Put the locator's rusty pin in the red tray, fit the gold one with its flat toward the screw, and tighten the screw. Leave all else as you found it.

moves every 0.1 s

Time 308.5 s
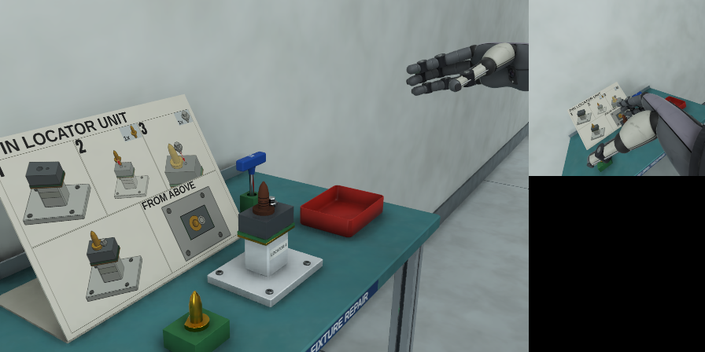C520 R548527403406527482482503598080t513490603i518589604m503590605r489590602e628483443

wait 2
Ri501500500r500491501
Rm501500500r500464495
Ri502500500m502500500r502446473
Rr502455456
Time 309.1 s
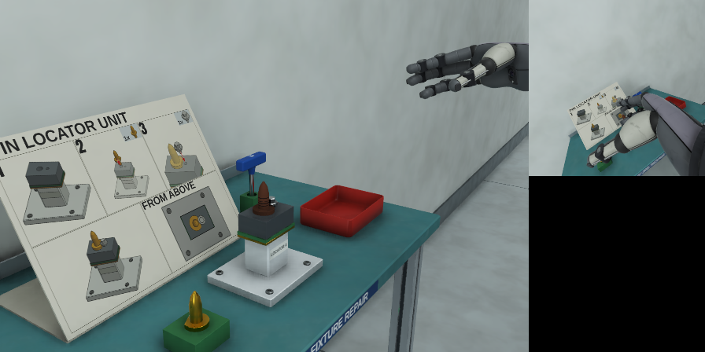C520 R548527403406527482482503598080t513490603i519589604m504590605r489556597e628483443

Rr502478459
Rr501496477
hold
Rr500500497
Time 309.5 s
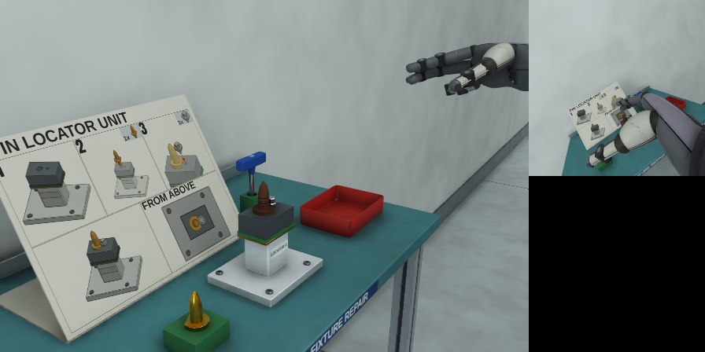C520 R548527403406527482482503598080t513489603i520589604m505590605r492534557e628483443

R498498501499500500500
R490493506496499502500
R475484516492497505500
R458474533486495510500
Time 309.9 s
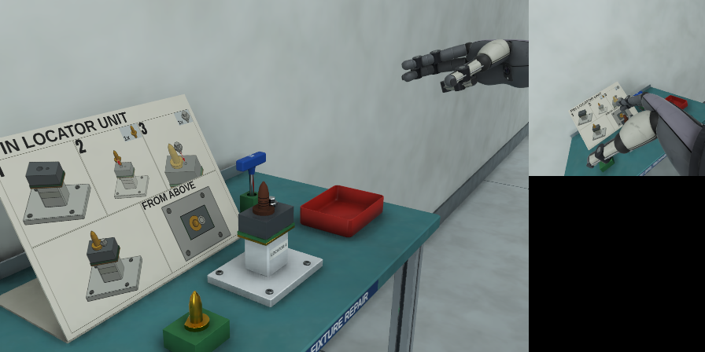C520 R546526404405525480481506598080t513489603i520589604m505590605r491534555e628483444

R442465558483494514500
R432464590482494517500
R430473625486496517500
R438496658492497515500
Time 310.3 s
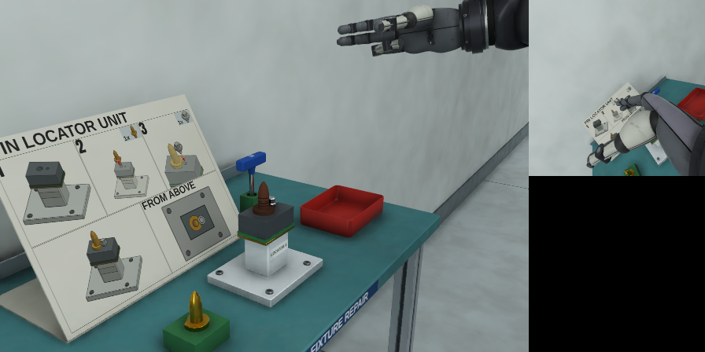C520 R527514425404506472473519594080t513489603i520589604m505590605r491534555e629491461

R456530684499500509500
R481571696505501500500
R510609693510502490500
R538638676512501480500e539574550
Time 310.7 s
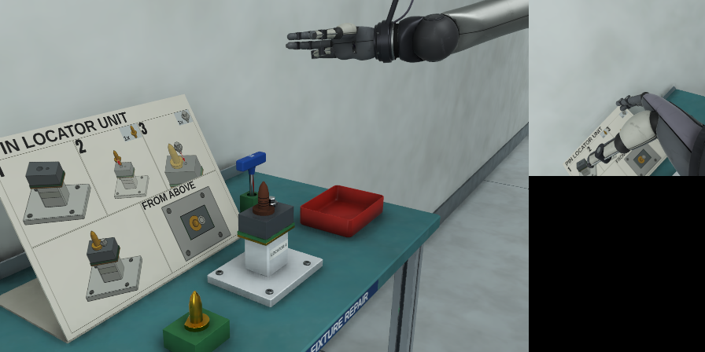C520 R517527480404501471472517594080t513489603i520589604m505590605r491534555e637511482

R560651648512500473500e540566537
R572645615510499471500e537555526
R570621581507499473500
R554585550504499480500
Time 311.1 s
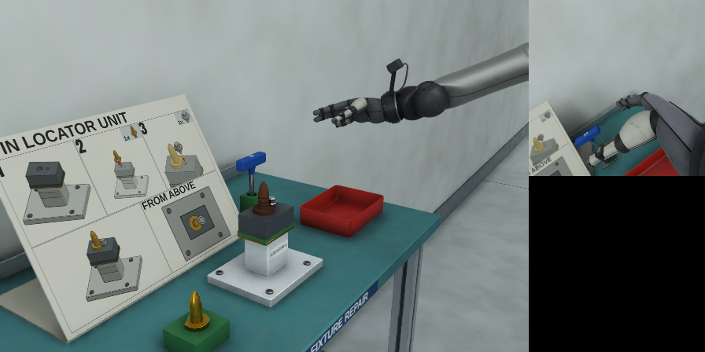C520 R535571521408529473476513596080t513489603i520589604m505590605r491534555e648529492

R533549526
hold
hold
hold
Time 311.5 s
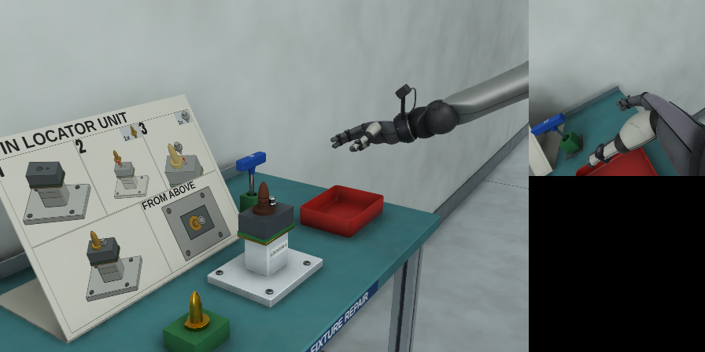C520 R544583527412539473476514596080t513489603i520589604m505590605r491534555e651533494

hold
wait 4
R499498497
hold
hold
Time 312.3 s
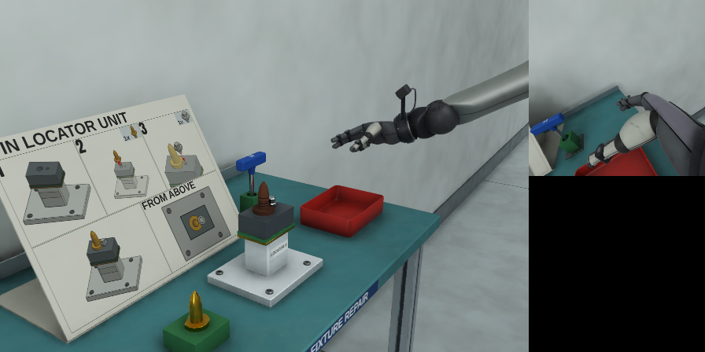C520 R544583527412539473477515596080t513489603i520589604m505590605r491534555e651533494

hold
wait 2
R500497498501499499500
R500494498503496498500
R500489497507490497500
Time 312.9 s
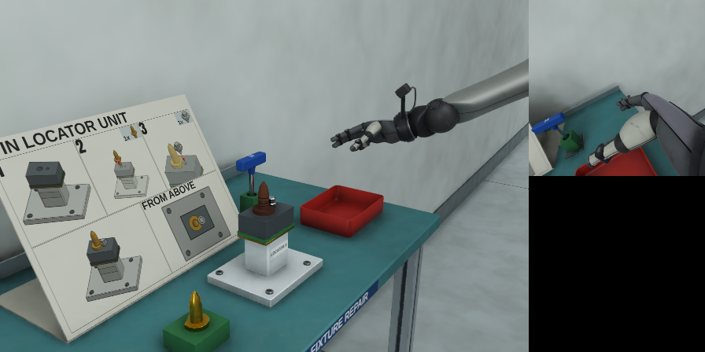C520 R543583527413540471475514596080t513489603i520589604m505590605r491534555e651532493

R502484497512485494500
R506481499517480491500
R512480503521477486500e510493500
R522483510525475480500e512492500
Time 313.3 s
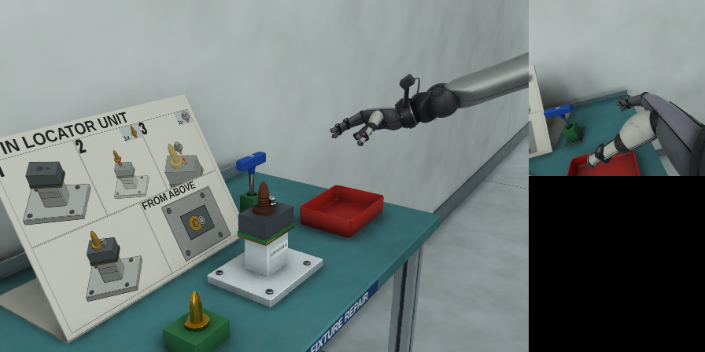C520 R545578527424553462456501590080t513489603i520589604m505590605r491534555e653530493

R533487520528477473500e514493500
R545491532529481467500e514491499
R556492542530487463500e515491499
R565491551528493461500e514492499
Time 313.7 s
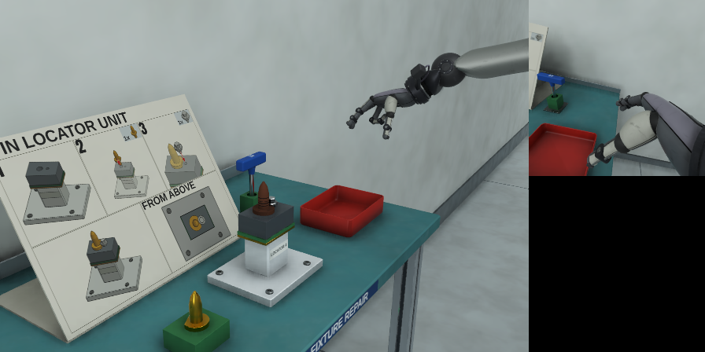C520 R560576536454584471438494578080t513489603i520589604m505590605r491534555e657528493

R570489555526499462500e514491498
R571486555523504464500e512492498
R566484548519507468500e510493498
R555484539515507474500e508495498
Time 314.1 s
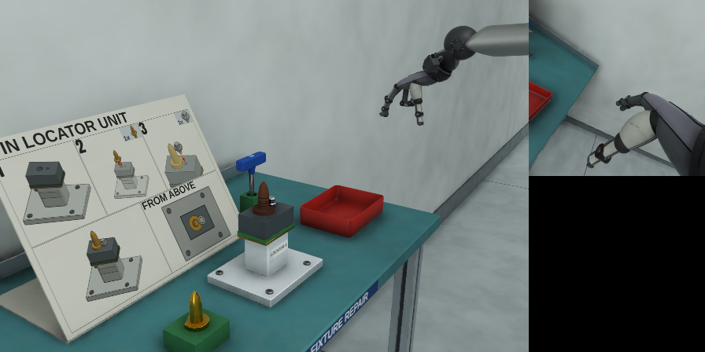C520 R581573553488599493439498579080t513489603i520589604m505590605r491534555e661526493

R540487526510506482500e505496499
R524491515506504489500e503498499
hold
hold
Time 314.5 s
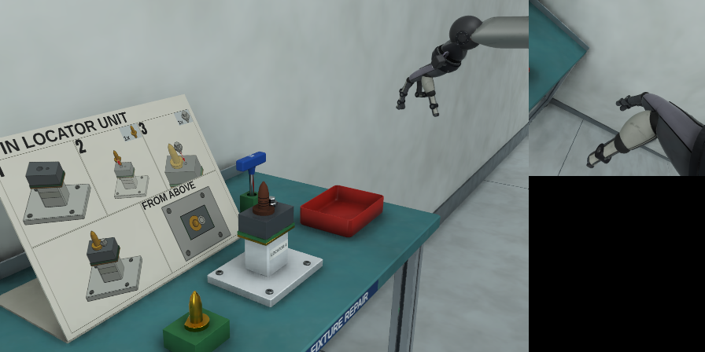C520 R590571558500600499442500582080t513489603i520589604m505590605r491534555e662525493

hold
hold
hold
B502505506
B507517518
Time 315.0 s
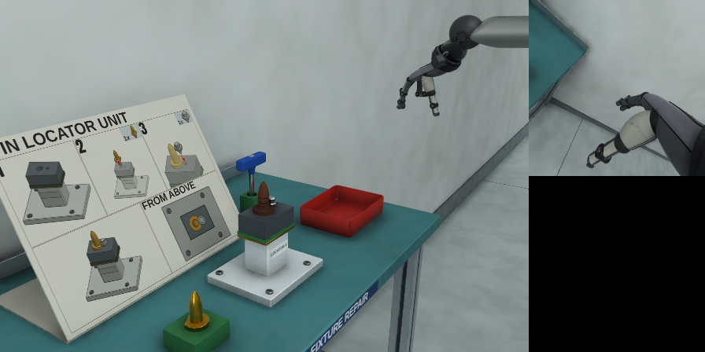C520 R589571558500600500442500581080t513489603i520589604m505590605r491534555e661525492

B513532534
B518544548
R493500497 B522553557
B523558562
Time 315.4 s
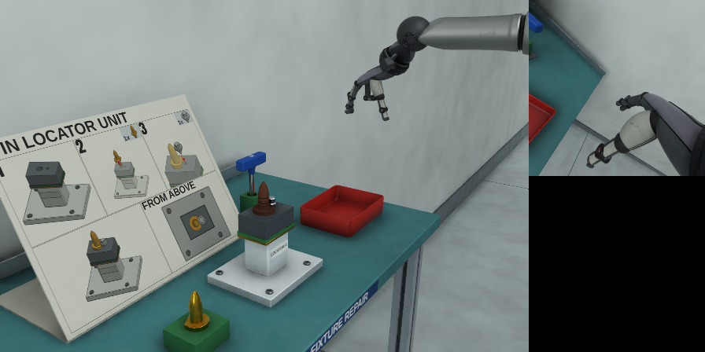C520 R551570544500600500432500574080t513489603i520589604m505590605r491534555e631525488

B523558562
B521553558
B518545549
B513533536
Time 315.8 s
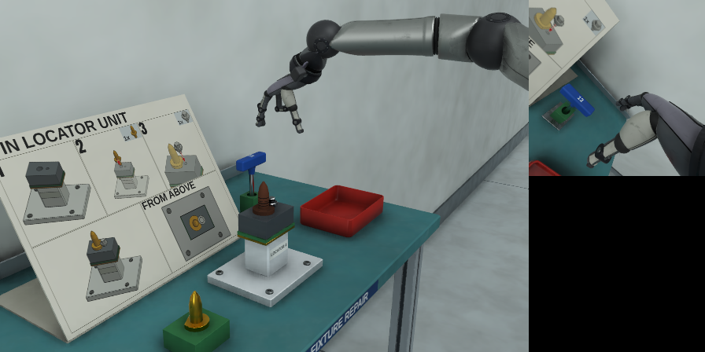C520 R504571519501600500421501562080t513489603i520589604m505590605r491534555e593525477

R503499500500500501500 B507519521
R504499501
hold
hold
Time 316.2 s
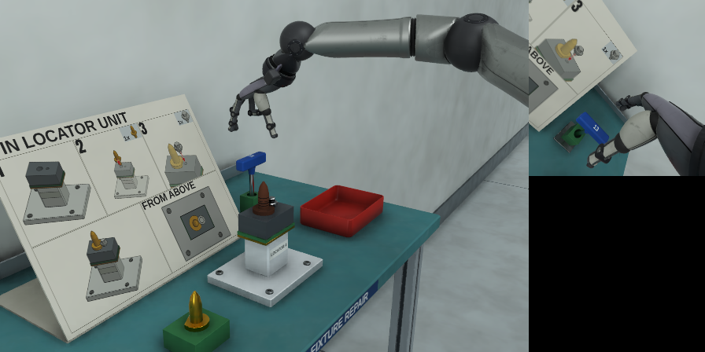C520 R496570512500600500419500559080t513489603i520589604m505590605r491534555e585525473

hold
hold
hold
hold
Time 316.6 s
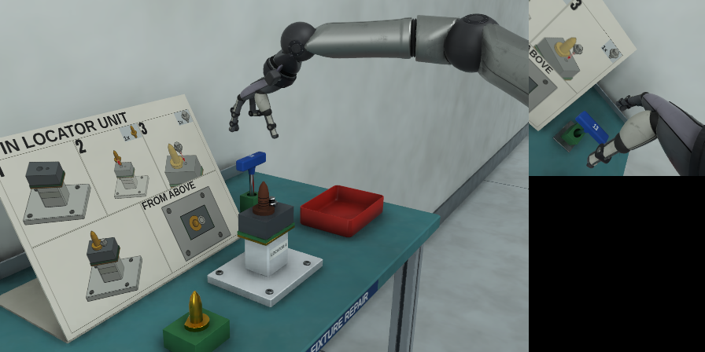C520 R495571512500600500419500559080t513489603i520589604m505590605r491534555e585525473

hold
R500503499t500508501i500489501m500492500
R498507499t500512501i500485501m500488500
R498511500t500512501m500488500
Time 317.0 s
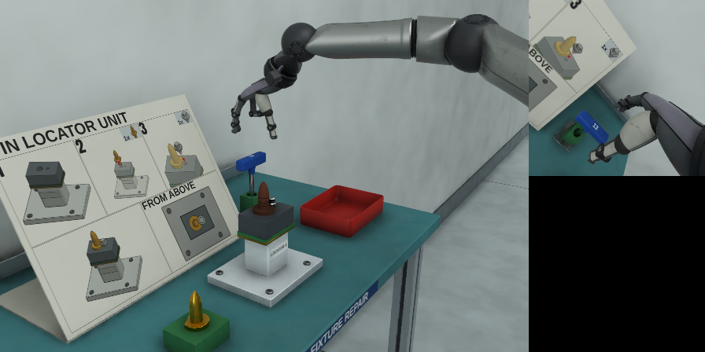C520 R495572512500600500419500559073t513496604i520579606m505583605r491534555e585525473

R498513501t500512500i500489500m500488500
R498514501t500512500i500488500m500488500
R498514500t500513500i500488500m500488500
R498513500t500512500i500490500m500488500
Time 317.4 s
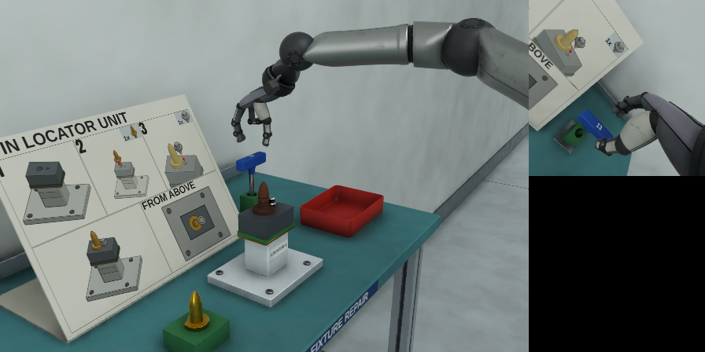C520 R495576513500600500419500559044t513510605i520565606m505569605r491534555e584527473

R498513500t500509500m500495500
R499514500t500503500m500495500
R499515499t500503500m500496500
R500515499i500497499m500497499
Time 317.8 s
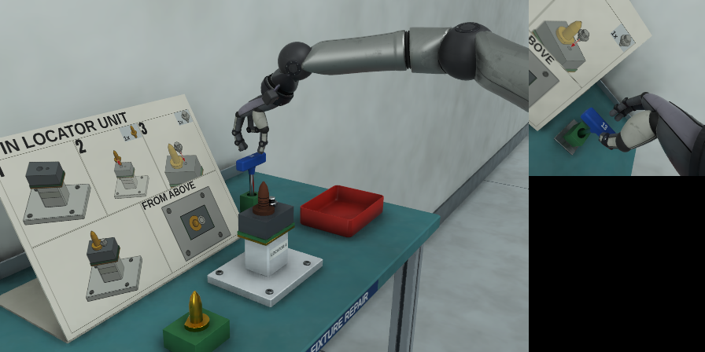C520 R494580513500600500419500559030t513518605i520560606m505561605r491534555e583528473

R500515499t500507499i500494499m500496499r500500498
R500515499t500505500i500495500m500495500r501500500
R500515499t500505500r500500501
Rt500503500i500497500m500496500r500500501
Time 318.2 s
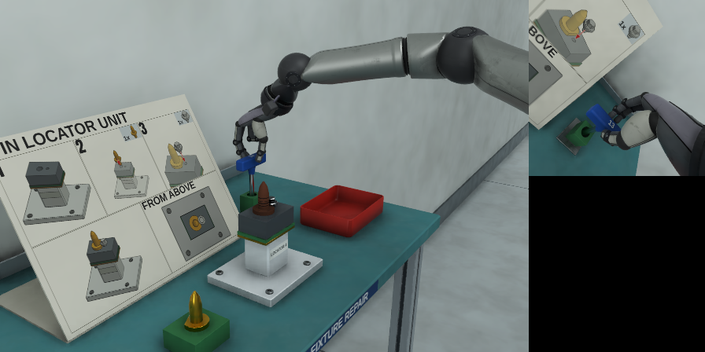C520 R494585513500600500419500559020t513523604i520555605m505556605r492534555e582530473

Rt500504500i500495500m500495500
Rt500499500i500499500m500495500
Rt500501500m501500500
Rt500508498i499497499m500499499r500500499
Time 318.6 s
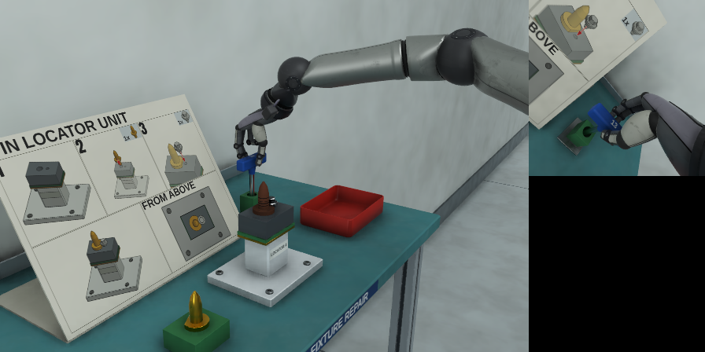C520 R494586513500600500419500559018t513522605i520553605m505553606r492534555e582531473

Rt501516496i499494498m500496498r500500497
Rt502519494i499492497m499493497
Rt502517495i499491497
R500497498t502516495m499492497r500500498
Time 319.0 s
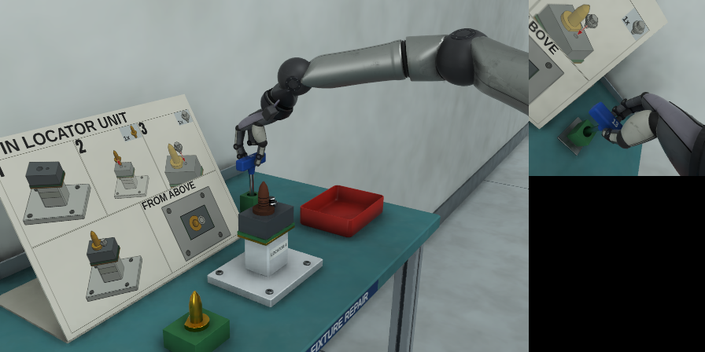C520 R494587513500600500419500559015t513525604i520553605m505553605r492534553e582531473

R500486499t501514496m500493497r500500498
R500470499t501513496i499492498r500500498
R500445499t501512496i499493498m500494498r500500498e503483497
R501425497r500500498e502477495
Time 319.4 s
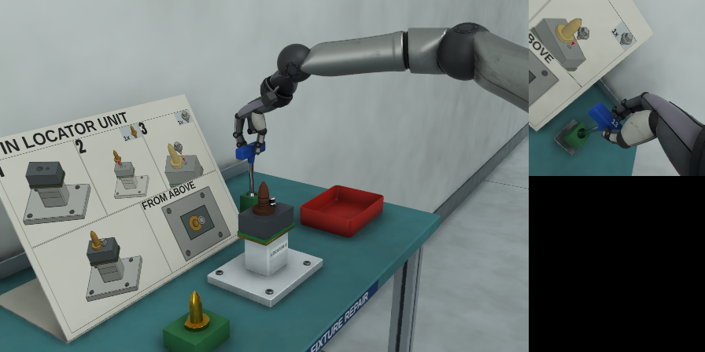C520 R494578514500600500419500559015t513525604i520553605m506553605r492534550e583528473

R503414491t501512497r500501498e503473494
R506414482i499494498r500501498
R511428464t501511497m500495498
R517445446
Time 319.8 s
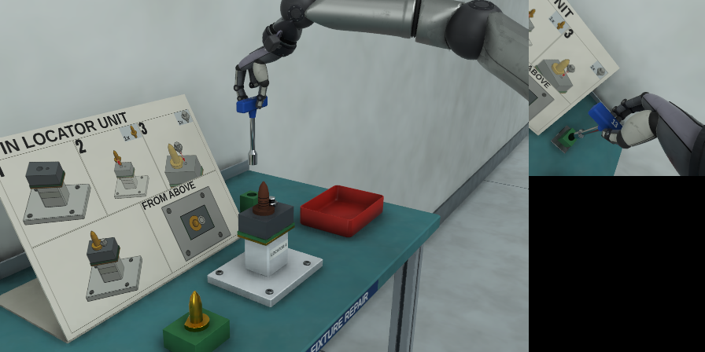C520 R495554508500600500419500559015t513525605i520553605m506553605r492535548e585520471

R524465427r500501499
R528479415e540482501
R530489409m499495498e536487501
R528495409t502511497r500501499e527490499
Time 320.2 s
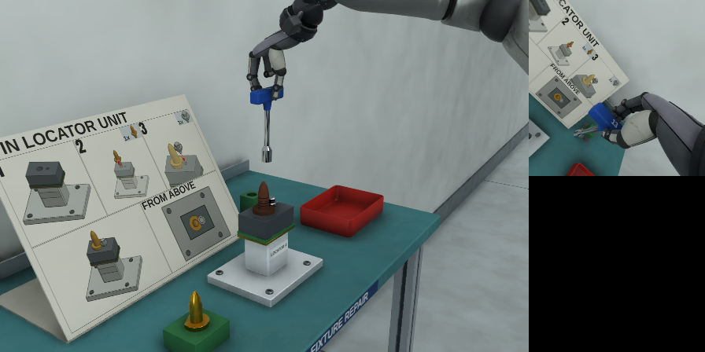C520 R503547484500600500419500559015t513525605i520553605m505553605r492536547e596513471

R519502418
R509508430
R498513445
R491515459
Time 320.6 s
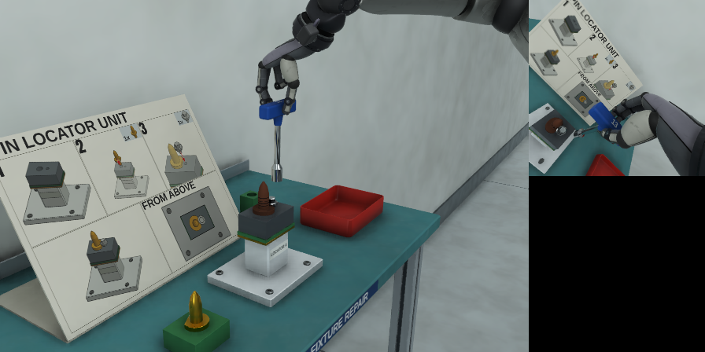C520 R506549463500600500419500559015t513525605i520553605m505553605r492536546e599510470

R491512474
hold
hold
hold
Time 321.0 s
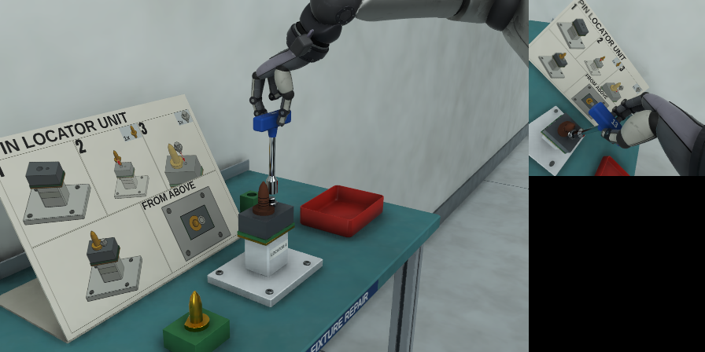C520 R504552459500600500419500559015t513525605i520553605m505553605r492536546e595508469

hold
hold
R499500495500498500500
R499501494500496500500
R499502494
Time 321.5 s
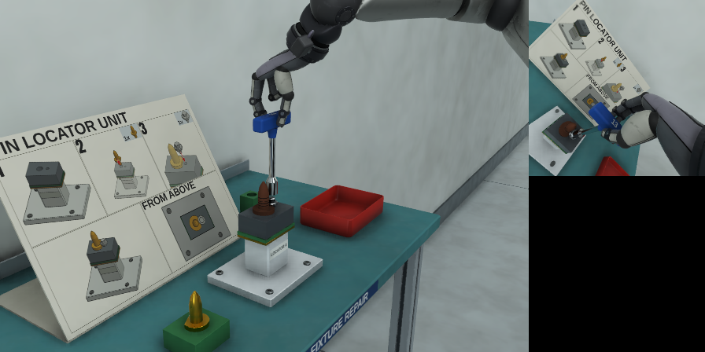C520 R503552458500600500418500558015t513525605i520553605m505553605r492536546e595508469

R499502495500497500500
hold
hold
Rt500511497i500495499
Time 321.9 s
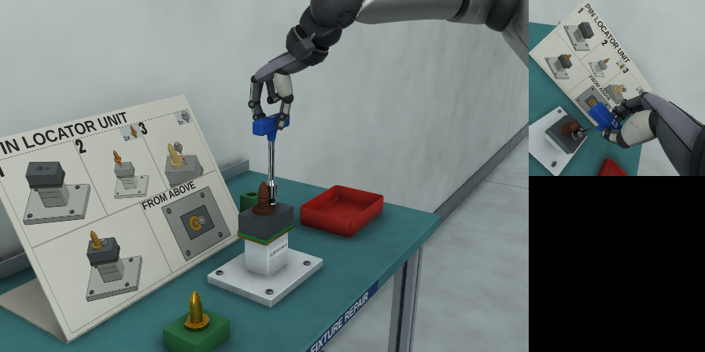C520 R503553457500600500417500556015t513525605i520553605m505553605r492536546e595509469

hold
hold
R501499499
R501499500500501500500
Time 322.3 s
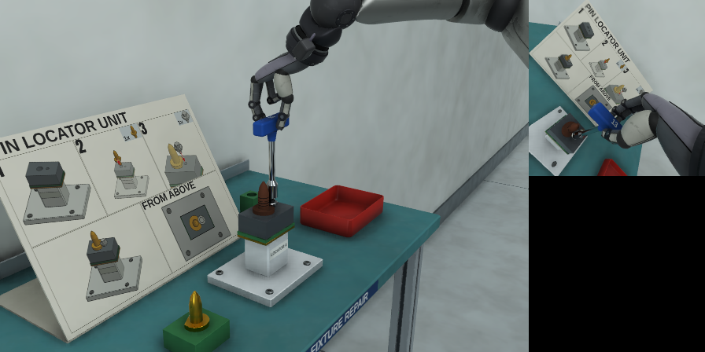C520 R503553457500600500417500555016t513525605i520553605m505553605r492536546e595509469

R501500500
R500501500
R500502499500501500500
R500504499
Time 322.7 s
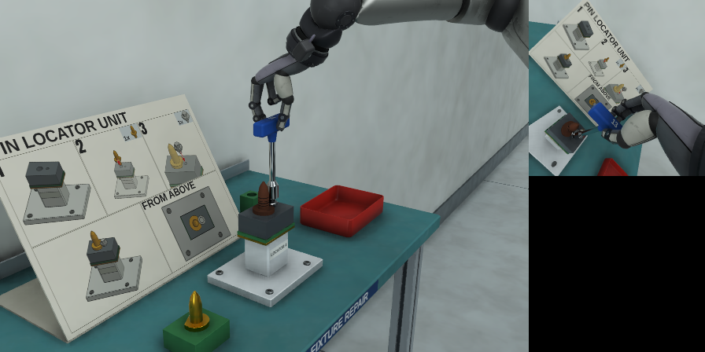C520 R503553458500600499417500556015t512525605i520553605m505553605r492536546e595509469

R500506499
R500508499
R500499499
hold
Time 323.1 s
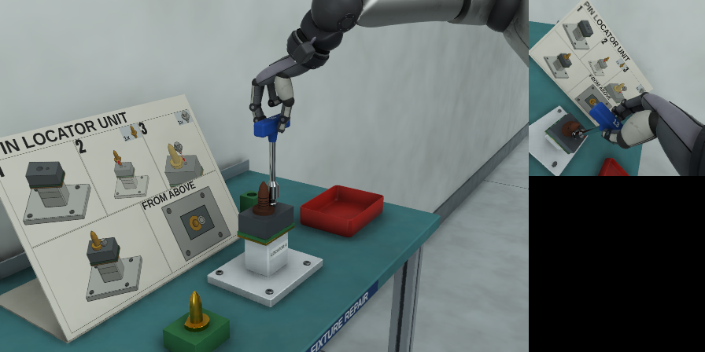C520 R503554458500600499418500557015t512525605i520553605m505553605r492536546e595509469

hold
hold
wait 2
R500497499
R500496499
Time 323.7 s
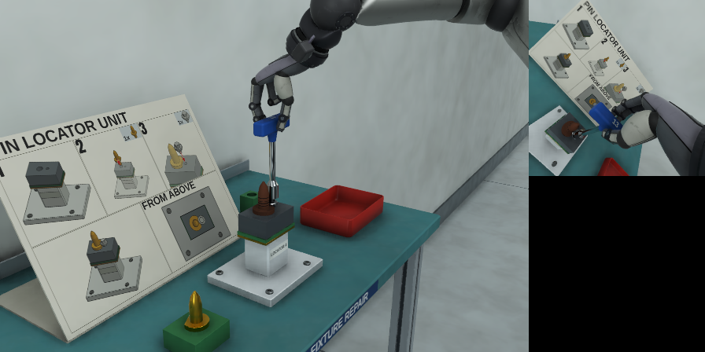C520 R503554458500600499418500557015t512525605i521553606m505553605r492536546e595509469

Rt502511497i498494498
hold
R500498498
R500498498
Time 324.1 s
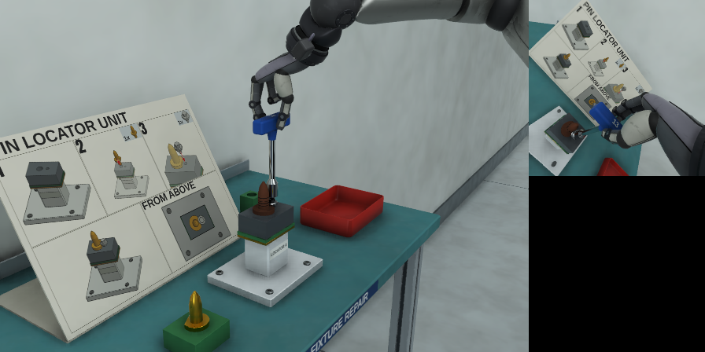C520 R503553458500600499418500557016t513525605i519553605m505553605r492536546e595508469

hold
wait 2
R499499498500499500500
R498499498
R498500498
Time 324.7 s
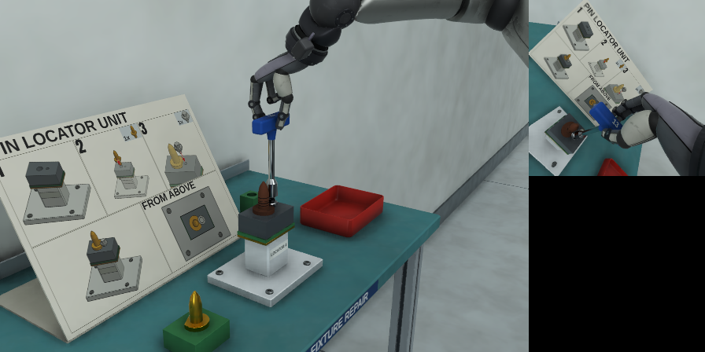C520 R503553458500600499417500556016t513525605i519553605m505553605r492536546e595508469

R499501498
hold
R500503499
R500504499
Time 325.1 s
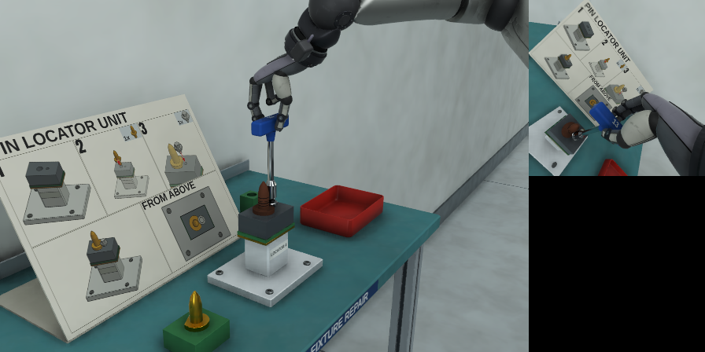C520 R503554458500600499417500556016t513525605i519553605m505553605r492536546e594509469

R500506499
R500506498
R500505498
hold
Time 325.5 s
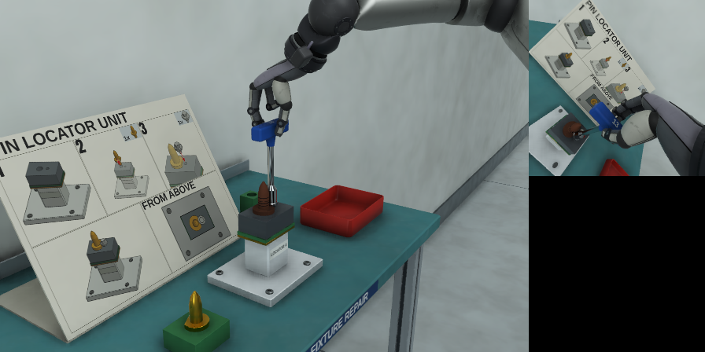C520 R503556458500600499417500556015t513525605i519553605m505553605r492536546e594509469

hold
hold
R500500499500477500500t501515496i499492498m500494498r500500501
R500500499500454500500t503526489i499486495m500488495r500499502e516523514
R501500499500435500500t505537480i498480491m499483491r500499501
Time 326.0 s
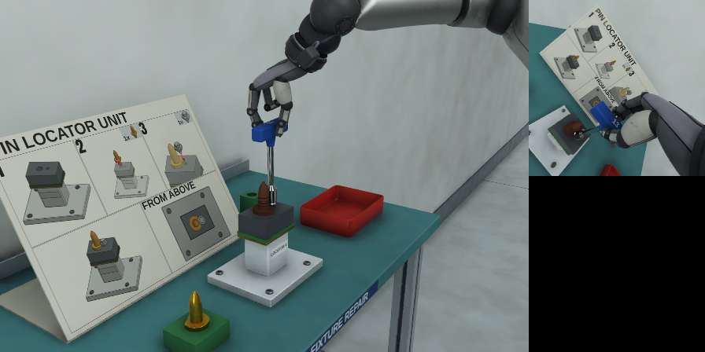C520 R503556457501600499409501542015t514525605i520553606m505552605r492536547e596511470

R501500500500427501500
R500500500500424501500t503537480i495479491r500500499
R499500499500423502500i491482492m504484492e479529507
R499500498499421502500r500501499
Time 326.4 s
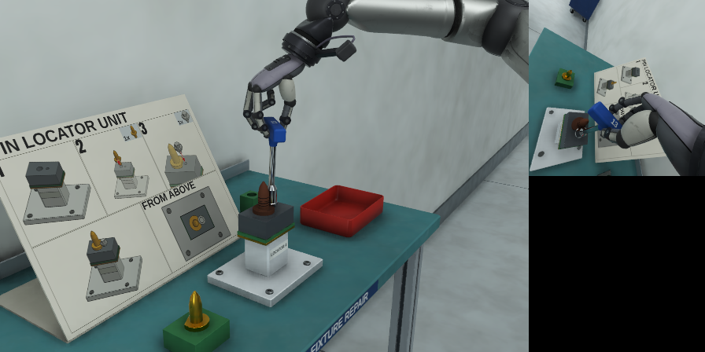C520 R503556458502600501405502468013t514525605i524551605m501551604r492536547e596520474

R499500498499418502500
R499500499498416501500
R499500498498415501500t501536481i500479491m499486493
R500499497498430500500t499518494i501490497m499493497
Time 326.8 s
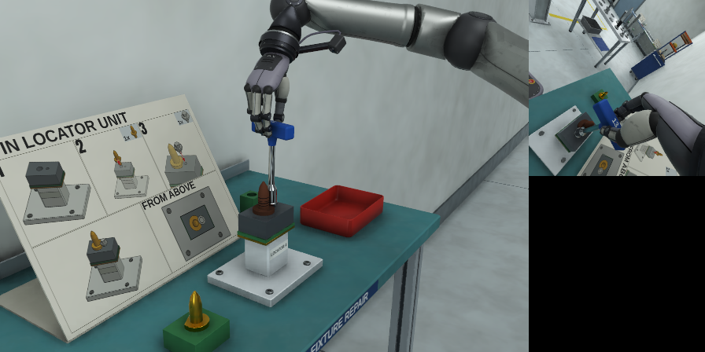C520 R503556458501600502461502408013t517526604i517553605m506551604r492537547e581524471

R501498497498454500500t499500500i499500500m499500500
R501491497499479500500t499498500i497502500m499501500e479501489
R502479498499497500500t499497500i499502500m500503500
R501475498500519500500t499497500i499503500m500504500
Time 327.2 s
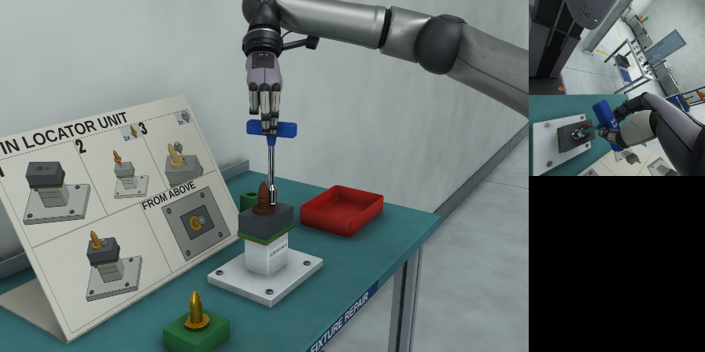C520 R503554458500600500497500400018t517523605i517555606m506552604r492537547e571525467

R501478498501543500500t498493499i500507499m500507500r500499503
R501487498501564499500t497495500i501507500m500507501r500499504e556491522
R501493499500577500500t497497500i502503500r500499504e565490521
R501497498499582501500r500499505e563488515
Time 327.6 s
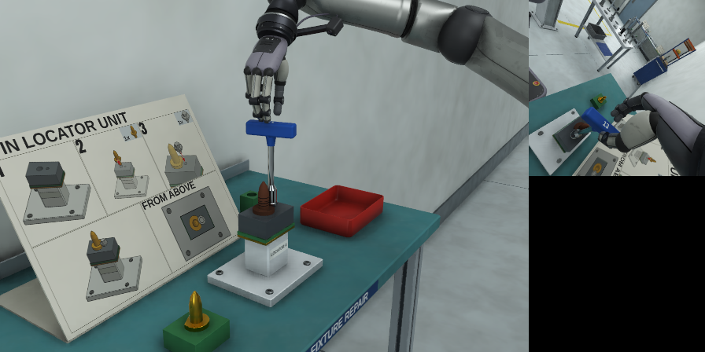C520 R503549458502600502447502415031t514517605i518562605m506559605r492535550e583521471

R501498497499583502500i502499500r500499504
R500498496499582502500r500499504
R500498496499580503500e529459486
R499499497499581503500e513449476
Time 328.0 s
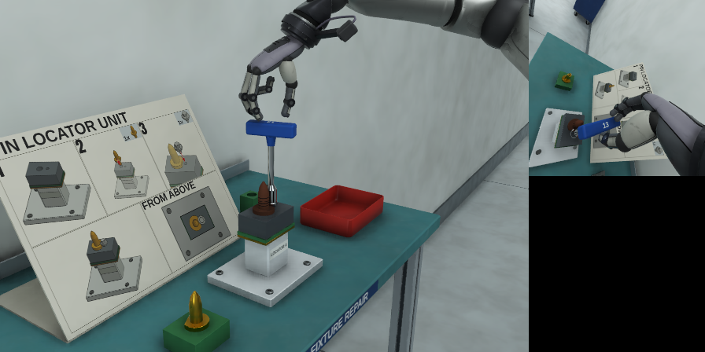C520 R503549458503600501401503484030t513517605i520561605m506560605r492534555e597514472

R500499498500582502500
R500499499500584502500
R500498500501585502500e464453454
R499498501502586502500
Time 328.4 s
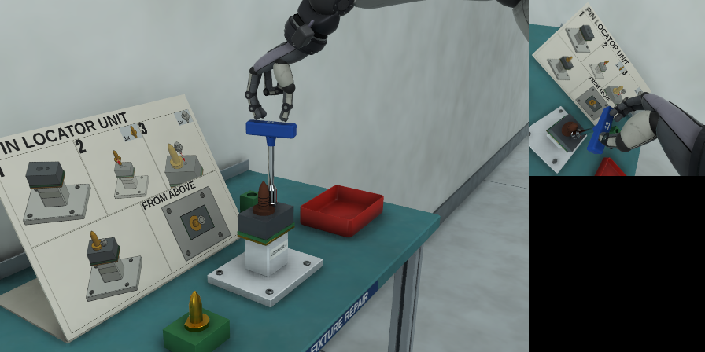C520 R503549457502600498423503564030t513517605i520561605m506560605r492534555e594498461

R499498501502586501500e444474450
R499501500502578501500
R500508498502562500500
R500514497502543500500t499506500i500495500m500495500
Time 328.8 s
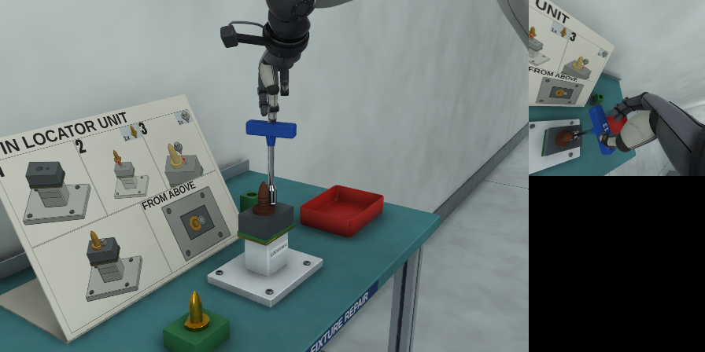C520 R503549458500600499494501600030t513517605i520561605m506560605r492534555e578491448

R501518497501524500500e477507491
R501517498i500495500m500495500
Rt500505500i500494500m500495500
Rt500505500m500495500
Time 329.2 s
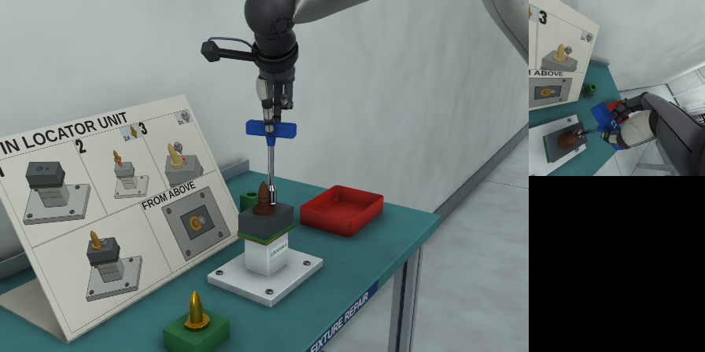C520 R503555458500600500515500599019t512523605i520556606m506554605r492534555e573493445

Rt500500499i500500499m500495500
Rt500502499i500498499m500499499
Rt501515495i499491497m499494497r500500499
Rt503530489i498484496m499488494r500500497
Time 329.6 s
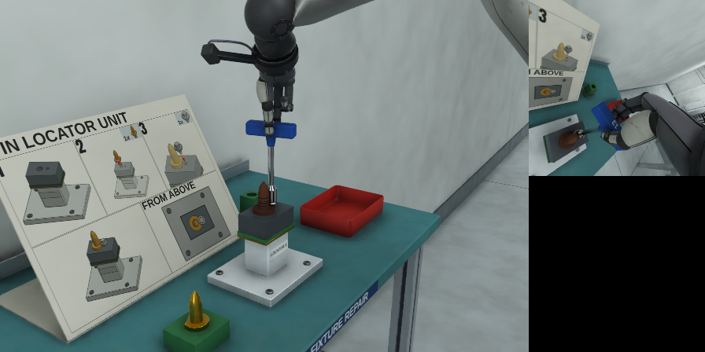C520 R503555457500600500515500599017t513523604i520554605m506552605r492534555e573493446

Rt505539480i497479492m499483491
Rm499483491
R500500499r500500498
Rr500500498
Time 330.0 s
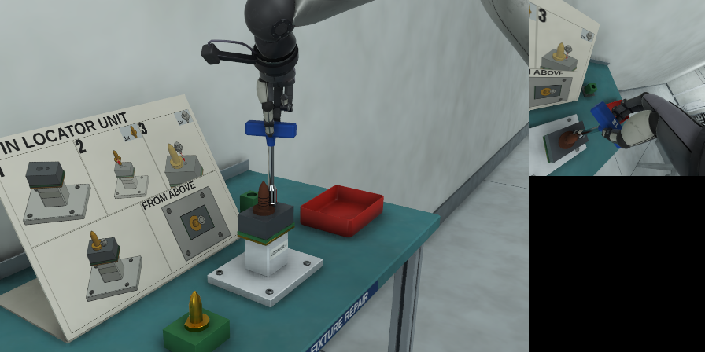C520 R503555457500600500515500599014t513526604i520553605m504551605r492534552e573493446

Rr500500498
R500501499
Rr500500498
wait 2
R500501500500478500500t505536481m502483491r500501498
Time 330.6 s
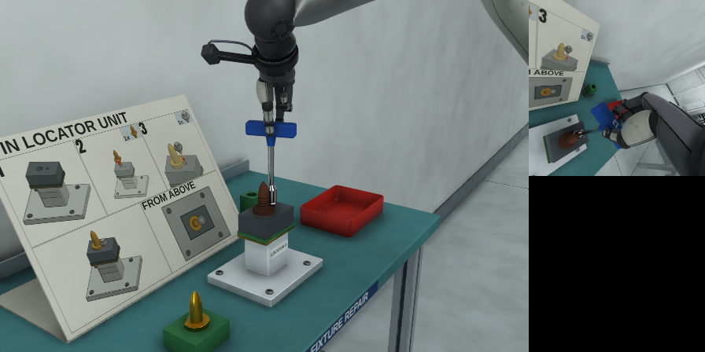C520 R503555458499600500515500599013t512526604i520553605m502551605r492534549e572493446

R500501500500455500500e533500523
R501500499500435500500
R501500499500426500500e554514543
R500500498500422500500
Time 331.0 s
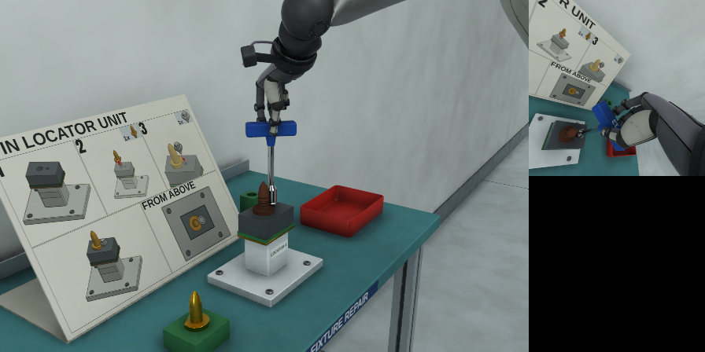C520 R503555458500600499455501589013t515525604i520554606m500549604r492535547e584493453

R500501498500421500500t501537480i497479491r500501500
R500501498501422501500e543540542
R500501499501423501500
R500500500501424502500t500536481m504485491
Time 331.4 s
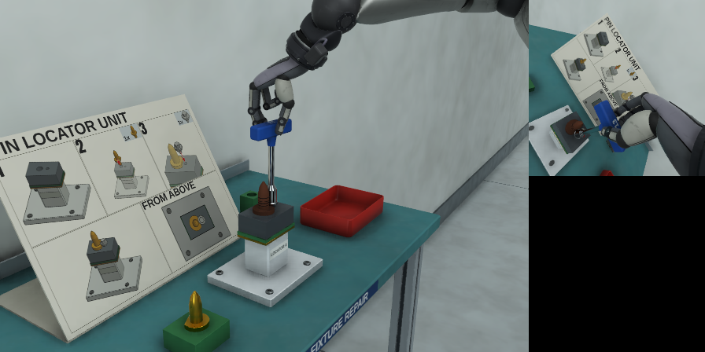C520 R503555457502600499405502530013t515526604i516554605m500549604r492536547e597503466

R500500500500424501500
R499500500500424502500t498535481e490543520
R499500500499423501500m499485492
R500500500499421502500
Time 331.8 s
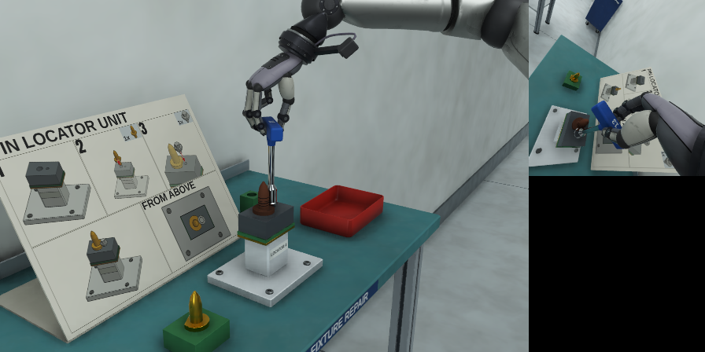C520 R503555458502600501411503455013t513526604i517553605m504551605r492536547e596515472

R500500499498420501500
R500500499498420501500t500535481m501483491
R499500498498421501500t501530485i501480492
R499499498498438501500t499514496i501492498m500493498
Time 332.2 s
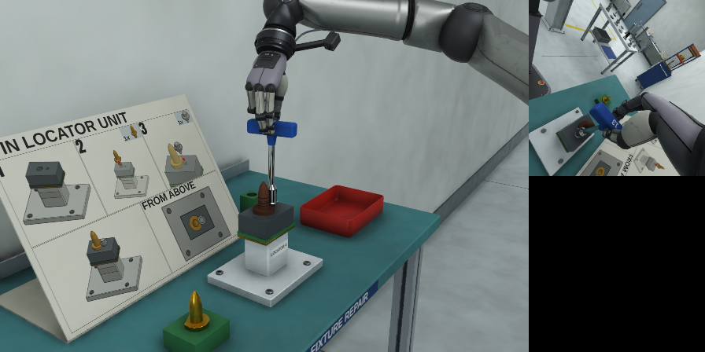C520 R503555458501600502471502404014t511525604i519551605m509551605r492536547e581521470

R500498497t501500500i499502500m494499500
R501490498499484500500t502499500i498504500m494501500
R501480498499501500500t502498499i499505500m498502499e497496497
R501477499500524500500t501498499i499505500m499504499e518493507
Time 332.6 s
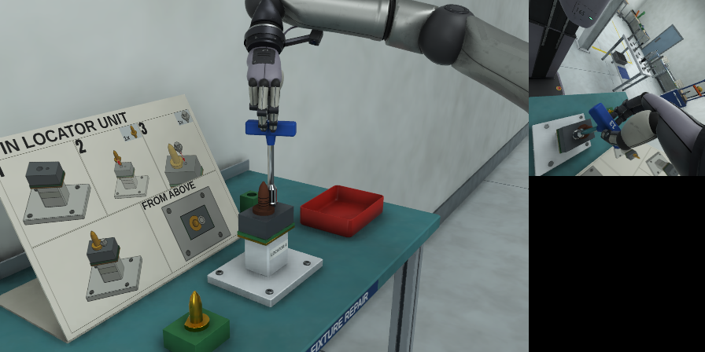C520 R503552458500600500491500400019t513523604i517556605m502553605r492536547e572521466

R500482498500548500500t500493500i500507500m500508500r500499503
R501489499501567500500t500495500i501504500m501507500r500498505
R502495498500577500500i503502500m502504501r500498506
R502497498499580501500m502501500e560482510
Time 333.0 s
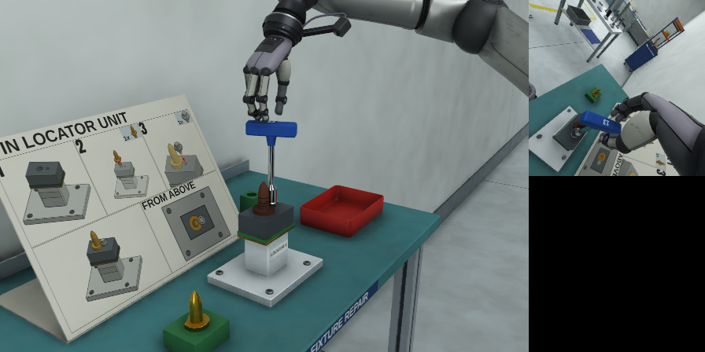C520 R503549458502600502432503427030t512518604i518561605m503560605r492534552e586517471

R500498496499581502500m502500500r500500503
R499498496499579503500t500500501r500500502
R499498496499577503500r500500502
R500498497499577502500
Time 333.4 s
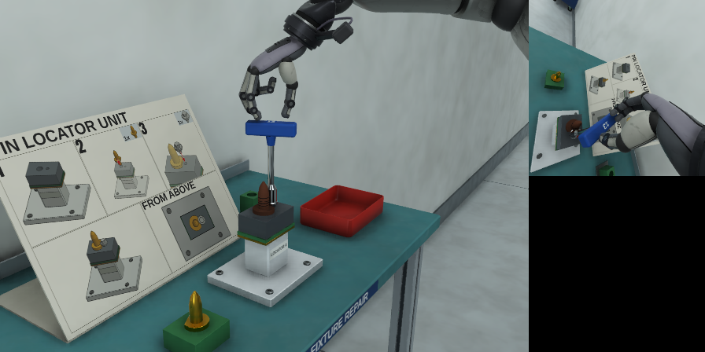C520 R503549458502600501400502500030t512517605i520561605m505560605r492534555e599509469

R500499498500579502500
R500499499500582502500e475449453
R499498501501584502500
R499498501502585502500e451466446
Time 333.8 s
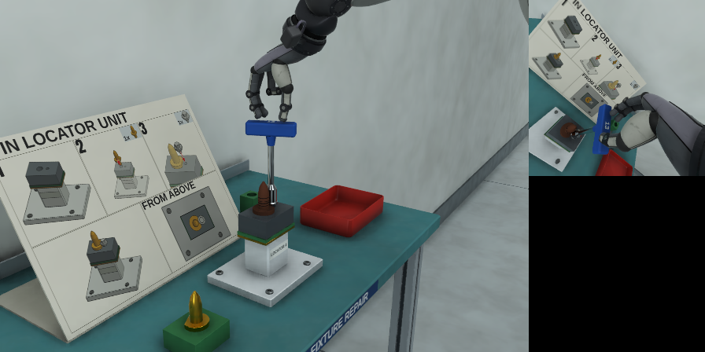C520 R503549457501600498433502574030t512518605i520561605m505560605r492534555e594493457

R499498501502585501500
R500502499502576500500
R500509497502560500500
R500515497501540500500t500506500i500495500m500496501
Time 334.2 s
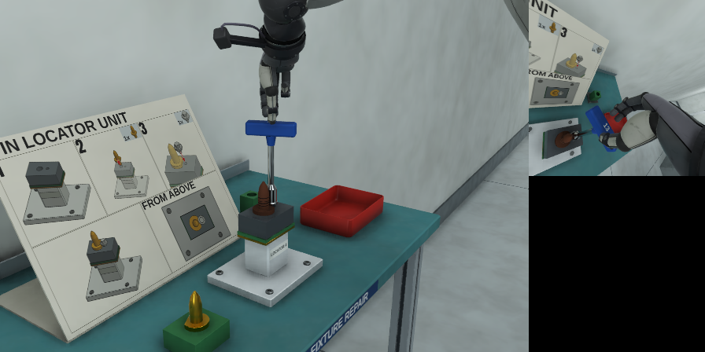C520 R503550458500600500502500600030t512518605i520561605m505560605r492534555e578488443

R500518497501522500500
R501516498t500506500i500495500m500495500
R501511499500504500500t500506500i500495500m500494500
Rt500506500i500495500m500494500
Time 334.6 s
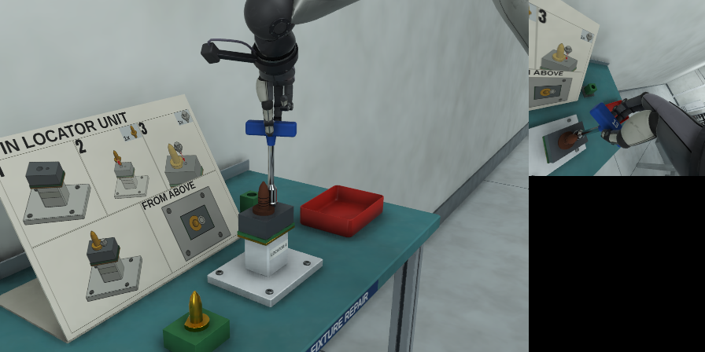C520 R503555458500600500515500599018t513524605i520555606m505554606r492534555e572489440

Rt500501500i500495500m500495500
Rt501509497i500497499m500497498
Rt502524491i499490497m500491495r500500498
Rt505537481i498485493m499485491
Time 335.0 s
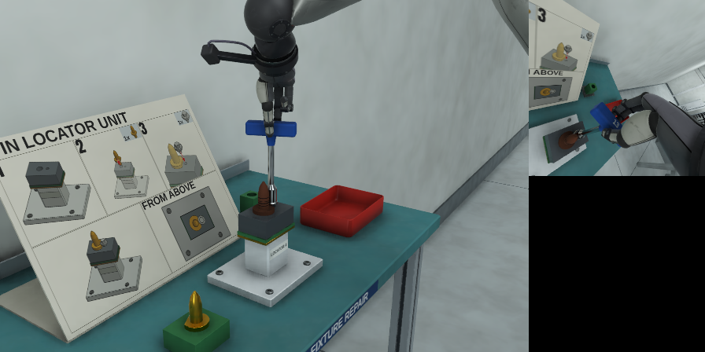C520 R503555458500600500516500599015t513526605i520553606m505553605r492534555e572489440

R500500499500488500500t505537480i497482492m499483491r500500497
R500499499500466500500t505537480i497481492m499482491
R500499499500445500500r500500498e541497528
R501499499500431500500r500500498
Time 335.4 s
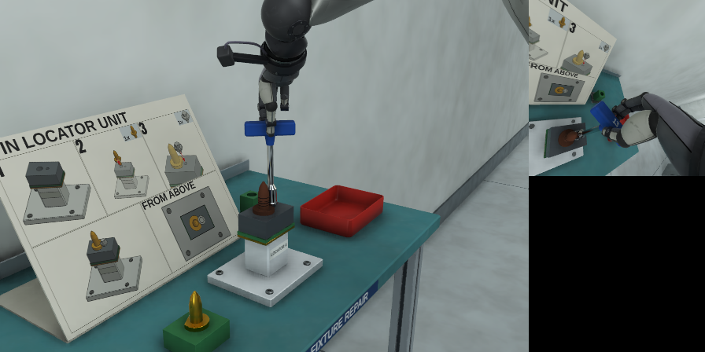C520 R503555458500600499482501598013t514527604i521553605m507553605r492534552e577488443

R501499499500425500500r500500498e555515548
R500499498500422501500
R500500498500422501500r500500498
R500499498500423501500e538546550
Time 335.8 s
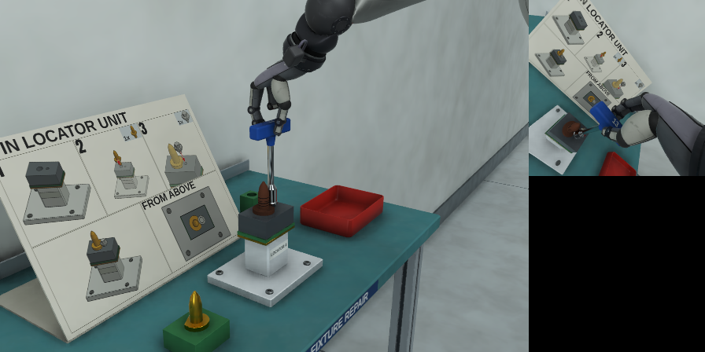C520 R503555457501600499417502556014t514527604i521553605m508553605r492534550e593494457

R500499499500424501500
R500499500500425501500r500501498e512557540
R499500501500425502500
R500500501500424502500
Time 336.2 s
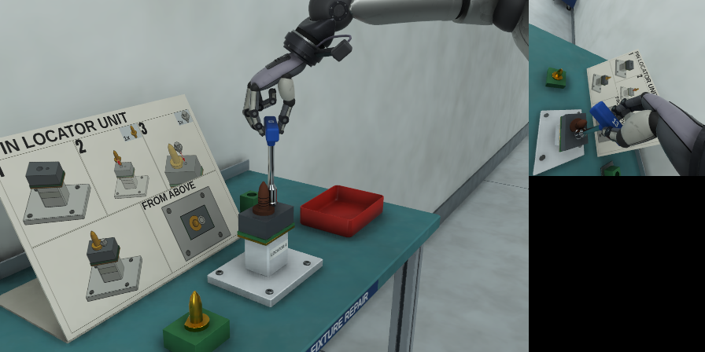C520 R503555457502600500402502482014t514527604i521553605m508552605r492535548e599509469

R500499501500423502500
R500499499499421501500r500501499
R499499498499421501500e443524494
R499499498498420501500
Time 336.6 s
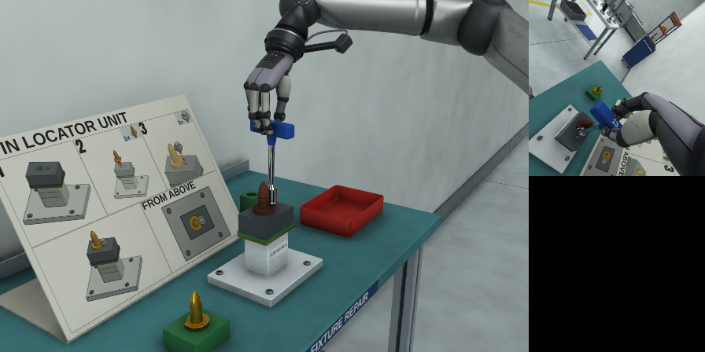C520 R503555458501600501445502417014t514527605i521553605m508553605r492536547e588518472

R500499498498429501500t502524490i497488496m497489495
R501498497498450501500t500504499i499498499m499498499
R501494497499473500500t500499500i500501500m500501500
R501484498500493500500t499498500i501502500m501503500
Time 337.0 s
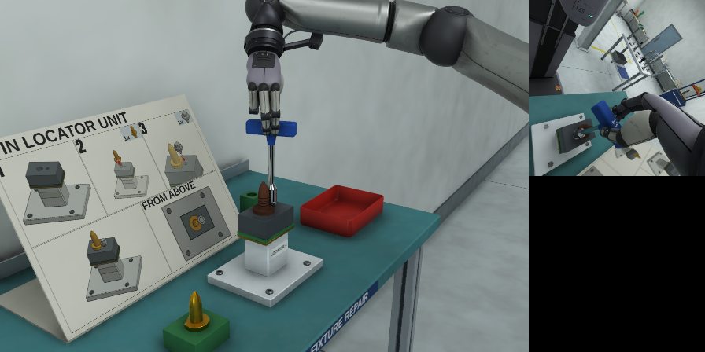C520 R503555458500600500493500400018t515524605i521555605m507553605r492536547e573522467

R501477499501512500500t499497500i501503500m501504500
R501479498501536500500t499494500i500505500m501506500r500499502
R501486498501558500500t498493499i499507499m499506500r500499504
R501493499500573500500t498495500i499504500r500499504e563485518
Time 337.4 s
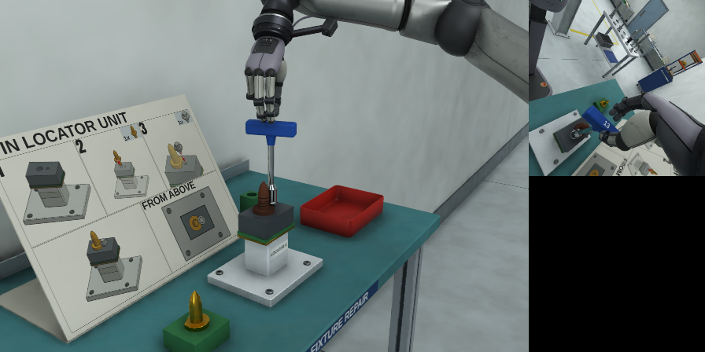C520 R503549458501600502458502409029t514518605i521561605m507560605r492535549e579518468

R501496498499580501500t499498500i499501500m498502500r500499505e563484513
R501498497499581501500r500499505e556480504
R500498496499580502500m499500500
R499498496499578503500i500499500
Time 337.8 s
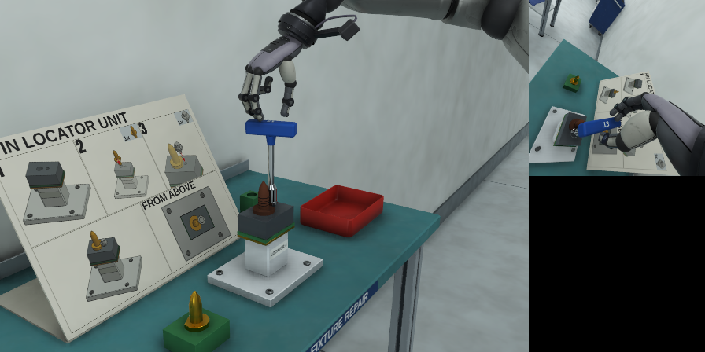C520 R503549458503600501405503470031t513517605i520561605m506561605r492534555e596512471

R499498497499577503500r500500501
R500498498500579502500
R500498499500581502500
R500498500501583501500e468447441
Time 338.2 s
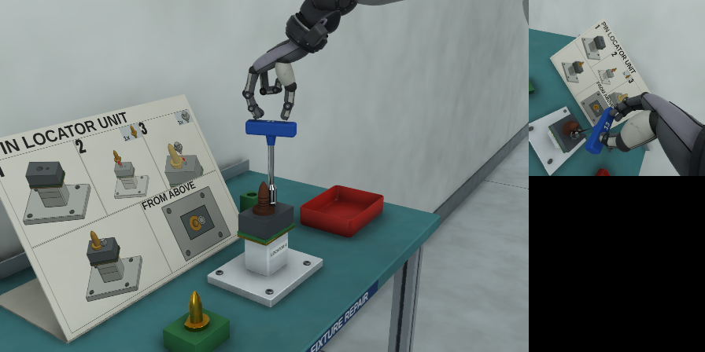C520 R503549457502600499413502549031t513517605i520561605m506561605r492534555e598496460

R500498501501584502500
R500498501502585501500e446472441
R500500500502582501500
R499506498502568500500
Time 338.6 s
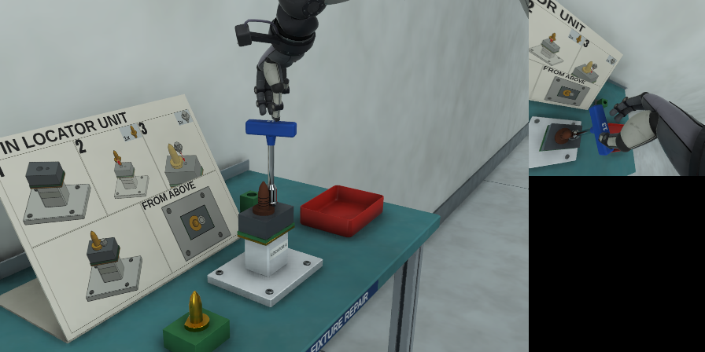C520 R503549458500600499480501598031t513517605i520561605m506561605r492534555e584486443

R499513497502550500500t500505500i500496500m500496500
R500517497501530500500t500506500i500495500
R501518498i500495500m500496500
R501513498t499505500i500495500m500495500
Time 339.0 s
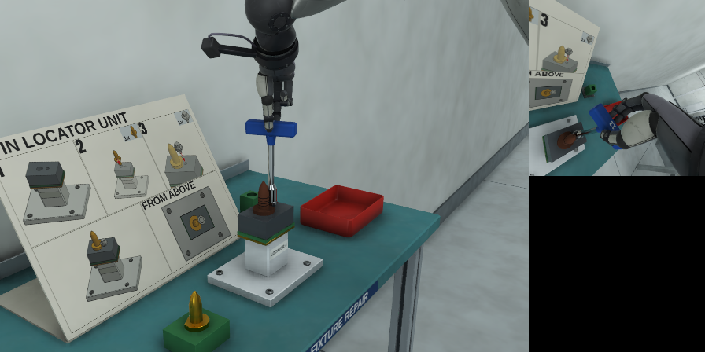C520 R503554458500600500514500599021t513523605i520556605m506557605r492534555e573487436

Rt499505500i500495500e496504503
Rt499500500i500497500m500495500
R500501499i500500499m500495500
R500501499500500500500m500495500
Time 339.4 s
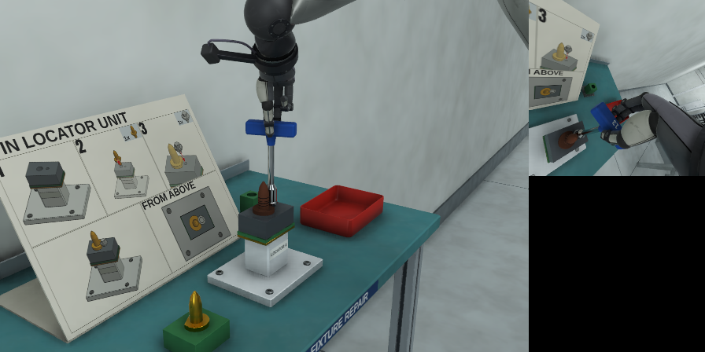C520 R503555458500600500515500599018t512522605i520554605m506552605r492534555e572488436

Rt501512497i499495499m500498499
R500500499500497500500t503527491i498487497m499493496r500500498
R500500499500478500500t505538482i497482494m499486492
R500499499500456500500t505538480i497479492m499483491r500500497e534494522
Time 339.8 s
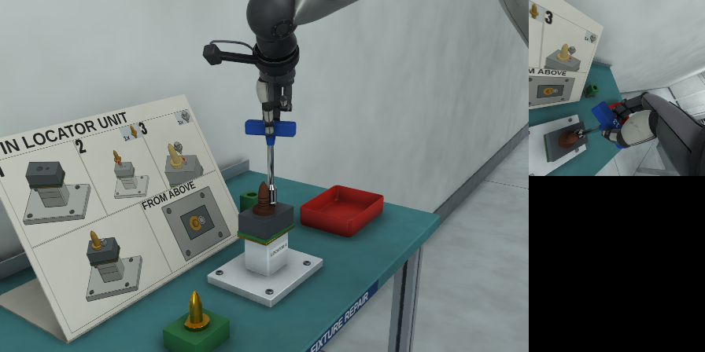C520 R503555458500600500506500600014t513526605i520554606m506552605r492534553e573487437

R501499499500437500500i497479491m499483491
R501499499500427500500r500500498e555507546
R500499499500423501500t506538479i492482492m495482490r500500498
R500499498500422501500i491485493r500500498
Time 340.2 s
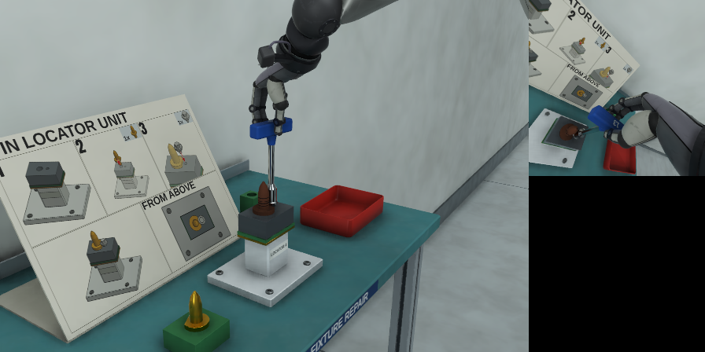C520 R503555458501600499438501578013t509526604i524550605m505553605r492534551e587488448

R500499498500422501500e544543557
R500499499500424501500t510538479i494482492r500500498
R500499500500425501500t507538479i495479491m504484492r500500498e520561551
R500499501500426502500
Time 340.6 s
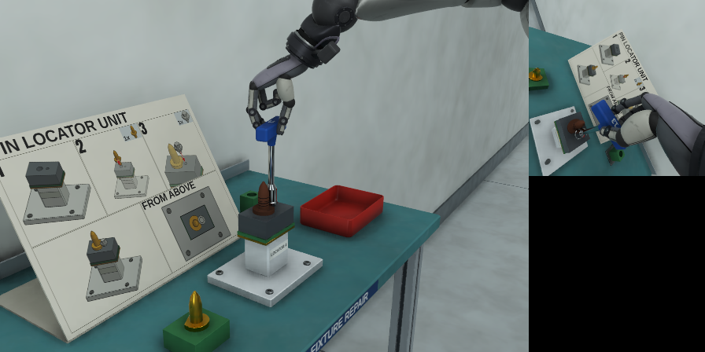C520 R503555457502600499401502511013t517525605i525553605m500549604r492534549e598501464

R500500501500424502500t502538479m504487493r500501498
R500500501500423502500
R500499500499421502500
R500499498499421501500t501539479i490479490m504486492r500501499
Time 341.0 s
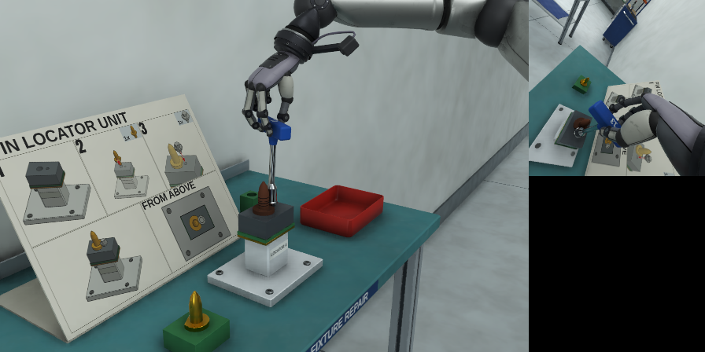C520 R503555458502600501422502437013t516525605i526552605m500549604r492535547e594515472

R500499498498420501500e439521489
R500499497498422501500t500534483i491479490
R500499497498439501500t499515495i499491497m502494497
R500497497499461501500t500499500i504499500m500501500r500499501
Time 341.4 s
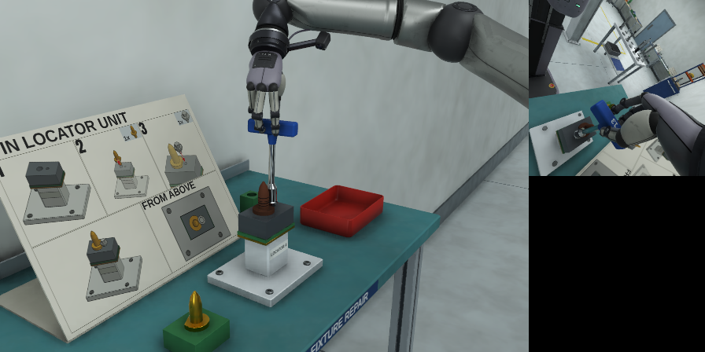C520 R503555458500600500485500401014t516524605i523553605m501549604r492536547e576520468

R501489498500484500500t500498500i503501500m499502500
R501479498500501500500t500497500i503502500m499503501
R501477498501524500500t499497499i502503499m498504500
R500482498501548500500t498493499i499507499m500510501r500500503
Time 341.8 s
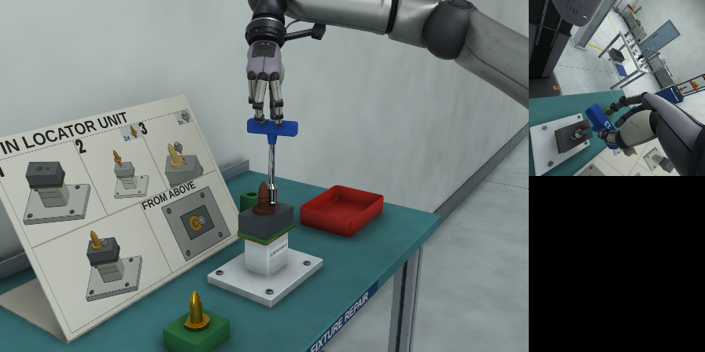C520 R503550458500600500482500402021t517520605i526556605m499553604r492535548e573519466

R501490499501567500500t497495500i497506500m502508501r500499505e559486519
R502495499500578500500t497498500i495504500m504506501r500500506e565485516
R501497498499581501500r500499505e561482509
R500498497499581502500i497500500m503501500r500500503
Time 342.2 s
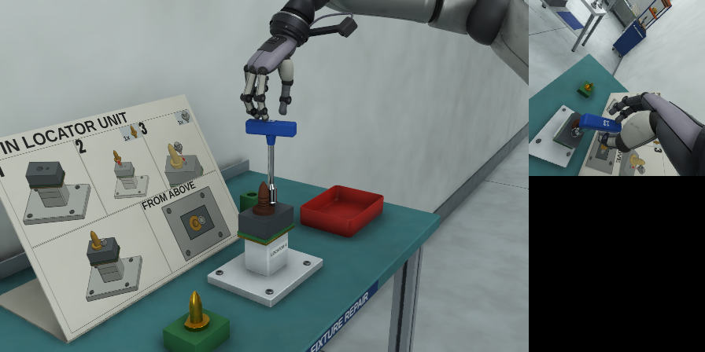C520 R503549458502600502418503443031t514517605i522561605m503560605r492534554e591514471

R499498495499579503500t499501500m502501500r500500502
R499498496499577503500m502501500
R500498497499577503500
R500499498500579502500
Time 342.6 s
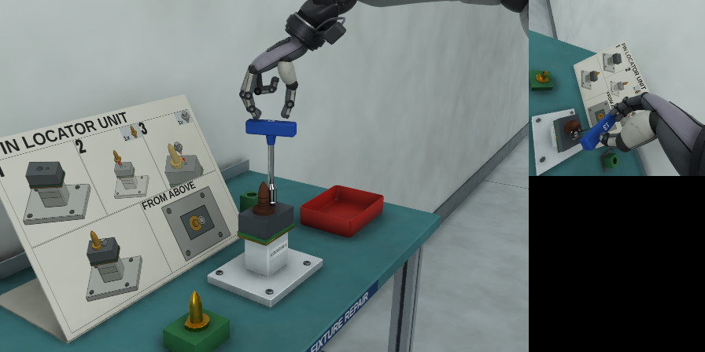C520 R503549457502600500402502519031t513518605i521561605m505561605r492534555e599501465

R500499500500582502500i499499500
R500498501501584501500e461452434
R500497501502585502500
R500497501502585501500e443482439
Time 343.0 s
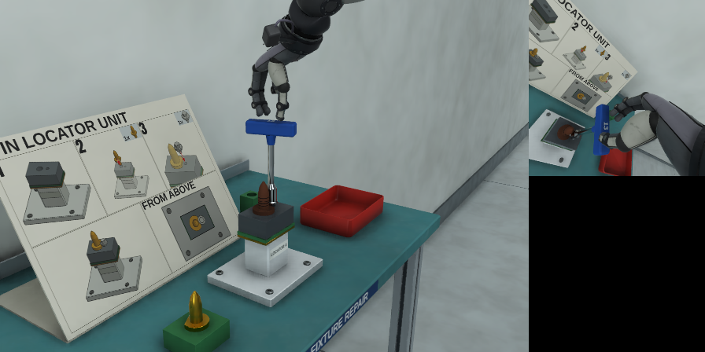C520 R503549458501600499450502587030t513518605i520560605m505561605r492534555e590486447

R500502499502576501500
R499509497501560500500
R499516497501540500500t500506500i500496500m500496500
R500519497501522500500
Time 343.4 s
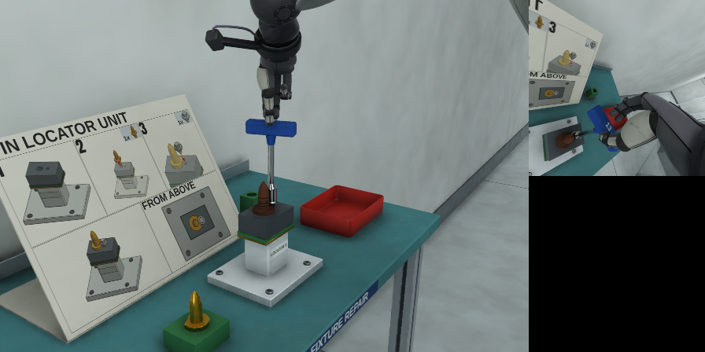C520 R503551458500600500510500600026t513520605i520559605m505559605r492534555e575485434

R501517498i500496500m500496500
R501511498500504500500t500505500i500496500m500495500
Rt500504500i500496500e498503504
Rt499500500i500496500m500495500
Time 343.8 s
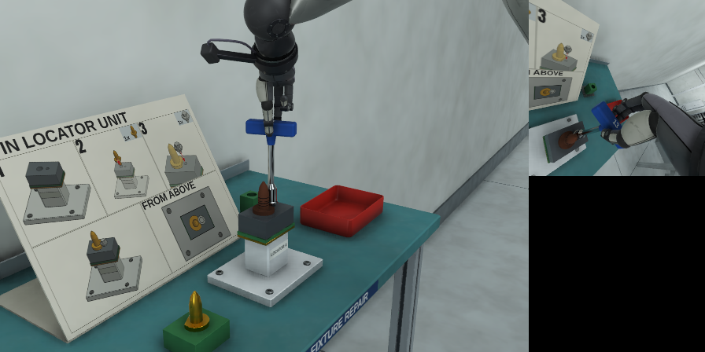C520 R503555457500600500516500599018t513524605i520555605m505554605r492534555e571486433

Ri500501500m500495500
Rm500498500
Rt501517495i499493498m500496498r500500499
R500500499500488500500t504532487i498485495m499490494r500500497
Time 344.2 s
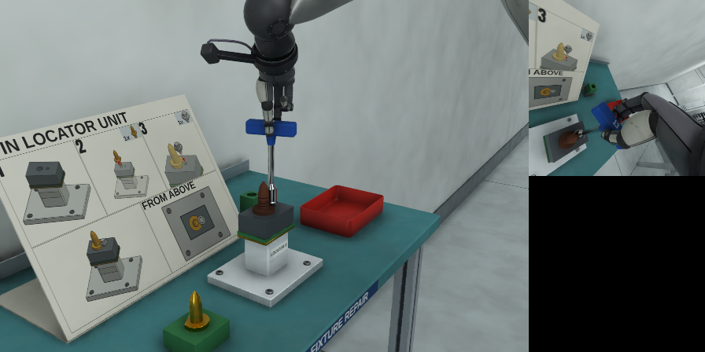C520 R503555458500600500515500599016t513525604i520554605m505553605r492534555e572486434

R500500500500466500500t505539479i498480492m499484490
R500499500500445500500t505536480m499483491e542493529
R501499499500431500500i497480492r500500498
R501499499500425500500t504535481r500500498e556510552
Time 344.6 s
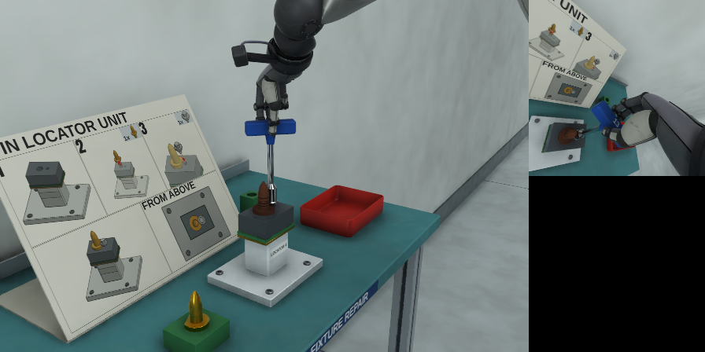C520 R503555458501600499464501593014t514527604i521554605m505552604r492534552e581485440

R500499498500422501500r500500498
R500499498500422501500
R500499498500423501500r500500498e540549562
R500499499500424501500e528561559
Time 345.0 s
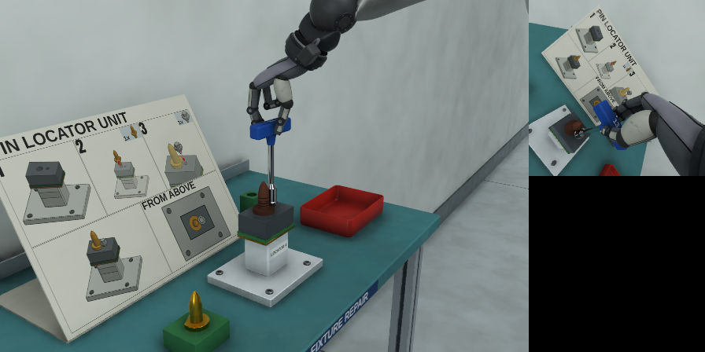C520 R503555457502600499408502538013t515527604i519555605m504551604r492534550e596493457

R500499500500425502500
R500499502500425502500t501535481r500501498
R500499502500424502500
R500499501500423501500
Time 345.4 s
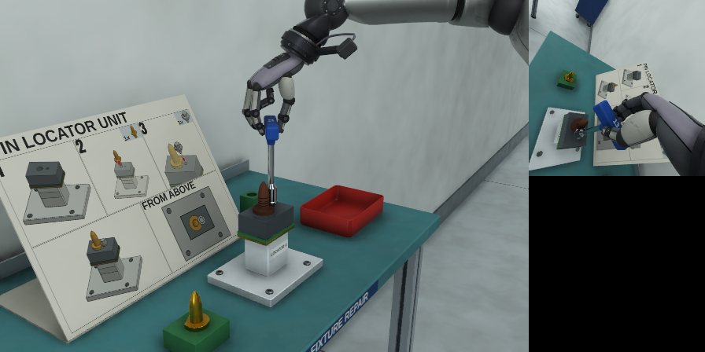C520 R503555458502600500407502463013t515527604i519555605m504551604r492535548e598510470

R500499500499421501500
R500499499499420501500r500501499e444525495
R500499498498420501500
R500499497498429501500t500523491i499487496m500490496
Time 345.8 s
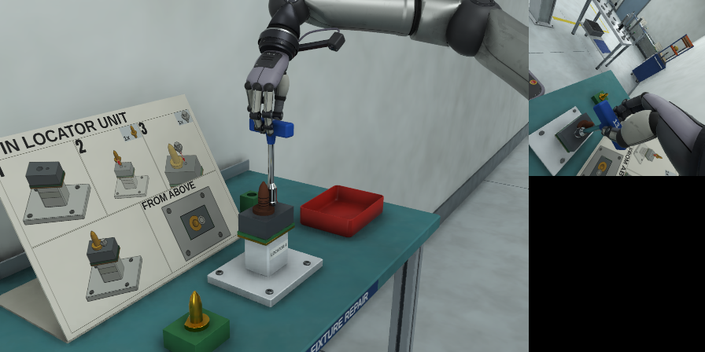C520 R503555458501600501463501407014t515527604i519555605m504551604r492536547e583518470

R500498497498450500500t500504499i500498499m500498499r500499501
R500493497499473500500t500499500i500501500m500501500r500499501
R501484498500492500500t500498500i500502500m500503500
R501477498501511500500t499497500i500503500m500504500
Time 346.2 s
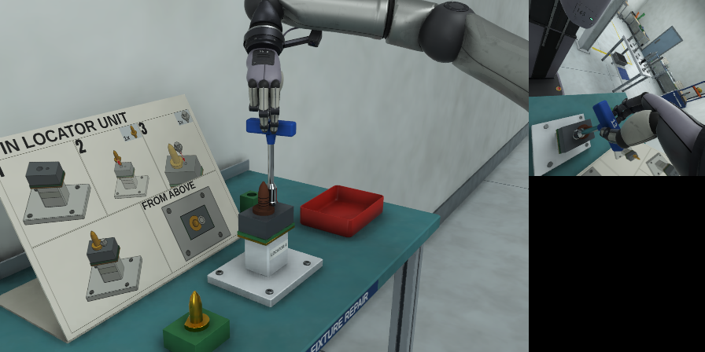C520 R503553458500600499493499400019t516524605i519558606m504554605r492535548e572520466

R501479498501536500500t499493499i500505500m500506500r500500501
R501486498501558500500t498493500i500507500m500506501r500499504e552487518
R501493499500574500500t498495500i501503500r500499505e564485518
R501496498500580501500i501499500m501502500r500499505e564483512
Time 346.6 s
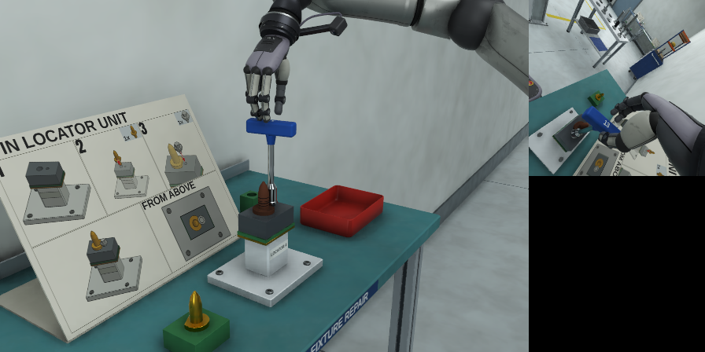C520 R503549458501600502441502420031t514517604i519563606m504560605r492534551e584516469

R500497497499581501500t499500500m501501500r500500504
R500498496499580502500r500500503
R500498496499578502500t499501500
R500498497499577503500e515450468
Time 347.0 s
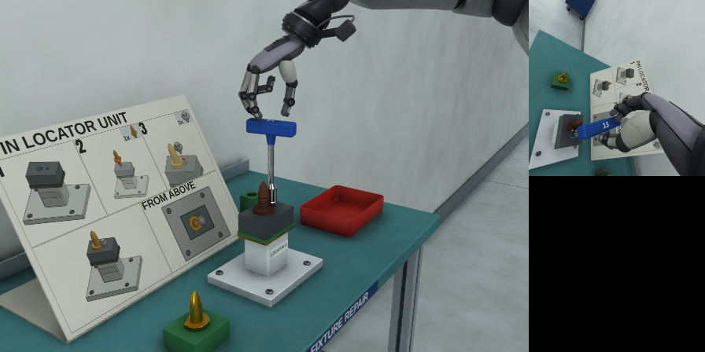C520 R503549458502600501401502490030t513518604i520561606m505560605r492534555e598507468

R500498497500578502500
R500499499500581502500e482444445
R500498500501583502500
R500498501501585502500e455460436
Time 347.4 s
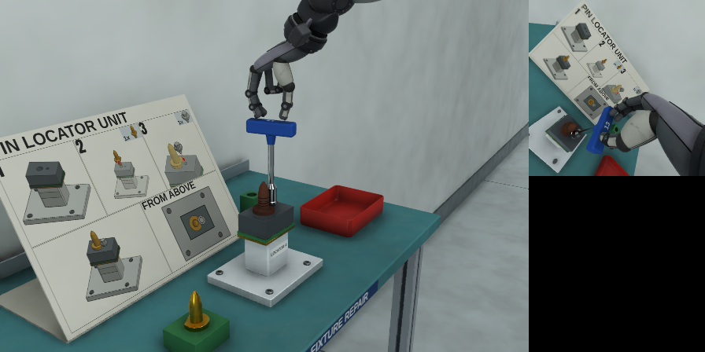C520 R503549457502600499425502566030t513518604i520561605m505560605r492534555e595490454

R499498501502585502500
R499500500502582501500e441489445
R499506498502568500500
R499513497501550500500t500504500i500495500m500496500
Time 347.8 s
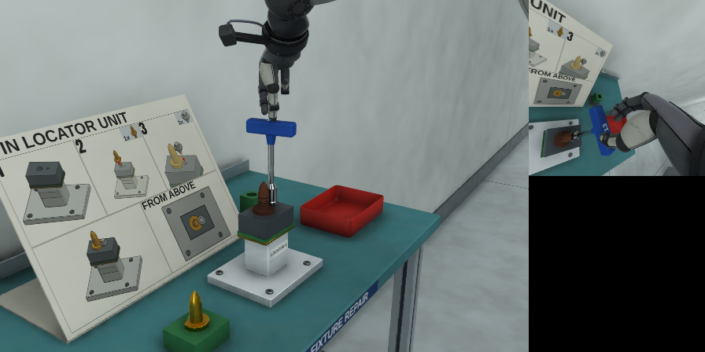C520 R503549458500600499496501600029t513518604i520561606m505560605r492534555e579484437

R500517497501530500500t500505500m500495500
R501518498t500505500i500494500m500495500
R501513499t500505500i500494500m500495500
R501508498t500499500i500499500m500495500
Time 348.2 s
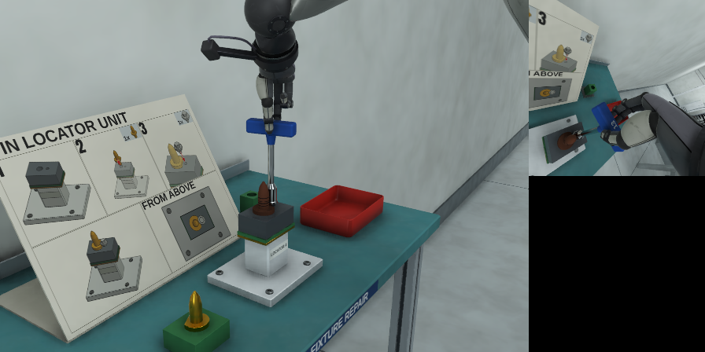C520 R503554458500600500515500599019t513522605i520555606m505554605r492534555e572486433

Rt500499500m500495500
Rm500495500
Rm500494500
R500500499t500510498i500495499m500497498
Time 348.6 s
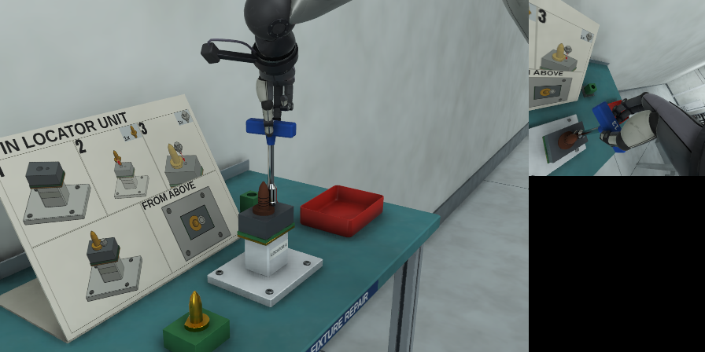C520 R503555458500600500515500599019t513520605i520555606m506549606r492534555e572486433

R500500499500497500500t502525492i499488496m499491495r500500498
R500500499500478500500t504537483i497482493m499486491e517496513
R500499499500456500500t504537481i497481492m499483490r500500497
R500499499500437500500i497480492m498482490
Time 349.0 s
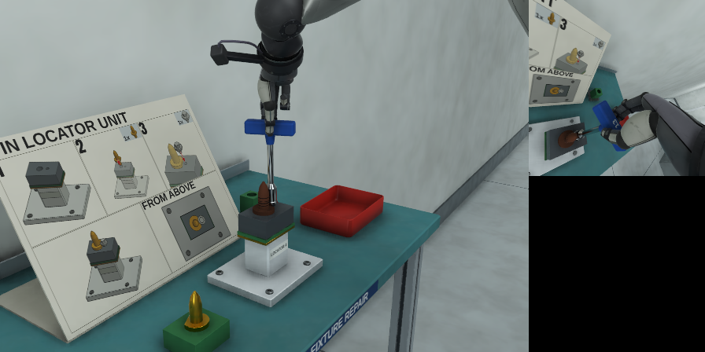C520 R503555458500600500491500600014t514525604i519553605m505550605r492534553e575485435

R501499499500427500500r500500498e555505547
R501499498500423500500r500500498
R500499498500422501500r500500498
R500499498500422501500e545544563
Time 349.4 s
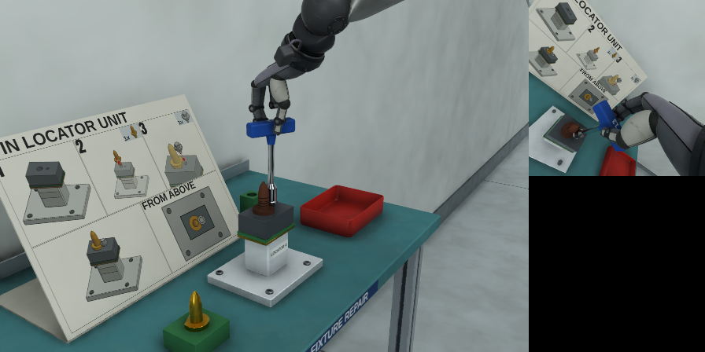C520 R503555458501600499423501564014t515525604i519553605m506550605r492534550e591488450

R500499498500424501500t501535482r500500498
R500499499500425501500e521564556
R500499500500425501500
R500499501500424501500r500501498
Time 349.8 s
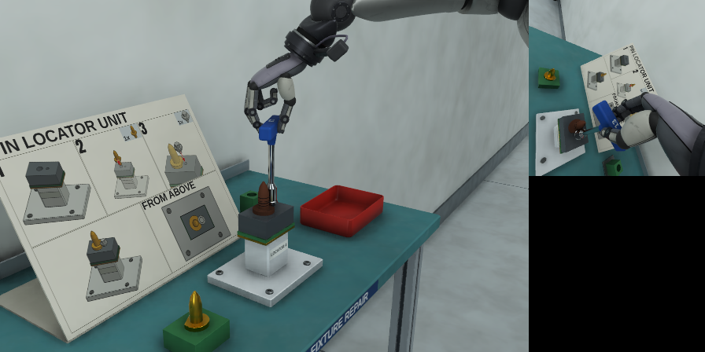C520 R503555457502600500400502492014t515525604i519553605m506550605r492534549e599504467

R501499501500423501500
R501499500499422502500
R501499499499421502500
R500499499499420502500r499501500
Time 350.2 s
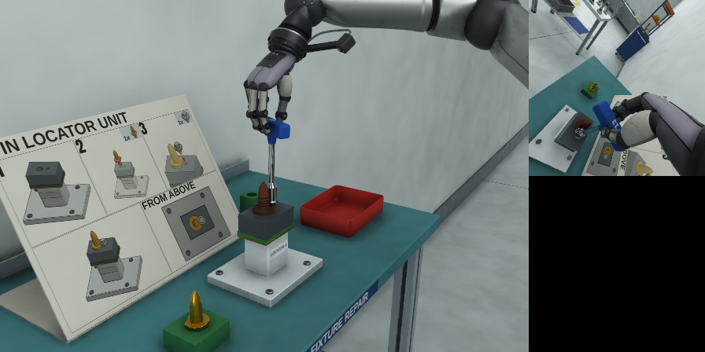C520 R503555458501600501436502423014t515525604i519553605m506550605r492535547e590516471

R500499499499421501500t500531486i498483494m498484492e433518481
R500498498499438501500t499514496i500493498m499493497r500501500
R500497498t500499500i500501500m499500500r501499500
R501489498499485500500t500499500i500503500m498501500
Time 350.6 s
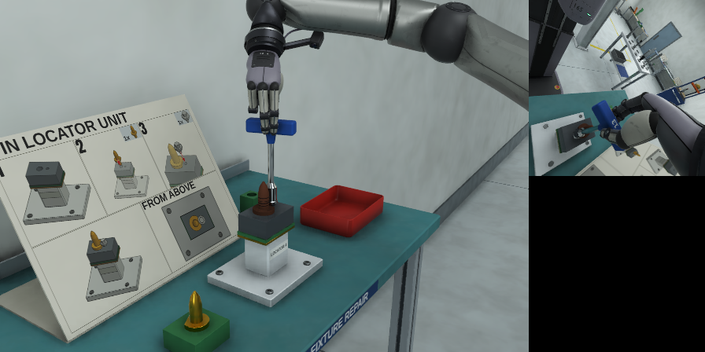C520 R502554458500600500492500400017t515523605i519554605m506551606r492535547e573520467

R502479498500501500500t500498500i499504500m499503500
R501477498501524500500t500497500i500504500m500504500
R501482498501548499500t499494499i500507500m500510499r500499503
R501490499501567499500t498495500i501504500m500508500r500499505
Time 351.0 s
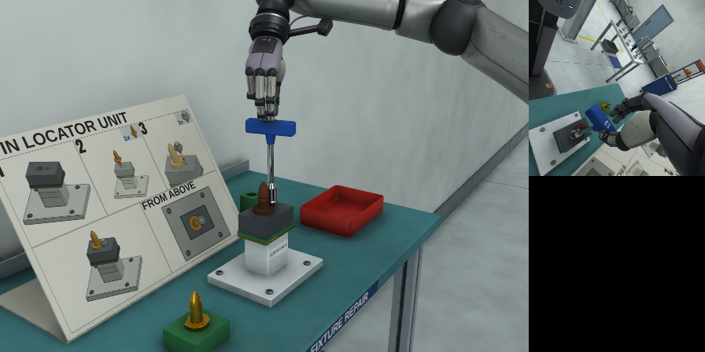C520 R503549458501600501467501406027t515519604i519560605m506557605r492534549e576517467

R502495499500578500500t498498500r499500506e565484515
R501497498499581501500r500500505
R500498497499581502500
R499498496499580503500r500500502
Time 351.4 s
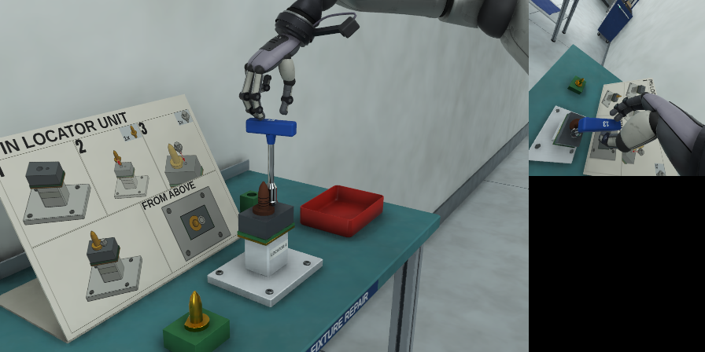C520 R503548458503600501408503461031t513518605i520561605m506561606r492534554e594511470

R500499496499579503500e523453474
R500499497500580503500e506446461
R500499498500581502500
R500498500500583502500
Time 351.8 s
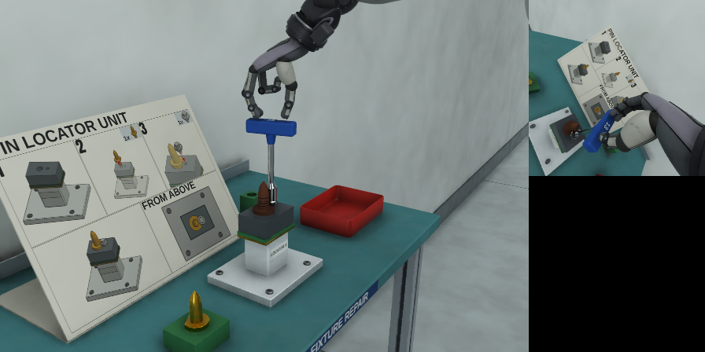C520 R503549457502600499409502541031t513518605i520561605m506561606r492534555e598496460

R500498501501584502500e460454435
R500497501502585502500
R500498501502585501500e441483441
R499502499502575501500
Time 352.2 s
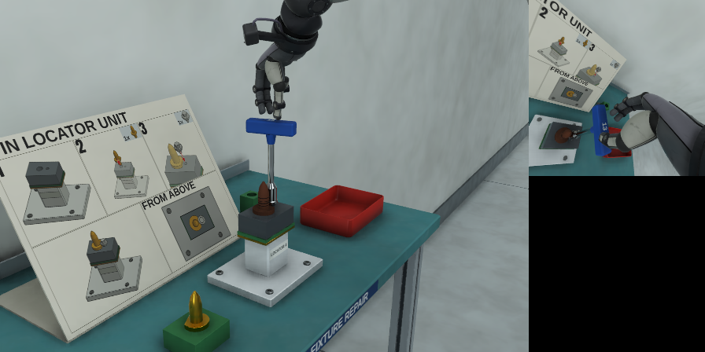C520 R503548458500600499473501596031t513518605i520561605m506561606r492534555e586484441

R499510497501558500500t500501500i500499500m500499500
R499516496501538500500t500505500i500495500m500494500
R500519497
R501516498t500505500i500494500m500494500
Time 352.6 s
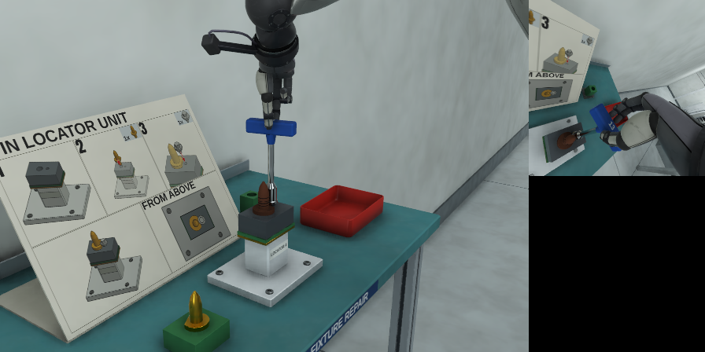C520 R503553458500600500514500599022t513522605i520557605m506556606r492534555e573485433

Rt500505500i500494500m500494500
R501505499i500494500m500494500
Rt499499500i500499500m500494500
Rt500503499i500497499m499499499
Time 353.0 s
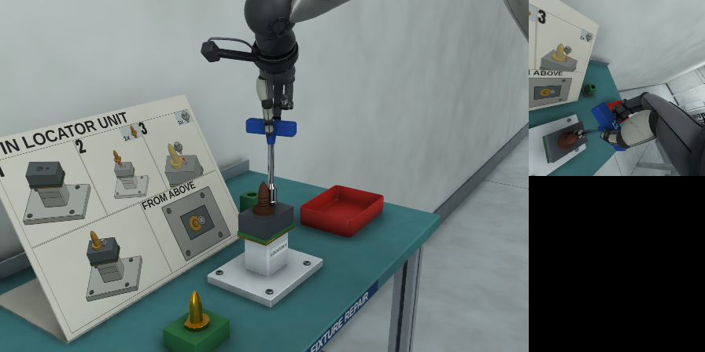C520 R503554458500600500515500599018t513521605i520554606m506551606r492534555e572486433

Rt501519494i499491497m499493496r500500499
Rt503533486i498484494m499488493r500500497
Rt505539480i497480492m499483491
R500499499500495500500t504537481m499483491e504500505
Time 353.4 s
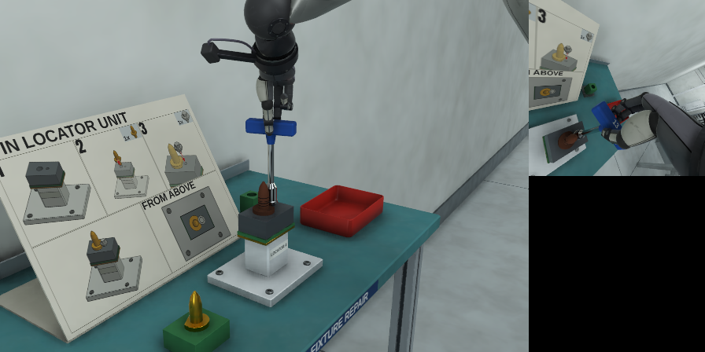C520 R503555458500600500515500599014t513525604i522553605m505551605r492534552e572486433

R500499499500475500500r500500498e519496514
R500499499500453500500r500500498
R500499499500435500500m502483491r500500498e549497538
R501499498500427500500
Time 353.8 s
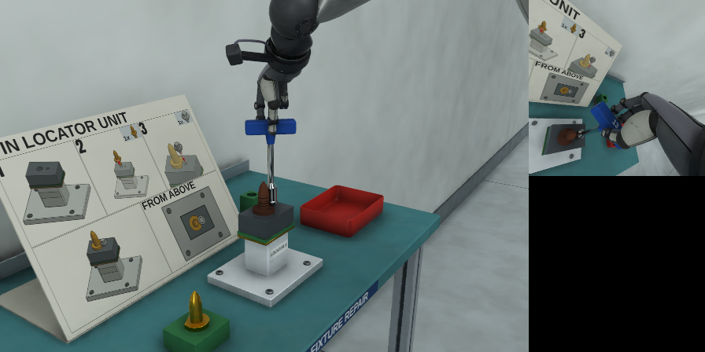C520 R503555458500600499471501596014t514525604i523552605m503550605r492534550e579485438

R501500498500423500500t504537480i494480491r500500498
R500500498500422501500e551532561
R500500498500423501500
R499500498500424501500r500501498e532557561
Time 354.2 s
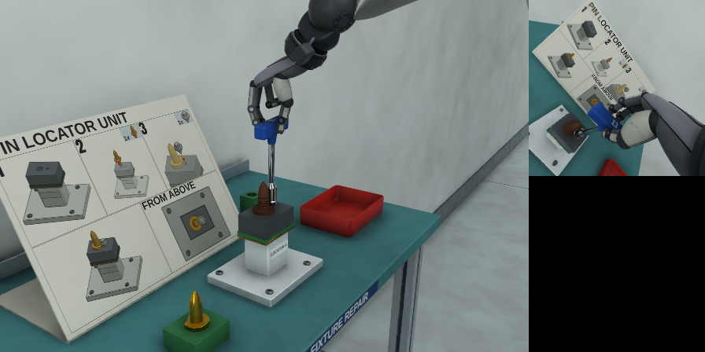C520 R503555457501600499411502545013t512524604i527550605m506551605r492534549e595491455

R500500499500425501500
R500500500500425501500
R500500501500425501500t507537480i490482492r500501499e490555532
R500499501499423501500
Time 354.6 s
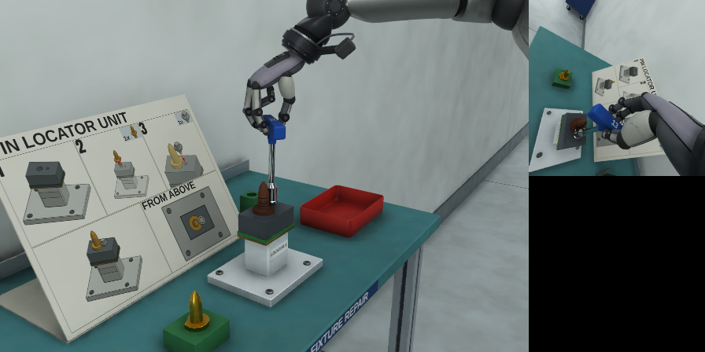C520 R503555458502600501404502471013t512524605i527549604m506551605r492535547e598508469

R500499500498422501500t508538480i490481491r500501500
R501499499498421501500
R500500498498420501500
R500500497498423501500t504533485i495483493m499487494
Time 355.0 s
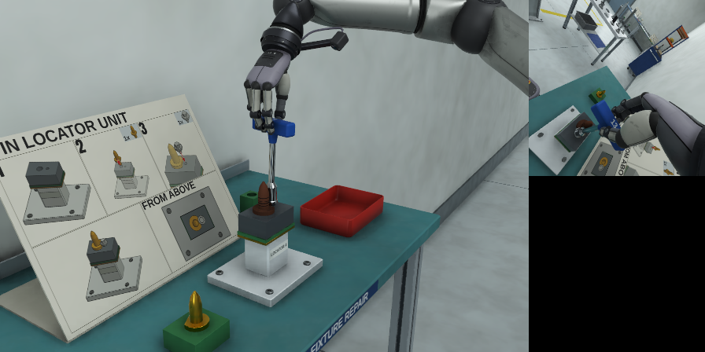C520 R503554458501600502455502411013t518524605i520552605m506548604r492536547e585517471

R500499497498441501500t499513496i499493498m500496498
R500497497498463500500t496499500i502500500m500502501
R501488498499486500500t495498500i503501500m500504501
R501479498500503500500t495497499i502502499m500505500e499495497
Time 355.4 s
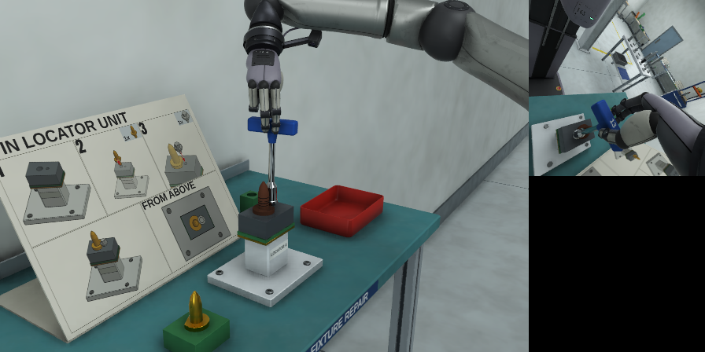C520 R503553458500600500493500400019t516521605i522555606m506551605r492536547e572519466

R501477498501527500500t497497499i502502499m500505499e522491508
R501482498501550500500t498494499i500507499m500509500r500499503
R501490499501568499500t498496500i499507500r500499504
R502495499500578500500t499498500i498504500r500499504
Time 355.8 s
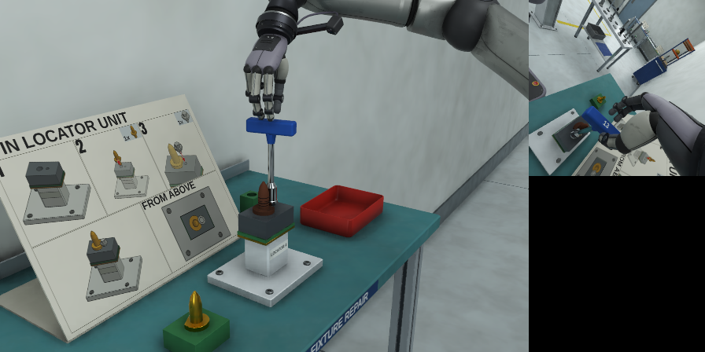C520 R503548458501600502448502415031t513516604i522561605m506560605r492535550e582516469

R501497498499581501500t499501500i498501500m499502500r500499505e560478506
R500498496499581502500r500499504
R500499496499580503500r500499504
R500499496499579503500e521453473
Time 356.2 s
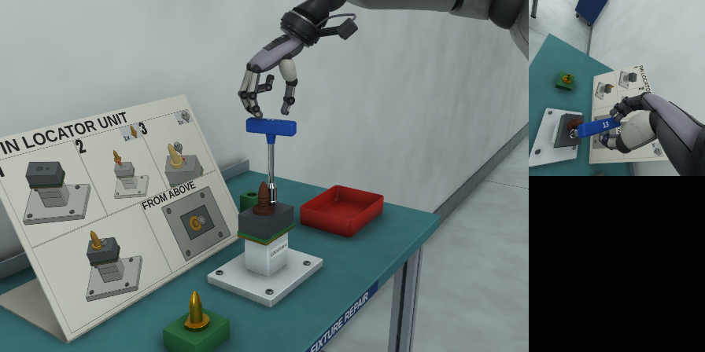C520 R503548458502600501402502483031t513517604i520561605m505561605r492534555e597508469

R500499497499580502500e504446460
R500498498500581502500
R500498500501583502500e471446439
R499498501502584502500
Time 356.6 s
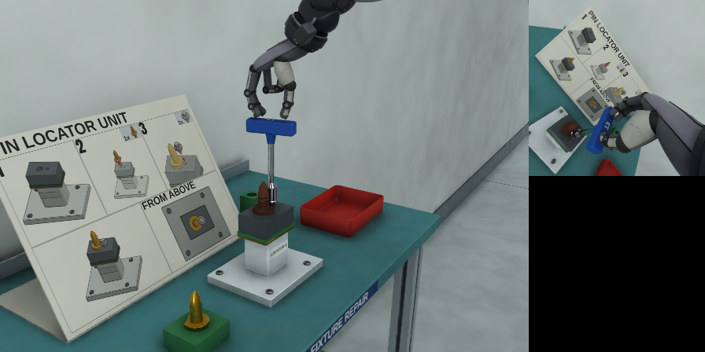C520 R503548457502600499421502561031t513518604i520561605m505561605r492534555e596491455

R499498501502585502500
R499498501502585501500e441484441
R500503499502573501500
R500510497501556500500t500501500i500499500m500499500
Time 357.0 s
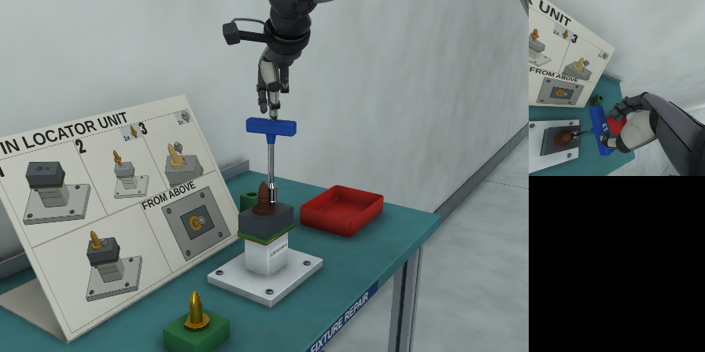C520 R503548458500600499492501600031t513518604i520561605m505561605r492534555e580484438

R500517497501536500500t500504500i500496500m500495500
R500519497
R501516498i500496500m500495500
Rt500503500i500496500m500495500
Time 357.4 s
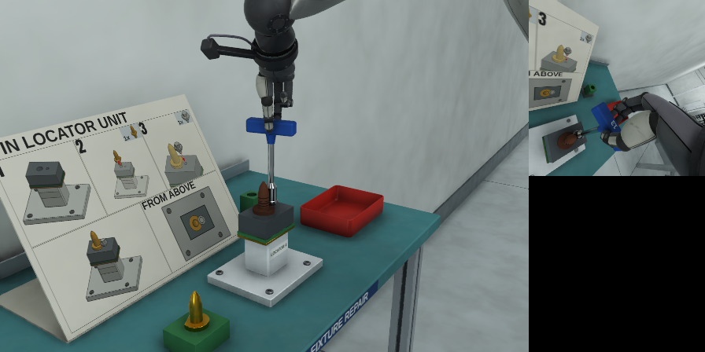C520 R503554458500600500515500599022t513521604i520557605m505555605r492534555e572486433

Rt500503500i500496500m500495500
R500501499i499496500m500495500
Rt500498500i499501500m500495500
Rt500501500i499499500m500499500
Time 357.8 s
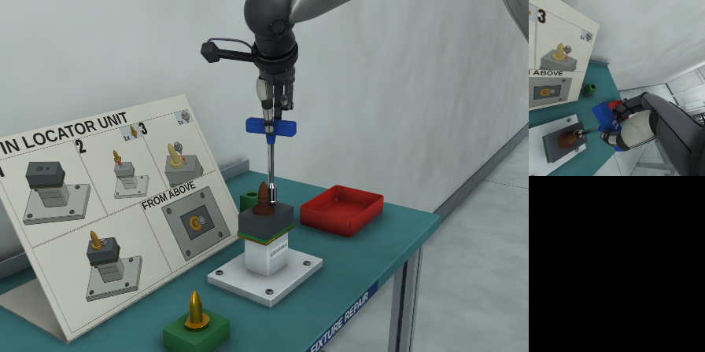C520 R503554458500600500515500599019t513521604i520555605m505551606r492534555e572486433

R500500499500499500500t501517495i499492498m500494497r500500499
R500499499500484500500t503532487i498485495m499488493r500500497e513498509
R500499499500462500500t504537482i498482493m499483491
R500499499500442500500t504534483m499483491e545496534
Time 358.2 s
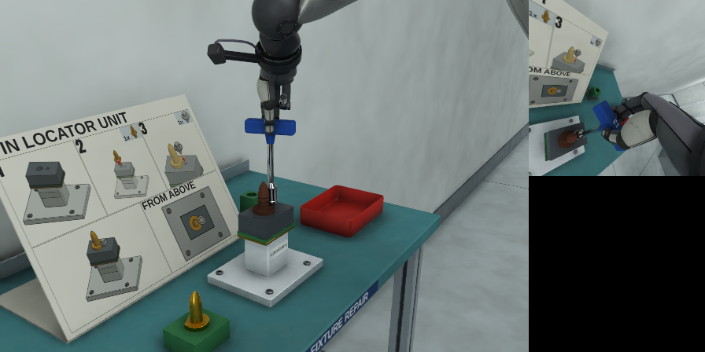C520 R503555458500600500496500600014t514525604i520554605m505550605r492534553e574485435

R501499499500429500500t503534483i498480492r500500498
R501499498500424500500i497481492m498482490r500500498
R500499498500422501500r500500498e554526559
R500499498500422501500t503535482r500500498
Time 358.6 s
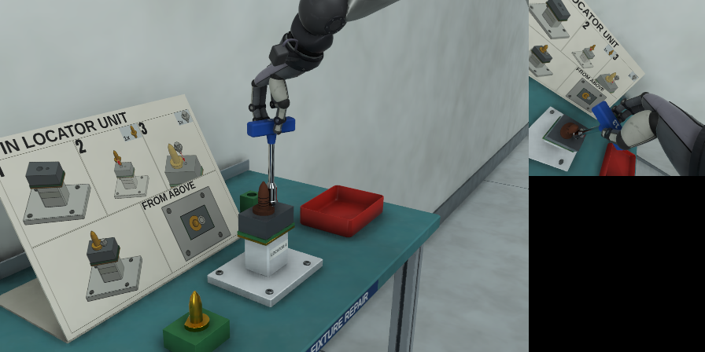C520 R503555457501600499427501568014t513525604i520553605m504549605r492534551e590487448

R500499499500423501500
R500499499500425501500m501484491r500500498
R500499500500426501500
R500499501500425501500
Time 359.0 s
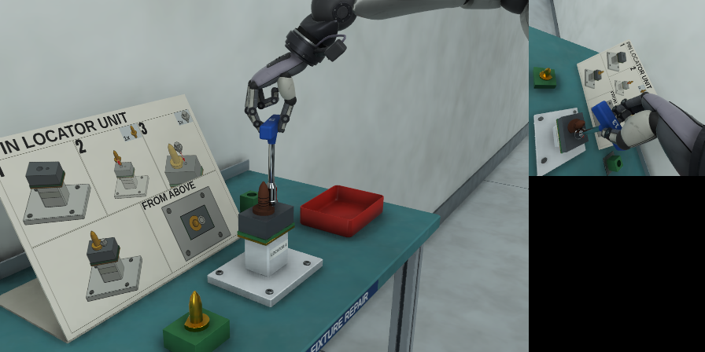C520 R503555457502600500400502497014t514524604i520553605m505550605r492534549e599502465

R500499501499424501500r500501499
R500499501499422502500e466543516
R500499499499421502500
R500499499499420502500
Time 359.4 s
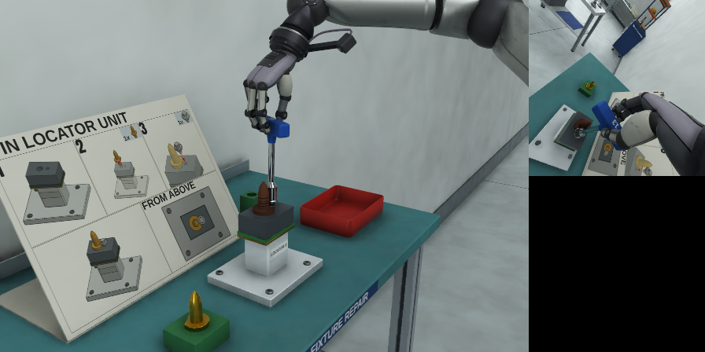C520 R503554458501600501432502427014t514524604i520553605m505550605r492535548e591515471

R501499498499420501500r500501499
R500499498498432501500t501519493i498491497m500491496
R500498497499454500500t499500500i500499500m500499500r500499500
R501492498499478500500t500499500i500501500m500501500r500499501
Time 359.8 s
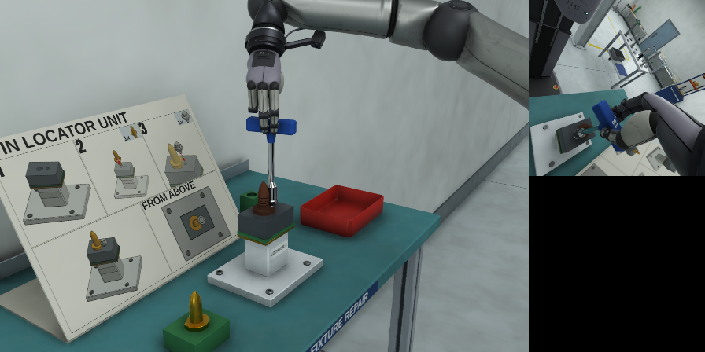C520 R503554458500600500491500400017t515523604i520554605m505550605r492535547e574520467

R501481498500496500500t499498500i500502500m499503500
R501477498501517500500t499498500i500503500m500504500
R501479498501541500500t499495500i500507500m500509500r500500502e536488513
R501488498501562500500t498495500i500507500r500499504
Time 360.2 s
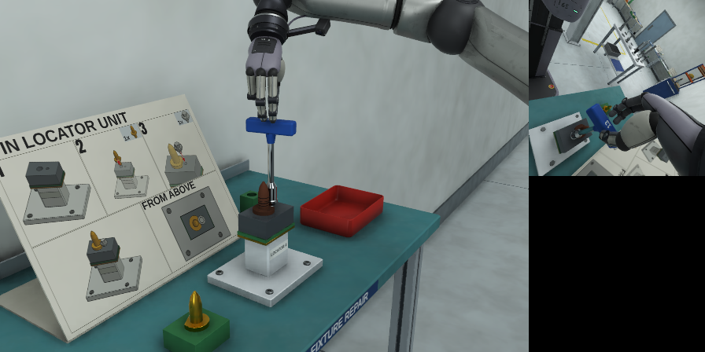C520 R503549458501600501472501404026t514519605i520559605m505556605r492534549e575517466

R501494499500575500500t499497500i500503500m500506500r500499505
R501497499499580501500r500500505
R501498497499581502500t499501500e554474500
R500498496499581502500r500500502
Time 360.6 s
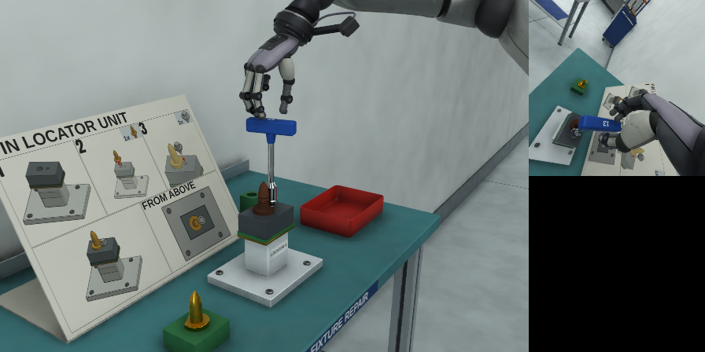C520 R503548458502600501411503455030t513517604i520561605m505560605r492534554e593511470

R500498496499580502500
R500498497499580503500r500500501e511445462
R500498498500581502500
R500498499501582502500e478443438
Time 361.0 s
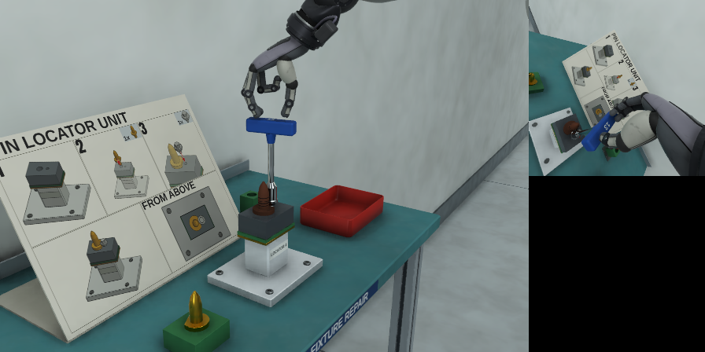C520 R503548457502600499406502535030t512518604i520561605m505560605r492534555e599496461

R500498501501584502500
R500498501502584502500
R499498501502585501500e443480437
R499501499502579501500
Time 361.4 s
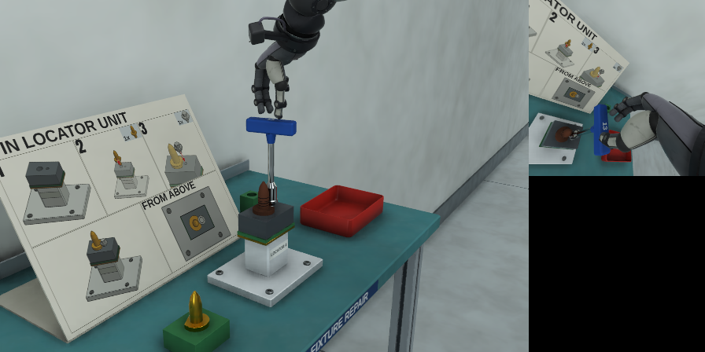C520 R503548458500600499466501594030t512518604i520561605m505560605r492534556e587483441

R499508498502563500500
R499515497501544500500t500505500i500495500m500495500
R500518497501525500500
R501517498t500505500i500494500m500495500
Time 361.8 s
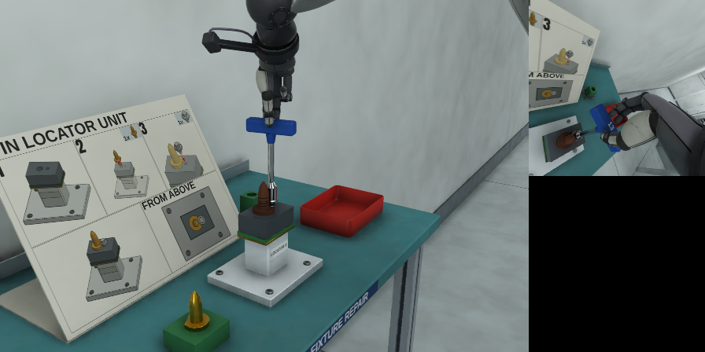C520 R503552458500600500513500599022t513522605i520557605m505556605r492534556e573484431

R501512499t500505500i500494500m500495500
Rt500499500i500498500m500495500
Rt500499500i499500500m500495500
Rm500495500
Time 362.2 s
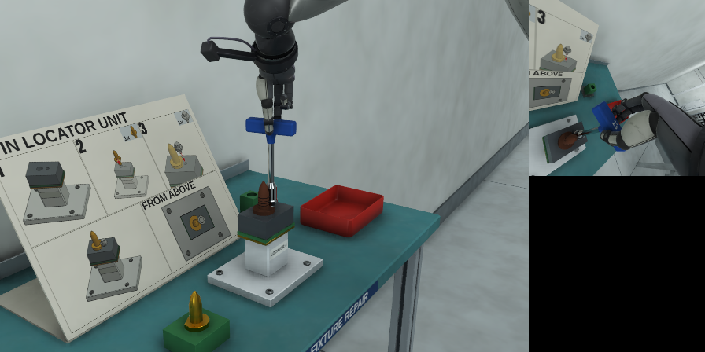C520 R503554458500600500516500599019t513521605i520555606m505551605r492534556e571485431

Rt500502500i500498500m500499500
Rt501514497i499492498m500495498r500500499
R500500499500492500500t503528490i498486495m499490494r500500497
R500500499500474500500t503530487i498485494m499487493e520495515
R500499499500455500500t502525490i498487495m499489494
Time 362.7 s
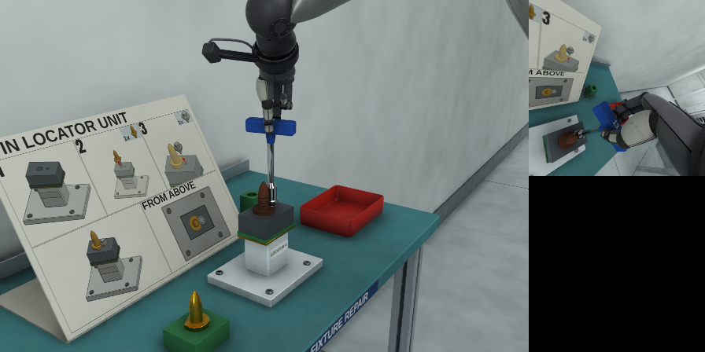C520 R503555458500600500509500600015t514524604i519554605m504550605r492534553e573485432

R501499499500441500500t501523492r500500498
R501499499500434500500t500521493i499487496m500490496r500500498e550502543
R501499498500431500500t500520493i499488496m501491496r500500498
R500499498500431501500t500519493r500500498
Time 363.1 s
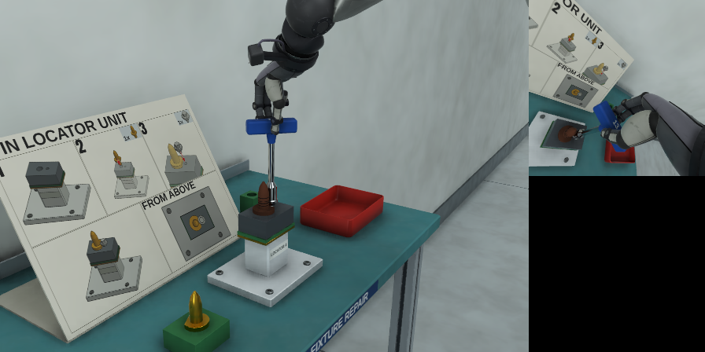C520 R503554458501600500448501586015t514524605i520554605m504550605r492534551e586484443

R500499498500430501500t499519494i499489497r500500498e543536560
R500499498500431501500t499518494m499492497r500500498
R500499499500431501500r500501498
R500499500500438501500
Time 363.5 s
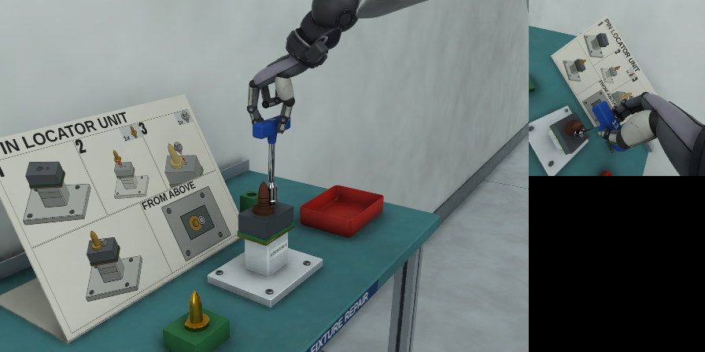C520 R503554457501600499405501530015t514524605i520553606m505550605r492534549e598496460

R500499501500456502500
hold
Ri498491497m500491496r500501499
hold
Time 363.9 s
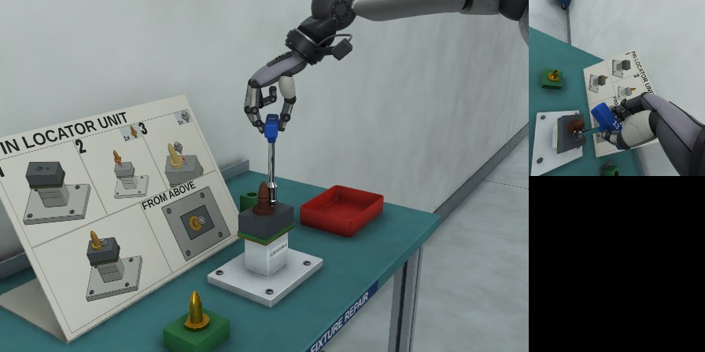C520 R503554458500600499400500493015t511524604i520552605m505550606r492535548e600505467

hold
hold
Rt503518494
R500497499t502516495i499492497m500492496
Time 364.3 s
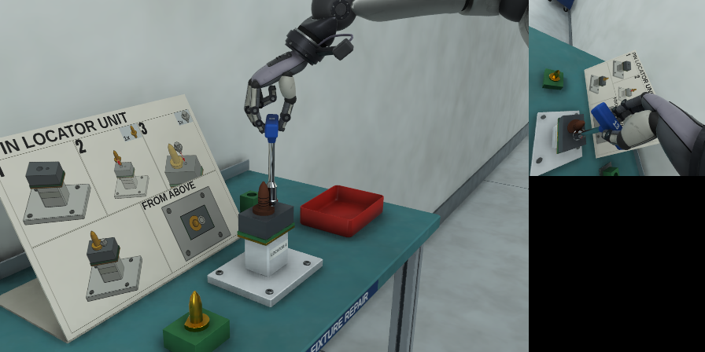C520 R503554458500600499400500492015t512524604i520552605m505550606r492536547e600505467

R500492499t502515496i499493498m500493497
R500485499t502514496i499494498
R500476501t502513496
R499475508501501500500
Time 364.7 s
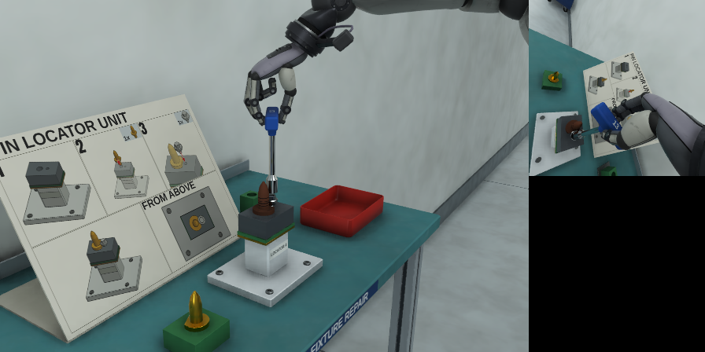C520 R503550458500600499400500492015t512523604i520552605m506550605r492536547e600504467

R496484522501503500500t502513497m499494497e497503501
R493497540501506499500i500495499e493510505
R489511562500509499500t502512497
R486519578500511500500
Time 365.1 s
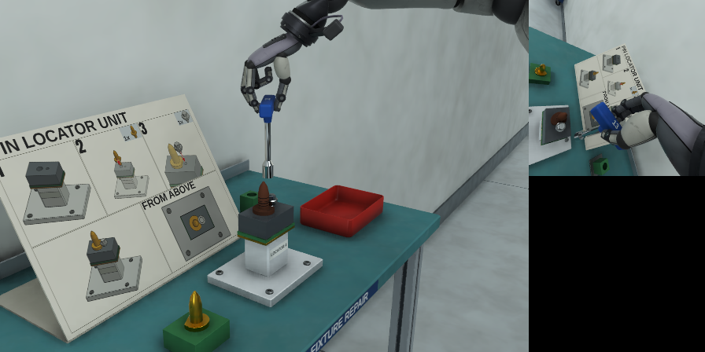C520 R501549471500600500400500498016t512523605i520553606m505551605r492536547e598506468

R485524588500512500500i499494498
R485526591501513500500
R486528590501513500500
R487530582501512500500
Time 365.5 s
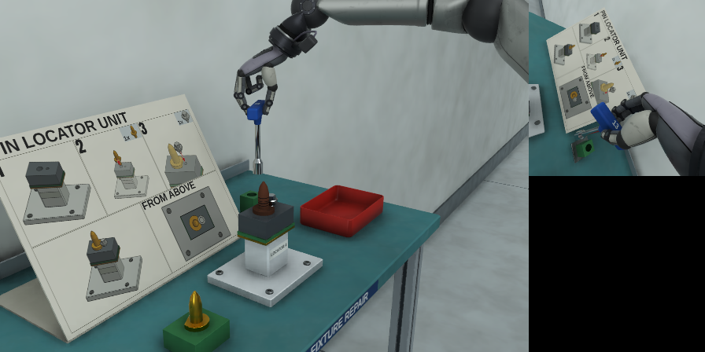C520 R496557498501600499401501511016t512523605i520552606m505550605r492536547e590513470

R490535565501509500500
R493538545501507501500
R496538526
R498532513
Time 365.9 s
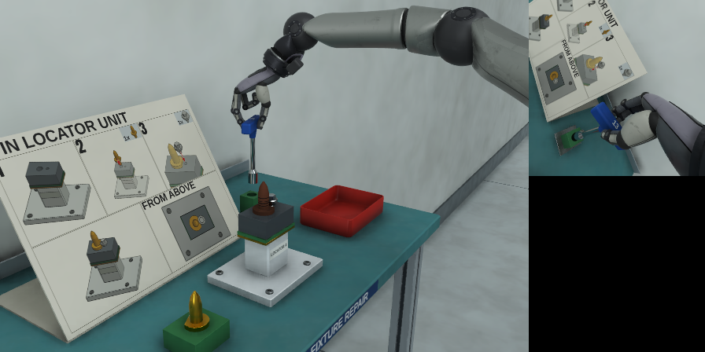C520 R494569512500600499402500518016t512523605i520552606m505550605r492536547e580522470

R499521505
hold
hold
hold
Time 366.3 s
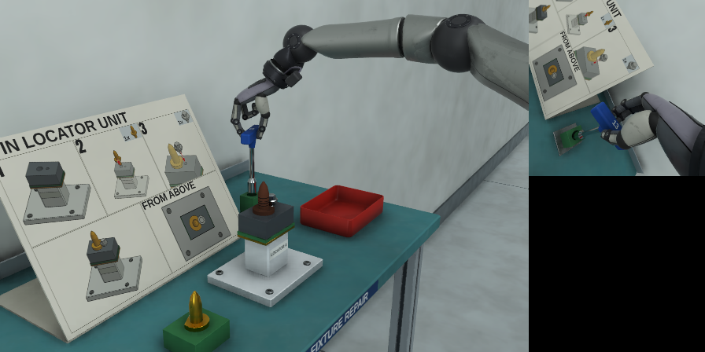C520 R494573514500600499402500519016t512523605i520552606m505550605r492536547e579525471

R501499498
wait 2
R500500497
R500501496
hold
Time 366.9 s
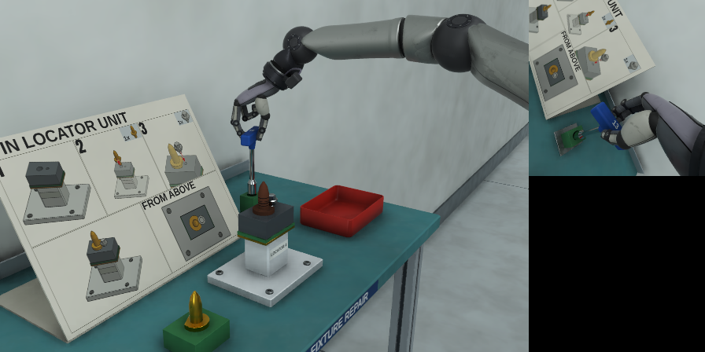C520 R494574513500600500402500519016t512523605i520552606m505550605r492536547e579525471

R500500497
hold
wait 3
Rt503512497
hold
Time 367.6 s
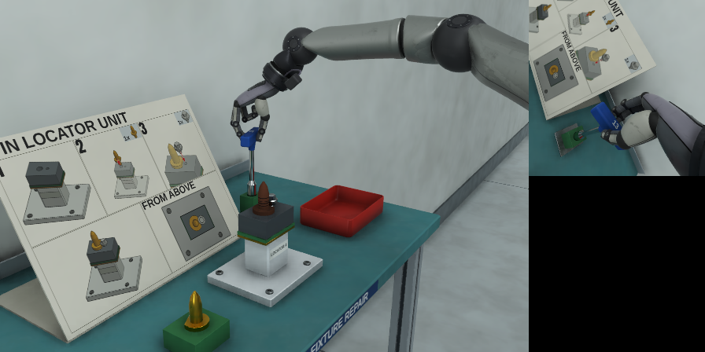C520 R494574513500600500402500519016t513523605i520552606m505550605r492536547e579525471

hold
hold
R501500498
R501501498
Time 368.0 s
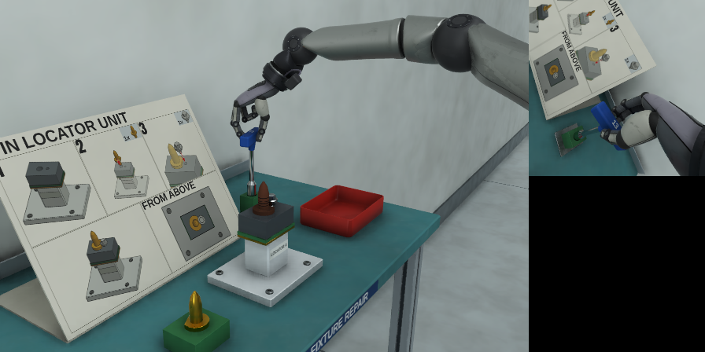C520 R494574513500600500402500519016t514523605i520553606m505550605r492536547e579525471

R501503499
R500504499
R500505499
R500505498
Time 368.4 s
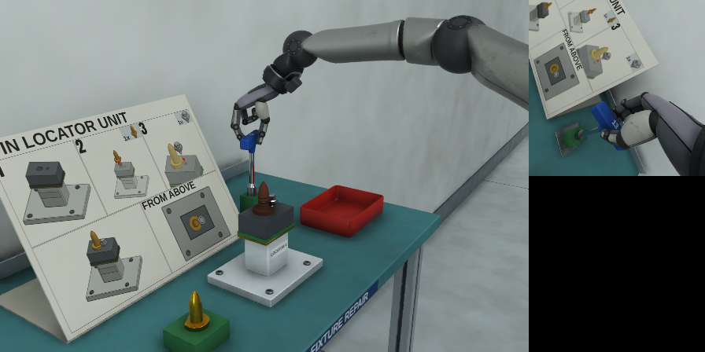C520 R494576513500600499402500519016t514523605i520553606m505550605r492536547e579525471

R500506498
R501507498
R501507498
R501507498
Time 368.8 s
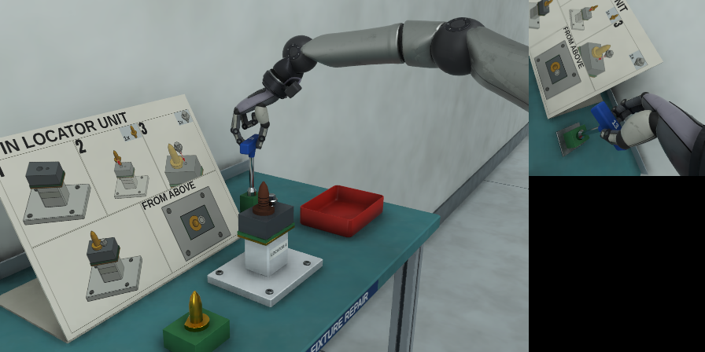C520 R494578513500600500402500519016t514523605i520553606m505550605r492536547e579526471

R501506498t500512497
R500506499
R500506499
R500506499
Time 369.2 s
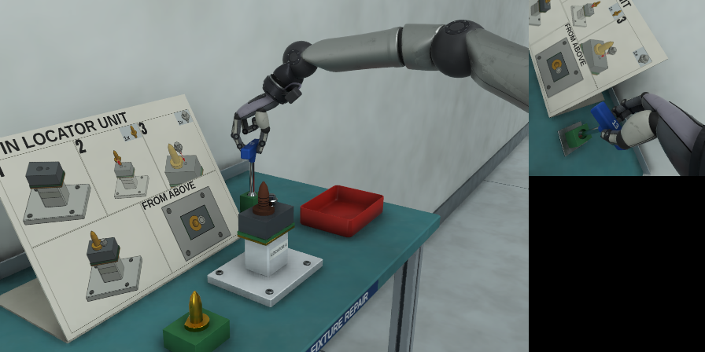C520 R494580513500600499402500519016t513523605i520553606m505550605r492536547e579527471

R500506498
R501507498
R501507498
R501507499
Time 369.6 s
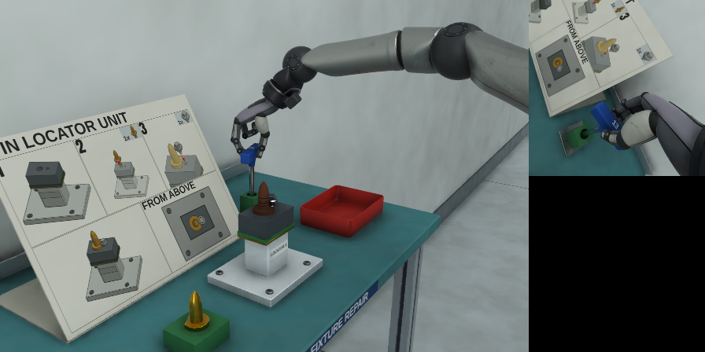C520 R494583513500600499402500519016t513523605i520553605m505550605r492536547e579528472

R500507499
R500506499
R500506498
R500506498
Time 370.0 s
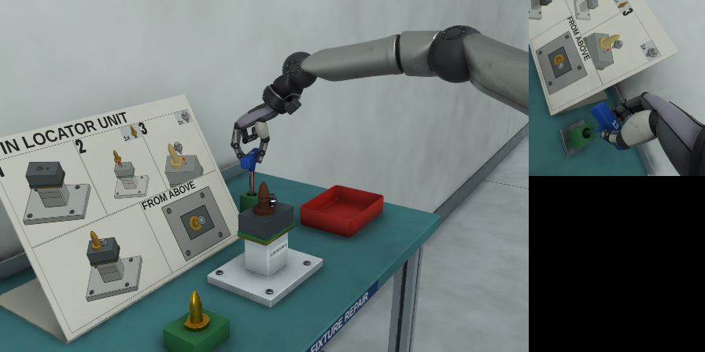C520 R494585513500600500402500519016t513523605i520553605m505550605r492536547e579529472

R501505498
hold
hold
hold
R501500499t501509498i499496499m500496499
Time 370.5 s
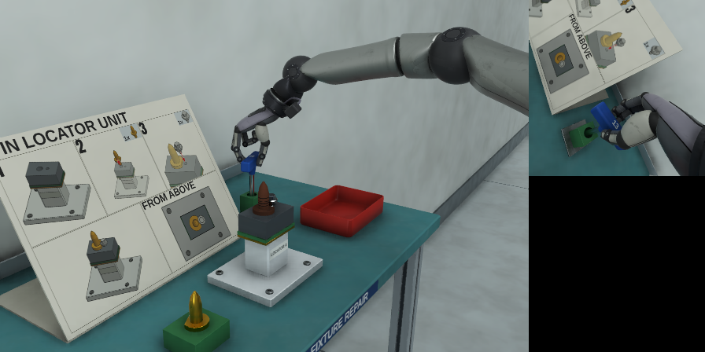C520 R494587513500600500402500519016t513523605i520553606m505551605r492536547e579530472

R500500499t500503500i500499500m500499500
Rt500499500i500501500m500501500
Rt500498500i500502500m500502500
Rt500497500i500503500m500503500
Rt500496500i500504500m500504500
Rt500496500i500506500m500508500r500499504
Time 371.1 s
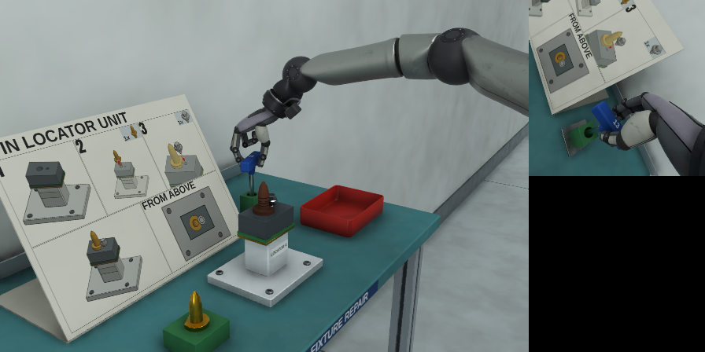C520 R494587513500600500402500519023t513520605i520556606m505554605r492536547e579530472

R501498498t500498500
Rr500499504
Rr500499504
Rr500499504
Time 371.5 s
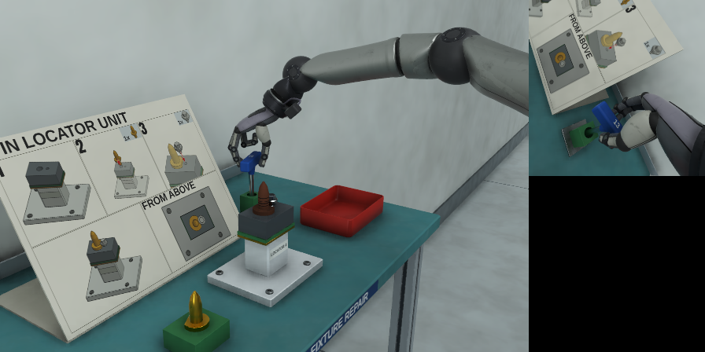C520 R494587513500600500402500519030t512517605i520561606m506560605r492535552e579530472

hold
R500497499r500500502
R500486499e500498501
R500473498e502492500
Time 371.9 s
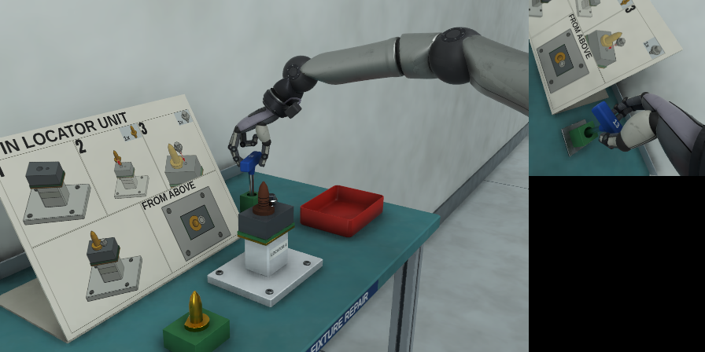C520 R494587513500600499402500519030t512517605i520561606m506560605r492534555e579530472

R503462492500503500500e510481500
R506459482500507500500t500502500i500499500m500499500e518470499
R511466464501514499500e528457497
R516478446501521499500
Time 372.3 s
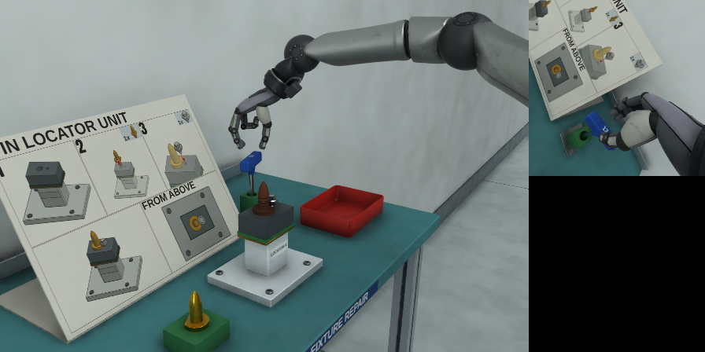C520 R495576509500600500403500524029t513519605i520560606m505560605r492534555e583522472

R521489429500527500500
R526496418500531500500
R529499413499534501500
R531501414499535500500e494431438
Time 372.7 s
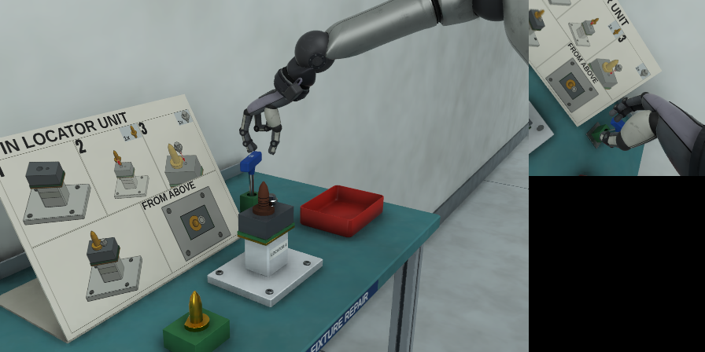C520 R500573487500600501414500551028t513519605i520560606m505560605r492534555e589501463

R525504423499531500500
R516507434499525500500
R504511448500517500500
R495513460
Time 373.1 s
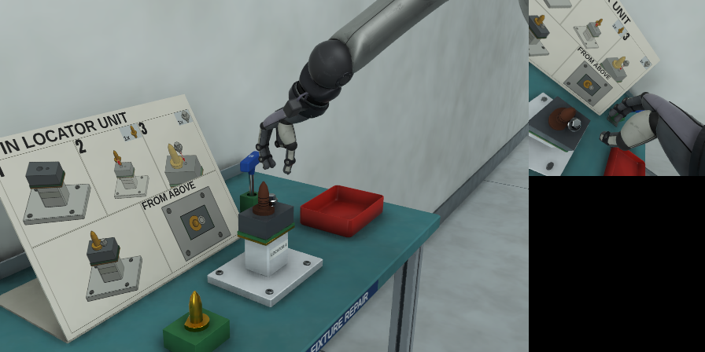C520 R506574466500600500432500573028t513519605i520560606m505560605r492534555e584487446

R492511474
R494507485
hold
hold
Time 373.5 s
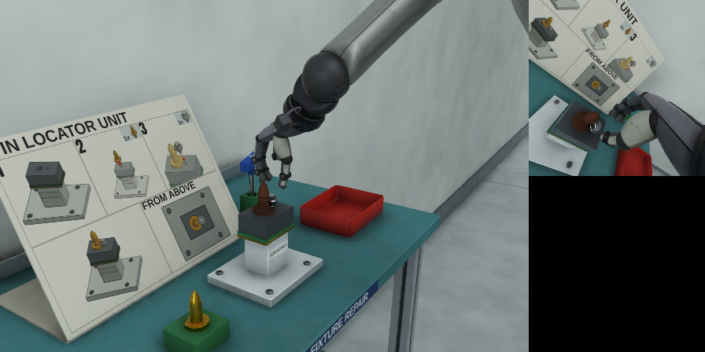C520 R504577459500600500434500575028t513519605i520560606m505560605r492534555e579487442

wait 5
R500499500
hold
hold
hold
R498508496
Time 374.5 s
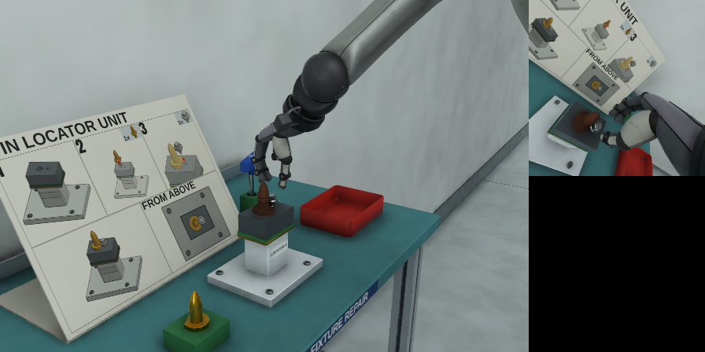C520 R504577459500600500434500575028t513519605i520560606m505560605r492534555e579487442

R496516493
R496521492e484508499
R497521493500500500500e485508500
R499515496
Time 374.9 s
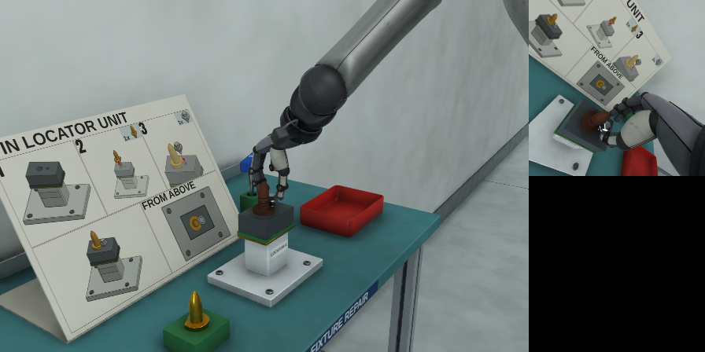C520 R503582458500600500434500575028t513519605i520560606m505560605r492534555e575489441

R500509498
hold
Rt500506500i500494500m500495500
hold
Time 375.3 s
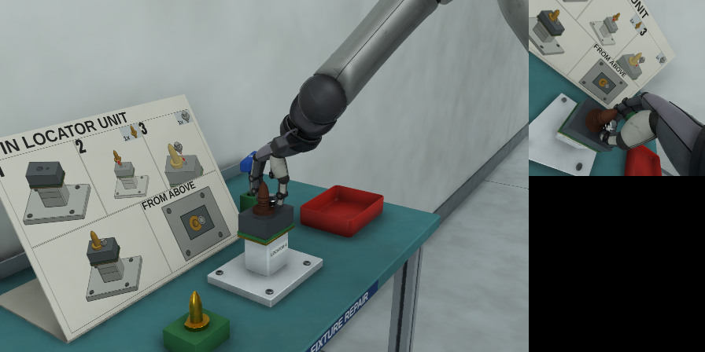C520 R503585458500600500434500575026t513520605i520559606m505559606r492534555e574489442

Rt500506500i500493500m500494500
Rt500502500i500493500m500494500
Rt500501499i500493499m500494499
Rt500506498i499497499m500498499
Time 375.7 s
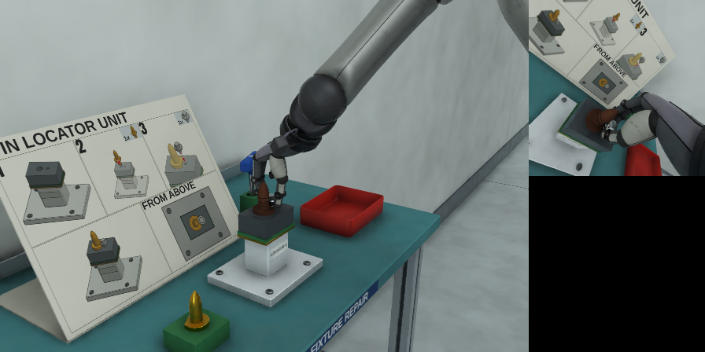C520 R503585458500600500434500575017t512523605i521552606m506553606r492534555e574489442

Rt501512496i499497498m500498498r500500499
Rt502517495i498496498m499496498r500500497
Rt502517496i499494498m499495498
Rt501515496i499493498
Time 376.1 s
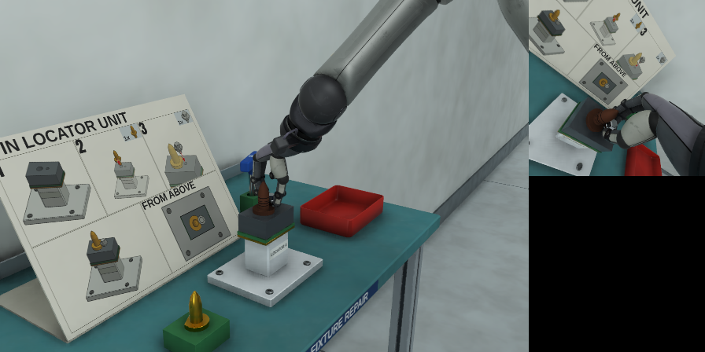C520 R503585457500600500434500575015t513525604i520553606m505553605r492534553e574489442

Rm500494498r500500498
Rr500500498
hold
Rr500500498
hold
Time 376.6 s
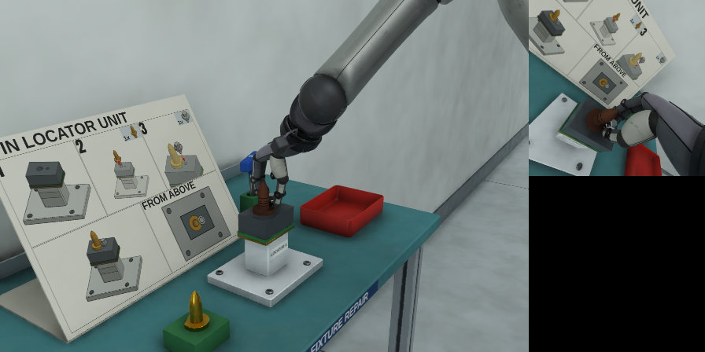C520 R503585457500600500434500575015t512525605i521552606m505553605r492534550e574489441

hold
R500495500r500501498
R502491502
R508485510
R516482520
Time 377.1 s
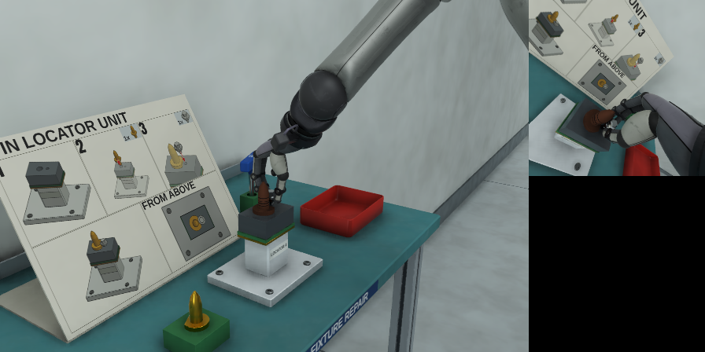C520 R503583458500600500434500575015t512525605i521552606m505553605r492535548e575489442

R529487532i498492498m500494497r500501499
R539496542e538498521
R543512543e533504525
R540527540e524513529
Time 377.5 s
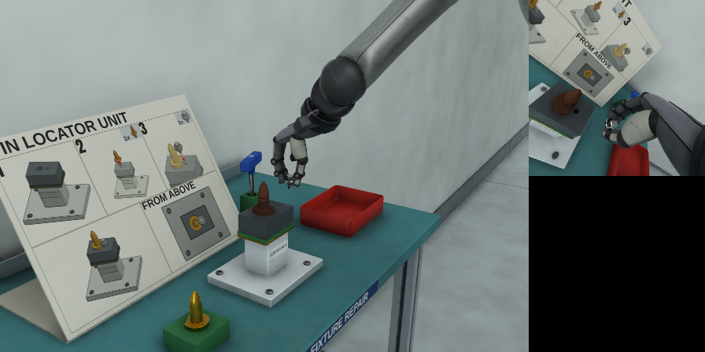C520 R513581469500600500434500575015t512525605i520552606m505553605r492536547e585487447

R530548528e508526535
R518563516
R509569506
R503564502
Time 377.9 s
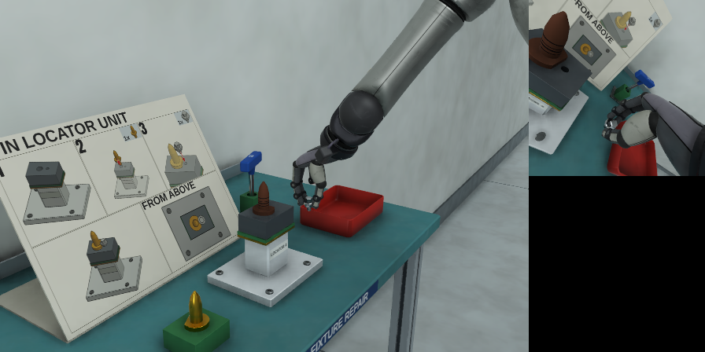C520 R521597476500600500434500575015t512525605i520552606m505553605r492536547e586497458

R501552500
R501540499
R501525499
hold
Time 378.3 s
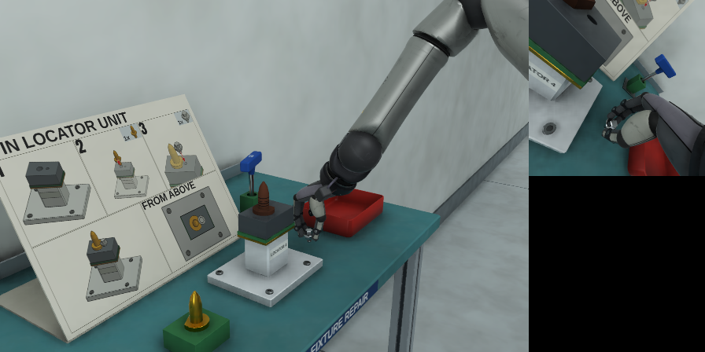C520 R521611477500600500434500575015t512525605i520552606m505553605r492536547e583508465

hold
hold
R500500498
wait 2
R500501499
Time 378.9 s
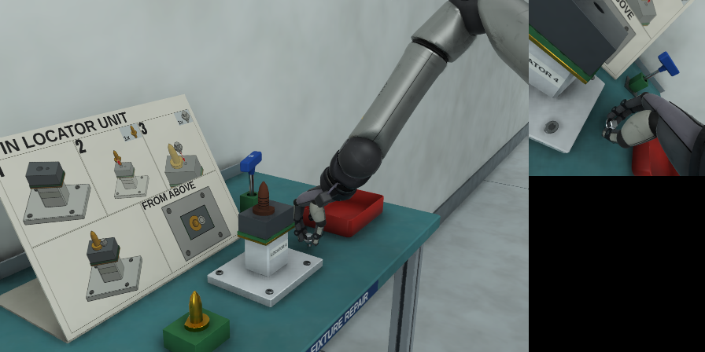C520 R521613477500600500434500575015t512525605i520552606m505553605r492536547e582509466

R500504499
R500506499
R500507499
R500506499
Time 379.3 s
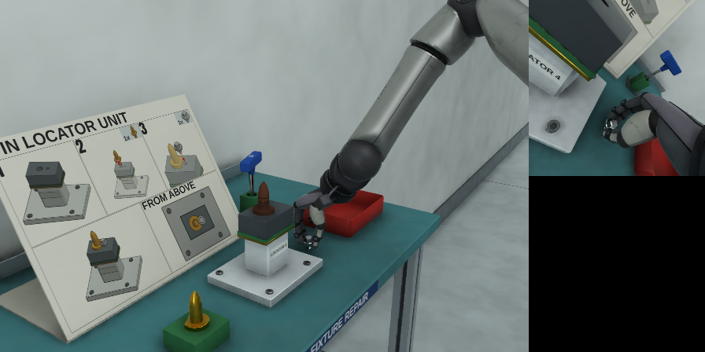C520 R521614477500600500434500575015t512525605i520552606m505553605r492536547e582511466

hold
R500499499
hold
hold
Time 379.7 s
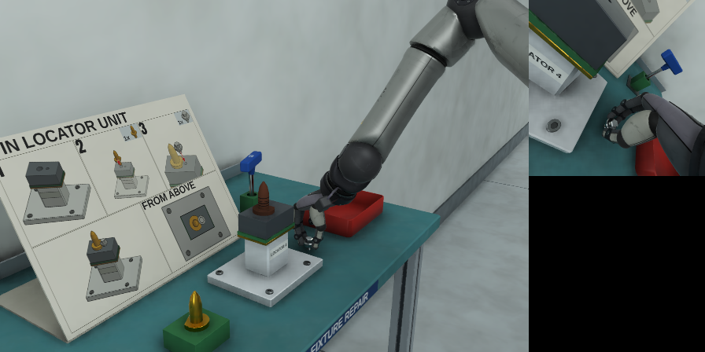C520 R521615477500600500434500575015t512525605i520552606m505553605r492536547e582511466

hold
hold
hold
Rt502510498i499494498m500496499
Rt501503499i499498499m500499499
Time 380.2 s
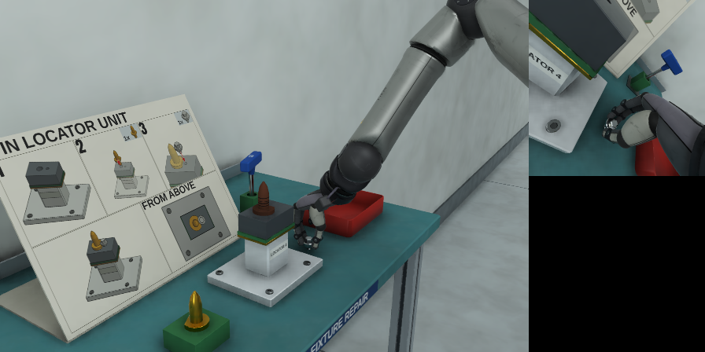C520 R521615477500600500434500575015t512525605i520552606m505553605r492536547e582511466

R500499499t500499500i500501500m500501500
Rt500498500i500502500m500502500
Rt500497500i500503500m500503500
Rt500496500i500504500m500504500
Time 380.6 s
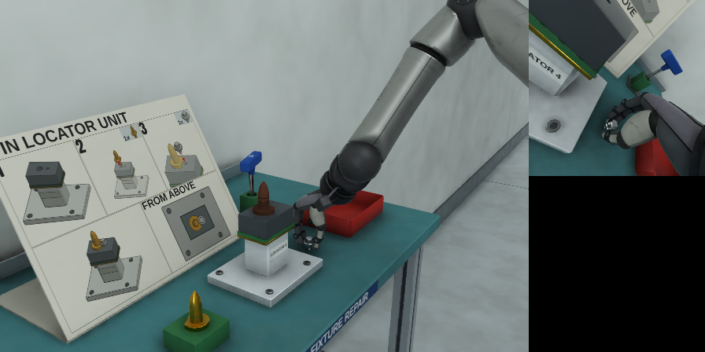C520 R521615477500600500434500575019t512523605i520554606m505555605r492536547e582511466

Rt500495500i500507500m500506500r500499504
Ri500505500m500503501r500498505
Rm500502500r500498506
Rt501500500r500499505
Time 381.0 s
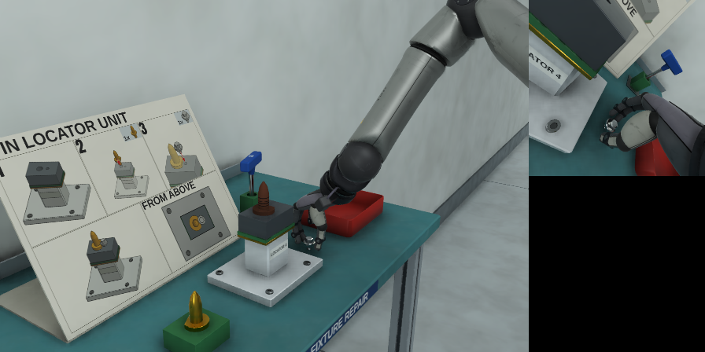C520 R521614477500600500434500575029t512518605i520560606m505560605r492534552e582511466

R500497499
R500486499r500500502
R500472499
R500453499
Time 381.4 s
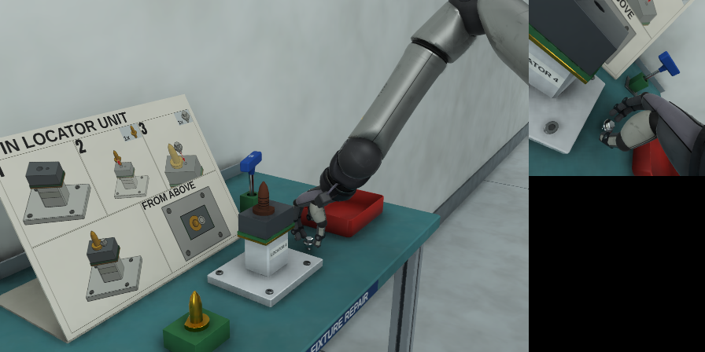C520 R521612477500600500434500575029t513519605i520560606m505560605r492534555e583509465

R500437499
R500426499
R500422498499500501500
R499423496495500505500
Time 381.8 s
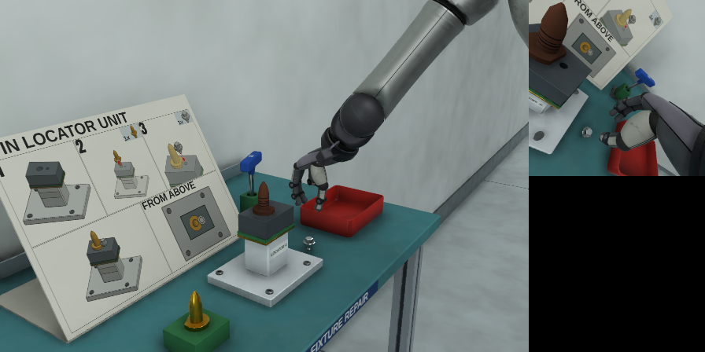C520 R521592477500600500434500575029t513519605i520561606m505560605r492534555e589494456

R497429494490499511500t500496499i500503499m500503500
R494445490481498521500
R491462487473497530500t500497500m500503500
R488477484466496536500
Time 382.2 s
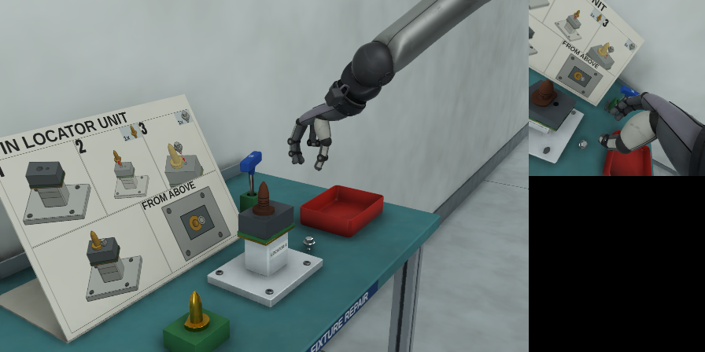C520 R519574474483597485433500574035t513516604i520563605m505563605r492534555e603489453

R486487483463495539500
R484494481464495538500
R483500479467496533500e531571542
R481509478476497524500e501539525
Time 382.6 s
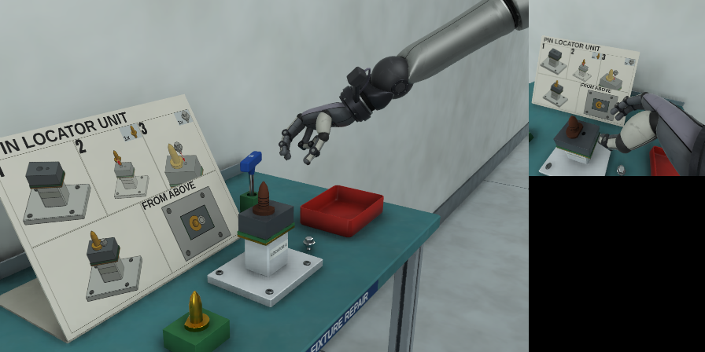C520 R513570468451572451429500571035t513515605i520563605m505564605r492534555e617505466

R480517478485499515500e472509509
R479522479493500508500
R480523479497501504500
R485519484
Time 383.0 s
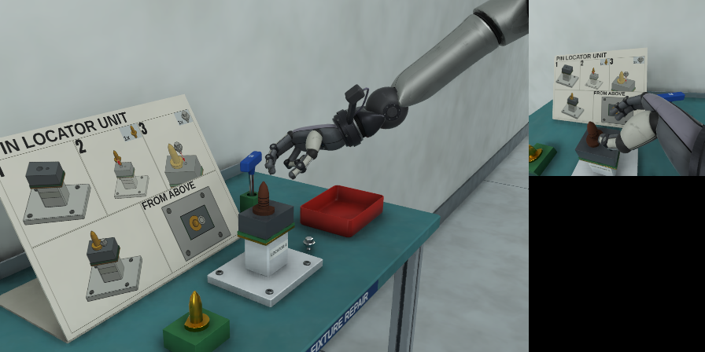C520 R507575461443558442428500570035t513515605i520563605m505564605r492534555e607506468

hold
hold
hold
hold
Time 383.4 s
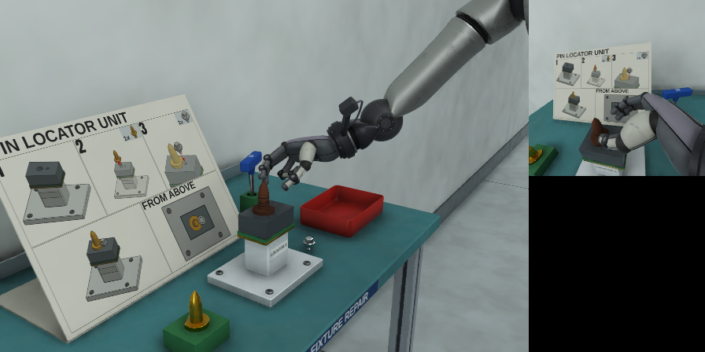C520 R505578459442557442429500570035t513515605i520563605m505564605r492534555e601504467

hold
R495504494t500505500i500496501m500495501
R491509490m500495501
R487513486i500496500m500496500
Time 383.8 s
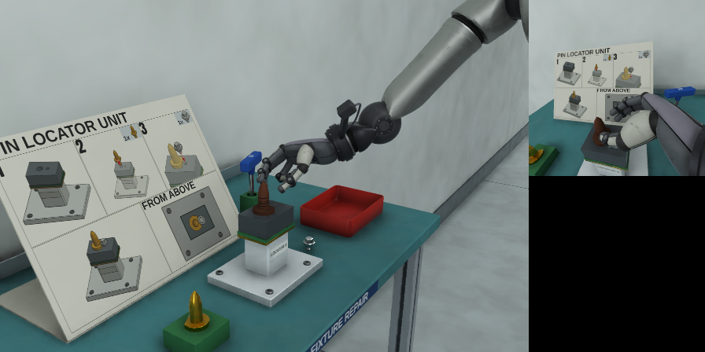C520 R504580458443557442429500570028t513519605i520560606m505560606r492534555e599504466

R487515484t500508498i499497499m500497498
R490511488t500501500i500499500m500499500
Rt500499500
R498502496m500501501
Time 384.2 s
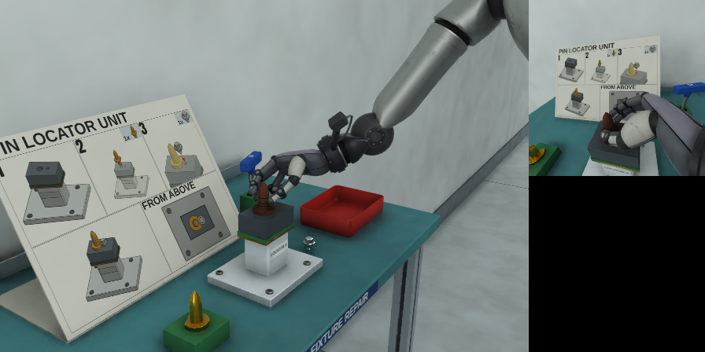C520 R501583454442557442429500570025t513521604i520559606m505558606r492534555e592504465

Rt500503500i500496500m500496500
Ri500494500m500494500
Rt500505500i500494500
Rt500504500i500494500m500494500
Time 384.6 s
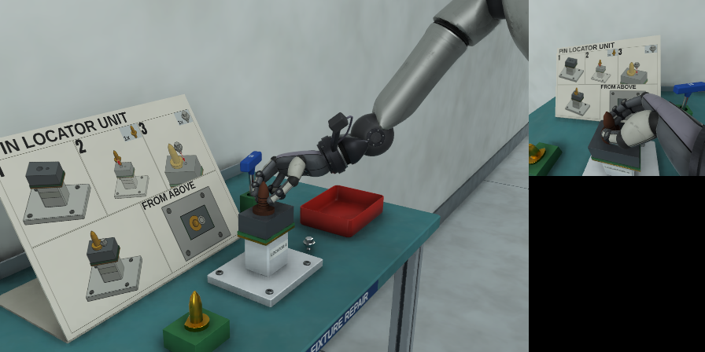C520 R501583454442557442429500570016t513524604i520553606m505553606r492534555e591504465

Rt500499500i500494499m500494499
Ri500494500m500496500
Rt500506498i499497499m500497498
Rt502519494i498493497m500494496r500500498
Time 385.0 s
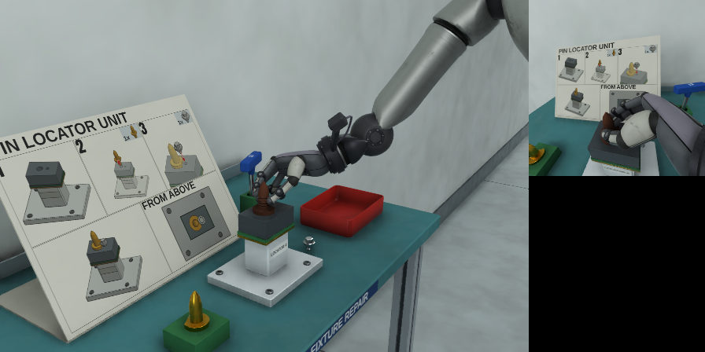C520 R500583454442557442429500570014t513524604i520550606m505550606r492534555e591504465

Rt503528489i497489495m499489494
Rt503528488i498487494m499488494r500500497
hold
Rt503526489r500500498
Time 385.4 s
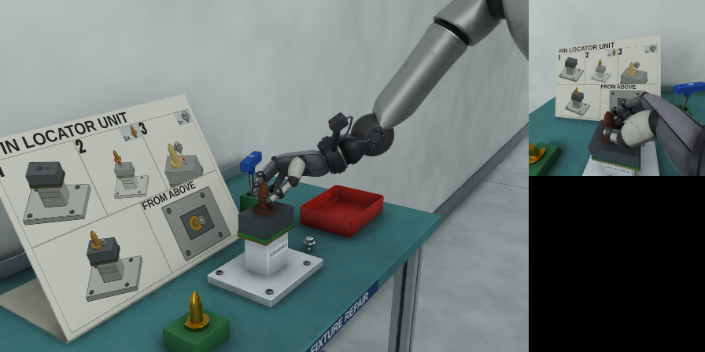C520 R501583454442557442429500570011t513527604i521550605m504550605r492534552e591504465

Rr500500498
Rr500500498
hold
Rr500500498
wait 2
R500490499i496486495r500501499
R500479499
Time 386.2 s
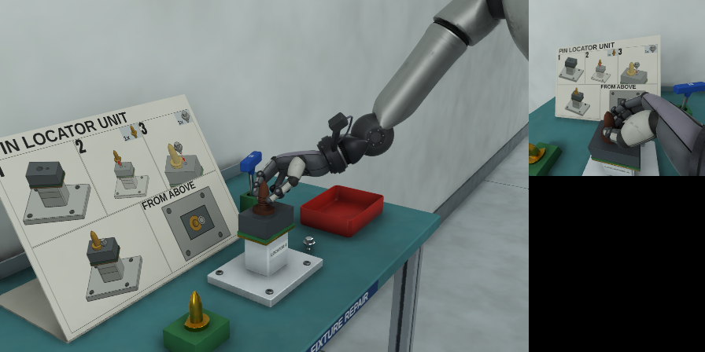C520 R501583454443557442429500570011t513527604i521550605m504550605r492534549e591504465

R500466499
R501459500r500501499
R505463505503503497500
R511473513506508493500
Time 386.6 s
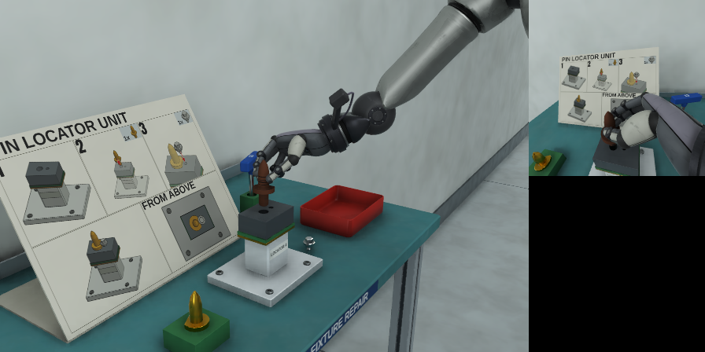C520 R501573455442558442429500570011t512527604i519551606m504550605r492535547e598499463

R521487527510516487500
R530498540514524480500
R540505555517532473500
R547508566518537467500
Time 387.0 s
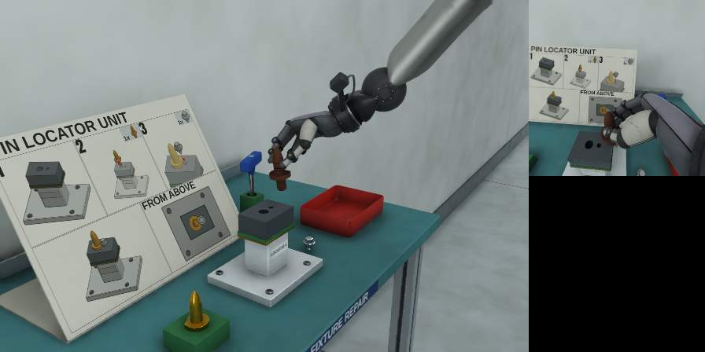C520 R508571465445573461444502583011t512527604i519551606m504550605r492536547e594485447

R550509573516541463500
R551509575513542460500
R549510576508542458500
R547512574504541458500e436532486
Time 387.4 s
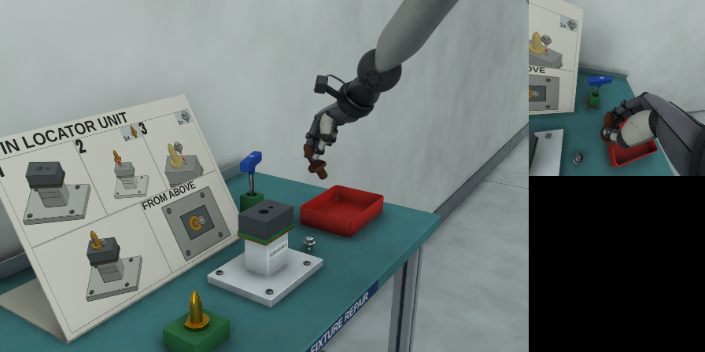C520 R525576489469595491485505599011t512527604i519551606m504550605r492536547e575482427

R543516568500538461500e444542511
R538524560498534466500e453548527
R530536546497526474500
R521547531497519482500
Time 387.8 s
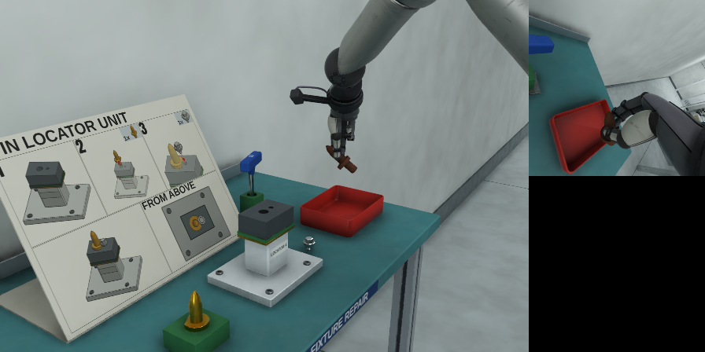C520 R538582508503600494523505597011t512527604i519551606m504550605r492536547e560494432

R513549518498511489500
R507544508
R504529502
hold
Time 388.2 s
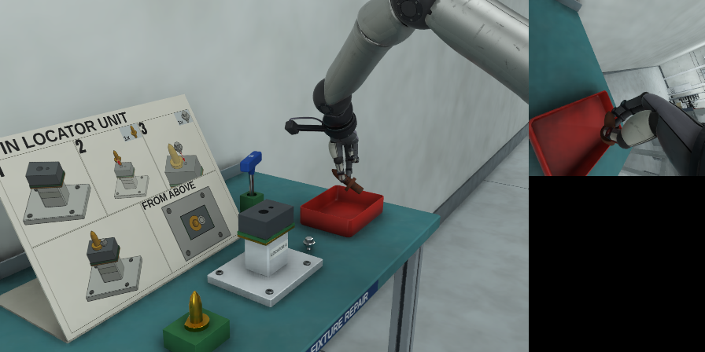C520 R541596513511599491533505594011t512527604i519551606m504550605r492536547e554506439

R501505499
hold
hold
hold
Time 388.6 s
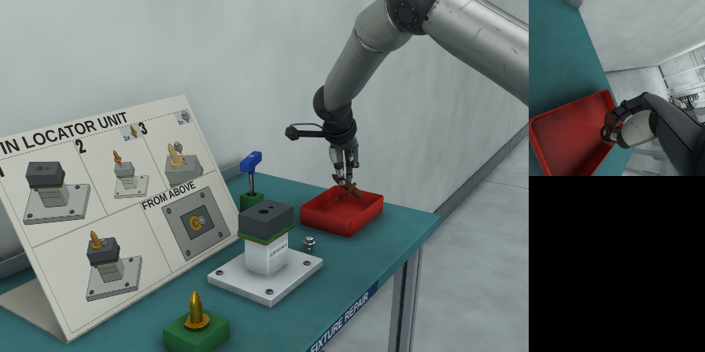C520 R541598513512599491533504594011t512527604i519551606m504550605r492536547e553507439

R500510498
R501521498t502525489i498485493m500489495r499501499
R500530498
R500530499
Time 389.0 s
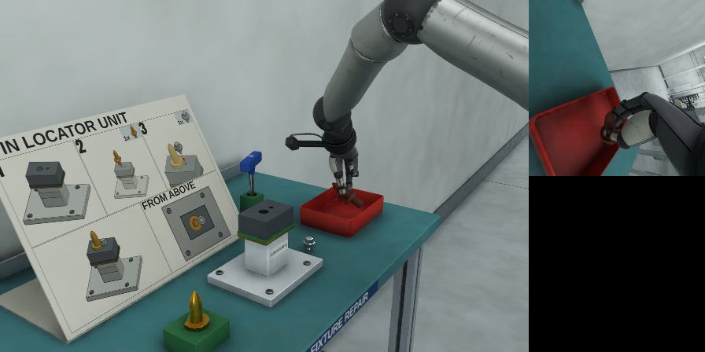C520 R541604513512599491533504594010t512527604i520550605m504550605r491536546e552510440

R500525499
R500518499
R501511498
hold
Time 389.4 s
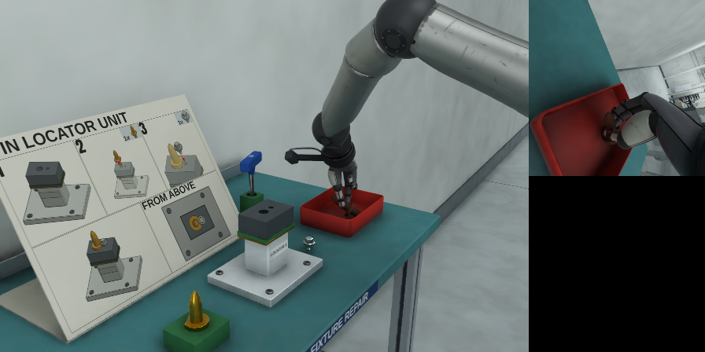C520 R541610513512599491533504594011t511527604i520550605m504551605r491537546e550515441

hold
hold
hold
Rt502513496i498493498m500494498
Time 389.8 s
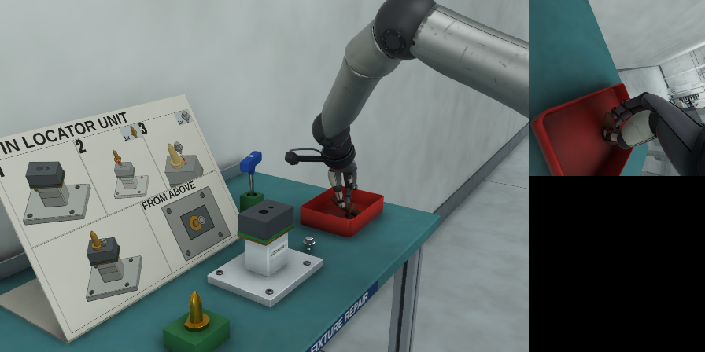C520 R541610513512599491533504594011t511527604i520550605m504550605r491537546e549516441

Rt500501500i500499500m500499500
Rt500499500i500501500m500502500
Rt500498500i500502500m500503500
Rt500497500i500504500m500504500
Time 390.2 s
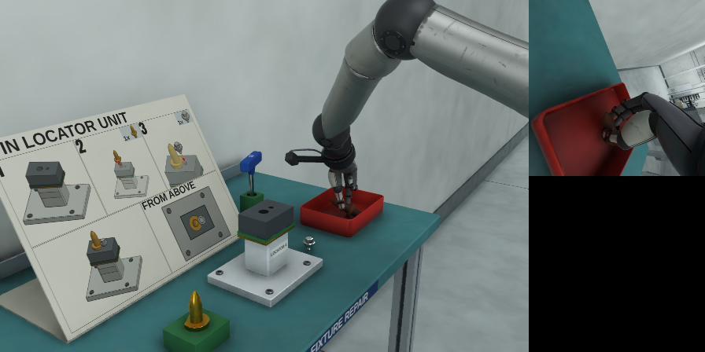C520 R541611513512599491533504594016t511524604i520553606m504553605r491537546e549516441

Rt500493500i500508500m500509500r500499502
Rt501491500i500510500m500509500r501498505
Rt501494500i500507500m501507500r501498506
Rr501498506
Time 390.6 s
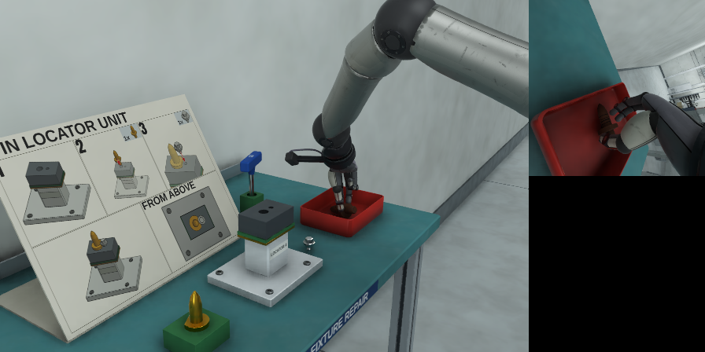C520 R541611513512599491533504594033t512517604i520562606m505562605r492534551e549516441

Rr500499504
R500492499r500500503
R500480499
R500463499r500500501
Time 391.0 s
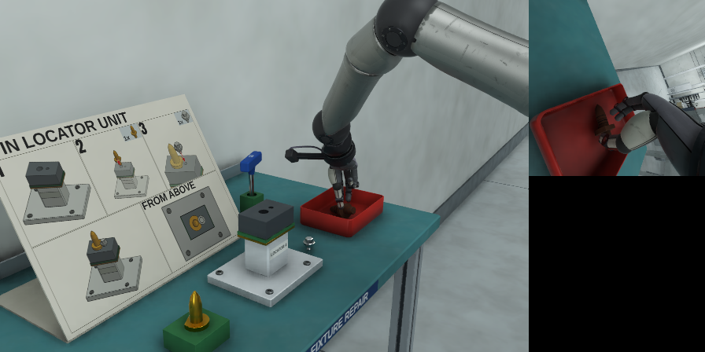C520 R541608513512599491533504594033t512516604i520562606m505562605r492534555e550515441

R500445499
R499433496501498500500e521457486
R496427491501495500500
R490434481501489500500
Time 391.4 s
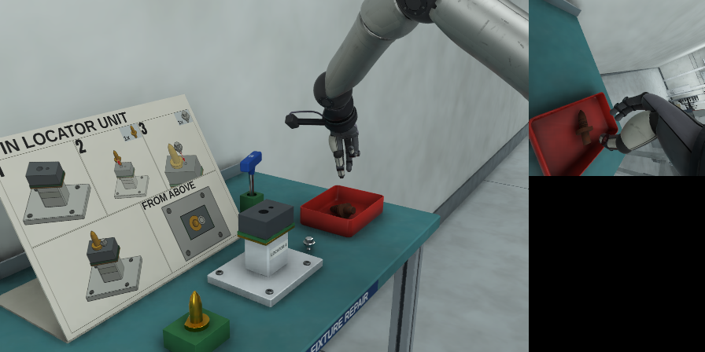C520 R541589512512599492530504595033t512516604i520562606m505562605r492534555e555503437

R482448468500481501500
R472465452500471501500
R463480438500462502500
R457490427501455503500
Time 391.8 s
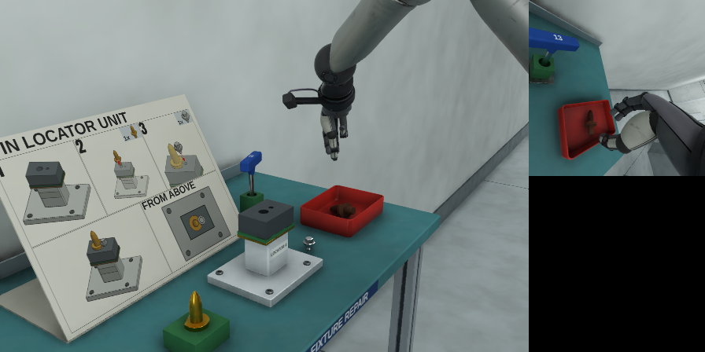C520 R532578498512599496501504600033t512516604i520562606m505562605r492534555e560492426

R454496421501451503500
R453498418500449503500
R452499418499448503500
R451500418498448503500
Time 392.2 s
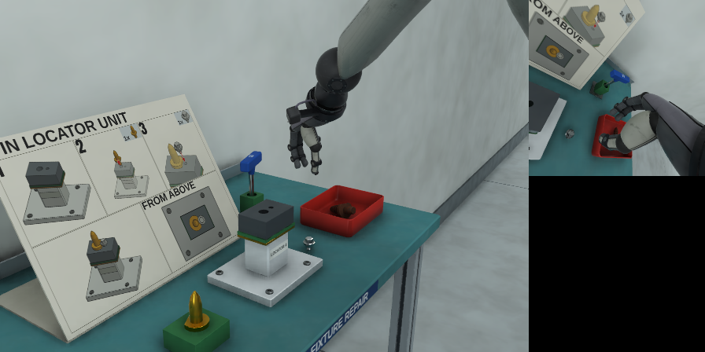C520 R518578475509600502451503587033t512516604i520562606m505562605r492534555e565485414

R451500418498448503500
R451500417498448503500
R451499417497448503500
R451499417496448503500
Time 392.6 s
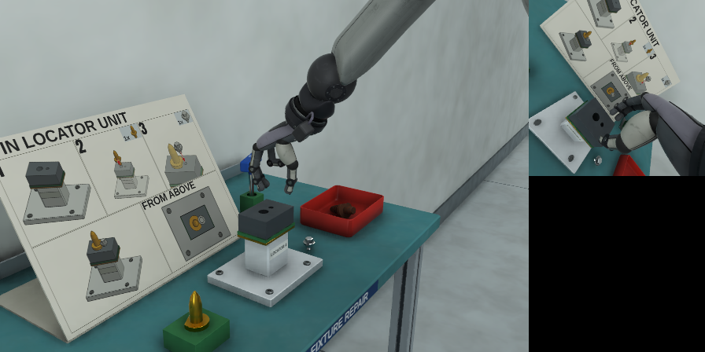C520 R503578451505600505413502549033t512516604i520562606m505562605r492534555e570482415

R450499418496448503500
R450499419496448502500e494522563
R450499420496448502500e485536570
R453501427496452502500e477547567
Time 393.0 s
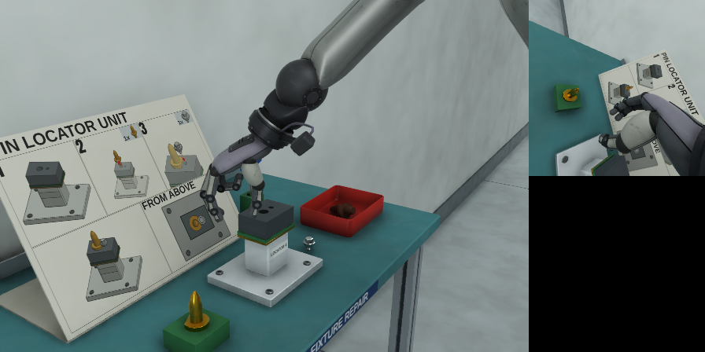C520 R488579426503600503400503496033t512516604i520562606m505562605r492534555e569487430

R459507438496458502500e471555554
R467518452496467502500e468555537
R476532465497477501500e469550522
R485540478498486501500
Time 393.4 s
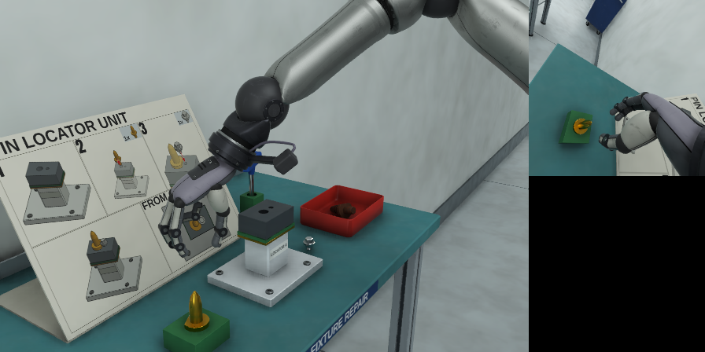C520 R478584411501600501407501462033t512516604i520562606m505562605r492534555e560502443

R492541488
R497533494
R499521497
R500510498500499500500
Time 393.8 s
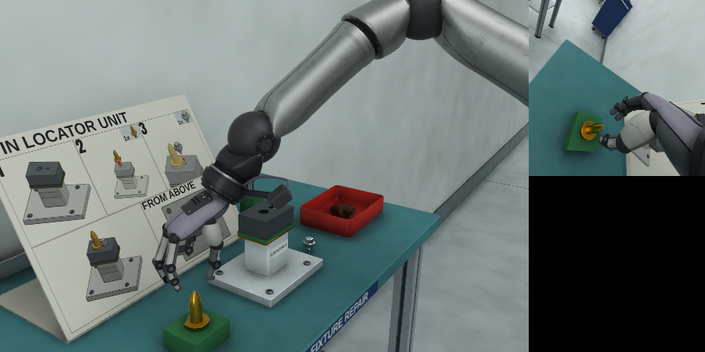C520 R476594409500600500409500458033t512516604i520562606m505562605r492534555e554509443

hold
hold
hold
hold
R501508499t500501500i500498500
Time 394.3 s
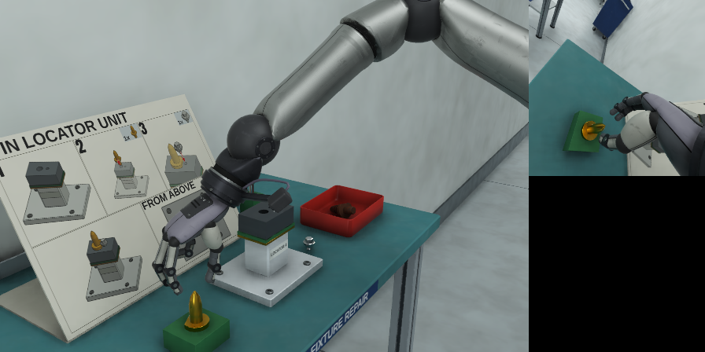C520 R476595409500600500409500458033t512516604i520562606m505562605r492534555e554510443

R501516499t501506499i499496499m500497499r500500499
R501524499t500503500i500496500m500497500r500500501
R501527499t500503500i500497500m500498500r499500500
R500527499t501508499i500495499m500496499r500500498
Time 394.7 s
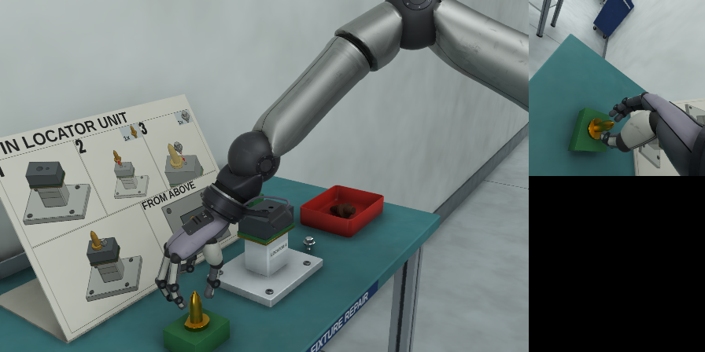C520 R476601409501600500409500458026t513520604i520558605m505560605r491534555e552512442

R500524499t500500501i500499500m500499500r499500500
R501518499t500506499i499496499m500496499r500500499
Rt499497501i500502501m500500501r500500501
hold
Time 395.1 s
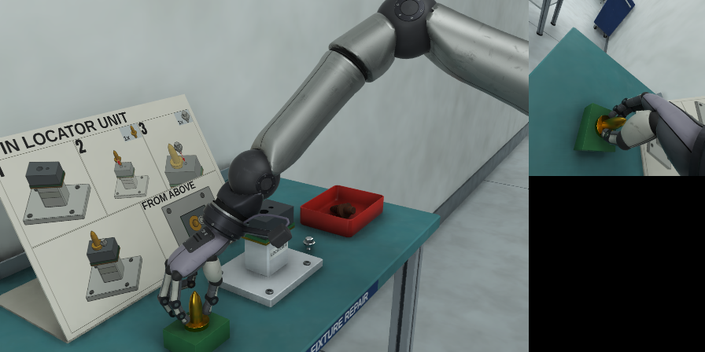C520 R476607409500600500409500458021t513523604i520556605m505557605r491534555e549515441

Rt500501501i500498501m500498501
Rt500504500i500495500m500496500r500500501
Rt500506500i500493500m500495500
Rt500506500i500493500m500495500
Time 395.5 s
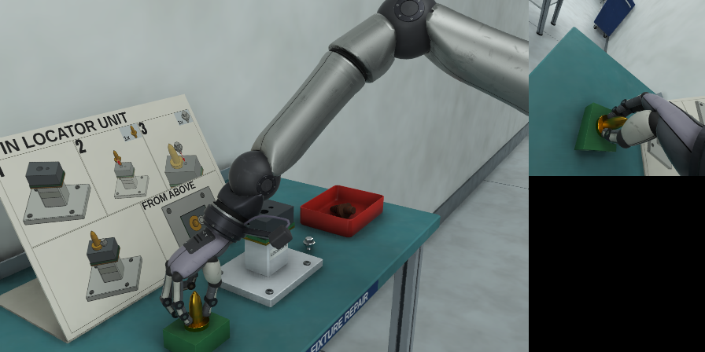C520 R476607409500600500409500458015t513525605i520552606m505554605r491534556e549515441

Rt500500499i500494500m500495500
Rt500500499i500499499m500495500
Rm500495500
Rt500501500m500495500
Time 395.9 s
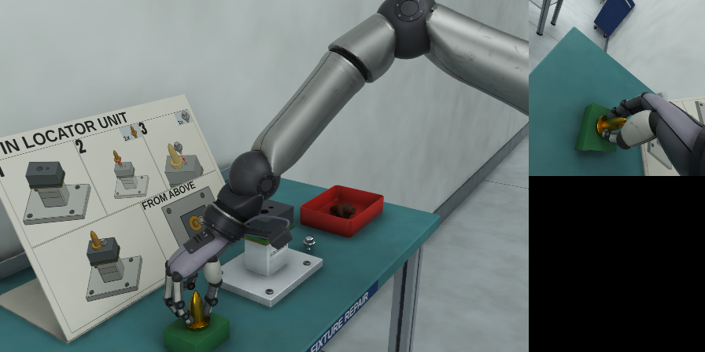C520 R476607409500600500409500458013t512524604i520551605m505548606r491534556e549515441

Rt501504499i499495499m500499499
Rt501511497i499492498m500497497r500500498
Rt501514496i499492498m500496497
Rr500500497
hold
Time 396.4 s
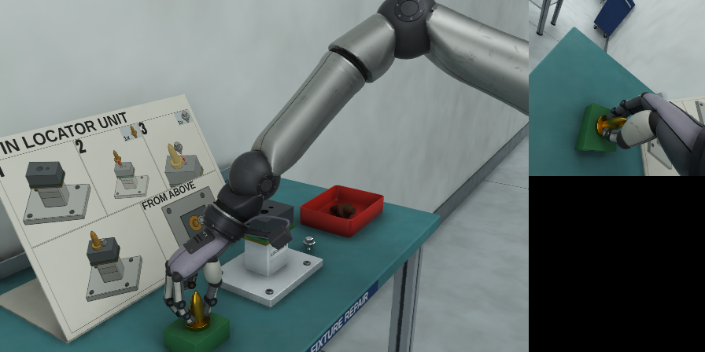C520 R476607409500600500409500458011t512525604i520549605m505548605r491534554e549515441

Ri498493498r500500498
Rt502512497r500500498
hold
Rr500500498
hold
Ri499492497r500501498
hold
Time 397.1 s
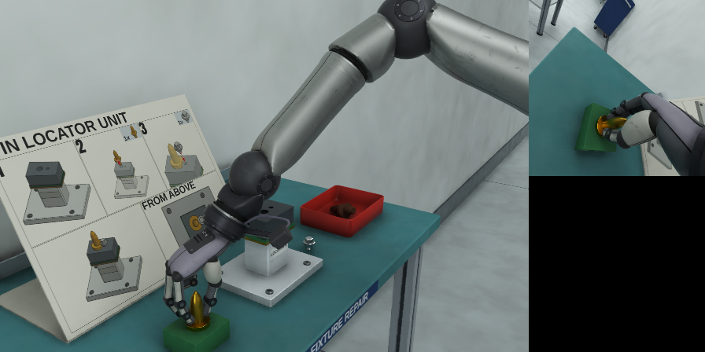C520 R476607409500600500409500458011t512525604i520549606m505548605r491534550e549515441

Re502503505
Rr500501498e503508510
Re504512515
Re505515518
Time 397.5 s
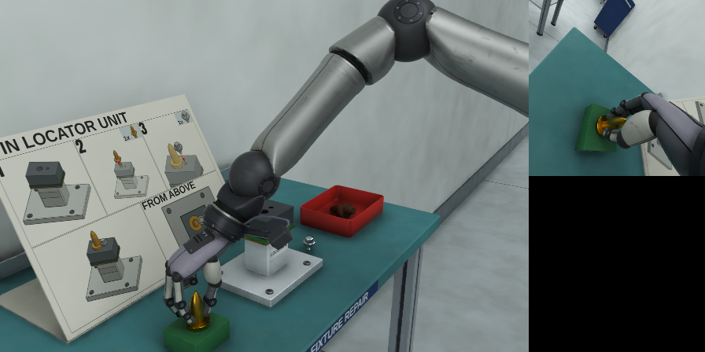C520 R476607408500600500409500458010t512525604i521549605m505548605r491535548e550517443

R500498500e506516519
R500490500e508511518
R500479500
R500465500500504501500
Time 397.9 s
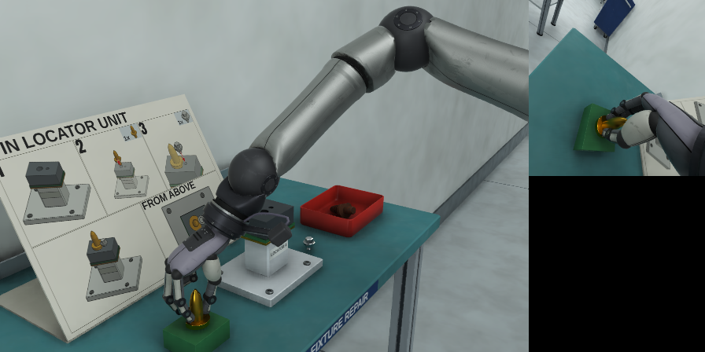C520 R476605409501600500409500458010t512525604i521549605m505548605r491536547e552521448

R501454499500508500500
R501437500500517500500t503513496i498492497r500501499
R503425502500525500500t503514495i498491497m500495498e523443480
R507425510500535500500t503516495i498490497e528436471
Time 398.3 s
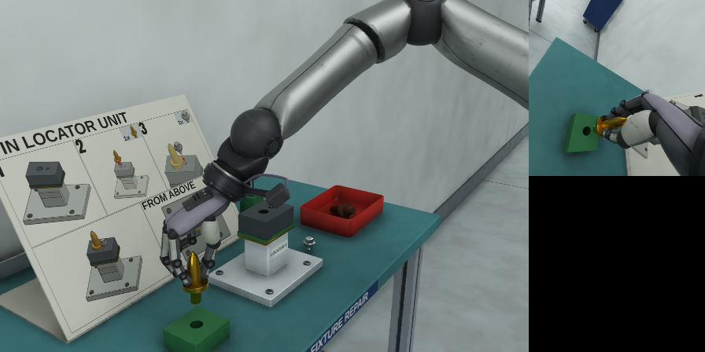C520 R476589409500600500404500470010t512526604i521549606m505548605r491536547e556509446

R513436520500543500500t503517494i497490496m499494497e530439465
R519456533500551500500t503516495i497489496e528445459
R523474544500556500500e524455456
R526486552500560500500e518466458
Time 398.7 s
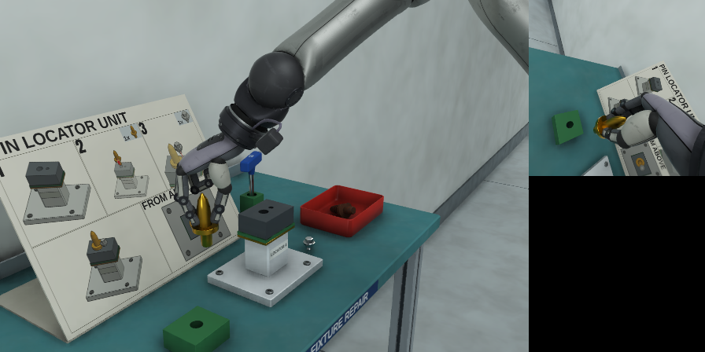C520 R481573417501600499402501517010t513526604i520549606m505547604r491536546e565492435

R528492556501562500500e512476463
R529494557501562500500m500495498e506485470
R529496557501562500500e501492477
R529496556501561500500e496498484
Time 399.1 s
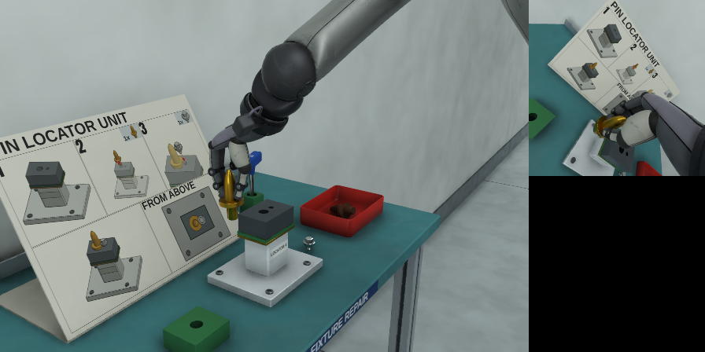C520 R489571434500600499431501573010t513526604i520549606m504547605r491536546e568485425

R528497554501560500500e493503490
R525499548501554500500e490506495
R522503539501545500500e488508499
R516512527500532500500
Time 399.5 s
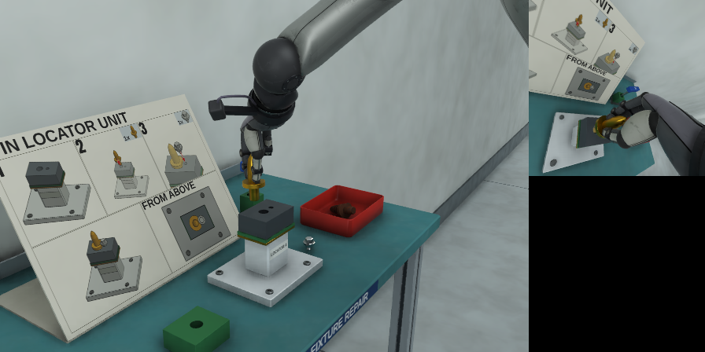C520 R497571449499600500482500598010t513526604i520549606m504547605r491536546e566486423

R510519517500520500500
R505518508
R503512503501505499500
Rt502516494i497488495m500496498
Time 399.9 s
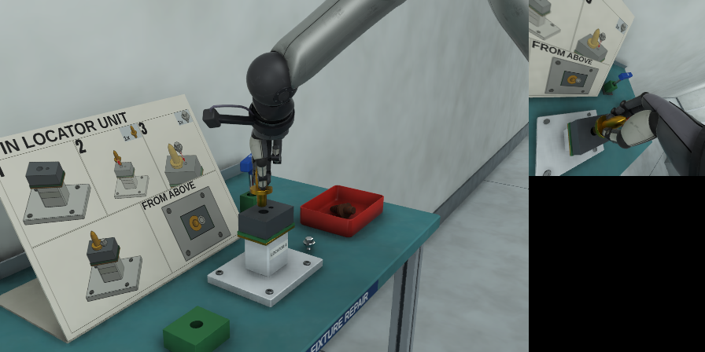C520 R499576453499600500500500600010t513526604i520549606m504547605r491536546e562489423

hold
R501500499500500500500
hold
R500499500
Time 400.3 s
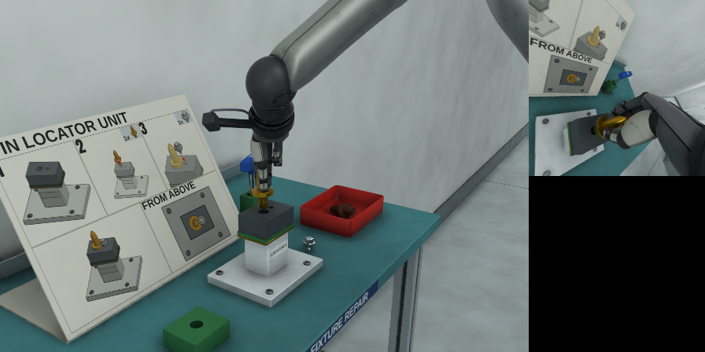C520 R500577453500600500500500600010t512526604i519549606m504548605r491536546e562489423

hold
R500500500
R501501501
R501502501
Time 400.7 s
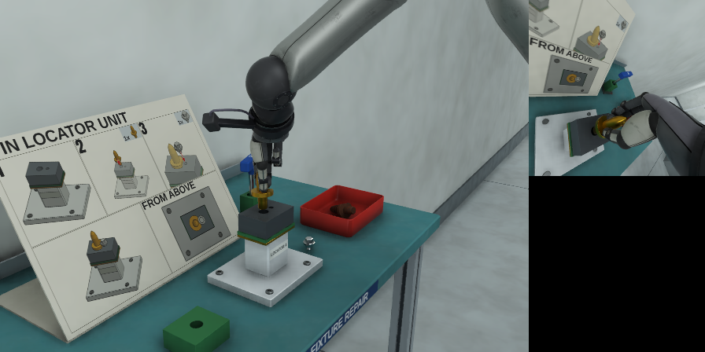C520 R500577454500600500500500600010t512526604i519549606m504548605r491536546e562489423

R501503500
R500503499
R500503499
R500503499
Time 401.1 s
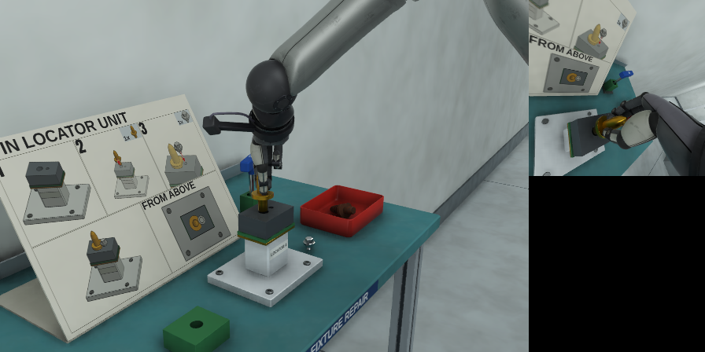C520 R500578454500600500500500600010t512526604i519549606m504548605r491536546e561490423

R500503499
R501504498503500502500t502515495i498487495m501497499
R503505497505500503500
R503505496505500504500
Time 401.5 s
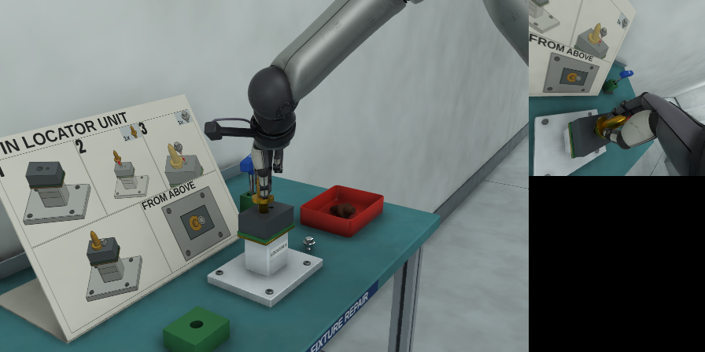C520 R500580454498600503500497600010t512526604i519549606m505548605r491536546e560490421

R502506497504500503500
R501506498
R500507499
R500507499
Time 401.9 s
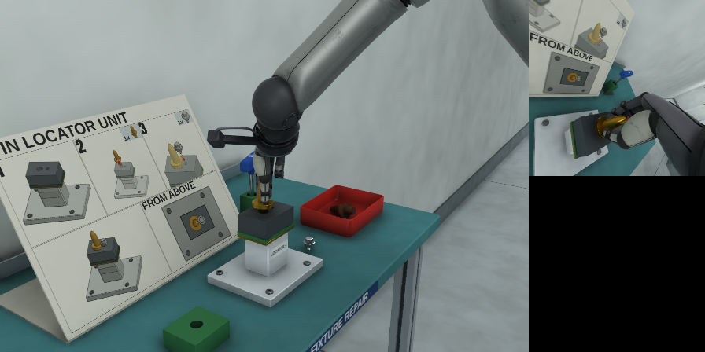C520 R500582453496600505500495600010t512526604i519549606m505548605r491536546e559491419

R500507499
R501507499
R500507499
hold
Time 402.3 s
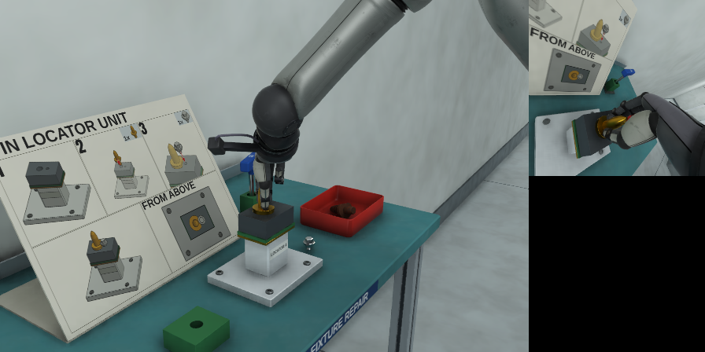C520 R500585453496600505500495600010t512526604i519549606m505548605r491536546e558492418

R500502499
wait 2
Rt502509498i499492497m500497499
Rt500502500i500499500m500499500
Rt500499500i500501500m500501500
Rt500498500i499503500m500503500
Rt500496500i499504500m500504500
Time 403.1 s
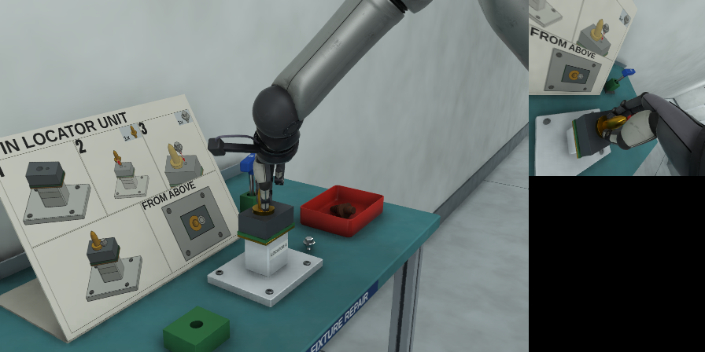C520 R500585453496600505500495600014t512524604i519552606m505550605r491536546e558492418

Rt500493500i500508500m500509500r500499501
Rt501488500i500511499m500512500r500499504
Rt501487500i501508499
Rt501494500m500505500r500499504
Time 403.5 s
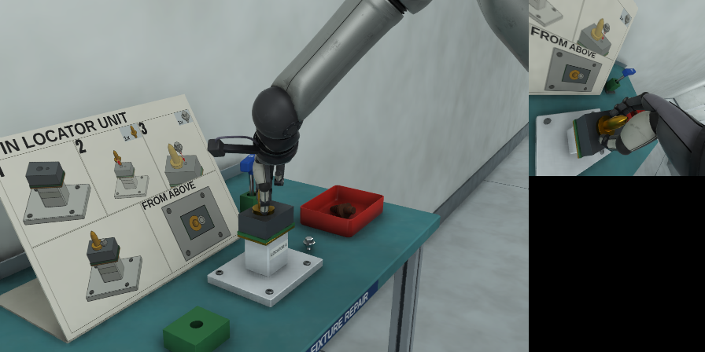C520 R500585453496600505500495600035t512513604i520562605m505562605r491535550e557492418

Rt500501500r500499505
R501494500
R500482500r500499504
R501468500e517487506
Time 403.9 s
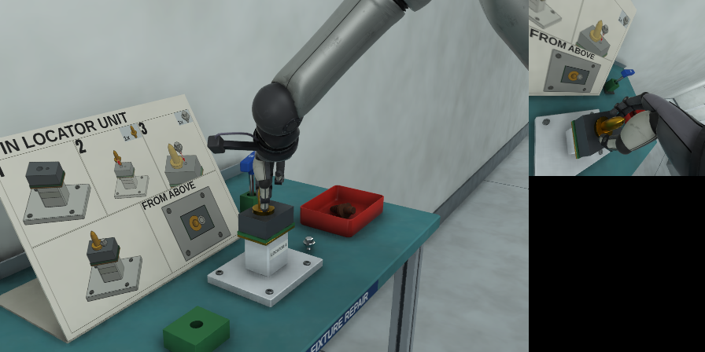C520 R500583454496600505500495600034t512516604i520562605m505562605r491534555e558491418

R502456501500498500500
R507456506500494499500
R515467516499486499500t501505500i500498500m500497499r500500499
R524483528498476498500t500501500i500500501m500499500r501500500
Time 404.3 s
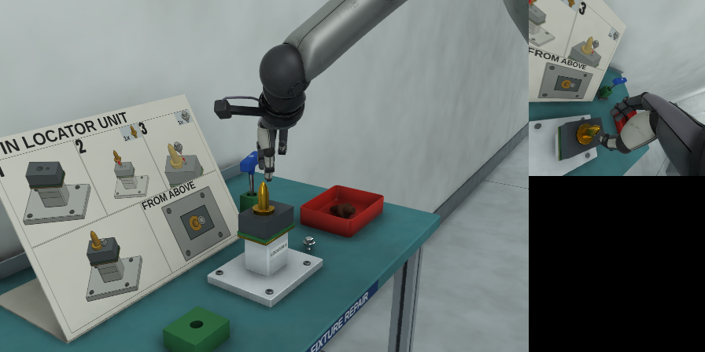C520 R502571456497600505493495600031t513518604i520561605m505561605r491534555e566486421

R536497543498464498500t501506499i499497500m500497499r500500499e550483539
R544509551498457497500t500500501i500499500m500499500r500500501e554489549
R546521551498455497500t500504500i500497500m500498500r499500500
R540536542498460497500t500499501i500499500m500500501r500500501
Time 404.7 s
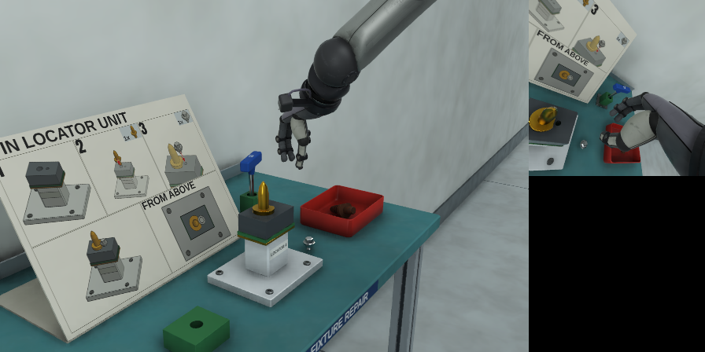C520 R514573471498600501452498588026t513520604i520560605m505559605r491534555e581481433

R530553529498471497500e510519543
R519567517499481498500e498533552
R510576508
R505575503
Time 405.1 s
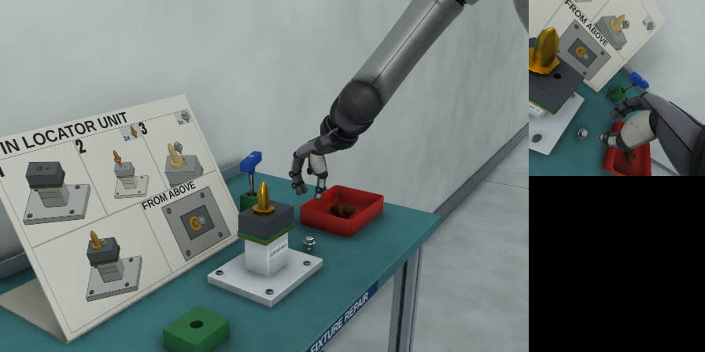C520 R521593477501600500435501576027t513519605i520559605m506560605r492534556e583489448

R501563501
R500546499
R499527499
R500513498
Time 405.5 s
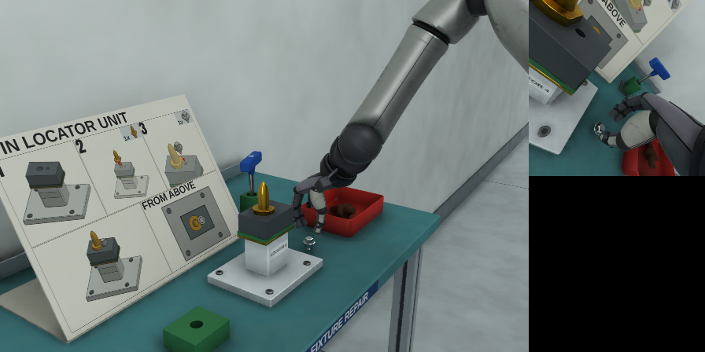C520 R521607477500600500435500576027t513519605i520559605m506560605r492534556e581502460

hold
hold
hold
R500506499
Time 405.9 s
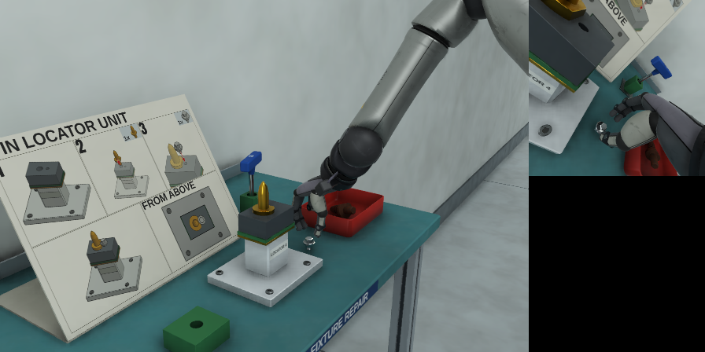C520 R521608477500600500435500576027t513519605i520559605m506560605r492534556e581503461

R500512499
R500517499
R500518499
R500513499
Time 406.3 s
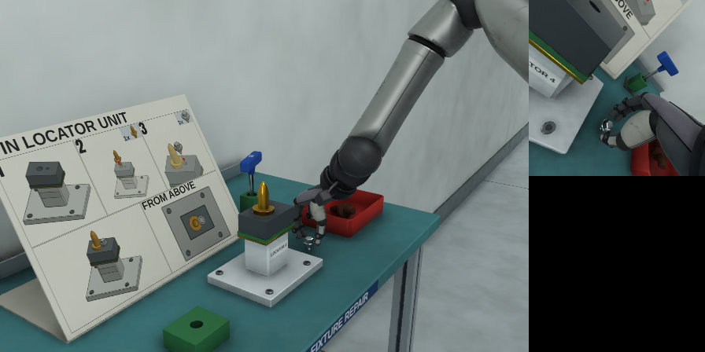C520 R521613477500600500435500576027t513519605i520559605m506560605r492534556e580507463

hold
hold
Rt500505500i500496500m500495500
Rt500506500i500495500
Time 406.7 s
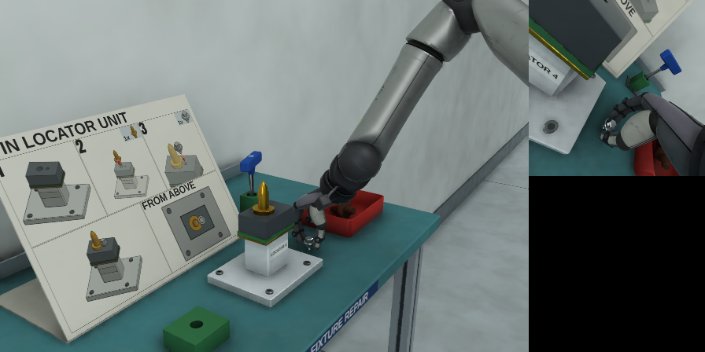C520 R521614477500600500435500576024t513521605i520557605m505558606r492534556e579509464

Rm500494500
Rt500505500i500495500m500494500
Rt500501500i500499500m500494500
Rt500504499i500499500m500499499
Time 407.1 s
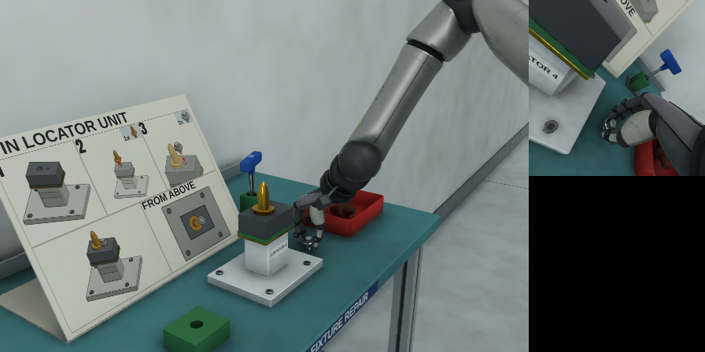C520 R521614477500600500435500576017t513523605i520554606m506552606r492534556e579509464

Rt500509497i500497499m500498498r500500498
Rt501514496i499495498m499497497
Rt501510497i499496498r500500497
Ri499494498m500494498
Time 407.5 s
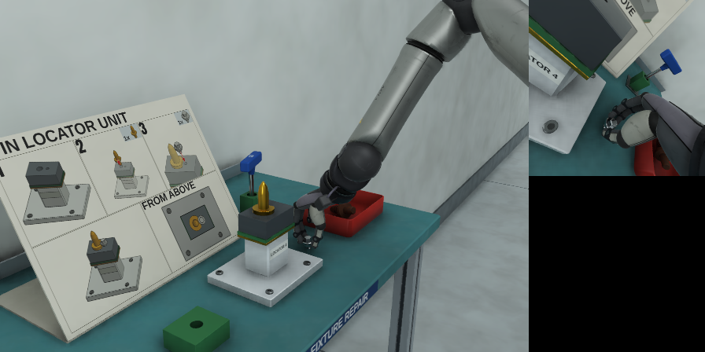C520 R521614477500600500435500576016t513526604i520554605m505553605r492534553e579509464

Rt501509498r500500498
Rr500500498
Rt501511497r500500498
Rr500500498
Rr500500498
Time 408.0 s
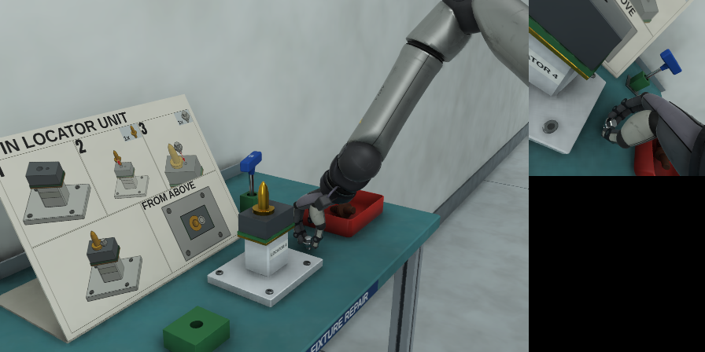C520 R521614477500600500435500576015t513525605i520553605m506553605r492534551e579509464

Rt501512497r500500498
Rr500501498
R500498499t501513496r500501498
R500491499
R500481499i499494499r500501499e502482489
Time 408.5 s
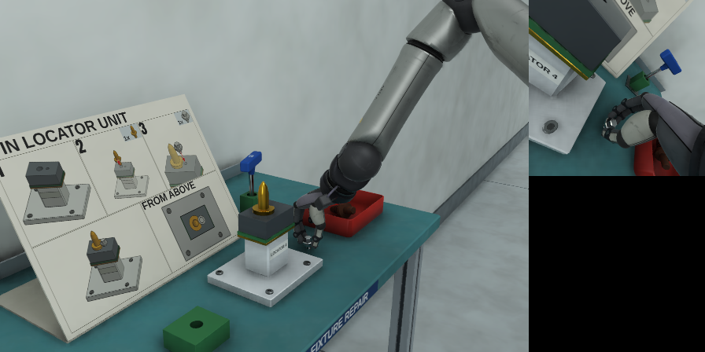C520 R521614477500600500435500576015t513525605i520554605m506553605r492535548e580509464

R500463499m499494498
R500446498i499493498r500501499
R500431498t501513496
R498423496
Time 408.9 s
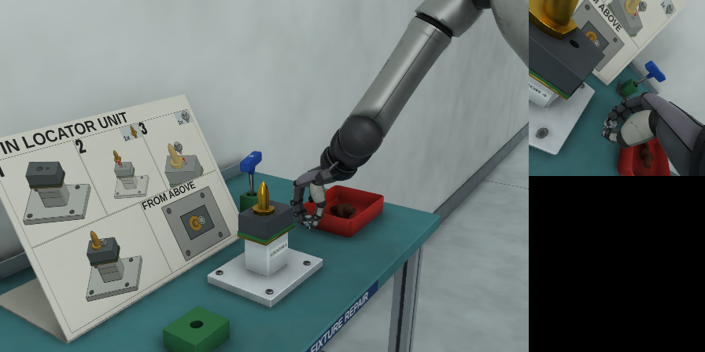C520 R521601477500600500434500576015t513526604i520554605m505553605r492536547e582497457

R492427490e499446429
R483438482e492459433
R470456470e485476447
R461473461
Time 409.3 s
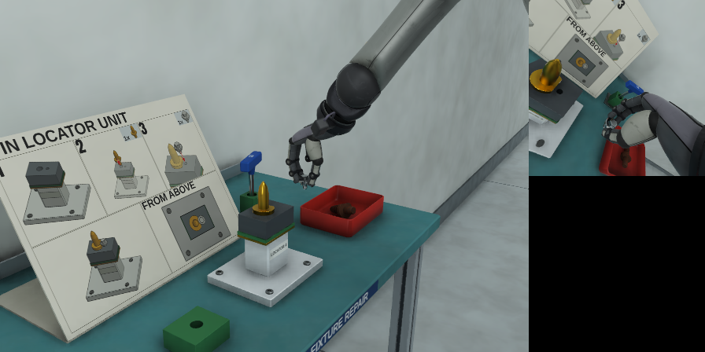C520 R517581473500600500434500576015t513526604i520554605m505553605r492536547e581483437

R461491460
R467503463
R475511470
R481514475
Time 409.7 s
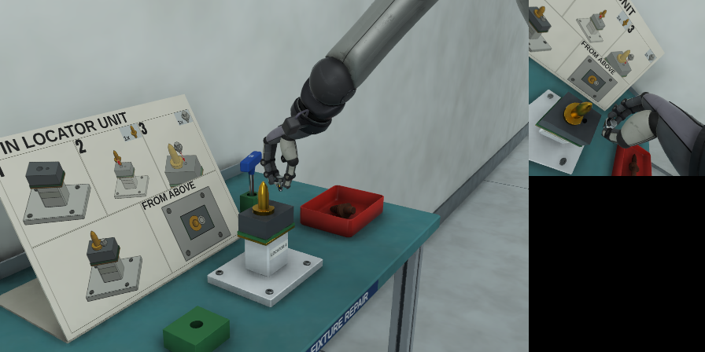C520 R506580462500600500435500576015t513526604i520554605m505553605r492536547e574484430

R488511483
hold
hold
hold
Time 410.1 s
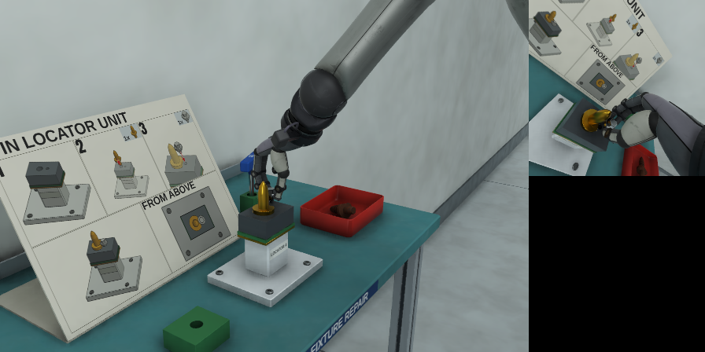C520 R503583459500600500435500576015t513526604i520554605m505553605r492536547e569485427

hold
R501499499501500504500e497498488
R502499499502500507500e494498478
R503499499502500507500e494498478
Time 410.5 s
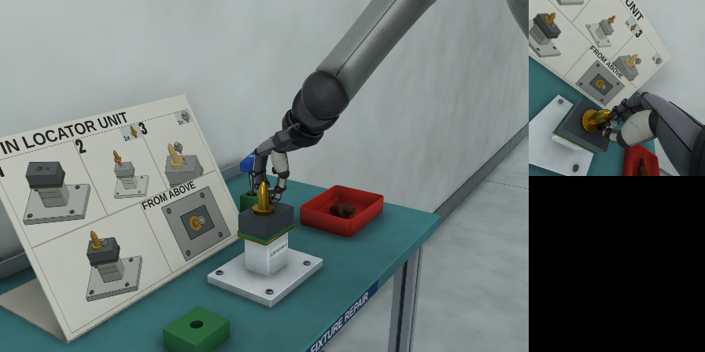C520 R503583459497600501435497576015t513526604i520554605m505553605r492536547e569485425

hold
hold
hold
R500500499
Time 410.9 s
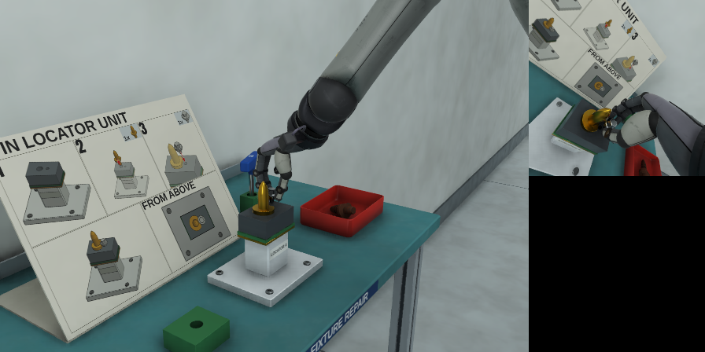C520 R504583459493600502435494576015t513526604i520554605m505553605r492536547e568484421

hold
hold
hold
R499500497
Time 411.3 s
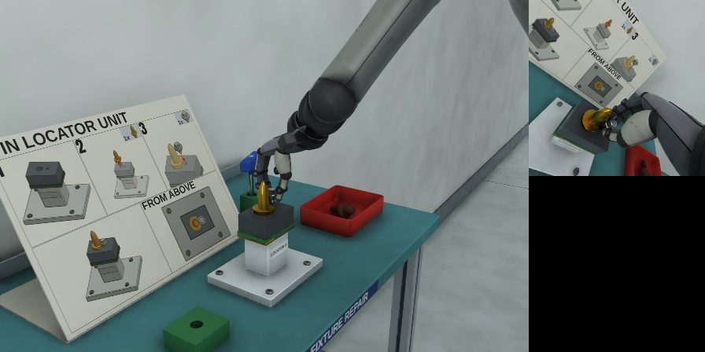C520 R504583458493600502435494576015t513526604i520554605m505553605r492536547e568484421

R499501495
R499502495
R499502496
R500503498
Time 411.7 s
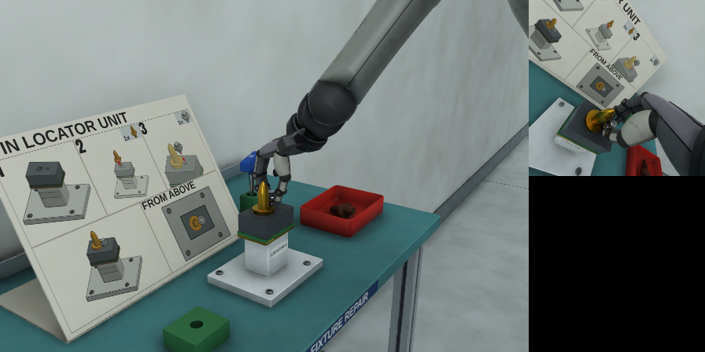C520 R503584457493600502435494576015t513526604i520554605m505553605r492536547e567485421

R500503499
R500504499
R500504499
R500503499
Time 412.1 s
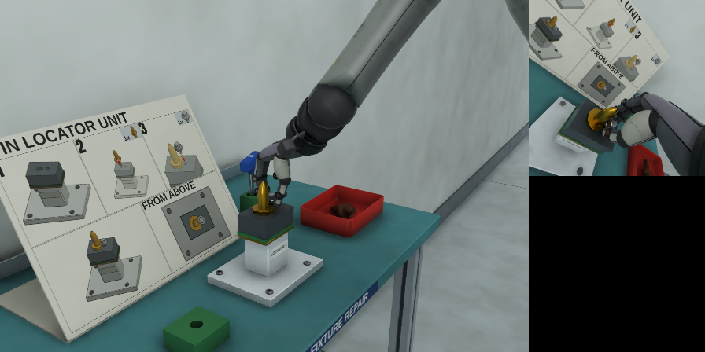C520 R503585457493600502435494576015t513526604i520554605m505553605r492536547e567485422

R500502499
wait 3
Rt501510497i499494498m500495498
Rt500504499i499498499m500498499
Rt500499500i500501500m500501500
Rt500498500i500502500m500502500
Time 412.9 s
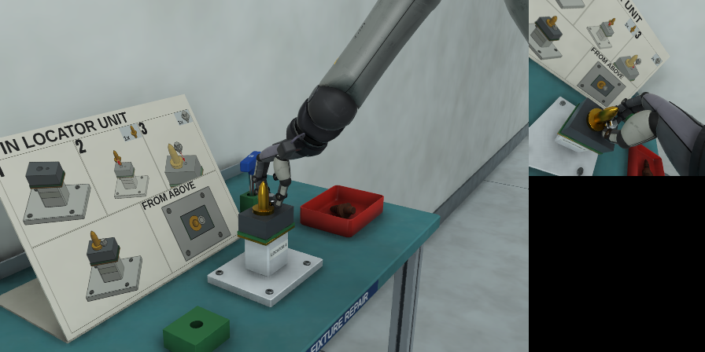C520 R503585457493600502435494576017t513524605i520555605m505554605r492536547e567485423

R500500499t500497500i500503500m500503500
Rt500496500i500504500m500504500
Rt500496500i500504500m500505500r500499503
Rr500499504
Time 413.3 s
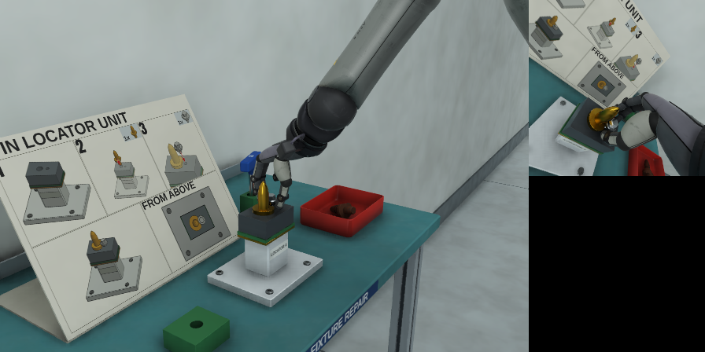C520 R503585457493600502435494576026t512520605i520559605m505559605r492535548e567486423

Rr500499504
Rr500499505
R500498499r500499505
R501491500
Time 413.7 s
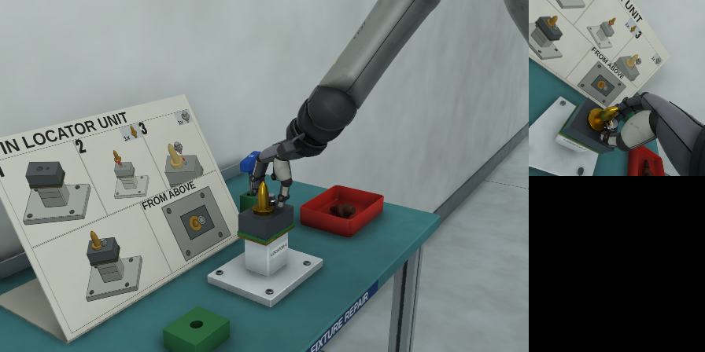C520 R503585457493600502435494576028t512519605i520560605m505560605r492534554e567486423

R502483502t500496500i500503500m500503500e508493489
R507471510e518487492
R511462520500499500500t500497500e532485511
R508464533500495499500
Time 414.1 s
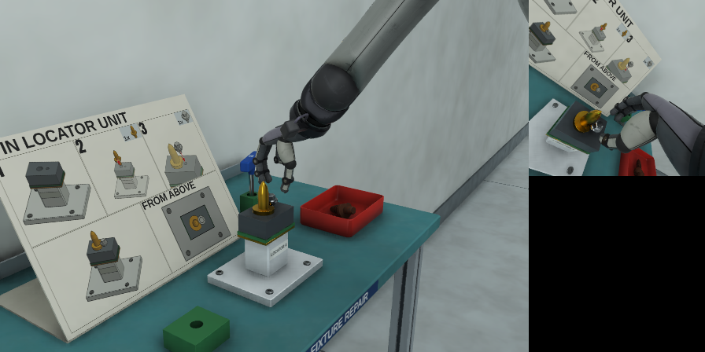C520 R505577461493600502435494575034t512516605i520563605m505563605r492534555e571483421

R502472545500490499500
R492485560500484498500
R484495573500479497500
R478500583500475496500
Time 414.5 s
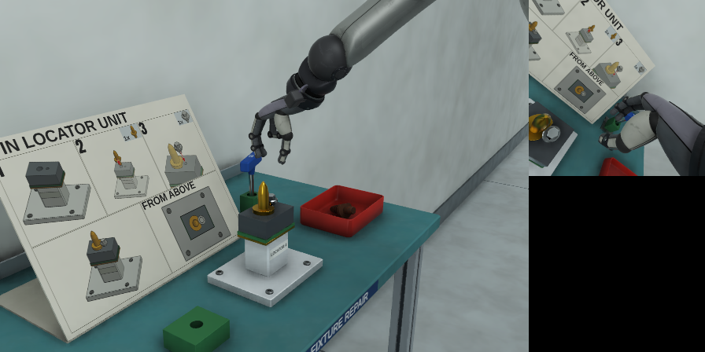C520 R502572478495600500423496564034t512516605i520563605m505563605r492534555e582486442

R477503589500474496500
R480503588501475496500
R483503582501477497500
R487502566501481498500
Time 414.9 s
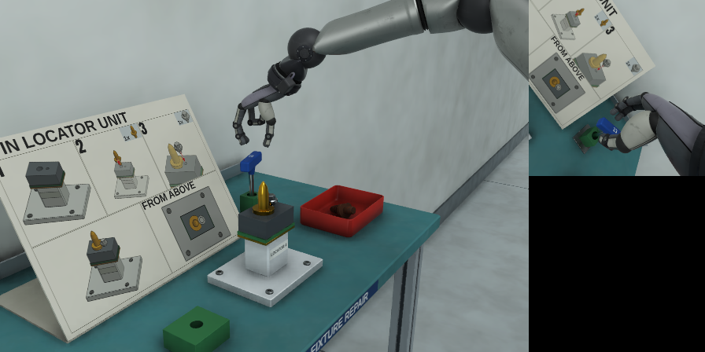C520 R496573503500600499410500543034t512516605i520563605m505563605r492534555e586509467

R491502548501485499500
R495501529501490500500
R498500515
hold
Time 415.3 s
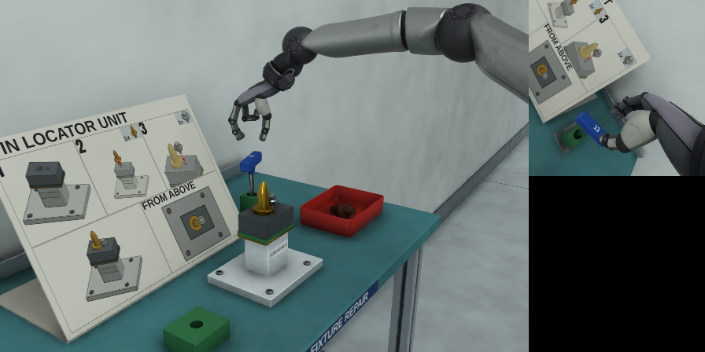C520 R494574513500600499405501533034t512516605i520563605m505563605r492534555e580521470

hold
hold
hold
R500509498t500503500i500497500m500496500
R500519498t501505499i500499500m500498499
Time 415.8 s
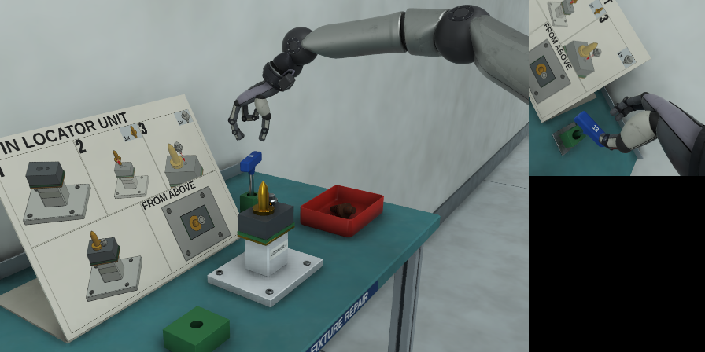C520 R494574514500600500405500532031t512517605i520562605m505561605r492534555e580521470

R500528498500501500500t501510499i499496500m500496499r500500499
R500530498t500505500i500496500m500495500r500500501
R500529498i500496500
R500525498t500502500i500496500m500496500r500500501
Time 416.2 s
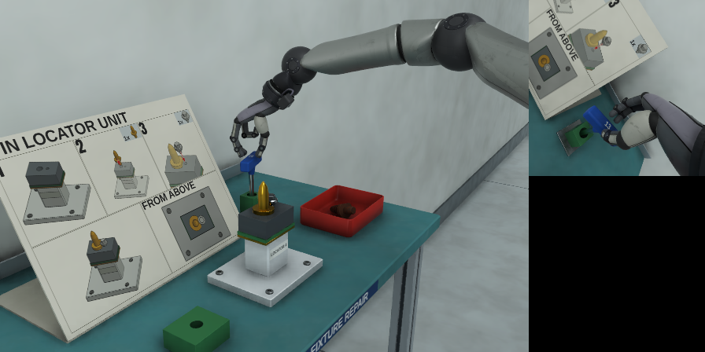C520 R494583513500600500406500533021t513523604i520557605m505556605r492534556e579524471

R500517498t500503500i500496500m500495500
Rt500498500i500496500m500495500
Ri500496500m501500500
Ri500495500
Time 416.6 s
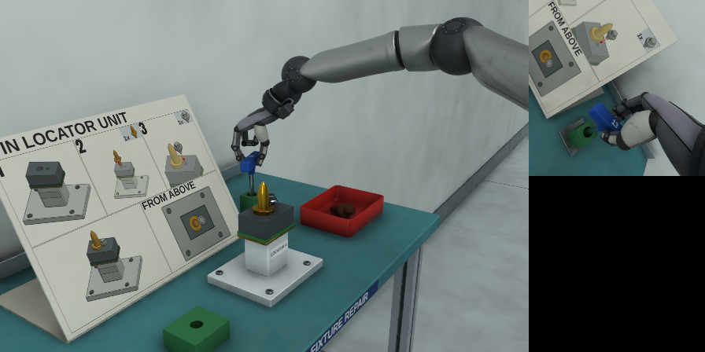C520 R494587513500600500406500533019t513522604i520553605m505554605r492534556e579526471

R500500499i500495500m500502500
Rt500503500i500499500m500498500
Rt501511498i499498499m499495499r500500498
Rt501517495i499495497m500492497
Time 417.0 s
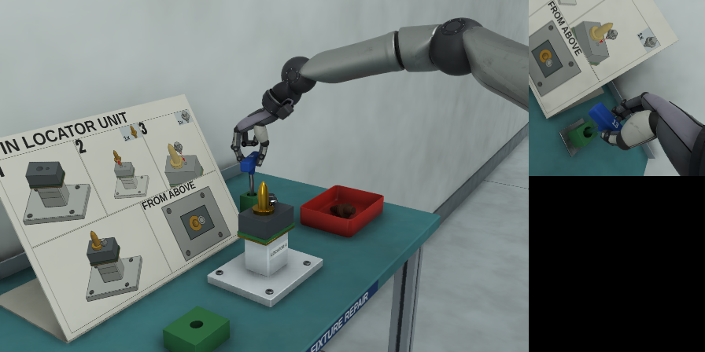C520 R494587513500600500406500533016t513523604i520552606m505553605r492534555e579526471

R501497499t501516495i499493497m500493497r500500497
R501485499t501514496i499492497m500493497
R501469499t501512497i499492498r500500498
R500444498t501511497i499493498m499494498r500500498e505481496
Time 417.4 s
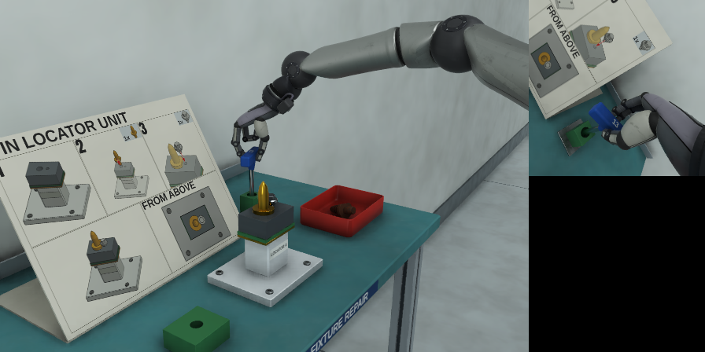C520 R494583514500600500406500533015t513524604i520552605m506552605r492534552e579525471

R500423497500499500500t501511497r500500498
R501410494500496500500t501511497i499494498r500500498
R504409488500491500500m500495498r500500498
R509424475500481500500t501510497r500500498
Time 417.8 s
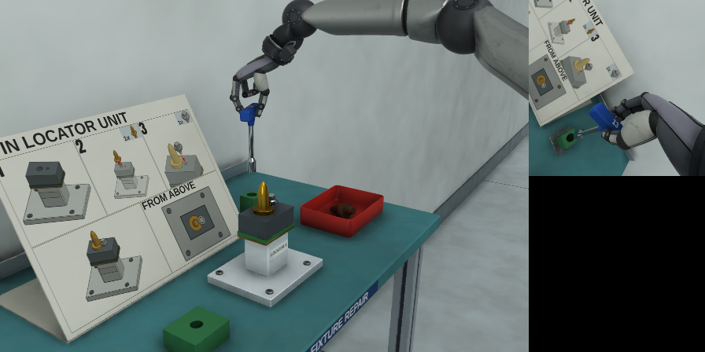C520 R494558512500600500404500529015t513524604i520552605m505552605r492534550e580517468

R513444461500470500500
R518466446500458500500r500501498
R522481435500448500500
R524489428500442500500e524505510
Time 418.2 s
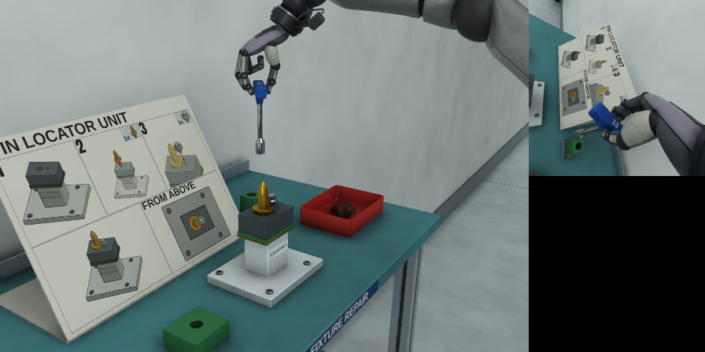C520 R499547497501600500401501487016t513524604i520552605m505552605r492535548e586513468

R525493424500439500500r500501499
R524494425500440500500
R522496428499443500500
R514501434499452500500
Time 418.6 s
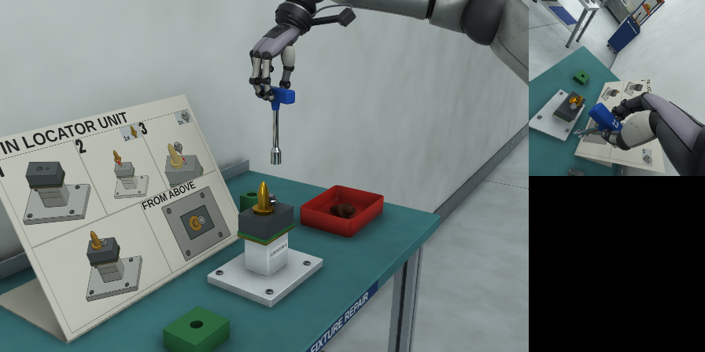C520 R505546475500600501426501433016t513524604i520552605m505552605r492536547e590514470

R505508441499464500500
R496513452499477500500
R491516462499487500500
R491512475
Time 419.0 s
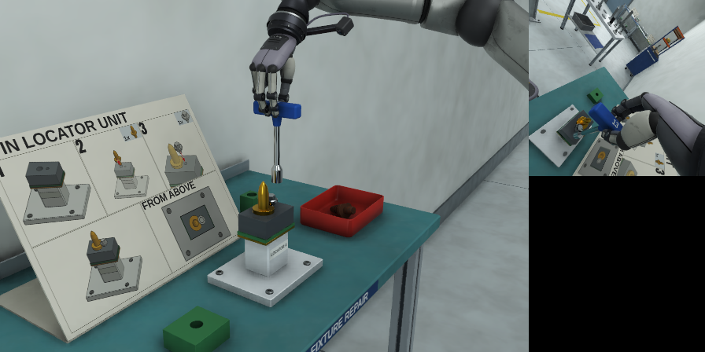C520 R504549461500600500446500416016t513524604i520552605m505552605r492536547e587514470

hold
R498502493
hold
hold
hold
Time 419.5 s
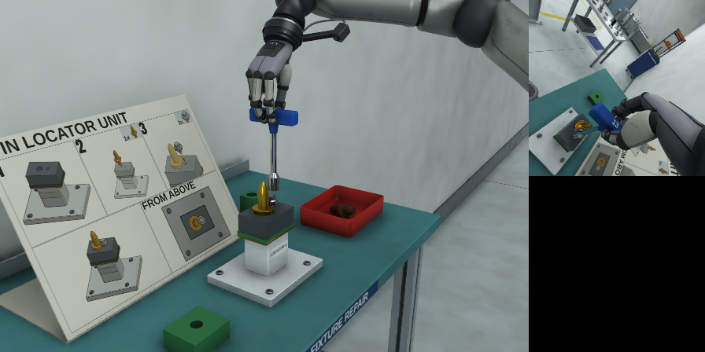C520 R503551459500600500447500415016t513524604i520552605m505552605r492536547e586515470

R498500495500501500500
R496501493500502500500
R496502493
R497502495
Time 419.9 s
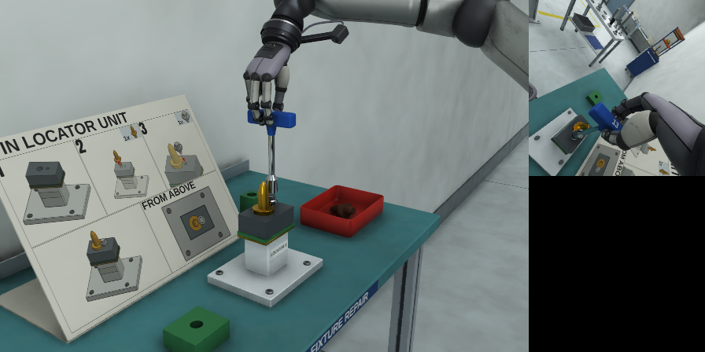C520 R502551458500600500445500416016t513524604i520552605m505552605r492536547e585515469

hold
hold
hold
R500499498
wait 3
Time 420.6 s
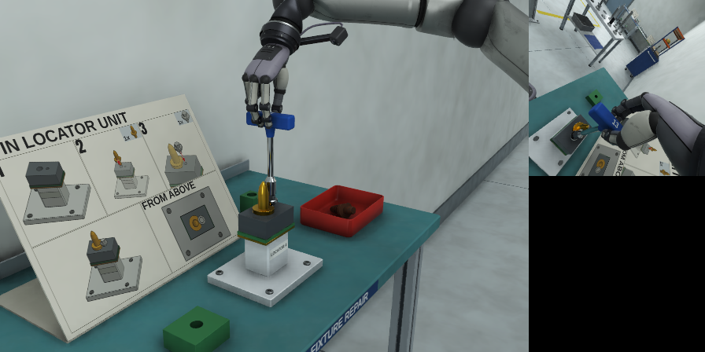C520 R502552457500600500445500416016t513524604i520552605m505552605r492536547e585515469

hold
R501500498501501500500
R501501498
R501503498500502500500
R500505499500501500500
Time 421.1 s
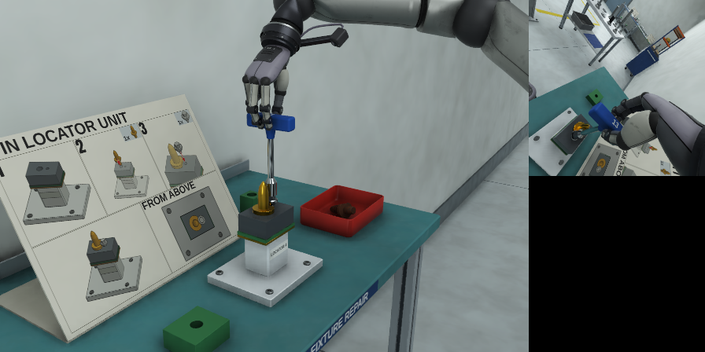C520 R502553457500600500444500417016t513524604i520552605m505552605r492536547e586515470

R500506499
R500506499
hold
hold
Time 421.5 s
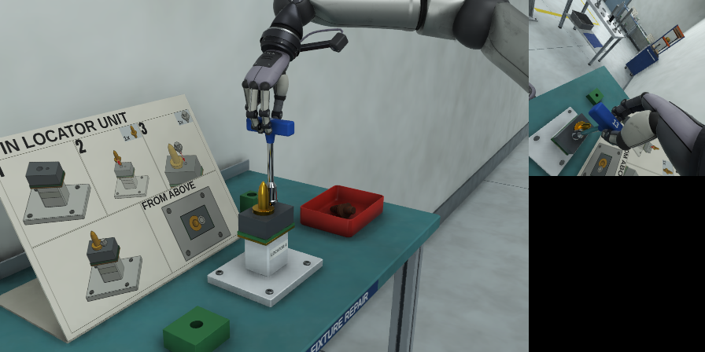C520 R502554457500600500444500417015t513524604i520552605m505552605r492536547e586515470

hold
R500500499500523500500t502514496i499493498m499493497
R500500500500546500500t504525491i498487496m499488495r500500501e533488503
R500500500500565500500t506536482i497482492m499483491
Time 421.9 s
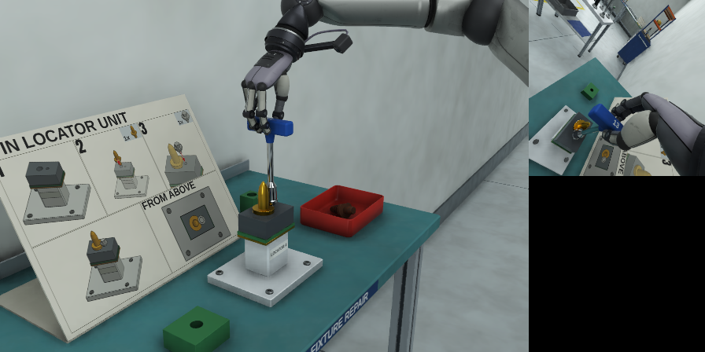C520 R502555458501600501425501433014t512524604i520550605m505552605r492536547e589514470

R501500500500573501500m499482491
R500500499500575501500t507536482i496482492r500501499
R500500499500576501500t507536481e511439458
R500500500499576501500t508536481m496481490
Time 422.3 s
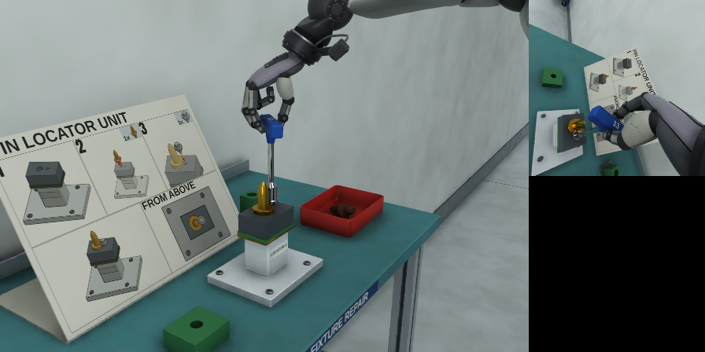C520 R502555457502600500400502504013t510524604i515549605m507551604r492536547e598501464

R501500501500578502500
R501500502500579502500
R502500502501580501500t508537481m501484492e456459418
R501500502502580501500t505536481i503480491
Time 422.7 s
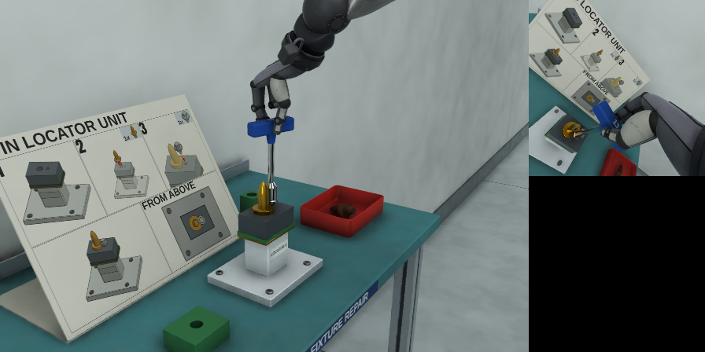C520 R503555458501600498434502575012t516525604i513551605m501549604r492537547e590483442

R501500501502580501500e444494437
R500500500502580500500
R500500497502577500500t500530486i497484493m503488494
R499500496501558500500t500513496i497494498m501495498
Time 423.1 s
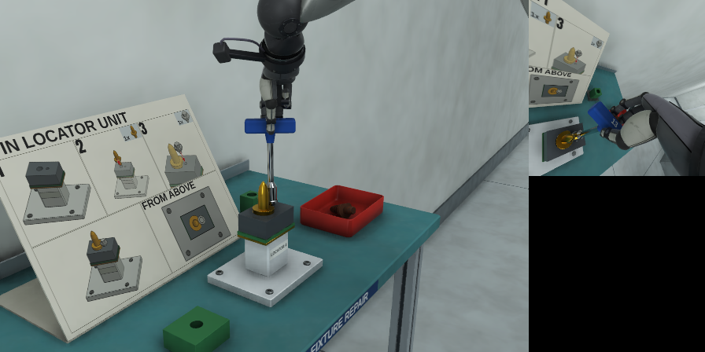C520 R503555459500600500509501600014t515524604i521550605m502550605r492537547e574482426

R499498495501535500500t501500500i497502500m499500500e473512488
R499488496500513500500t502499500i499503500m498500499
R500478496500497500500t503498499i499504500m499502499
R500476497500473500500t502498499i499505500m499503499
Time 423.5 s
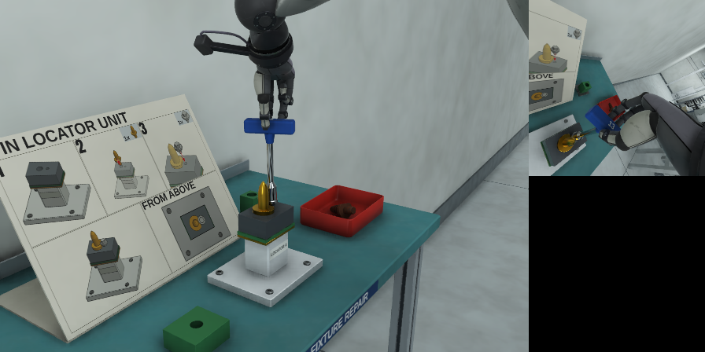C520 R503551458499600500526500597020t516521604i520554605m500553604r492537547e568485422

R500482498500450500500t499495500i499508500m501508500r500498503e543483519
R500490498500431499500t497496500i500506500m503508501r500499504e556485535
R501495498500421500500t497498501m504506501r500499504e562494552
R500498498500416500500r500499505e562508566
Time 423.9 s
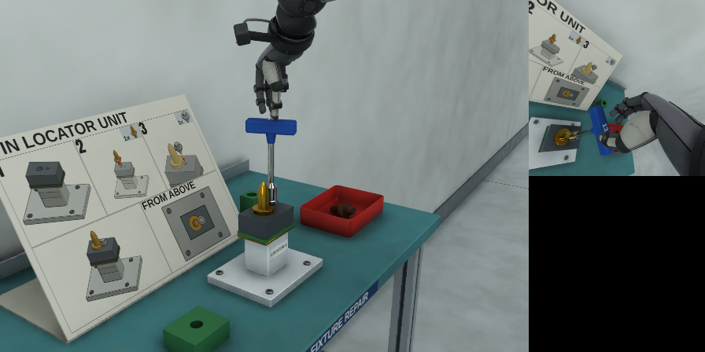C520 R503548458501600499460501592030t514517604i519560605m503560605r492535551e582480430

R500499497500415501500m502500500r500499504
R499499497500416501500t499501500m502500500r500499504
R499499498500417501500e535562585
R500499500500419502500
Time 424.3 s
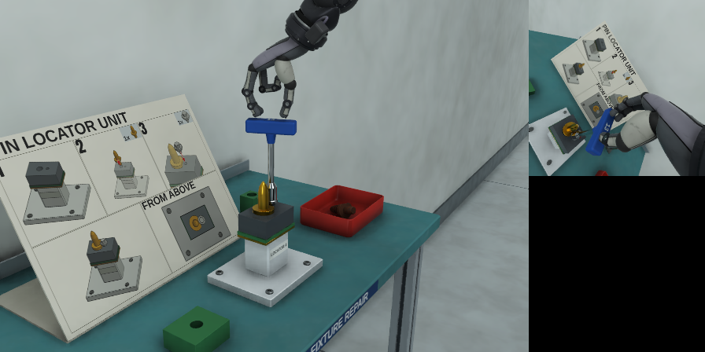C520 R503548457502600500404502527030t513518605i519560605m505560605r492534555e597489453

R500499502500420502500
R501499504499419502500
R501499502499417501500
R500499500498415501500
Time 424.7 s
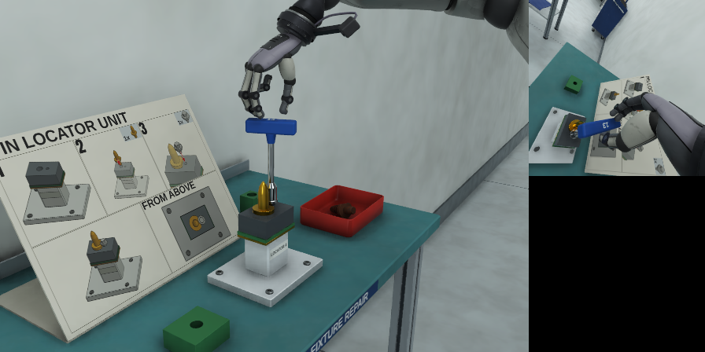C520 R503548458502600501415502447030t513518605i519560605m505560605r492534555e596508468

R500499499498415501500e438530496
R499504498498426501500
R500511497498442501500t500502500i501499500m500499500
R500517497498463501500t500505500i501496500m500495500
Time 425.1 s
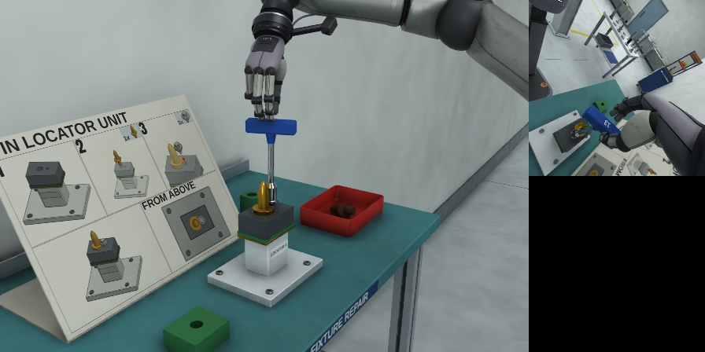C520 R503550458501600501473501404029t513519605i520560605m505560605r492534555e579516467

R501519497t500505500
R501515498t500505500i500495500m500495500
R501509498500497500500t500505500i500495500m500495500
Rt500504500i500495500m500495500
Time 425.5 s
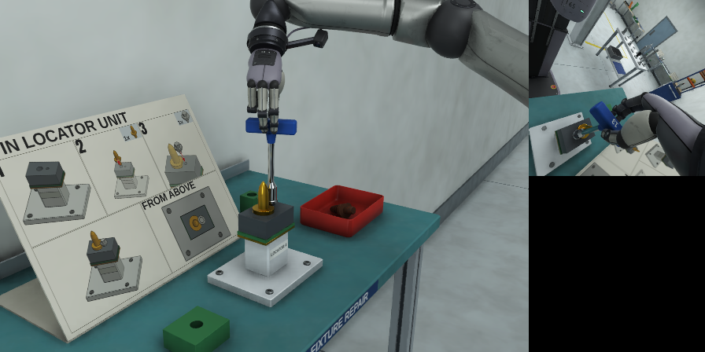C520 R503554458500600499484499401018t513524605i520555605m505554605r492534555e575518466

Rt500499500i499500500m500495500
Rt501510497i499496498m500496498
Rt502525490i498489496m499491495r500500498
Rt505537481i498483493m499485491
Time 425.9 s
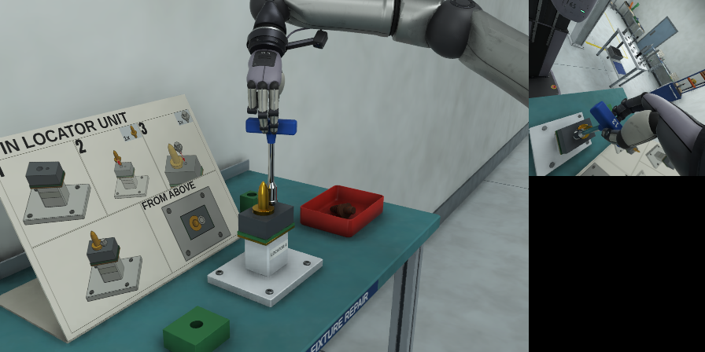C520 R503554458500600500485500401015t513526604i520554605m505553605r492534554e575519466

R500500499t505536481i497482493m499484492r500500497
R500499499501507500500m499483492
R500500499501527500500t504534482r500500498
R500500499501549500500r500500498
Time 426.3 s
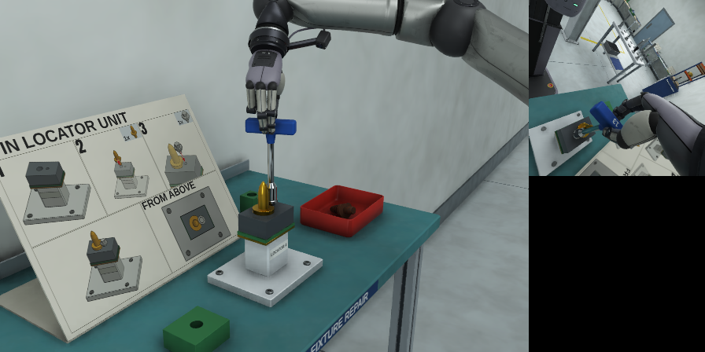C520 R502554458500600501472501404014t512527604i518553605m507553605r492534552e576518467

R501500499500566500500m497483491r500500498e557487516
R502500499499574500500
R501500498499577501500r500500498
R500500498499577501500
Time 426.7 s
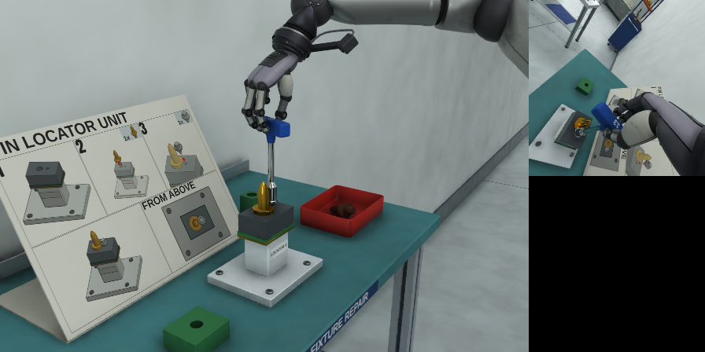C520 R503554458502600501414502448013t512526604i517553605m500552604r492534550e593513470

R499500497499577502500e528452476
R499500498500576502500t506535481m504484492r500501498
R500500498500576502500
R500499499500577502500e479435430
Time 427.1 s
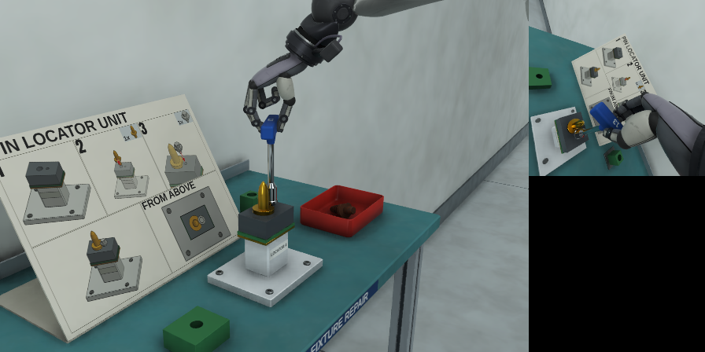C520 R503555457502600500403502524013t512526604i517553605m504553604r492535548e598497461

R500499500500578502500
R500500501501579501500t505534481r500501499
R500500501502580501500e448476429
R499499500502580501500
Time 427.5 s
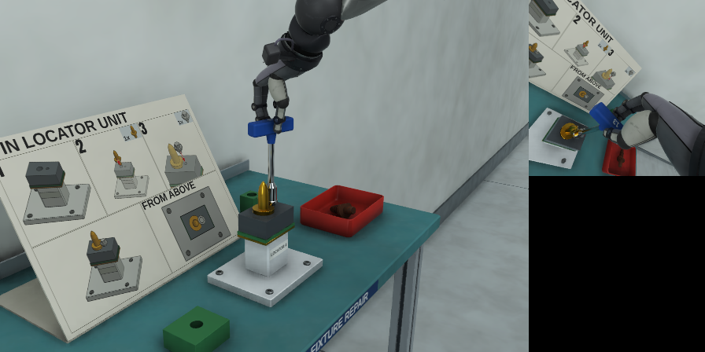C520 R503555458501600499451501587013t511527604i517553605m505553605r492536547e587482439

R499500499502580500500
R499499498501574500500t504525489i500487495m500487494e444515462
R499498497501553500500t501508498i500496499m500496498
R500495497t501499500i500501500m500501500
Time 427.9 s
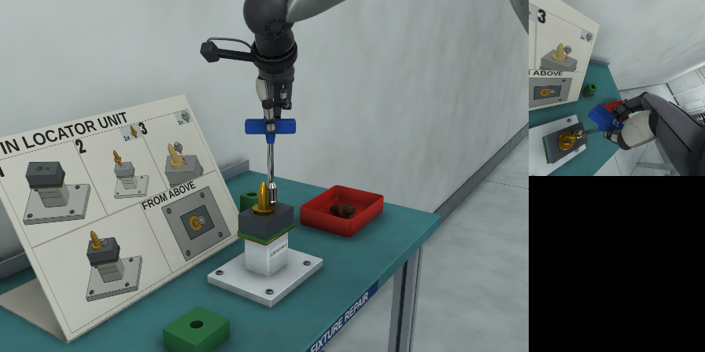C520 R503554458500600500520500598015t509525604i518552605m505554605r492536546e571484426

R500486498501509500500t501498500i499503500m499502500
R501478498500492500500t502497500i499504500m499502500
R501478499500468500500t501496499i499505500m500503499r500500501
R501485499500446500500t502493500i501505500m500505499r500499504e547485526
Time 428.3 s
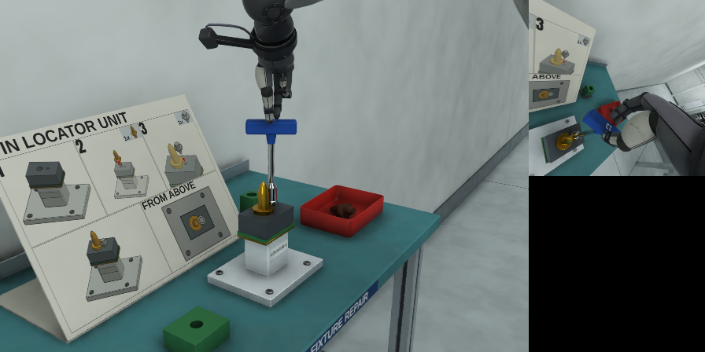C520 R503549458500600500509500600023t511522604i517557605m505557605r492536547e571483425

R501492499500429500500t501495501i502504501m501504500r500498506e558489542
R501496498500421500500t501497501r500498506e561500557
R500498497500417501500r500499505e559515568
R500499497500416501500i501500500
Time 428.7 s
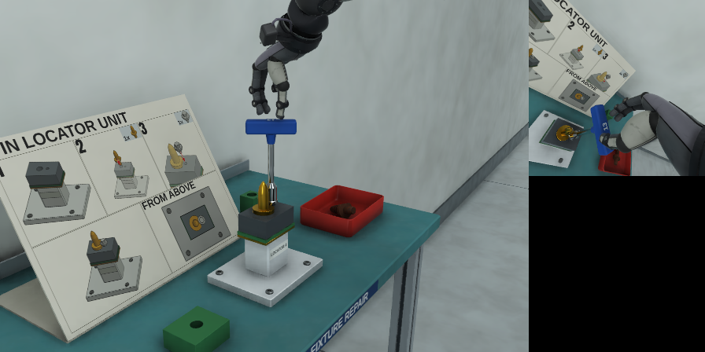C520 R503548458501600499435501576031t512517604i519560606m505561605r492534554e589482439

R500499498500417501500t501501500r500500502
R500499499500419501500e529565577
R499499501500420502500
R500499502499421502500
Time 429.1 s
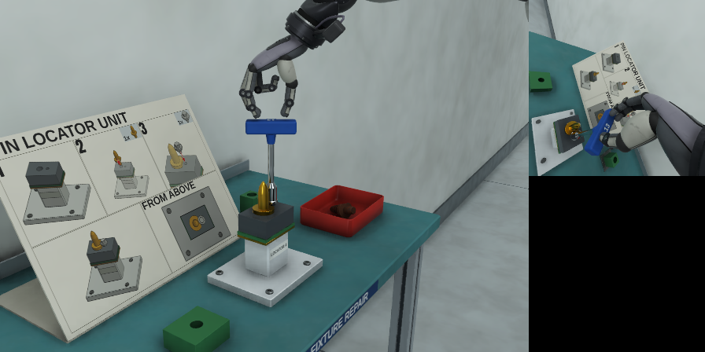C520 R503548457502600500400502501030t513518604i520560605m506561605r492534555e599497462

R500499503499420501500
R500499501499418501500
R500499500499416501500
R500500498498417502500e438527494
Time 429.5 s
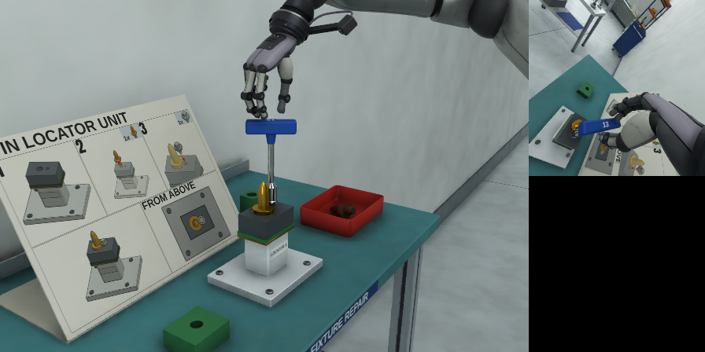C520 R503548458502600502432503427030t513518604i520560605m506561605r492534555e591511469

R500505498497430502500
R500512497497447501500t500503500i500496500m500497500
R500518497498467501500t500505500i500495500m500495500
R501519498i500495500
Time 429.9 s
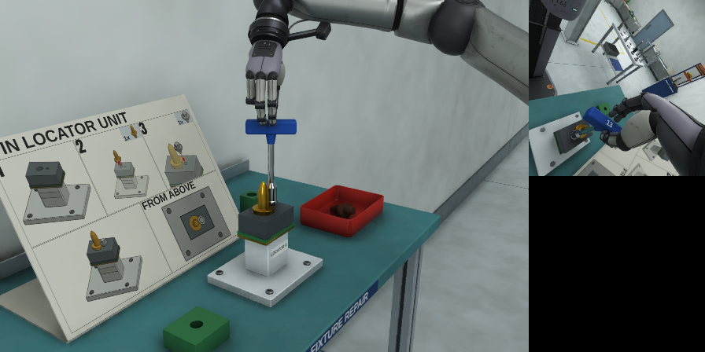C520 R503552458500600499481499402023t513521604i520556605m506558605r492534555e576517467

R501514498t500504500i500495500m500495500
R501508498501498500500t500504500i500495500m500495500
Rt500504500i500495500m500495500
Rt500499500m500501500
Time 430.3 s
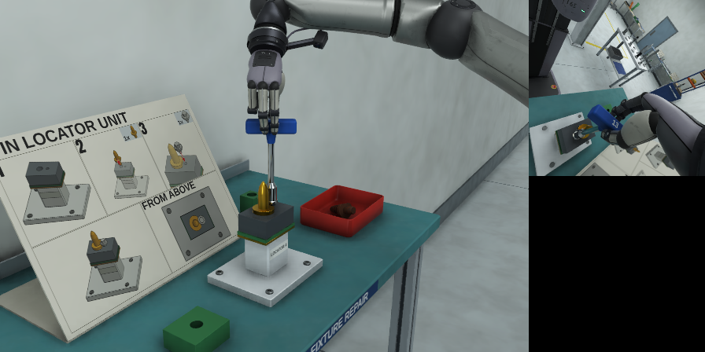C520 R503554458500600500485500401017t513523605i520552606m506554606r492534555e575519467

Rt501513496i499494498m499495498r500500499
Rt503527489i498488495m499488494r500500498
R500500499500502500500t505538481i497482492m499482491
R500500499500520500500t505535481i497482492r500500498
R500499499500543500500t505535481i496481491m499482491r500500498
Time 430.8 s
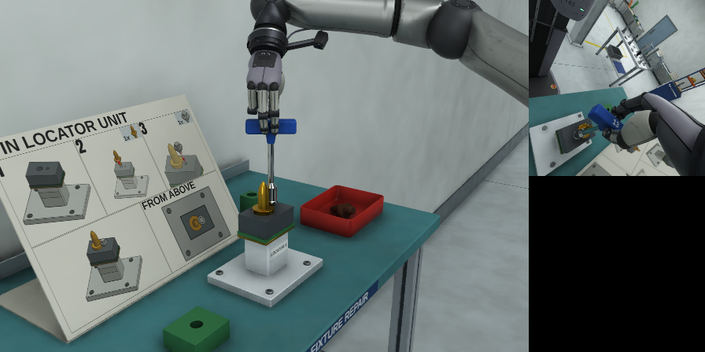C520 R503555458500600500481500402014t512526604i521551605m507554605r492534553e576519467

R501499499501562500500r500500498e554488516
R501499499500572500500t507535482i497481492r500500498
R501499499500576501500
R499499498499578502500t511536481r500500498
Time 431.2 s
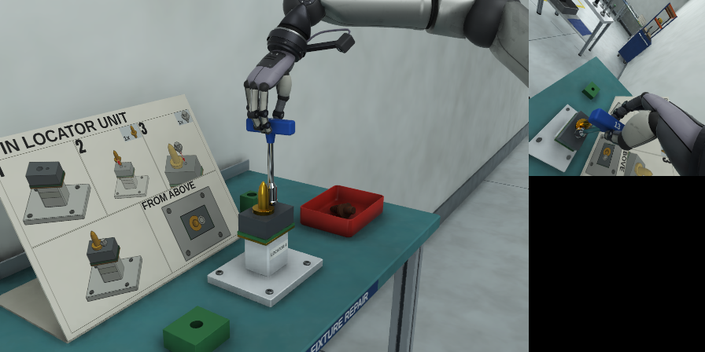C520 R503555458502600501424502435013t508525604i517550605m508553604r492534551e591514471

R499499498499577502500e533457482
R500499498499576502500t512537480i500483492r500500498
R500499498499576502500e501439453
R500499499500577502500
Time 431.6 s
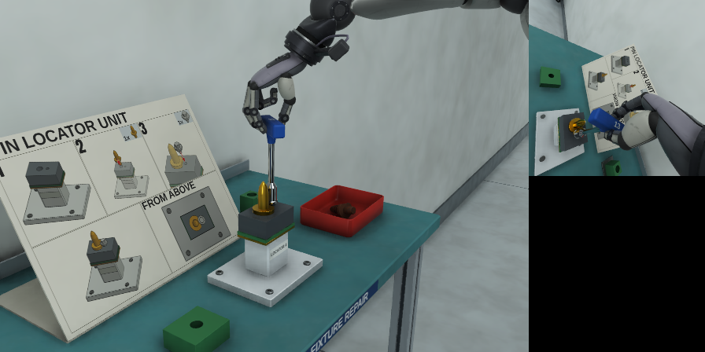C520 R503555457502600500400502509013t508525604i517550605m508553604r492534549e599499463

R500499500501578502500t512537480m496482491r500501499e471442430
R500499501501579501500
R500499501501579501500
R500499501502580501500t510536480i500481492m501485493r500501499e445485438
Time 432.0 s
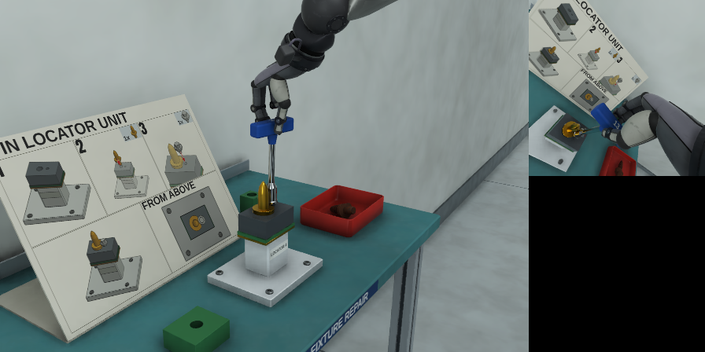C520 R503555458501600498437502578013t514525604i516552605m501550604r492535548e588484443

R499499500502579501500t506536480i501480491m503488494
R499499498502577501500t502531485m503490496
R499498497502560501500t498513496i504489497m501497499
R499496496501537500500t496497501i502499500m498501500r500499501
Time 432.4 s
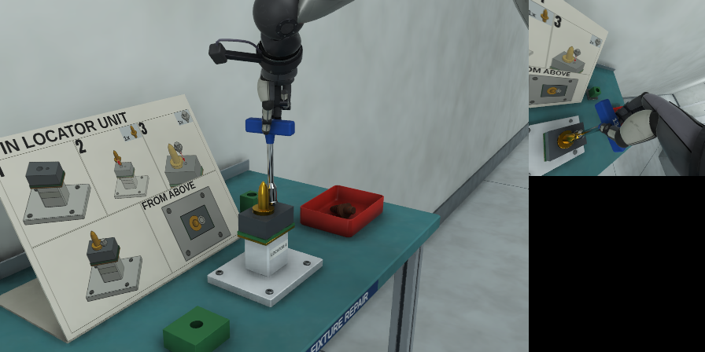C520 R503555458500600500511500599011t520527604i513553605m503549604r492535547e572484428

R500489497500515500500t496496501i501501500m498502500
R501479498500498500500t498497500i500503500m498503500e507497502
R501478500500476500500t499497500i500504500m499504500e525489511
R501482499500452500500t498493500i502507500m500508501r500500503e542486523
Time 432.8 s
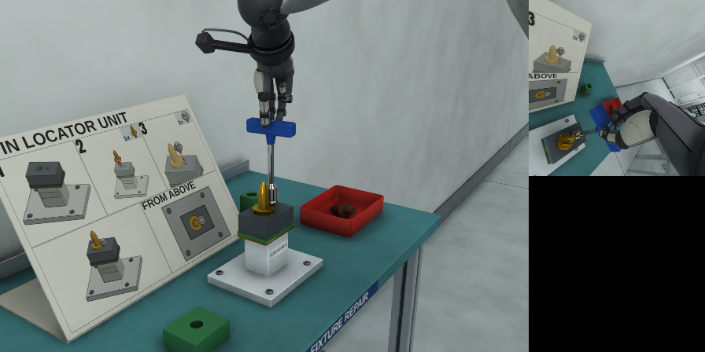C520 R503551458500600500519500598019t517522604i515556605m501553604r492534548e571484427

R501490499500433500500t497495500i503505500m503507501r500499505e555489537
R501495498500422500500t497497500i503503500e561498550
R501498498500418501500i503501500r500500504e560513562
R500499497500417501500t498500500m502501500r500500503
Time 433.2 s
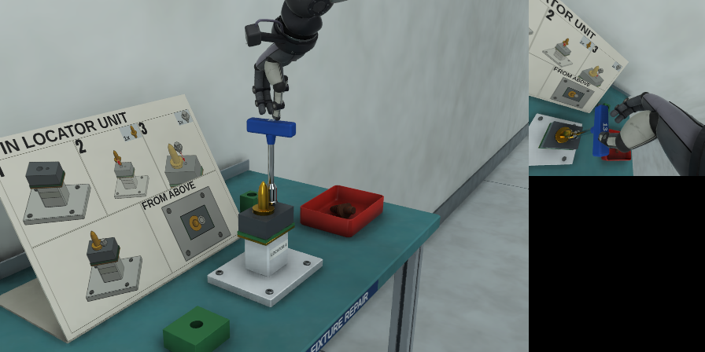C520 R503548458501600499449501586030t514518605i518561605m503559605r492534553e588482440

R499499498500417501500i502500500m502501500
R499499498500418501500e532561574
R499499500500420502500
R500499502500421502500
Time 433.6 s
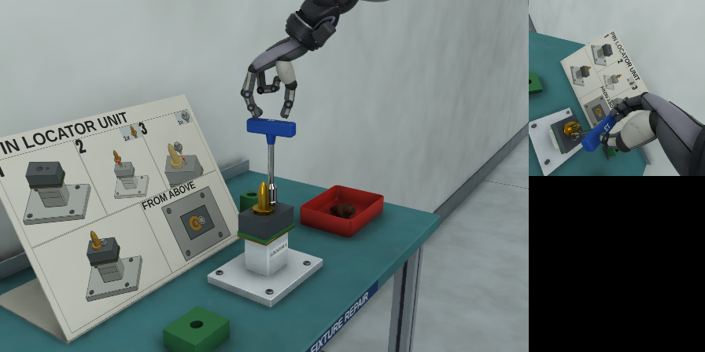C520 R503548457502600500402502517030t513518605i520561605m505560605r492534555e599497461

R501499503499420502500
R500499502499418501500
R500499500499417501500
R499499499498416501500e439527495
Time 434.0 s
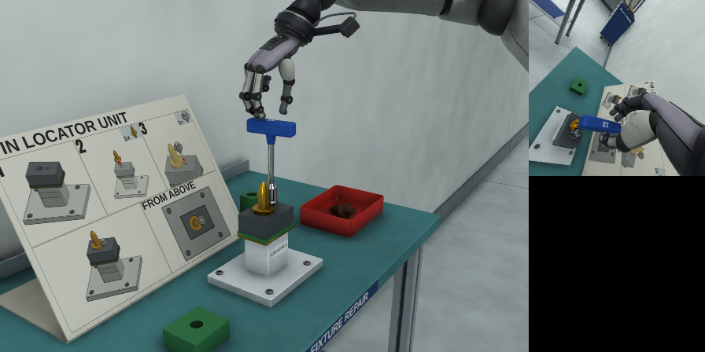C520 R503548458502600501420503439030t513518605i520561605m505560605r492534555e592511470

R499503497498425502500
R500510497497441502500t500501500i500499500m500499500
R500516497498461501500t500505500i500494500m500495500
R501519498
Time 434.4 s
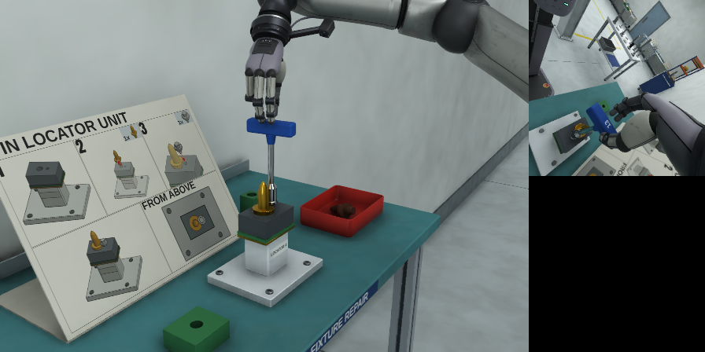C520 R503551458500600500476500403028t513519605i520559606m505559605r492534555e577517467

R501515498t500505500i500494500m500495500
R501510498t500505500i500494500m500495500
Rt500499500i500499500m500495500
Rt500499500m500495500
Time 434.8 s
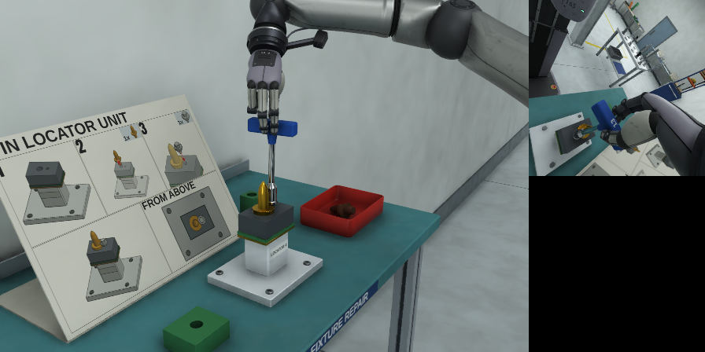C520 R503554458500600500484500401019t513522605i520555606m505553605r492534555e575519467

Rm500495500
Rm500495500
Rt500510497i499494498m500497498
R500499499501514500500t502525492i498487496m499491495r500500498
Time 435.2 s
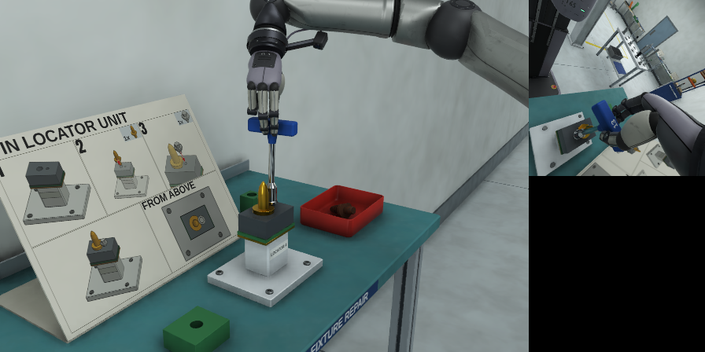C520 R503555458500600500484500401018t513520605i520554605m505549606r492534555e575519467

R500499499501536500500t504537483i497482493m499485491e533496513
R500499499501557500500t504537481i497481492m499483490r500500497
R502499499500570500500m499482490
R502499499500575501500t506536482r500500498
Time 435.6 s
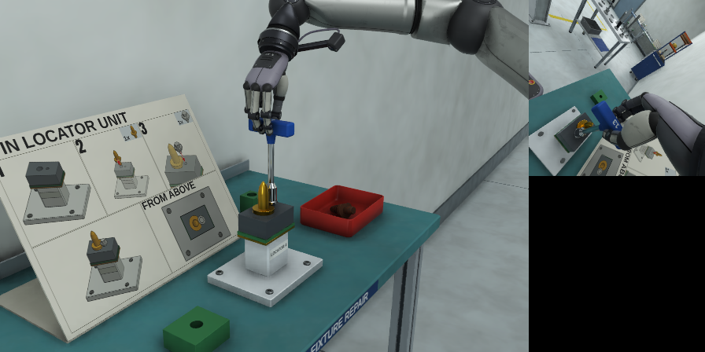C520 R503555458501600501443502418014t511524604i518552605m504550605r492534552e586517470

R501499498499577502500m500481489r500500498e549472498
R500499497499577502500i499483493r500500498
R500499497499576502500e522452475
R500499497500575502500t509536482r500500498
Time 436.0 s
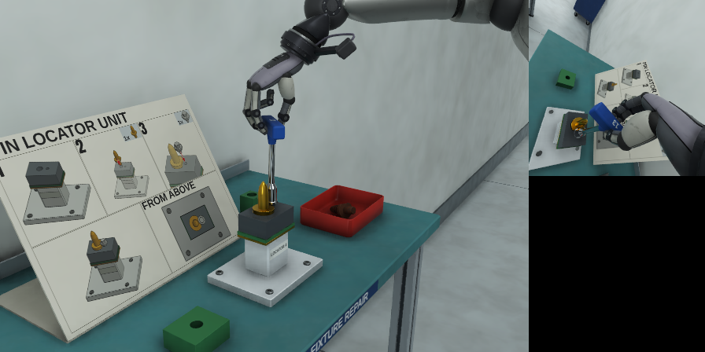C520 R503555458502600500401502483014t509524604i520551604m504550605r492534550e598507468

R500499498500575502500e491439449
R500499499501576502500
R500499501501577501500t509536481r500501499
R500499501502578501500e455463433
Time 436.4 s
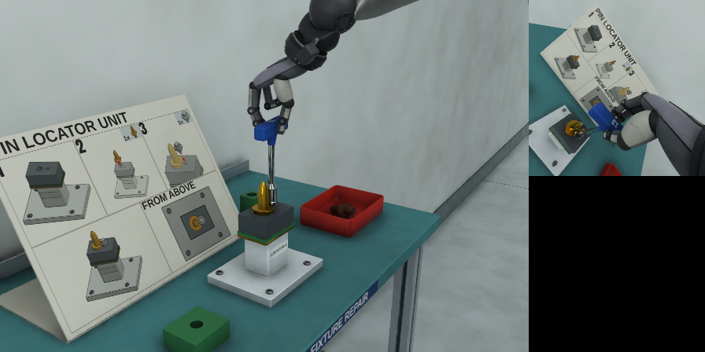C520 R503555457501600498418502557014t510524604i520551605m504550605r492534549e594489452

R500499501502579501500
R500499500502580501500r500501499
R500498500502580500500e441504453
R500498498502569500500t504522493i498491497m500489495
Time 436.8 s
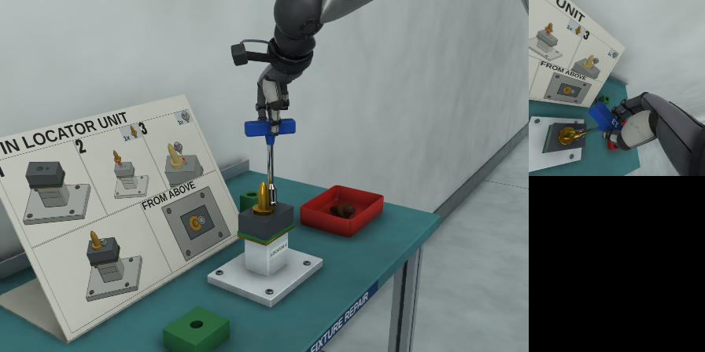C520 R503555458500600498485502599013t511524604i520551605m504550605r492535548e578484435

R499497497502547499500t500502500i500499500m500499500r500499501
R500492497501524499500t500499500i500501500m500501500
R500482498501505500500t501498500i500503500m500502500
R501477498500485500500t501497499i500504500m500503499
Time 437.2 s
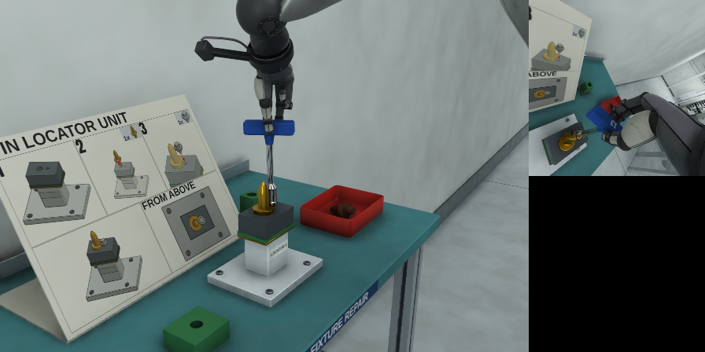C520 R503554458500600500524500597018t510522604i520552605m504553606r492534548e570486429

R501479498500461500500t501494499i500507500m500507499r500500501e535487516
R501487499500440500500t501495500i500506500m501508499r500500504e550489532
R501494499500426500500t501498500i500505500m501506500r500499505e558497546
R501497499500420500500r500499505e560509557
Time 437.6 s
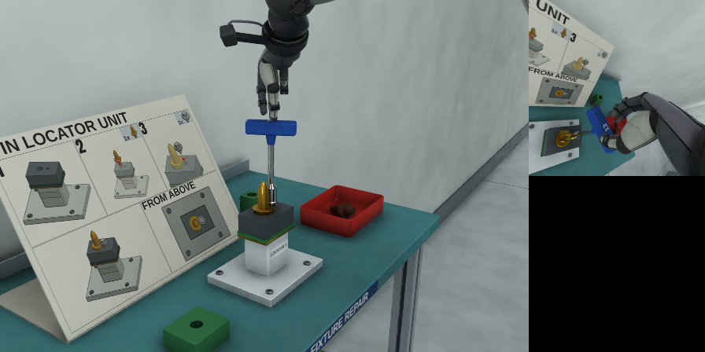C520 R503549458500600499476501597030t511517604i520559605m504560605r492534552e582483436

R500499497500417501500t501501500r500500503
R500499497500417501500m501500500r500500502
R499499498500419502500e537554569
R500499499500422502500
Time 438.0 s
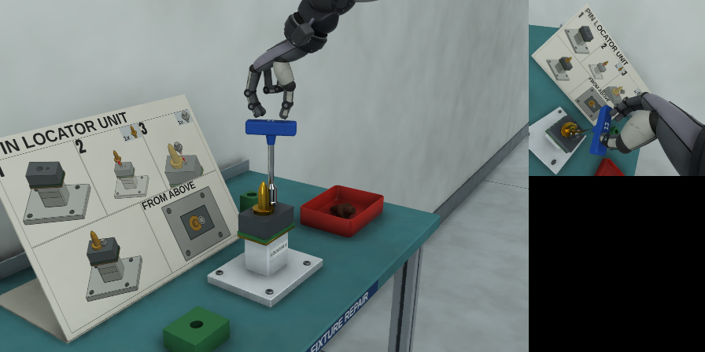C520 R503549457502600499411502545030t512517604i520560605m505561605r492533555e597491455

R500499501500424502500e508564553
R500499502500424501500
R500499502500422501500
R500499501499419501500
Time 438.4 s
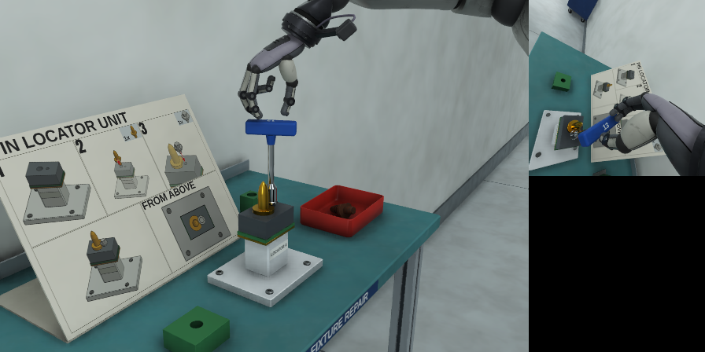C520 R503548458502600501405502469030t512518604i520560605m506561605r492533555e597508469

R500499500498417501500
R499500498498418502500
R499506497498431502500
R500513496498449502500t500503500i500497500m500496500
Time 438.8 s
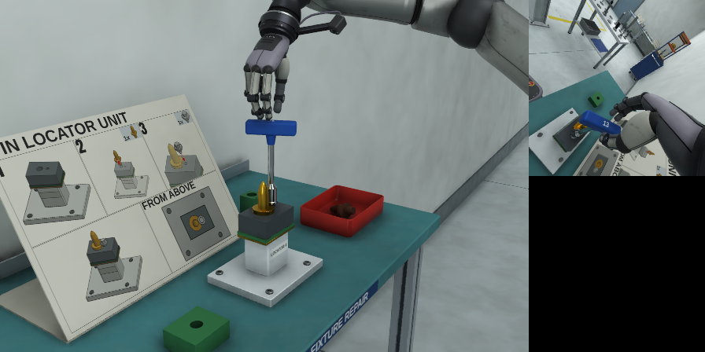C520 R503549458501600501459501409030t512518604i520560605m506561605r492533555e581516468

R501518497499469501500t500504500i500496500e474516495
R501518498m500495500
R501513499t500503500i500496500m500495500
Rt500503500i500496500m500495500
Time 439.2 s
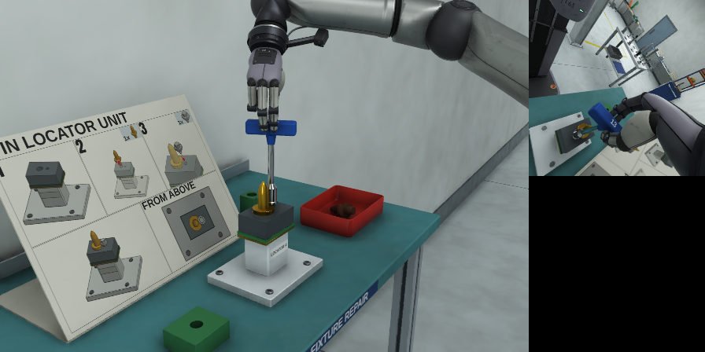C520 R503554458500600500484500401022t512521604i520556605m506556605r492533555e575520467

R500503498i500496500m500495500
Rt500503500i500496500m500495500
Rt500499500i500496500m500501500
Rt500501500i499500500m500499500
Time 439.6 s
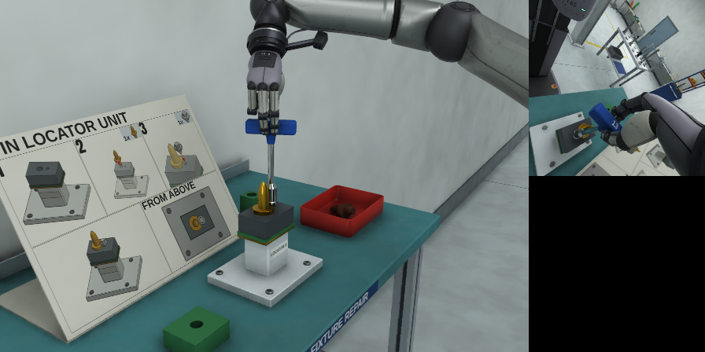C520 R503555458500600500485500401018t512521604i520552605m506553605r492533555e575520467

R500500499500504500500t502515496i499494498m499493497r500501499
R500500499500522500500t503529488i498488495m499486493r500500498
R500499499500545500500t505537482i497483492m499482490r500500497
R501499499500563500500t505535483
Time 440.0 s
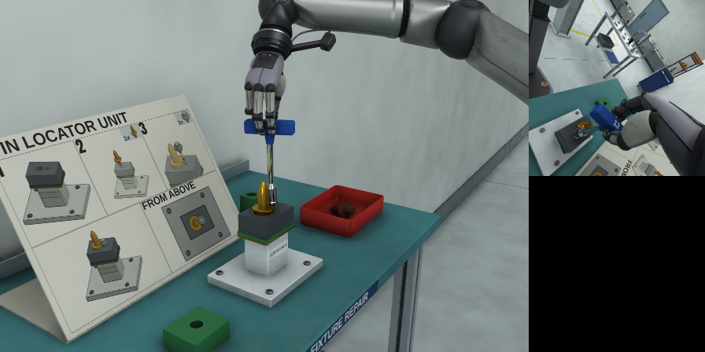C520 R502555458501600501461501408014t511525604i519551605m502551605r492534553e579519469

R502499499500573500500i497483493m500481490r500500498
R501499498499577501500t506535482i499482493r500500498e554478504
R500499497499578501500r500500498
R499499497499577502500
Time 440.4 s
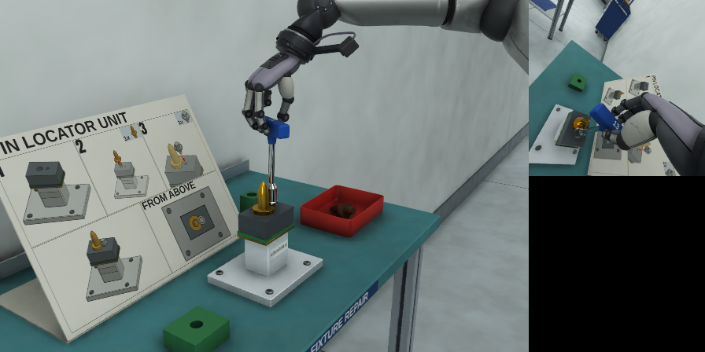C520 R503555458502600501407502463013t512524604i521550605m502550605r492534551e595513471

R500499497500575502500i497483493r500500498
R500499498500575502500
R500499499500575502500
R500499500500576502500i495485493r500501498
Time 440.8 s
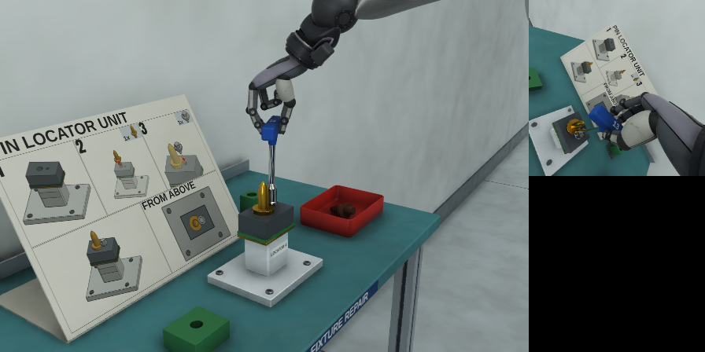C520 R503555457502600499408502538013t511524604i522549605m502551605r492534549e597496460

R500499501501577502500e460454432
R500499501501579501500
R500499501502579501500e445484441
R499499500502580500500i497484492r499501500
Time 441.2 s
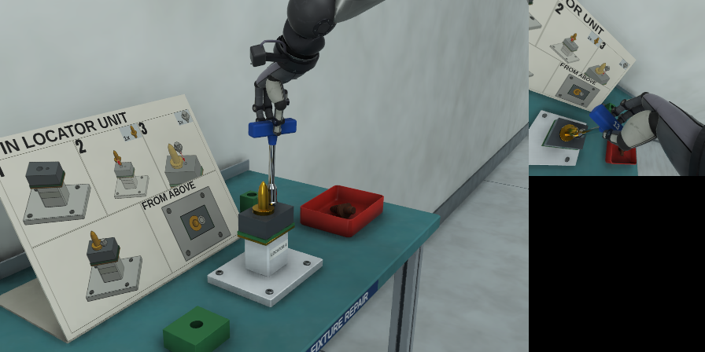C520 R503555458500600499464502593014t511524604i520550605m502551605r492535547e585484440

R499499498502577500500t505532485i497486494m502483491
R500498497501560500500t502514496i498494498m501493497r500501500e454512471
R500496496501537500500t500499500i499501500m499500500r501499500
R501489497501515500500t501498500i500502500m497501499
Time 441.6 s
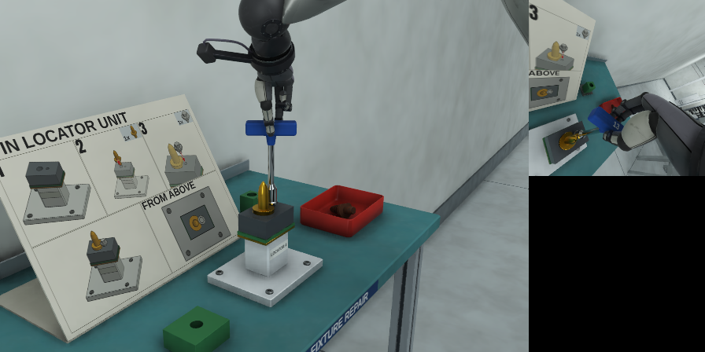C520 R503555458500600499523501597017t509522604i520550605m503553606r492535547e570486430

R501479498501498500500t502497500i501504500m499502499
R501477499500476500500t502497499i501505500m499503499
R500482499500452500500t502494500i500508501m500507500r500500503e542487522
R501490499500433500500t502496500m501506500r500499505e555491538
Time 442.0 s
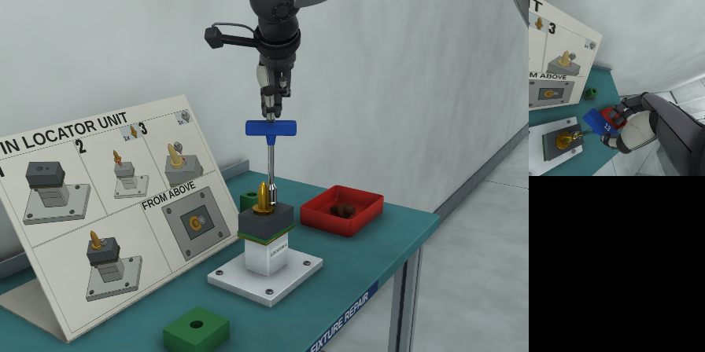C520 R503549458500600500498500600027t511518604i520557605m502558605r492534549e574484431

R501495499500422500500t501498501m502504501e561501552
R501498498500418501500t501501500i500502500m502501500r499500505e560515561
R500499497500417501500m502500500
R499499497500418501500i500501500
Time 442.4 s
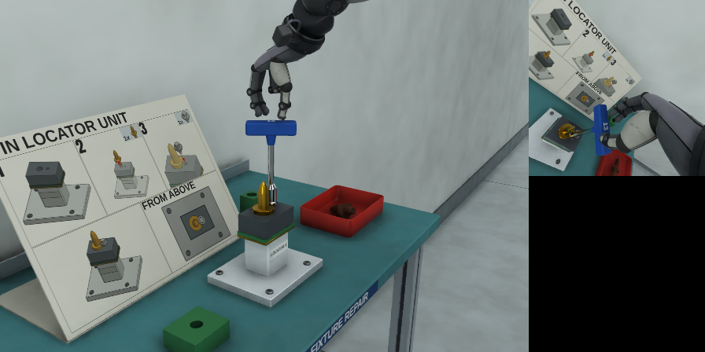C520 R503549457501600499424502565030t512518604i520560605m505560605r491534554e592486447

R499499498500420501500r500500501e531559568
R499499500500422502500r500500501
R500499502500424502500
R501499503500423502500
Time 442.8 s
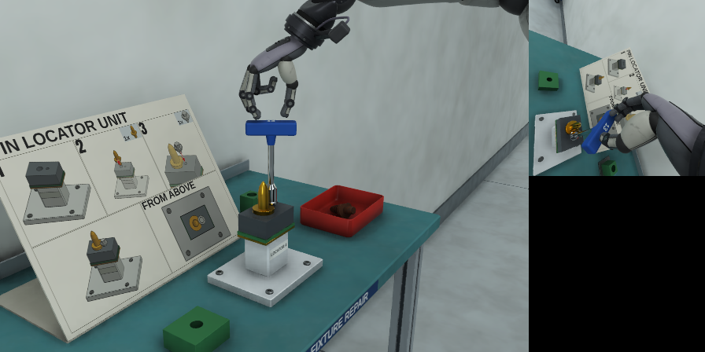C520 R503549457502600500401502490030t512518604i520560606m505560605r491534555e599502465

R501499501499421501500
R500499500499418501500
R499499499498416501500e441528497
R499502498498423502500
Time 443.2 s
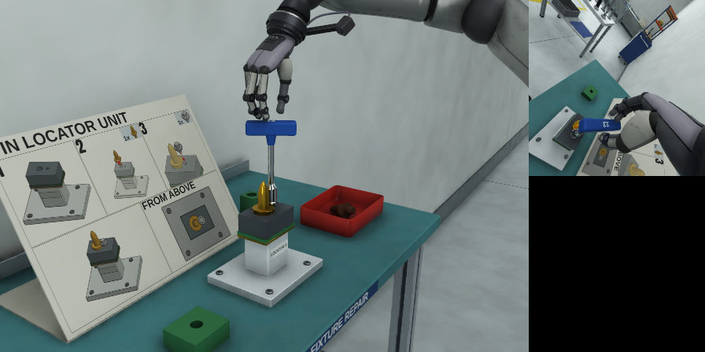C520 R503548458502600502441502420030t512518604i520560606m505560605r491534555e589513470

R499509497498438502500
R500515497498457501500t500504501i500494500m500495500
R501518497
R501517498i500494500
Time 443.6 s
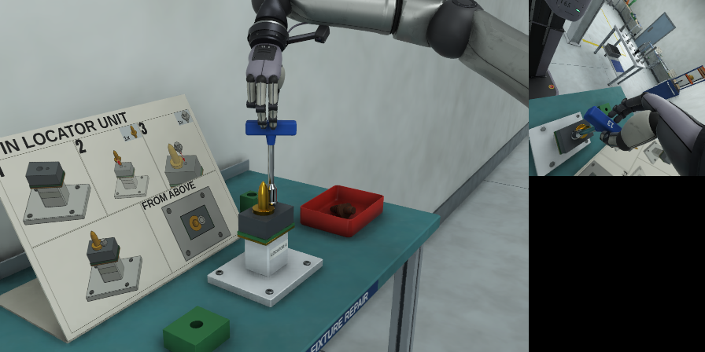C520 R503553458500600500482500402022t512521605i520555606m505556605r491534555e575519467

Rt500505500i500494500m500495500
Rt500506500i500494500m500495500
Ri500494500m500495500
Rt501507498i499496499m500498499
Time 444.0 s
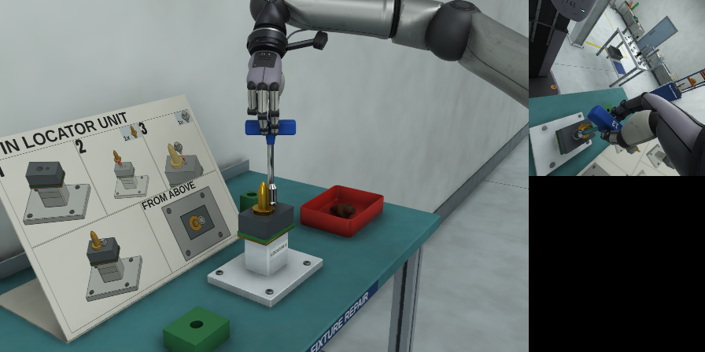C520 R503555458500600500484500401017t512523605i521551606m505553606r491534555e575520467

Rt502522492i498490496m500491496r500500498
Rt504534483i497484492m499485492
R500500499501510500500t505537480i497481491m499482491r500500497
R500500499501531500500t506537480i496479490m499481490
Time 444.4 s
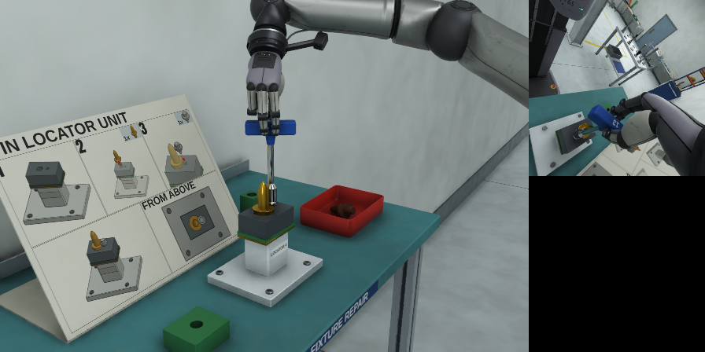C520 R502555458500600500480500402013t512525604i525549605m507553605r491534553e575520467

R501500499501553500500i494480491r500500498e548492517
R502500500500568500500i492483492r500500498
R501500499499575501500t509538480r500500498
R500500499499577501500
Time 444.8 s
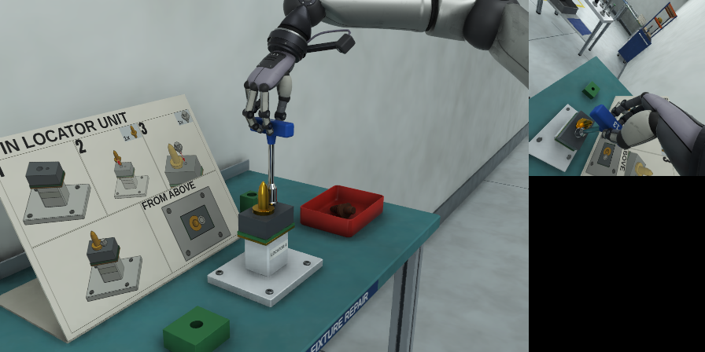C520 R503555458502600501424502435013t512524605i520550605m499551604r491534551e590516471

R499500498499577502500t506538479i497480491r500501498e539465490
R499500497499576502500
R500500498500575502500
R500500498500575502500t505537480r500501498
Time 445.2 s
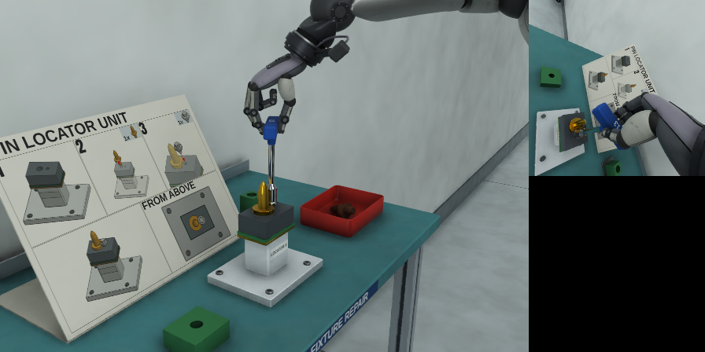C520 R503555457502600500400502508013t513526604i515552605m499550604r491535549e599504466

R500500499500575502500
R500499501501577502500t503536480i502477490
R500499502501578501500
R500499502501579501500t502536481r500501499e448475435
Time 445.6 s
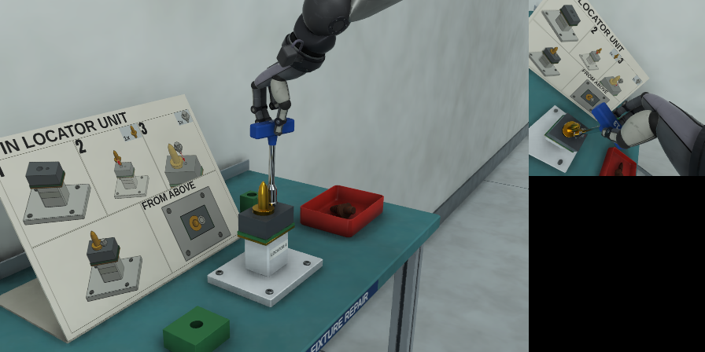C520 R503555458501600499435502576013t513525604i517552606m499550604r491536547e591486448

R499499500502579501500
R499500499502579501500t501536481e441503452
R499499498502572500500t500526490i500484494m504487494
R500498497501551500500t500506498i500496499m502497499
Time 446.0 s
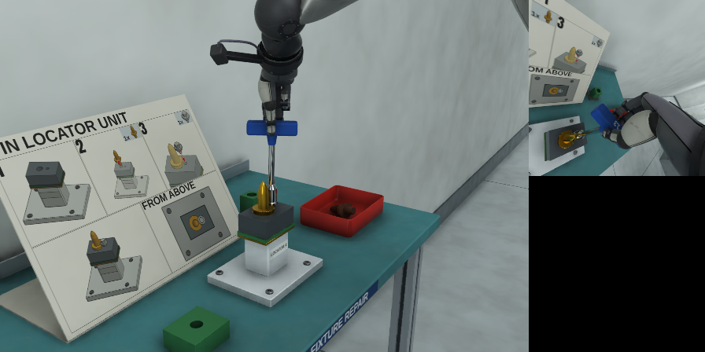C520 R503555458500600499510501600014t511525604i518551606m500551605r491537547e574484432

R500495497t502499500i500501500m499500500
R501485498501508500500t502498499i499504500m499501499
R501478498500490500500t502498500i499505500m499502499
R501478499500466500500t501496499i499506500m499504499r500499501e532488514
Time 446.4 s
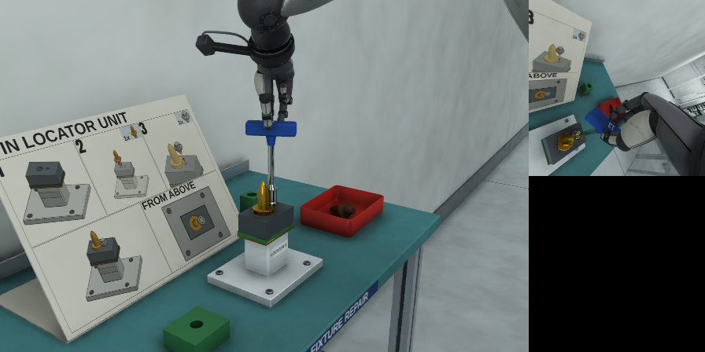C520 R503551458500600500520500598021t513521604i517555606m499554605r491537547e570485429

R500485499500444500500t501494500i501507500m502509500r500498505e548488529
R501492499500428500500t500496500i502505500m503507501r500497505e558494543
R501496498500420501500t500499501i503503500m505503501r500498506e561506555
R501498497500417501500r500499505e559521564
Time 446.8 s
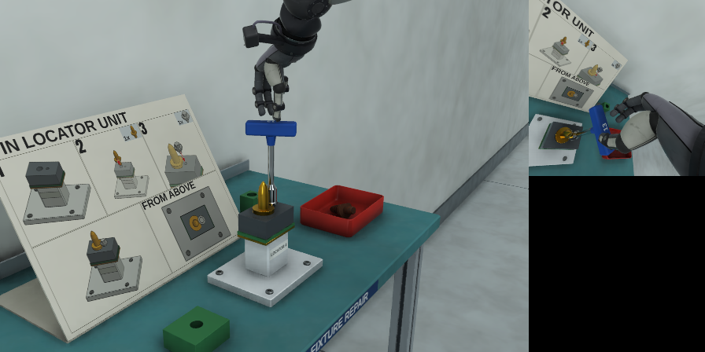C520 R503549458501600499451501587031t513517605i519561606m503561605r491534552e585483439

R500499497500417501500m503499500
R499499498500419501500m502500500e540551570
R499499499500421501500
R499499501500423502500e511564556
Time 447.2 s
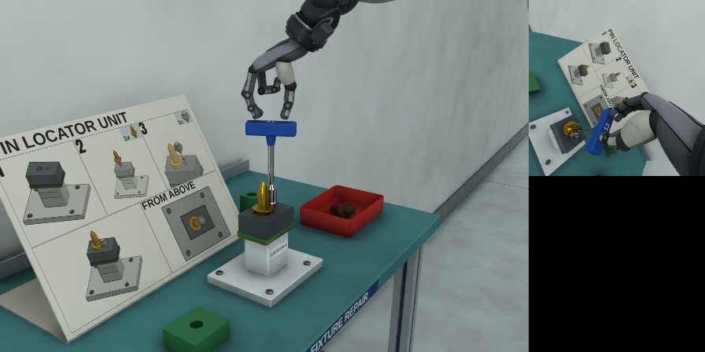C520 R503549457502600499402502521030t513518605i520561606m505560605r491534555e598495459

R500499502500424502500
R500499502499422502500
R500499501499420501500
R500499500499417501500
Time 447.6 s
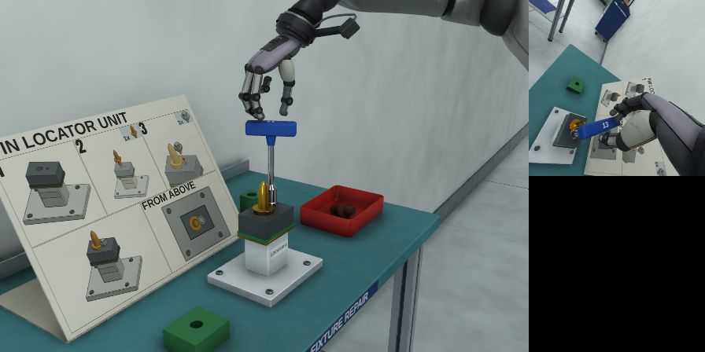C520 R503549458502600501417502445030t513518605i520561606m505560605r491534555e595510470

R500500498498417502500
R500505497498428502500e442520488
R500512497498445502500t500504500i500497500m500497500e454519489
R500517497499465501500t500507500i500494500m500495500
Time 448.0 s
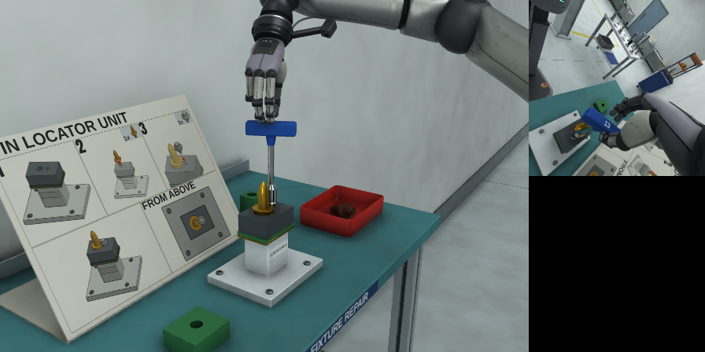C520 R503551458500600500474500403027t513519605i520560606m505559605r491534555e578517468

R501519498m500495500
R501514499t499506500i500494500m500495500
Rt499506500i500494500m500495500
R500503498t500502500i500494500m500497500
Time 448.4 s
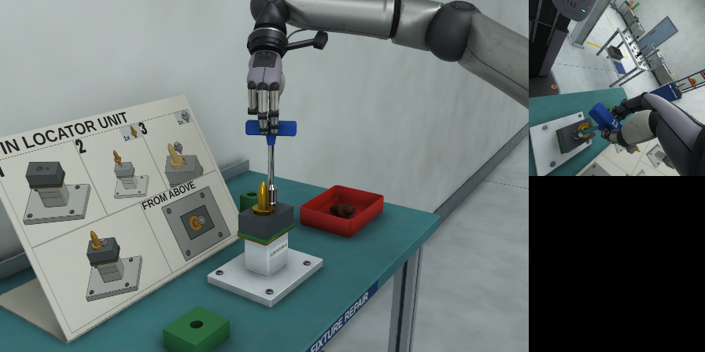C520 R503555458500600500485500401017t512524606i520554606m505554606r491534555e575520467

Rt501513496i499494498m500495498
Rt503527488i498488495m499489494r500500498
R500501499t506539478i497482491m499483490
Rr500500497
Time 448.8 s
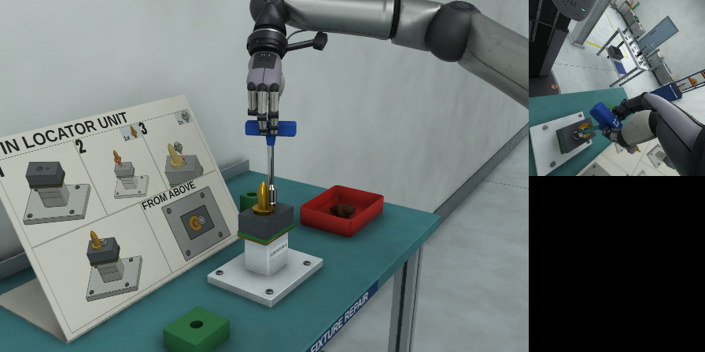C520 R503555458500600500485500401014t513527604i520553605m505554605r491534554e575520467

Rt505536480i497480491m499481491
R500500499500508500500r500500498
R500500499500529500500r500500498
R500500499500551500500
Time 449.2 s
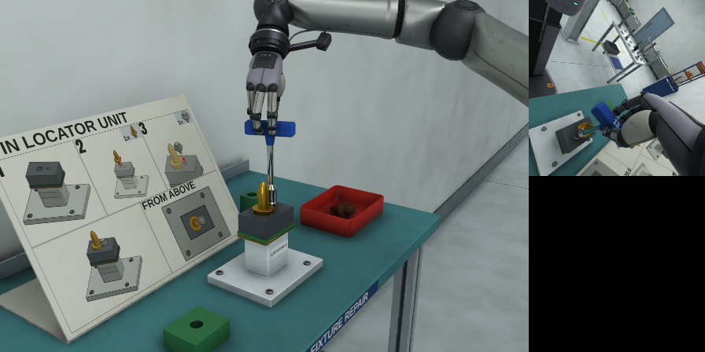C520 R503555458500600500471501404013t513527604i518554605m499552605r491534551e577520468

R501500499500567500500i498479491r500500498
R501500499500575500500e558483510
R500500498499577501500r500501498
R499500498499578502500
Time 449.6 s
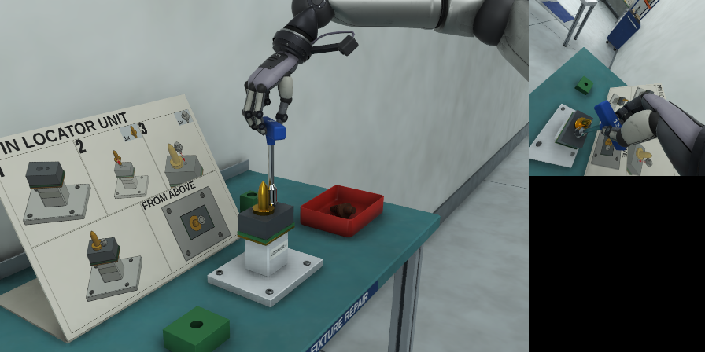C520 R503555458502600501413502450012t515528604i513554605m499550604r491534549e593514471

R499500497499576502500t501536480i504478491m505485492r500501498
R499500497499575502500
R499500498500575502500
R500500499500575502500t498536480m500484492r500501499
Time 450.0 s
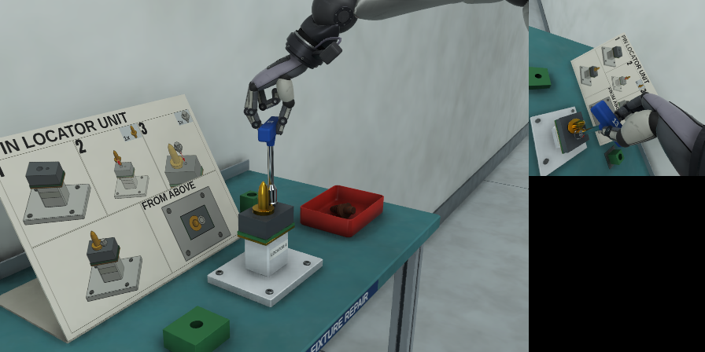C520 R503555457502600500403502525013t514527604i514553605m506552605r491535547e598499463

R500500500501577501500
R500500501501578501500e457458431
R500500502501579501500t505536480i502480492r500501500
R500499501502580501500e444489443
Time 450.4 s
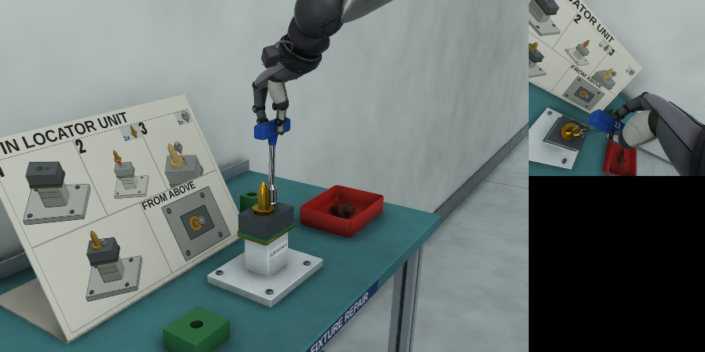C520 R503555458501600499451502587012t504527603i516550604m507554605r491536547e587484443

R500499500502579500500t511537481i502483493m498481491
R500499497501574500500t510527489i501488495m497486494
R500498496501553500500t505508499i499498500m497495499
R500495496t503498501i497504501m498500500
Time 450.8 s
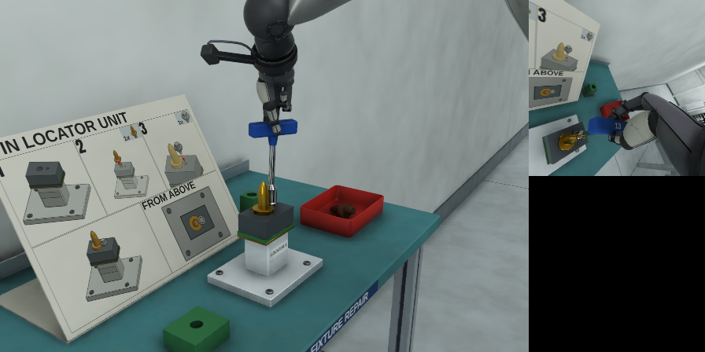C520 R503555458500600500520500598013t501526603i518549604m507555606r491536547e571485430

R500486497500509500500t503497501i498505501m499502500
R501478498500492500500t503497500i498505500m500503499e511494504
R501478499500468500500t503496500i498506500m499503499r500499500e530488514
R501484499500446500500t507492500i500508500m499505499r500499504e546487528
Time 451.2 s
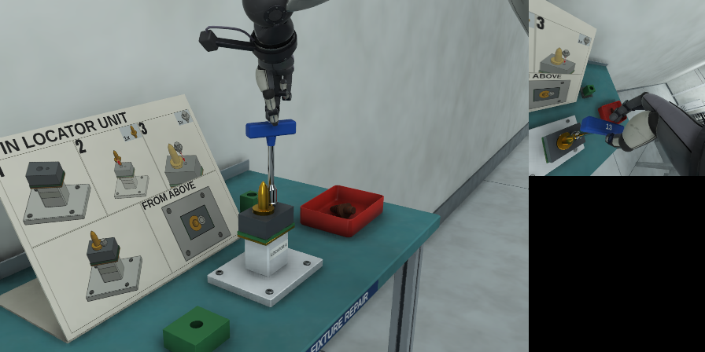C520 R503550458500600500509500600022t504522604i516554605m507559605r491536547e572484429

R501492499500429500500t507494501i502506501m499503500e557493541
R501496499500421500500t507497501i502505501m499501500r500500505e561504553
R501498498500417501500m499499500r500499504e559519563
R500499497500417501500i502502500r500499504
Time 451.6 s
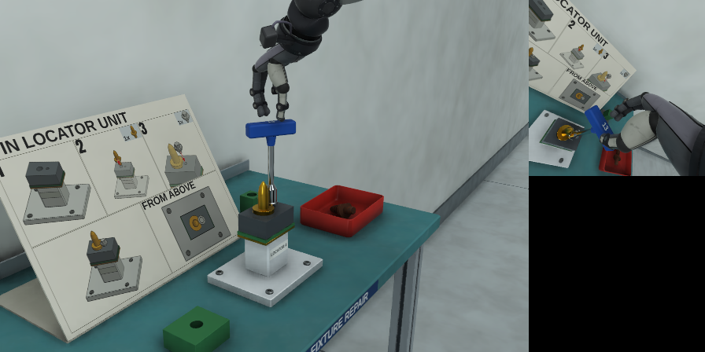C520 R503549458501600499435502576030t511517605i518560606m506561605r491535553e589484443

R500499497500419501500t501501500e541549571
R499499499500421502500r500499502
R499498501500423502500t501500500i501500500e513565558
R500499502500424502500
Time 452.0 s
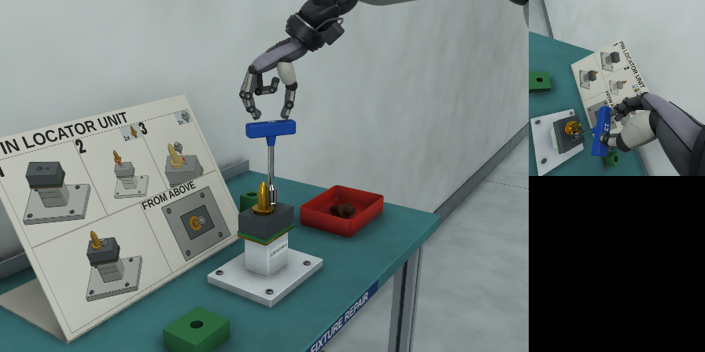C520 R503549457502600500400502503030t512518605i520561605m505561605r491534555e599499463

R500499502500423501500
R500499501499420501500
R500499500499417501500
R500500498498416501500
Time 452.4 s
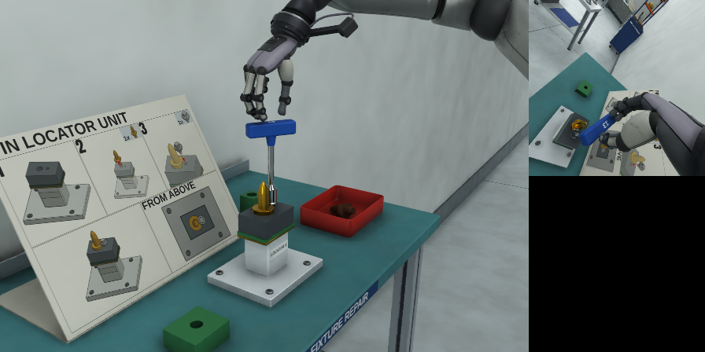C520 R503549458502600502429503430030t513518605i520560605m505561605r491534555e592512470

R500504498498427502500e441522489
R500511497498443502500t500502500i500498500m500499500
R500516497498463501500t500506500i500495500m500495500
R501519498i500495500
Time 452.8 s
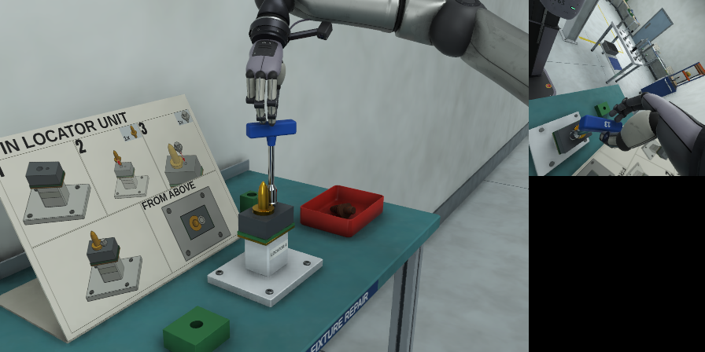C520 R503551457499600499480499402024t513521605i520558605m505557603r491534555e576518467

R501518499t500505500i500495500
R501517501i500495500m500499503
Rt500501500i500495500
Ri500494500
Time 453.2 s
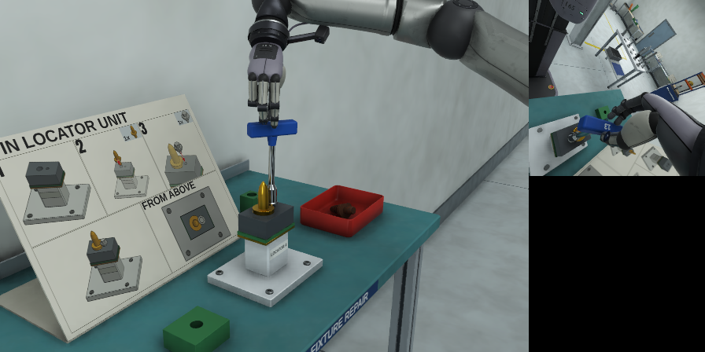C520 R503551456498600498485498401019t511519605i520552606m505551601r491534555e575519467

Ri500494500
Ri500494500m501502505
Rt502505499i500498500m501505505
R500506505t502506499i500508500m501507506
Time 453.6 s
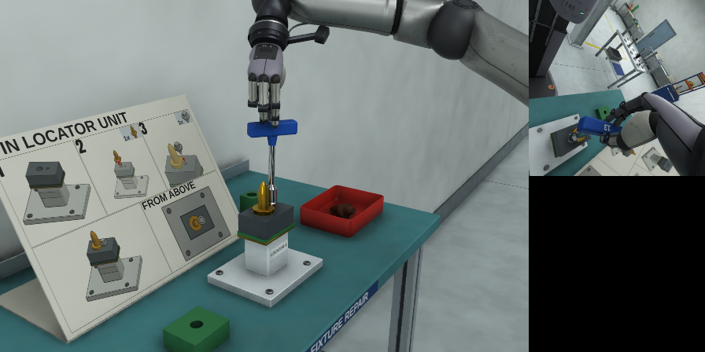C520 R503552456498600498486498401017t511518605i520547606m505549600r491534555e575519467

R500496504t503508498i500510499
R499491504502496497500t503500499i499516499m501517507
R499491502502489498500i500510500m501518506
R500493500502478499500t500495500i500505500m500517503
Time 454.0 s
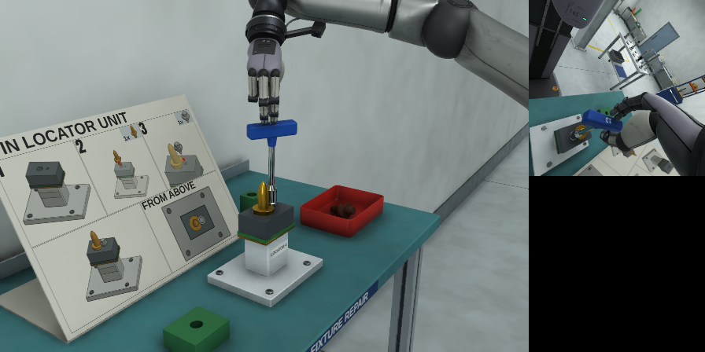C520 R503550458500600499491499400031t514520604i520562605m506565607r491534555e573518465

R500496498501468500500t499496500
R500497497501470500500m500497499
Rm500492498
hold
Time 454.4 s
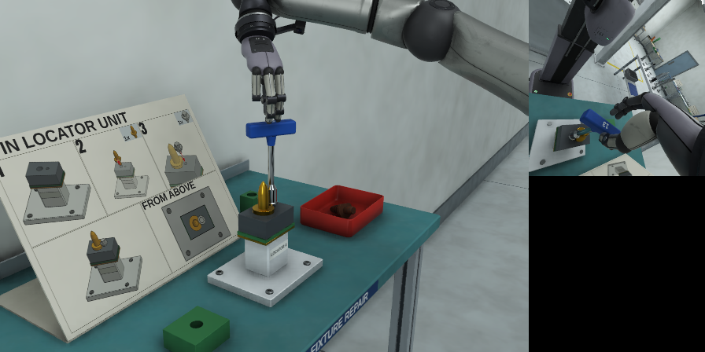C520 R503549458500600500519500402033t513517604i520562605m506565606r491534555e565519460

Rm500495499
hold
R501500499500499500500
hold
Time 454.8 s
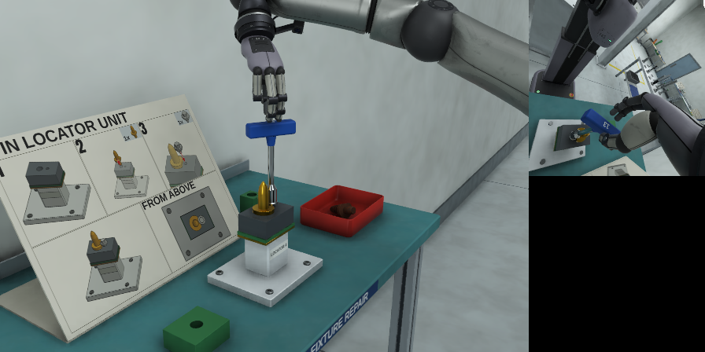C520 R503549458500600500521500402032t513517604i520562605m506561605r491534555e564519459

hold
R500499498
R500499498
R500504498
R500510498500501500500i500499500m500498500
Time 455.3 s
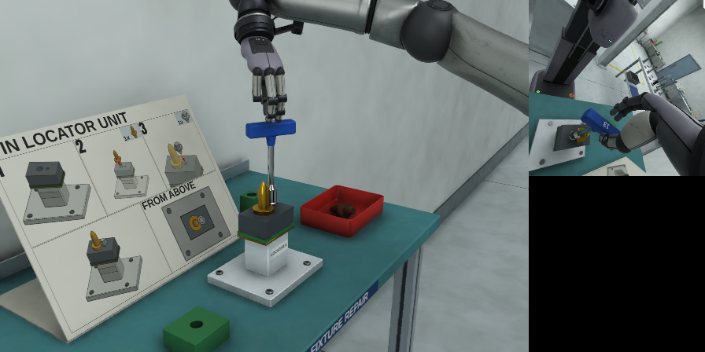C520 R503550458500600500521500402032t513517604i520562605m506561605r491534555e564519459

R501516499t500504500i500496500m500495500
R501518499500502500500m500495500
R501515499i500496500m500494500
Rt500503500i500496500m500494500
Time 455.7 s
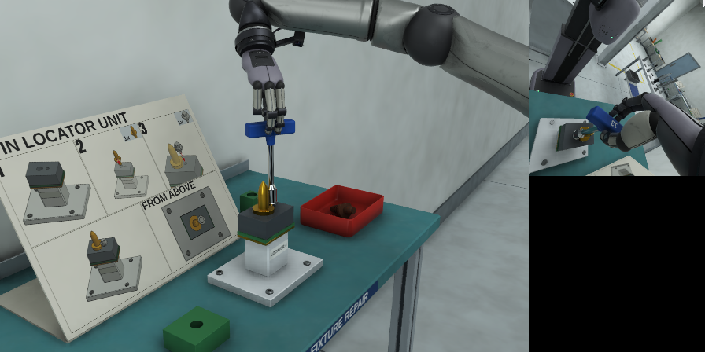C520 R503555458500600500520500402023t513521604i520557605m506556606r491534555e565521461

Rt500503500i500496500m500494499
Rt500503500i500496500m500494499
Rt500499500i500495500m500500499
Ri500495500
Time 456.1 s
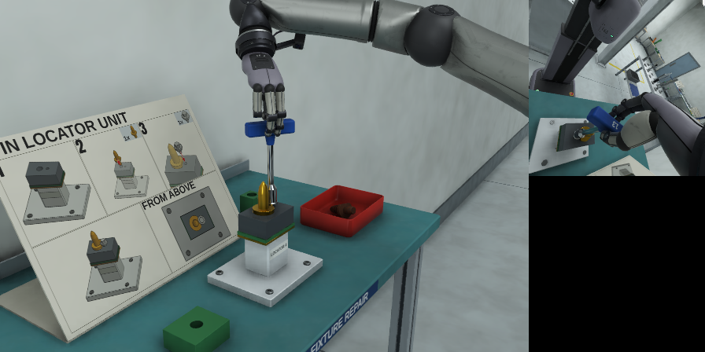C520 R503555458500600500519500402019t513520604i520552605m506553605r491534555e565521462

R500500499501501500500t500499500i500495500
R500499499501516500500i500495500
R500499499501538500500t500503500i500499500e535497522
R500499499500558500500t502518495i498493497m499493497r500500499
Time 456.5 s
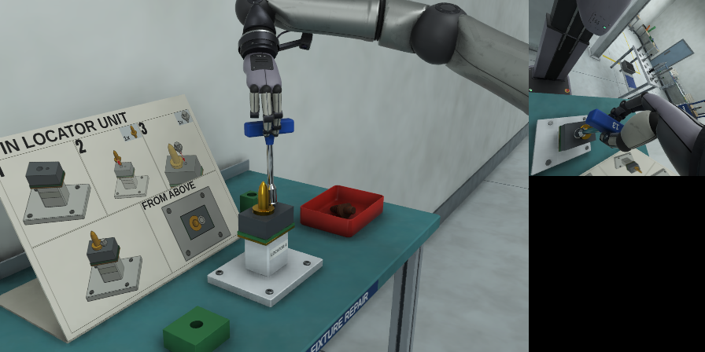C520 R502556458500600501500501400019t512520605i520549606m506554605r491534555e569520464

R501499499500570500500t504532488i497487494m499486494r500500497
R501498498499575501500t506538482i497483492m498481491
R501498497499577501500i497483492
R501498497499577502500t507536482i495482491m500480490r500500498e557479506
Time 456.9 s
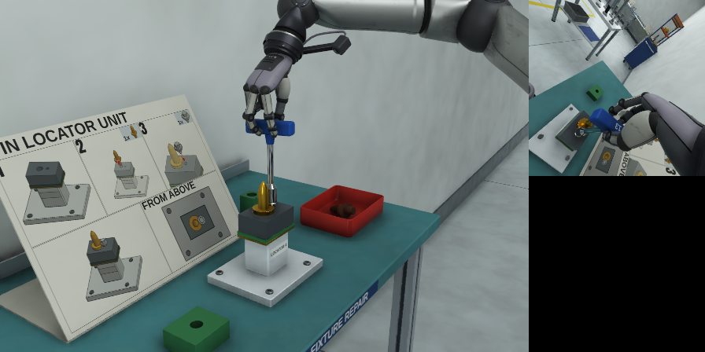C520 R503556458502600502431503428014t510523604i525547605m499552605r491534553e587517471

R500497497499577502500i492484492r500500498
R500498497499576503500i492483492r500500498
R499498497499575503500i495481491r500500498
R500498497499574502500e503443461
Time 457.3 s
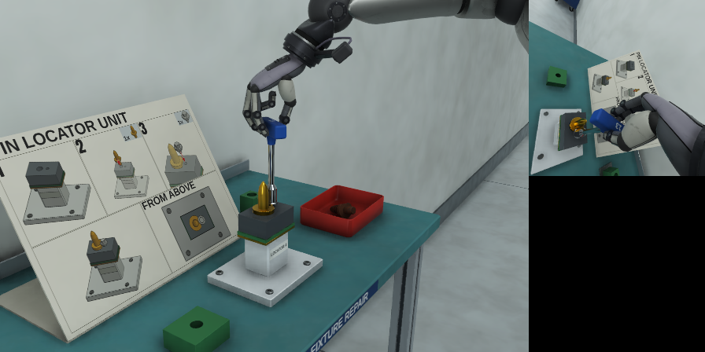C520 R503556458502600500400502498013t509524604i520548605m505552605r491534550e599506468

R500498498500575502500t509536482r500501498
R500498500500576502500e473446442
R500498501501578501500
R500498501501578501500t511536482m499483491r500501498e453468439
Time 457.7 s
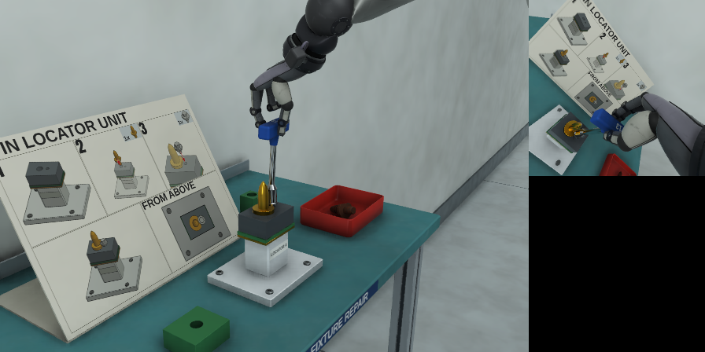C520 R503556457501600499428502569014t509524604i517549605m505551605r491535549e593489452

R500498501502579501500
R500498500502578501500e444494449
R500498499502578501500t509535483r500501499
R500498497502563501500t503518494i500490496m501492496
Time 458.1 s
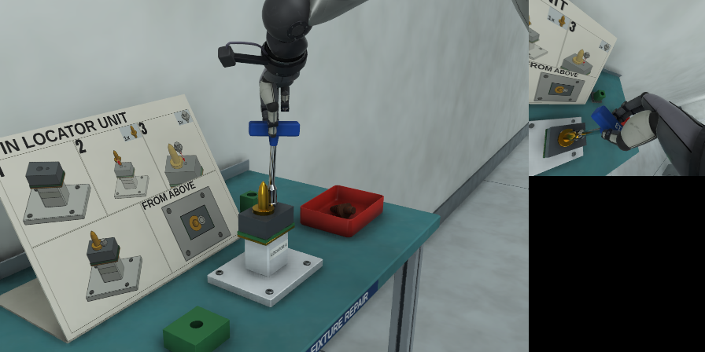C520 R503556458500600499501501600014t512523604i517549605m504550604r491536547e577485436

R500497497501541500500t498500500i500499500m500501500r500500501
R500490497501518500500t498499500i500501500m500502500r500499501
R501480498500502500500t499498500i499503500m499503500e503497499
R501477499500480500500t500497500i499504500m500504500e520491508
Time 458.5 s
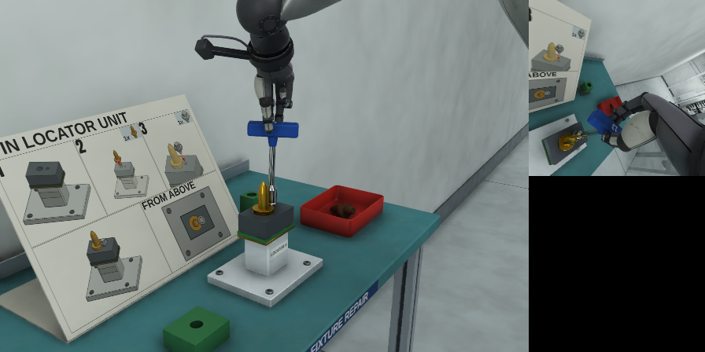C520 R503553458500600500523500597019t510521604i517552606m504554605r491535548e570487431

R501481499500456500500t501494499i500510499m500508500r500499502e538488521
R501489499500436500500t502496500i502508500m501507500r500499505e552491534
R501495499500424500500t502498500m501504500r500499505e559500547
R501497498500419500500t502501500i502502500r500499505e560513557
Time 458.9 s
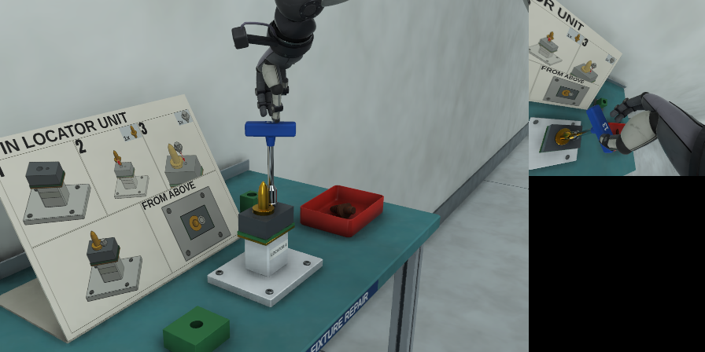C520 R503549458501600499462501593031t512516604i518560606m505560605r491534552e582484439

R500498497500417501500i502501500r500500504
R500499497500418501500
R499499498500420502500t500501501e534556565
R499499499500422502500
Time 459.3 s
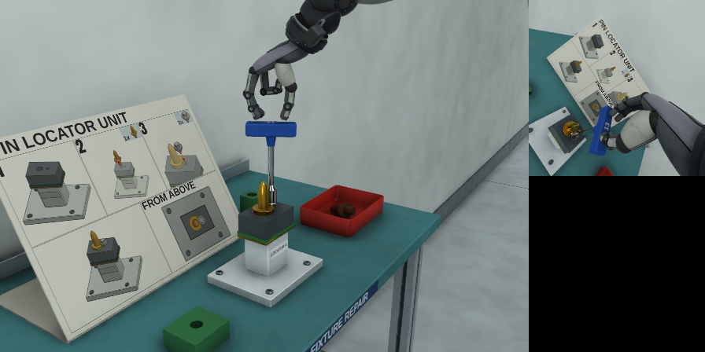C520 R503549457502600499405502533030t513518604i520561605m505560605r491534555e597493457

R500499502500423502500
R500499502500423501500
R500499501499421501500e473546521
R500499500499419501500
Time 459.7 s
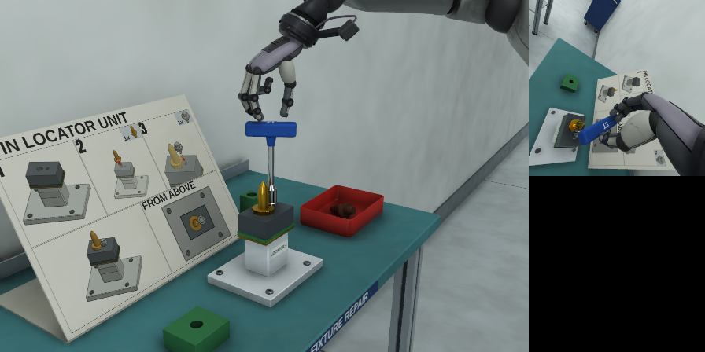C520 R503549458502600501411503455030t512518605i520561605m505560605r491534555e596509469

R499499499498417502500
R499499498498420502500
R499500497498434502500
R500500497498453501500
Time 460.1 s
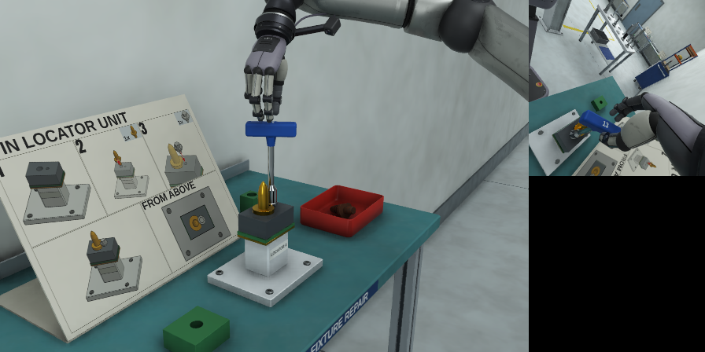C520 R503549458500600501468501405030t512518605i520561605m505560605r491534555e580517468

R501500497499473501500
hold
R501500498500494500500
hold
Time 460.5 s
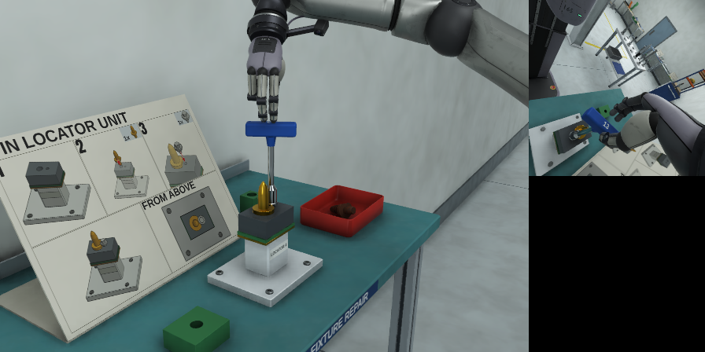C520 R503549458500600500484500401030t512518605i520561605m505560605r491534555e574518466

hold
R500499498
R500501499
R501506499501498500500
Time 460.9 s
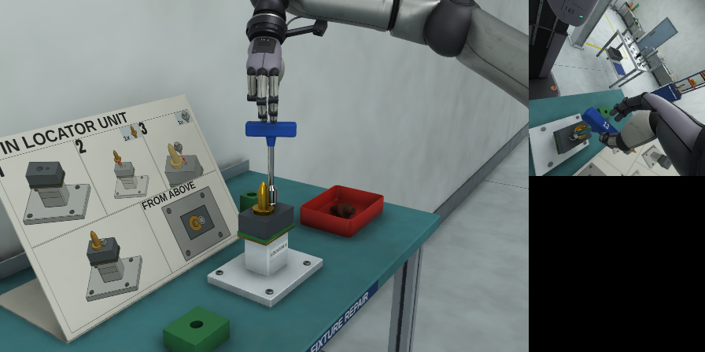C520 R503549458500600500485500401030t512518605i520561605m505560605r491534555e574518466

R500512499501497500500t500506500i500495500m500496501
R500517498500496500500
R500517498500496500500t500506500i500494500m500495500
R500513498t500506500i500494500m500494500
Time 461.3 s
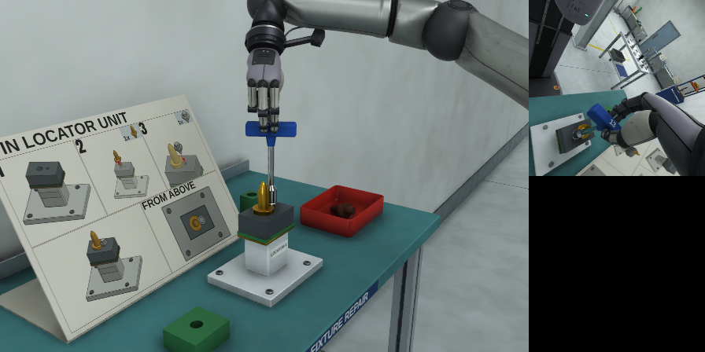C520 R503554458500600500489500401019t513524605i520555606m505556606r491534555e573519466

Rt500506500i500494500m500494500
Rt500503499i500498499m500499499
Rt502518493i498492497m500493496r500500499
Rt504531485i497486494m500487493r500500497
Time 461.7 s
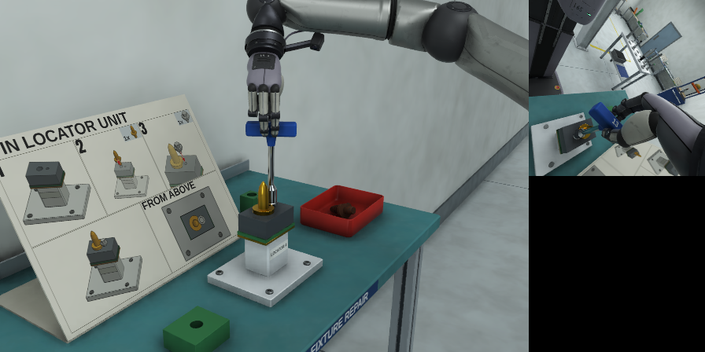C520 R503555458500600500490500401015t513526605i520554605m505554605r491534555e573520466

Rt505538479i497481492m499482491
Rt505535480
Rt505535481i498480492r500500498
R500499499500507500500r500500498
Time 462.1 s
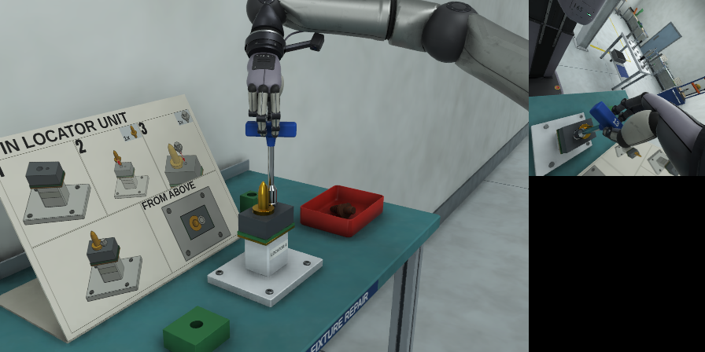C520 R503555458500600500490500401013t513527604i522553605m502554605r491534552e573520466

R500499499501526500500r500500498e524499512
R501499499501546500500
R501499499500562500500t506536480i493482492r500501498
R501499499500570501500
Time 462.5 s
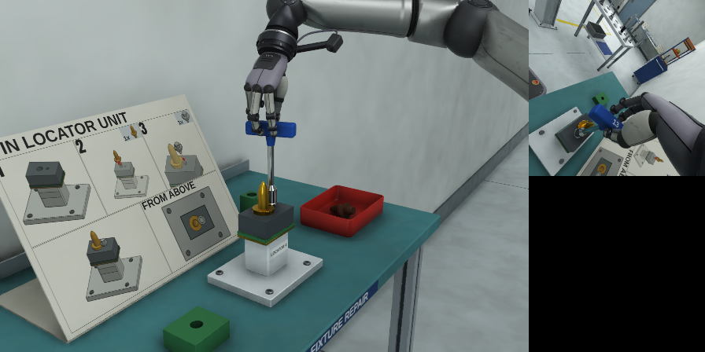C520 R503555458501600501448502415013t511527604i523552605m502554605r491535550e582519470

R501499498499573501500
R500499498499573501500r500501498e546475499
R500499498499573502500
R500499498499570502500
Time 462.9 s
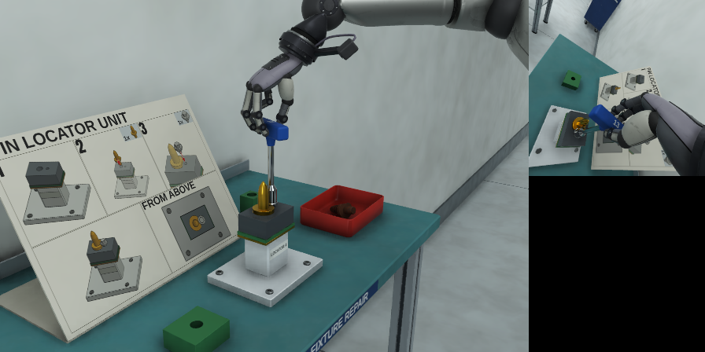C520 R503556458502600501404502474013t509527604i521551605m502554605r491536548e597512471

R500499498499562502500e510458476
R500499499500553502500
R500499499500547501500t512536480m502479490
R500499500500544501500e488467471
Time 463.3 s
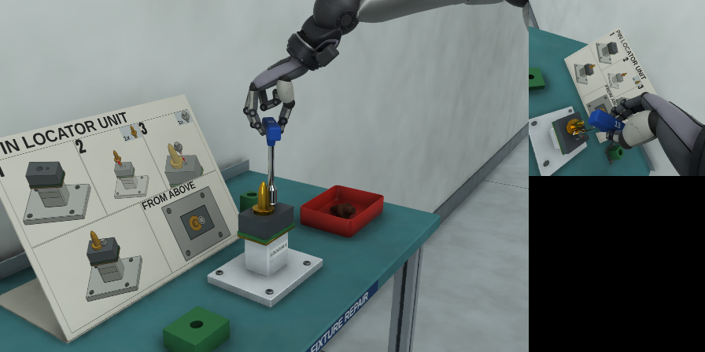C520 R503556457500600500404500529013t505527604i521549604m502556605r491536547e599499463

R500499500500542500500
R500499500500542500500t516536480m502478489
R500499500500542500500
R501499500500542500500t518537480i496486494
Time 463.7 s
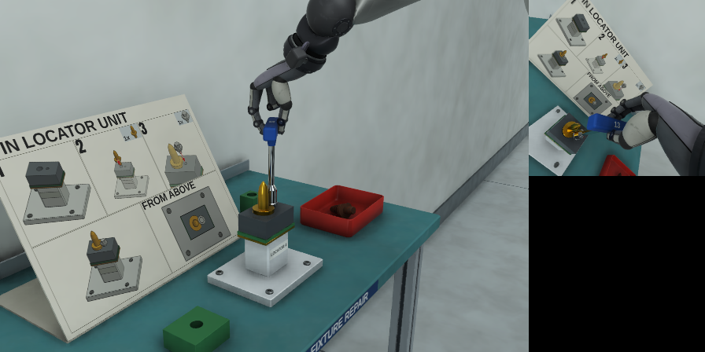C520 R503556458500600499424500565012t504527603i521548604m507556605r491536547e594491454

R500499499500542500500e473484468
R501499499501540500500t520537479i497488495
R501499499500536500500t523537478i499489495
R502499499500529500500
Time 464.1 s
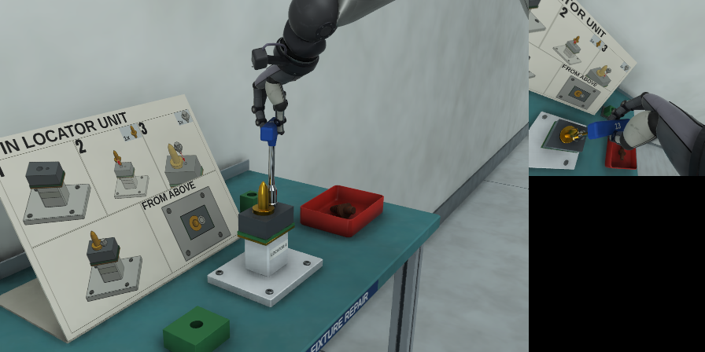C520 R502556458499600500455500589011t500528602i519546603m509557605r491536547e586486445

Rt526537478m495477488
R502499499500511499500
hold
Rt526536479m493474486
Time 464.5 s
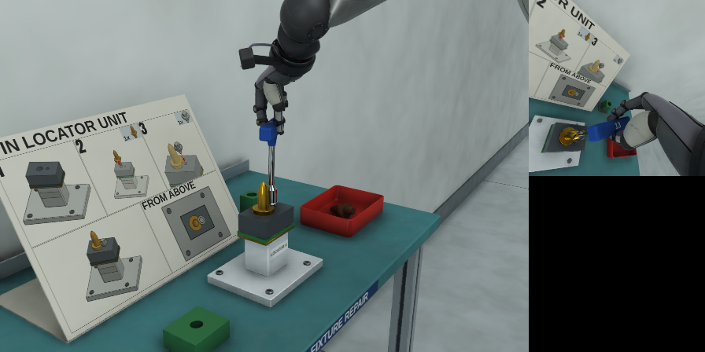C520 R502556458499600500465499594010t500529602i519546603m511557605r491536547e583486442

hold
hold
hold
hold
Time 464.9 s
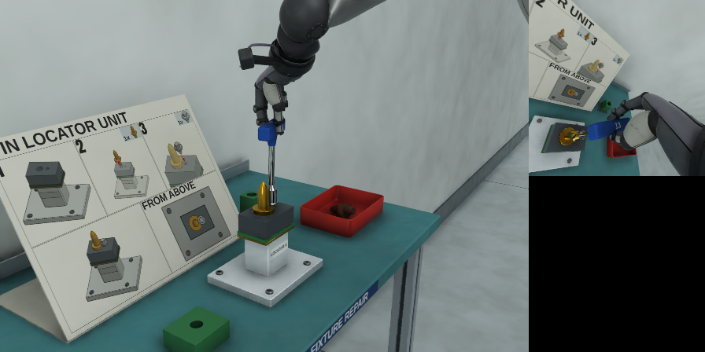C520 R502556458499600500466499594010t500529602i519546603m510557605r491536547e583485442

hold
R502499499499484499500t526534481i498491496m495476487r500501499e512504515
R502499499499466499500t526530485i498493497m495478489
R502499499499450499500t525527488i499495498m495480491
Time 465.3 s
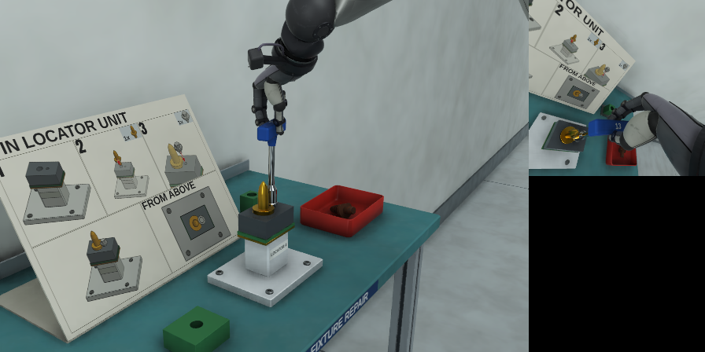C520 R502556458499600500449500586013t501526603i518547604m503558606r491537547e585486445

R503499500500446499500t515521493i500497498m499486494e536522543
R502499500500458500500t504509498i500498499m504494498
Rt493502498i500498499m504501500
R499499498t492500498i499498499m502504500
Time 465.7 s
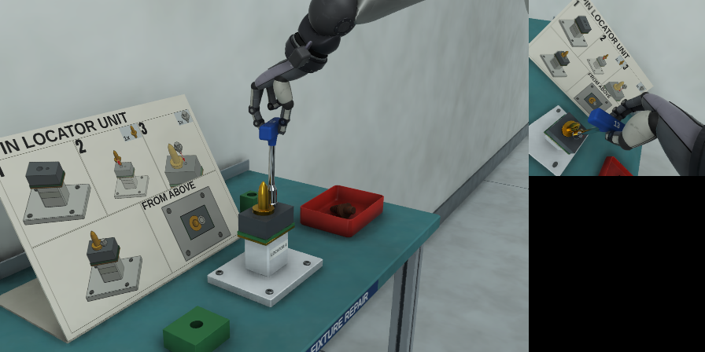C520 R503556458500600499418500558016t504525603i519551604m506556605r491537546e594492455

Rt494499498i500500499m501505500
Rt498497499i500502499m501506500
Rt506493501i500507501m500503500r500499504
Rt510494502i501508501m499499500r500497505
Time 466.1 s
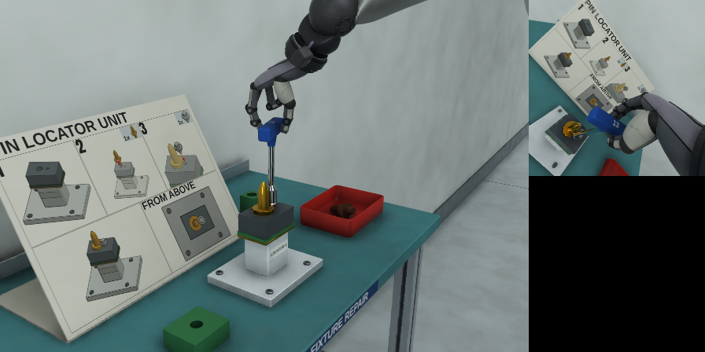C520 R503555458500600499417500556025t503521603i519555604m506562605r491536548e595492456

R500499499500497500500t510497502i501505502m499497500r500499505
R500499499500486500500r500499505
R500499499500475500500t504505501i500498501m500496500r500499505
R500500499500476500500t502506500i500495500m500495500
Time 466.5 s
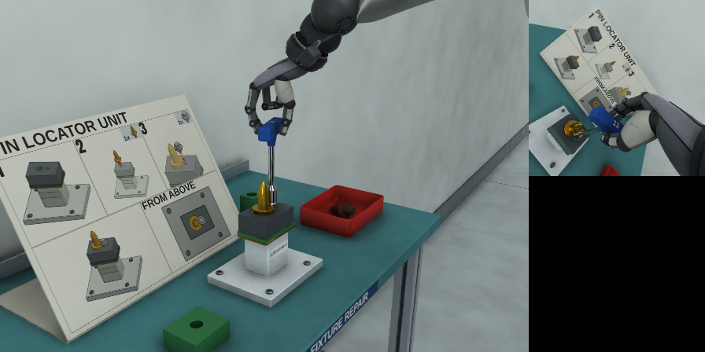C520 R503555458500600499410500544024t511521605i520558606m506558605r491534555e596494458

R500500500500483500500i500494500m500495500
Rt501505500i500493500m500495500
Rt501502500i500494500m500495500
Rt501499500i500499500m500494500
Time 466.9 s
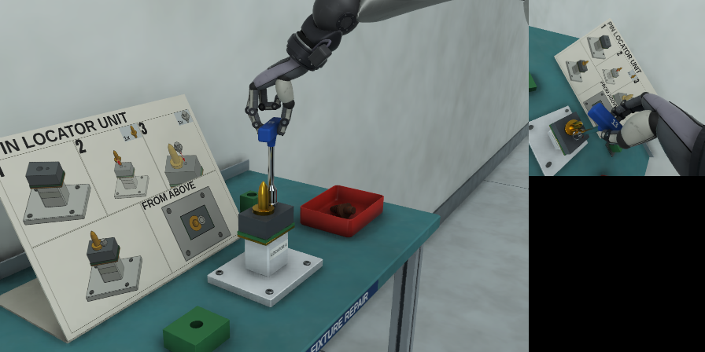C520 R503555458500600499406500534017t512523605i520552606m506553606r491533556e598497461

Rt501507498i499496498m499497498r500500499
Rt501516495i499493497m499496497r500500498
Rt502522492i498491496m499494496r500500497
R500499498t502520493
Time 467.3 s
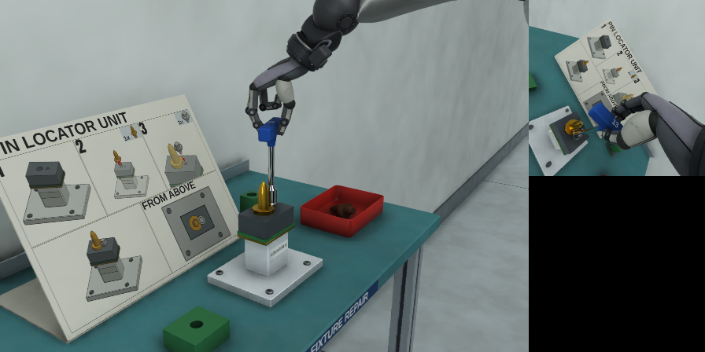C520 R503556458500600499406500534015t512525604i520552605m505553605r491534554e598497461

Ri498490497m500492497r500500498
Rt502518495r500500498
Rr500500498
hold
Rt502518494r500500498
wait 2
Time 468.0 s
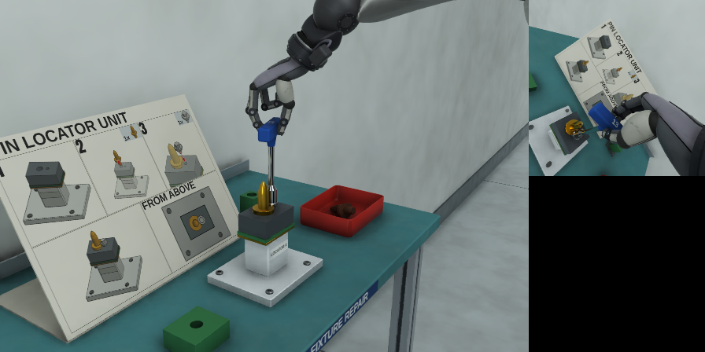C520 R503555458500600499406500534015t512525604i519552606m505553605r491534550e598497461

R500498499t501518494r500501498
R500495499
R500493498
R500491498
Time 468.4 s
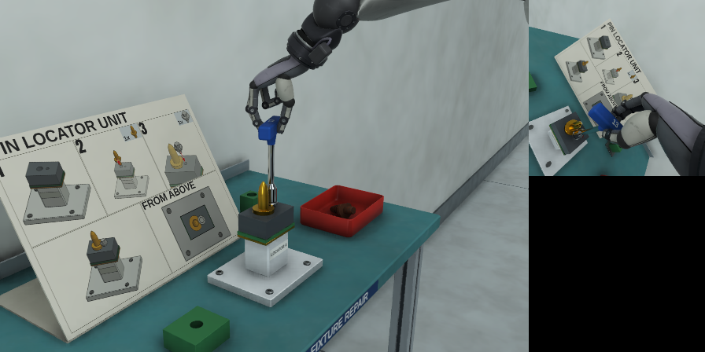C520 R503555458500600499406500534015t512525604i519552606m505553605r491535548e598497461

R500491498r500501499
R500492498
R500494499
hold
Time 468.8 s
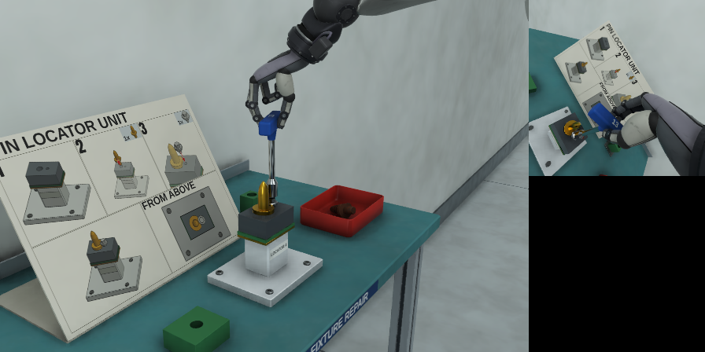C520 R503553458500600499406501534015t512525604i519552606m505553605r491535547e598496461

hold
hold
hold
R499490501
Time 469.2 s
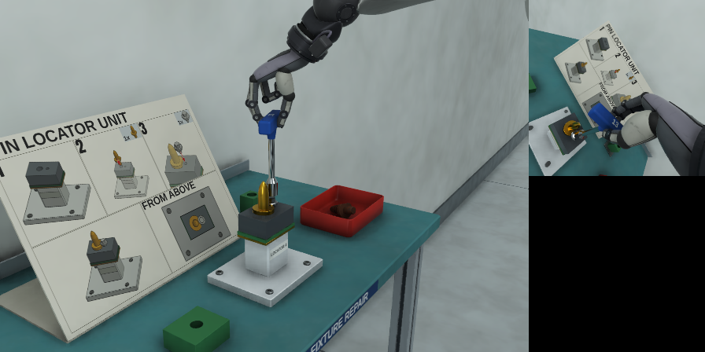C520 R503552458500600499406500534015t512525604i519552606m505553605r491535547e599496461

R498483506t502516495i499491497m499493497r500501499
R496484521t502514495
R494493537t502513496i499492498m500494498e498513510
R490506558501501500500t501512496e493522516
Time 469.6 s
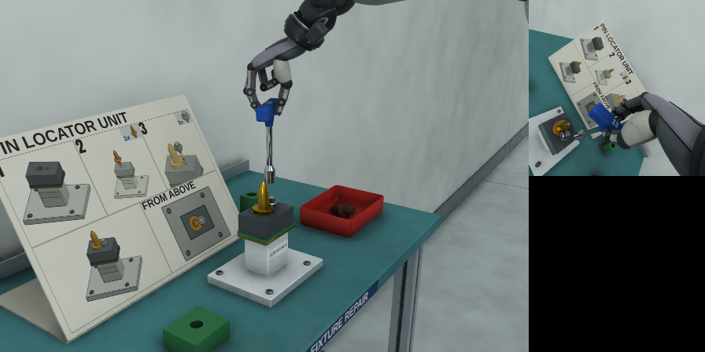C520 R502549464500600499406500534015t512525604i520552606m505553605r491536546e599497461

R487516575i499493498m500495498
R485521586t501511497
R485524590
R486526589500501500500
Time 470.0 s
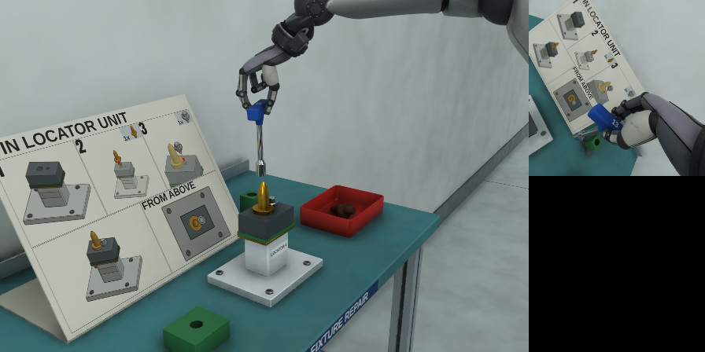C520 R497555490501600499406501535015t511524604i520552606m505553605r491536546e593506467

R487528584i499494498
R489532568501501501500
R492536550
R496537530
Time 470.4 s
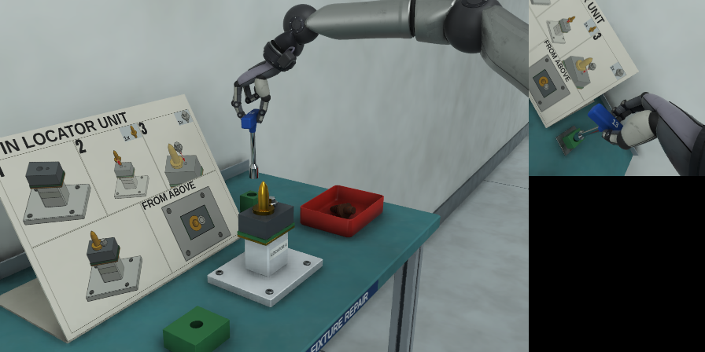C520 R494565511500600499407501536015t511524604i520552606m505553605r491536546e583517470

R498534515
R500523506
R500513501
hold
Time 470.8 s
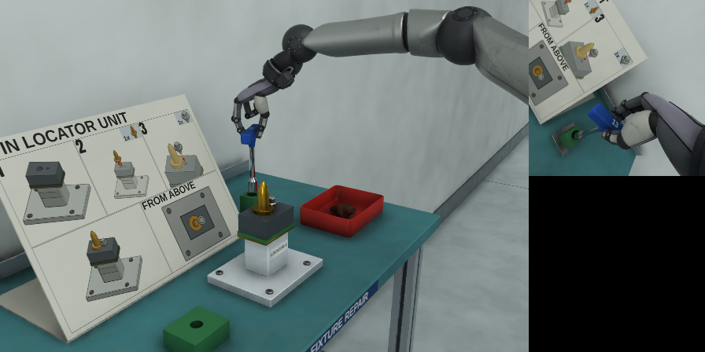C520 R494573514500600500407500536015t511524604i520552606m505553605r491536546e581522471

hold
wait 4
R501497498
hold
hold
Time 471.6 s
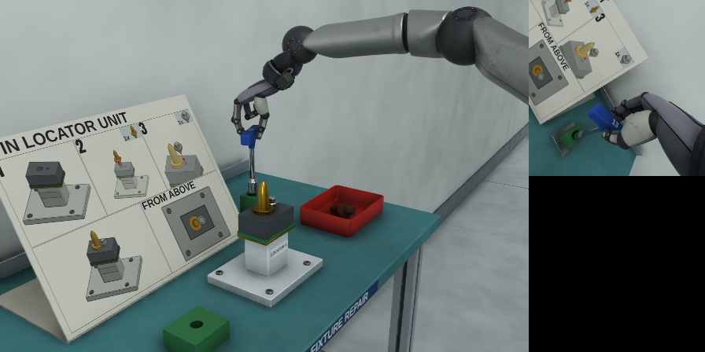C520 R494573514500600500407500536015t511524604i520552606m505553605r491536546e581522471

hold
hold
R499499497500504500500
R498500496500507500500
R498501495
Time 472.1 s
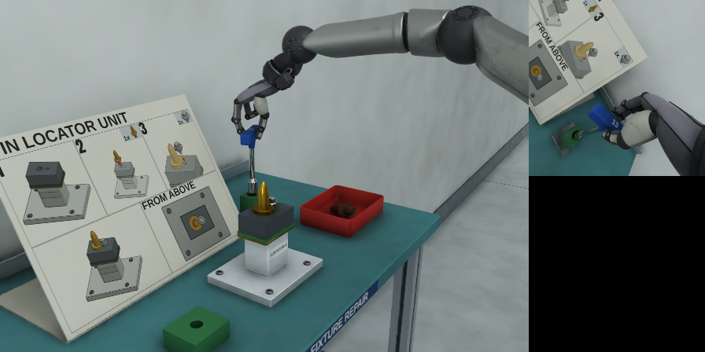C520 R494573513500600500408500538015t511524604i520552606m505553605r491536546e581521470

R498501496
R500501498500502500500e500503501
R500500498
hold
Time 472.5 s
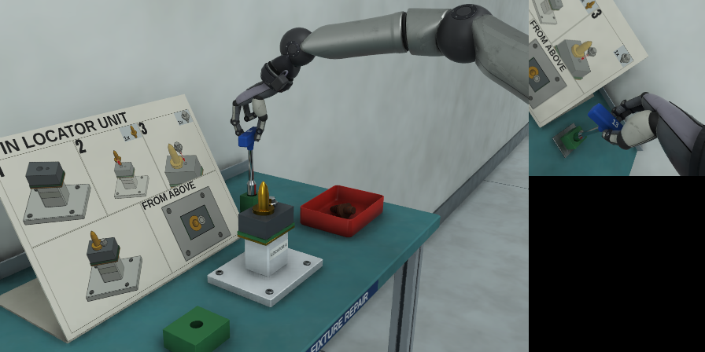C520 R493574513500600500409500542015t511524604i520552606m505553605r491536546e581521470

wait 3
R500498499
hold
hold
R500499499
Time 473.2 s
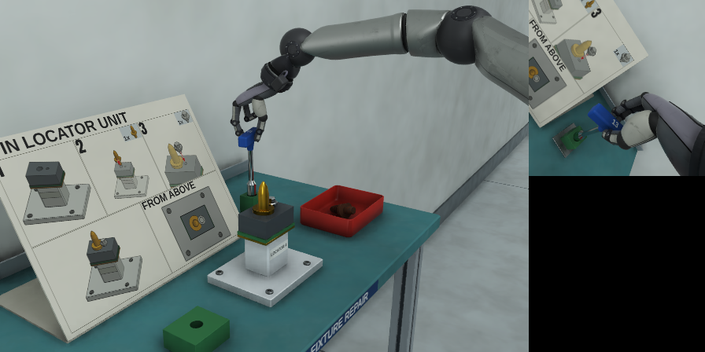C520 R493574513500600499409500542015t511524604i520552606m505553605r491536546e581522470

R501501499
R501503499
R501504499
R501505500t502511497m500496498
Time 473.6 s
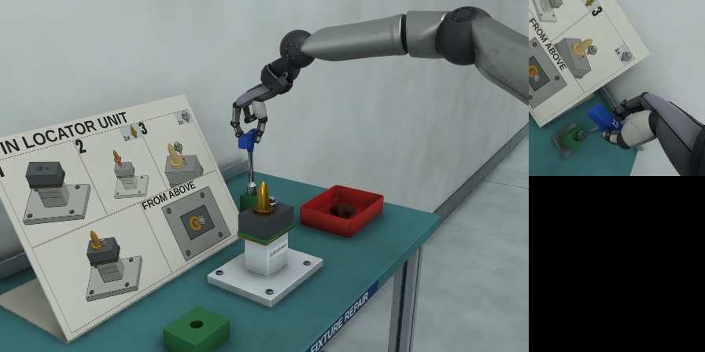C520 R493575513500600499409500542015t511524604i520552606m505553605r491536546e581522470

R502505500499500501500
R502505500
R502506500499500502500
R502506499
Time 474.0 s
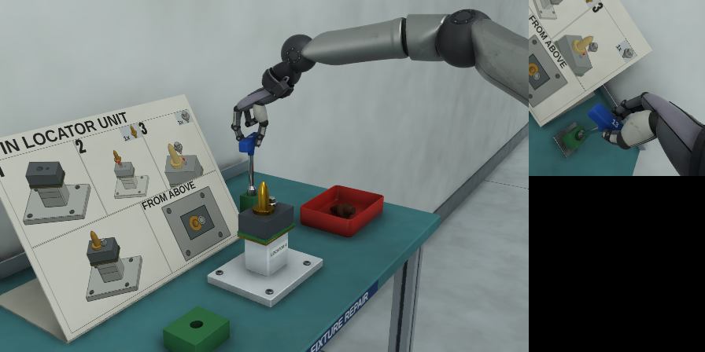C520 R494577513499600499409500542016t512524604i520552606m505553605r491536546e581523471

R501507499
R501507498500500500500
R501507498
R501506498
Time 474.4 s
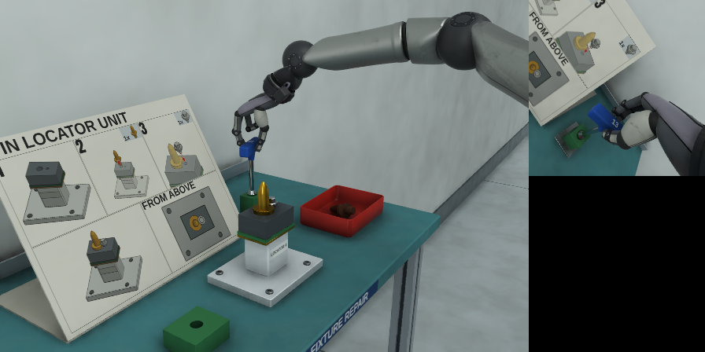C520 R494580513498600498409499542016t512524604i520552606m505553605r491536546e581524471

R500506499
R500506499
R500506499
R500507498
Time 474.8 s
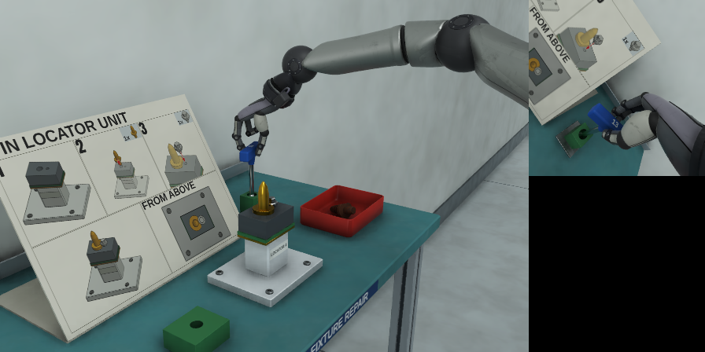C520 R494582514498600498409499542016t512524604i520552606m505553605r491536546e581525471

R501507498
R501507498
R501507499
R501506499
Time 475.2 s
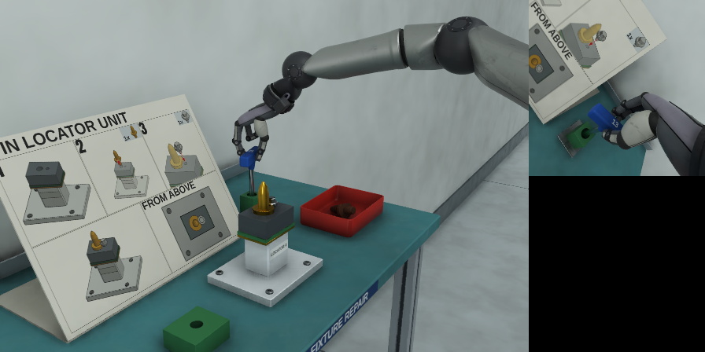C520 R494585513499600498409499542016t512524604i520552606m505553605r491536546e581526472

R500506499
R500505498
hold
hold
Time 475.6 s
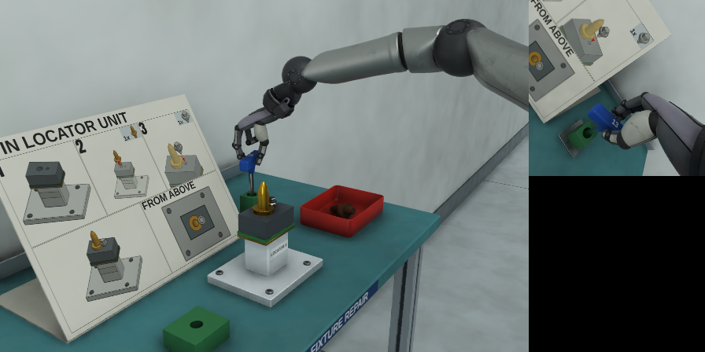C520 R494587513498600498409499542016t512524604i520552606m505553605r491536546e580527472

hold
R501499499
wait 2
Rt501507498i500496498m500497499
Rt500501500i500499500m500499500
Rt500499500i500501500m500501500
Rt500498500i499503500m500503500
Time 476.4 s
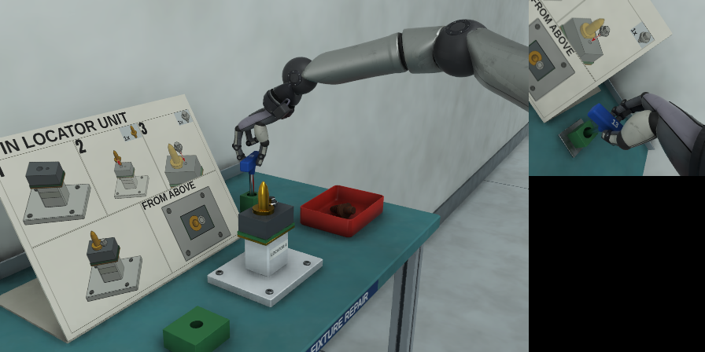C520 R494587514498600498409499542018t511523605i520553606m505554605r491536546e580527472

Rt500497500i499504500m500504500
Rt500494500i500509500m500506500r500499501
Rt501494500i500509500m500507500r500499504
Rr500499505
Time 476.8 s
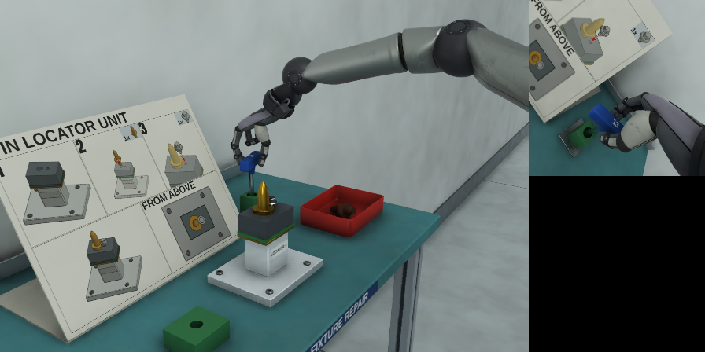C520 R494587514498600498409499542031t512517605i519562606m505561605r491535548e580527472

Ri500502500r500500505
Rr500499505
R500494498
R500481498r500499503
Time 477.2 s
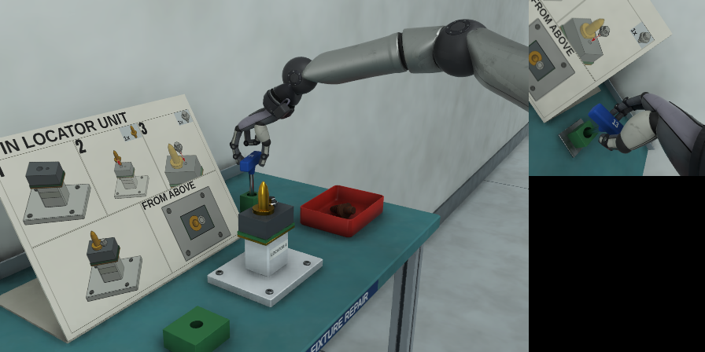C520 R494586513498600498409499542034t512516604i519562606m505563605r491534554e580527472

R501466498501500502500
R504453497503500507500
R508449496506501513500t500494500i500506499m500506500e535477504
R513456494509501520500t500487500i500513499m500513500e549480507
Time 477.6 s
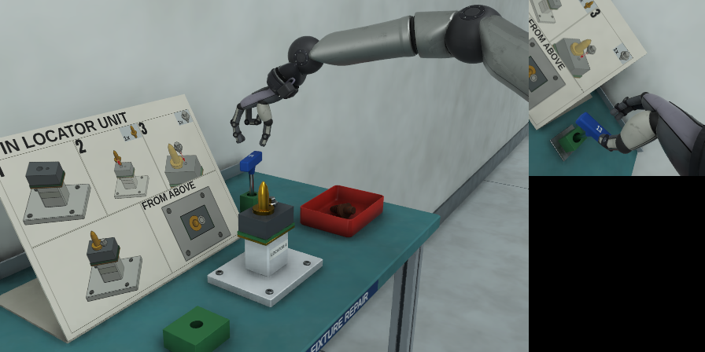C520 R495574513491600502410491542039t512514605i520565605m505565605r491534555e585521472

R516465493512501526500
R517474491513501529500
R516481489511500527500e546490501
R512488486508498523500e542510506
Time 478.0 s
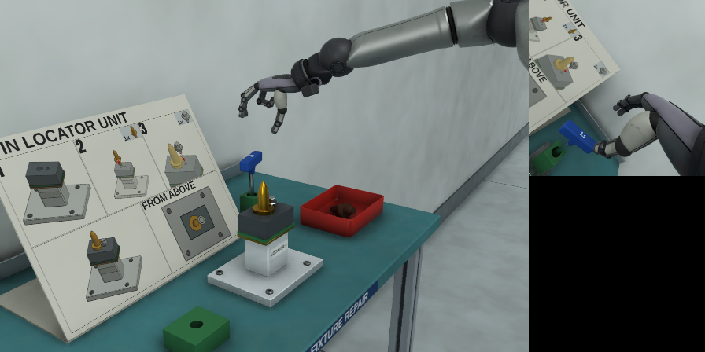C520 R499565512465592516417461541059t512503604i520575605m505575605r491534555e600515472

R510491486507497519500
R509491490507498518500
R509490494508500518500
R510488497508501517500
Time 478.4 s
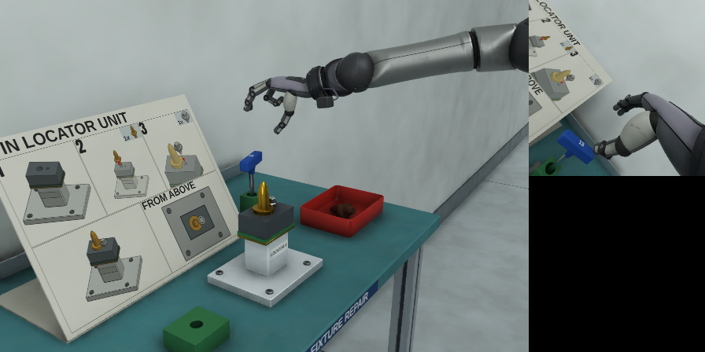C520 R501563509448583521425444536060t512503604i520575605m505575605r491534555e612526476

R509489498507501515500
R507490496506500513500e519534502
R507492497506500511500e517534501
R506494499504501508500
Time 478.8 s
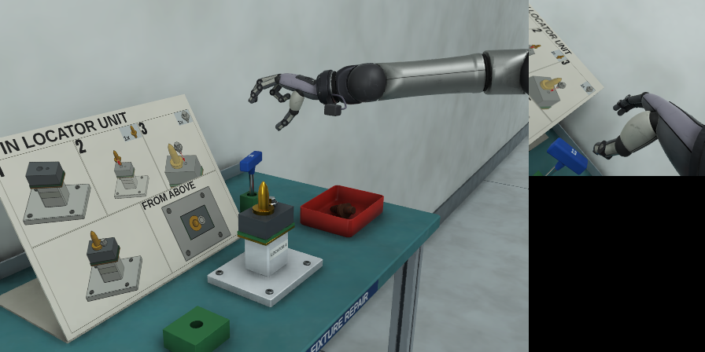C520 R502560509437573526434432532060t512503604i520575605m505575605r491534555e618537477

R505496501503501505500
hold
hold
hold
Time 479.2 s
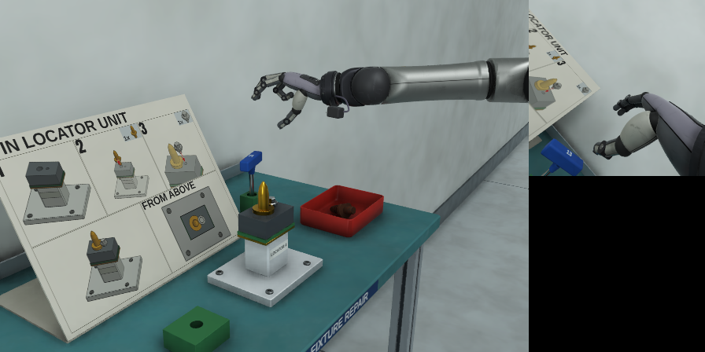C520 R503560509435571528436430531060t512503604i520575605m505575605r491534555e620541477

hold
R500499499
hold
hold
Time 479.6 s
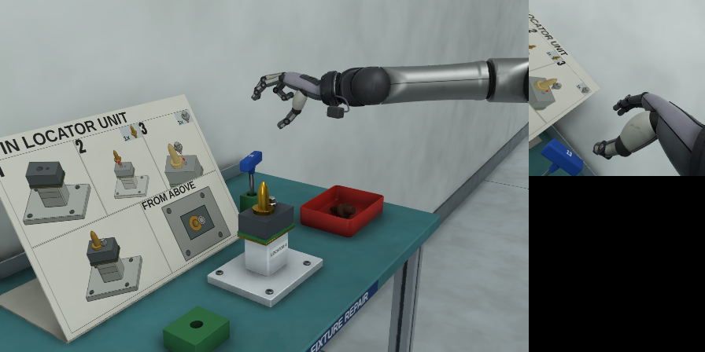C520 R503560509435571528436430531060t512503604i520575605m505575605r491534555e620541477

hold
hold
hold
hold
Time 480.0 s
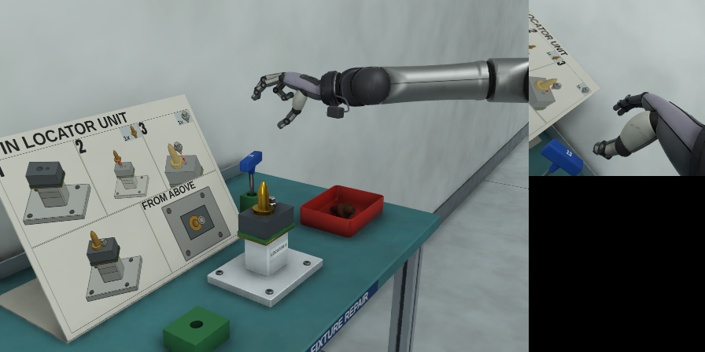C520 R503560509435571528436430531060t512503604i520575605m505575605r491534555e620541477

done
